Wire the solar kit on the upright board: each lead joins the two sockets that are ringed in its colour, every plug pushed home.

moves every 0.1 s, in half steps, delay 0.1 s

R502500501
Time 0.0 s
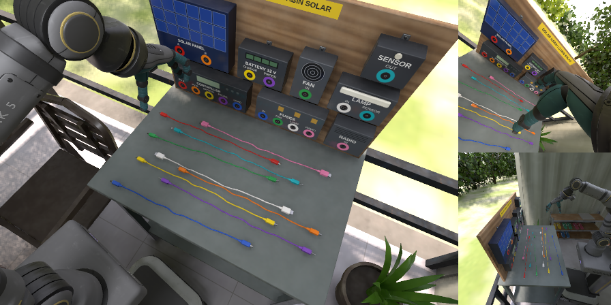C558 R473588337500600500561500579081t513490603i518589604m503590605e416574258

B500500506
B500500521
B500500538
B500500551
B500500554
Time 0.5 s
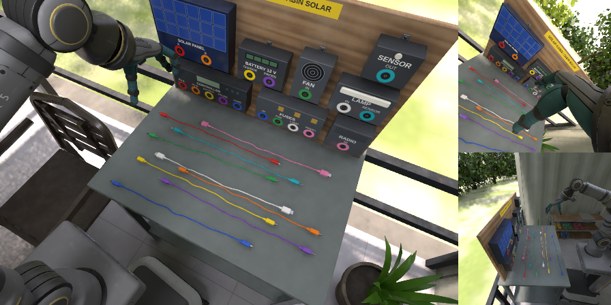C558 R466588342500600500555500584081t513490603i518589604m503590605e415574259

B500500547
B500500531
hold
hold
hold
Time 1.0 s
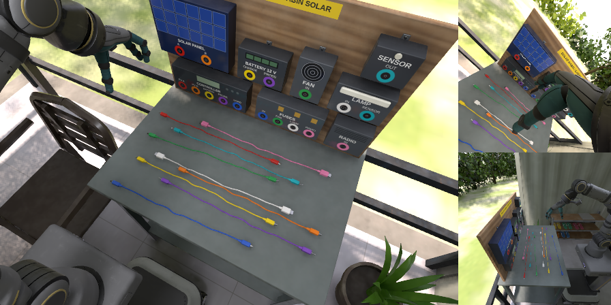C558 R453588348500600500544500590081t513490603i518589604m503590605e413574260

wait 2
Rm500498500
Ri498500500m500483498
Ri496500500m500460486
Ri495500500m501452466
Rm502465461
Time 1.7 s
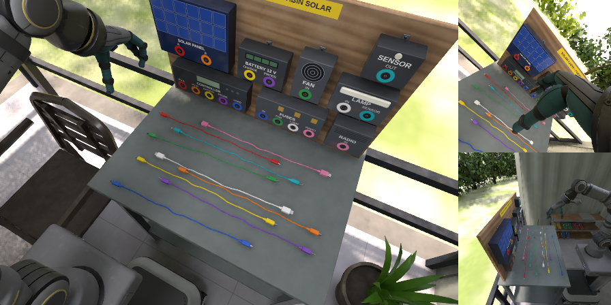C558 R454588348500600500545500590073t513490603i515589604m503561599e413574260

Rm502485470
hold
hold
hold
R506500502
R515504507501504496500
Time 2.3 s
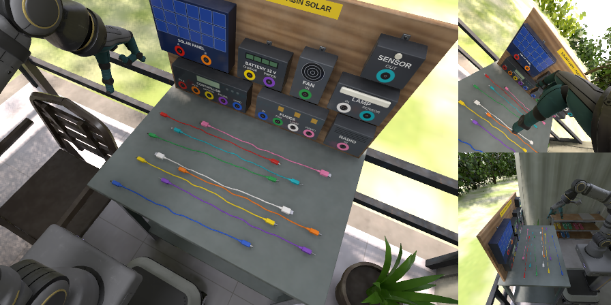C558 R454588348500600500545500590060t513490603i513587604m506537563e413574260

R532510517502512488500
R554516528504518480500
R575518541507522471500
R591520552510524461500
R601520564515522452500
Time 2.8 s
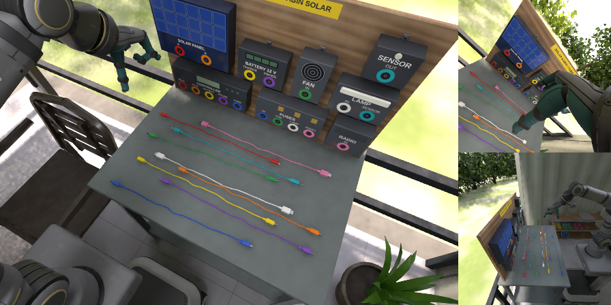C558 R462590352510599502552493585060t513490603i513587604m506537562e414574263

R604518577520516445500
R597518592523506440500
R577520608524490438500
R546530626523472440500e526516550
R508548639521452448500e530520551
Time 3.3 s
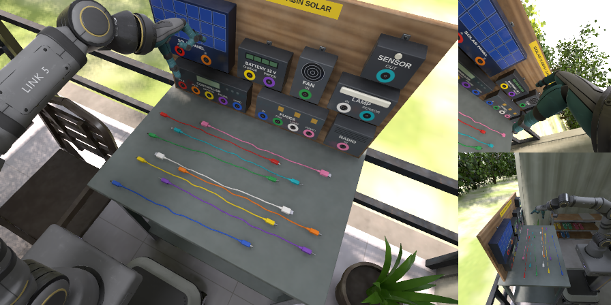C558 R483594370547587512551462577060t513490603i513587604m506537562e417576272

R469578643513432458500e532524552
R429618639503416476500e531528554
R397668618493408502500e536534560
R395712580487416542500e543542564
R419736531483440585500e551552564
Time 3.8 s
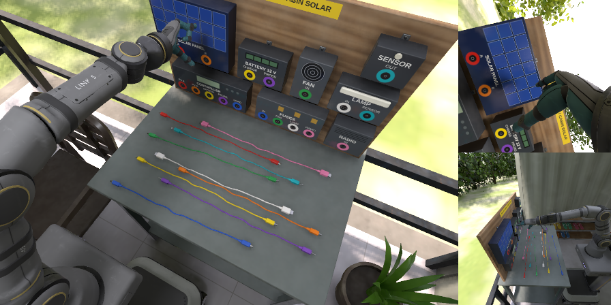C558 R477611400554571545500446584060t513490603i513587604m506537562e424581284

R459722491483472614500e555558559
R489690467481500626500e554560553
R508654456480516624500e551558544
R513626454480522615500e545556537
R515604452480524603500e539552529
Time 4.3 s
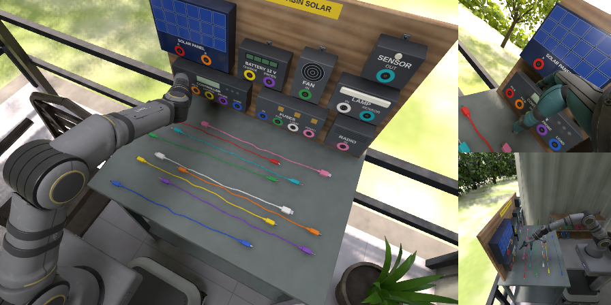C558 R464656400481588543517460590060t513490603i513587604m506537562e435593296

R514584456481522586500e533546523
R512566462484518570500e528540517
R509548471487514555500e521532513
R507530479490510537500
R502516488493506521500
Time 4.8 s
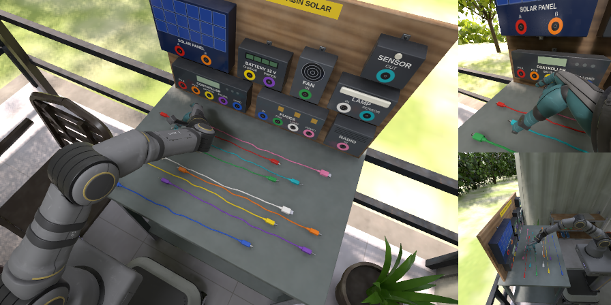C558 R466673392436567539547493588060t513490603i513587604m506537562e442603301

hold
hold
hold
R502504501t500502501i500497501
R502512501t500508501i500492501
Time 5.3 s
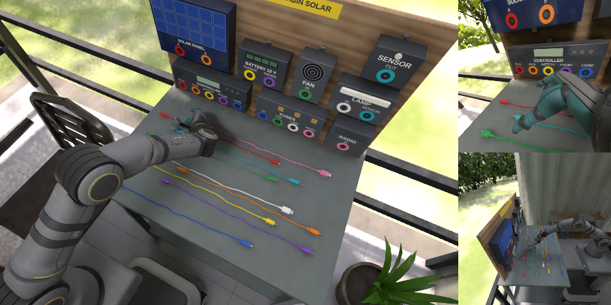C558 R466675390431562539549500587060t513490603i513587604m506537562e443604302

R500524500t500511501i500488501
R500534500t500512501i500489500
R501542498i500491499
R503548499t500506499i500497499
R503548499t500504498i500497500
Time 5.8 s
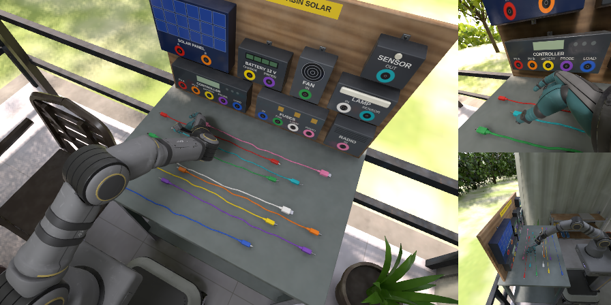C558 R466681390431562539549500587038t513504606i513572605m506537562e444607303

R500546500t500499500i500495500
R500534500t500514500i501481498m500500498
R500524500t500503500i500501500m499500500
Rt501515498i501490499m500500499
Rt500496499i500510501m500500501
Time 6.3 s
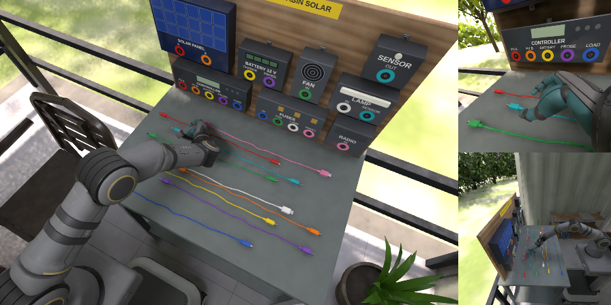C558 R466690390431562539549500587026t513512605i513563605m505537562e446612305

hold
R500500500
hold
hold
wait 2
R492506506t500507500i500495500
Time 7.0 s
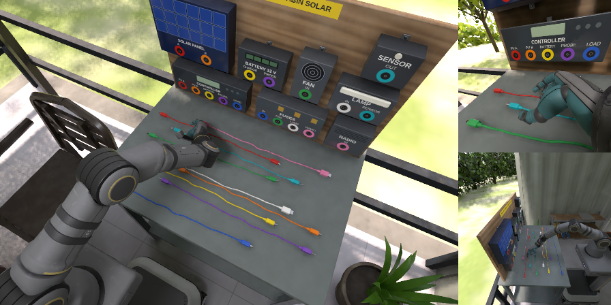C558 R466690390432562539549500587033t513508604i513570605m505537562e446613305

R481514513
R464526526502500501500
R456536534t500504500i500495500
R453542535t500504500i500495500
R462546528i500495500
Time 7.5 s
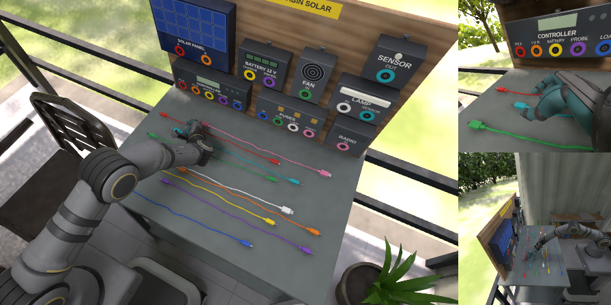C558 R460695395431561539549500587023t513515604i513564606m505537562e445615307

R478538516t500503500i500495500
R491528508t500503500i500495500
Rt500504500i500494500
R500506500i500494500
Rt500504500i500494500
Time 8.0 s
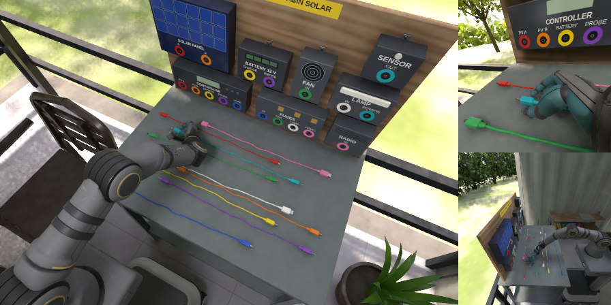C558 R456701398431561539549500587014t513520604i513556606m505537562e445621310

Rt500504500i500494500
Rt499504500i500494500
Rt499504500i500494500
Rt500504500i501494500
Rt500504500
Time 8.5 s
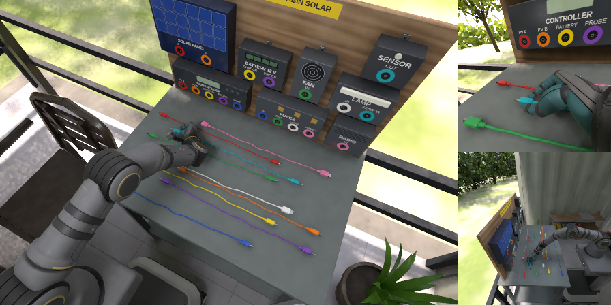C558 R456702398431561539549500587006t513525604i513548606m505537562e445621310

Rt501509498i502489496m500500499
Rt502518493i504480490m500500497
Rt503526488i505473484
Rt503527488i505475486m500500497
Rt503528488m500500497
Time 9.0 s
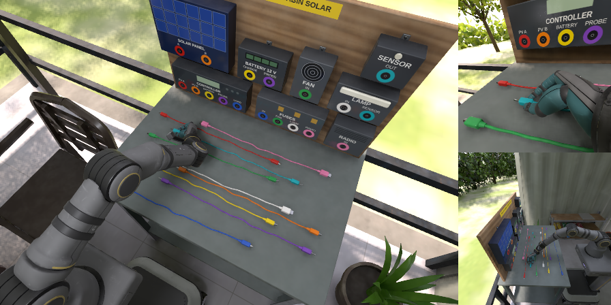C558 R456702398431561539549500587003t513526604i514545605m505537560e445621310

Ri505475487
Rt504527489m500500497
hold
R500494500
R500484500i505474486m500500498
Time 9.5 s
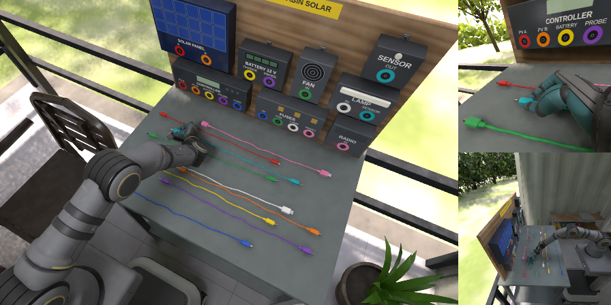C558 R456702398431561539549500587002t512527604i514546606m505537556e445621310

R500470500500502500500
R501456498500506500500
R499448497500518500500m500501498
R499448497500534500500
R497454497500550500500
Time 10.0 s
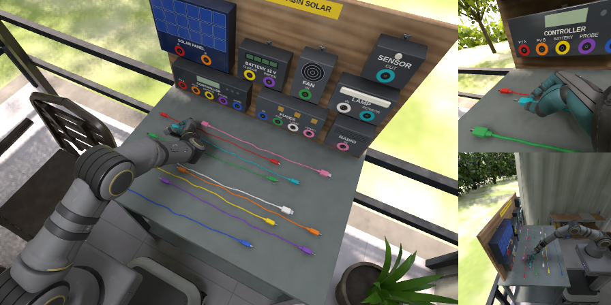C558 R456694398434561544555500584003t512527604i514546606m505538554e443615308

R495464494500562500500
R494472494500568500500e420442502
R492476491498572499500
R494476494500572500500
R495478494500570500500
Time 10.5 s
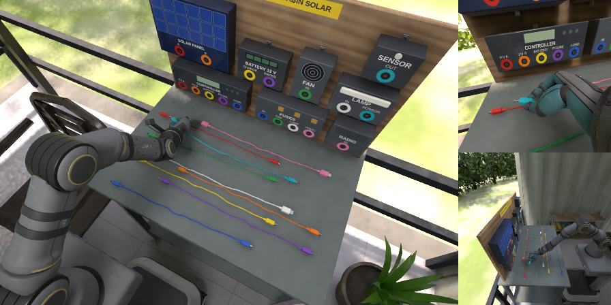C558 R456687398461561568587500550003t512527604i514546606m505538553e431602307

R497480497500558500500
R496484499500544500500
R497488501500528500500
R499492502
hold
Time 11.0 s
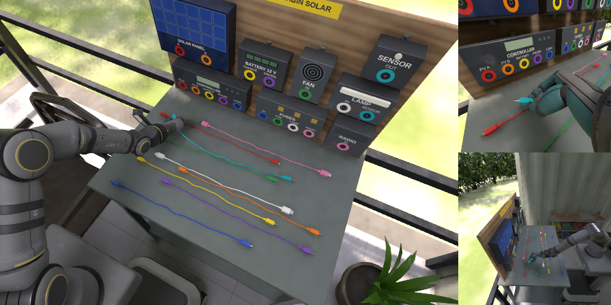C558 R455684397486562578598500517003t512527604i514546606m505538553e410600309

R502498501501502498500
hold
Rt505526489
hold
hold
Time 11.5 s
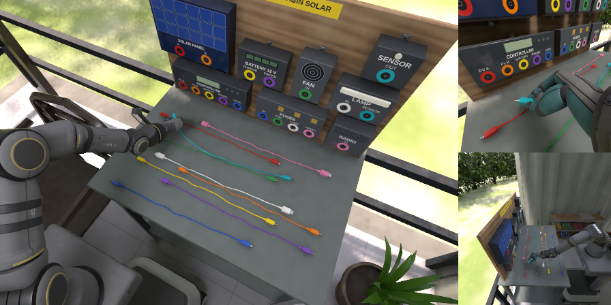C558 R455684397488562578599500516003t512527604i514546606m505538553e408600309

B502494500
B504484500
B507471501
B510460501
B513451500
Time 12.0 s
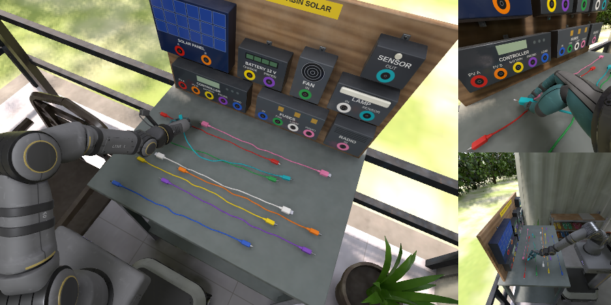C558 R463684396488562578599499516003t513527604i514546606m505538553e414600308

B515445500
B517440500
B517437500
B517436500
B516439501
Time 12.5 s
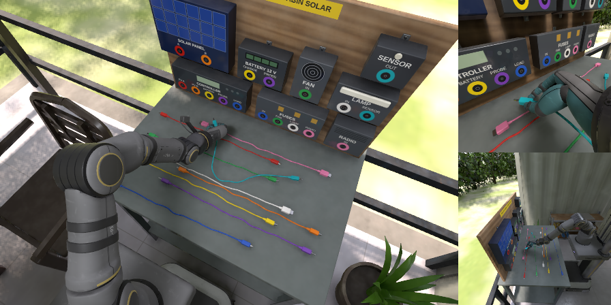C558 R495684389488562578599500516003t513527604i514546606m505538553e444600302

B515444501
B513450500
B511458500
B508469500
B505480500
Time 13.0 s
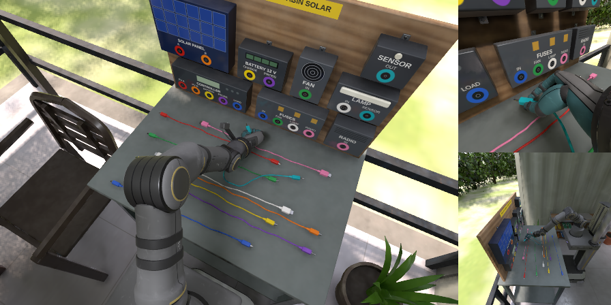C558 R523684384487561578599500516003t513527604i514546606m505538553e473600296

hold
hold
hold
hold
hold
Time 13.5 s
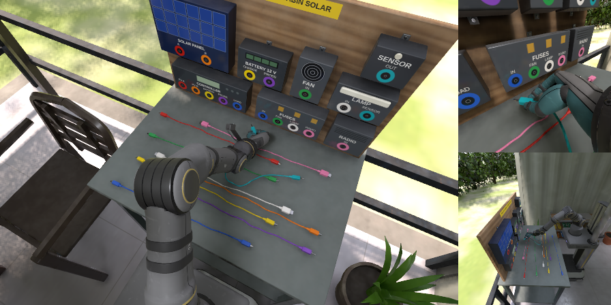C558 R526684383488562578599499516003t513527604i514546606m505538553e478600295

hold
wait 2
R513490492t505526489i505474486
R527480481
R552462462500502500500
R574446446
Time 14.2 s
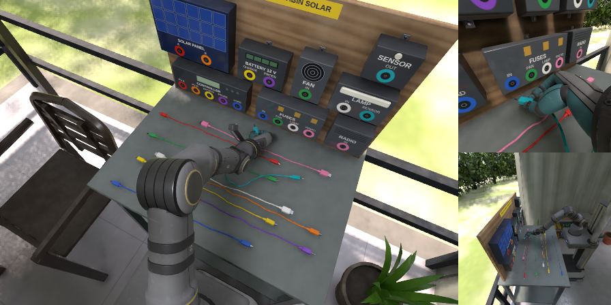C558 R528682381488562578599499516003t515527604i514546606m505538553e480599294

R595430432500504500500
R606420423500504500500
R610416418500508500500
R613416416500514500500
R610416418500526500500
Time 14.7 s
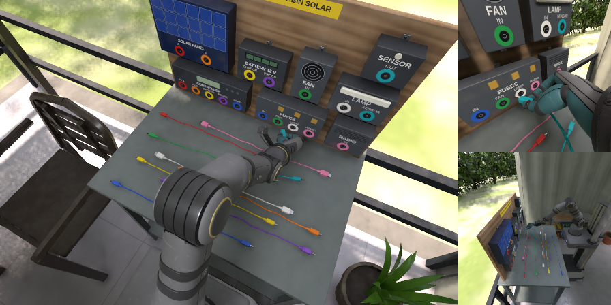C558 R549666366491561578599499512003t516527604i514546606m505538553e491588281

R610416419500540500500
R608418419499552502500t500526489
R605420420499560502500
R603420428499562502500
R595420444501560498500
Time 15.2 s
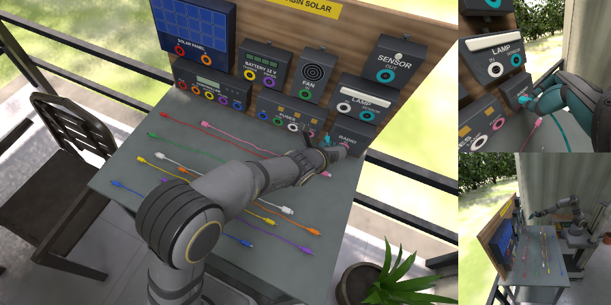C558 R573650348516562577598501479003t516527604i514546606m505538553e488582274

R583430476503548497500e443574593
R569448507501536496500e477578585
R556476535
R545496550501510498500t499526489i505473485
R530506550501504498500
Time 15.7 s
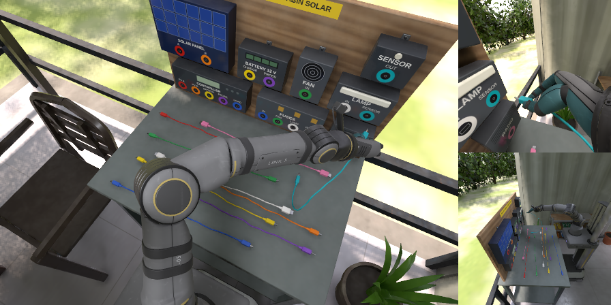C558 R590639346537562569588500452003t516527604i514546606m505538553e479595291

R519506538
R510504522
hold
hold
Rt506525489i505473485
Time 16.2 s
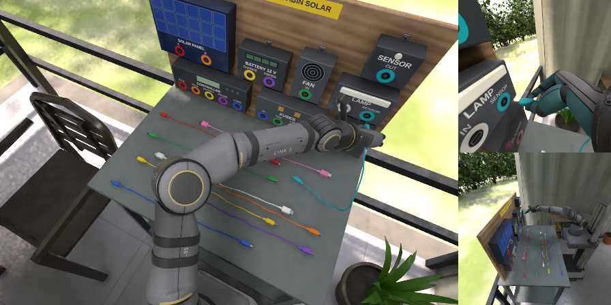C558 R594640352539562569587500451002t510527604i514546606m505538553e483603296

hold
hold
Rt509525489
hold
hold
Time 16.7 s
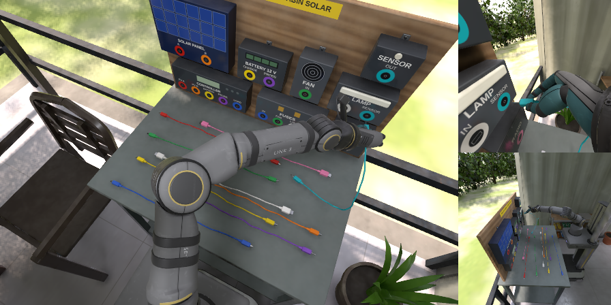C558 R594640352539561569587500451002t509527604i514546606m505538553e483603296

R500500506500512500500
R496500513500524500500
R491498522500532500500
R490498524500534500500
R493498517501526498500
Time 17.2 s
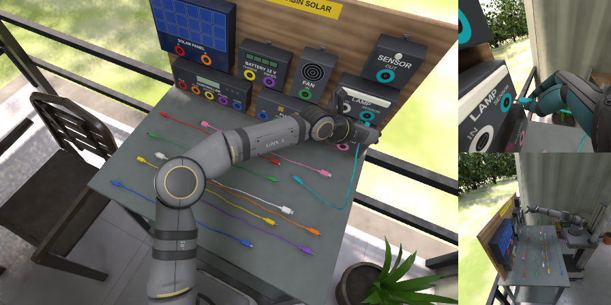C558 R593640354547562563580500440003t513527604i514546606m505538553e480610301

hold
hold
hold
hold
hold
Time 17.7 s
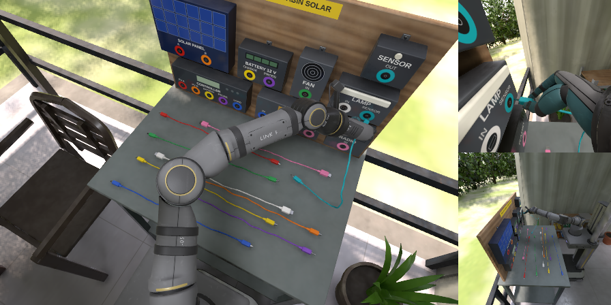C558 R593640356553561559574500433003t514527604i514546606m505538553e480617304

R504500499497488501500
R507502498494478505500
R508502494494470505500
R508502494494468505500
R506500495495476503500
hold
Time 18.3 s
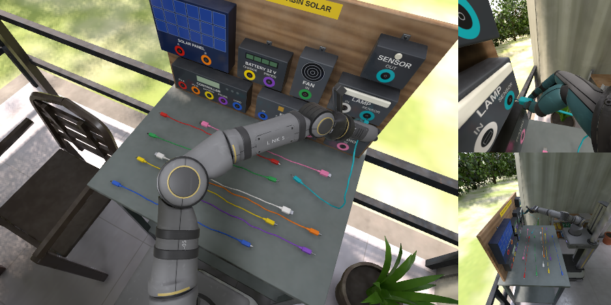C558 R593640355543564564583499445003t514527604i514546606m505538553e482610301

hold
hold
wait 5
R502498501
R501498503500498500500
R503500505499496502500
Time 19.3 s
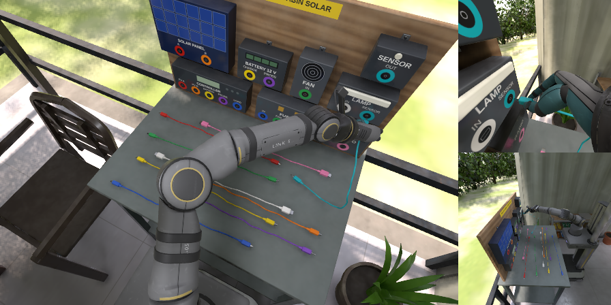C558 R594640355539565565586499450003t514527604i514546606m505538553e483607299

R504500508
R507500511499496502500
R506500513t502526489
R507500511
R506500508
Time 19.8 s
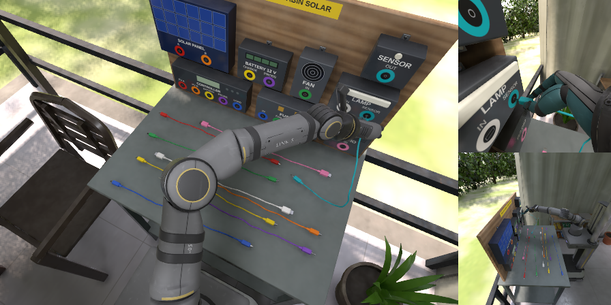C558 R594640357536566566588500452003t514527604i514546606m505538553e485607299

hold
hold
hold
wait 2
R503500505500502500500
R503500509
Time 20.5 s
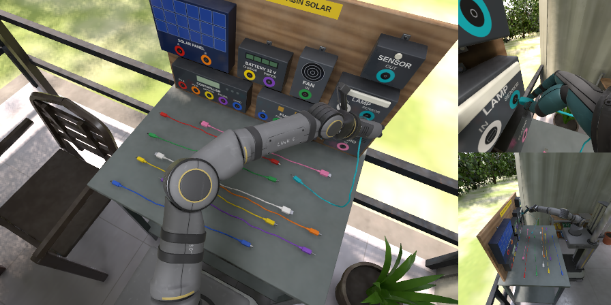C558 R595640358536566566588500452003t513527604i514546606m505538553e486607299

R505500512499506502500
R506502514503506505500
R506502514504508508500
R503502516505510510500
R503504518507512511500
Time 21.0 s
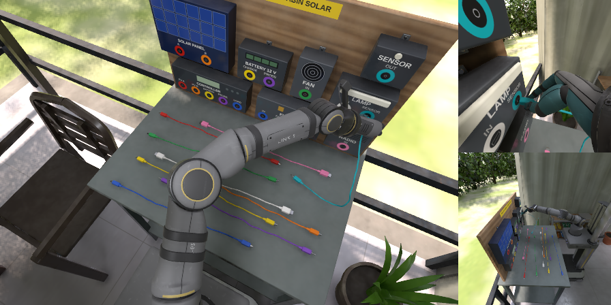C558 R595640359537566565586502449002t511527604i514546606m505538553e487610300

R503504518507510511500
R503504518506508508500t508525489
R505504518
R505504518
hold
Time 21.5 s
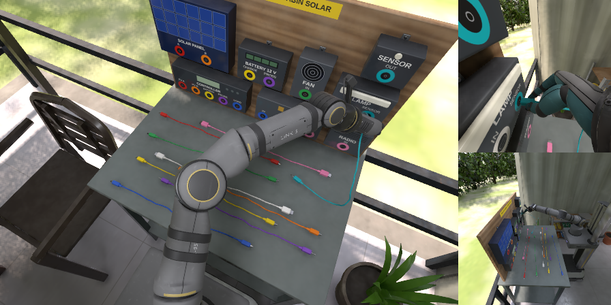C558 R596640360538566565581510443002t510527604i514546606m505538553e490612301

R505502512500498500500
R505504512
hold
hold
R505504512
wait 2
R503502505t505514496i503486494
R502500501t500501500i500499500
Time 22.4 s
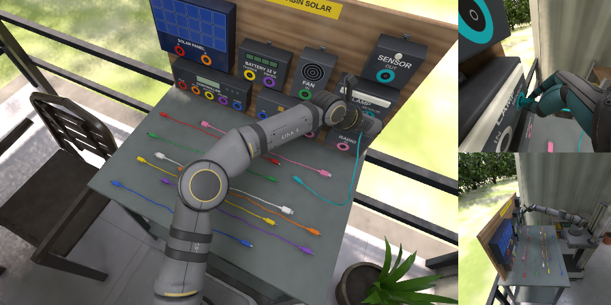C558 R596640361537566565582510443002t510527604i514546606m505538553e491612301

R503498499500500500500t500499500i499501500
R503498499t500498500i498501500
R499496491t500498499i499501499
R493490483t501498499i500502499
R484480465t502492500i499511499m500498503
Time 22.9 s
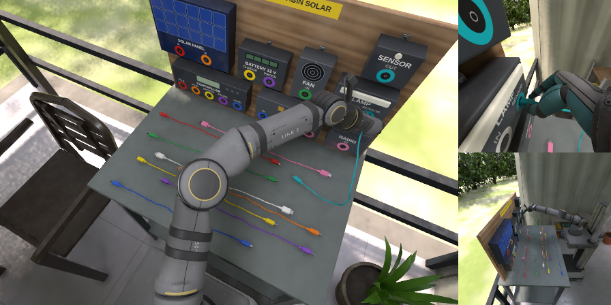C558 R596640361537566565582510443006t510524604i514548606m505538553e490611301

R476472450t502487500i499516499m500499503
R467472433500498500500t502485501i499518500m500499506
R461482425500494500500t501491500m500500505
R457516425500484500500t501497500m500500505
R460552435500474500500m500500504
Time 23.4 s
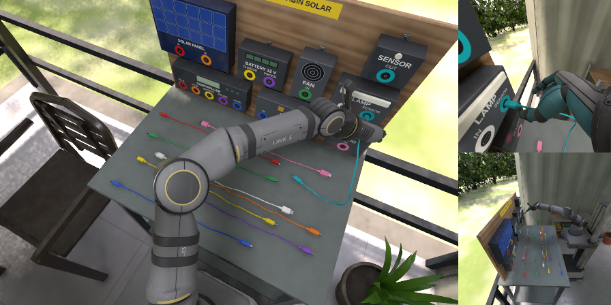C558 R590635350537566566583510444029t512510604i512566605m505536558e481601296

R465580451501468498500
R472594464499466497500
R475594473498466499500
R479578481501466498500
R483558486501466496500
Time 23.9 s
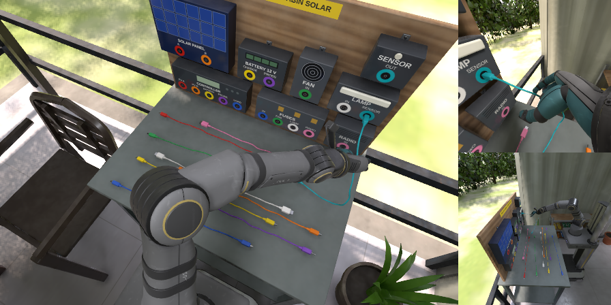C558 R582651339522566572593509463030t513510604i512568605m505536562e485586280

R484542491503464497500
R485540493503460497500e583496432
R487544494503454497500
R485552493503446499500
R486558491504440499500
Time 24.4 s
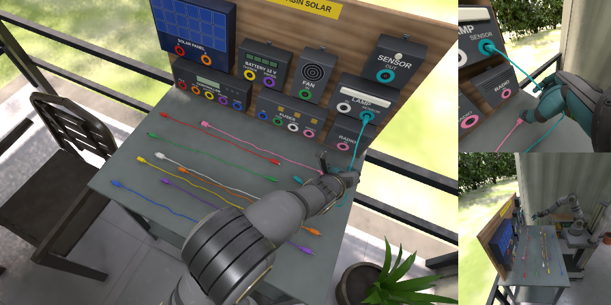C558 R579662337504565576599505490030t513510604i512568605m505536562e505582264

R487560489506434500500
R487560488507432498500e605562428
R489560488507434498500e593570444
R488564490506436500500
R486568491504440499500
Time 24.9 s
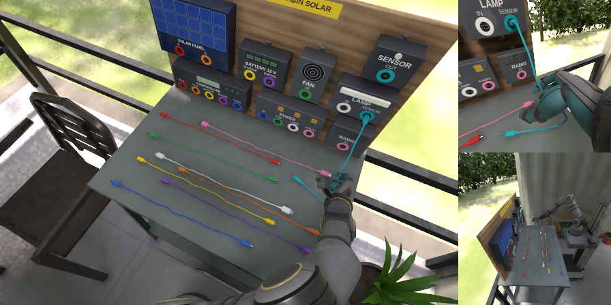C558 R574674335471563572593502536030t513510604i512568605m505536562e526592249

R483570495502448501500
R481568500500462500500
R483556507500476500500
R489540509
R494522506
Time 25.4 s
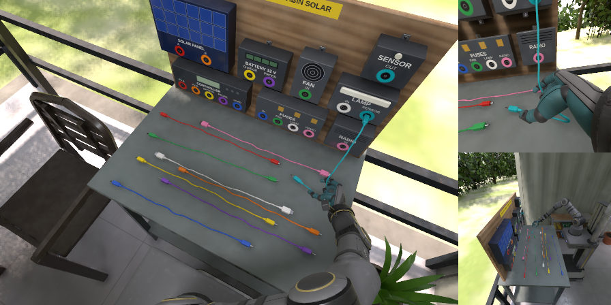C558 R570687334448561559575500566030t513510604i512568605m505536562e537605250

hold
hold
Rm499500501
hold
hold
hold
Rm501500500
R499500502
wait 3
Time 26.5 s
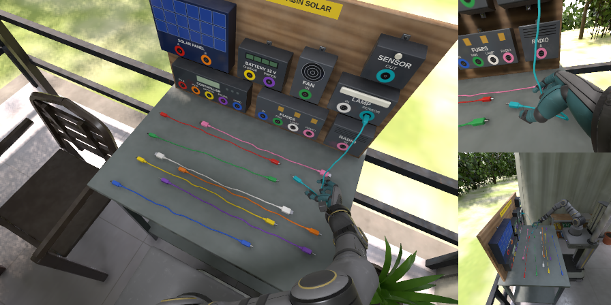C558 R570690335447561559574500567030t513510604i512568605m505536563e538607251

R494506511500498500500t500504500i500497500
R486514523500496500500t500506500i500495500
R477526541500494500500i500495500
R468538553500490500500t500504500i500495500
R468544553t500503500i500495500
R473546544500492500500t500503500i500495500
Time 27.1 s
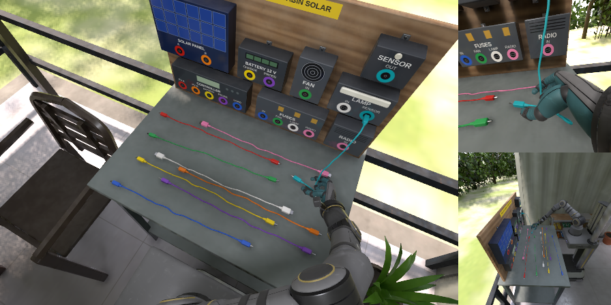C558 R566694340445561557572500570022t513516604i512563605m506536563e539611254

R483538526t500503500i500495500e512536514
R492530512t500503500i500495500e509526505
Rt500503500i500495500e506516500
Rt500503500i501495500
Rt500503500i501494500
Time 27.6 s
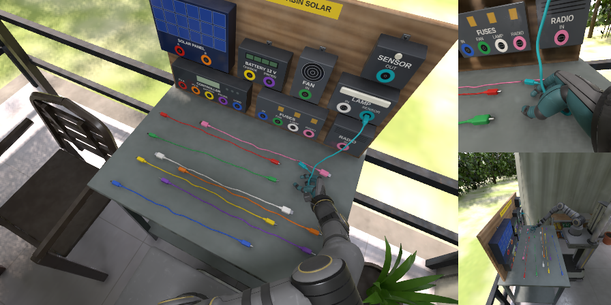C558 R563702346443561555569500572014t513519604i513556605m506536563e541618258

Rt500503500i501495500
Rt499503500i500495500
Rt499504500i500495500
Rt500504500i500495500
Rt500504501i500494500
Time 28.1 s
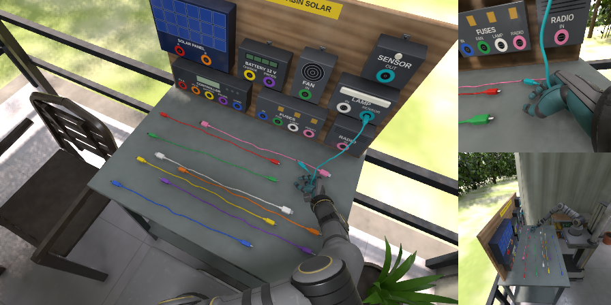C558 R563702346443561555569500572007t513524604i513549606m506536563e541618258

Rt500504500i501494499
Rt500504500i501494499
Rt500506500i501495499
hold
Rt500505500i500497499
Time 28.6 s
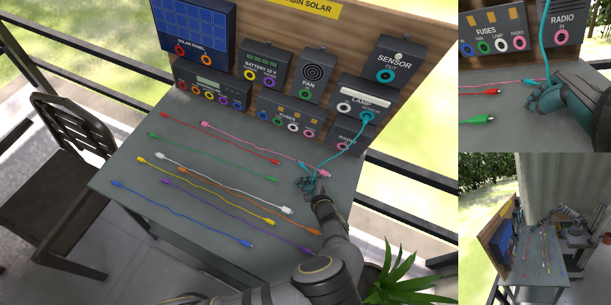C558 R563702346443561555569500572000t513529605i514541605m506536563e541618258

Rt500507499
Rt500507499
Rt500508499
Rt500508499
Rt500509499
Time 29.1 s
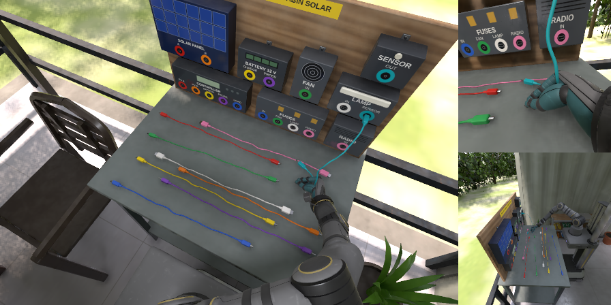C558 R563702346443561555569500572000t513532606i514541605m506536563e541618258

Rt500510496i501492497m500500499
Rt502519492i503483492m500500497
Rt503529486i505474485
Rt504531485i506472483m500500497
Rm500500497
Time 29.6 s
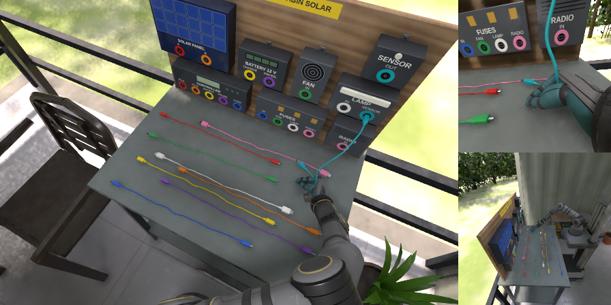C558 R563702346443561555569500572000t512535605i515541605m506537560e541618258

R502502501
R502504501498500499500m500500497
hold
Rm500500497
Rt507529486
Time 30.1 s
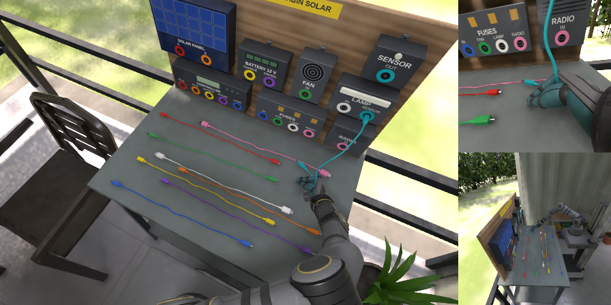C558 R562701346443561555569500572000t509536605i515538604m506537556e541617258

Rm500500498
Rm500501498
hold
hold
hold
hold
hold
hold
hold
hold
hold
hold
hold
hold
hold
hold
hold
hold
hold
hold
Ri505476485
hold
hold
Rt507529486
hold
hold
hold
Ri505476484
Rt507529486
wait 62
Rt507524489i504481489
R504506499t505503498i500501499m500499504
Rt504478501i498526503m500498505
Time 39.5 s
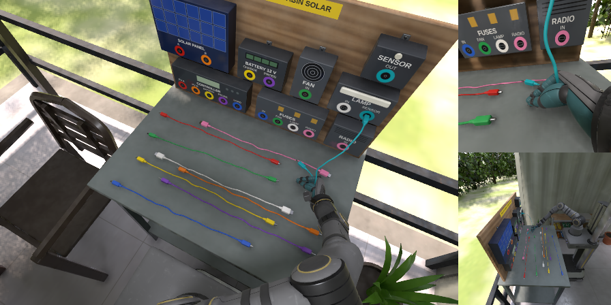C558 R562701346443561555569500572000t509537605i515538604m506538553e541617258

Rt504468500i498531501m500500505
Ri498529500m500500505
Rt500477498m500500504
Rt500490498m500500504
Rt500498499
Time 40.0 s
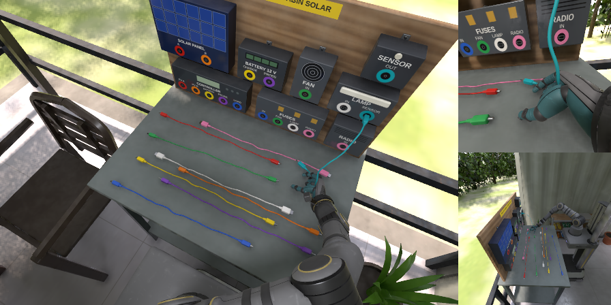C558 R563702346443562554569500572035t513507605i513571605m506536560e541618258

Rt499502500
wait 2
Rt500501500
R501498498
R503496497
R506492494
R509488490
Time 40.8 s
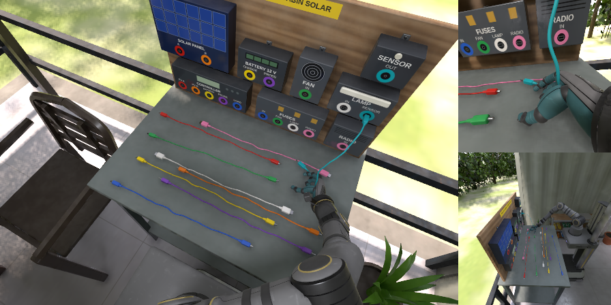C558 R563701346443562554569500572037t512506604i513573605m506537563e541617258

R515484486
R519478481
R524474476
R526470471
R529466467
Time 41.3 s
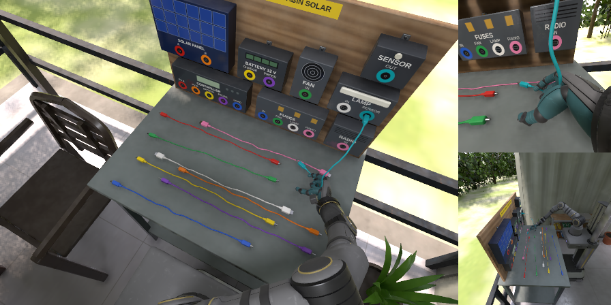C558 R566698343443562554569500572037t513506604i513573605m506537563e540615257

R530464464
R530464464
R530464464
R530466465
R527468467
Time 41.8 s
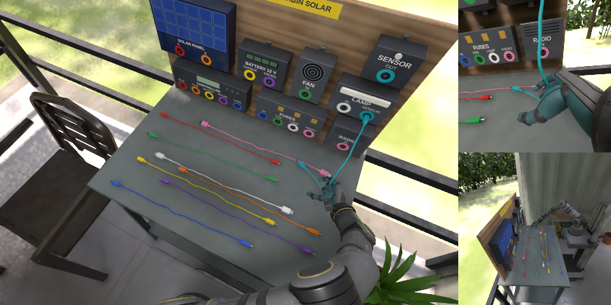C558 R572690335443562554569500572037t513506604i513573605m506537563e539610254

R524472472
R517478480e499492485
R510486488e500496487
R506494495e501500492
R503498499e501500498
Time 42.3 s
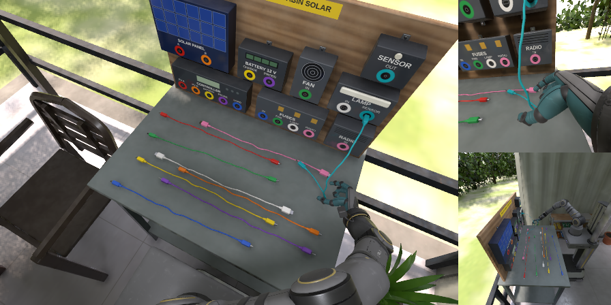C558 R577685330443562554569500572037t513506604i513573605m506537563e538607251

hold
hold
R494500494500506500500t500503500i500496500
R486500485500514500500t501515499i501484499m500500498
R472500470501528498500t500504500i500495500m499500500
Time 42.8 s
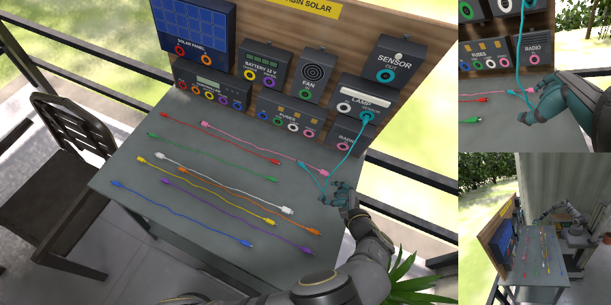C558 R577685329444562555570500572036t513506604i513572605m506537563e538607251

R456500461501542498500t500499500i500502500
R441500462500552500500m500500501
R430502476499556502500
R432508503499552502500
R438512529497548501500
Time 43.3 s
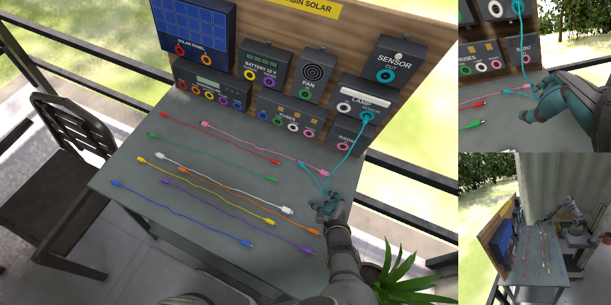C558 R569684323463561570588499547032t513509604i513570605m505537562e531597242

R449514553498544499500
R460514565498542499500
R477516572498536499500
R495516574498528499500
R513516571500520500500
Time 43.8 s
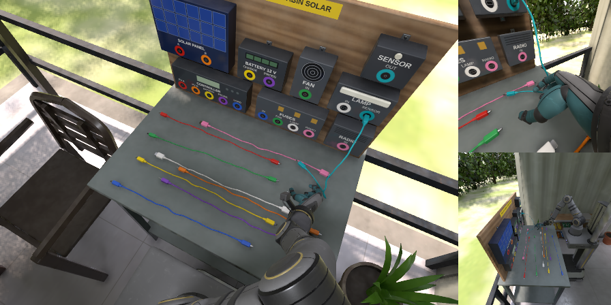C558 R559687334486562578598500518033t513508604i513570605m505537562e525593256

R525516567500514500500
R525512552
R520508536
R513504519500502500500
R506502508
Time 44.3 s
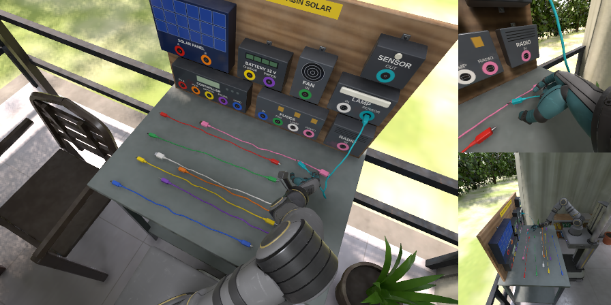C558 R562690347494562578600500508033t513508604i513570605m505537562e526598266

hold
hold
hold
R505504510500502500500t500506500i500495500
R509512524500504500500
R515524545500506500500t500506500i500495500
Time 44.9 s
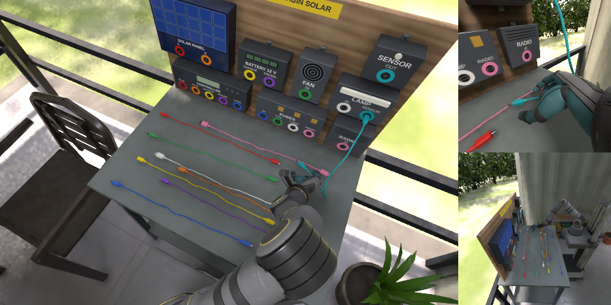C558 R563691348495562578600500507032t513509604i513569605m505537562e526599267

R519536559500506500500t500504500i500495500
R520542557500506500500t500504500i500495500
R515544545t500504500i500495500
R508536528i500496500
R504526514t500504500i500496500
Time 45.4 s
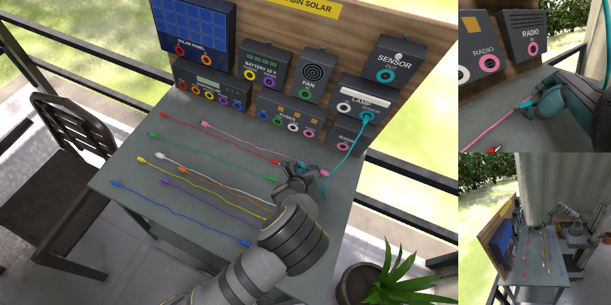C558 R567698358498562579600500503020t513516604i513561605m505537562e528608276

R501514504t500504500i500496500
Rt500504500i500496500
Rt500504500i500496500
Rt500504500i500496500
Rt500504500i500496500
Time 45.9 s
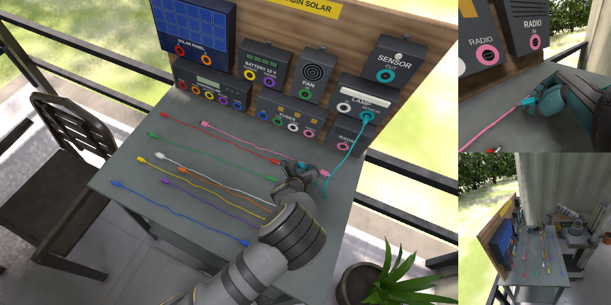C558 R567702360498562579600500503012t513521604i513556605m505537562e529611278

Rt499504500i500495500
Rt499504500i500495500
Rt500504500
Rt501509497i501491497m500500499
Rt502518493i503482492m500500497
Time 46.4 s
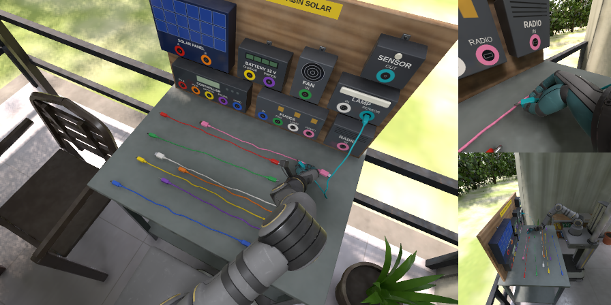C558 R567701360498562579600500503006t512525605i513551606m505537562e529611278

Rt503525488i505476487
Ri505478489m500500497
Rt503525489i505478489m500500497
hold
Rt503524490m500500497
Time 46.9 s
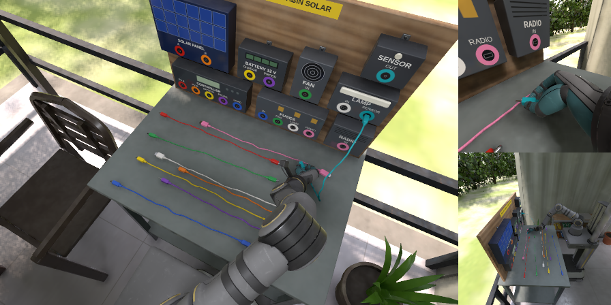C558 R567701360498562579600500503002t513528603i513548604m505537559e529611278

hold
R500496500
R500486500m500500498
R501468498500502500500
R503444499500506500500
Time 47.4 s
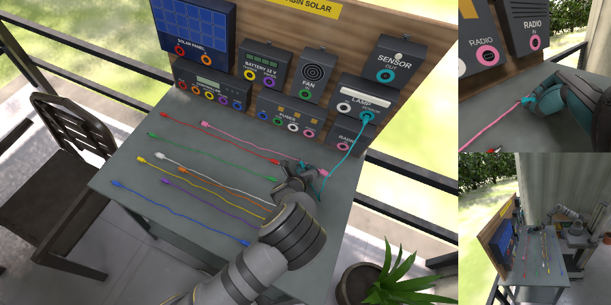C558 R567701360498562579600500503002t513528604i513548604m506537556e529611277

R501418496500512500500m500500498
R500394494500520500500
R501374490500530500500
R500360487500538500500
R502352486502542501500
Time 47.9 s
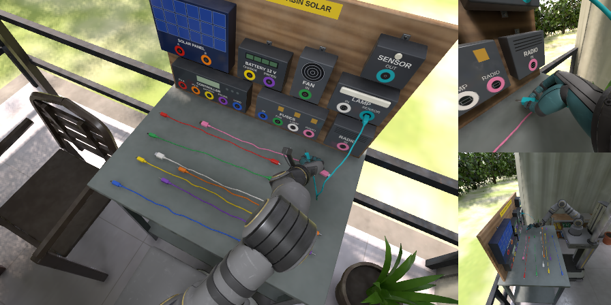C558 R568683359507562578600500492002t513528604i513548604m506537553e520597275

R503348484502542501500
R510350480499540502500
R517352478499538502500
R525356474499536502500
R530356472500534500500
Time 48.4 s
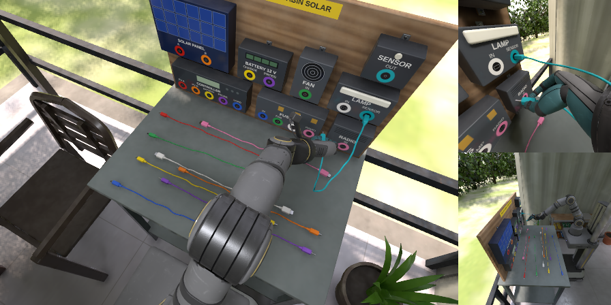C558 R570651355529561573593500463002t514528604i513548604m506537553e503583269

R533358469500530500500
R538358466500526500500
R541364471499520502500
R543374476
R544398493500506500500
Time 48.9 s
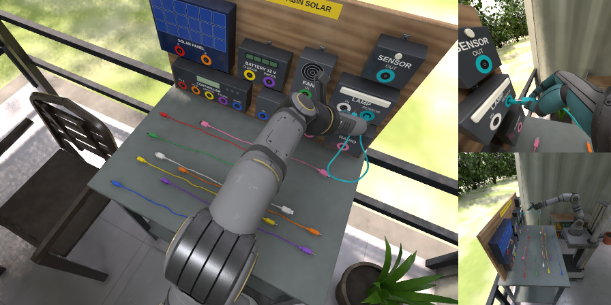C558 R578621348544561566583500444002t514528604i513548604m506537553e498579263

R544428514
R541460536
R538486552
R532500552
R525506541
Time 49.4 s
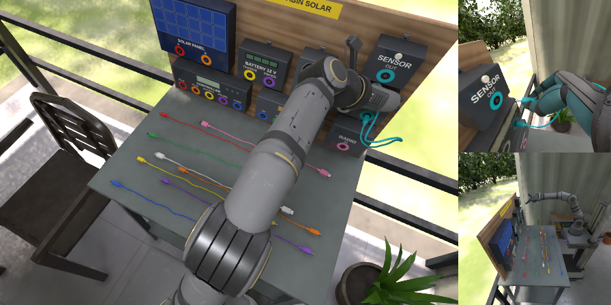C558 R587606352545562564581501442002t514528604i513548604m506537553e504583268

R515504526
R506502513
hold
hold
hold
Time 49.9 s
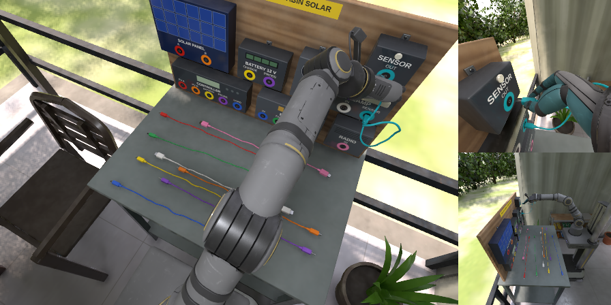C558 R590607357546561564581500442002t514528604i513548604m506537553e508588274

hold
hold
hold
R501498504497504501500
R501498509495508503500
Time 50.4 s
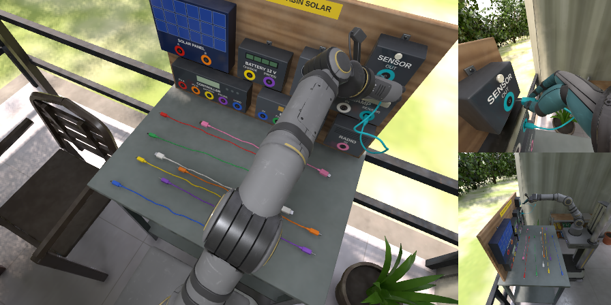C558 R590607357546561564581500442002t514528604i513548604m506537553e508588273

R501498515493510502500
R501498517493510502500
R503500516
R506500514
R506500513
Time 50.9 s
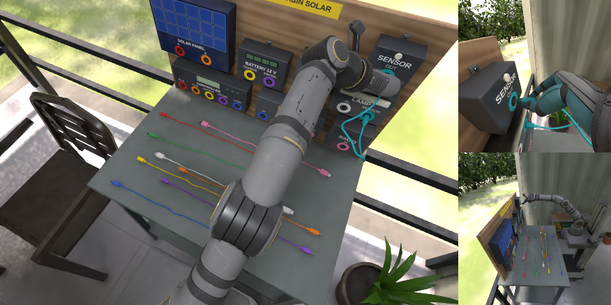C558 R590606360548565559578499437002t514528604i513548604m506537553e509593280

R505500510
hold
hold
hold
hold
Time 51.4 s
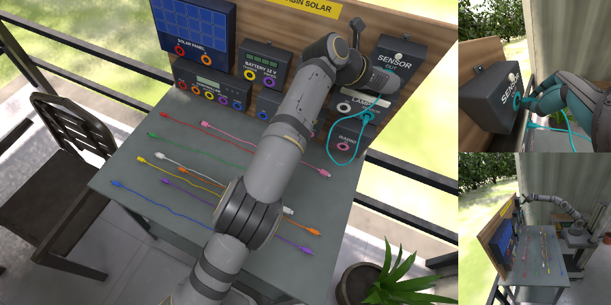C558 R591606361549565559578499437002t513528604i513548604m506537553e510596282

hold
hold
hold
R505502506
R507502511502502501500
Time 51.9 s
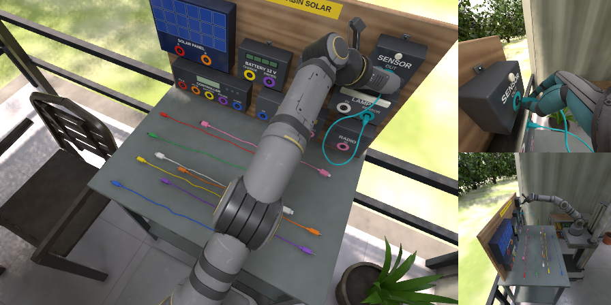C558 R591606362549565559578499437002t513528604i513548604m506537553e510596282

R506502514504504501500
R506504514505506504500
R505502516506508506500
R505504516508508509500
R504508514506506508500t506524489m500501499e506570548
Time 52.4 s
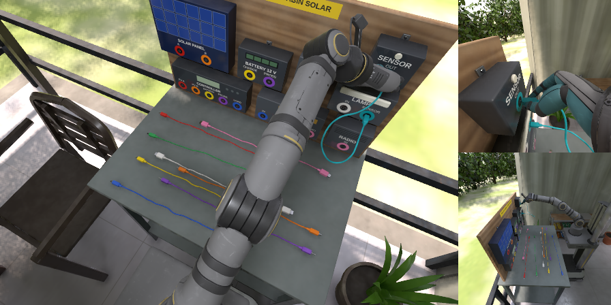C558 R591606363550564559575502434001t511529603i513548604m506537553e511601286

R503508509505504506500e502554534
hold
hold
Rt509523490
hold
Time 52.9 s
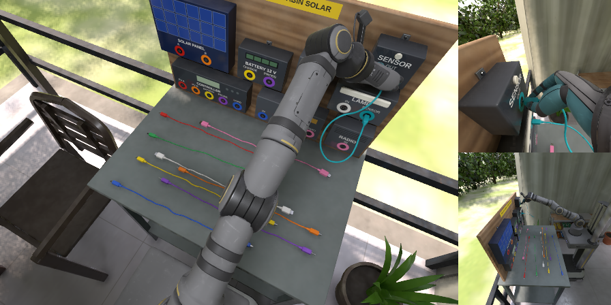C558 R591606364549564559573507432001t509530603i513549605m506538552e512610292

hold
hold
Rt505512496i502488496
R502508507t499500500i500499500e501488492
Rt500499500i500501500e502482488
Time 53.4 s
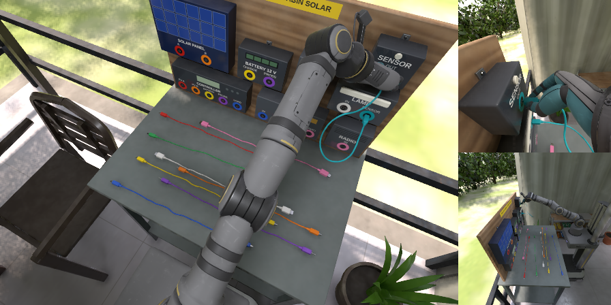C558 R591606364549564559573507432001t510530603i513549605m506538552e512610293

Rt500498500i500501499
Rt501498500i500501499
Rt501497500i500502500
Rt502492500i500507500m500499504
Rt502492501i500509501m500499503
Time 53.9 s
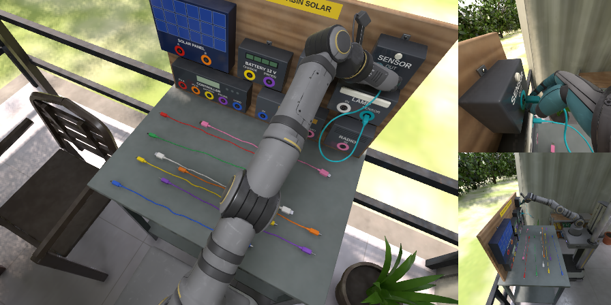C558 R591607365549564559573507432006t510527603i513552605m506538552e512608291

Rt502494501i500506500m500498506
Rm500499506
Rm500500505
Rm500501504
R503498499503498499500
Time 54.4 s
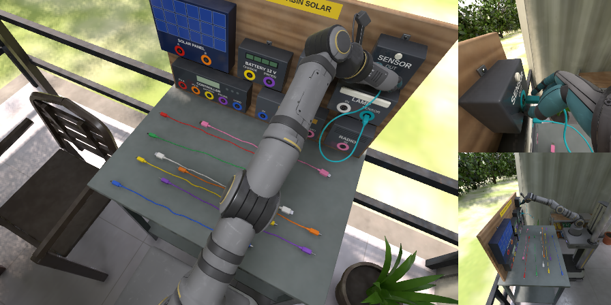C558 R591607365549564559573507432016t512520604i513560605m506536560e512608291

R503498499506496494500
R501500496512490489500
R501504492516484482500t502499501
R499508489521480479500
R499510489521478479500
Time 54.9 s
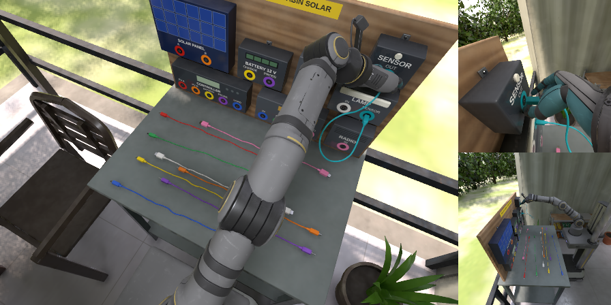C558 R592607365550557565577506436017t512519604i513560605m506537562e511597282

R499510491523478480500
R499510491521478479500
R500510494521478481500m499500501
R499510496516482484500
R501508498512488489500
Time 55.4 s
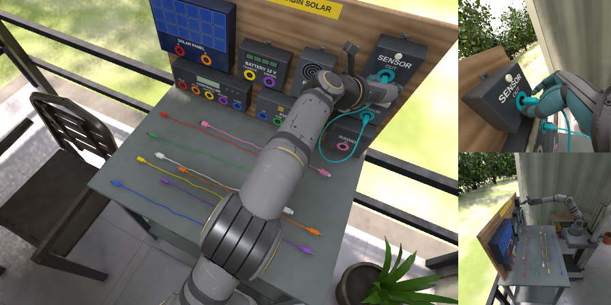C558 R591607363546537581587502450017t513519605i513560605m506537562e507586271

hold
R502504501m500500501
hold
hold
hold
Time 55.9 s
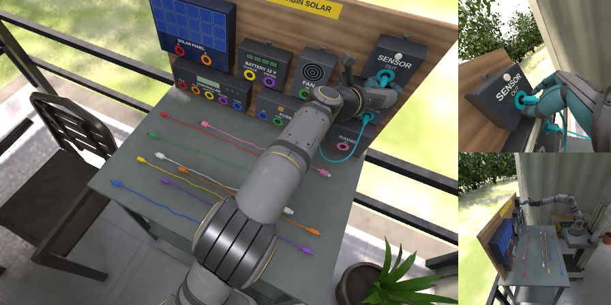C558 R591608363543531585589500455017t513519605i513560605m505536562e505585269

hold
Rt500507499i500497500
hold
hold
Rt500504500i500497500
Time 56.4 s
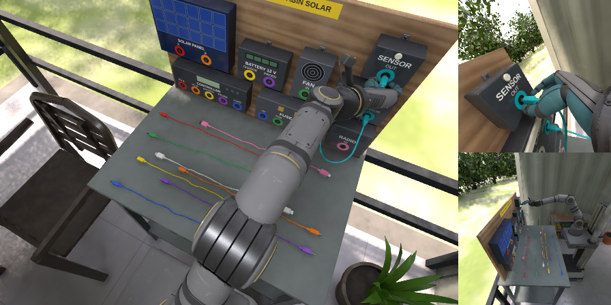C558 R591608363543531585589500455012t513523604i513558605m505536562e505585269

Ri499497500
Rt499502500i499497500
Rt500503500i500497500
Rt499504500i500496500
Rt500504500i500496500
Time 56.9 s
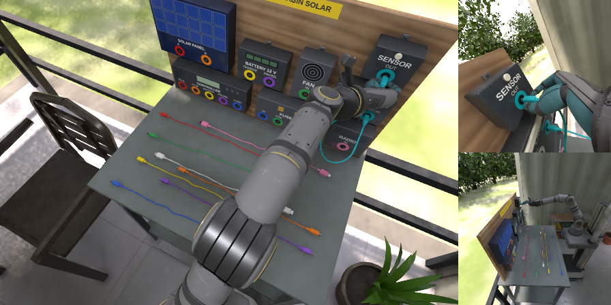C558 R591608363543531585589500455006t513527604i513555605m505536562e505585269

Rt499500500i500496500
Rt500501500i500499500
Rt501510497i502490497m500501500
Rt502520492i503481492m500500498
Rt503527488i505475488m500500497
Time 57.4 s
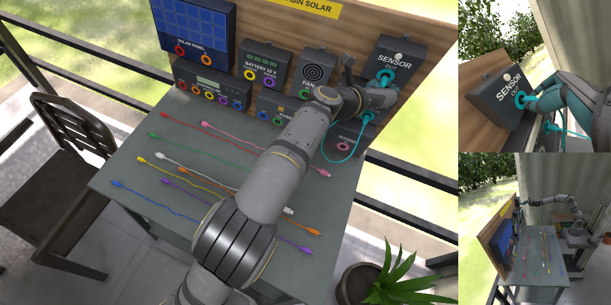C558 R591608363543531585589500455001t513530604i513551605m505536561e505585269

Rt503526488
Rm500500497
hold
hold
Rm500500497
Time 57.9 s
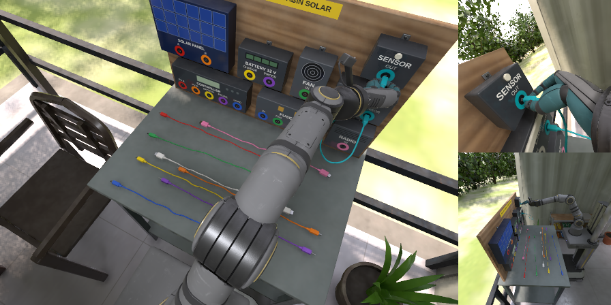C558 R591608363543531585589500455000t513530604i513550605m505537558e505585269

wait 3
Rm500500498
hold
hold
R505500506495500503500
R507500511492498504500m500501498
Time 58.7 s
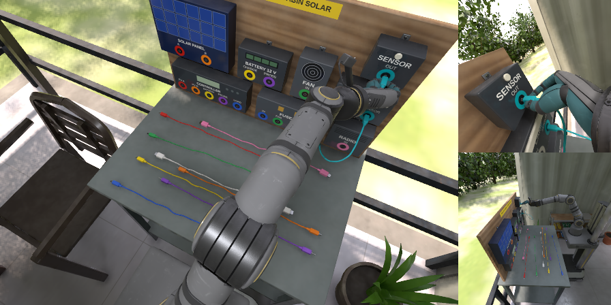C558 R591608363543531585589500455000t513530604i513550605m505537555e505585269

R506500513492498504500
R507500517495500503500
R508502519
R508502519
R508504519
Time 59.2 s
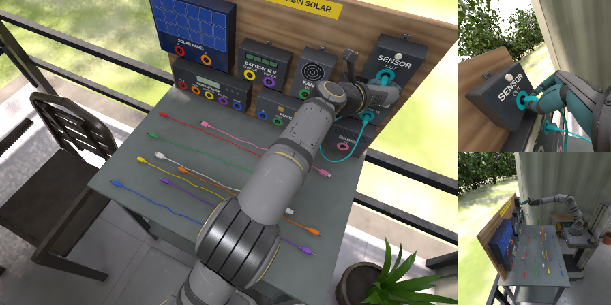C558 R591607363542535584589500455001t510531604i513549604m505538553e506586270

R510504520
R510506522
hold
R508508521
hold
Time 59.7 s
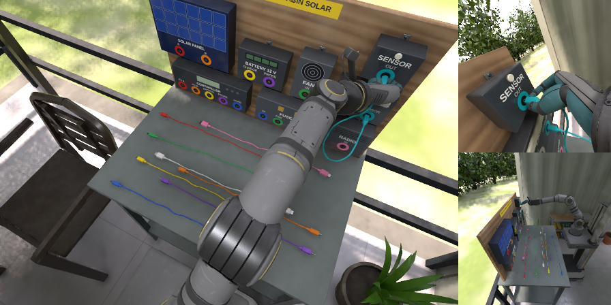C558 R592607364542535584589500455000t507531604i513549604m505538553e507586271

hold
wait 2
R503504509t508523490i504480491m500499501
R502504501t507510496i502491497m500498503
R503504499500500500500t506496500i500504500m500500505
Rt505491501i499509501m500499506
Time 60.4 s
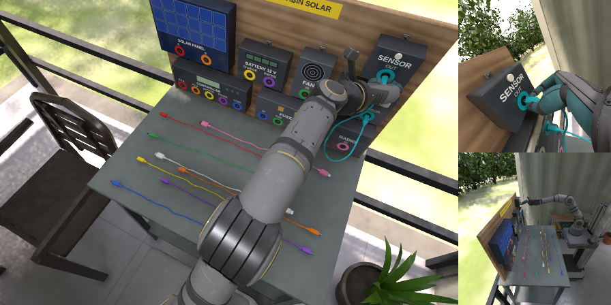C558 R592607364542535584589500455001t508530604i514549604m505537554e507586270

Rt505490501i499509501m500500505
Ri499507501m500500505
R504500501495500503500t501497500i500502500m500500505
R503498499490500505500m499500505
R501496496481500508500i500499500m499501506
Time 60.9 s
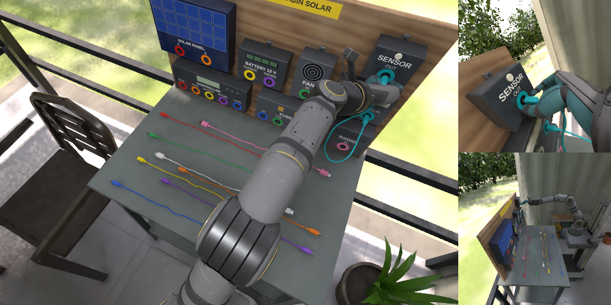C558 R591607364542536583589500455014t513520604i513558605m506536559e506585270

R500496494475500511500m499501506
R498498493475500513500m500502506
R498498493480500510500m500502504
R497498495m500501502
R499498497495500503500m500501498
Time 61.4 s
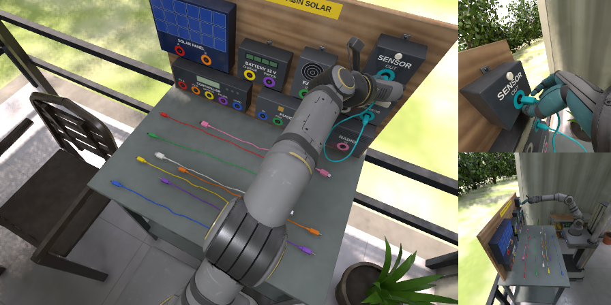C558 R591607362539552576589500455015t513521604i513558605m505537567e508586270

Rm500500497
hold
hold
Rt500505500i500495500m500499498
hold
Ri500495500
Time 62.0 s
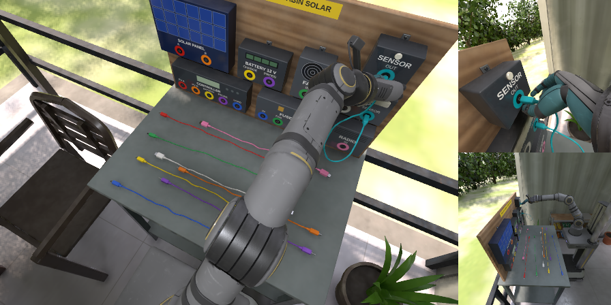C558 R591607362538553576589500455011t513522604i513556605m505537563e508586270

Rt499504500i500495500
Rt499504500i500495500
Ri501495500
Rt500501500i500498500
Rt501510497i502489496m500500499
Rt502520492i503480491m500500497
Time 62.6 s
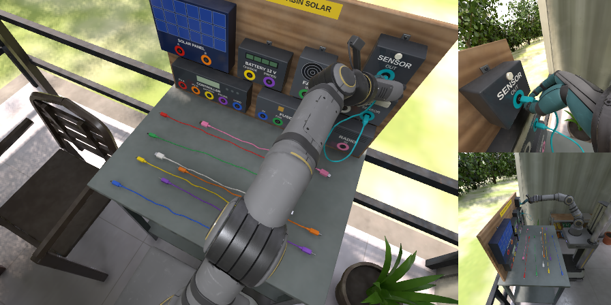C558 R591607362538553576589500455005t512526605i513550606m505537562e508586270

Rt503526488i505475487
Rm500500497
Rt503525489i502475487m500500497
hold
Rm500500497
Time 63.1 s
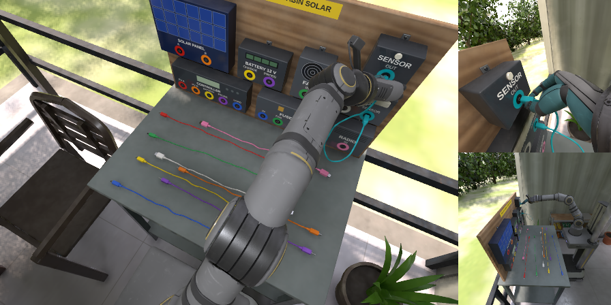C558 R591607362538553576589500455001t512529604i514548605m505537559e508586270

hold
hold
Rm500500498
R499498502497500501500
R501498503497502501500
R501498504497502503500m500501498
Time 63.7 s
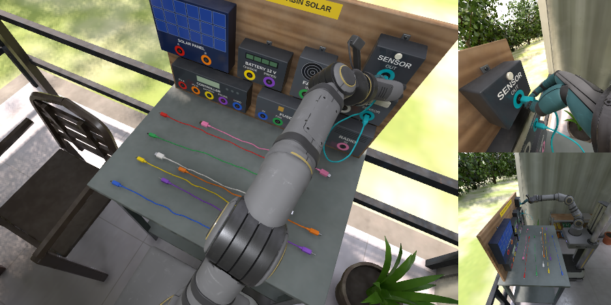C558 R591607362538553575589500455002t512529604i513548605m505537555e508586270

R501502509500504506500
R503502511504506508500
R503502516505508510500
R503502518506508513500
R502504520506508513500
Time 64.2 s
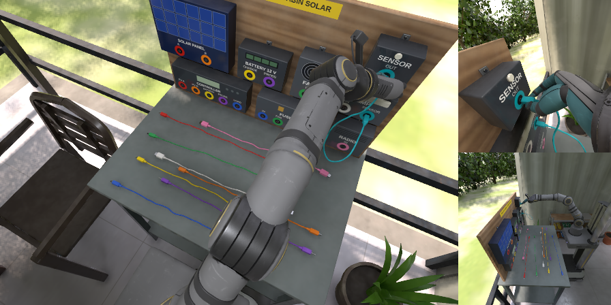C558 R591607362539554574587505451002t510529604i513548605m505538553e510588272

R502504520505506510500
R502506520504504508500
R502504520
R502504520t508524489
R501502515
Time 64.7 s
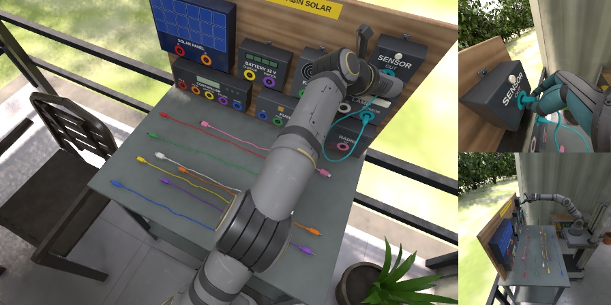C558 R591607364539555574584512447001t509530603i513549605m505538553e511591275

R504504514
R505506512
R505506512
hold
Rt508523490
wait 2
R502502507t505512496i503486495
R500500500500500500500t499500500i500499500
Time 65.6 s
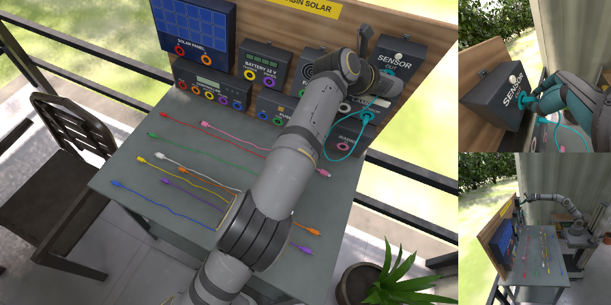C558 R591606364539554574584512447001t509530603i513549605m505538553e512591275

Rt500499500i500501500
R500498500t500498500i499501500
R498496493i499501499
R493490483t500497500i499502499
R484480465t502492500i500509499m500499503
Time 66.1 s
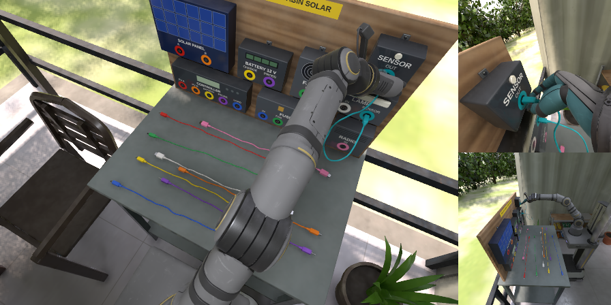C558 R591606364539554574584512448005t509527604i513552606m505538553e511590274

R473470447t502487501i500515500
R463464425t503483501i500517500m500499506
R452462407498502499500t502481501i500517500m500500505
R442470391497506501500t501480500i500517500m500500505
R435478381497508501500t501486500i500513500m500500504
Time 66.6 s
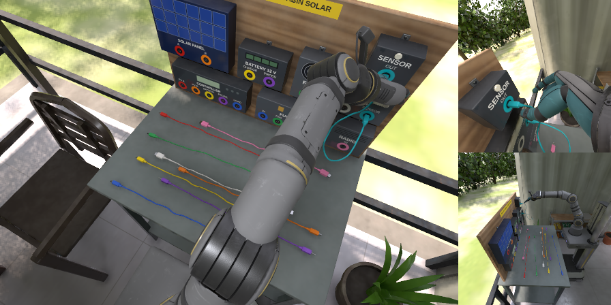C558 R585600351539554574584511447030t512511605i513570605m505537558e503581263

R429490374496510501500
R427496372496512501500
R427506374496512501500
R431518381496514501500
R439544403496514501500
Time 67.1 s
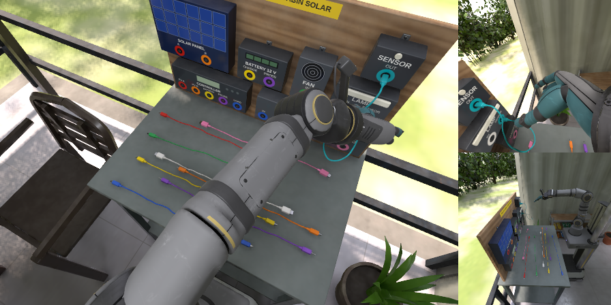C558 R570598325544555571580510441051t513496605i513583605m505537562e479574245

R447574429494516500500
R458606455494516500500
R466630476494516500500
R471642493494516500500
R478648503494516500500
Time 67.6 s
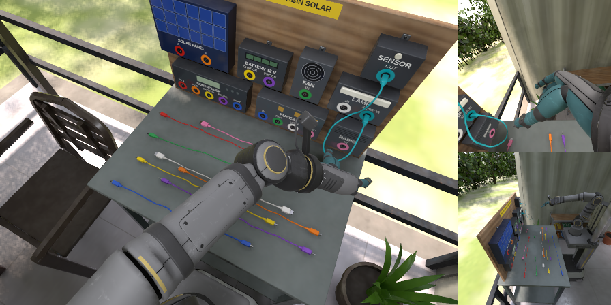C558 R559615309552557563573507433051t513496605i513583605m505537562e465576237

R482648515494516500500
R488648525496518501500
R494642538496516501500
R503634549497516501500
R516622568498514499500
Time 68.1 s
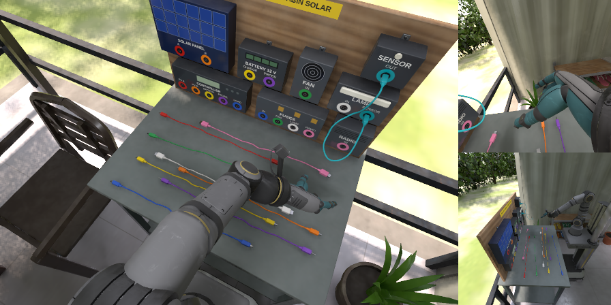C558 R555646312560560553564504423051t513496605i513583605m505537562e482574249

R528612584498514499500
R537602600496512501500
R546596607496512501500
R550592608496510501500
R551590604496510499500e547624595
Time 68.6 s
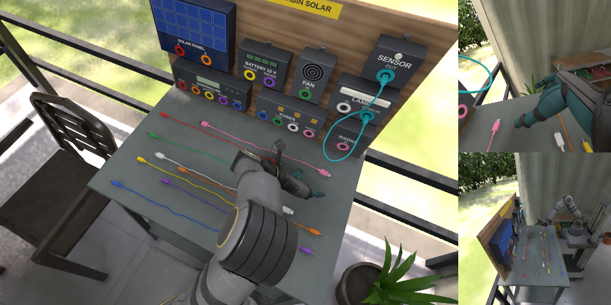C558 R561670330565561545556502417051t513496605i513583605m505537562e514591272

R547586590
R540578572498506499500
R531560548
R521542526
R512524510
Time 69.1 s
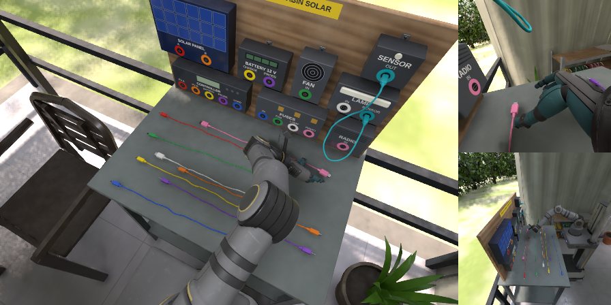C558 R570687348568561540551500414051t513496605i513583605m505537562e520615289

hold
R502502501
hold
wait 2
R511506504t500505500i500494500
R525514508t500510500i500489500
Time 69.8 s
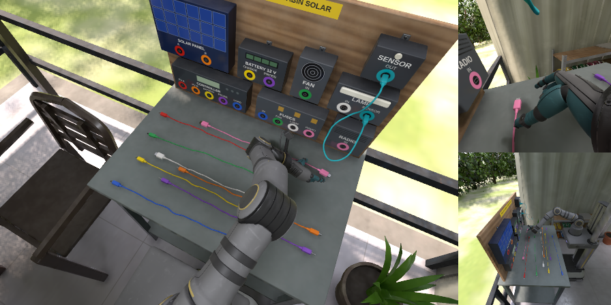C558 R572690350568561540551500414051t513496605i513583605m505537562e520618290

R544526514t500511500i500489500
R557534518500502500500t500510500i500489500
R558542516t500510500i500488500
R546544513t500509500i500488500
R527536507500500500500t500508500i500489500
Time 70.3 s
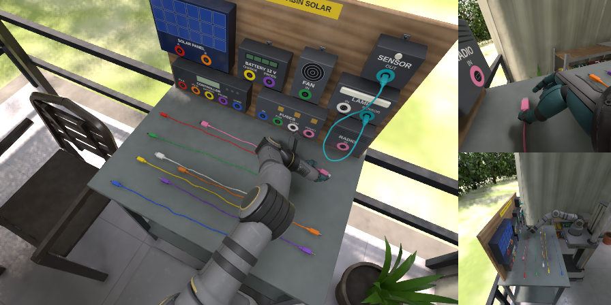C558 R581696353568562539550500413030t513510605i513567606m505537562e521626293

R513526504t500508500i500494500
R504514501t500499499
Rt500502499i501494498m500500499
Rt500503499i501493498m500500497
Rt500508499i501491498
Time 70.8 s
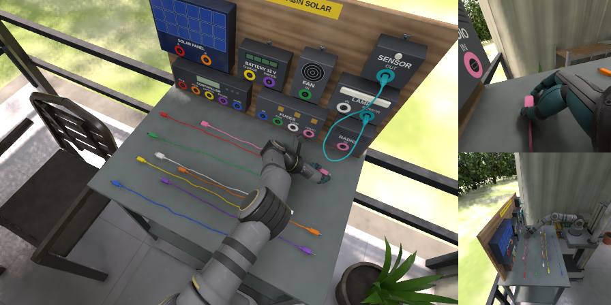C558 R584701354568562539550500413019t513516604i513558606m505537562e521632294

Rt500509498i501490498m500500497
Rt500510498i501489498m500500497
Rt500511498i501488497
R500502500500498500500m500500497
R499502496500490500500
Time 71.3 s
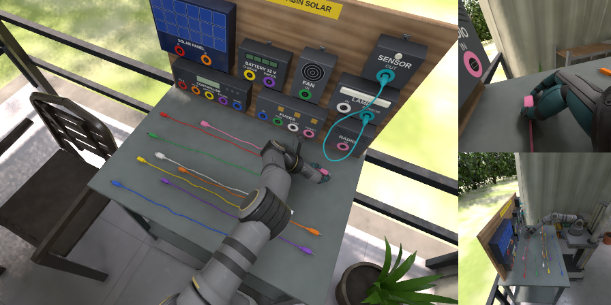C558 R584701354568562539550500413018t513517604i513557605m505537558e521632294

R497502489499478502500
R496500480499462502500m500500498
R493500470499448502500
R493500464502440501500
R491500462502438501500m500501498
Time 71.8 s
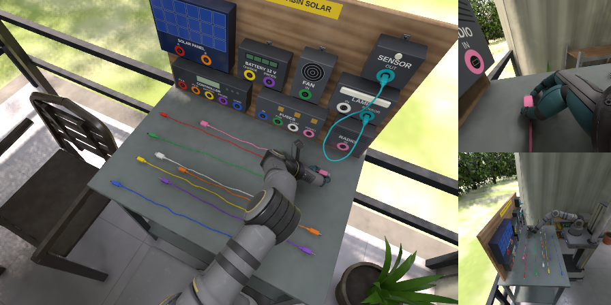C558 R583701352560561552566500425018t513517604i513557605m505537555e524623289

R491500462499438502500e521438440
R490500465499440502500t500509499i501490498
R493500470499448502500t500511498i501489497
R493500477499460502500
R496500486499474502500
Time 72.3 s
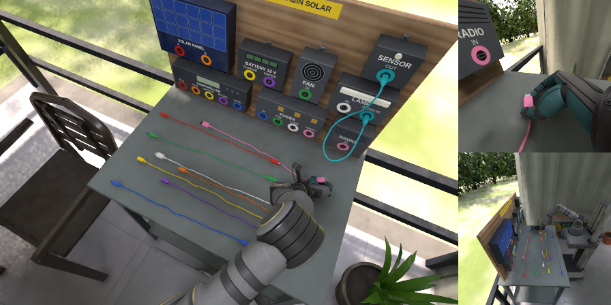C558 R580701345531561573592500460018t513516604i512556605m505538553e529611277

R498500493500488500500
hold
Rt500507499i501493499
Rt500504499i501496499m500500501
Rt500505499m500499502
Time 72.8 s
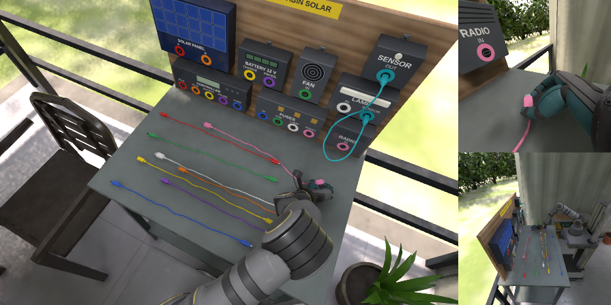C558 R579701343523562575596500471018t513516604i512556605m505538553e530609274

hold
Rt500503500i500497500m500500501
Rt500501500i499500500m500501499
Rt500499500i500501500
Rt500498500i500502500
Rt500498500i500502500m500500499
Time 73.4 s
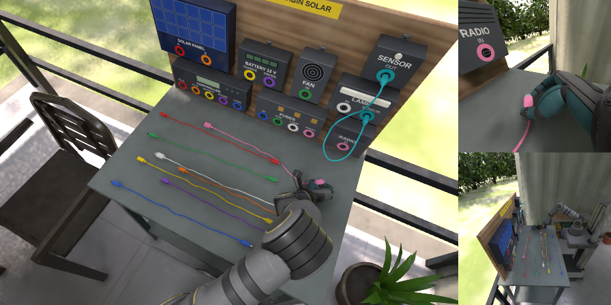C558 R580701343523561575596500471021t513515604i512558605m505538553e530609274

Rt500497500i500503500
Rt499491500i500510500m500499503
Ri500511500m500500505
Rm500500505
Rt500498500m500500505
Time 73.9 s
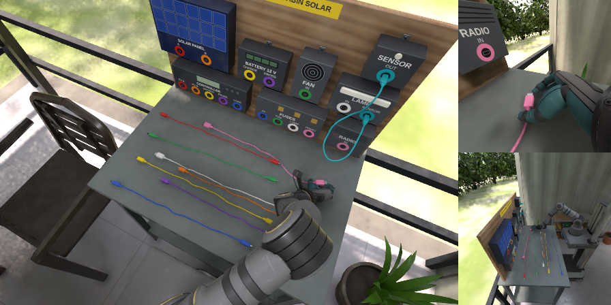C558 R580701343523561575596500471033t513507604i512568606m505537556e530609274

Rt500502500m500499504
Rm500499504
R500494500
R500486500
R497480501500508500500
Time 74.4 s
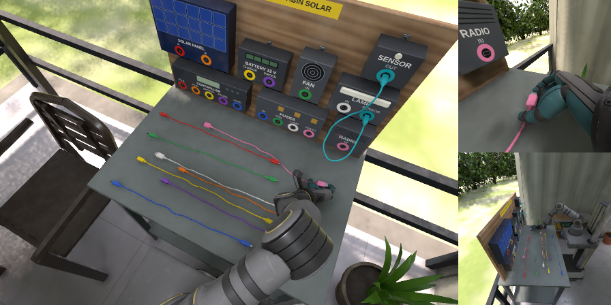C558 R580701343523561575596500471033t513508604i512570606m505536562e530609274

R491476501500522500500
R484476503500540500500
R475482505500554500500
R471488505500564500500
R467492504498568499500
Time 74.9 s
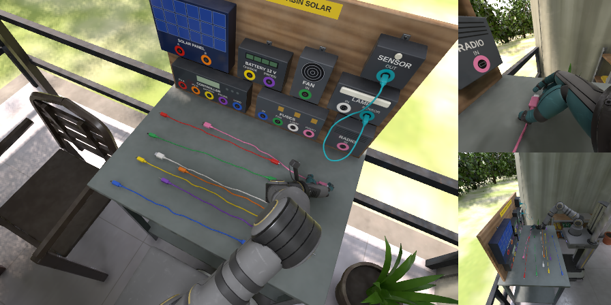C558 R577696344540561568586500449033t513508604i512570606m505536562e526607278

R468492502497570501500
R467494504499570502500
R469494505499570502500
R471494505500568500500
R473494504498562499500
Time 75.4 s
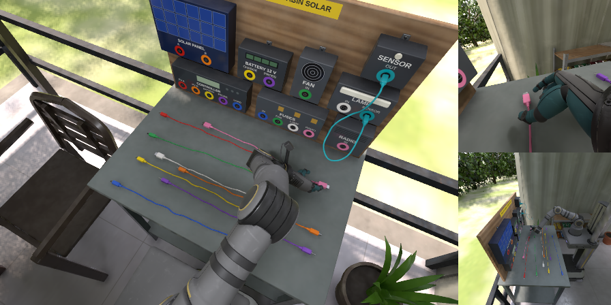C558 R572695344568562539550500413033t513508604i512570606m505536562e520614289

R478494503500552500500
R485496501500536500500
R494498500500520500500
hold
R502498501
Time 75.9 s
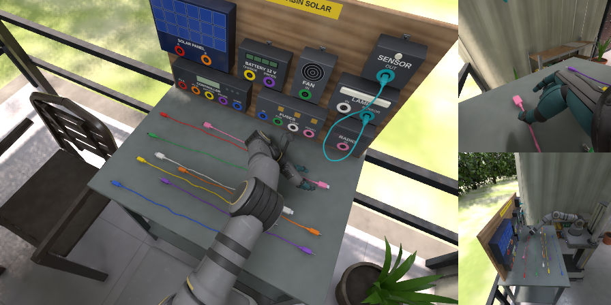C558 R568694344577562517521500402033t513508604i512570606m505536562e516625296

hold
hold
R511502499500502500500t500503500i500498500
R523508499500504500500t500505500i500496500
R542516499500508500500i500496500
R555522499500510500500t500504500i500495500
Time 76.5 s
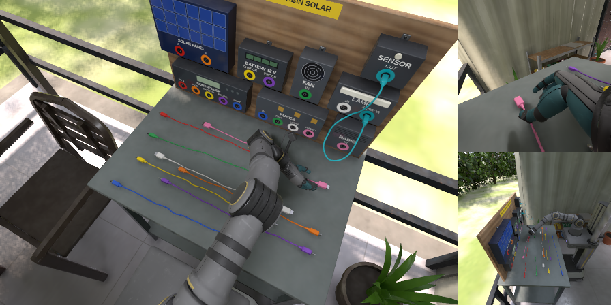C558 R571695344577562515519500402029t513511604i512568606m505536562e516627296

R551528497500510500500t500504500i501495500
R539530498501508498500t500504500i501495500
R521526498t500504500i500494500
R511522499t500504500i500494500
R503512499500500500500t500504500i500494500
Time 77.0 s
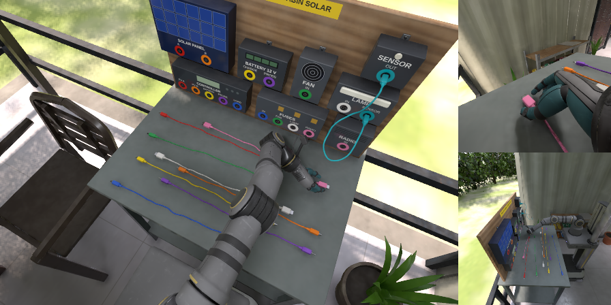C558 R579700343578561510513500401020t513516605i513561606m505536562e516638298

Rt500504500i500494500
Rt500504500i500494500
R500500500t500504500i500494500
Rt499505500i500493500
Rt500505499i501493498
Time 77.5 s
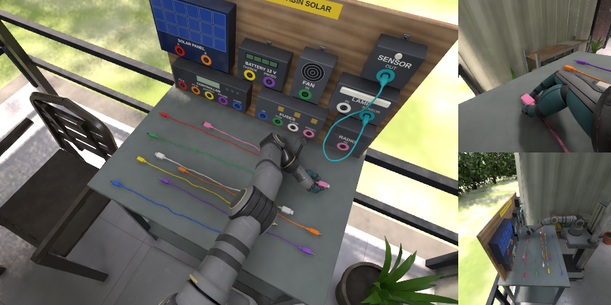C558 R579702343578562510513500401012t513521605i513553606m505536562e516640298

Rt501515496i503484494m500500498
Rt503524491i505477488m500500497
Rt502526489i504477488
Rt503527489i505476488m500500497
Rt503526490i505476489m500500497
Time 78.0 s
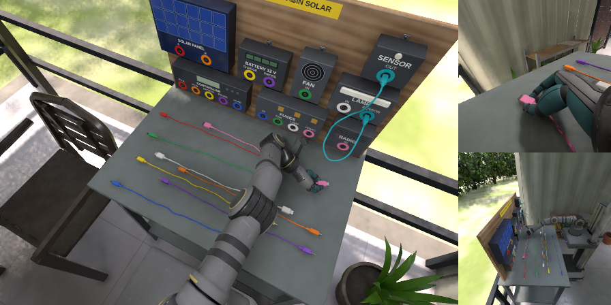C558 R579702343578562510513500401006t513524604i513549605m505537559e516640298

hold
Ri505475488m500500497
hold
hold
R502490501m500500498
R500478500
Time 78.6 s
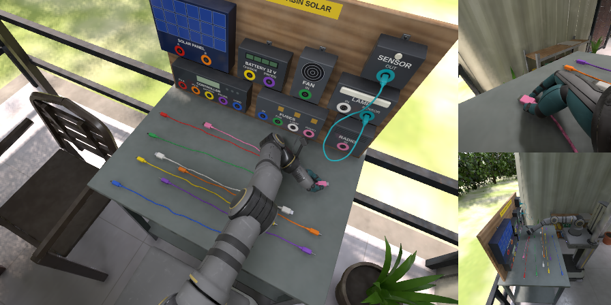C558 R579702343578562510513500401006t513525604i513550605m506537555e516640298

R497462501500496500500
R493450502500488500500m500501498
R485446508500474500500
R477446514500460500500
R467454519500446500500e508396463
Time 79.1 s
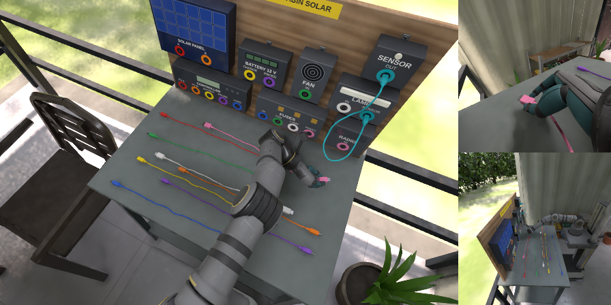C558 R578694344577561515520500402007t513525604i513550605m506538553e518630296

R462460521500436500500e506398454
R457464524499430502500
R457466524499428502500
R457468524499428502500
R460468525499428502500
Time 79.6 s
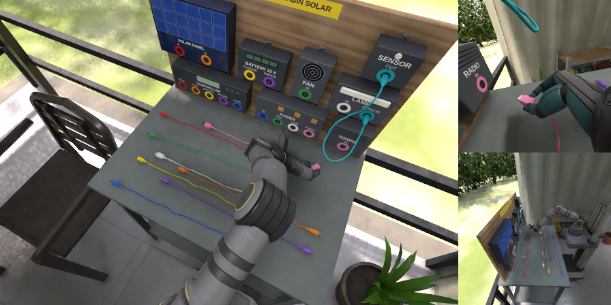C558 R570685350562561548561500421007t513525604i513550605m506538552e518609287

R464470528499432502500
R471472533500438500500
R484480543500450500500
R500490552500464500500
R517498560500478500500
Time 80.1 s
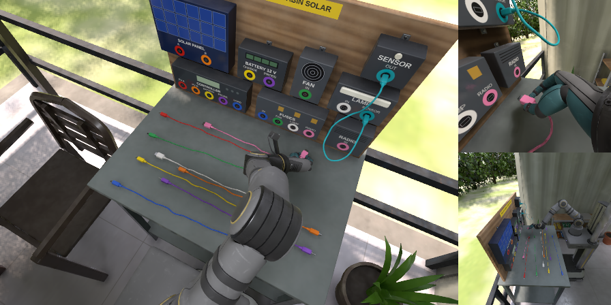C558 R561679358533561572591500459007t512525604i513550605m506538552e517597278

R526504563
R525506552
R519506538
R511502518
Rt505525490
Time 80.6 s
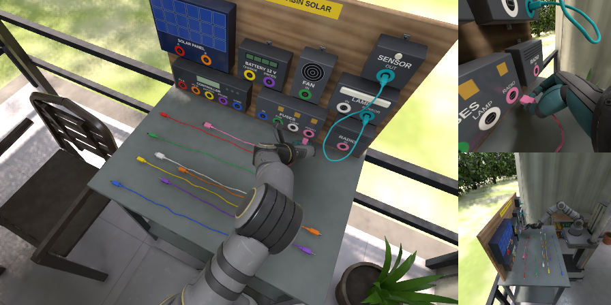C558 R565680370526562574595500468007t512525604i513550605m506538552e519603282

hold
hold
hold
hold
hold
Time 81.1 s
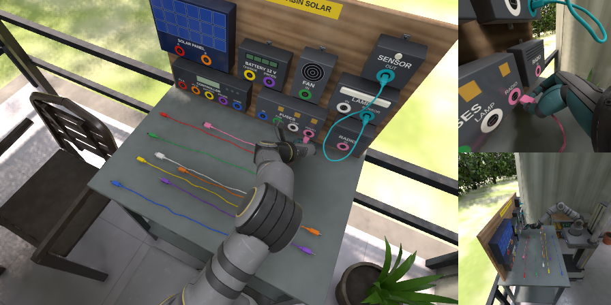C558 R566680371526561575595500468007t514525604i513550605m506538552e519604283

R503500503497498501500
R505500506
R508500509496496501500
R507500511496496501500
R508498513
R508498515
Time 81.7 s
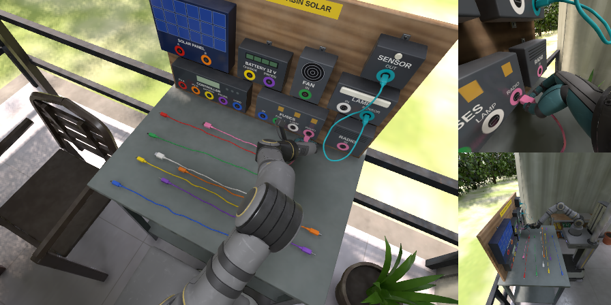C558 R567680372524563574595499469007t514525604i513550605m506538552e519604283

R506500513500498500500
R505500510
R506500508
hold
hold
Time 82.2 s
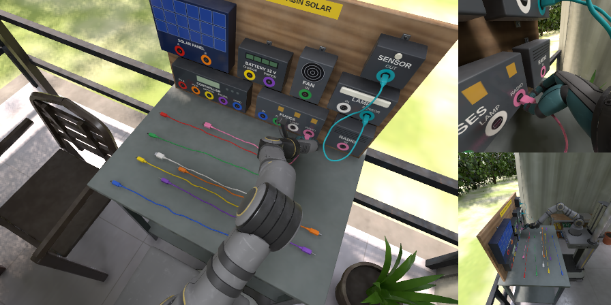C558 R567680374523564574596499471007t512525604i513550605m506538552e519606284

hold
R504500508
R505500510501502504500
R505500512502504507500
R504502514503508511500
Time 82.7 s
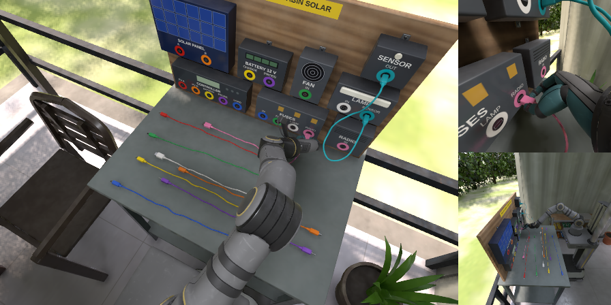C558 R568679374523564573595501470007t512525604i513550605m506538552e519606284

R504502514503510511500
R503502516504512514500
R501502515504512514500
R501502515505510512500
R501502515503508509500
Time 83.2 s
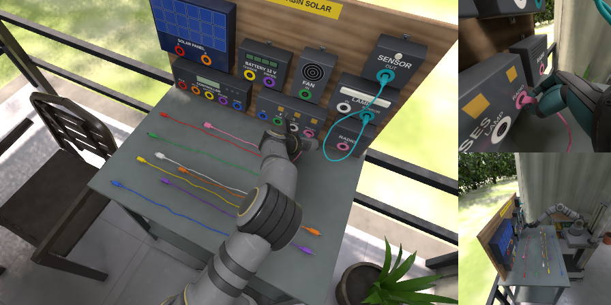C558 R568679375523564573592510463006t511525604i513550605m506538552e520607285

R503502518504506508500t508524490i505476488
R503502518502504507500
hold
R502502513
R502504513501500503500
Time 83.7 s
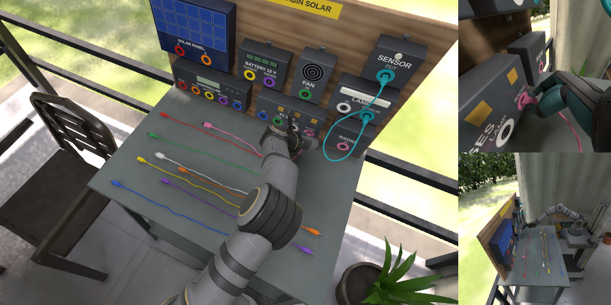C558 R569679376523565573590514459006t510525603i513550605m506538552e520608285

hold
hold
R502502513t510525490
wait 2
R502500507t505513496i502487495
R500500500500500500500t499500500i500499500
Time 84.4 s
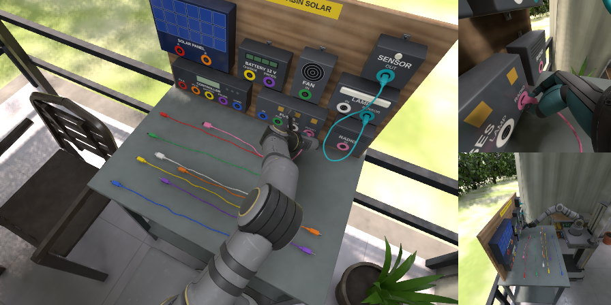C558 R569680376523565573590515459006t511525604i513549605m506538552e520608285

Rt500499500i500501500
R500500500t500499500i500501500
R497496495t501499500i500502500
R492490485t501498500i500502500
R483480467t502491500i500510500m500499504e500468473
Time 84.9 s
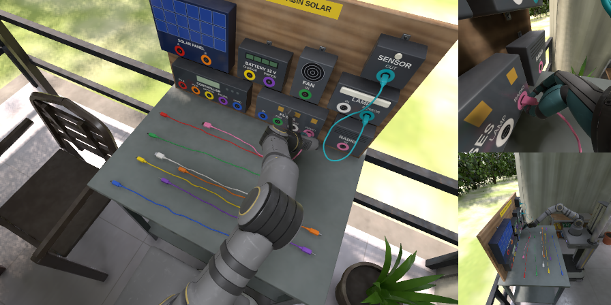C558 R568679375523565573590515459010t510523604i513552605m506538552e520608285

R474470450t502487500i500516499
R467462433500504500500t502487501i500516500m500499507
R460454422500510500500m500499506
R453450422498522499500m500500505
R450446427499536497500t500499500
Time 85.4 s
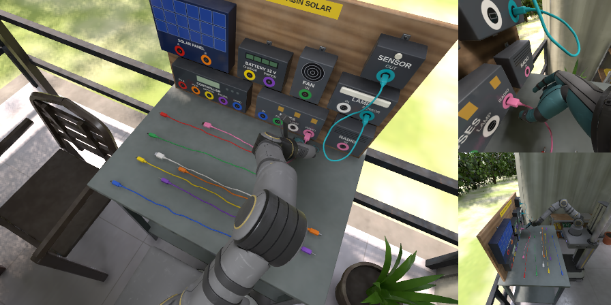C558 R562672363525564572589515456032t512508605i513570605m506536560e518597277

R450444440497550495500
R449442448495560494500m500500501
R449442455495564494500
R449446455495566494500
R449462455494568494500
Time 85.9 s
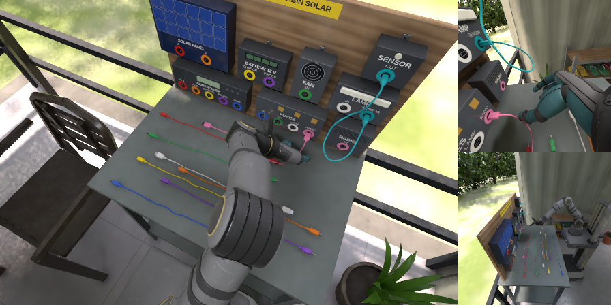C558 R552660350552564556566511426033t513508605i513570605m506536562e509589275

R449484455493568496500
R451522457493568496500
R453554458493568496500
R453580458493568496500
R455594458492568498500
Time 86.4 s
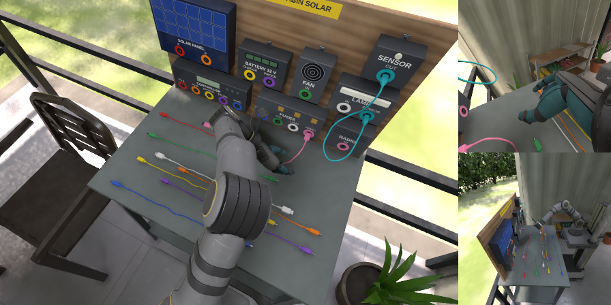C558 R542662339574563522523506403033t513508605i513570605m506536562e506595284

R457600457492566498500e495582563
R463600459492560498500e484578556
R475592465494550498500e487572546
R488584473496538499500
R500564481497524501500
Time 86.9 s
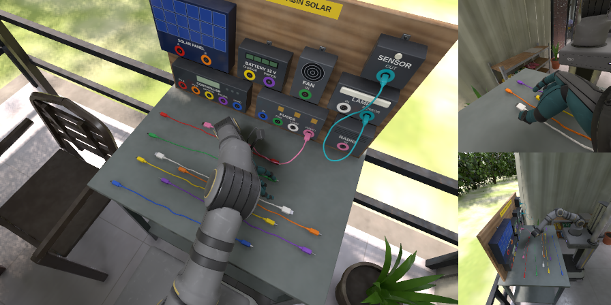C558 R535683330577562484479501402033t513508605i513570605m506536562e505612297

R506546487
R506524494
R505510497500500500500
hold
hold
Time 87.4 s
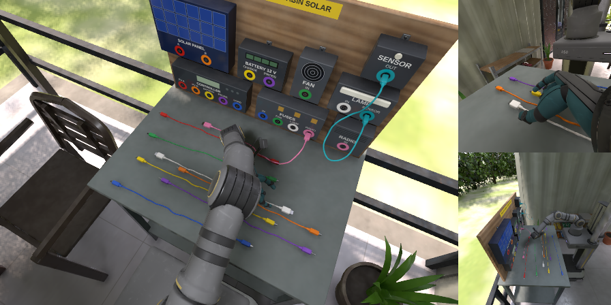C558 R535690328575562477471500404033t513508605i513570605m506536562e506619300

R512506495t500502500i500498500
R523512488t500505500i500495500
R540526479
R553534473t500504500i500495500
R552542475t500504500i500495500
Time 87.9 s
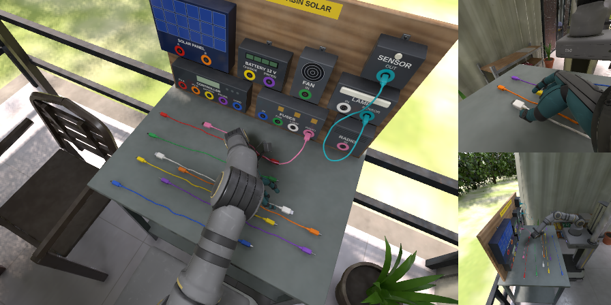C558 R539693326575562477471500404027t513512605i513566605m506536562e507620299

R542542480t500504500i500495500
R525536487500502500500t500504500i500495500
R513528494t500504500i500495500
Rt500505500i500495500
R500506500t500505500i500494500
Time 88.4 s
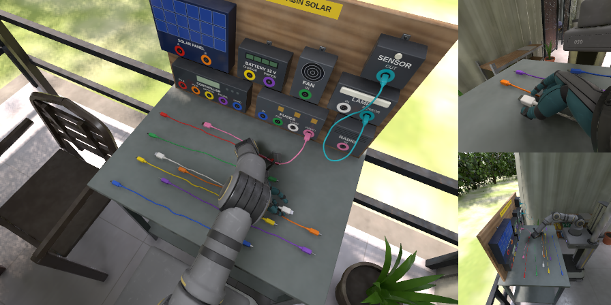C558 R546701322575562477471500404018t513517605i513559606m506536562e511625299

Rt500505500i500494500
Rt500505500i500494500
Rt500505500i500494500
Rt500505500i501494500
Rt500505499i501494498
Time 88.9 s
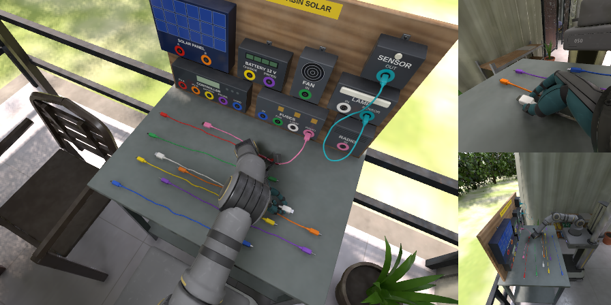C558 R546702322575562477471500404008t513523605i513552606m506536562e511625299

Rt501515495i503485494m500500498
Rt502524490i504477488m500500497
Rt503527488i505475487
Ri504474487m500500497
Rm500500497
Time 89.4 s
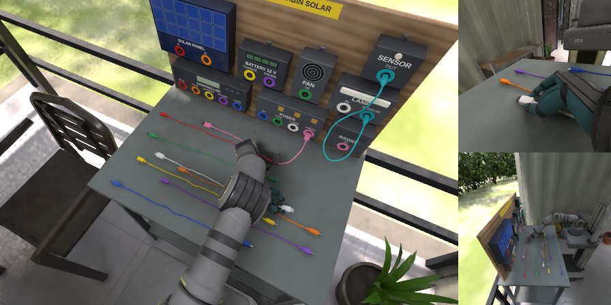C558 R546702322575562477471500404005t512525604i513549605m506536559e511625299

Rt504526489
Rm500500497
hold
R500494500
R500486500m500500498
R501472503500496500500
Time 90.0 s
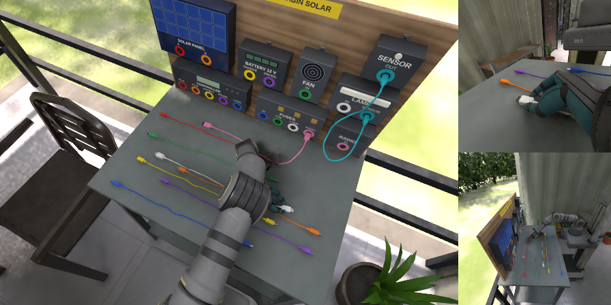C558 R546701322575562477471500404005t512526604i513550605m506537555e511625299

R504454508500494500500
R507438519500484500500m500501499
R511428537500470500500
R516426555500456500500
R521426572500444500500
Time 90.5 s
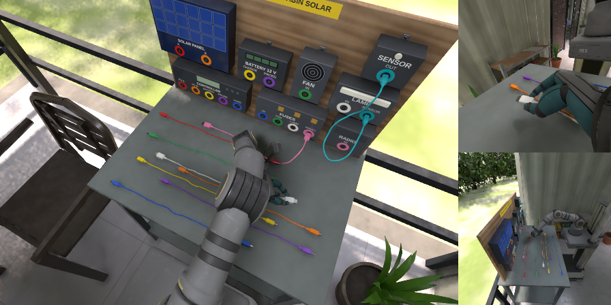C558 R547690327577562486482500402006t512526604i513550605m506537553e509618298

R525426581500436500500
R525428588500432500500
R526428588501432498500
R526428588501432498500
R527430586501432498500
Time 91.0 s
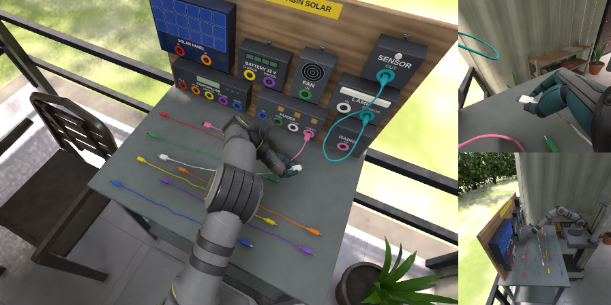C558 R552675346575562523529500404006t512526604i513550605m506538553e505608294

R524436583500432500500
R515456572500432500500
R498490554500430500500
R481528532500432500500
R465562516500438500500t505526489m500500499
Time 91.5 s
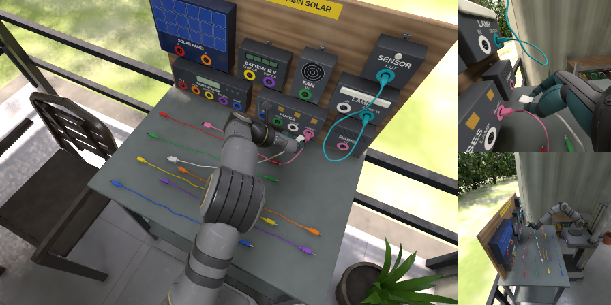C558 R554666363555561557572499431006t512526604i513550605m506538553e504598288

R468572515501448503500
R481566526501462503500
R502546540499476502500
R519530552
R523514553500496500500
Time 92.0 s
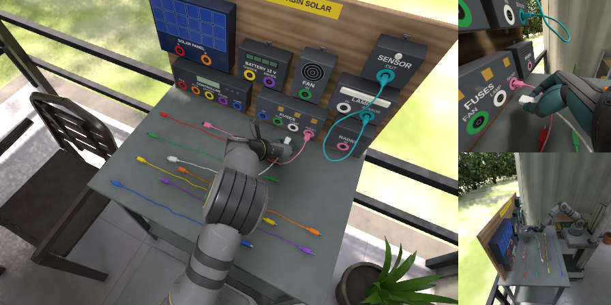C558 R550678369534562571590500456006t513526604i513550605m506538552e506598287

R522508543
R515502526
hold
hold
hold
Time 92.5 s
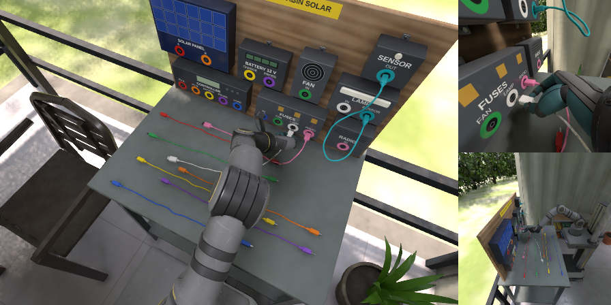C558 R553680376534562571590500457006t513526604i513550605m506538552e507605292

hold
R503500503498500499500
R504500508494500498500
R505500512492500498500
R506500514492500498500
R508498515
R508498513
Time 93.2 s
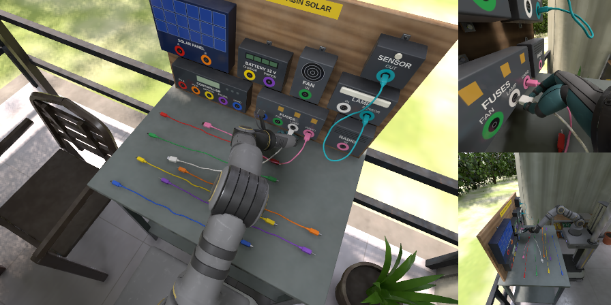C558 R554680378535564569590497457006t513526604i513550605m506538552e507607293

R509498511
R507498511
hold
R506500508
hold
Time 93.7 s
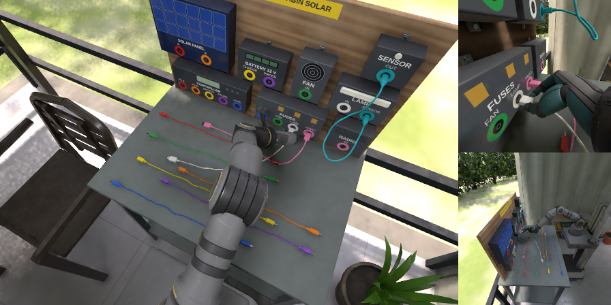C558 R555679380535564568590496457006t512526604i513550605m506538552e507608294

hold
R506502508502500501500
R507502511504500501500
R506502513505504504500
R506502513506508508500
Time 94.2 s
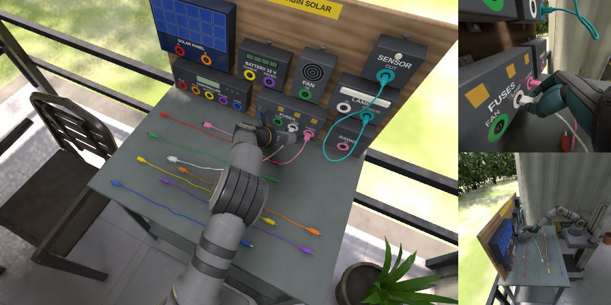C558 R555679380535564569590497457006t512526604i513550605m506538552e507608294

R508504515507510511500t507525489
R507504517506510513500
R507502517506512513500
R506502513506512513500
R506502514505508510500
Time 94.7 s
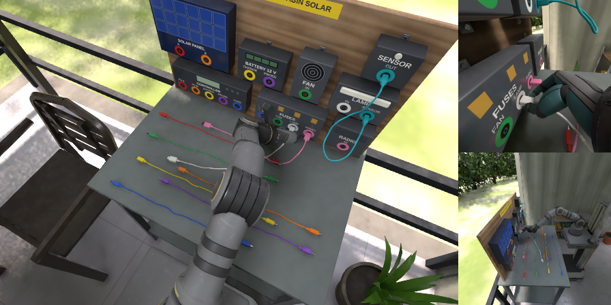C558 R555680381535564569586506450005t511526604i513550605m506538552e508610294

R506502514504506508500
R506502514505504506500t509524490i505474487
R508502515
R508504515503502503500t506524491
hold
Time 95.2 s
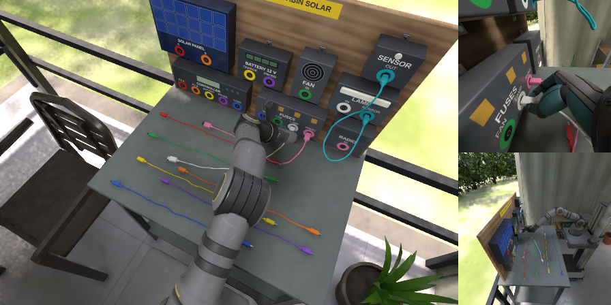C558 R555679382535564569584512447005t509527603i513550605m506538552e509611295

hold
hold
hold
R505502506t504513496i503486495
R502500501t501500500i500499500
R501500498t500499500i500501500
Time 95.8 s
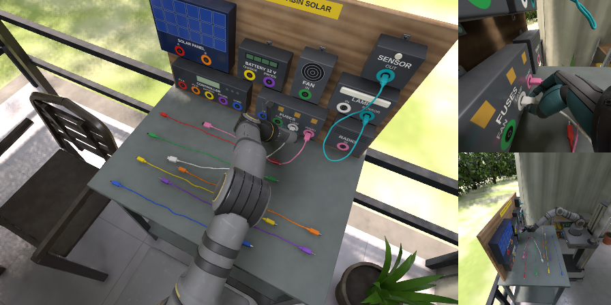C558 R555679382535564569583512446005t508526603i514551606m506538552e509611295

Rt500498500i499501500
R498496493t500498500i499501500
R493490483t500498500i499502500
R482480465t502491500i500510499m500499504
R473470447t503487501i500515499m500499503
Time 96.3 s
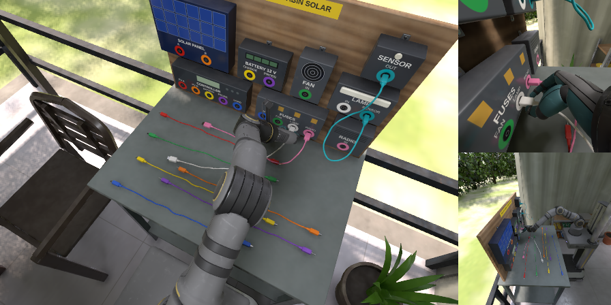C558 R555679380535563569584513447010t508523603i513554606m506538552e509609294

R457462436500496500500t504486501i500516500m500499506
R443460434500488500500i500510500m499499506
R427466452499474497500t502495500m499500505
R412474472499460497500m500501504
R400482498499444496500m500501502
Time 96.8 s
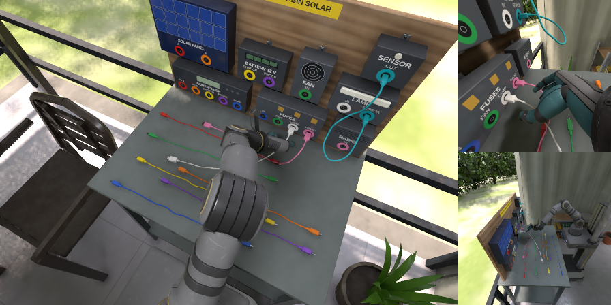C558 R543671368528563572588512455032t512509604i513570605m505536560e505595284

R392486516499436496500t501500500
R389490526499432496500e486474472
R388492529499430496500
R392494531501428496500
R399498533501428496500
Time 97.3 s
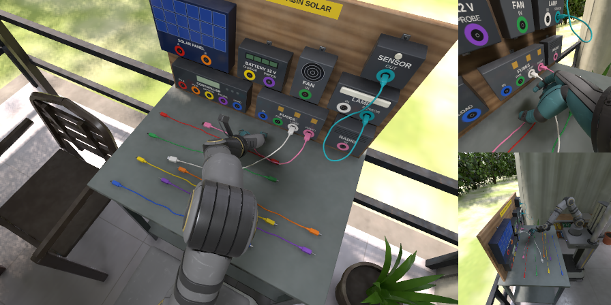C558 R519669372494563578600508501033t513508604i513570605m505537562e500587277

R418508539501430496500
R439518546503430497500
R462530553503428497500
R478540556503428497500
R488544557505428497500
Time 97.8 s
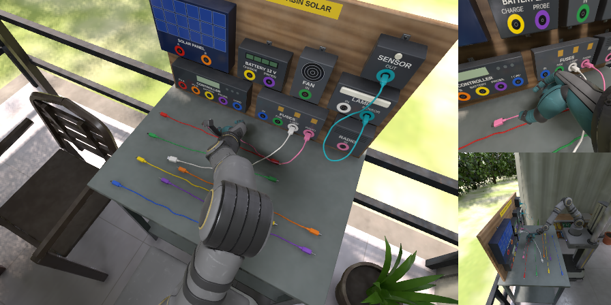C558 R502672381457563565586505551033t513508604i513570605m505537562e505590278

R491544560506430500500
R493544561506432500500
R496546560507436498500
R496552551507448498500
R494556540504460499500
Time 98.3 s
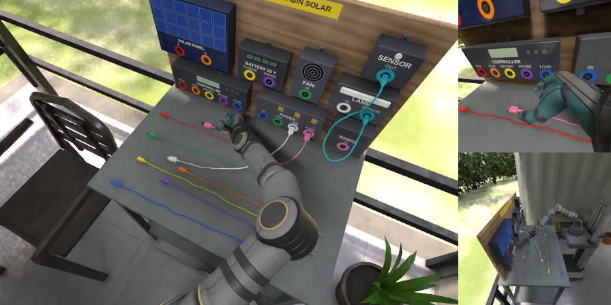C558 R497682393431562538549501587033t513508604i513570605m505537562e528616282

R492552525502476501500
R489540513
R494522506502496501500
hold
hold
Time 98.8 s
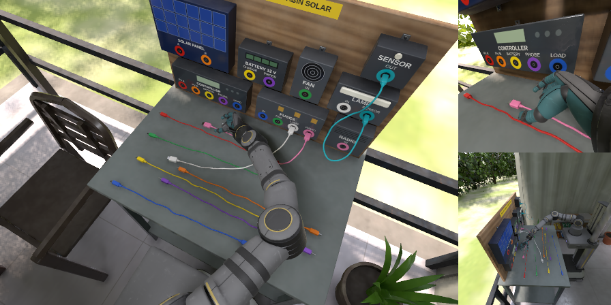C558 R495690397427562528536500593033t513508604i513570605m505537562e530637286

hold
R492506506500502500500t500503500i500497500
R481514513500504500500t500506500i500495500
R463526524500506500500i500495500
R452534531500508500500t500505500i500495500
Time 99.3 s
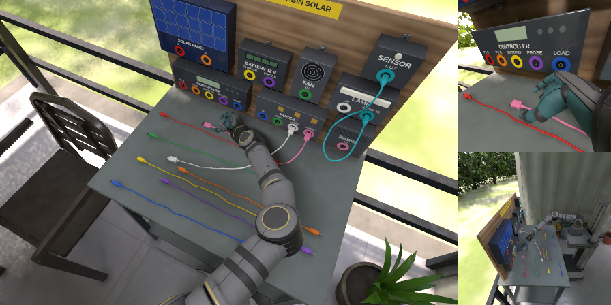C558 R493692399427562529537500593028t513512604i513567605m505537562e529638287

R452542531500510500500t500504500i500495500
R462542526500508500500t500504500i500495500
R476536516i500495500
R489528507t500504500i500495500
R497516501i500495500
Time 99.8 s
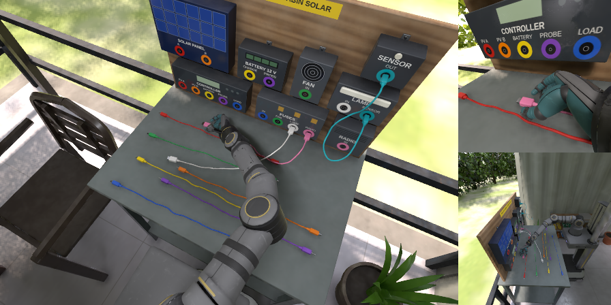C558 R485700404428561533541500591019t513517604i513560605m505537562e522642294

Rt500504500i500495500
Rt500504500i500495500
Ri500495500
Rt499504500i500494500
Rt499504500i500494500
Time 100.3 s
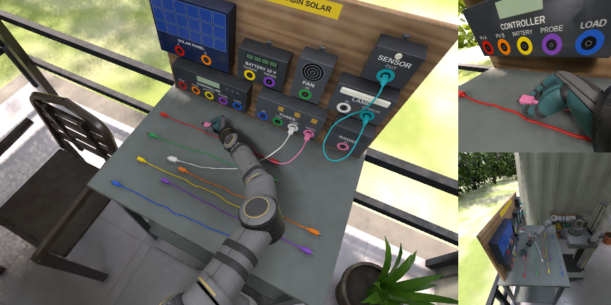C558 R484702405428561533542500591011t513522604i513554606m505537562e521643294

Rt499504500i500494500
Rt500501500i501497499
Rt501510497i502488495m500500499
Rt502520493i504479491m500500497
Ri503481492
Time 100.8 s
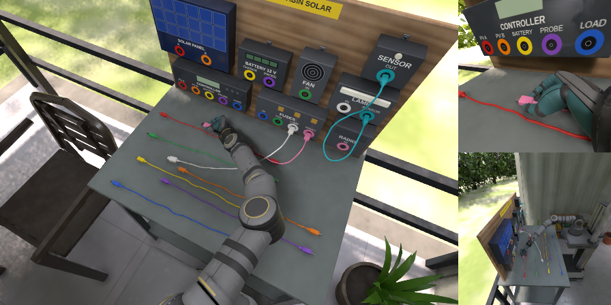C558 R484702405428561533542500591007t513524605i513549605m505537562e521643294

Rt500512496i502489496m500500497
Rm500500497
hold
R502494501m500500497
R503486499
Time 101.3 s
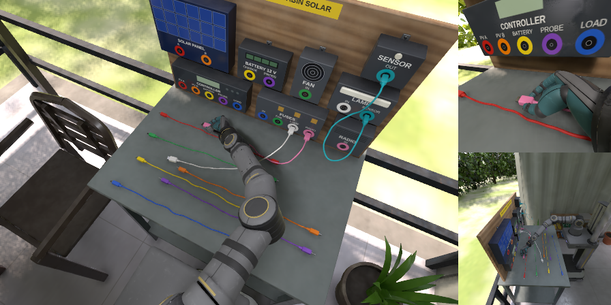C558 R484702405428561533542500591007t513524604i514549605m505537557e521643294

R504470495500502500500
R508454488500506500500t502512497m500500498
R520442471500512500500
R536442446500522500500
R557446420500532500500m500501498
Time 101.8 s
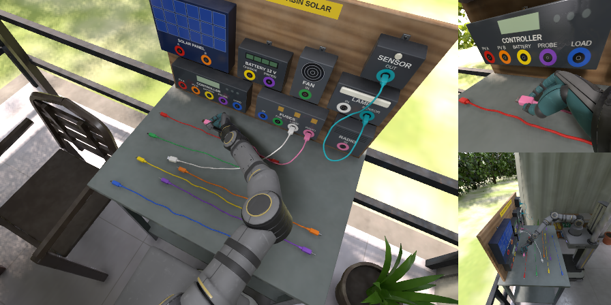C558 R486694402430562536546500589007t513524604i513549605m505537554e523635293

R571454397500542500500t501514496i502488495
R581460383499548502500t501516495i502485494
R585462378497552501500t502519494i503483493e498388420
R586462376498552499500t503521492i504481491e490398419
R583462377498552499500t503524491i504478490e479406420
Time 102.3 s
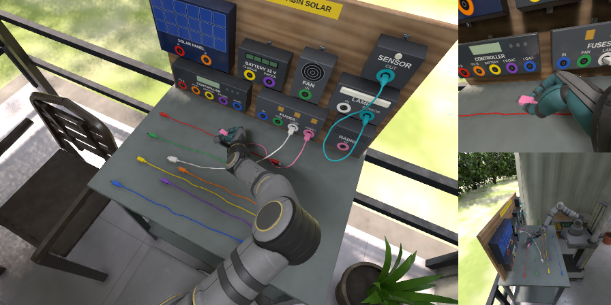C558 R502684380445561557572500570007t513524604i514549605m505538553e526609279

R584462380500550500500t503526490i504476488e470414423
R585464384500550500500e462424429
R592470395500552500500e461436439
R603478413498554499500e466454456
R617488436498554499500
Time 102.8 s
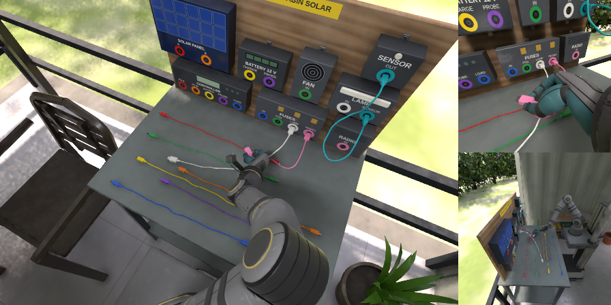C558 R522677356470561573593500538006t514525604i513549605m505538552e520591263

R629496457498554499500
R639502471500556500500
R643504478500556500500
R643506480500556500500
R645508481500556500500
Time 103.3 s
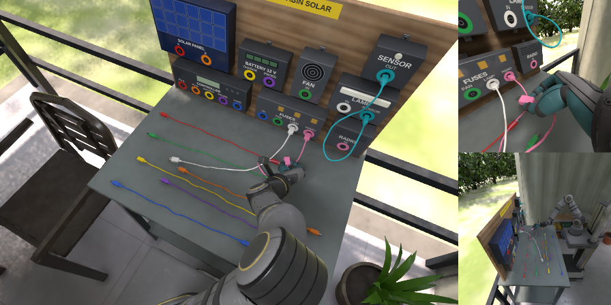C558 R552677348501562579600500498006t514525604i513549605m505538552e519589260

R640508484500554500500e530536524
R633508490498552499500e531542527
R618508504498544499500
R598510523498532499500
R573510542501520498500
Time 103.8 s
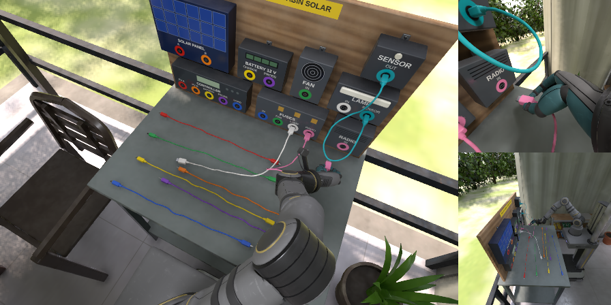C558 R581678346530562573592501462006t514525604i513549605m505538552e525596266

R552510554
R536508553
R524506543
R512502527t502522491i504479490
Rt501515495i502486495
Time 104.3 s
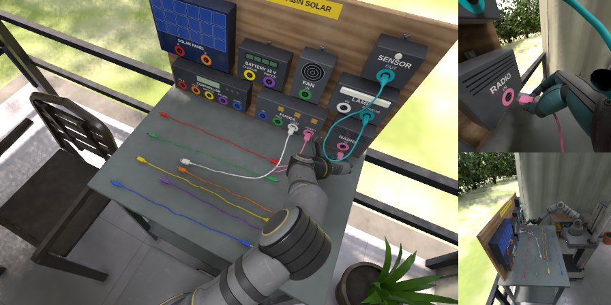C558 R591680356535562571590500456006t514525604i513549605m505538552e528606274

Rt501511497i502489497
R502498501
Ri502488496
hold
hold
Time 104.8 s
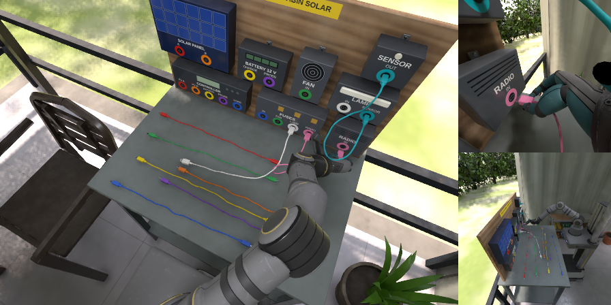C558 R591680357535561571590500456007t514524604i513550606m505538552e528607275

hold
R501500503497504503500
R504498508494506505500
R506498513490508505500
R505498516490508505500
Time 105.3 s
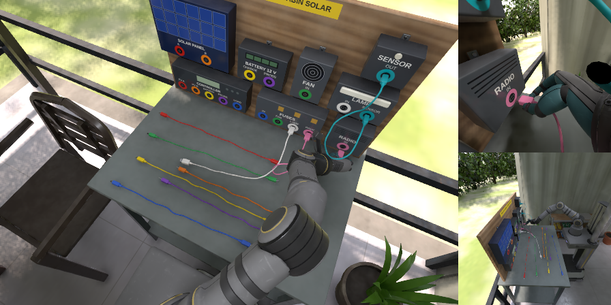C558 R592680357535563569589500454007t514524604i513550606m505538552e528608275

R505500516
R508498515
R506500513
R505500510
Rt501515495i502486495
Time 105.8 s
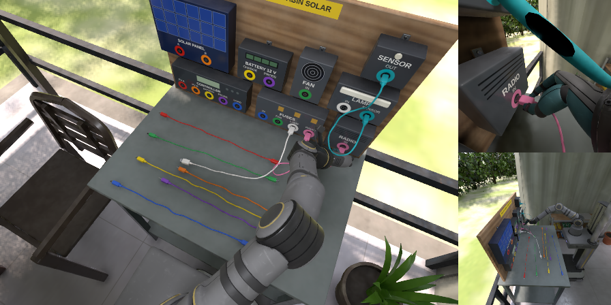C558 R593680360536567565587500451007t513524604i513550606m505538552e528611278

Rt502517494i503484493
R503500505t503520493i504481492
Rt503522492i504479490
Rt504524490i505477488
Rt504525490i505476488
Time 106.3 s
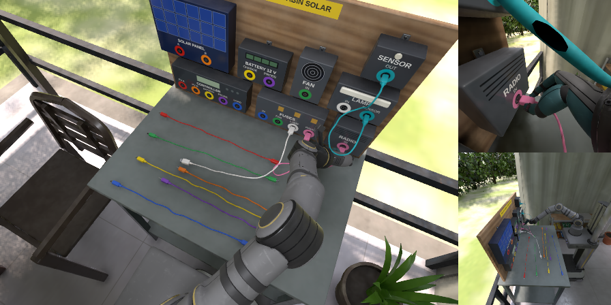C558 R593680360536567565587500451006t512525604i513549605m505538552e528611279

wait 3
R503500505501502503500
R504500508
R503500511503506505500
R504500514506508508500
R504502514507510511500t506525489
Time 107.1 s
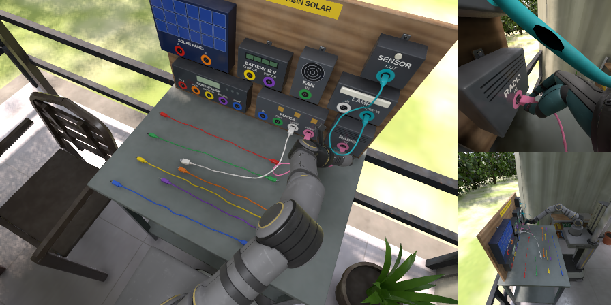C558 R593680361536567565586502450006t511525604i513549605m505538552e528612279

R504502514506512513500
R504502514506512513500
R503502516507512511500
R504502514506508508500
R505502516505506506500
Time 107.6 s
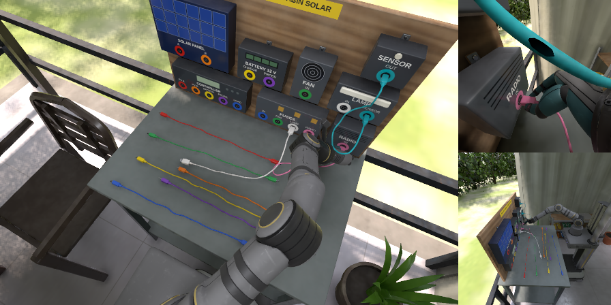C558 R593680362536567565581511443005t510526603i513550605m505538552e528614280

R506502514503504505500t509523490
R506502514503504505500
hold
R506502513
hold
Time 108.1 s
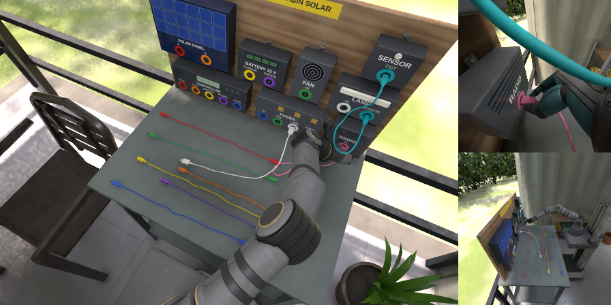C558 R594680362537567565578516439005t509526603i513550605m505538552e529615281

Rt510524490
R505504510
hold
hold
R503502505t509518494i504481492
R500500500500500500500t503506499i501493498
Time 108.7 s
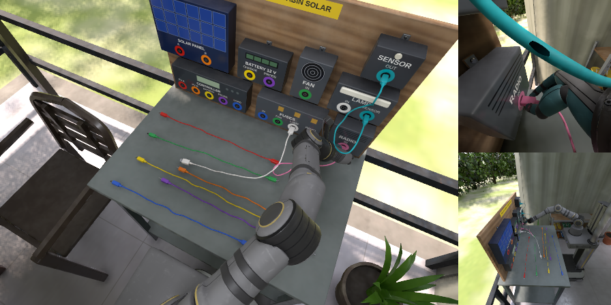C558 R594680362537567565578516440005t509526603i513550605m505538552e529615281

R500500500t500499500i500501500
R500500500t500499500
R497496495t500499500i500502500
R492490485t500498500i500502500
R484480465t501494500i500507500m500500501
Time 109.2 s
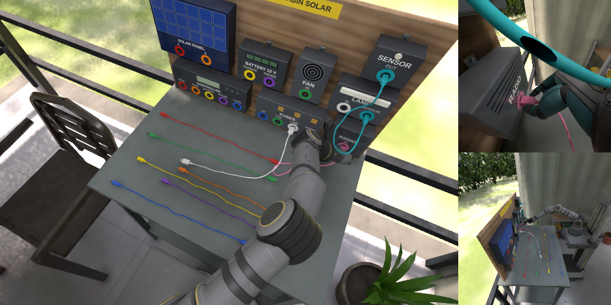C558 R593680362537567565578516440009t509524603i513553606m505538552e529614280

R473472447t502489500i500513499m500497503
R459464432500496500500t503485501i500516500m500500505
R442464425500490500500t503489501m500500505
R421474433500476500500m500500505
R400486445499462497500m500500505e457422436
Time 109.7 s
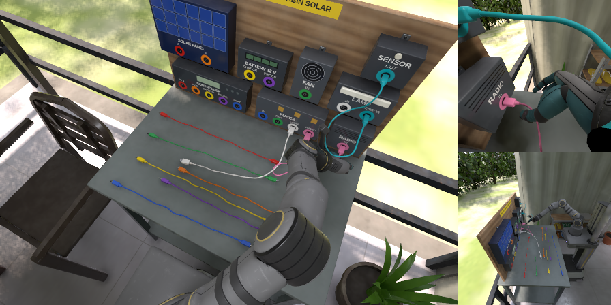C558 R585673350535566566580515443031t512510604i513569606m505537557e526601271

R380502462499448496500e457434442
R368512473499438496500m500500503e460446447
R361516481499432496500e465458453
R360518485501430496500
R361518487501430496500
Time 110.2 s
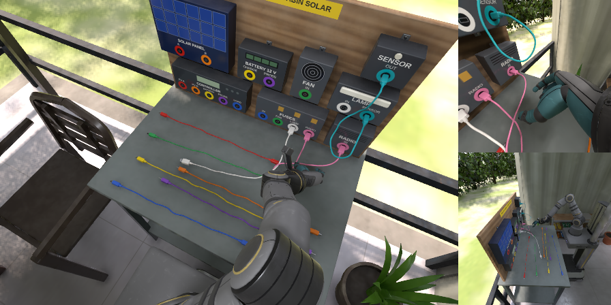C558 R558674343508566575597512479033t513508604i513570606m505537562e517587259

R361518489503430497500
R365516497503430497500
R368516504504430495500e531514468
R374516519506430495500
R381514529507428498500
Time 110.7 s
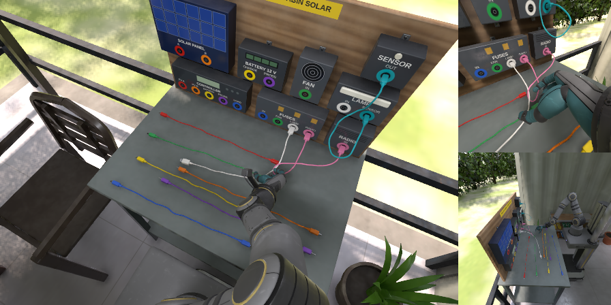C558 R528678341473565571595508529033t513508604i513570606m505537563e517585252

R384514541507428498500
R389514545507430498500
R390514549507430498500
R390516549507430498500
R390518549506432500500
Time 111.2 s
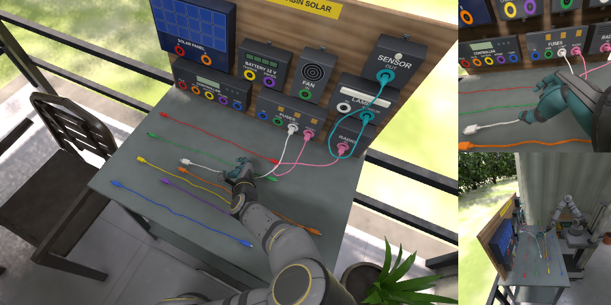C558 R502681349442563551568504573033t513508604i513570606m505537563e529595252

R395522546506436500500
R407530542506446500500
R424536535506460500500
R447536523504476501500
R467532512502488501500
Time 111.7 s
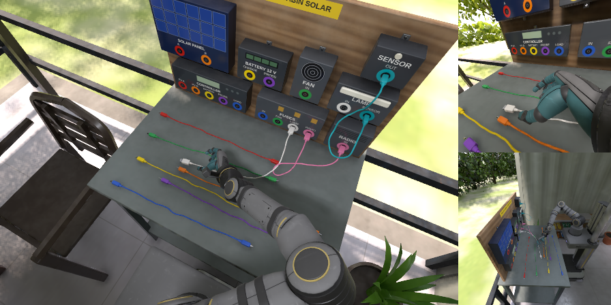C558 R481687357426562526534500594033t513508604i513570606m505537563e539614261

hold
hold
R500502500
R500500500
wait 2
R492506506500498500500t500505500i500496500
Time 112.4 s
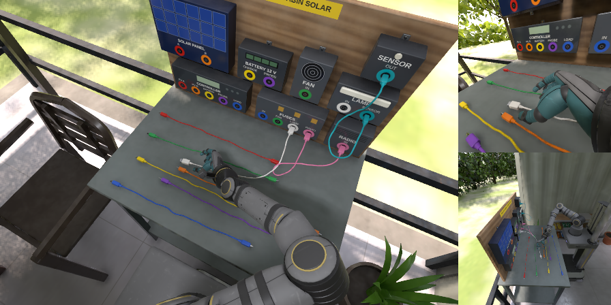C558 R478690358425561524531500595033t513508604i513570606m505537563e539619265

R479514512
R462526521500496500500t500505500i500496500
R451536528500496500500t500504500i500495500
R450542526500496500500t500504500i500495500
R460544521500496500500t500504500i500495500
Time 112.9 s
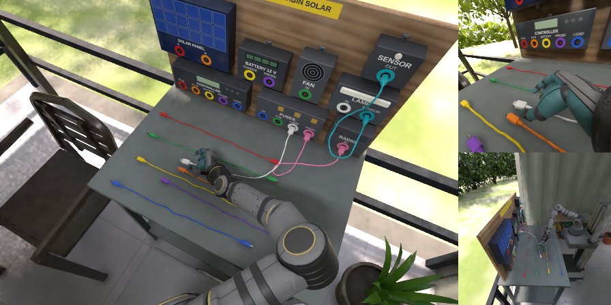C558 R472695362424561523529500596025t513514604i513565606m505537563e537621272

R477536512t500504500i500494500
R490528505t500504500i500494500
R497516501t500504500i500494500
Rt500504500i500494500
Rt500504500i500494500
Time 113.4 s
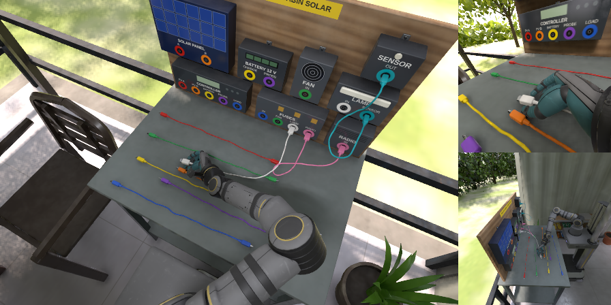C558 R468701364424561521527500596015t513519604i513557606m505537563e535627278

Rt499504500i500494500
Rt499504500i500494500
Rt500504500i501493500
Rt501504499i501494498
Rt502514496i503485494m500500498
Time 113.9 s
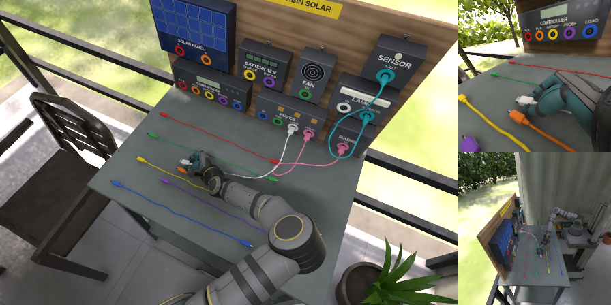C558 R468702364424561521527500596008t513523605i513550607m505537563e535627278

Rt502524491i504477488m500500497
Rt503527489i505475487
Rt503528489i504475487m500500497
Rm500500497
hold
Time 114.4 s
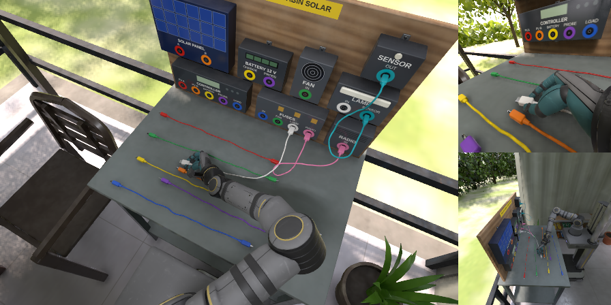C558 R468702364424561521527500596006t512524604i513548605m505537559e535627278

Rm500500497
R500494500
R500486500
R506470500500502500500m500500498
R515452499500506500500
R533436494500516500500
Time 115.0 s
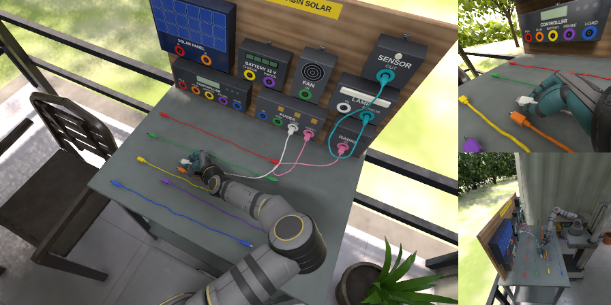C558 R468700364424561522528500596006t512524605i514548605m505537556e535625278

R561428488500530500500m500501498
R587426484500544500500
R609426480500554500500
R622428478500560500500
R629430478500564500500
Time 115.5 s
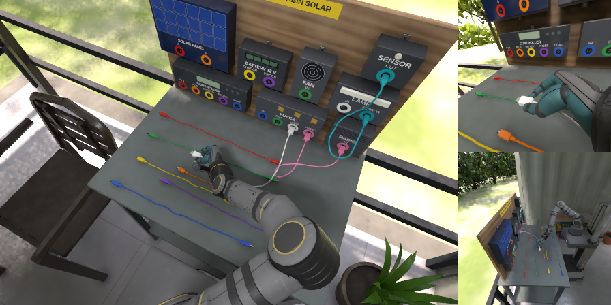C558 R482685362431561539549500587007t512524604i514548605m505538553e531607269

R631430477500566500500
R631430479500566500500
R631430479500566500500
R630428481500566500500t505528489
R630428481500566500500
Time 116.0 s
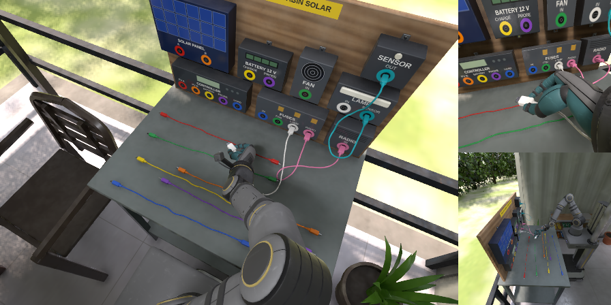C558 R510670358457561566584500555007t512524604i514548605m505538553e518587258

R630428481501566498500
R629428482501566498500
R629426484500566500500
R629426484500566500500
R629426484500566500500
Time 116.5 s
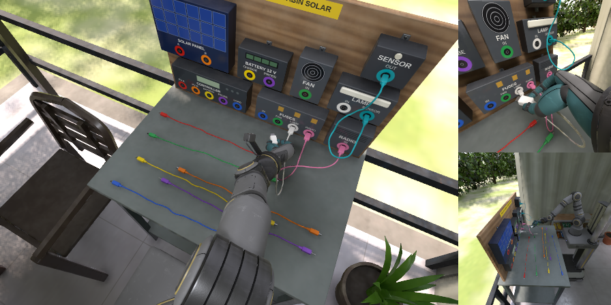C558 R539655354493561579600500509007t514524605i514548605m505538553e501578256

R626432488498564499500e520510517
R621438495498560499500
R607452507499552502500
R589468524500538500500
R569484541500524500500
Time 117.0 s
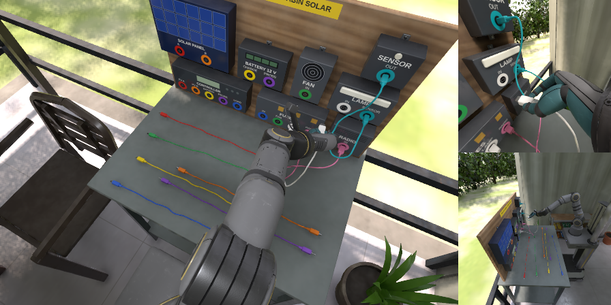C558 R567641352528562574593500464007t514524605i514548605m505538553e504580259

R552498554
R537504554
R524506543
R515504526
R506502513
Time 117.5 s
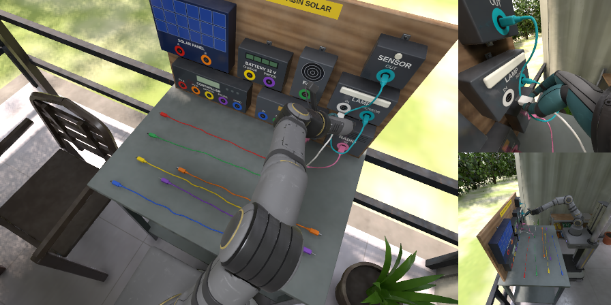C558 R578639362536562570589500455007t514524605i514548605m505538553e514589269

hold
hold
hold
R504500501499500502500
R505500504499498504500
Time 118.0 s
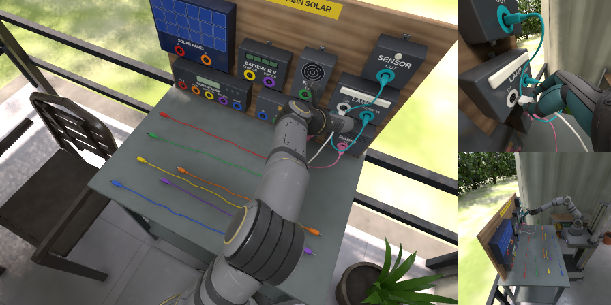C558 R579640364536562570589500455007t514524605i514548605m505538553e514590270

R508500509500496506500
R509500511500496506500t502528488i505473486
R508498513
R508500515
R506500513
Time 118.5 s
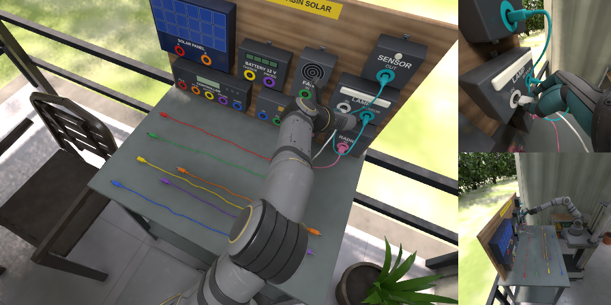C558 R580640366532563571590503456006t513525604i514549606m505538553e516591271

R505500510
R505500510
hold
hold
hold
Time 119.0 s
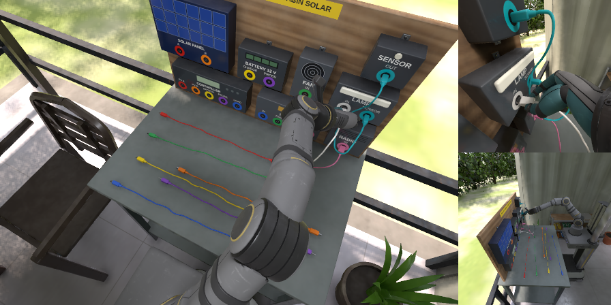C558 R581640366532563571590503456006t510526604i513549606m505538553e517593272

R499502510501508503500
R496502511503514503500
R498504514505518506500
R499504516506514508500
R503504518505512512500
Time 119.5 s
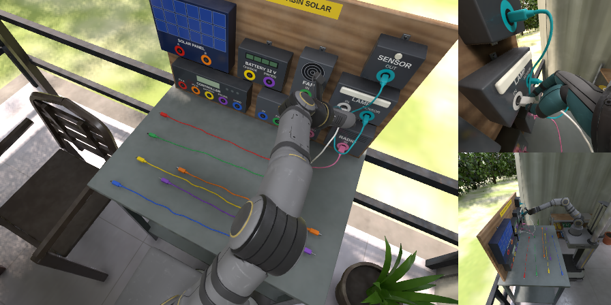C558 R581640367536563569586506449005t509526604i513550606m505538553e516594274

R503504518506510513500
R502502520506510513500
R500504519506510513500
R502504520505508510500
R502504520
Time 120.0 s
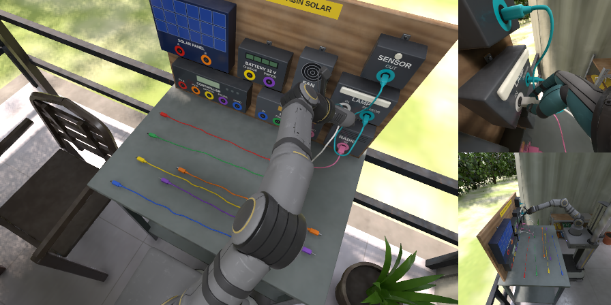C558 R581640368537563568580516442004t507527603i513550606m505538553e517597277

R503504518503504505500
hold
R504506514503502503500
hold
R504506514
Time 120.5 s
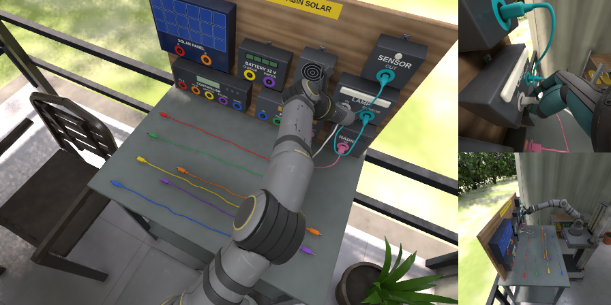C558 R581639369537563568578519440004t507527603i513550606m505538553e518598278

hold
hold
R502502507500500500500t508522492i505474488
R500500500t507507498i502491496m500500503
Rt506489501i500512499m500498506
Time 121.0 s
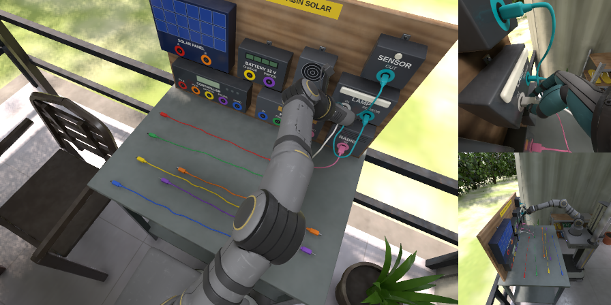C558 R581639369537563568578519440005t507527603i513550606m505538553e518598278

R500500500500500500500t506483501i500519499m500499505
R498496493t505482501i499521499
R493490483t502488501i499513500m500500505
R484478464t500496500i499504500
R473470447i500499500
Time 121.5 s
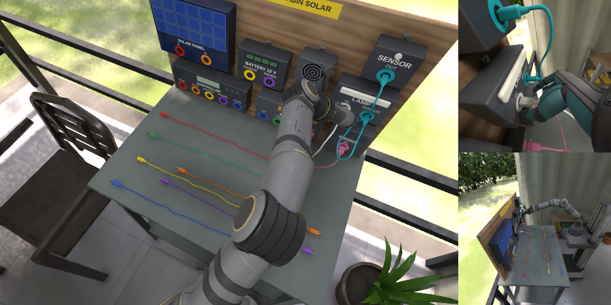C558 R580639367537563568578519440032t513509605i513571605m506536560e517597277

R454464433500506500500
R437464427499514497500i500499500
R414472441495526496500
R394486458494540494500
R376504480490552493500
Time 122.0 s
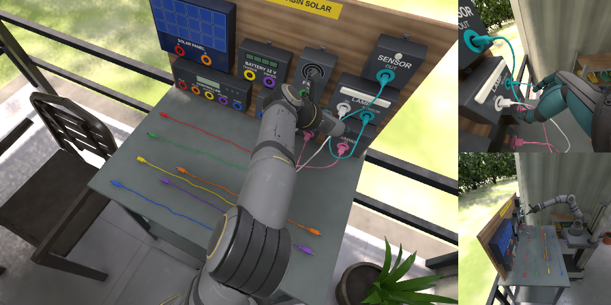C558 R568632354545563564572517433031t513509604i513569605m505536563e509585266

R372524493490558491500
R380552500490556491500
R394580502490550493500
R409608502490544493500
R420626502491538495500
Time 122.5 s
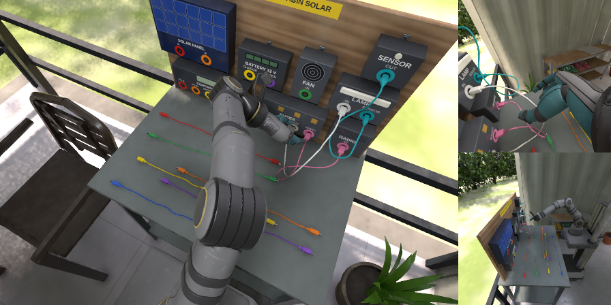C558 R544641351568563538542509410031t513509604i513569605m505536563e503590279

R426636502493536496500
R430640501492534498500e466594581
R434638502492532498500e455600576
R439634501492530498500
R454624500494526498500
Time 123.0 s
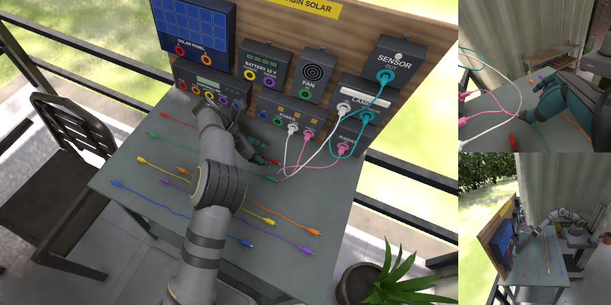C558 R529670351577562515517502401031t513509604i513569605m505536563e498609298

R473610500496520499500
R492580499
R503552499500506500500
R507526498
hold
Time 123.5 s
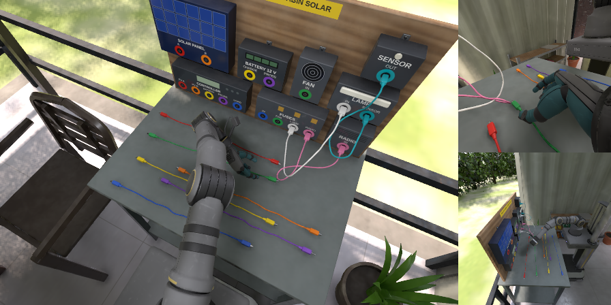C558 R524689351579561504505500400031t513509604i513569605m505536563e493628306

hold
hold
hold
R511506499t500505500i500495500
R524514497
R546526494t500505500i500495500
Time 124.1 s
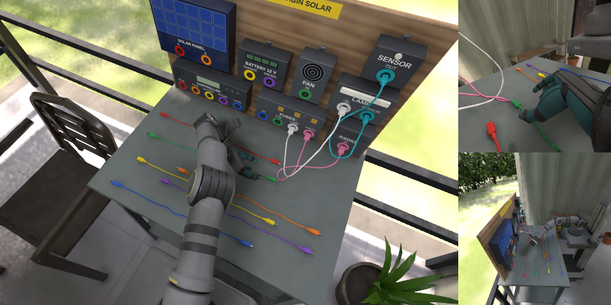C558 R525691351579561504505500400028t513511604i513567605m505536563e494629306

R561534492t500504500i500495500
R560542490t500504500i500495500
R549542492t500504500i500495500
R529538495t500504500i500495500
R513526498t500504500i500495500
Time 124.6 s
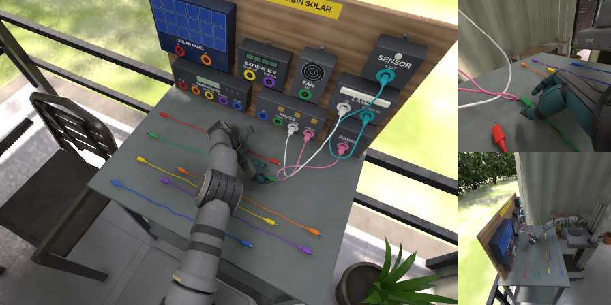C558 R536699349579562504505500400019t513517604i513560605m506536563e498634306

R504516499500498500500t499504500i500495500
Rt499504500i500495500
Rt499504500i500495500
Rt500505500i500495500
Rt500505500i500495500
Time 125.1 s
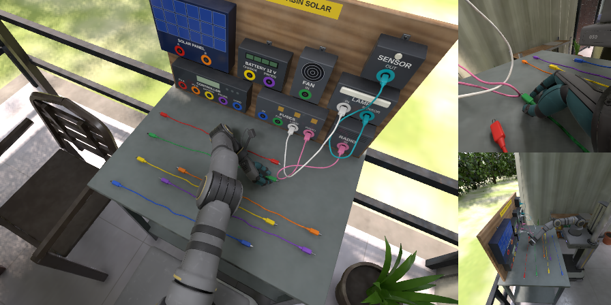C558 R537702349579561504506500400010t512522605i513553605m506536563e498636306

Rt501505500i501495500
Rt500501500i500497500
Rt501510497i502490496m500500499
Rt502519493i504481491m500500497
Rt503526489i505475487
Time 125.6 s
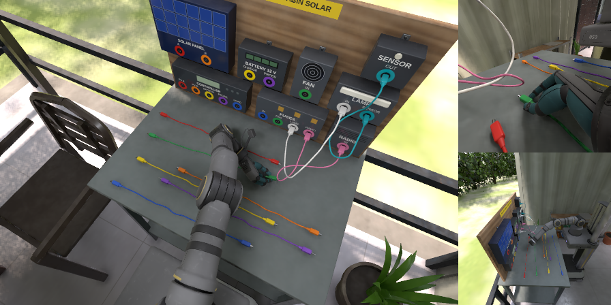C558 R537702349579561504506500400004t513526604i513548605m506536562e498636306

Rt503525489i505477488m500500497
Ri505477488m500500497
hold
Ri505476488m500500497
hold
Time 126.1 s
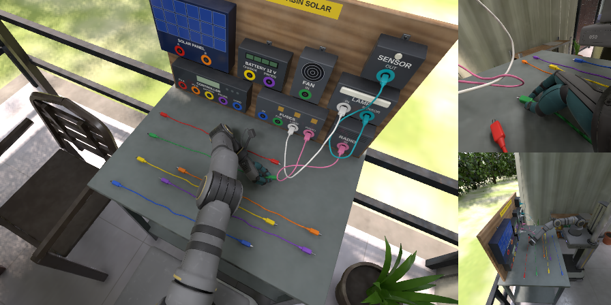C558 R537702349579561504506500400002t512528604i513548605m506537558e498636306

hold
Rt505523490m500500498
hold
R501492498
R501482498m500501498
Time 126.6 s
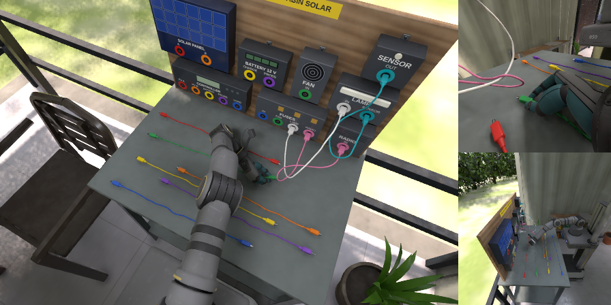C558 R537702349579561504506500400002t512528604i513548605m506537555e498636306

R497466491
R492456481
R480456452
R467464420500498500500
R450474392
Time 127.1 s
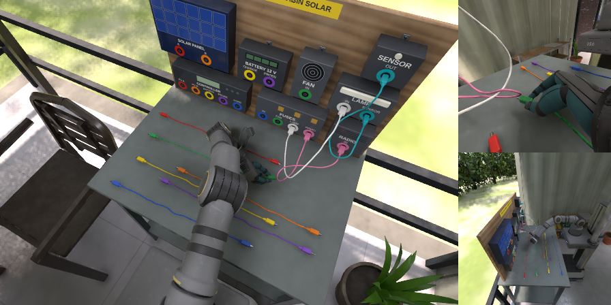C558 R535695344579561505506500400002t512528604i513548605m506538553e500627304

R439482376499496502500
R430476383499494502500
R423464404500490500500
R426452441500478500500
R435446475498464499500
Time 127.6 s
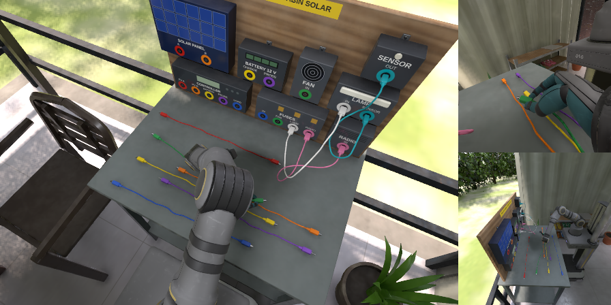C558 R521689322578561510512501401002t512528604i513548605m506538553e501606295

R451446503497450501500
R469452519498440499500
R490460539500434500500
R506468554500434500500
R529480581500438500500
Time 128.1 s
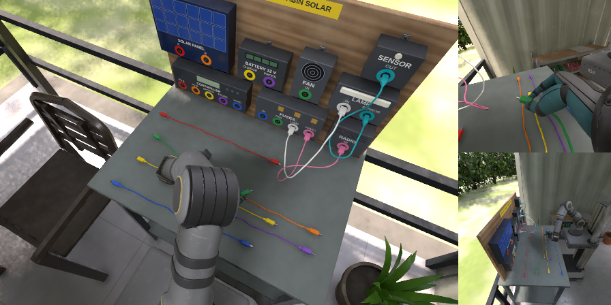C558 R512678325568561540550500414002t512528604i513548605m506538553e494594287

R549490604500442500500
R568498622500444500500t506524490
R578500632500446500500
R581502635500448500500
R580504632500452500500e544530514
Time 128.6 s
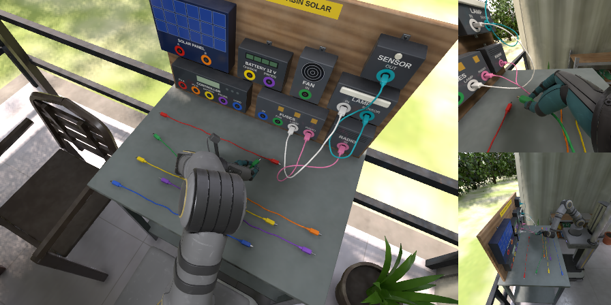C558 R523677350546562564581500442002t513528604i513548605m506538553e497592285

R574506624502460501500
R567508612502470501500
R557508598502482501500
R547510582
R535508562
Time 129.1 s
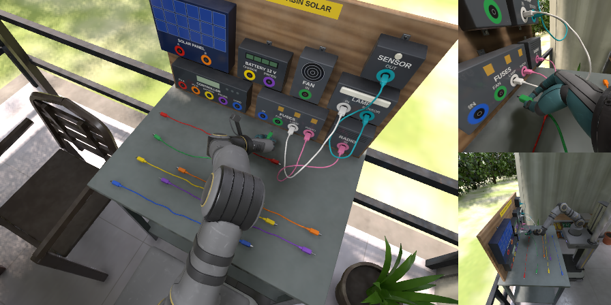C558 R536678375529562573593500463002t514528604i513548605m506538553e504600289

R525506541
R514504523t502523490
R508502509
hold
hold
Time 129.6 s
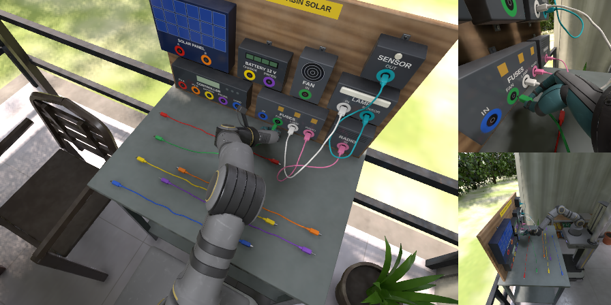C558 R540680382529562573593500463002t514528604i513548605m506538553e506606293

hold
hold
R504500501500494500500
R506502502500490500500
R511502506498486499500
R512502510498486499500
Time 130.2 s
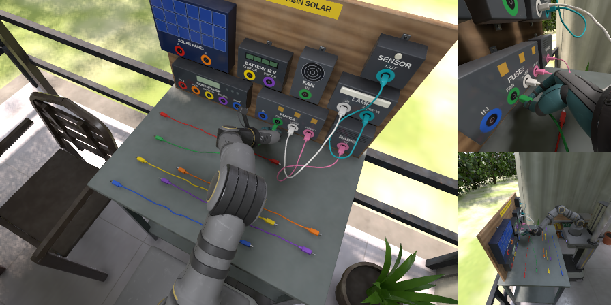C558 R540680383526562574594500467002t514528604i513548605m506538553e506606293

R510500514
R510498514
R506498513
R507500511
hold
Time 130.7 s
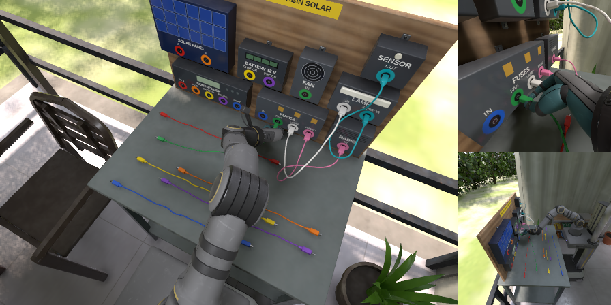C558 R542680385522562575596500472002t513529604i513548605m506538553e507607293

hold
hold
hold
R499500508501508504500
R498498512499514508500
R498500514501518511500
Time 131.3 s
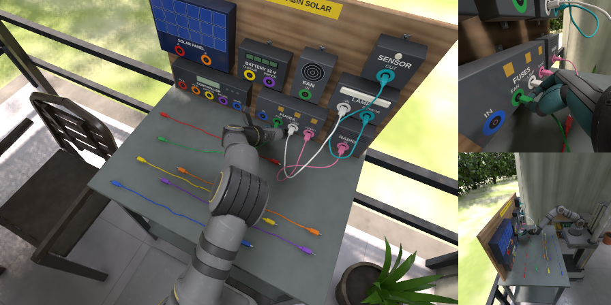C558 R542680385523562575596500471002t512529604i513548605m506538553e507607293

R499500516502514513500
R501502517504512514500
R503502518504510514500
R505502518
R505502518
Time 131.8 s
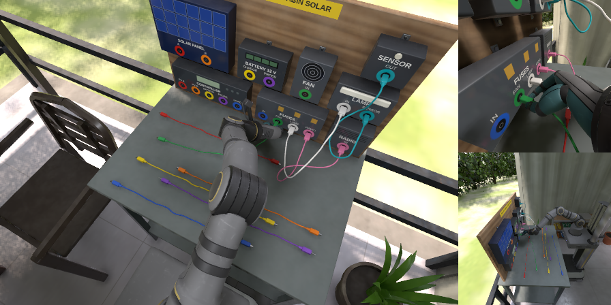C558 R542680387525564573591509460002t511529604i513548605m506538553e507610295

hold
R502502513502500501500
R504502514
R506504513t507522490i505475487
hold
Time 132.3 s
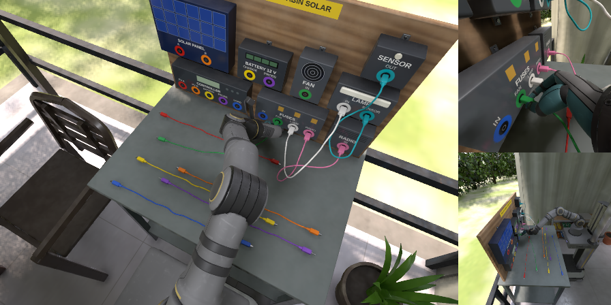C558 R542680387525564573590511459002t510529603i513548605m506538553e507611295

hold
hold
R503502505t504512496i502487495
R500500500t500501500i500500501
R501500498t500499500i500501500
Rt500499500i500501500
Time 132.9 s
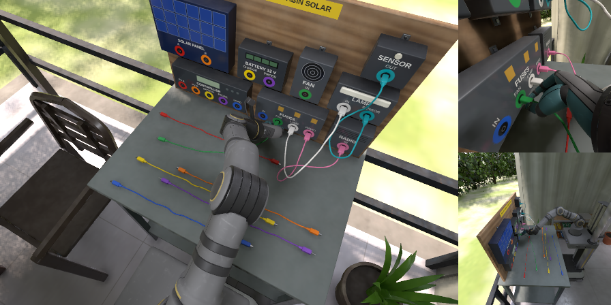C558 R542680387525563573591511459004t510528604i513550606m506538553e507610295

R498496493t500498500i500501499
R492490485t501498500i500502500
R483480467t501491500i499510499m500499503
R476470450t502486501i500516500m500498504
R462466433500496500500t502487501i500515500m500499506
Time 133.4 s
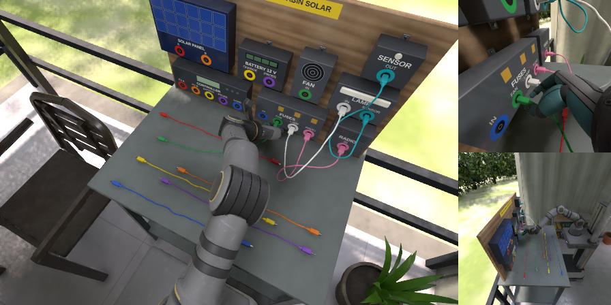C558 R541678384525563573591511459012t511522604i513555605m506537555e507607293

R448466427498490499500m500500505
R429476431499478497500m500500505
R414488441499464497500
R398502457499450496500
R390510469499440497500
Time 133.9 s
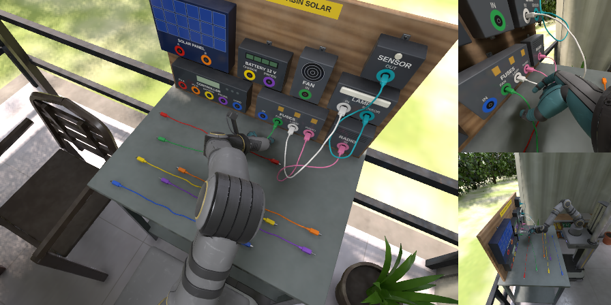C558 R527672370515563576596510473028t512511605i513568605m506536562e503593283

R385516478501436496500e488474471
R384518482501434496500e495482477
R385520484501434496500e500490485
R385518491501432498500
R391518501501432498500
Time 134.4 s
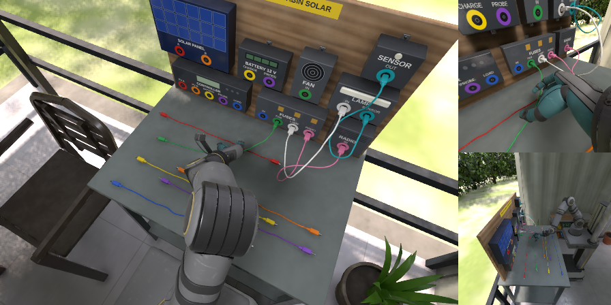C558 R501676366481563575598506520028t512511605i513568605m506536562e500587277

R397518513503432497500
R405518528503432497500
R409518540503432499500
R413518548503432499500
R415518550504432499500
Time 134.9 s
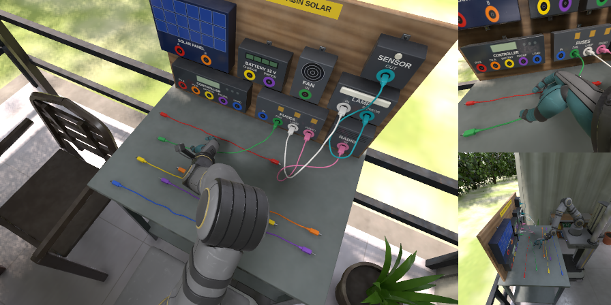C558 R478680370448563558576504565028t512511605i513568605m506536562e504590279

R415520550506434500500
R420524548504438499500
R430530541504450499500
R443536534504462499500
R460536525503478499500
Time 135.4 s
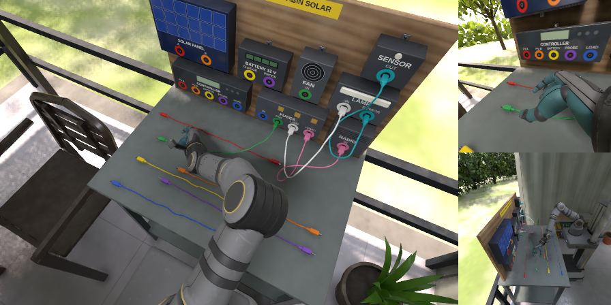C558 R459685378428562531540501592028t512511605i513568605m506536562e514605288

R474532515502488501500
R487520506
hold
hold
hold
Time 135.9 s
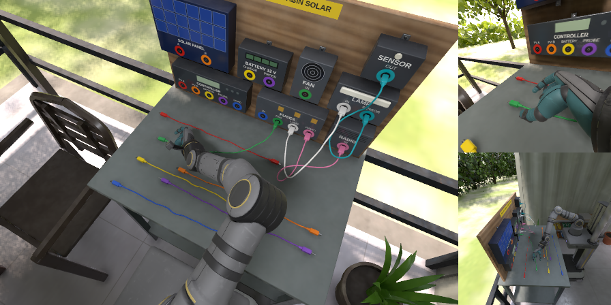C558 R454691381426562526533500595028t512511605i513568605m506536562e516615292

hold
hold
R503498499
hold
hold
R502498501
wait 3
R492504504t501506500i500495500
R479512512500502500500
R461524523500504500500t500506500i500495500
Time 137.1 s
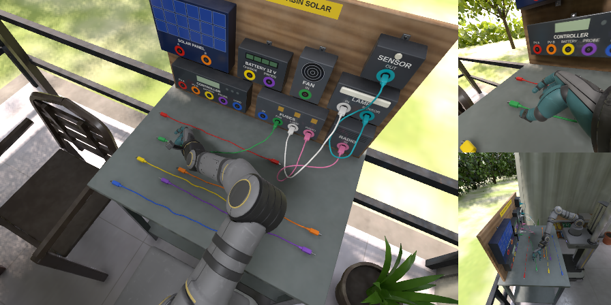C558 R454691381426562526533500594025t513513605i513566605m506536562e515615293

R446534531500506500500t500505500i500495500
R446542531t500504500i500495500
R457544524500504500500t500504500i500495500
R474536515t500504500i500495500
R489526507t500505500i500495500
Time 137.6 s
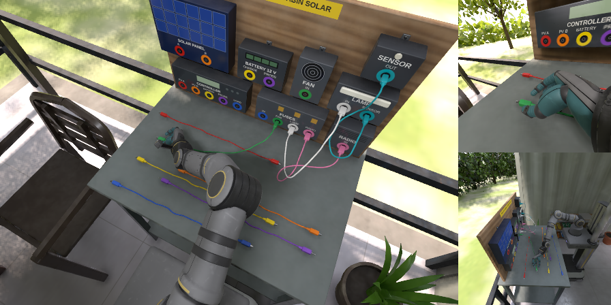C558 R444699387426562528536500593015t513520605i513558605m506536562e506620300

R497514501t500505500i500495500
Rt500505500i500495500
Rt499505500i500495500
Rt499505500i500494500
Rt500505500i501494500
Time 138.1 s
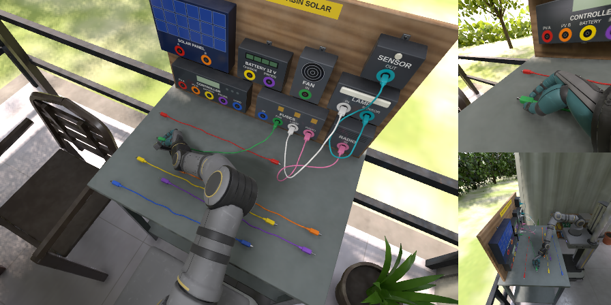C558 R443701388426562528536500593005t513527605i513551606m506536562e504623302

Rt501505498i501495498
Rt502515495i503486494m500500498
Rt503524489i504477488m500500497
Rt503526488i505475487
Rt503526488m500500497
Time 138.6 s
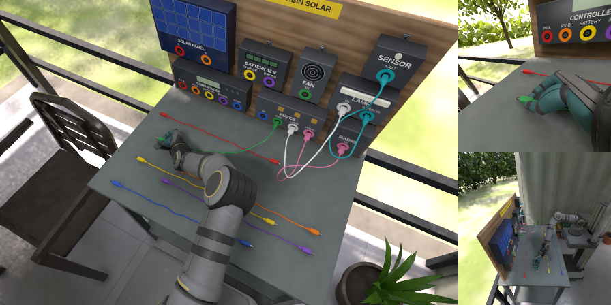C558 R443701388427562528536500593001t513529604i514549605m506536560e504623302

Rm500500497
hold
Rm500500497
hold
R502494501
R502486501m500500498
R507470498500504500500
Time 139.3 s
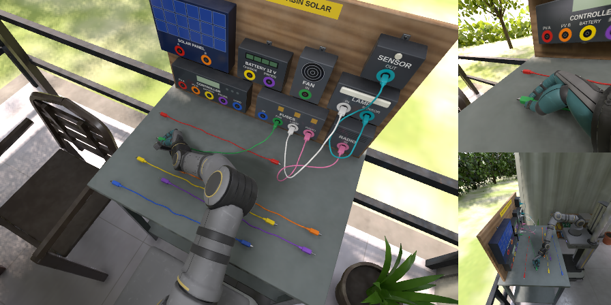C558 R443701388427562528536500593000t512530604i513549605m506536555e504623302

R514452496500506500500
R533436489500516500500t504525488m500501499
R558428483500528500500
R586426473500540500500
R609426468500552500500
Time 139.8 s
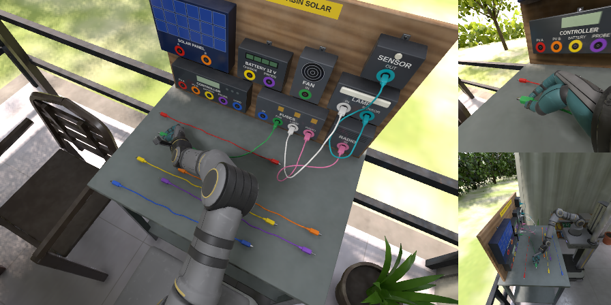C558 R448691387429562534544500590001t512530604i513549605m506537553e503612298

R623428464500558500500
R629428463500562500500
R632428462500564500500
R630428462500564500500
R629428463501564498500
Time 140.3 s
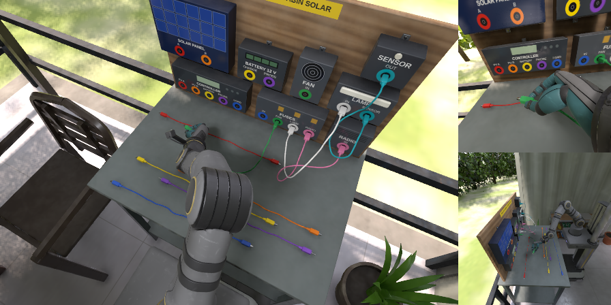C558 R473676380449561560576500565001t513530604i513549605m506537553e499592284

R629428463499564497500
R630428466500564500500
R629428465500564500500
R628428467500562500500
R628428467500562500500
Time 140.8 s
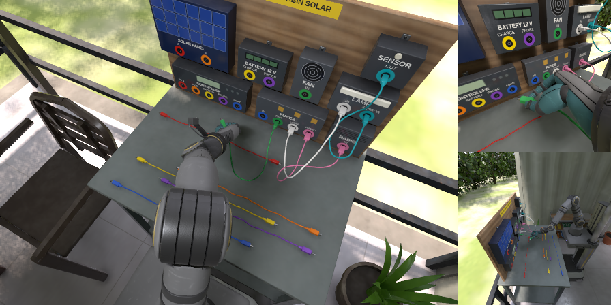C558 R502661373482561577597500523001t513530604i513549605m506537553e492582272

R628430467500564500500
R628430467500564500500
R624432472498562499500
R621438477498558499500
R607450494500548500500
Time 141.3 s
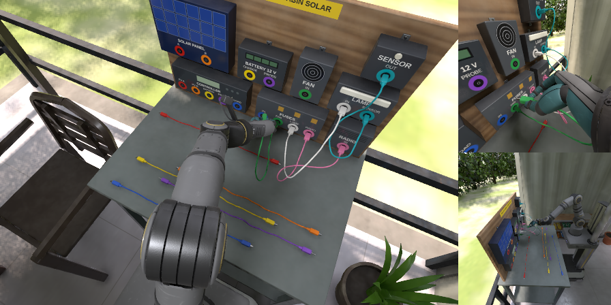C558 R530646366518561577597500477001t513530604i513549605m506537553e491580267

R592466515500536500500e534526538
R570482537500522500500
R553496552
R536504551
R525506541
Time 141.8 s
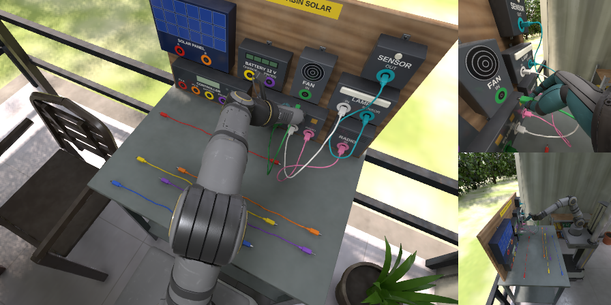C558 R550639370536562569589500454001t513530604i513549605m506537553e497585275

R514504528
hold
hold
hold
hold
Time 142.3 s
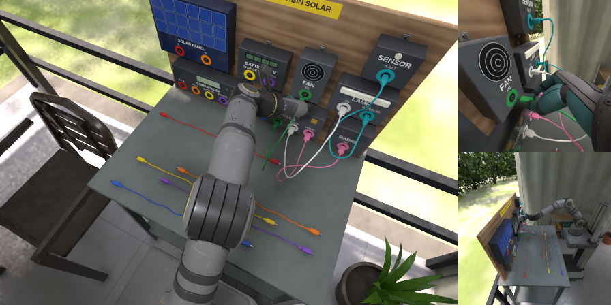C558 R553640376537562570589500454001t513530604i513549605m506537553e500589280

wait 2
R503500503500504500500
R505500506497506501500
R507500511496506501500
R510500516497506501500
R510500516497504501500
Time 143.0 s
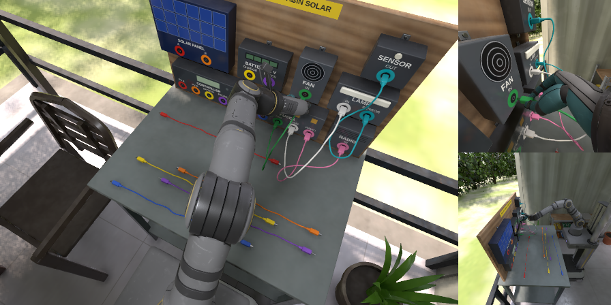C558 R553640377538563568587499451001t513530604i513549605m506537553e500591282

R510500516
R506500513
R507498511
R506500508
Rt506525489
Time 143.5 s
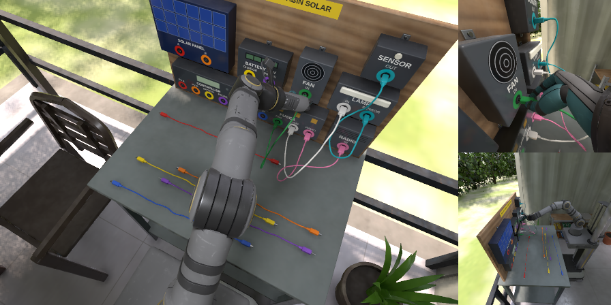C558 R555640379539564566586499450001t511530604i513549605m506537553e501594285

hold
hold
hold
hold
hold
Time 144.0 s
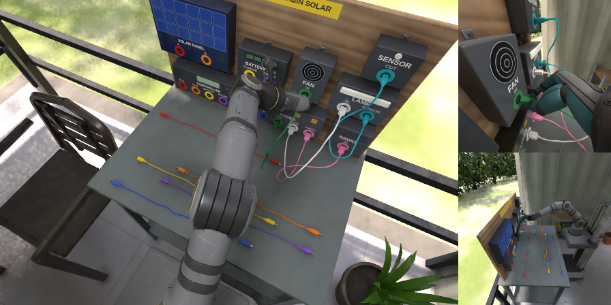C558 R555640380539564567586499450001t511530604i513549605m506537553e501594285

R502504507508506501500
R501506509515510500500
R500506513516514503500
R501504515513512506500
R503504516509512511500
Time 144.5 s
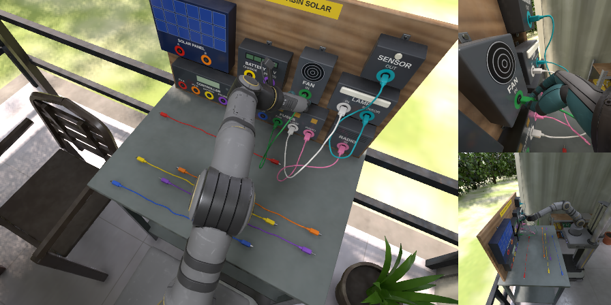C558 R554640380543559568583504445001t511530604i513549605m506537553e501595286

R505504518507510511500t507525489
R507504519506506508500
R507504519
R507502519t505524489i505474487
hold
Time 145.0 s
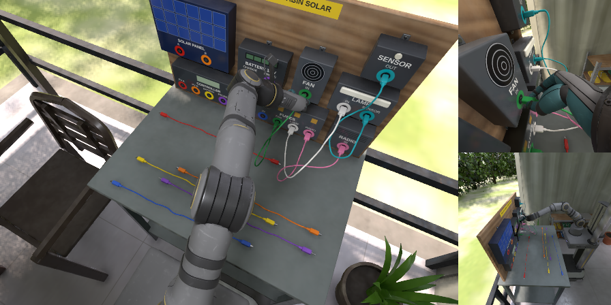C558 R554640381543559568579511440000t510531604i513550605m506537553e501597288

R510504516
R510506514
hold
R505506510
hold
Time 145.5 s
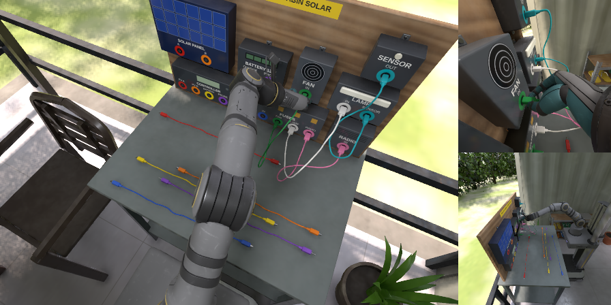C558 R555640382543559568579511440000t508532603i514550605m506537553e501598289

hold
hold
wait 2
Rt507522491i504475488
R503502505500500500500t504511496i502487495
R502500501t500499500i499500500
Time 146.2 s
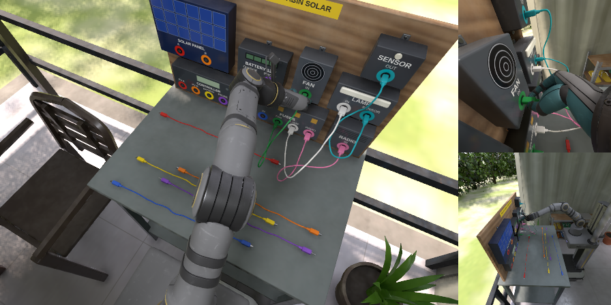C558 R555640382543559568579511440000t508532603i514550605m506537553e501598289

R503498499i500501500
R501498498t500498500i500501500
R498496493t500498500i500502500
R494492486t501497500i500503500
R486482470t503490500i500509499m500499504
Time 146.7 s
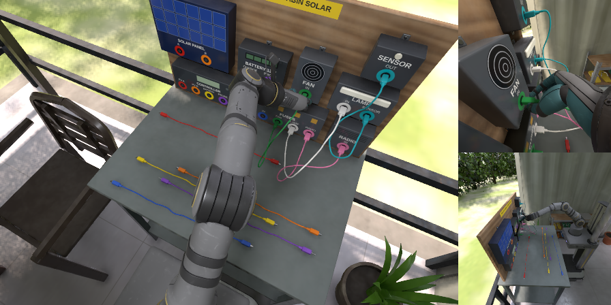C558 R555639381543559568579511440004t508529603i513553606m506537553e501597288

R479474455t504485501i500513499m500500505
R473468441t503485501i499512500m499500506
R469464431500496500500t502490501m499500505
R472466436500486500500m499500504
R477474447499474502500m500500503
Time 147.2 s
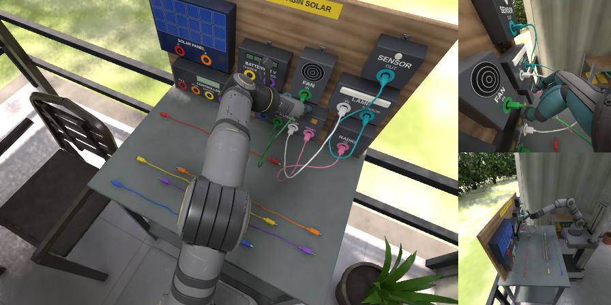C558 R550633370542558569580511442027t512513604i513567606m505537560e498588279

R488484465499462502500t501499500i500501500
R498492480499452502500
R505498491500448500500
R506500495500450500500
R505500497500460500500
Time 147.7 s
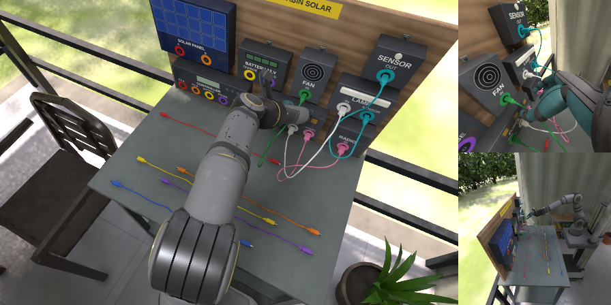C558 R547631365519559579594511469029t513511604i513568606m505537562e494579264

R504498499500470500500
hold
hold
hold
hold
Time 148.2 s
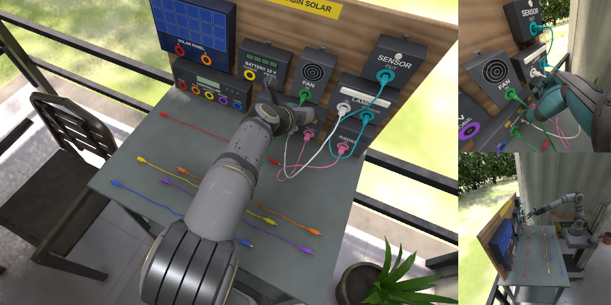C558 R547631365506559581598511485029t513511604i513568606m505537562e493577260

hold
hold
hold
R500502500
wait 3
R502500501 B500501500
B500506500
B500516500
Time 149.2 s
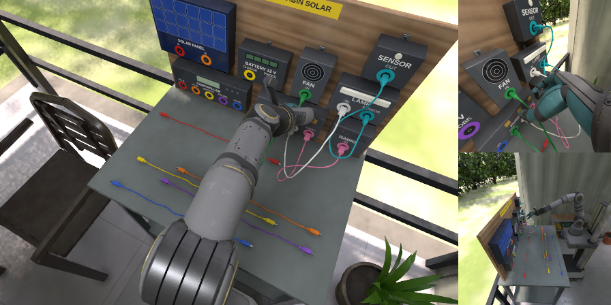C558 R547631365506559581598511485029t513511604i513568606m505537562e493577260

B500529500
B500540500
B500550500
B500557499
B500562499
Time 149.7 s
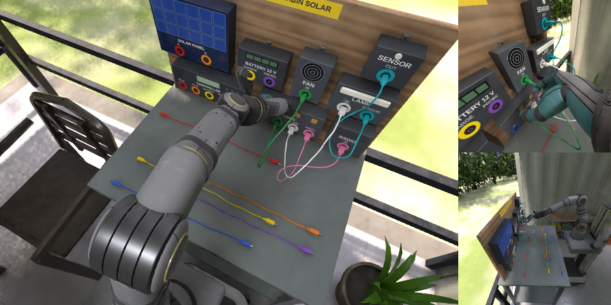C558 R529631373506559581598511485029t513511604i513568606m505537562e478577267

B500565500
B500567500
B500565500
B501561499
B501556499
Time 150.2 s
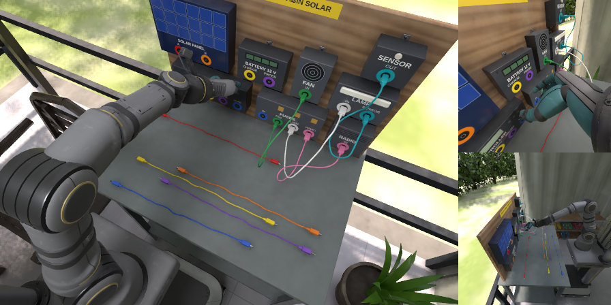C558 R498631389506559581598511485029t513511604i513568606m505537562e447577282

B500548500
B500538500
B500527500
B500515500
hold
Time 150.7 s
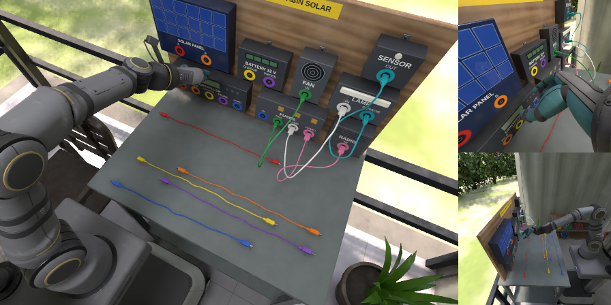C558 R479631399506559581598511485029t513511604i513568606m505537562e427577293

hold
hold
hold
hold
hold
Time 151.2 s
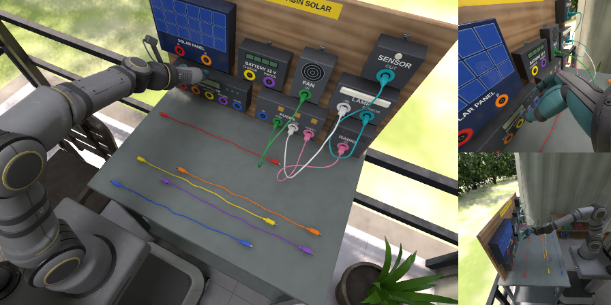C558 R479631399506559581598511485029t513511604i513568606m505537562e425577294

hold
R492512504500494500500
R482526509500486500500
R465554518499474497500
R450576526499462496500
R436598530499454496500
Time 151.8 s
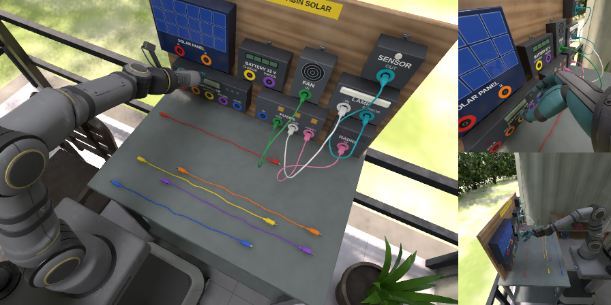C558 R475637401499559581599510494029t513511604i513568606m505537562e426578294

R427610531497448495500e549524530
R422618534497444497500
R424616535499440496500
R433606531501438496500
R448594523503434497500
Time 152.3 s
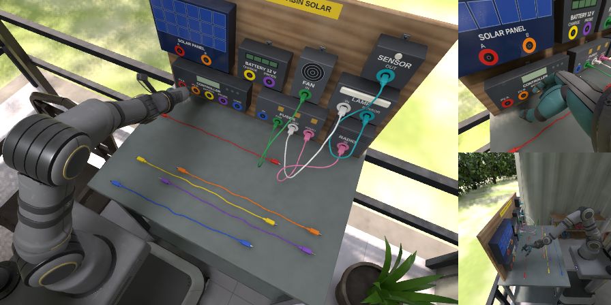C558 R459661407470561573594506533029t513511604i513568606m505537562e437583301

R468578515503432497500
R487568506506432495500
R499562502506434495500
R504560499506436495500
R504562501506446495500
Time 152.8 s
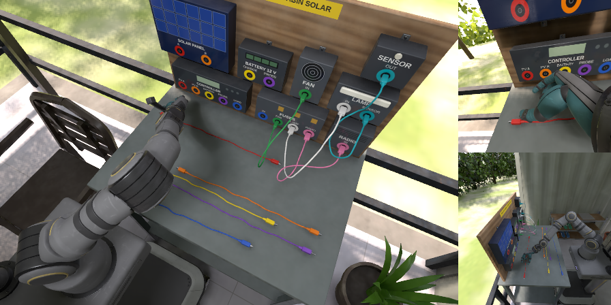C558 R451678409440561552567504574029t513511604i513568606m505537562e465606299

R499562504506458495500
R494554506503474497500
R490542505503486499500
R492524504
hold
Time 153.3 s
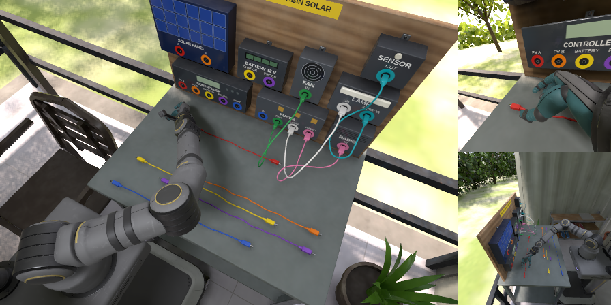C558 R450689410431562537547500588029t513511604i513568606m505537562e476632296

hold
hold
R492506506t500502500i500498500
R483514514t500505500i500495500
R469526526500502500500t500505500
R457536535t500505500i500495500
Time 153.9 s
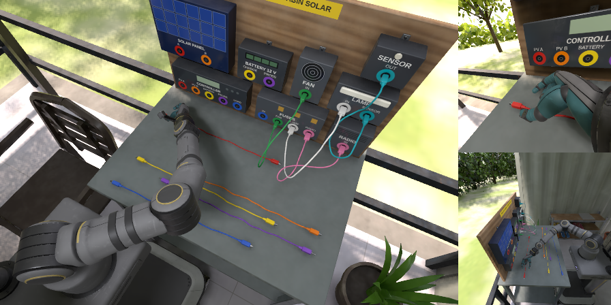C558 R448691411431562537547500588026t513513604i513566606m505537562e475634297

R458544533t500504500i500494500
R466544527498502499500t500504500i500494500
R481536515t500504500i500494500
R491526508t500504500i500494500
R497514501t500504500i500494500
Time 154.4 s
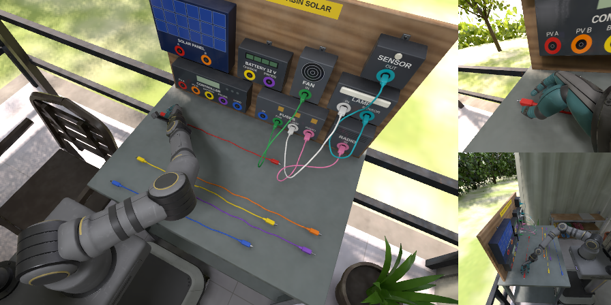C558 R441700417431562538548500588016t513519605i513558606m505537562e472638306

Rt500504500i501493500
Rt500505500i501493500
Ri501493500
Rt500505500i501493500
Rt500503500
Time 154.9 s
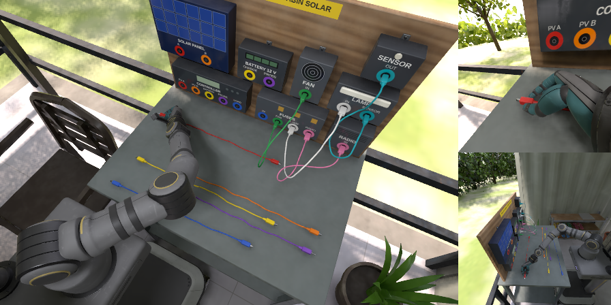C558 R440702417431562538548500588006t513525605i514549606m505537562e472639307

Rt501510497i502489495m500500499
Rt502519493i504480490m500500497
Rt503527488i505474485
Ri505476486m500500497
Rt503527488i505475487m500500497
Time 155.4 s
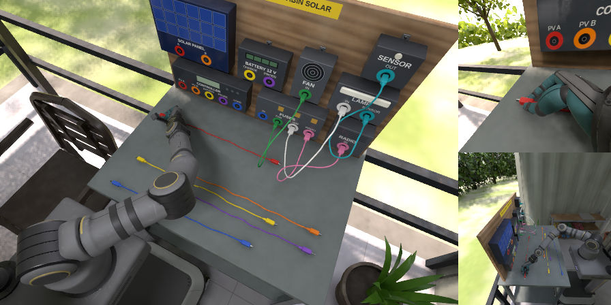C558 R440702417431562538548500588003t513526604i514546605m505537560e472639307

hold
Ri505474486m500500497
hold
hold
Rt503525489m500500498
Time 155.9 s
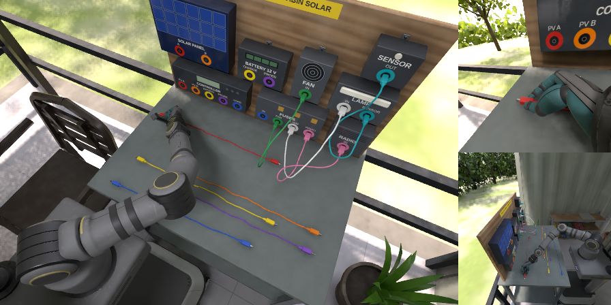C558 R440702417431562538548500588002t513528604i514547606m505537556e472639307

hold
hold
R500488500m500501498
R500478500
R503460499500506500500
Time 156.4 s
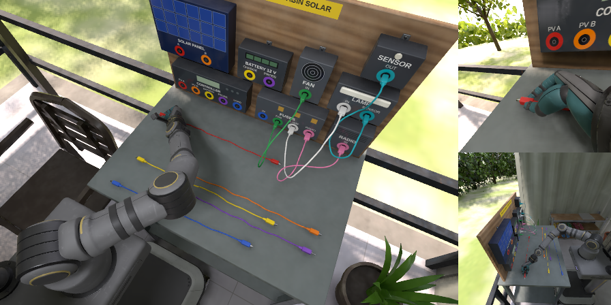C558 R440701417431562538548501588002t513528604i514547606m505538553e472638307

R503446497500512500500
R504436493500526500500
R505434491500542500500
R508436488500556500500
R512438487500566500500
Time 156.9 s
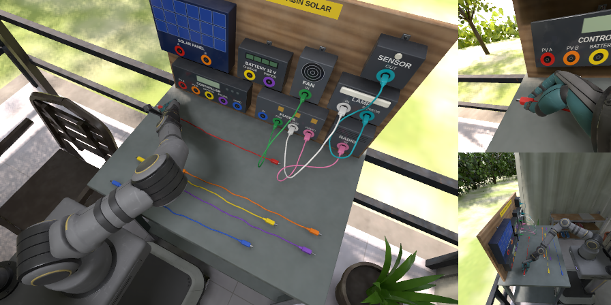C558 R441689416438562549563501578002t513528604i514547606m505538553e468621308

R515440486500572500500
R515438486501574498500e387402525
R514430488501574498500
R514422488501574498500
R512408489501574498500
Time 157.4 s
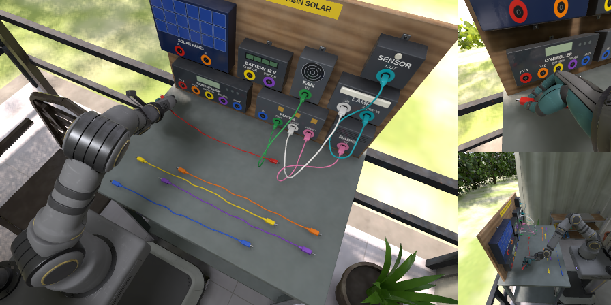C558 R445676414471561574593500536002t512528604i514547606m505538553e446596313

R508396488498574499500
R507386490498574499500
R505382491497574501500
R508388496497570501500
R509398505497564501500
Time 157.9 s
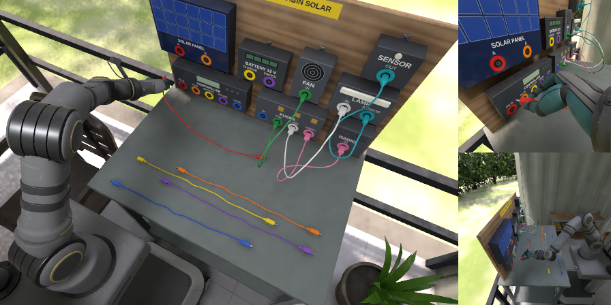C558 R449652412514561578598499482002t512528604i514547606m505538553e430587312

R515422519497552501500t505525489
R522448536499538502500
R530476550500522500500
R532494556
R528502551
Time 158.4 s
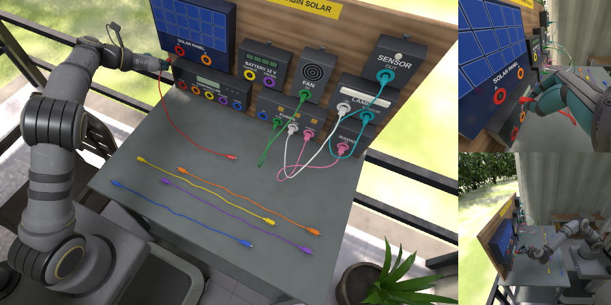C558 R454639418537562569588500453002t513527604i514547606m505538553e427593321

R522504536
R513502519
hold
hold
hold
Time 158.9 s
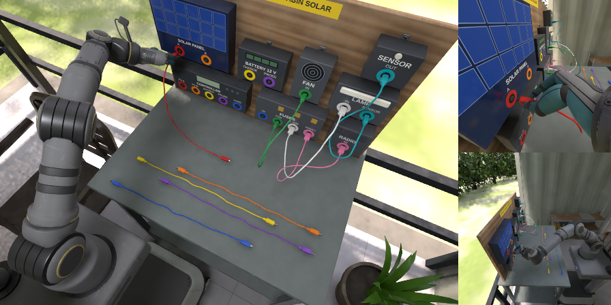C558 R457640424538562569588500452002t513527604i514547606m505538553e427600327

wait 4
R503500505497504501500
R504500508495506503500
R505500512492508504500
R506500513492508504500
R508500513
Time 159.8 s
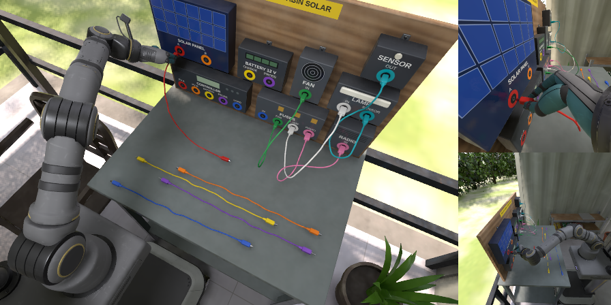C558 R458640426539564566586500449002t513527604i514547606m505538553e426602329

R510500514498504499500
R508498513
R507498511
hold
hold
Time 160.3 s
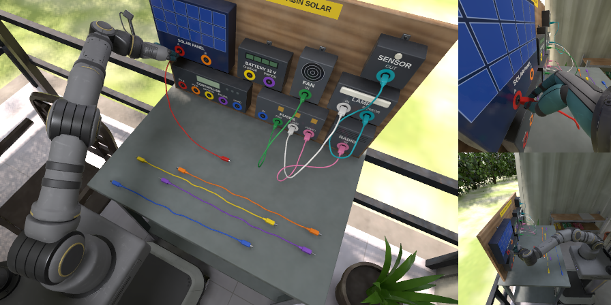C558 R459640428541565564585499447002t513528604i514547606m505538553e425608333

hold
hold
hold
R505504506506504502500
R503506509510508503500
R503506511511510506500
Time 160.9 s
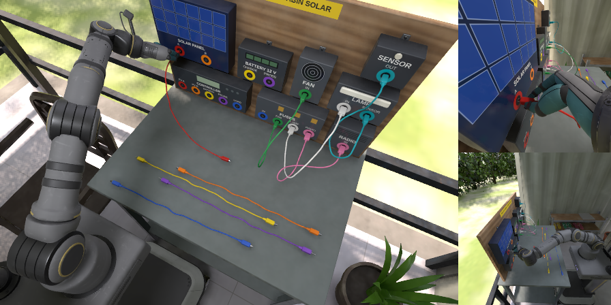C558 R459640428541565564584500446002t512528604i514547606m505538553e424608333

R504504514510510507500
R505504516509510511500
R505504516509510511500
R507504517506508508500
hold
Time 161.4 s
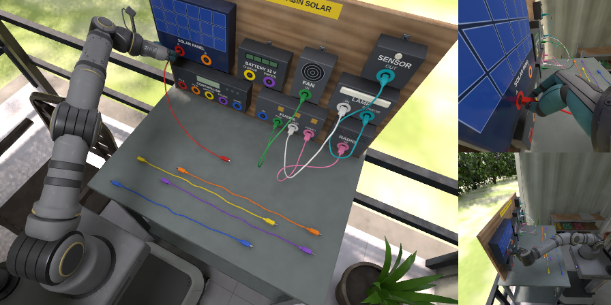C558 R459640429542563565579509440002t511529604i514547606m505538553e422613336

R508504515t505524490
hold
R510506514
R507508511
R506506508
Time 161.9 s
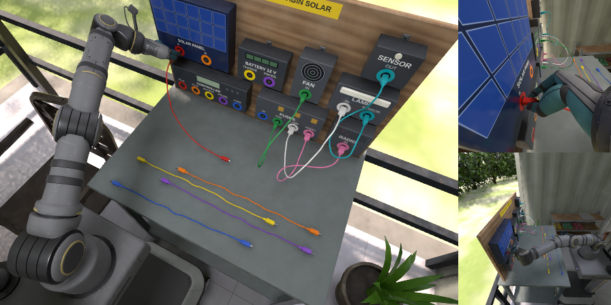C558 R460639430543563565578510438000t508530603i514548606m505538553e421617337

hold
hold
R503502503t506517494i503478490
R502500501500500500500t502506498i501492497
R502498501t500499500i500501500
R500498500t500499500i499501500
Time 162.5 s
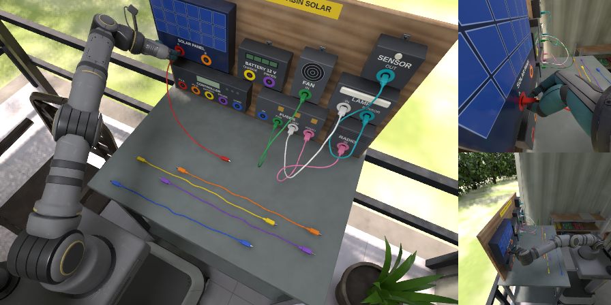C558 R460639430543563565578510439001t508530603i515548606m505538553e421616337

R498494493t500498500i500501500
R493490483t501498500i500501500
R484480465t501494500i499506499m500500501
R475470446t503489501i499512498m500501503
R474472424500506500500t503484501i499517498m500499504
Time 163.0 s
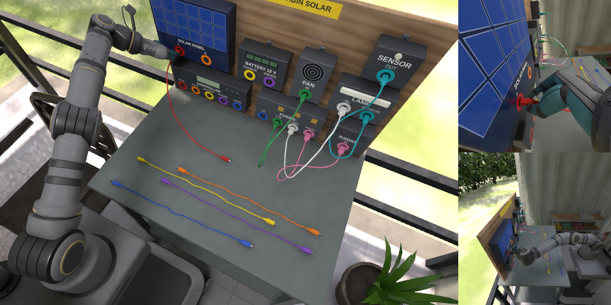C558 R458638428543563565578510439006t508526603i514552606m505538553e423611335

R479484409500514500500t504486501i500514499m500498507
R494514406498526499500t503492500i500508500m500499506
R515546408496540499500t502497500
R538580413495552496500m500500503
R554600416495562496500i500499500
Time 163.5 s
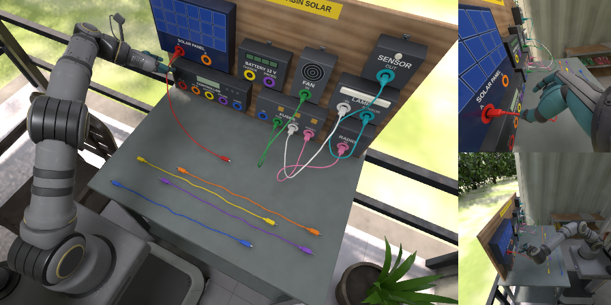C558 R455638410551562559570509429030t512511604i513569605m505537561e426596324

R562612419495566496500
R563614419495566496500
R563614419493566496500
R563612419492566498500
R563612421494566498500
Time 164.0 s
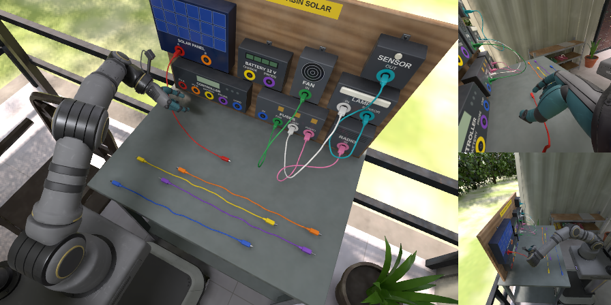C558 R468660392574562527531505405029t513511604i513568605m505536562e431606330

R564612426494562498500
R558606437496552499500
R551594451496538501500
R539570468497524501500
R526548483
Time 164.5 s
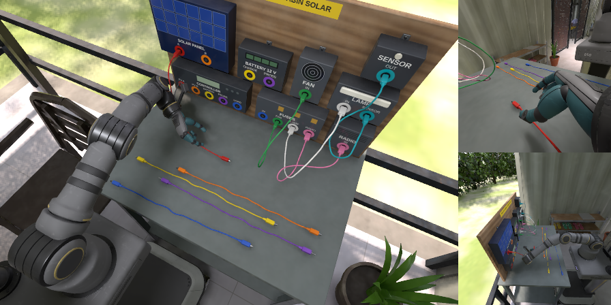C558 R481684376578562491489501401029t513511604i513568605m505536562e438625335

R513526492500504500500
hold
hold
hold
R502498501
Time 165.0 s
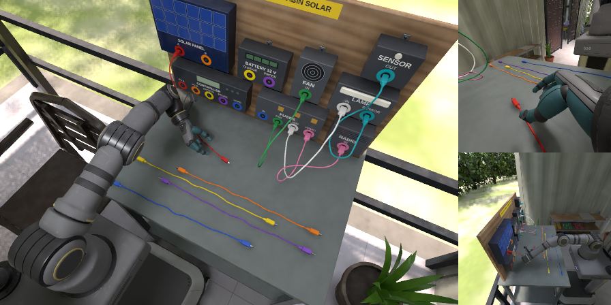C558 R485690374578562487483500401029t513511604i513568605m505536562e439631336

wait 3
R510506495t500505500i500495500
R525514489500498500500
R547526479i500495500
R559534473500496500500t500504500i500496500
R559540473t500504500i500496500
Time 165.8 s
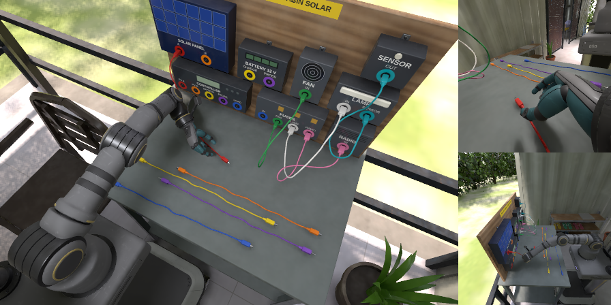C558 R489693371578562488484500401023t513515604i513563605m505536562e441632335

R548542480500496500500i500496500
R531538489t500503500i500496500
R514528494t500503500i500496500
R505516497t500504500i500496500
Ri500496500
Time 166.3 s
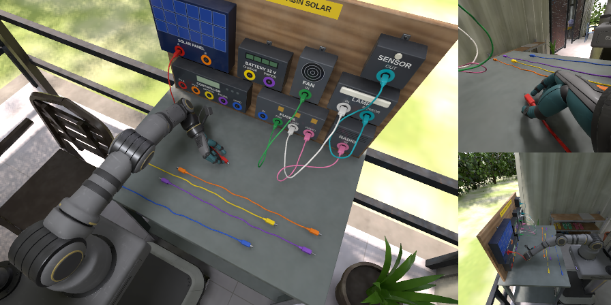C558 R497701368578562489486500401015t513519604i513558605m505536562e444636334

Rt500504500i500496500
Rt500504500i500496500
Rt500504500i500496500
Rt500504500i500496500
Rt500504500i500496500
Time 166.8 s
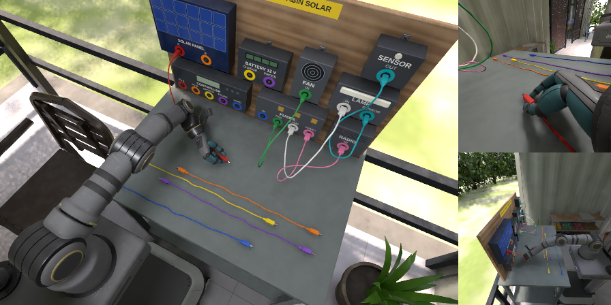C558 R497702368578562489486500401007t513525604i513552605m505536562e444637334

Rt500504500i501495500
Rt500504499i501496499
Rt501513495i502486494m500500498
Rt502523490i504478489m500500497
Rt503524489i504477488
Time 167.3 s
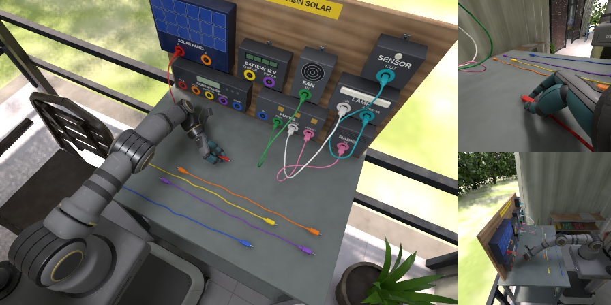C558 R497702368578562489486500401002t513528604i513548605m505537561e444637334

Rt503524490m500500497
Rt504523490i505477488m500500497
Ri504477488
R500498500m500500497
R500492500
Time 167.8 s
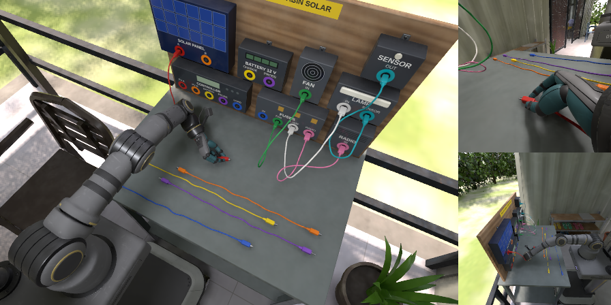C558 R497701368578562489486500401000t511530603i513548605m505537557e444637334

R500480500
R495464503500496500500t506523490m500500498
R489450509500490500500
R472444521500478500500
R455446536500466500500m500501498
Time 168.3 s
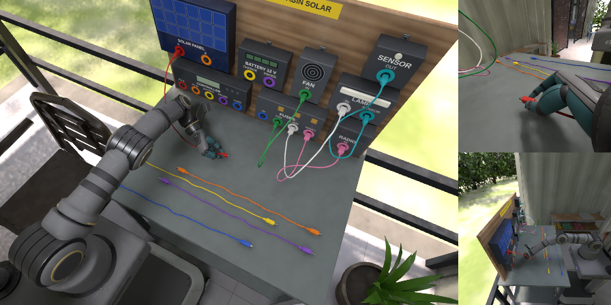C558 R496695369578562492490500401000t512529603i513548605m506537554e445632334

R437452551500452500500
R426456560500442500500e471428491
R420460567500434500500
R417462568500432500500
R417466570500432500500
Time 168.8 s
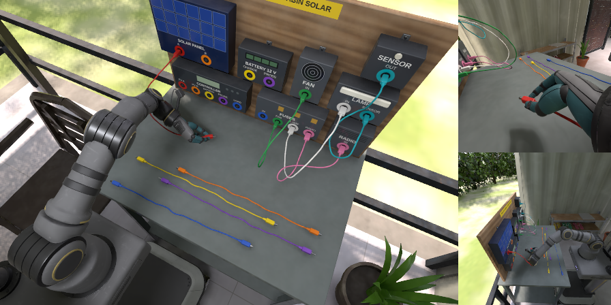C558 R482685382576561523529500404001t512529603i513548605m506538553e439617332

R419470569500434500500
R419476569500434500500
R419480569499434502500
R419484571499432502500
R423484570500434500500
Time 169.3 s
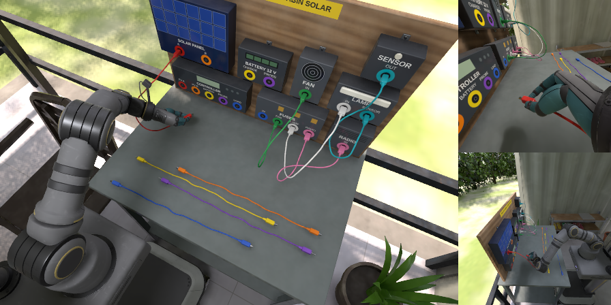C558 R463680398556562556571500429001t512529603i513548605m506538553e432606330

R431486572500436500500
R442490572500444500500
R464494573502456501500
R488500572502470501500
R512504569
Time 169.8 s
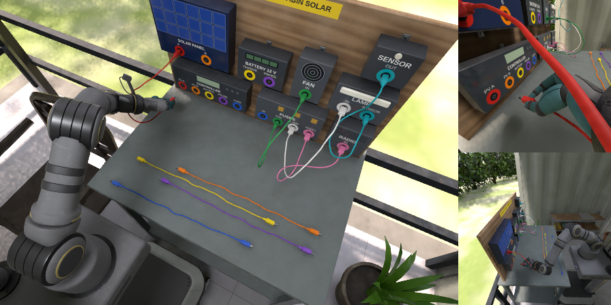C558 R450678414529562574593500464001t512529603i513548605m506538553e429603329

R524506562
R525506548500498500500
R519504533
R511500518
R506500508
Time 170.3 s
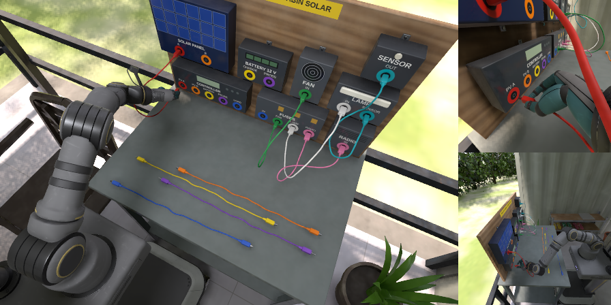C558 R453679426525562575595500469001t512529603i513548605m506538553e430610333

hold
Rt506523490i504478489
hold
hold
R504500501502500501500
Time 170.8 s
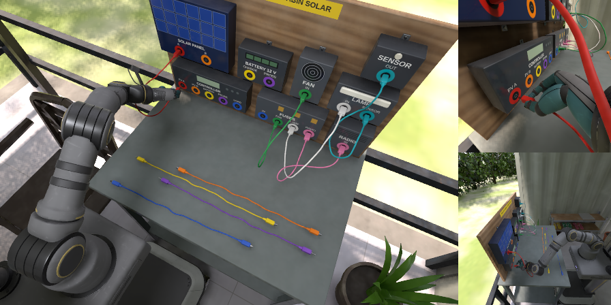C558 R453679427525561575595500469001t513530604i514548605m506538553e430611333

R505502504503500499500
R508504509505502497500
R509504511505502497500
R510502514
R510500514
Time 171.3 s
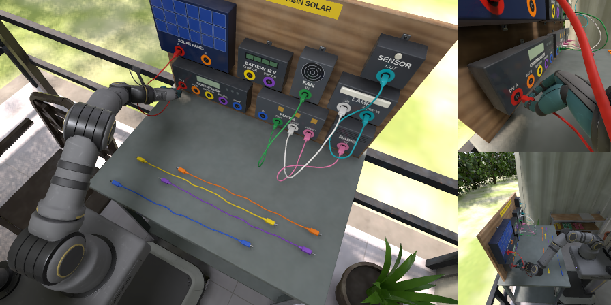C558 R454680428526559576595499468001t513530604i515548605m506538553e429613334

R508500513
R507500511
hold
hold
hold
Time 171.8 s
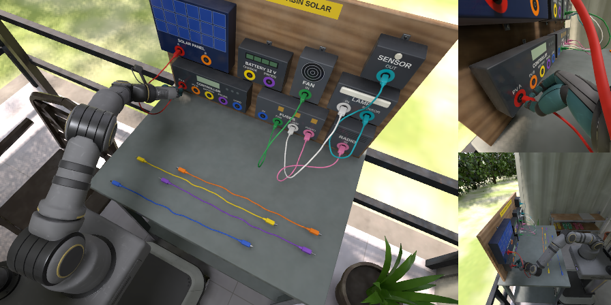C558 R456680430526559576595499468001t513530603i514548605m506538553e429615335

R502500507503504503500
R503500509505506506500
R503502511506510508500t507523490
R504502514505510510500
R505502516505510512500
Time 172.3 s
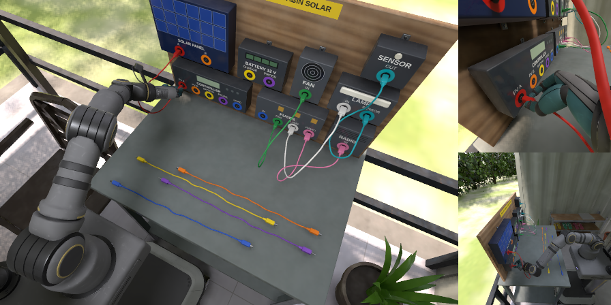C558 R455680431528558576593503464001t513530603i514548605m506538553e429616336

R505500516505510512500
R507502517503506509500
R507502517
R507500517t503522490i504477488
R507500517
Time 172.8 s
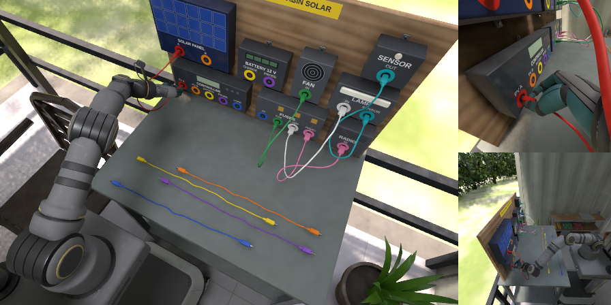C558 R455680431528558576591510459001t513530603i514548605m506538553e429618336

R507502517
R506504513
R505504510
hold
hold
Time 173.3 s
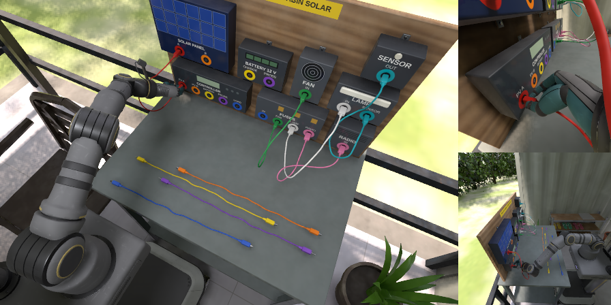C558 R456680432528558576591510459000t511530603i513549605m506538553e429619337

hold
R503502505t502511496i502488495
R501500498t500499500i500499500
Ri500501500
R501498498t500499500i500501500
R498496493t500499500i500502500
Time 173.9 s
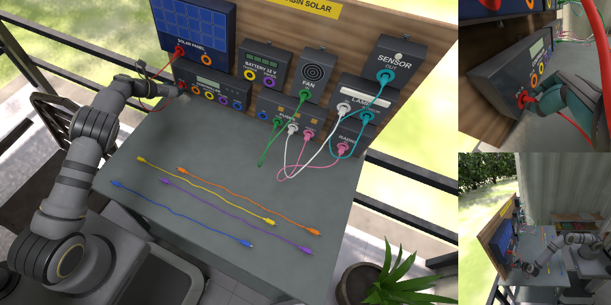C558 R456680432528558576591510459003t511528603i513551605m506538553e429618336

R493490483t500498500i500502500
R484480464t501490500i500509500m500499504
R474468443t501485501i499514500
R464460421500502500500t501485501i499514500m500499507
R455456404498504499500t501490501i500509500m500500506
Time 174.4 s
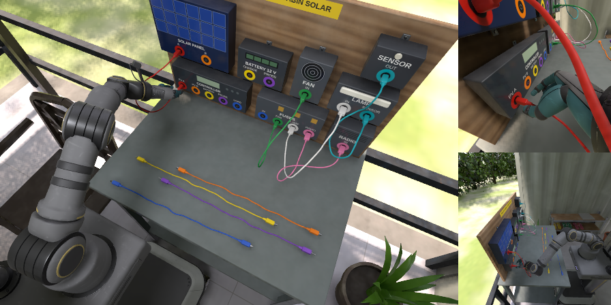C558 R453676425527558577591510460019t512518604i513562605m506537556e430611333

R450458386495506496500e493418443
R446460374492510493500m500500503
R451466363490516493500
R458470361488522492500
R476480358490532493500
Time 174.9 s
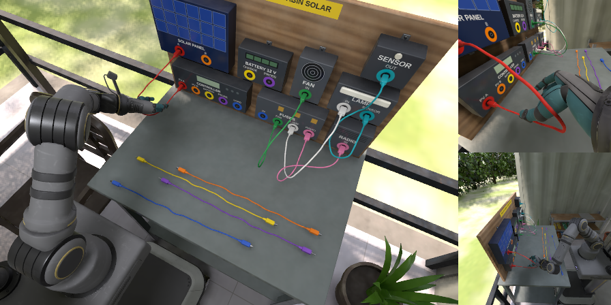C558 R442668400534560572588505454029t512511605i513568605m506536562e428594322

R496486356491542495500
R515496354494554498500
R532500355496562499500
R545506359498566499500
R557512367498566499500
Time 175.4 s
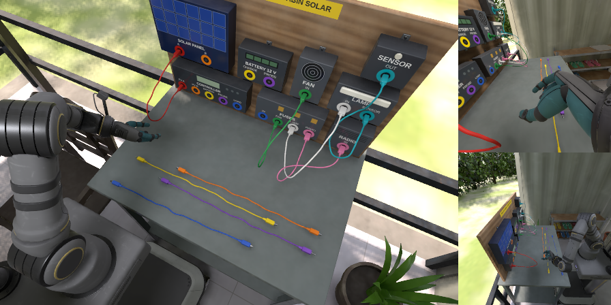C558 R444666368558561554568501427029t512511605i513568605m506536562e424586312

R574520374498566499500
R586526382498566499500
R595530387499566502500
R600532391499564502500e549510492
R603534394499564502500
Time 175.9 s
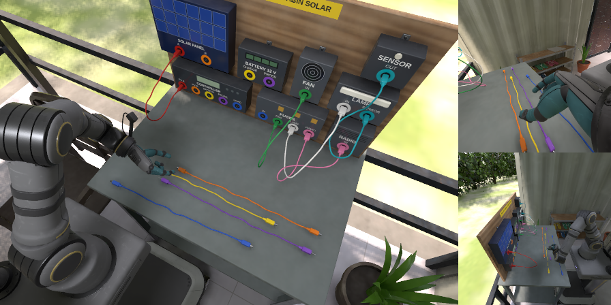C558 R461671341576562521526501404029t512511605i513568605m506536562e428584308

R605534395498562499500
R607534400498560499500
R611536403500558500500
R613540408500554500500
R610542413500548500500
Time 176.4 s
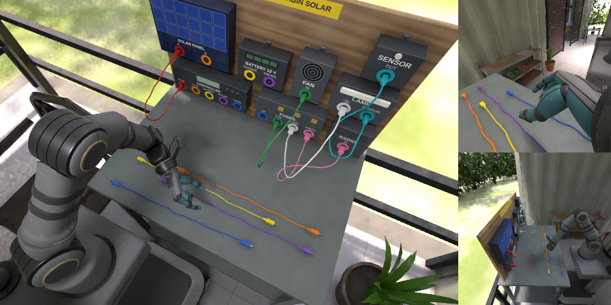C558 R484679319577562485481500402029t512511605i513568605m506536562e440588307

R597548426500540500500
R580550439500530500500
R556544461500518500500
R534534477
R515520492
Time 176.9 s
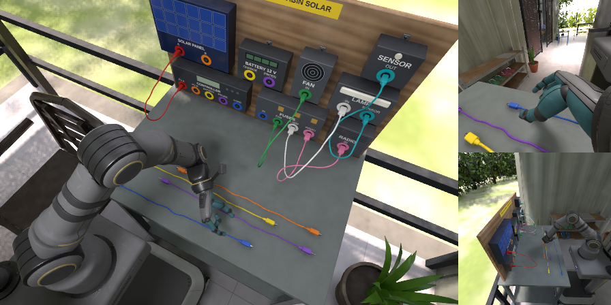C558 R502689305571562467457500410029t512511605i513568605m506536562e453598307

R506510495
hold
R500500500
hold
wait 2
R508506494t500504500i500497500
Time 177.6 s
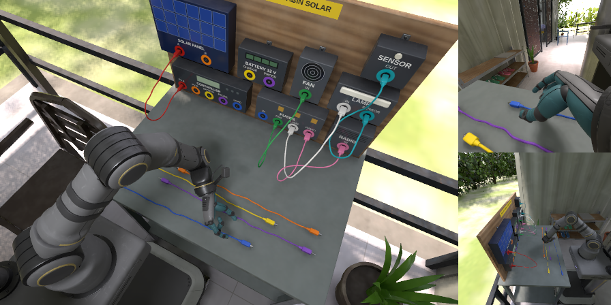C558 R503690304571562467457500410029t512511605i513568605m506536562e455599308

R519514487t500506500i500495500
R536526474501502498500
R546534466t500505500i500495500e530530491
R544540466t500504500i500496500
R536542472t500504500i500496500
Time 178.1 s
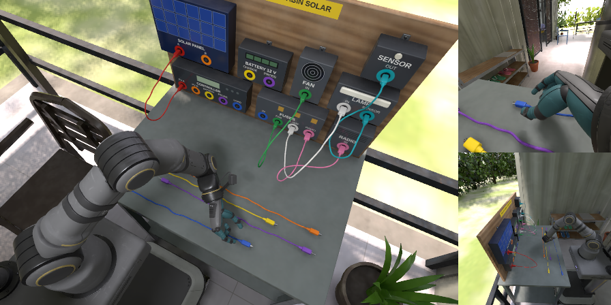C558 R509695299571562466456500410020t513517605i513562605m506536562e458603307

R522536484t500504500i500496500
R511528493t500505500i500496500
Rt500505500i500496500
Rt500505500i500496500
Rt500505500i500496500
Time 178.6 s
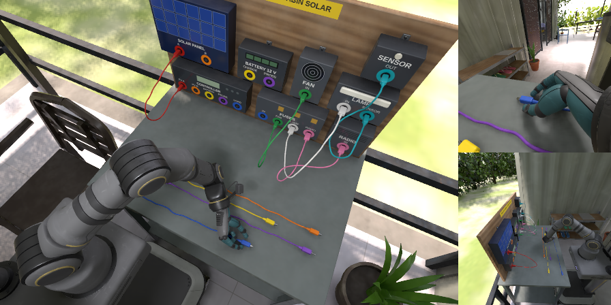C558 R513701297571562466456500410011t513523605i513556605m506536562e462608307

R500500500498500499500t500505500i500496500
Rt500505500i500496500
Rt500505500i500495500
Rt500505500i500495500
Rt501506498i501495498
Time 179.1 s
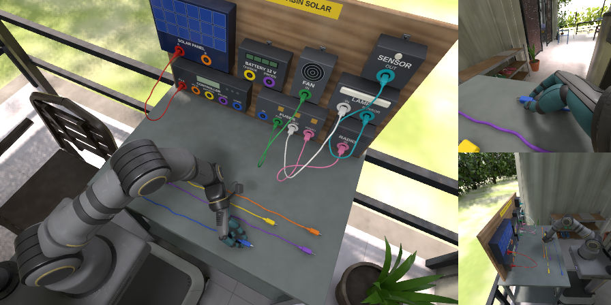C558 R513702297571561466457500410003t513529605i513552606m506536562e462609307

Rt502516494i503485494m500500498
Rt503525488i505477488m500500497
Rt503526487i505476488
Ri505475488m500500497
Rm500500497
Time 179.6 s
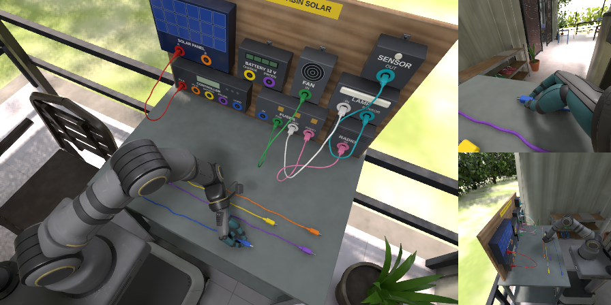C558 R513702296571561466457500410000t513531604i513550605m506537559e462609307

hold
R500494500m500500497
R500486500
R498470506500496500500
R497452516500492500500m500500498
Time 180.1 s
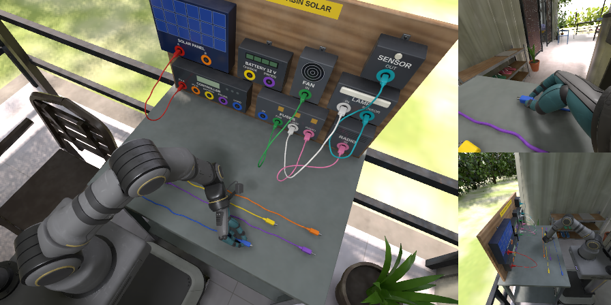C558 R513700296571561466457500410000t513531604i513550605m506537555e462608307

R494440538500480500500
R489434568500466500500
R482436595500450500500m500501498
R477440619500438500500
R477444631500432500500
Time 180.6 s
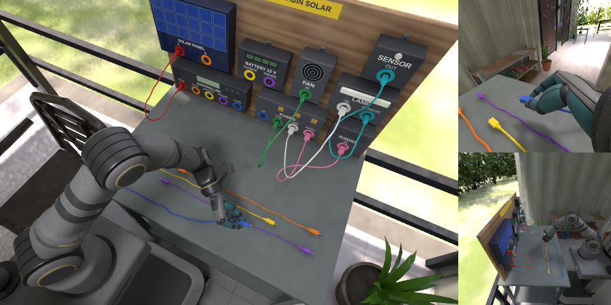C558 R511688309577561483478500402000t513531604i513550605m506537553e455599307

R475444637500428500500
R477450639500428500500
R478458640500426500500
R478472640500426500500
R481486639500426500500
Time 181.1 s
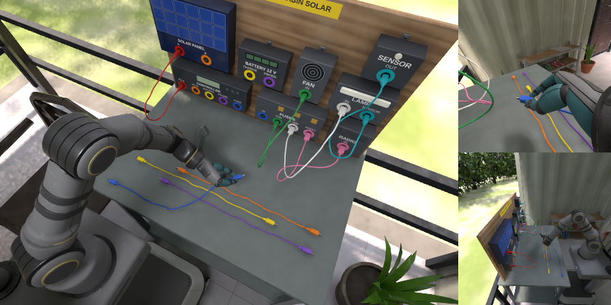C558 R506677340575561524531500405000t513531604i513550605m506538552e444591308

R481498639500426500500
R481506639500428500500e504510514
R484508637500428500500e512516514
R488510637500432500500
R495510628500440500500
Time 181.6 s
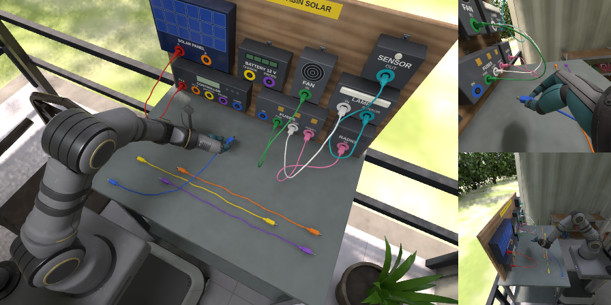C558 R501677371552562559575499434000t513531604i513550605m506538552e442591310

R507512618500454500500
R520512601502470501500t502524489i505474487
R530512585
R532510565502494501500
R525506546
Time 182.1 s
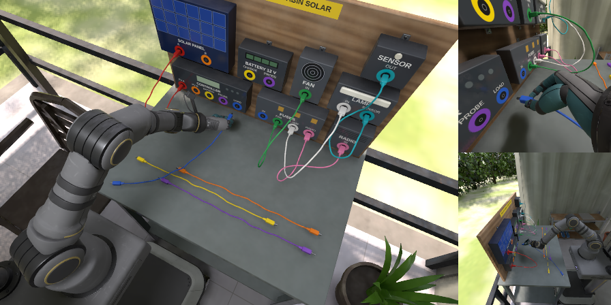C558 R502679395535562571590500456000t513531604i514550605m506538552e446599316

R517504526
R508502513
R505500504
hold
hold
R502500501500504500500
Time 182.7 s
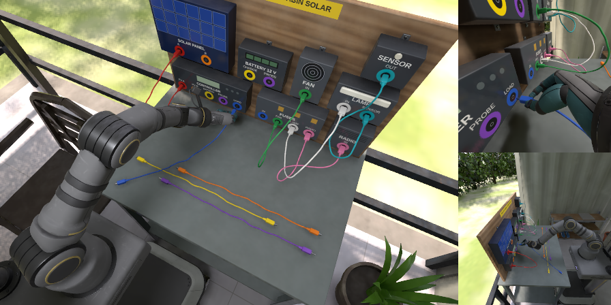C558 R505680400534561571590500457000t513531604i514550605m506538552e447603319

R503500505498506499500
R503500509498508499500
R506500514497508501500
R508500515
R508500515
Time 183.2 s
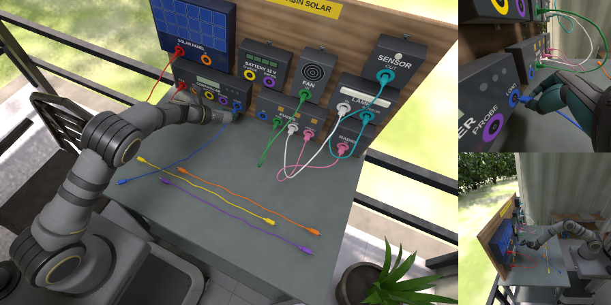C558 R506680402538562569588499452000t513531604i514550605m506538552e447605321

R506498513
R505498510
hold
R502502507t506524489
R502502507
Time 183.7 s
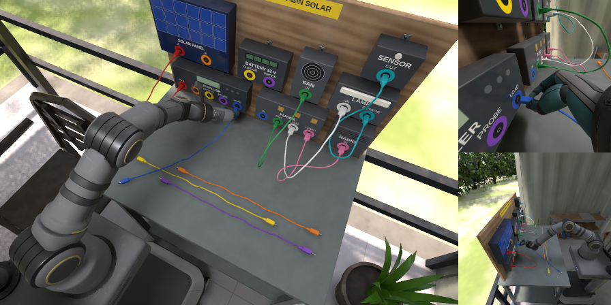C558 R507680403538563568587499452000t510531604i514550605m506538552e448607322

hold
hold
R503500509
hold
Rt508524489
hold
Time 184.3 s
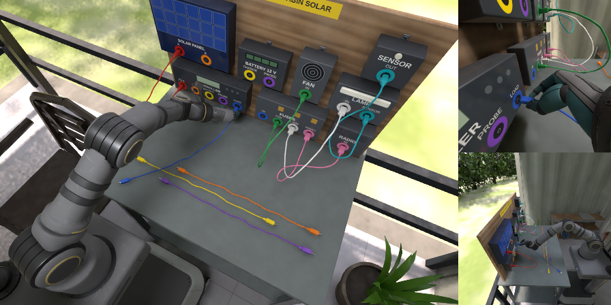C558 R507680403538563568587499452000t510531604i514550605m506538552e448607322

hold
hold
hold
R501502504
R499502502
R495502494
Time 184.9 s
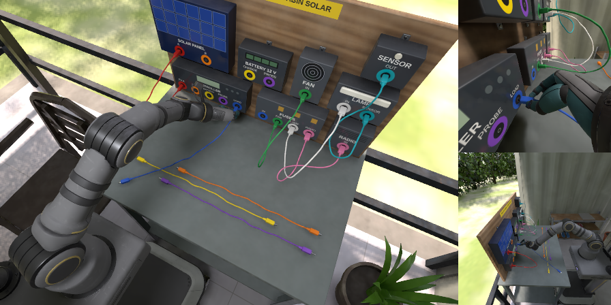C558 R507680403538563568588499452000t511531604i514550605m506538552e448607322

R493500489
R492500485
R494500486
R497498491
hold
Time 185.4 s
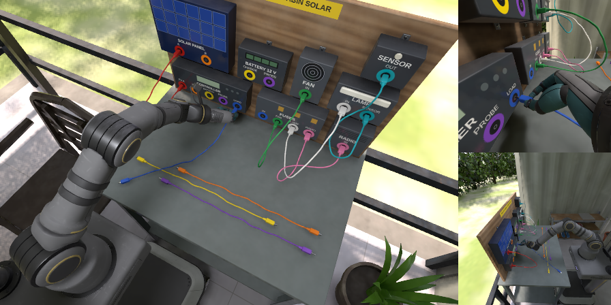C558 R506680401538562568588499452001t515531604i514550605m506538552e447605321

hold
R501500498
hold
hold
hold
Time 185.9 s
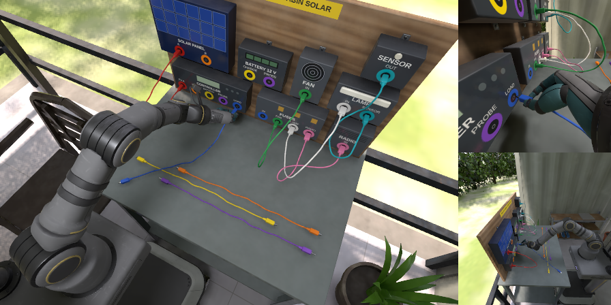C558 R506680401538562568588499452001t516531604i514550605m506538552e447605321

R502500501500494500500
R502500501500486500500
R504500501500482500500
R506498502500482500500t501525488
R508498507500486500500
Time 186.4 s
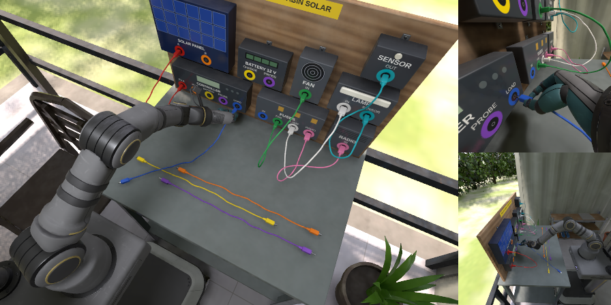C558 R506680401533562571591499459001t516531604i514550605m506538552e447604320

R507500511
R507500511
R505500510
hold
hold
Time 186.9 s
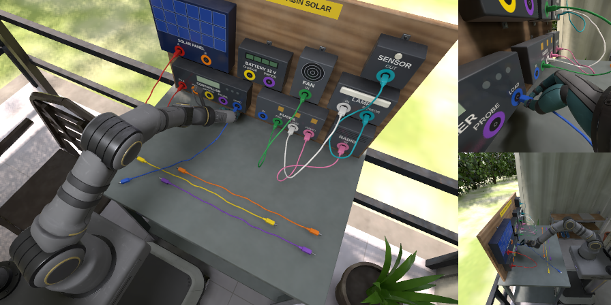C558 R507680403529563572593499463000t515531604i514550605m506538552e448604319

hold
R504500508
hold
R504500508
hold
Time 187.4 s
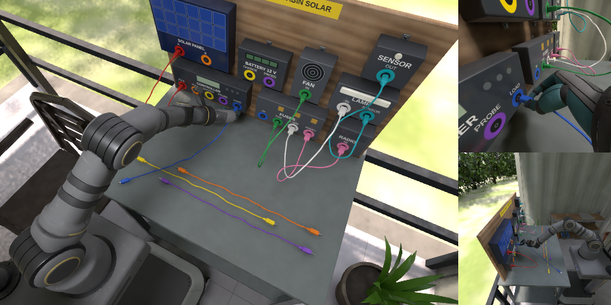C558 R507680403529563572593499463000t514531604i513550605m506538552e448605320

Rt502525489
hold
hold
R499502502
R496502499
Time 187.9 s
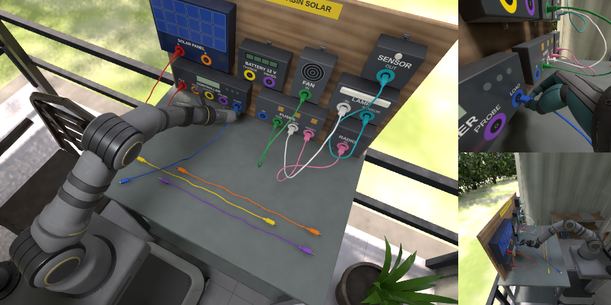C558 R507680403529563572593499463001t513531604i513550605m506538552e448605320

R494502492
R492500487
R491498482
R492498485
R497500491
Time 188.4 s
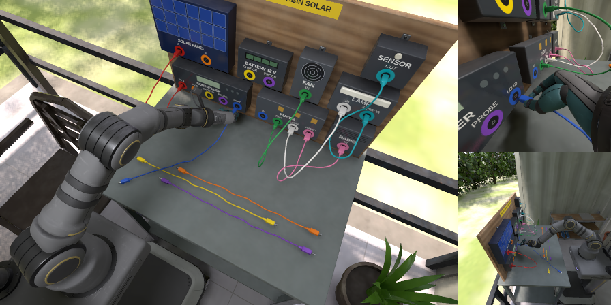C558 R506680401529562572593499463001t514530605i514550605m506538552e448603319

hold
hold
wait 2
R502498501498504499500
R501498503497506501500
R502496507497508501500
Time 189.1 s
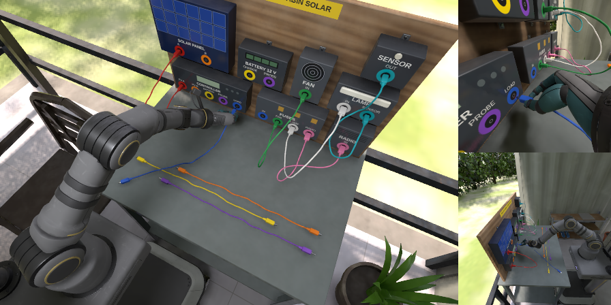C558 R505680400530563572593499463001t514530605i514550605m506538552e448602318

R503498509497506501500
R506498513
R508500513
R508498513
R505498510
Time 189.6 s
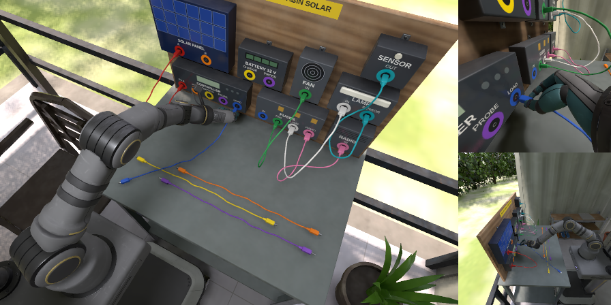C558 R506680402532564570591499459001t514530605i514550605m506538552e448604320

hold
hold
R503502505
hold
R503502505500500500500
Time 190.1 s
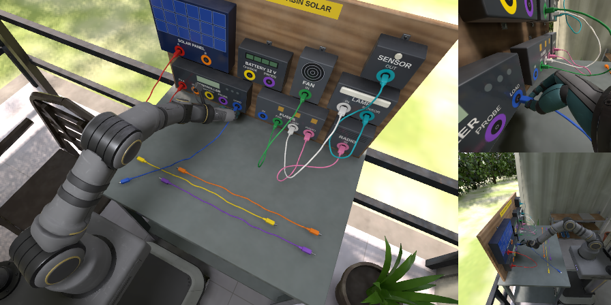C558 R507679403532564570591499459000t512531604i514550605m506538552e448605320

hold
hold
hold
R501502504500502500500
R498502508504512501500
R496504511507520504500
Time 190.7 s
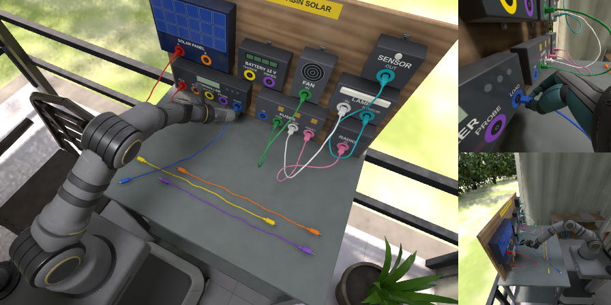C558 R507680403533564570591499458000t512531604i514550605m506538552e448605321

R495504515508522507500
R497502516508518509500
R501502517507514511500
R503502518507510511500
R503502518506506508500t507525488
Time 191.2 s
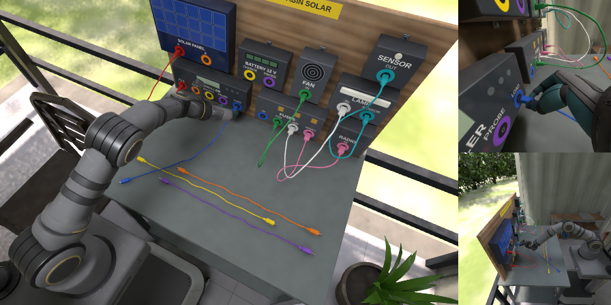C558 R506680404539562568584505446000t511531604i513550605m506538552e447608323

R503502518
R503502518
R505500518
R507502517
R508504513t506525488i505475488
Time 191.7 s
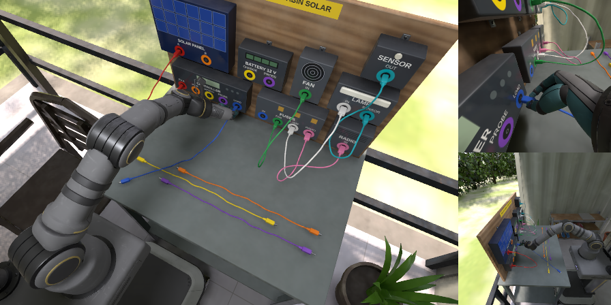C558 R506679405539562568582509444000t510532604i513551605m506538552e448609323

hold
hold
hold
hold
R503502505500500500500t503513495i502486495
R501500498t501500500i500499500
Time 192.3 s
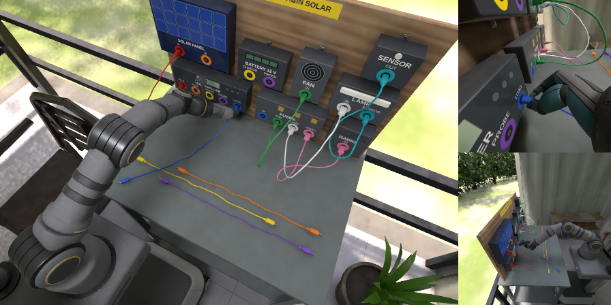C558 R507679405539562568582510444000t509532604i513551605m506538552e448609323

R501498498t500499500i500501500
R501498498t500499500i500501500
R498496493t500498500i500502500
R493490483t500498500i500502500
R484480464t502489500i500508499m500499504
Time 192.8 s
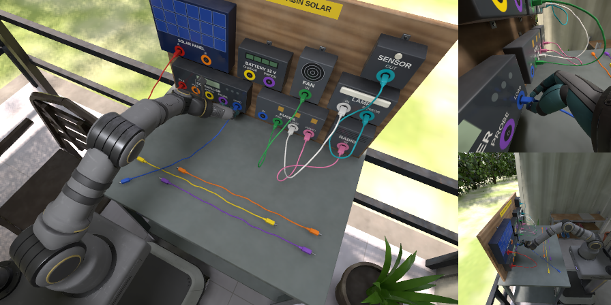C558 R507679405539562568582510444004t509529604i513554606m506538552e448608323

R473470445t503485500i500513499m500499505
R460464428500496500500t503484500i500513500m499500506
R448464420500488500500i500508500m499500505
R436474425499472497500m500500505
R426488435499458497500t501497500
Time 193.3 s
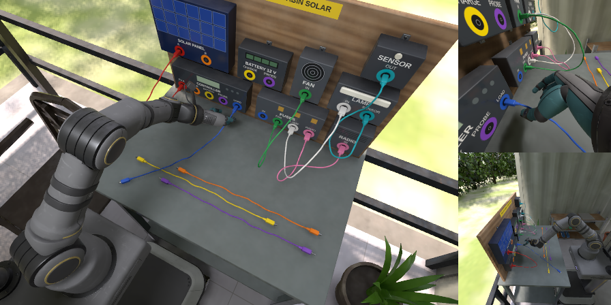C558 R499673392536562570585509448027t512513604i513568605m505537559e444596315

R420502447499444497500
R415510456498436499500m500500501e483456436
R414514460498430499500
R413516462498428499500
R411516463499428497500
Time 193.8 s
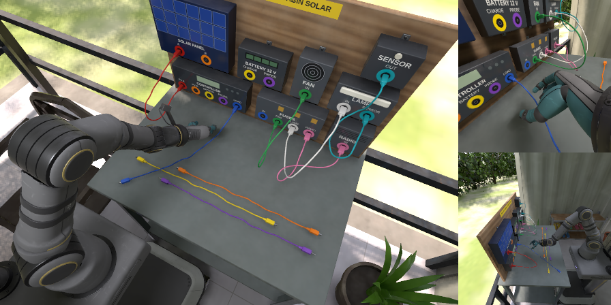C558 R481673382505562579599507488029t513511604i513568605m505537562e439584301

R410516465501428498500
R412516466501426498500
R416514467501426498500
R426514464501426498500
R433514460503426499500
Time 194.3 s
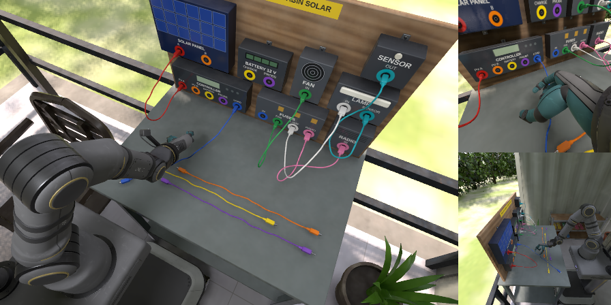C558 R461677373466562570592505540029t513511604i513568605m505537562e441582291

R442514457503426499500
R448512454504428499500
R452512453504428499500
R453514451504428499500
R453516451503426499500
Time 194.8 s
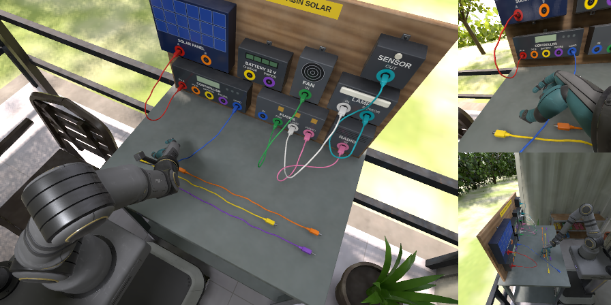C558 R447680363436562545559503581029t513511604i513568605m505537562e450585282

R453516451502426501500
R452516453502428501500
R451520455502432501500
R451528461502442501500
R457536470502456501500
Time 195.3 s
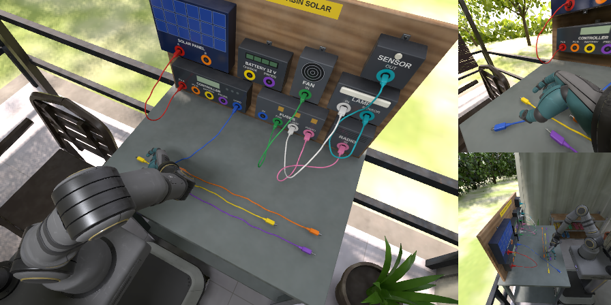C558 R436684351422562508511501599029t513511604i513568605m505537562e456590283

R466536481500474500500
R478532491500486500500
R488520498
hold
hold
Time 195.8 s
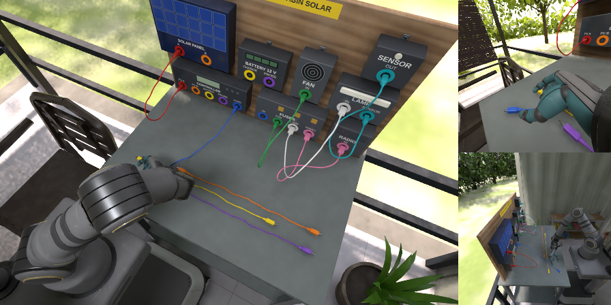C558 R430690348421561495494500600029t513511604i513568605m505537562e461595287

R500500500
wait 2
R492506499500492500500t500505500i500495500
R479514500501484498500e511516512
R458526501501470498500
R443536501500460500500t500504500i500496500
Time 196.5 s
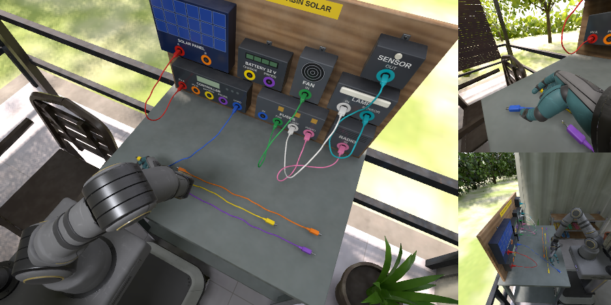C558 R428692347422562491489500599024t513514604i513564605m505537562e461596288

R446544499500460500500t500503500i500496500
R456544499500468500500t500503500i500496500
R475536498500480500500t500504500i500496500
R487526500i500496500
R496516501t500504500i500496500
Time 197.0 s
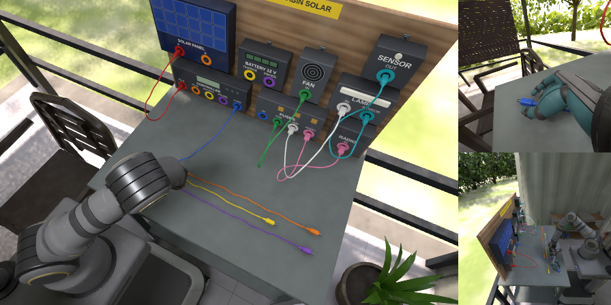C558 R418700347426562473466500594017t513519604i513559605m505537562e465604298

Rt500503500i500496500
Rt500503500i500496500
Rt500503500i500496500
Rt500504500i500496500
Ri500496500
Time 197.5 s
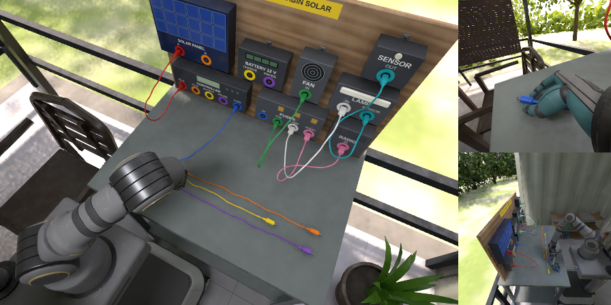C558 R418702347426562473465500594010t513523604i513553605m505537562e465606299

Rt500504500i501496500
Rt500504500i501495500
Ri501495500
Rt500504499i500496499
Rt501514495i502486494m500500498
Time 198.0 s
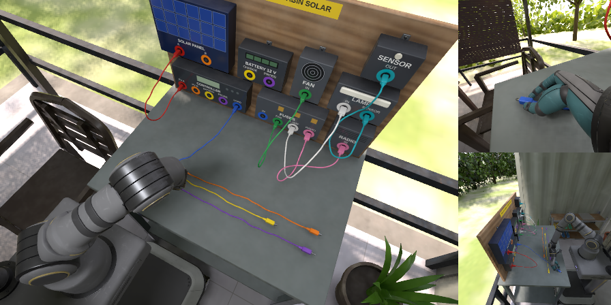C558 R418702347426562473465500594004t513526605i514549606m505537562e465606299

Rt502523490i504478488m500500497
Rt503525489i505476487
Rt503525489m500500497
R502494501i505476488m500500497
R502486501
R506472500500502500500m500500497
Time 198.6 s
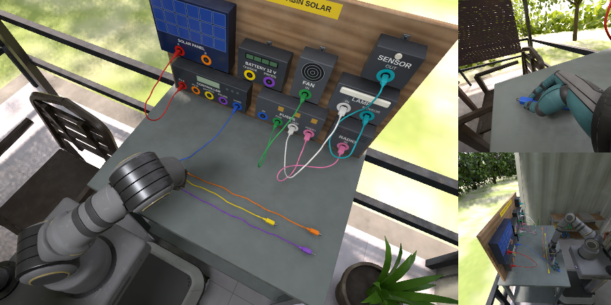C558 R418702347426562473465500594002t513528604i514547605m505537558e465606299

R512456502500508500500e485464474
R530448505500520500500e483458461
R551450510500534500500i505476487m500500498e485458449
R575458515500548500500e488464444
R593466519500560500500
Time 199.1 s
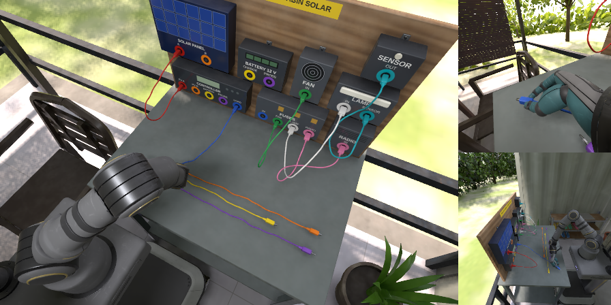C558 R422693348424562480475500597002t513528604i513548605m506537555e462599294

R603472520500568500500m500501498
R607476521502572501500
R607476521502572501500
R607476521500572500500
R604476523500572500500e486484458
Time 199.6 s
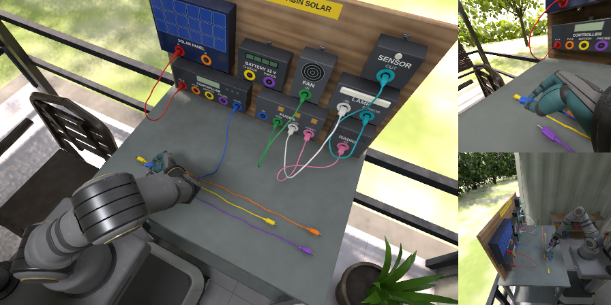C558 R443687354424562518523500597002t513528604i513547605m506538553e460593282

R604476523500574500500
R602478522500572500500
R602480522500572500500
R602484524500572500500
R602488524500574500500
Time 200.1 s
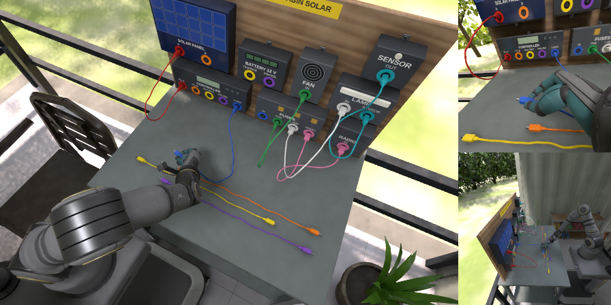C558 R466682360444562555570500572002t513528604i513547605m506538553e457590276

R601490526500574500500
R600490528501574498500
R600492530501572498500
R602492530501572498500
R602492530501574498500
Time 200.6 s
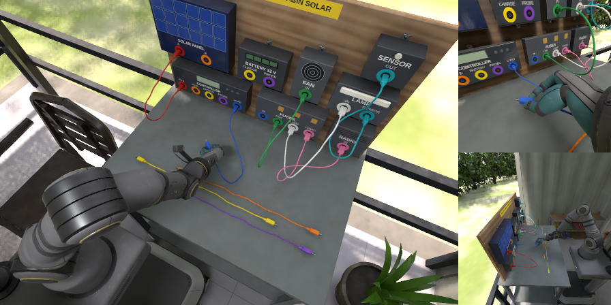C558 R489680366479561576597500526002t513528604i513547605m506538553e454588283

R601490532499574497500
R598490533499572497500
R595492537499568497500
R587496544500558500500
R575500555500546500500
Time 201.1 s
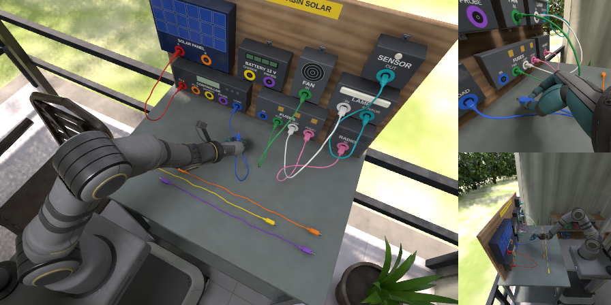C558 R512678372521561576596500474002t513528604i513547605m506538553e451591300

R560504563500530500500
R546506567
R536506560
R523506545
R514502528
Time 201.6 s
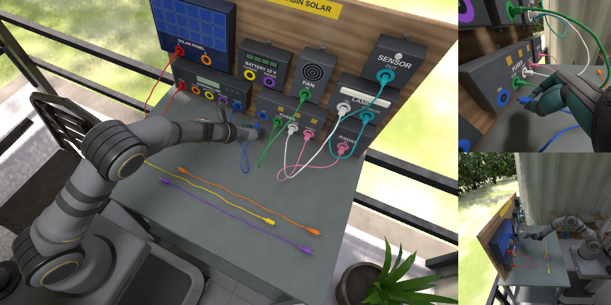C558 R526679385536561570589500454002t513528604i513547605m506538553e453601312

R508500515
hold
hold
hold
hold
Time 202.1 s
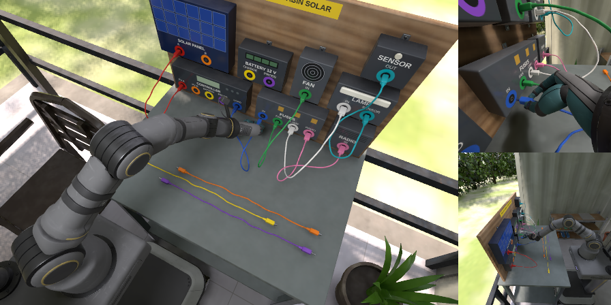C558 R528679388537561570589500454002t513528604i513547605m506538553e453604315

R501500503501502498500
R504502508
R506504513498504499500
R508504515
R509504518
R510500516
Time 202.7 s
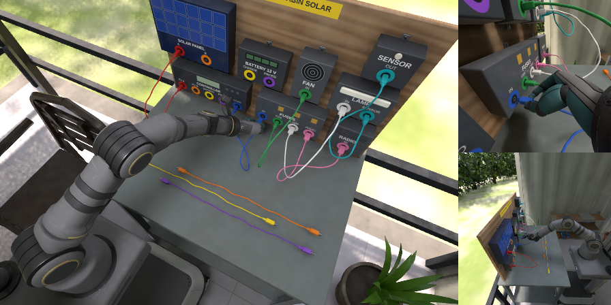C558 R529680390538562569588499452002t513528604i513547605m506538553e454606316

R506500513
R505498512
R503500509
hold
hold
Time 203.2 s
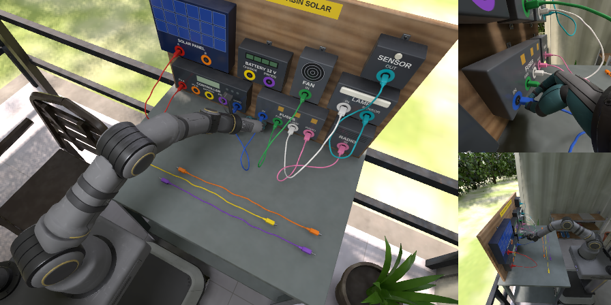C558 R530680392539562569587499451002t511529604i513547605m506538553e454608317

R499500510499508504500t506524489
R498500514498516508500
R496500518501520511500
R498502518505516512500
R500502519506512513500
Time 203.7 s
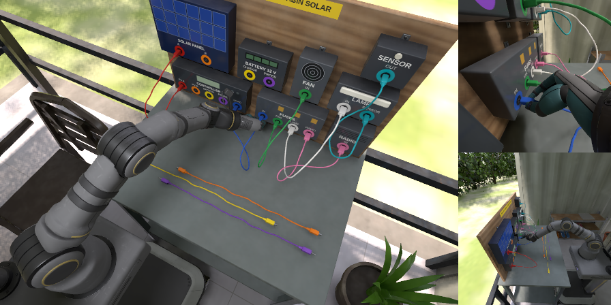C558 R529680393542564565583503444001t511529603i513548605m506538553e454610318

R502504520506510513500
R502504520
R503504518t507523490
R501500517502500501500
hold
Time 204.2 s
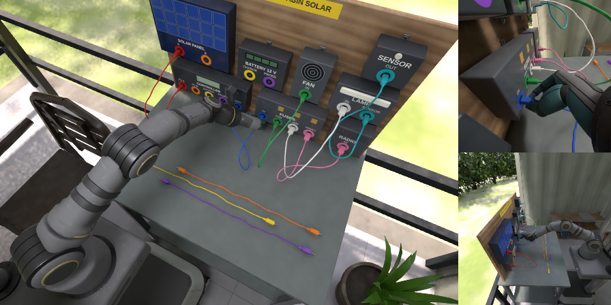C558 R530680394542564564579509439001t511530603i513549605m506538552e455612319

R503502516
R506504513
hold
Rt509521491
hold
hold
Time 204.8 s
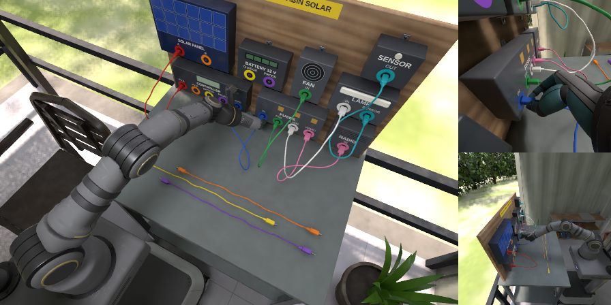C558 R530680394542564564579509439001t510530603i513549605m506538552e455612319

hold
hold
Rt510522490
R504504514
hold
Rt505522490i505474487
hold
hold
R504504514
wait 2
R503502505500500500500t506517494i504480491
R501500498t502506499i501493498
R501500498t500499500i500501500
R501500498t500499500
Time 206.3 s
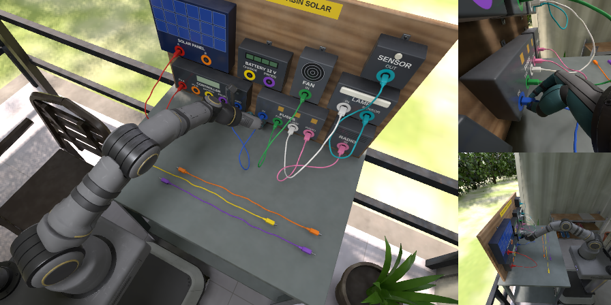C558 R530679394542564564579510439002t508530603i513550606m506538552e455612319

R498496493t500499500i500502500
R492490485t500498500i500502500
R482480465t501495500i500506500m500500501
R473470447t503487500i500511499m500500502
R462462423501504498500t503484501i499515500m500499506
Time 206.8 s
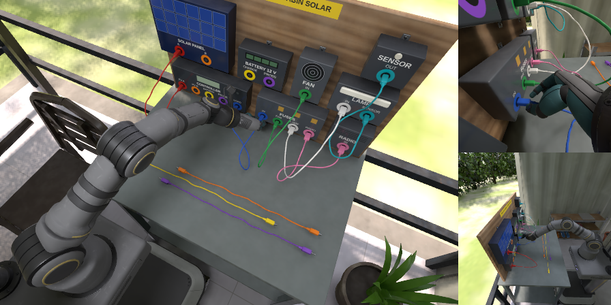C558 R528677391542564564579509439008t509526603i513555606m506538553e454608317

R453462405500508500500t503487501i500511500m500500505
R443470389498514499500m500500505
R436478379498522499500i500502500m500500504
R432488369499530497500m500499504
R434494366499536497500
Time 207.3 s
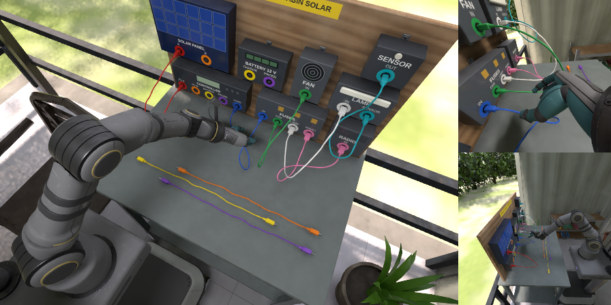C558 R517671369548563560573509433029t512511604i513567606m506537560e446591307

R448504366497542497500
R470512369496546499500e483480474
R505522373496550499500e509498486
R536530375497554497500
R558536378497556497500
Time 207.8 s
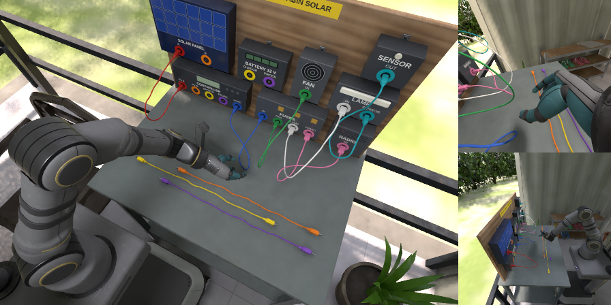C558 R511673340566563541549506413029t512511604i513568606m506537562e439584300

R570540380495558496500
R576542379494558498500
R578542380494558498500
R578542380496558499500
R577540382496558499500
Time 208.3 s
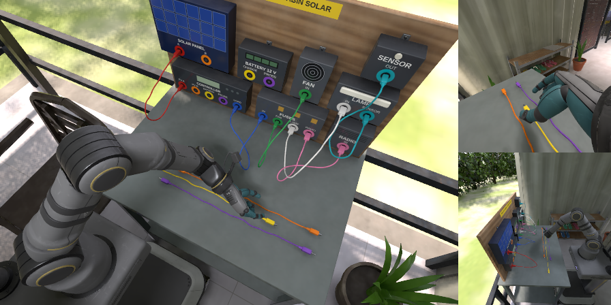C558 R526681313578562508508503400029t512511604i513568606m506537562e450591302

R575538396496554499500
R573536414496548499500
R565528454496536499500
R556520488498524499500
R539512515498512499500
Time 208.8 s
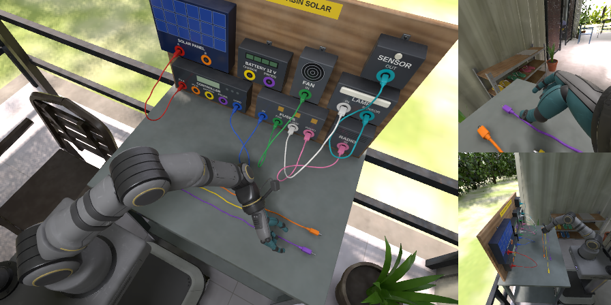C558 R542689294576562479473500404029t512511604i513568606m506537562e464606302

R526506525
R512502521
R505500512501500498500
hold
hold
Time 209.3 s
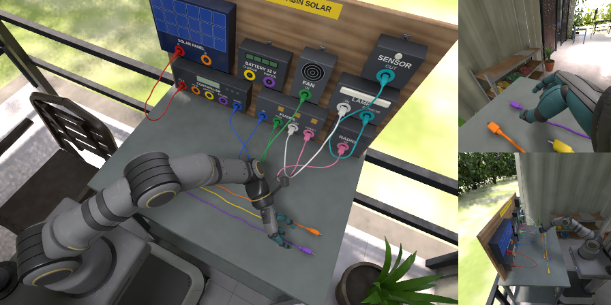C558 R546690297575561476469500405029t512511604i513568606m506537562e467613303

hold
R510504495t501505500i500495500
R522512490500502500500
R540526479499504502500t500505500i500495500
R552536475499504502500t500504500i500494500
R552542475500504500500t500504500i500494500
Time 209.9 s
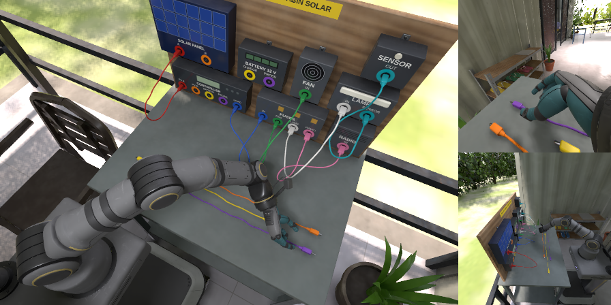C558 R550692296575561475468500405023t513515604i513563606m506537562e469617303

R542544480t500504500i500494500
R525536487500502500500t500504500i500494500
R510528495t500504500i500494500
Rt500504500i501493500
R500506500t500504500i501493500
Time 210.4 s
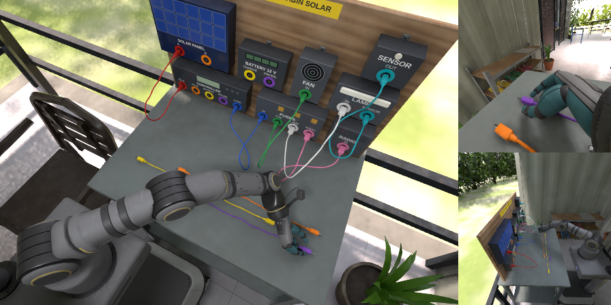C558 R558701292574562473466500406013t513520604i513555606m506537562e473629302

Rt500504500i501493500
Rt500504500i501493500
Rt500504500i501493499
Rt500504499i501493498
Rt501514495i502484493m500500498
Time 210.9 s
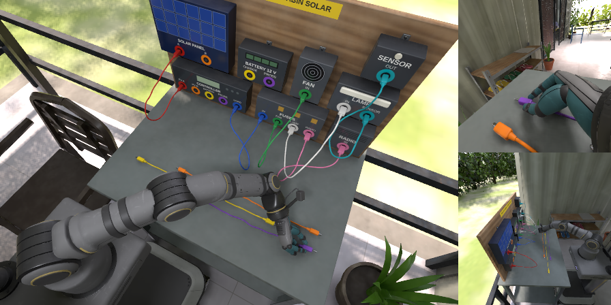C558 R558701292574562473466500406005t513524605i514547606m506537562e473630302

Rt502524490i504477487m500500497
Rt503527489i505475486
Rt503527489m500500497
Rm500500497
Rt504527489
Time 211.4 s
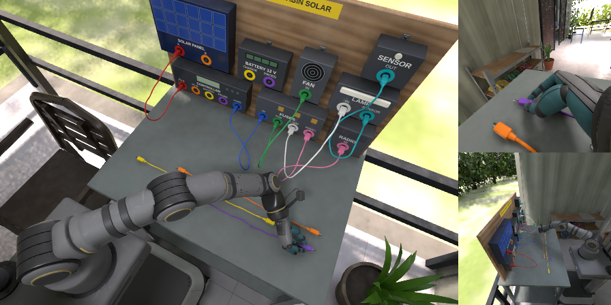C558 R558701292574562473466500406003t512525604i514544605m506537559e473630302

Ri505475486m500500497
hold
R497498501
R492494504m500500498
R485484508
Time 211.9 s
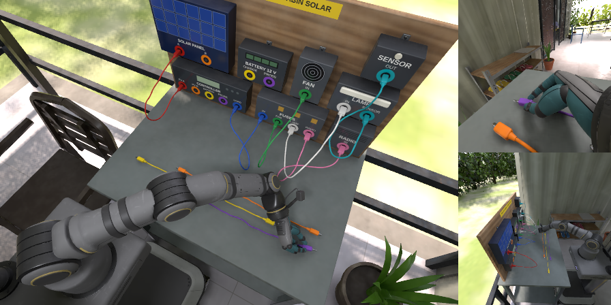C558 R558701292574562473466500406003t512525604i514544605m506537555e473630302

R475474513
R465464518t505527489m500501499
R460458521
R456458513
R452462499
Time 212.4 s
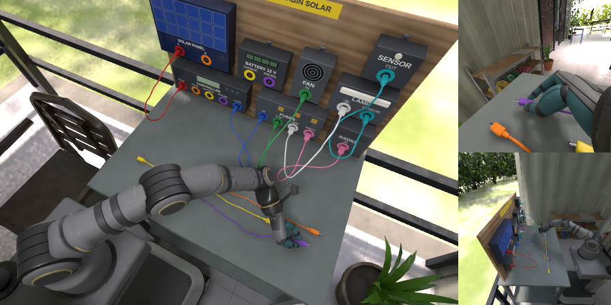C558 R552696295574562473466500406003t512525604i514545605m506538553e471622303

R447464489500498500500
R440466491500492500500
R429462511500484500500
R421456544500476500500
R412450577500468500500
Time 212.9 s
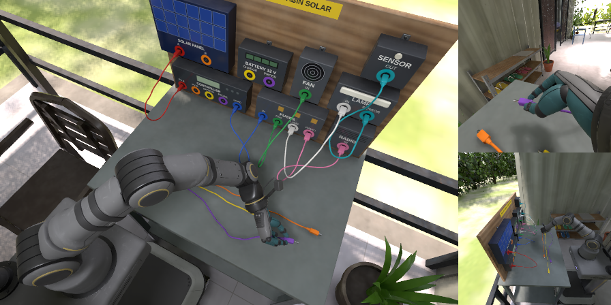C558 R540688295575561477470500405003t512526604i514545605m506538553e464607302

R410446599499464502500
R409444609499462502500
R408442611499462502500
R408442611500462500500
R408442611500462500500
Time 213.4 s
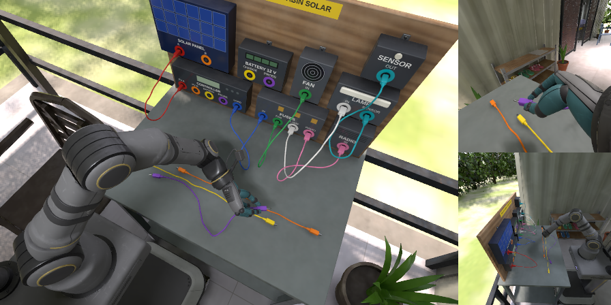C558 R521677315579562497496500400003t512526604i514545605m506538553e449592304

R409442614500462500500
R409442614500462500500
R414448613500460500500
R421460616500456500500t506527489i505476487
R435484620500450500500e482498509
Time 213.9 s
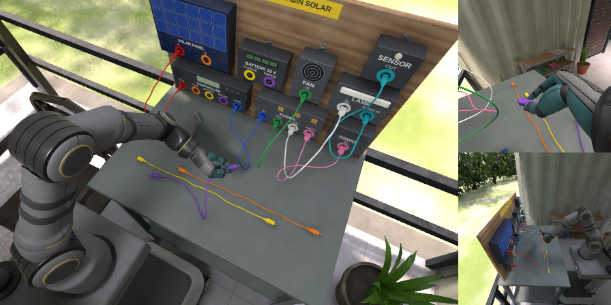C558 R501664340576561520525500403003t512526604i514545605m506538553e436584303

R449510627500442500500
R465536630500436500500
R475552633500432500500
R483560633500430500500
R487560632499432502500
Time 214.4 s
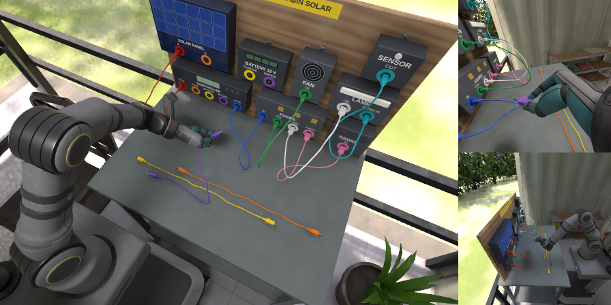C558 R490666368562561549563499422003t514526604i514545605m506538553e435586308

R498554625501440503500
R508546614502454501500
R519534598502470501500
R528524582
R532514565500494500500
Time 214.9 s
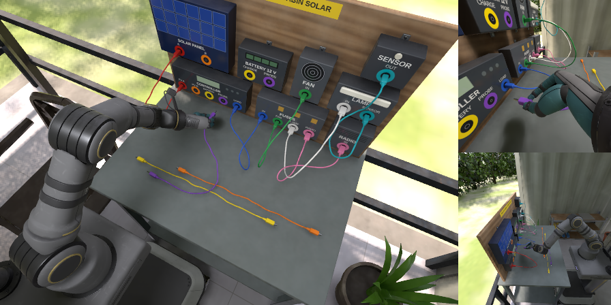C558 R488677395538562569588500452003t514526604i514545605m506538553e440596318

R527508546
R519504527
hold
hold
hold
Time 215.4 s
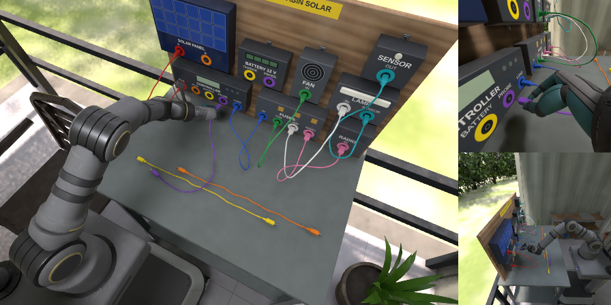C558 R492679405536562570589500455003t514526604i514545605m506538553e442603323

R505500504500496500500
R508502507498492499500
R513502512497490501500t502526489i505475487
R514502515497490501500
R512500516499492502500
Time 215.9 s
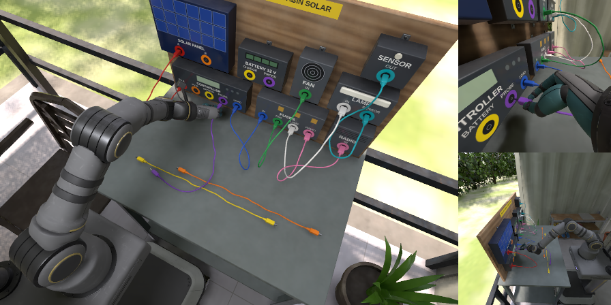C558 R494680406533563571591500458003t514526604i514545606m506538553e443604323

R510500514
R507498511
R507500511
hold
hold
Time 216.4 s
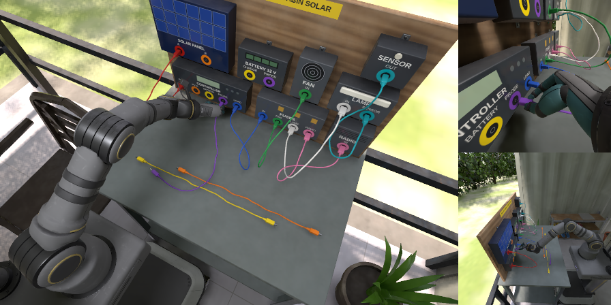C558 R495680408530563572592500461003t511527604i514546606m506538553e444605323

hold
R500500513500508500500
R499500516498516499500t507525489i505474486
R498502520499516502500
R500502521502514507500
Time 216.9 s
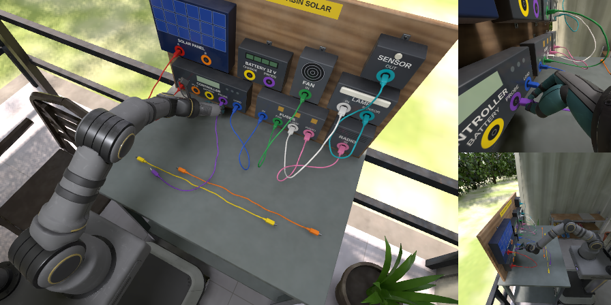C558 R495679409534563569590500456002t510527604i514546606m506538553e444606324

R502504520505510510500
R503504522506510513500
R503504522506510513500
R503504522505510510500
R501504517504506508500
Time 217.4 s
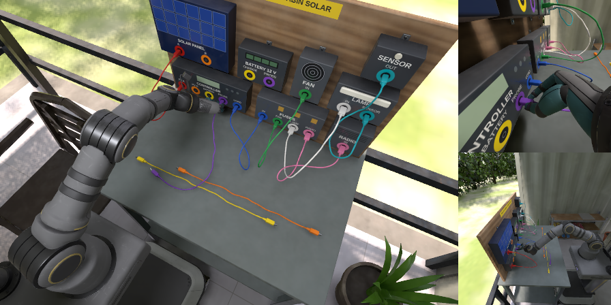C558 R495679411536564568585508448002t511527604i514546606m506538553e444609326

R502504520t508524490
Rt505524490i505472485
R502502520
R505504516
R508506515
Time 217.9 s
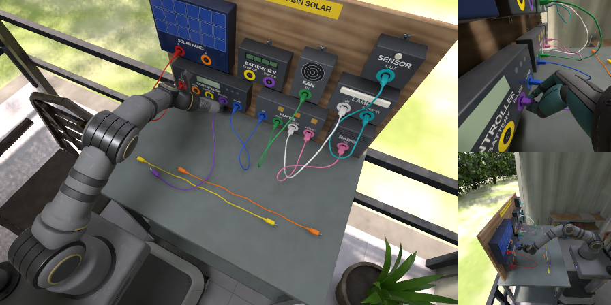C558 R495679412536564568584510446001t508529603i514547606m506538553e444610326

hold
hold
R506506513
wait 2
R505504506t504512497i502485494
R502500501t500501500i500499500
R503500499t500499500i500501500
R501500498t500499500i500502500
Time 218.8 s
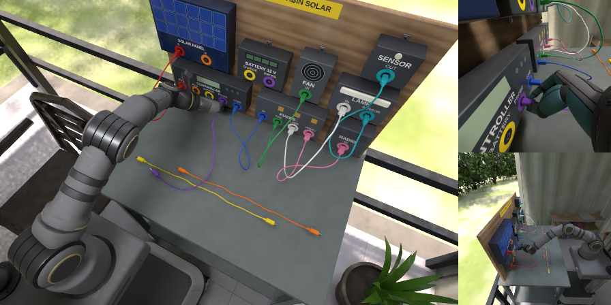C558 R495679412535564569584510447003t507527603i513547606m506538553e444610326

R498496493t500498499i500502499
R493490483t500498500i500502500
R486480466t503491501i500511499m500499503
R477472448t504486501i500515499
R466466430500496500500t504483501i499517499m500499506
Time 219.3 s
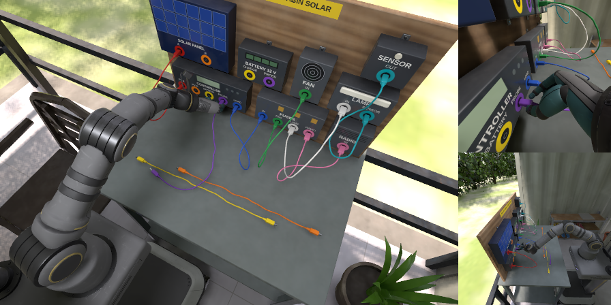C558 R494678410535564569584510447009t507524603i513552606m506538554e444606324

R459466418500490500500t503489501m500499506
R458472413501478498500t502496500m500500505
R460484416501464498500i500502500m499500503e479426422
R463496419499450496500t501502500
R464506423499440496500m500500501
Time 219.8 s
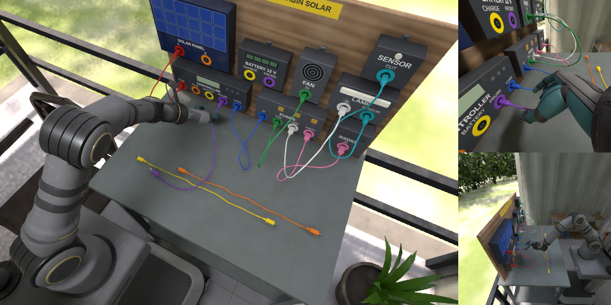C558 R486671393528562573590509457031t512509604i512568605m506536561e439590311

R465512426499436497500
R465516426499434497500
R464516428499432497500
R464516430499432497500
R463514432501432496500
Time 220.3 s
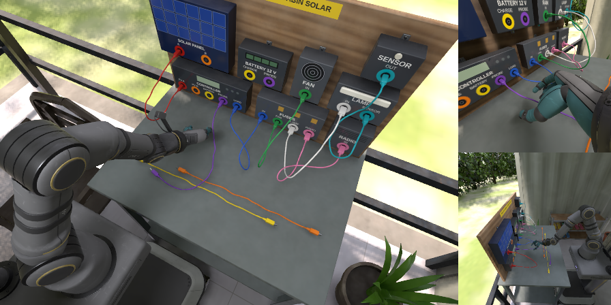C558 R478673377495562578600506502030t512510604i513568605m505536562e438582296

R465514432501432496500
R462514433503430497500
R463516432503430497500
R459518430503430497500
R455524429505430497500e544526447
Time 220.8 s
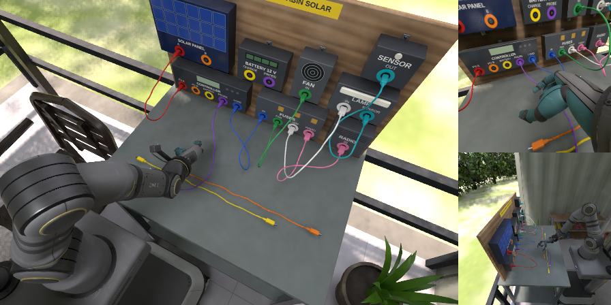C558 R468677362460562567587503549029t512510604i513568605m506536562e445582282

R452530428504432499500e547530458
R451538430504436499500
R451544442503446499500
R458550461503458499500
R466544481502474501500
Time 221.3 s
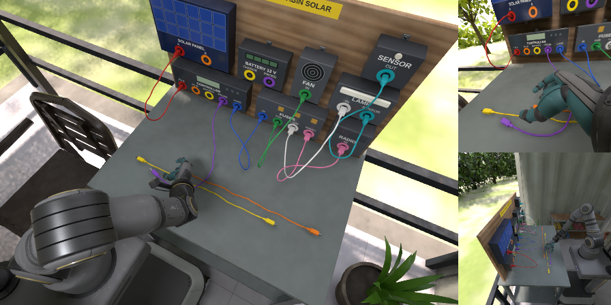C558 R457684346434562543555500583029t512510604i513568605m506536562e454588274

R479534493
R489520501500494500500
hold
hold
hold
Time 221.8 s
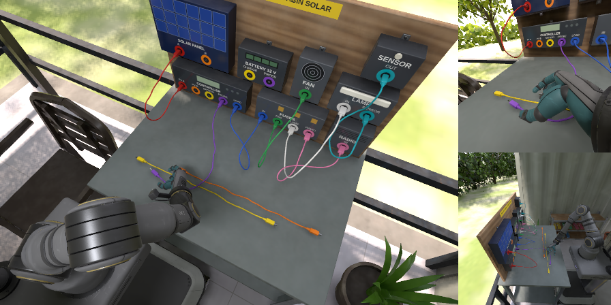C558 R452690344430561536545500589029t512510604i513568605m506536562e460593274

hold
hold
hold
R502500501
hold
hold
R501500503
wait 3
R491506508t500505500i500495500
R481514515
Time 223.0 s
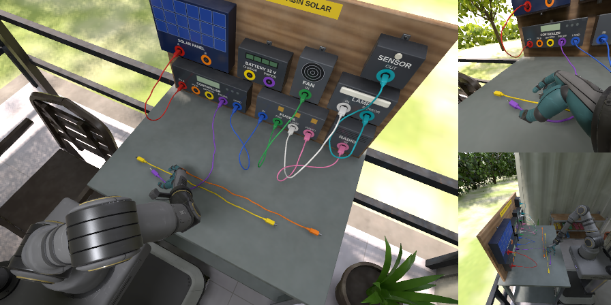C558 R452691344430561536545500589029t512510604i513568605m506536562e460593274

R462526528i500495500
R451534537498502499500t500504500i500495500e532538506
R448540538t500504500i500495500
R459542531t500504500i500495500
R475538519t500504500i500495500
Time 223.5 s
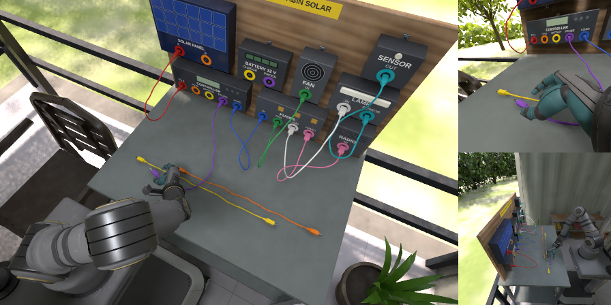C558 R445696349430562536545500589020t513516605i513561605m506536562e465599275

R489528509t500504500i500495500
R497516503t500504500i500495500
Rt500505500i500495500
Rt500505500i500495500
Rt500505500i501495500
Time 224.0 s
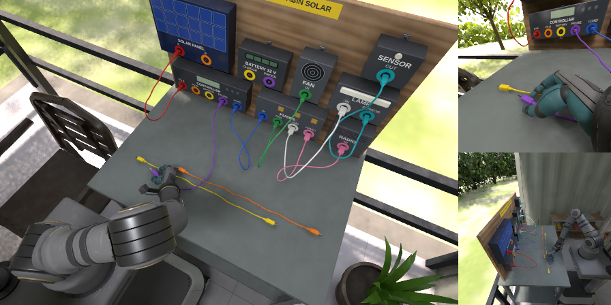C558 R442702352430562536546500589011t513522605i513554605m506536562e470605276

Rt500505500i501495500
Rt500505500i501495500
Rt500504499i500495499
Rt501514495i502486494m500500498
Rt502523490i504477488m500500497
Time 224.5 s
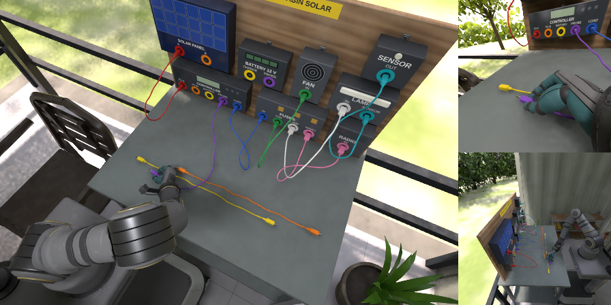C558 R442702352430562536546500589004t513527605i513550606m506536562e470605276

Rt503526488i505476487
Rt503526488i505475487m500500497
Rm500500497
hold
Rt505525489m500500497
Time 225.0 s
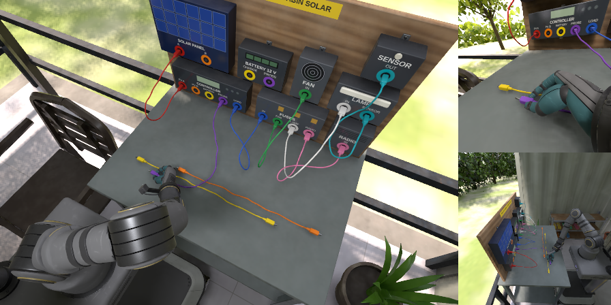C558 R442702352430562536546500589001t512529604i514548605m506537558e470605276

R500496500
R500488500
R506472502500502500500m500500498
R513454504500506500500
R529442507500516500500
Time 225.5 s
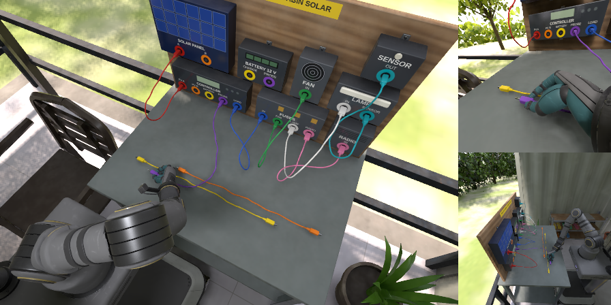C558 R442700352430562536546500589001t512529604i514548605m506537555e468603276

R553436513502530501500m500501499
R578438519502544501500
R599440525502556501500
R610444529500564500500
R618446531500568500500
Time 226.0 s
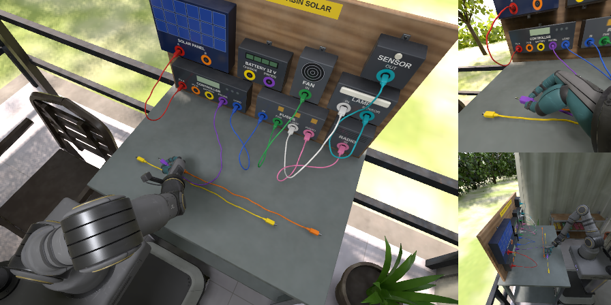C558 R454687355440562551565500576002t512529604i514548605m506538553e459592274

R618444531500570500500
R616438531500568500500
R614428530500566500500
R610418531500564500500
R608408530501564498500
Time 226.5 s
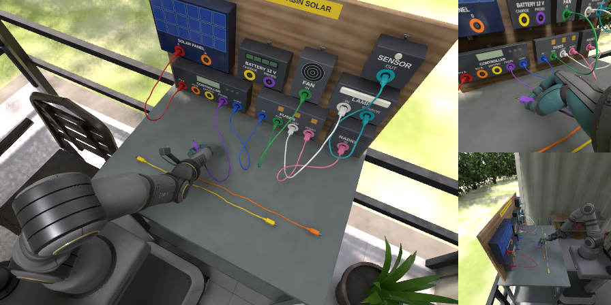C558 R480674362472562573593500535002t512529604i514548605m506538553e448583278

R604402531501562498500
R597404531501558498500
R587410530500552500500
R578418527500548500500
R575424528500544500500
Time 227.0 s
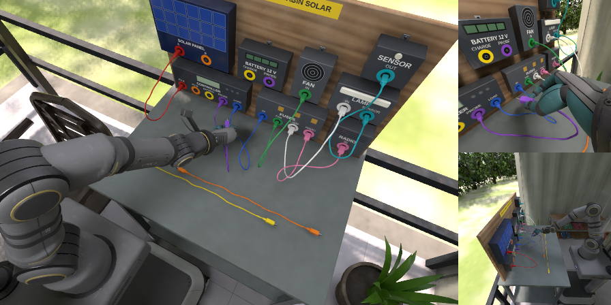C558 R503655369507562578600500492002t512529604i514548605m506538553e435578287

R576426532501542498500t506525489m500500499
R573438540500538500500
R566454550500530500500
R555476557499522502500
R546494561
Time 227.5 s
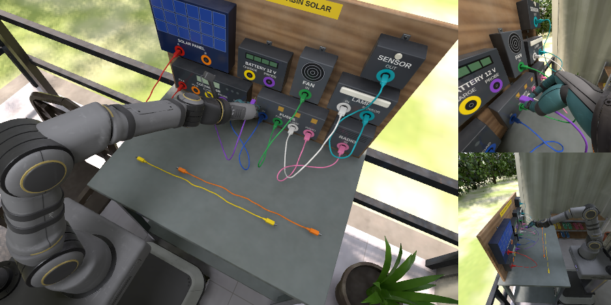C558 R520640376529561573593500463002t514529604i514548605m506538552e434581297

R534504557
R524506543
R516502528
R508500513
hold
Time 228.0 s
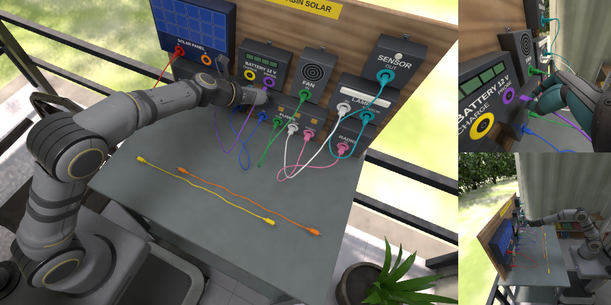C558 R527640387532562571591500459002t515529604i513548605m506538552e441587305

hold
hold
Rt502525489
hold
hold
hold
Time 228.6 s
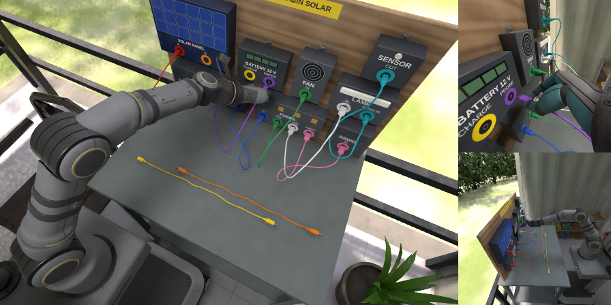C558 R527640388533562572591500459002t515529604i513548605m506538552e442588305

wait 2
R504500501498496499500
R505500504497490501500
R508500509495488503500
R509500511495486503500
R510500514
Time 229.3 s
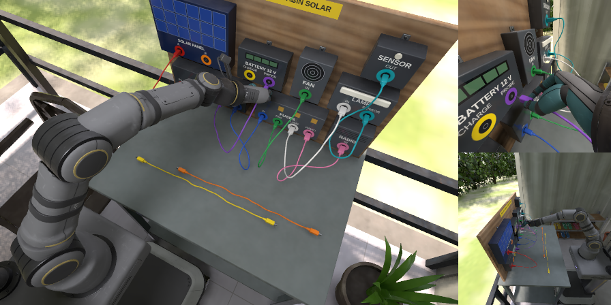C558 R528640388529563572593500462002t515529604i513548605m506538552e443588305

R508500513
R507498511
R506500508t501525489
hold
R503500505
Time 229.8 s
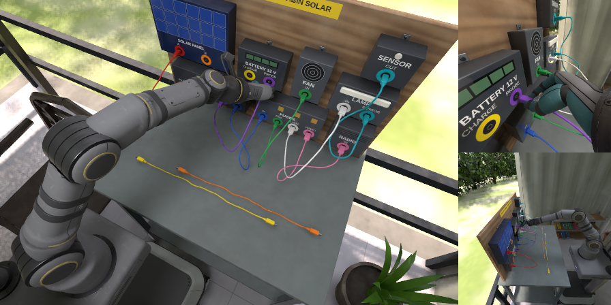C558 R529640391526564572594500466002t514529604i513548605m506538552e445590305

hold
hold
hold
R499500508500504500500
R500500513497510501500
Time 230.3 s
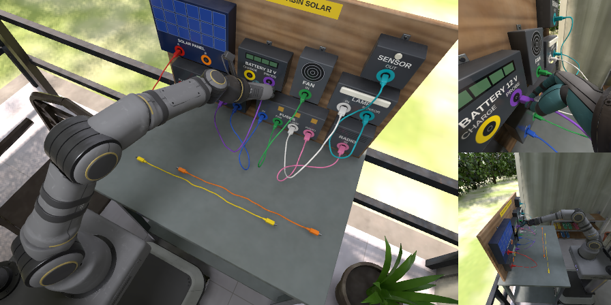C558 R530640391526564572594500466001t512529604i513548605m506538552e445590306

R499500516499512504500
R501502517502510507500
R500504519503508509500t506524489
R501502517505510512500
R500502519505510512500
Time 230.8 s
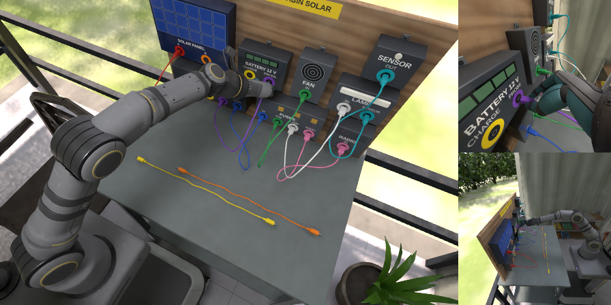C558 R530640392529565570591504459001t510529604i513548605m506538552e446592308

R500504521505510512500
R502504520
R502504520t508524489
R502504520
hold
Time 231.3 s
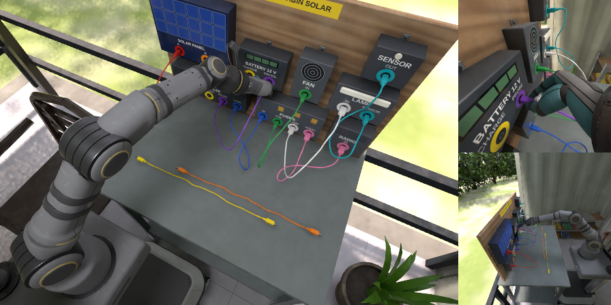C558 R530640394529565570588510454001t511529604i513548605m506538552e448594309

R502504513
R504506514
hold
hold
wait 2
Rt509534481i508466478e508508501
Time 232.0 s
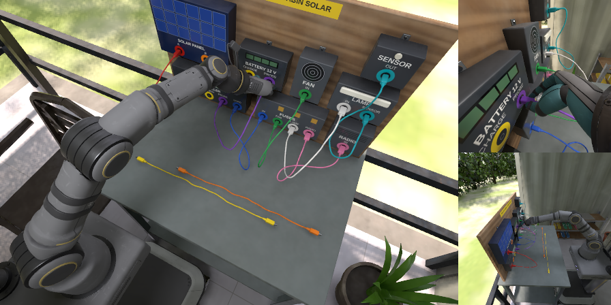C558 R530640394529565570588510454001t511529604i513548605m506538552e448595309

Rt510537477i509464474e519512492
Ri509463474e532516485
Re538520481
Re540524479
Re543528478
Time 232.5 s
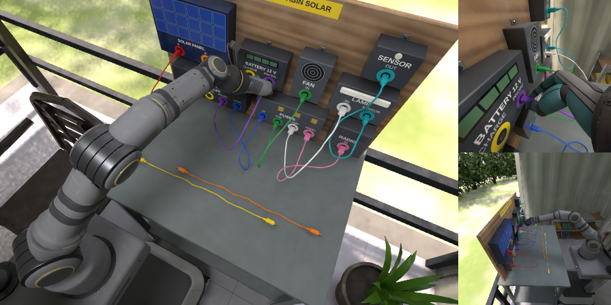C558 R530640394529565570588510454000t511530603i513548605m506538552e452596307

Re545532479
Re544536480
R503506511t507527487i506472484e540536481
R503502505t502509498i501491497e526522483
R501500498500500500500t500499500i500501500
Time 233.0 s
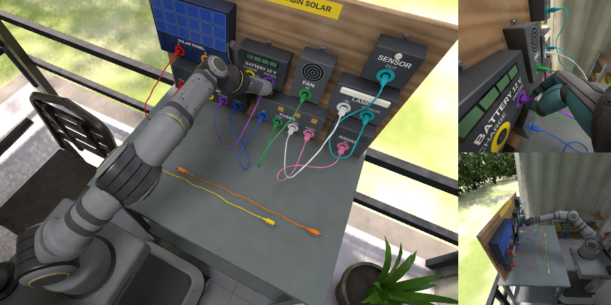C558 R530640394529565570588510454001t511530603i513548605m506538552e461602301

Rt500499500
R499500497t501499499i500502500
R496496492t501499500i500502500
R491490482t501495500i500506500m500500502
R484478465t501488500i499512499m500499504
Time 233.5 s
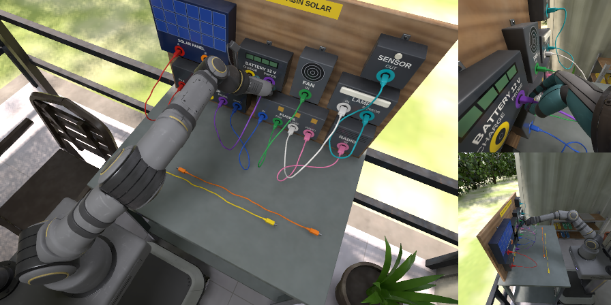C558 R530639393529565570588510454006t511526604i513551605m506538552e462602299

R473468445t501484501i499516500m500499507
R464462423500498500500t501488500m500499506
R453464405t501493500i500507500m499500505
R445472388500494500500m499500504e425422400
R440484380500490500500e403424404
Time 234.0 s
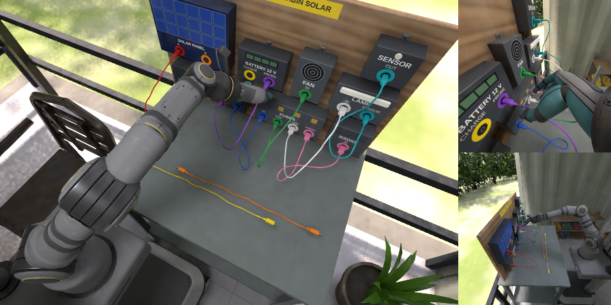C558 R523633379529565570588510454028t513511604i512568605m505536560e456591287

R440500391500486500500
R442512406500482500500e390448442
R441526427498474499500e412468447
R433542447498462499500e444488438
R424554468501450498500
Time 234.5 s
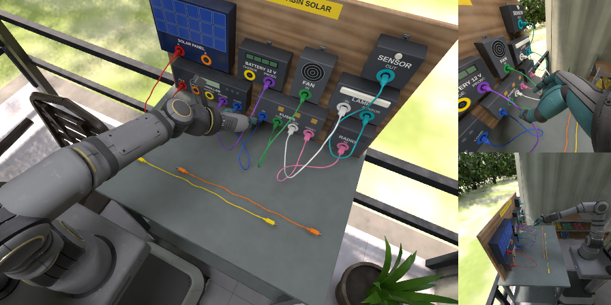C558 R510634358520564574594509466029t513510604i513568605m505536562e435578270

R416560486501440498500
R412566499503434499500
R411570509503430497500
R410574511503430497500
R412574512501430496500
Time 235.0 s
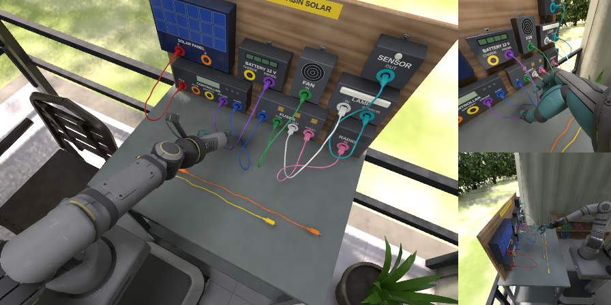C558 R491647355488564576599506511029t513510604i513568605m505536562e437582255

R412574512501430498500
R412574512503430499500
R410574513503432499500
R410572513504432499500
R412572514504432499500
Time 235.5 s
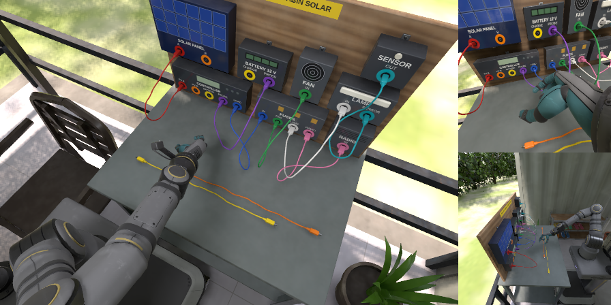C558 R470663357453563562581504558029t513510604i513568605m505536562e452596246

R412572514504430499500
R412572514503432499500
R412572514503434499500
R416572513503440499500
R427572512503452499500
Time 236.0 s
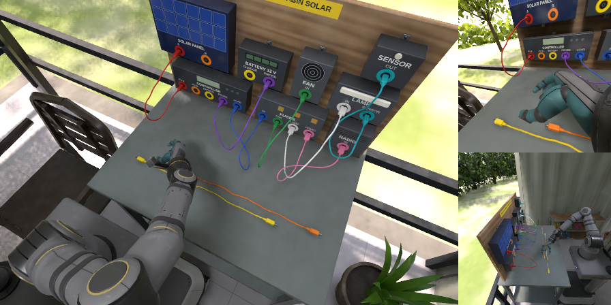C558 R450678359429562533543501590029t513510604i513568605m505536562e465606254

R442564511500466500500
R462550509500482500500
R477534505
hold
hold
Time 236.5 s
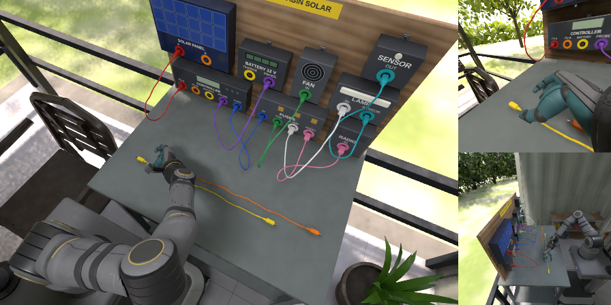C558 R440690361423561519524500597029t513510604i513568605m505536562e473616264

hold
hold
R491506503500502500500t500506500i500495500
R478514510500504500500
R457526516500508500500i500495500
R443534520500512500500t500504500i500495500
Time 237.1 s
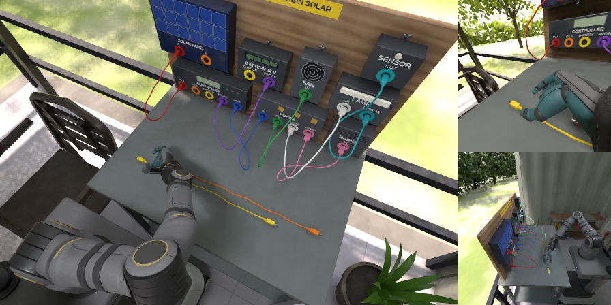C558 R438692362424562520526500597023t513515604i513564605m505536562e474618264

R441542519500512500500t500503500
R453542516498510499500t500503500i500496500
R474536510t500503500i500496500
R488528505500504500500t500503500i500496500
R497516501500502500500t500503500i500496500
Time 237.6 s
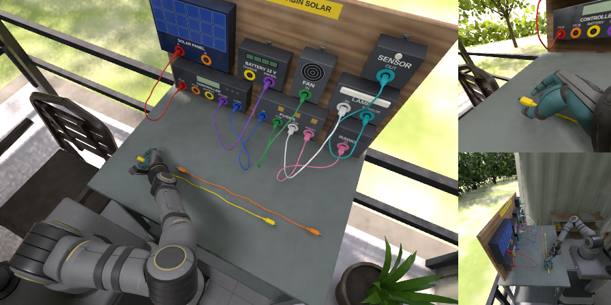C558 R428700365426562525532500595016t513519604i513559605m505536562e478632265

Rt500503500i500496500
Rt500504500i500496500
Ri500495500
Rt500504500i500495500
Ri500495500
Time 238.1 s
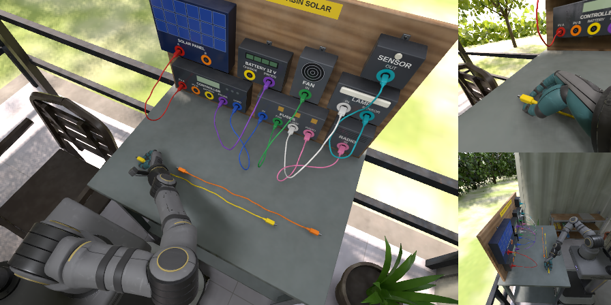C558 R428702365426562526533500594009t513523604i513553605m505536562e478634265

Rt499503500i500495500
Rt500504500i501495500
Ri500497500
Rt501508498i502491497m500500499
Rt502518493i504481491m501500497
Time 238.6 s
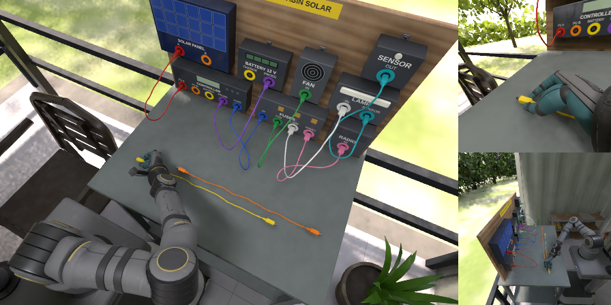C558 R428702365426562526533500594004t513526605i513549606m505536562e478634265

Rt503525489i505474486
Ri505476487m500500497
Rt503526488i505476487m500500497
R500496500t503526489
R500488500t503525489m500500497
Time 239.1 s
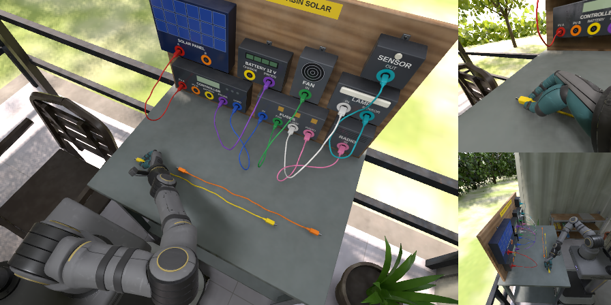C558 R428702365426562526533500594002t513528604i514547605m505537558e478634265

R504470501500502500500
R512450502500506500500
R530432503500516500500m500500498
R555420505500528500500
R577414508500542500500
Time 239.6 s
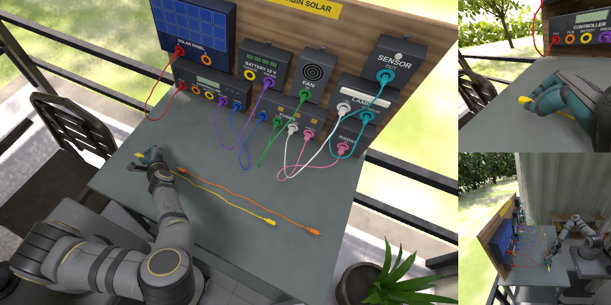C558 R431693365427562530538500592002t513528604i514547605m505537555e477628263

R594414513502552501500m500501498
R596426520502560501500e482498450
R587444530500564500500e498534466
R571466540500568500500e516572497
R556486547500570500500e528590530
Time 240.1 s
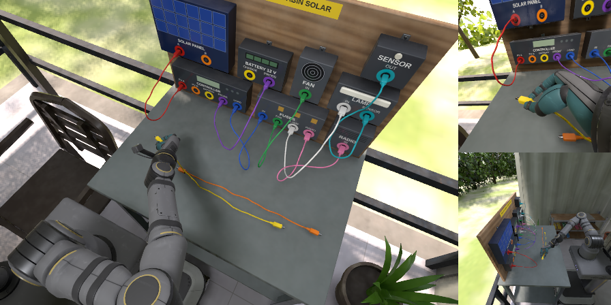C558 R450677370445562556572500570002t513528604i514547605m505538553e472622253

R546498554500570500500e534590563
R541504557500570500500e531582594
R538506560500572500500
R535508562501572498500
R534506563501572498500
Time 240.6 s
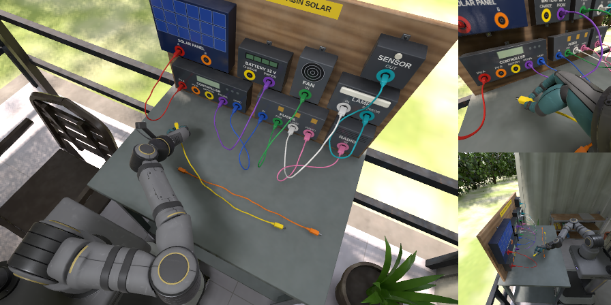C558 R461676382480562576597501525002t513528604i514547605m505538553e478638266

R534506563501572498500
R534506563501568498500e475526645
R534508565501564498500e466524634
R533510567500554500500e457522623
R534510570500542500500e458514600
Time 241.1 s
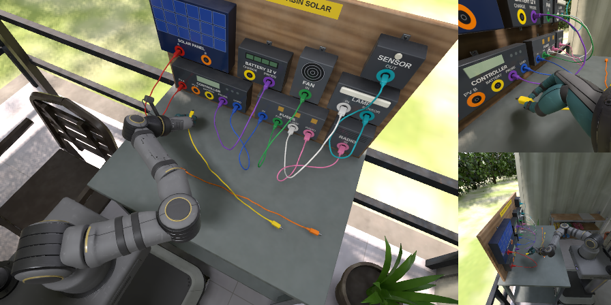C558 R471677396519562576597500476002t513528604i514547605m505538553e476644295

R534510570500526500500e460510580
R535510568e466506561
R529508560501504498500
R521506545
R512504527
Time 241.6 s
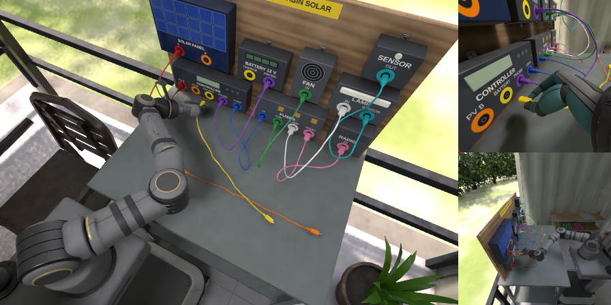C558 R478679410531562572592500461002t513528604i514547605m505538553e468646312

R506502513
hold
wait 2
R503498503500502500500
R506498506
R509498511498504499500
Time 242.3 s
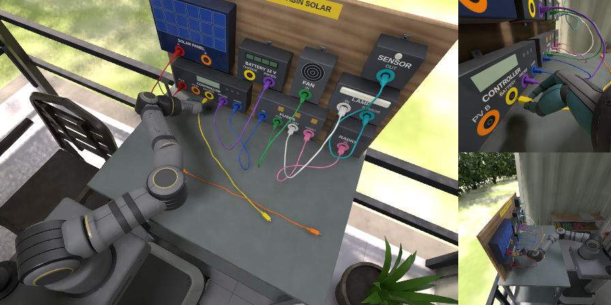C558 R479680413531561573592500461002t513528604i514547605m505538553e467646314

R510498514498504499500
R510498516
R508500515
R506500513
R506500513
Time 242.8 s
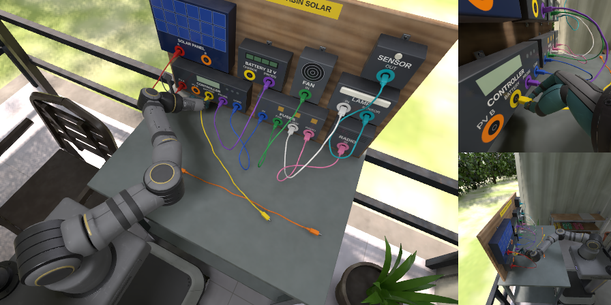C558 R481680415533562571591499459002t512528604i514547605m505538553e464646317

Rt506525489i505476488
hold
hold
hold
hold
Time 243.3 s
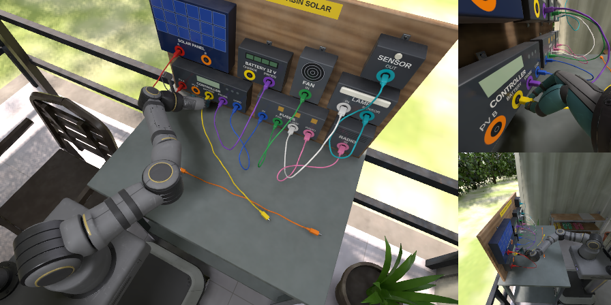C558 R482679416533562571591499458002t511528604i513547605m505538553e464646318

hold
R501504509503506503500
R500504513505512506500
R501504515506516508500
R501504517505514510500
R503504518506512513500
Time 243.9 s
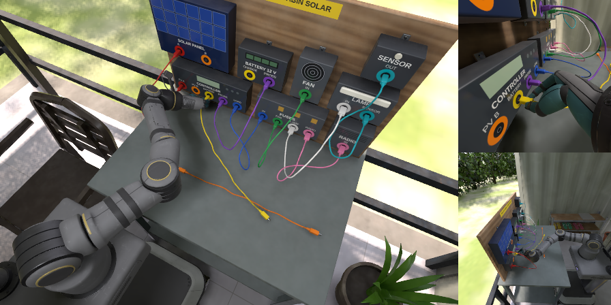C558 R481679417535562570589502454002t511529604i513548605m505538553e462646320

R505506518506510513500
R503504516
R505504516
R505504516t505523490i506474486
R505504516
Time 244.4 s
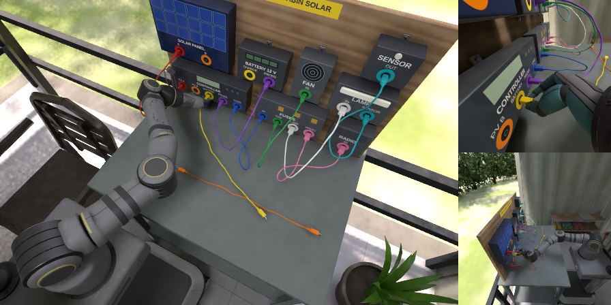C558 R482679418536562570585510448001t511529603i513548606m505538553e460646322

R505506516
R506508514
R506508513
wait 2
R505504506500500500500t505518494i504479491
R502500501t501506499i501493498
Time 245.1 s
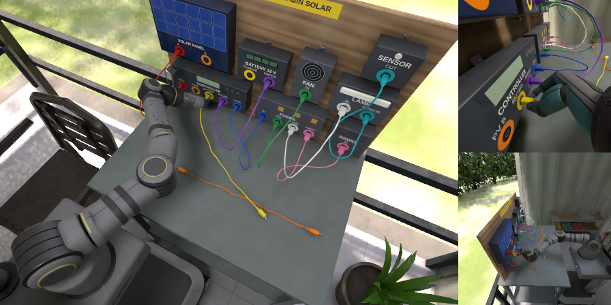C558 R482679418536562570585510448001t509530603i513548605m505538553e460646322

R500500500t500499500i500501500
R500500500i500501500
R497496495t500498499i500501499
R493490483t500498500i500502500
R484478464t501494500i500506499m500500501e522500476
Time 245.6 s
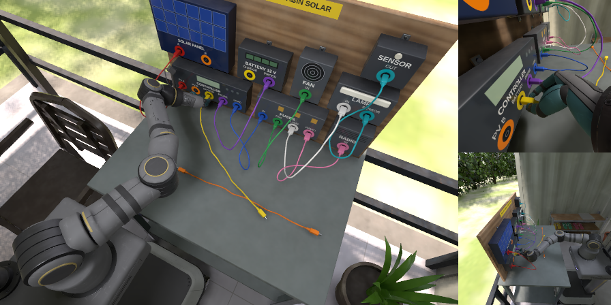C558 R482679418536562570585510448004t508528603i513551606m505538553e460646322

R472468443t503489501i500513499m500500503e534496460
R463462419498500499500t503484501i499516500m500499504e542494446
R454458399499498497500t503486501i500514500m500499506e544490441
R448460381497496495500m500499506e548480427
R446464367496492492500m500500505
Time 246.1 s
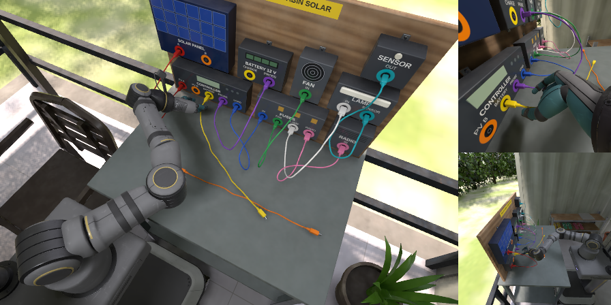C558 R475673405536562570585509448026t511513604i513567605m505537557e467645313

R449472358493494489500i500501500
R455478351493498489500e524382426
R471486348492512491500e506350435
R488496345494528494500e490348444
R509506346494544498500e480384452
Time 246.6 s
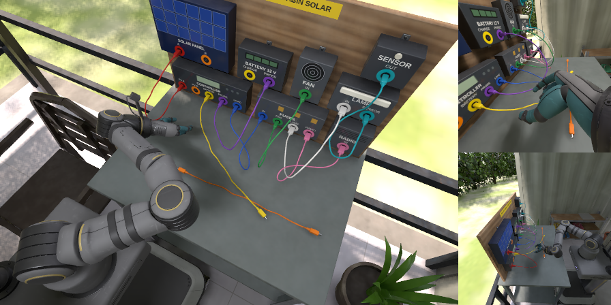C558 R465666376538561570587502451032t512509604i513570605m505537562e475629297

R526510353496554499500e473400460
R547518366497564501500e469412465
R565524380497568501500e465424472
R584532394497572501500e461430483
R599536408498574499500e460440500
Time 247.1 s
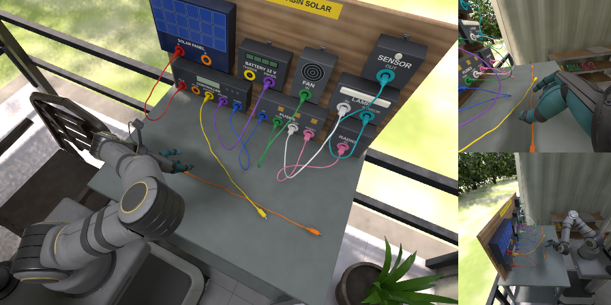C558 R472669345561561550563500422032t512509604i513570605m505537562e470608288

R609538421500576500500e467458517
R617540436500574500500e480482531
R623544455500572500500e501516538
R626548473500568500500
R616554485500556500500
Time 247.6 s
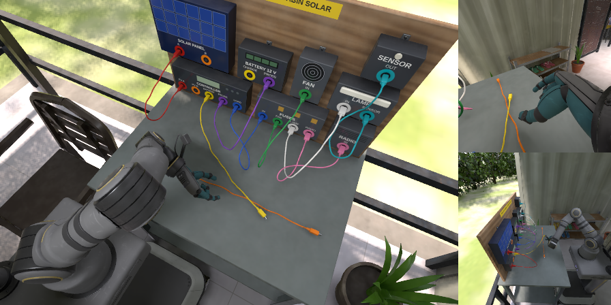C558 R496678327578562510513500401032t512509604i513570605m505537562e464600291

R598556489500544500500
R568550492500526500500
R539540496
R518524497
R506510500500500500500
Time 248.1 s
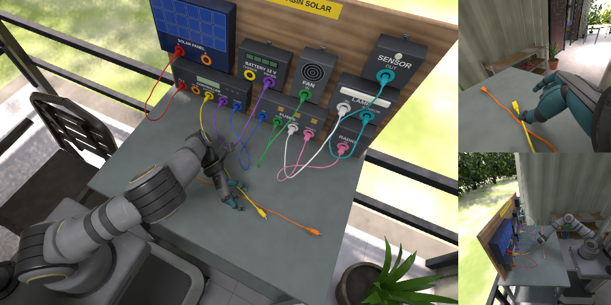C558 R515689324577562486482500402032t512509604i513570605m505537562e470614297

hold
hold
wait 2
R510506495500502500500t501503500i500497500
R522514490t501506500i500495500
R540528481500506500500t500505500i500495500
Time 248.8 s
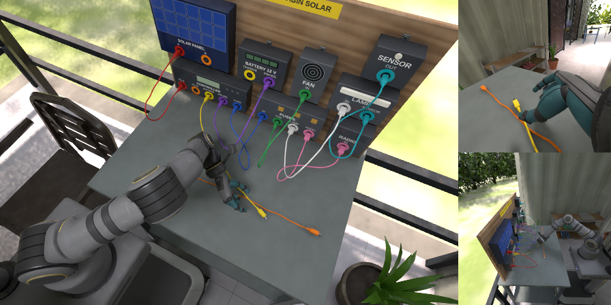C558 R516690324577562486482500402032t512509604i513570605m505537562e471615297

R554536475501506498500t500505500i500495500
R553544473501506498500t500504500i500495500
R543544478501506498500t500504500i500495500
R525536487t500504500i500495500
R512528495t500504500i500495500
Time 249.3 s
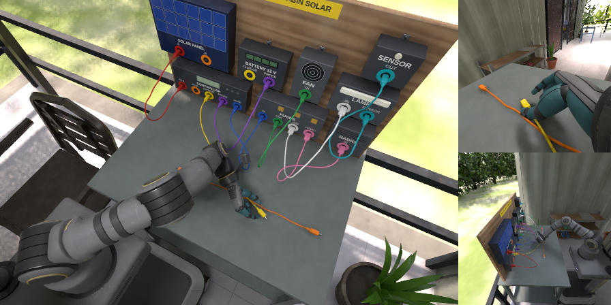C558 R525698319577561482478500403021t513516605i513562605m505537562e473622297

Rt500504500i500495500
Rt500504500i500495500
R500502500t500504500i500495500
Rt499505500i500495500
Rt499505500i500495500
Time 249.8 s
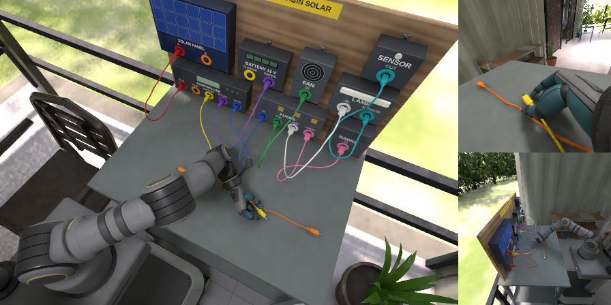C558 R527701318577561482477500403013t513520605i513555605m505537562e473624298

Rt499506500i500495500
Rt499507499i501495500
Rt499508498i501494498
Rt500518494i503484494m500500498
Rt501526489i504476488m500500497
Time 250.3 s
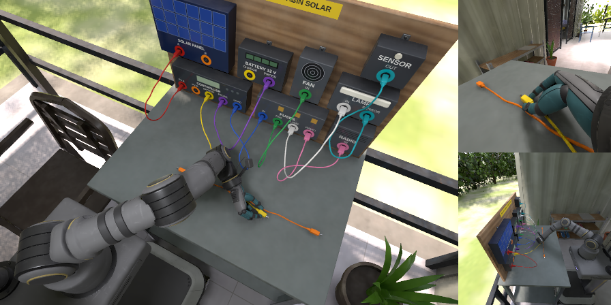C558 R527702318577561482477500403006t514525605i513549606m505537562e473624298

Rt502528488i505475487
Rm500500497
Rm500500497
hold
Rm500500497
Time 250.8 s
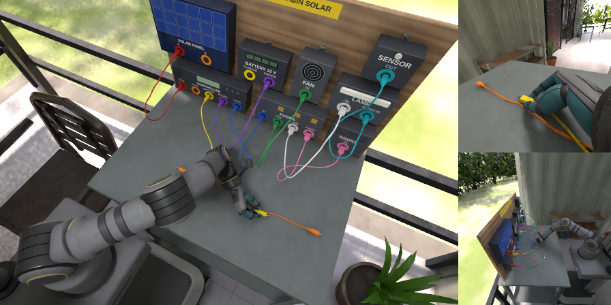C558 R527702318577561482477500403002t514528604i513547605m506537557e474625298

hold
R500494500
R500486500i505475487m500500498
R497468503500498500500e500482485
R492448506500492500500e495462482
R481426515499482502500
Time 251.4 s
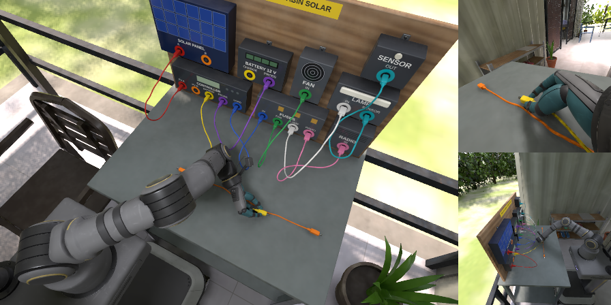C558 R527699319577561482477500403002t513528604i514548605m506537554e473623297

R464410528500468500500
R447396542500454500500
R433390552500442500500m500501499
R427386559500436500500e433390460
R422386561498432499500e422394456
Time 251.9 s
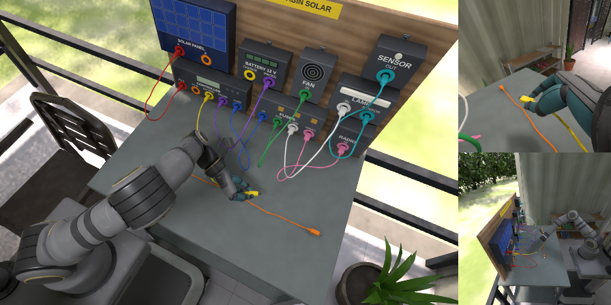C558 R517678327579561506507501400002t513528604i514548605m506538553e467605292

R422386561498432499500e406398451
R424384562500432500500e386400449
R431394560500436500500
R441408553500444500500
R451424549498450499500e377448471
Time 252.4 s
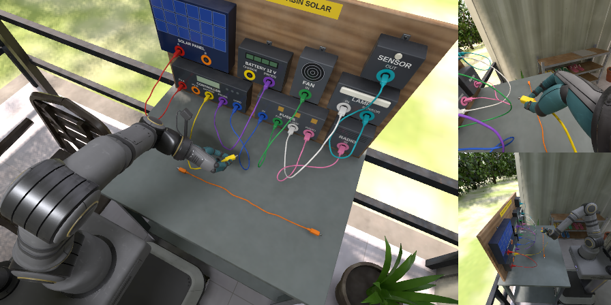C558 R500654341566561543554501416002t512528604i514548605m506538553e446583281

R465434556498452499500e420472468
R483440574498450499500e472492468
R510448595500448500500e508502488
R537460615502450501500e545514510
R558474628502452501500e584532525
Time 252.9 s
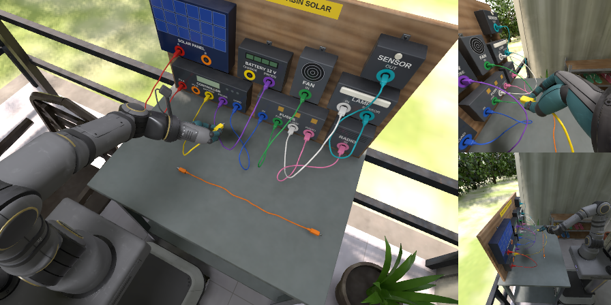C558 R495641357547562563581500441002t512528604i514548605m506538553e431576275

R568488631500456500500e613550534
R569498625500464500500e613562542
R565506613501474498500e597566552
R556510600501484498500
R547514584
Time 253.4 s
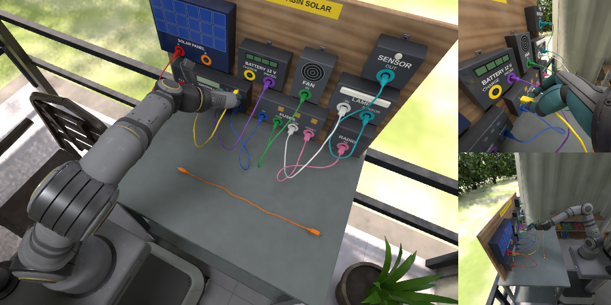C558 R507638384527562574594500466002t512528604i514548605m506538553e451586283

R536514566500496500500
R525512548
R517508531
hold
hold
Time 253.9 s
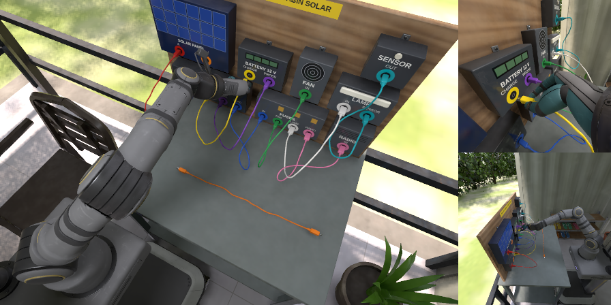C558 R514640396525562575595500468002t512528604i514548605m506538553e459595293

hold
hold
R503500503498506499500
R504500508497512501500
R506500514496514501500
R507500517496514501500
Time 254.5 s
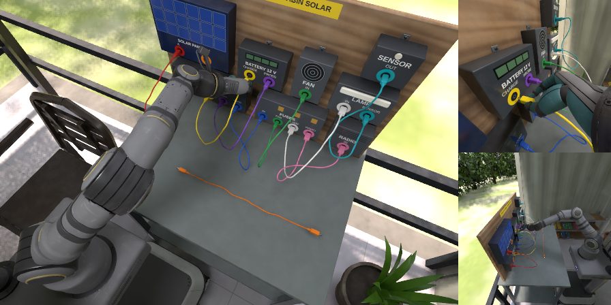C558 R514640397528562573593500464002t512528604i514548605m506538553e459596295

R507502517497510501500
R507500517t506525489
R506500513
R506500513
R505502510
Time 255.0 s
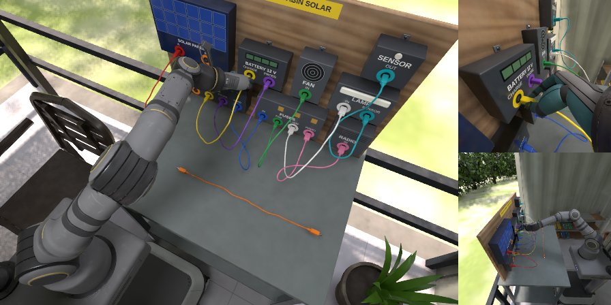C558 R516640399532563571591500459002t511528604i514547605m506538553e459599300

hold
R504502508
hold
hold
hold
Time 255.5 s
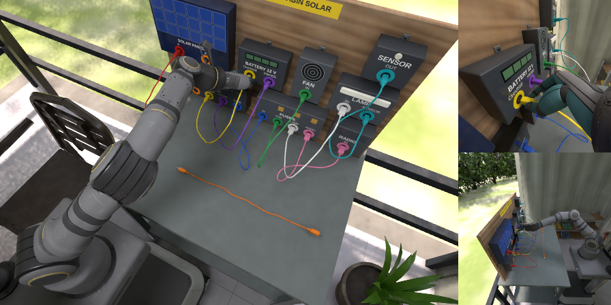C558 R516640400532563571591500459002t510528604i514547605m506538553e460600301

Rt509525489
hold
R502504507500500500500
R501504509504506501500
R500506513508512502500
R499506516511514506500
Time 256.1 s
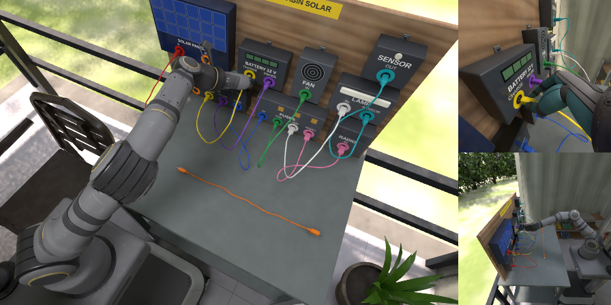C558 R516640400532563571591500458002t511528604i514547605m506538553e460600301

R501506517510512507500
R502504520507510511500
R503504522506510513500
R503504522
hold
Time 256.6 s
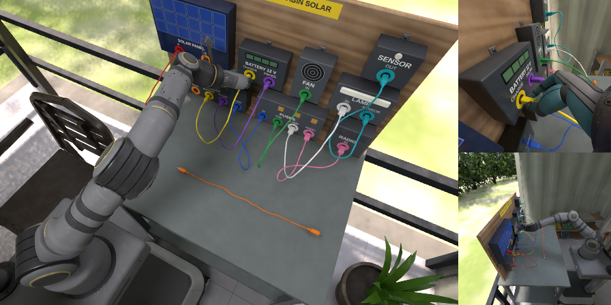C558 R516640401535561571586508450002t512529604i514548605m506538553e459602304

R501504517
hold
R503504518
R508506515t505524490
hold
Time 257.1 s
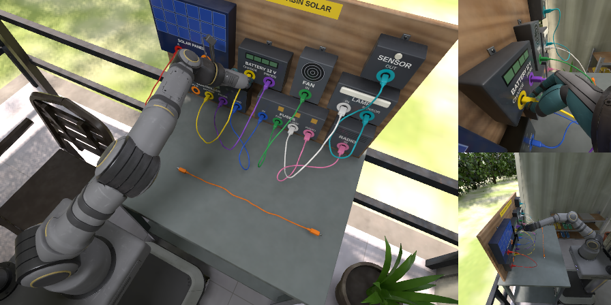C558 R516640402536561571585510448002t511529603i514548605m506538553e459603305

hold
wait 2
R502504507500500500500t504514495i503485494
R500500500t500501500i500499500
Rt500499500i500501500
R501498498t500498500i499501500
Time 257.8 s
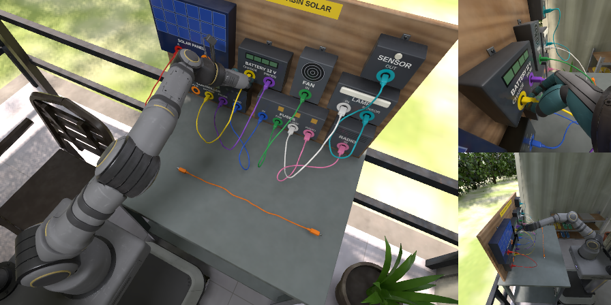C558 R516640401536561571585510448002t510529603i515549606m506538553e459602305

R498496493i499501499
R493490483t500498500i499502500
R482480465t501492500i499509499m500500502
R473468445t502486500i499516499m500499505e488456444
R463464425500496500500t503486501i500516500m500499504e479440420
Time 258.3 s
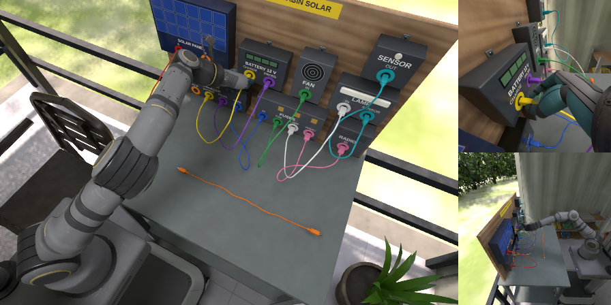C558 R515638399536561571585510449008t509525604i513553605m506538553e459599302

R457466411501488498500m500499506e464432401
R453482405501472498500i500504501m500500505
R451500405499456497500i500501500
R452518407497442497500m500500503e429448379
R451530411497434497500e441470381
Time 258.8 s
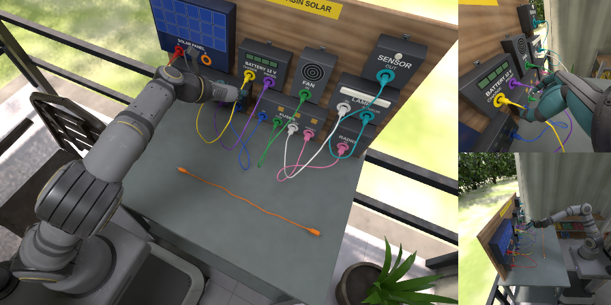C558 R506633381527559576591509461029t512511605i512568606m506537561e451586281

R450536413497430497500e461496378
R451536415497428497500e474512383
R456532421499432497500e490530388
R462524429501440496500e523568375
R466522437504444495500e558626357
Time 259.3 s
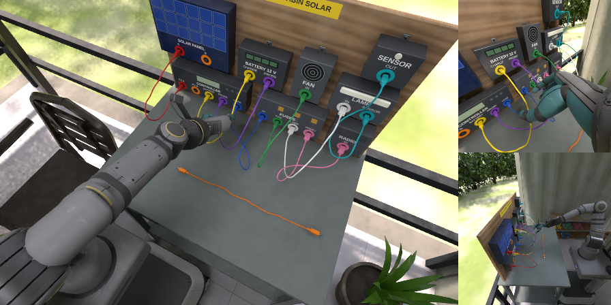C558 R494640362490562578599507508029t512511605i513568605m506537563e442584256

R464524436503442497500e573678355
R462532435501438496500e565710376
R457548442501434496500e549716413
R460568454501432496500e536698453
R469598473501436496500
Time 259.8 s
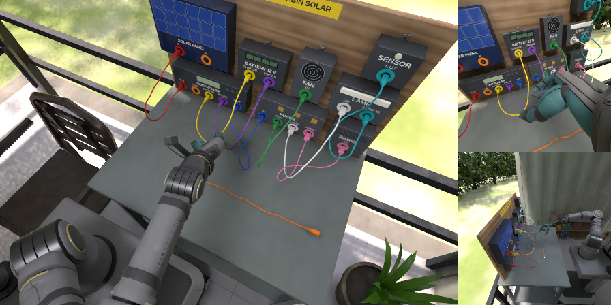C558 R486646348460561568587503548029t512511605i513568605m506537563e454618229

R475624492501440496500
R481642507501446496500
R481648513501450496500
R480640517501460498500
R480622517501470498500e502592540
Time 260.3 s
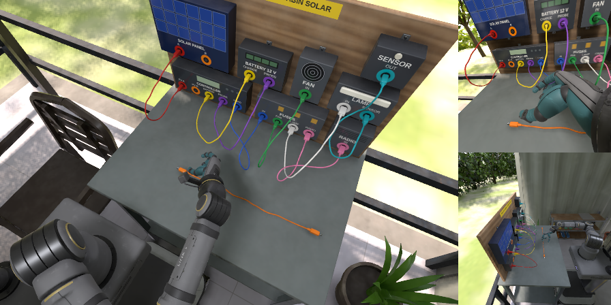C558 R480672344436561546559501581029t512511605i513568605m506537563e460651231

R481590515501482498500e492578531
R484558512e487562521
Re492534512
R497510503498498499500
hold
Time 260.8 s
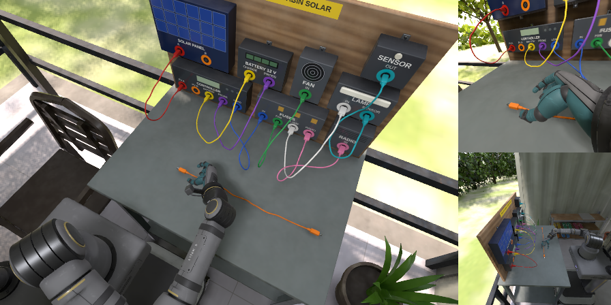C558 R476690347431561537547499588029t512511605i513568605m506537563e459666237

hold
hold
R492506506t500505500i500495500
R481514515e504494501
R464526528t500505500i500495500e511484504
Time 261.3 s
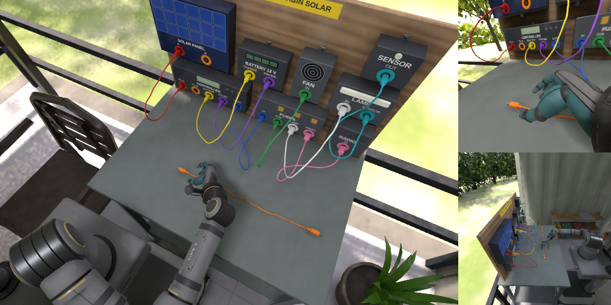C558 R475691347430562537546500589026t512512605i513566605m506537563e459667238

R453536535500498500500t500505500i500495500e518476508
R453542535t500504500i500495500e517488514
R464544528500498500500t500504500i500495500
R477538518t500504500i500495500
R491528510t500505500i500495500e493524508
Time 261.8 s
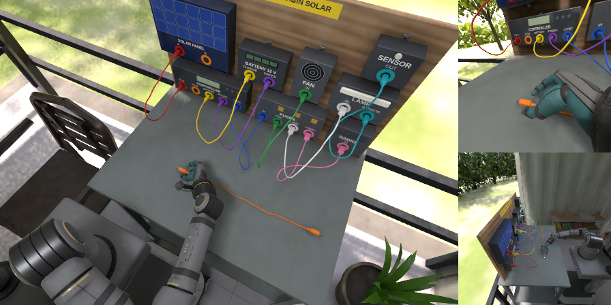C558 R466699354430562536545500589017t512519605i513559605m506537563e462664239

R497516503t500505500i500495500e491522503
Rt500505500i500495500
Rt500505500i500495500
Rt500505500i501495500
Rt500505500i501494500
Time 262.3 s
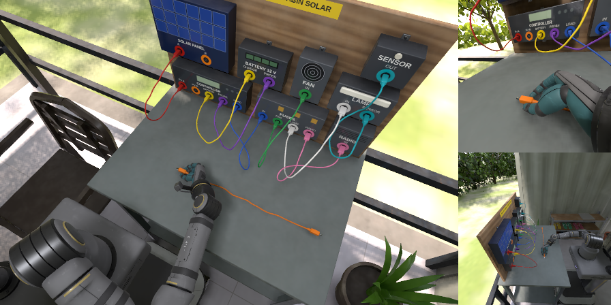C558 R465702354430562536545500589006t513525605i513552606m506537563e461668240

Rt500505500i501494500
Rt501506498i501494498
Rt501516494i502485493m500500498
Rt503525489i505477488m500500497
Rt503526488i505476487
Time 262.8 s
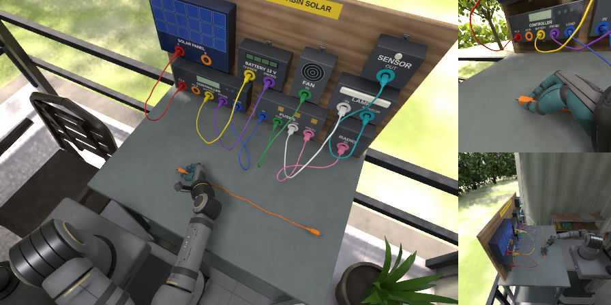C558 R465702354430562536545500589002t513528605i513548605m506537562e461668240

Rt503526488i505475487m500500497
Rm500500497
hold
Rm500500497
R502494501
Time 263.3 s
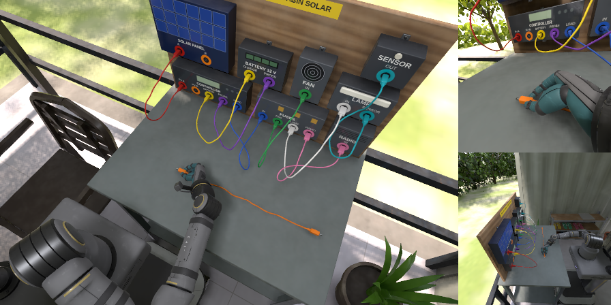C558 R465702354430562536545500589001t513529604i514548605m506537557e461668240

R502486501e507484498
R501468504500502500500m500500498e516464495
R499448510500508500500e521446492
R497428522500520500500
R497414537500536500500m500501498
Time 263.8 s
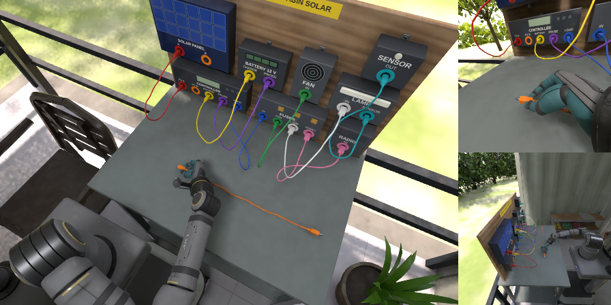C558 R466696355431562538548500588001t513529604i514548605m506537555e463663240

R496412547500546500500e535370509
R490420551500546500500
R484428550501542503500
R482432551503542503500
R487422561502554501500e521580547
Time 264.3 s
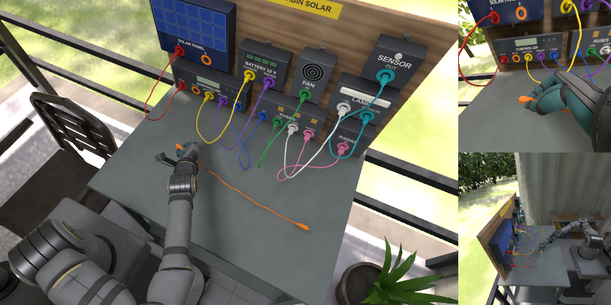C558 R464679365445563555572501570001t513529604i514548605m506538553e470639242

R491414573502568501500
R493424580502576501500
R493446582504578501500
R488484582503578499500e527512685
R486516584503578499500
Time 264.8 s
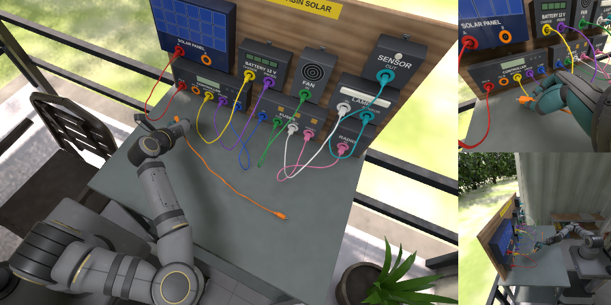C558 R462665381477562575596501528001t513529604i514548605m506538553e477649262

R483542585501576498500
R483554585501576498500e460498691
R486556584499572497500e439490680
R490554583499566497500e423484662
R501546582499552497500e423482629
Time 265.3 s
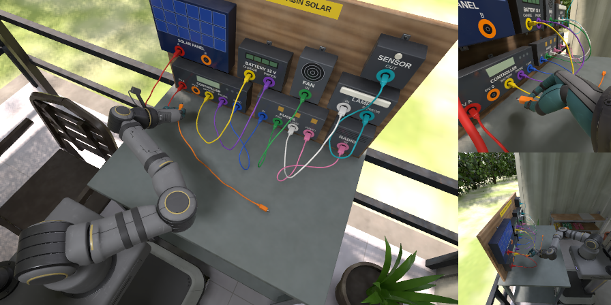C558 R461673400520561576597500475001t513529604i514548605m506538553e473650302

R512536580500538500500
R524524575500522500500
R529516566
R528510551
R521508534
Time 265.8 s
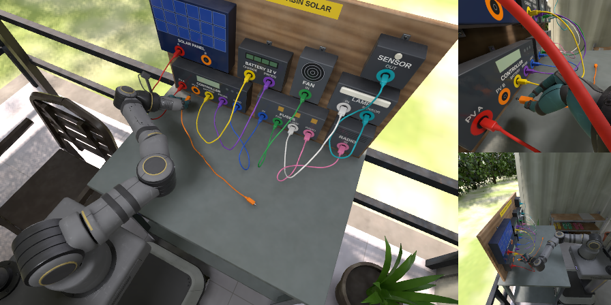C558 R464679416536561570589500454001t513529604i514548605m506538553e459648323

R513504519
hold
hold
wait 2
R501498503500502500500
R503498505500506500500
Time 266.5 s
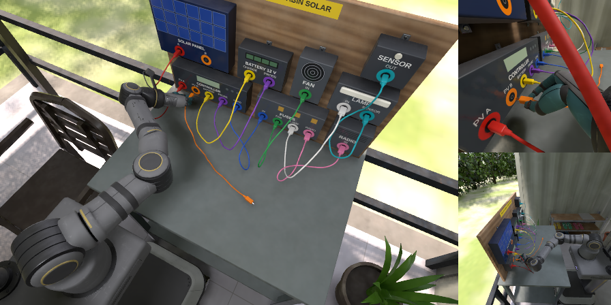C558 R466680420536561570589500454001t513529604i514548605m506538553e456647326

R505498510500508500500t505526488
R506498513
R508498515500504500500
R508498513
R506500513
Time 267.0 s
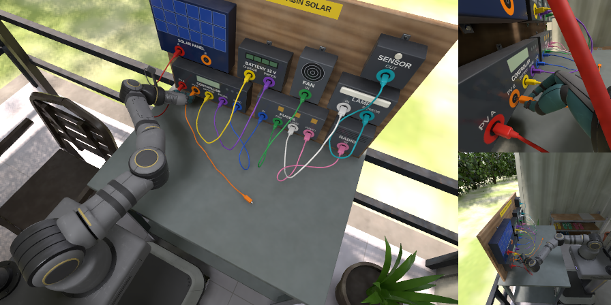C558 R467680422539561569587500451002t514529604i514548605m506538553e453647328

R507500511
hold
hold
hold
hold
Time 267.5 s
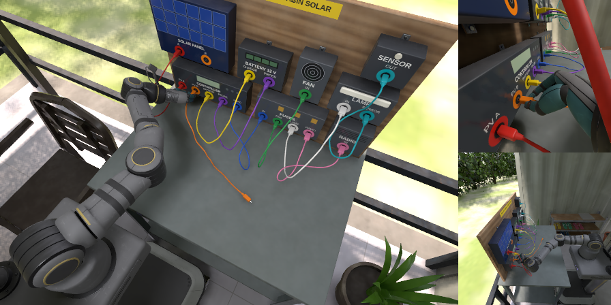C558 R468680423539562568587500450001t513529604i514548605m506538553e451647329

R505502506504500501500
R504504508510500503500
R505506510511502506500
R505506512510506507500
R506504514509508511500
R505502516507510511500
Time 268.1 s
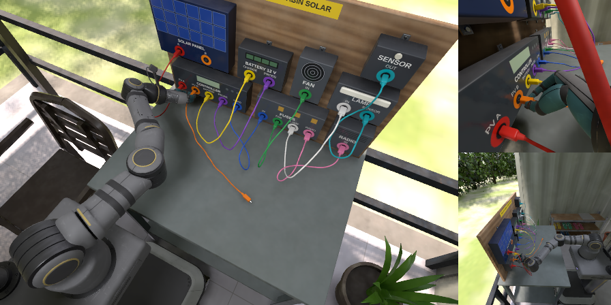C558 R468680423539559571586505449001t512530604i513548605m506538553e452648329

R507502517506506508500
R505502516503504505500
hold
R506500514
R508502513t506524489
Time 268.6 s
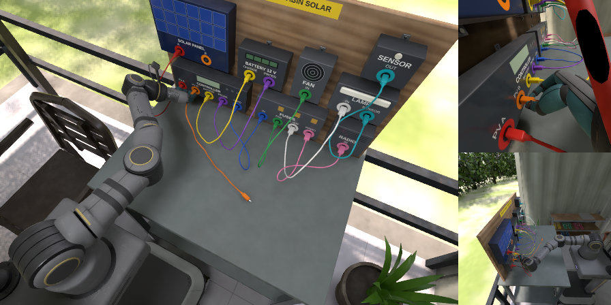C558 R468680425539559571583511445001t511530604i513549605m506538553e449647330

R509504511
Rt505524489
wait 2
R507506511
R506504508t503513496i502486495
R502502501500500500500t501500500i500499500
R501500498t500499500i500501500
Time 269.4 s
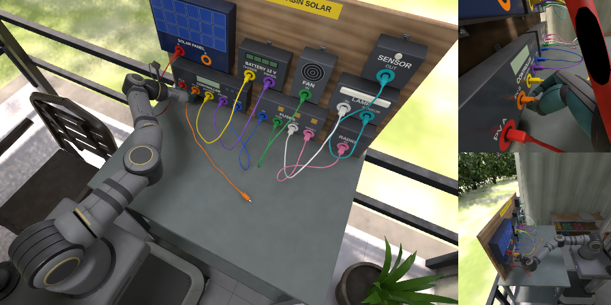C558 R469679425539559571583511445001t510531604i513550606m506538553e450647330

Rt500498500i500501500
R499498496t500498500i500501500
R495492488t500498500i500502500
R490484474t501491500i500508499m500499503e518504489
R480474456t502486500i500514499
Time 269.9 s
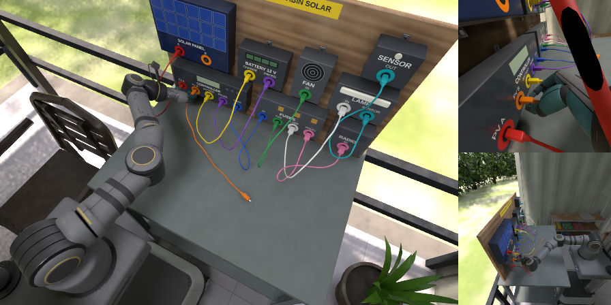C558 R468679424539559571583511445006t510527604i513553606m506538553e451647330

R468466435t502482500i500517499m500499507
R460460414498500499500m499499506
R454456395497498497500t501492500m499500505e552466456
R452458380494498494500i500502500m500500503e553436452
R455466366490498493500
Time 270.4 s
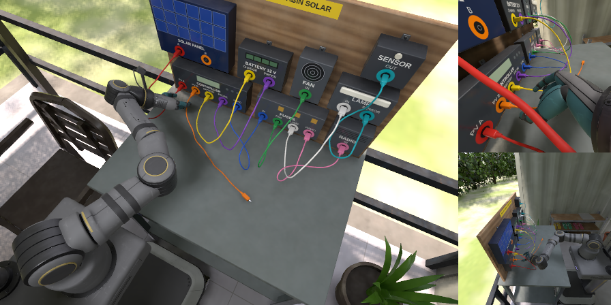C558 R460671408539559571584510446032t512509604i513571605m505536561e460646322

R461474359488500492500m500500501e531382449
R475484355488508492500e514364450
R493490351490520493500e499358449
R512498351490532497500e491384449
R528502354494542500500e487402448
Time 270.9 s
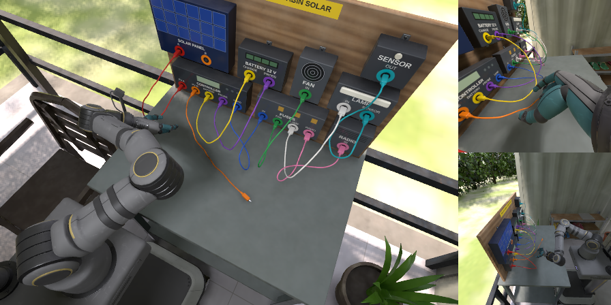C558 R454667377546560565581501442033t512508604i513571605m505536562e466622311

R543510365496550501500e482414452
R556518377498556499500e477424461
R569526396498562499500e473436473
R582532413498568499500e471450486
R596538430497570501500e471464499
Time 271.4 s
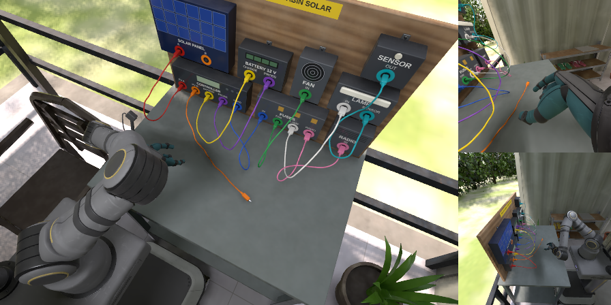C558 R465670350566561543555500416033t512508604i513571605m505536562e463604302

R604542443499572502500e477480512
R613546456500570500500e486500525
R621550469500568500500e502526532
R619554481501558498500e522552530
R607558488500546500500
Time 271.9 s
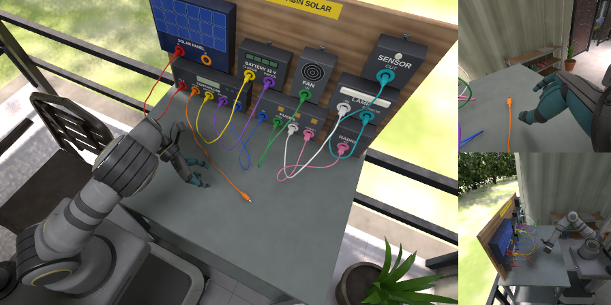C558 R489680338579562504506499400033t512508604i513571605m505536562e459601304

R580554492500530500500
R552544496500516500500
R526530498
R511516499
hold
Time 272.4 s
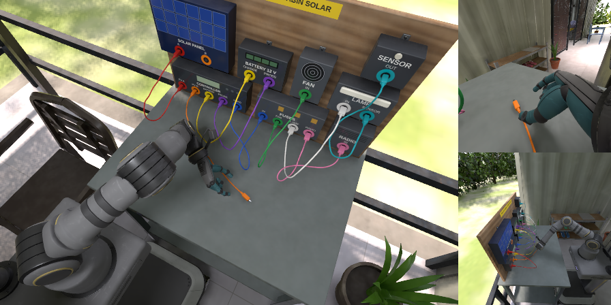C558 R503690337578562490487499401033t512508604i513571605m505536562e464613309

hold
hold
R509506497500502500500t501506500i500494500
R523514493
R542526486500504500500
R554536482502504501500t500504500i500495500
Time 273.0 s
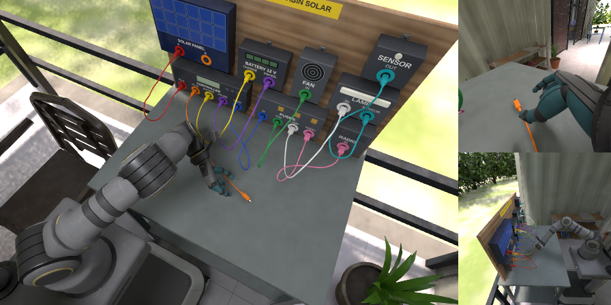C558 R505691336578562489487500401028t513512604i513567605m505536562e464614309

R555542480502504501500t500503500i500495500
R545544485t500503500
R526538490500502500500t500503500i500496500
R512528495t500503500i500496500
Rt500504500
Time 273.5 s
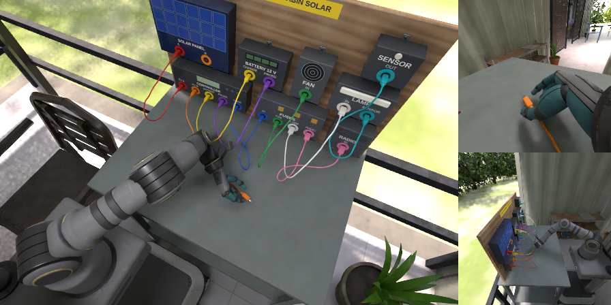C558 R514700333578562488484500401020t513516604i513561605m505536562e467621309

R500506500i500497500
Rt500503500i500496500
Rt500503500
Rt500503500i500496500
Rt500504500i500496500
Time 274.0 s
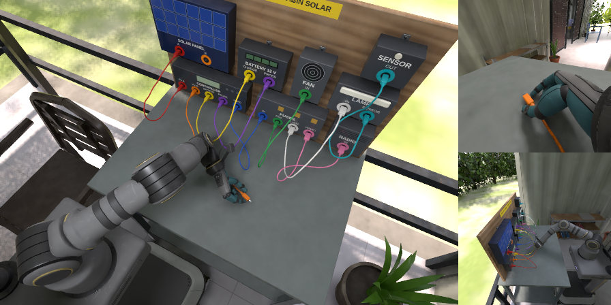C558 R515702333578562488484500401013t513520604i513556605m505536562e468622309

hold
Rt499504500i500496500
Rt499499500i500496500
Rt500504499i500495499
Rt501514496i502487495m500500498
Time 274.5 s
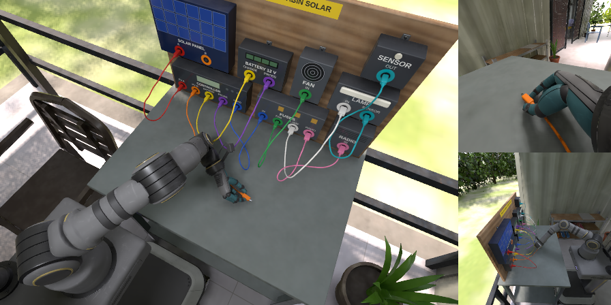C558 R515702333578562488484500401008t513524604i513552605m505536562e468622309

Rt503524491i504479490m500500497
Rt503524490i504479489
Rt503523490i504479489m500500497
hold
Rt503522491i504478489m500500497
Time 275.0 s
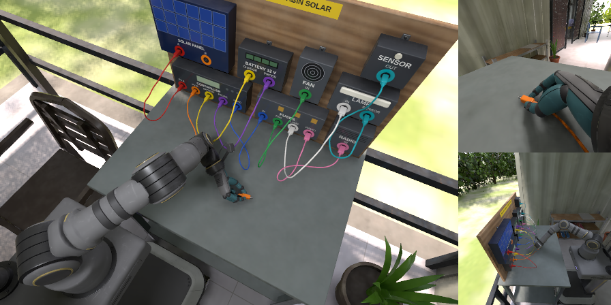C558 R515702333578562488484500401002t513528603i514548604m505537559e468622309

hold
R500498500
R500490500m500500498
R500478500
R492458504500496500500
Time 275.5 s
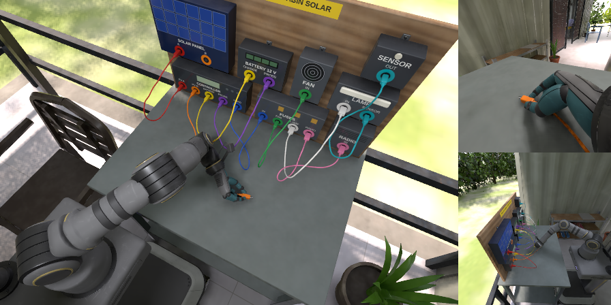C558 R515701333578562488484500401002t513528603i513548604m505537556e468622309

R479438508500492500500m500500498
R455422517501482498500e482432477
R429410526501472498500
R406406533500460500500
R391404539500454500500m500501499
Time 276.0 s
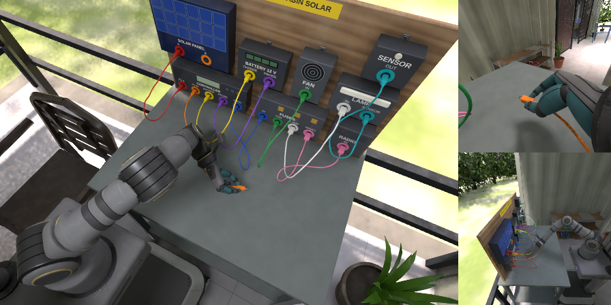C558 R508688335579561495493501400002t513528603i513548604m505537553e464611306

R384404543500452500500
R381404544498450499500
R382406547498450499500e427424473
R387408550498450499500e428432469
R407412563500448500500e434446469
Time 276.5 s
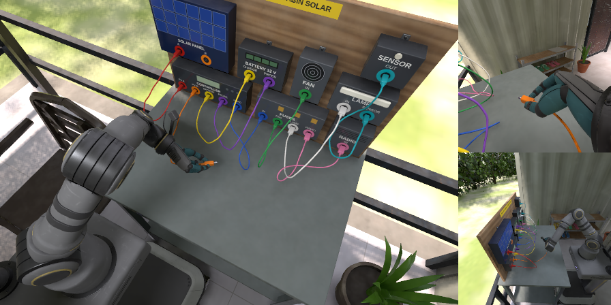C558 R483668345576561523529500404002t513528603i513548604m505538553e450591301

R430418581500446500500
R464428606500442500500
R492436625500440500500
R513442638500440500500t504522490
R521444645500438500500e520512509
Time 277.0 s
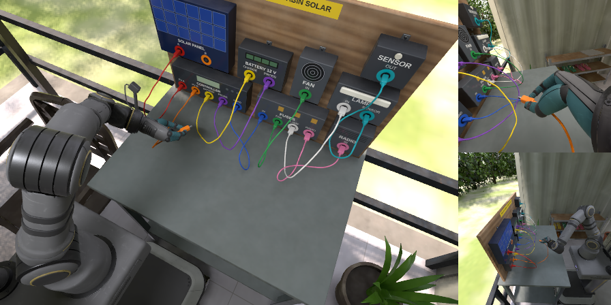C558 R469651365560561551565500424002t513528603i513548604m505538553e440583296

R525448646500440500500e531520514
R528452641500444500500e535528522
R532464630502454501500e536536532
R536478617503466499500
R538492598
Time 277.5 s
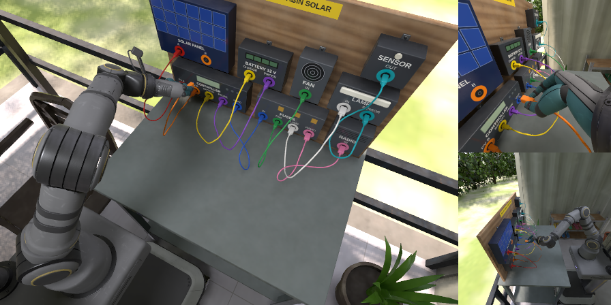C558 R473640396534562571590500456002t513529603i513548604m505538553e445587300

R540504580
R532508558
R523508539500498500500
R512504521
R508502507t505521491
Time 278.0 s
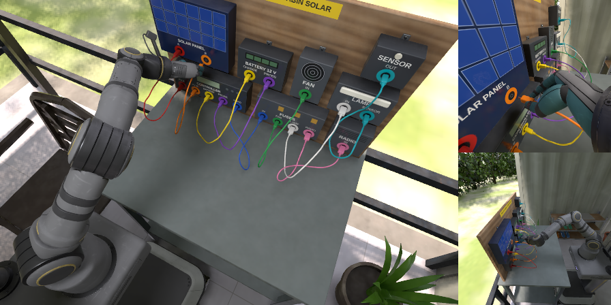C558 R479640412528562574593500464002t513529603i513548604m505538553e449596310

hold
R503500499
hold
hold
hold
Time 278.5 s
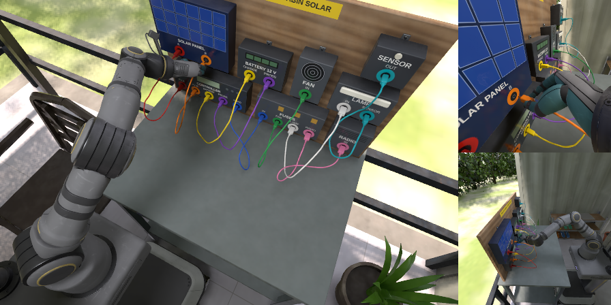C558 R480640413528562574594500465002t515529603i513548604m505538553e450597310

hold
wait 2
R503500503500498500500
R505500506500494500500
R507500511500492500500
R509500511500492500500
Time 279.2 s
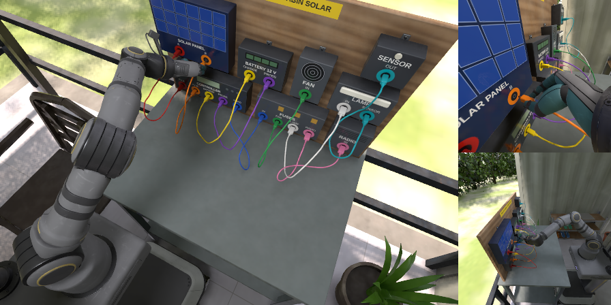C558 R480640414527562574594500466002t515529603i513548604m505538553e450597310

R508500515
R508500515497496501500
R506500513
R507500511t502522491
hold
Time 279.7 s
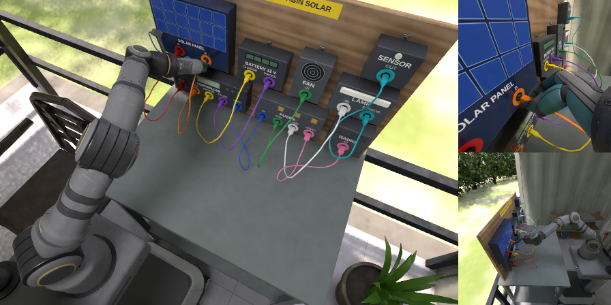C558 R481640416524562574595500470002t515529603i513548604m505538553e450598311

hold
hold
hold
R504502508504502501500
R503502509505506506500
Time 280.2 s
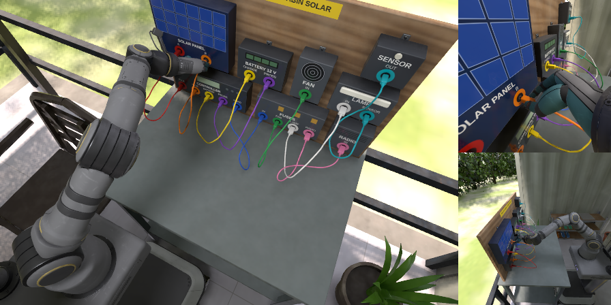C558 R482640417524562574595500470002t514529603i513548604m505538553e450599312

R505504512506508508500
R504504514505510512500
R503504516505510512500
R505504516505510512500
R505502518503506509500
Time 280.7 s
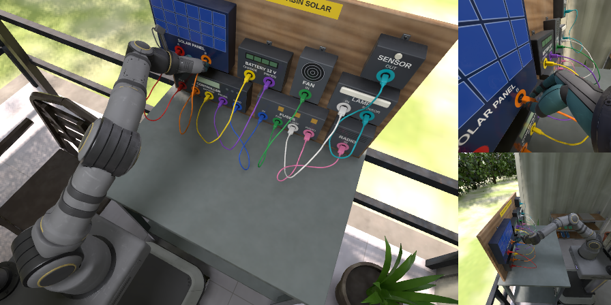C558 R482640418524561575593507464002t511529603i513548604m505538553e450600313

R507502517
R506504514
R506504513
R506506513
hold
Rt507522491
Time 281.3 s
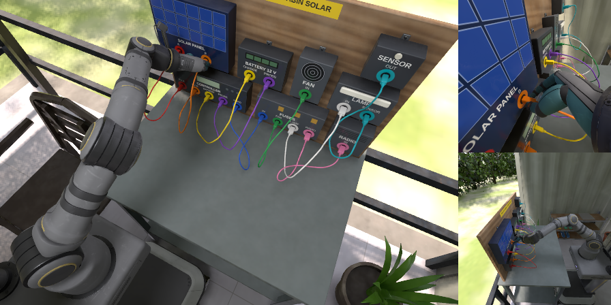C558 R482640419524561575592511462002t511529603i513548604m505538553e450601315

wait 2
R503502505t503512496i502489495
R502500501t499500500i500500501
R500500500t500499500i500501500
R500498500t500499500i500501500
R498496493t500499499i500502499
R494492486t500498500i500502500
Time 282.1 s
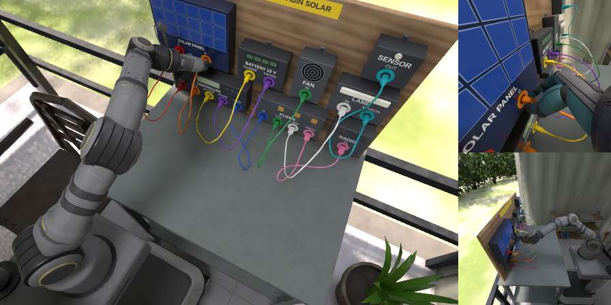C558 R482640419524561575592511462005t511526604i513550605m505538553e450601314

R485482468t501491500i500510500m500499504
R477472453t501486501i499515501e499464458
R467464433501502498500t501482501i499519501m500499507
R459462418t501486501m500500506
R453470405497504495500i500508500m500500505
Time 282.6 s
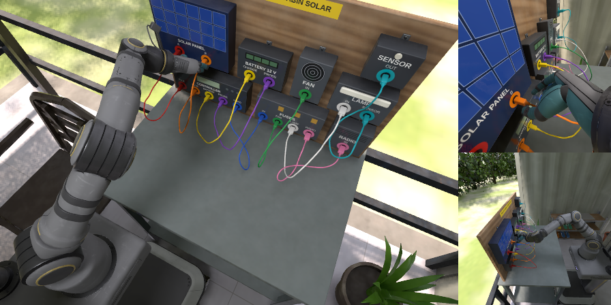C558 R479636411524561575592511462024t512514604i513565605m505537557e450595308

R447484397496506492500m500500503
R444508392494508492500e445442428
R443530389496508492500e439450434
R443550389495506494500e433458441
R444562392495506494500e428464448
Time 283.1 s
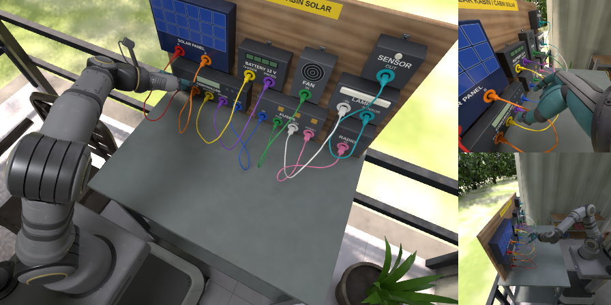C558 R467634390530561574591505458037t513505605i512573605m505536562e440581291

R449566398e442476458
R454562408497504497500e469486467
R465548426497504497500e493496477
R477534448
R488518473
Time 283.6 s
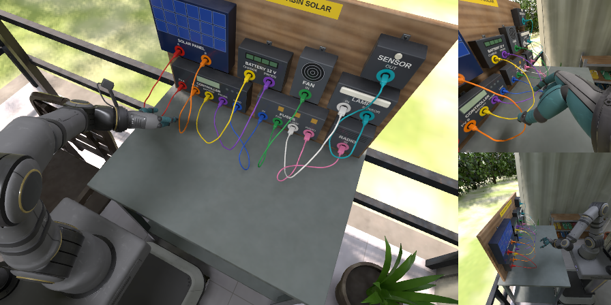C558 R457646368535561571590501455037t513505605i512573605m505536562e430576282

hold
hold
hold
hold
hold
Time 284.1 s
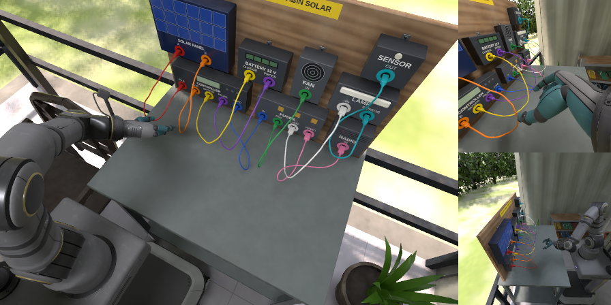C558 R455649365536561571589500455037t513505605i512573605m505536562e431576281

hold
hold
hold
hold
hold
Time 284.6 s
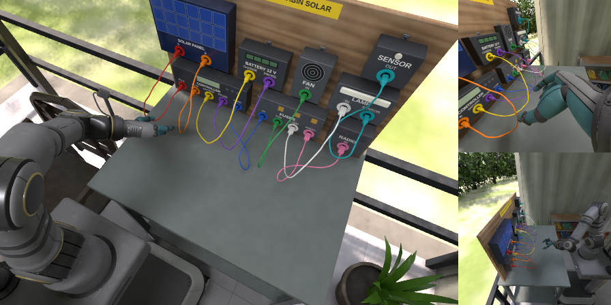C558 R455649365536561571589500455037t513505605i512573605m505536562e431576281

done
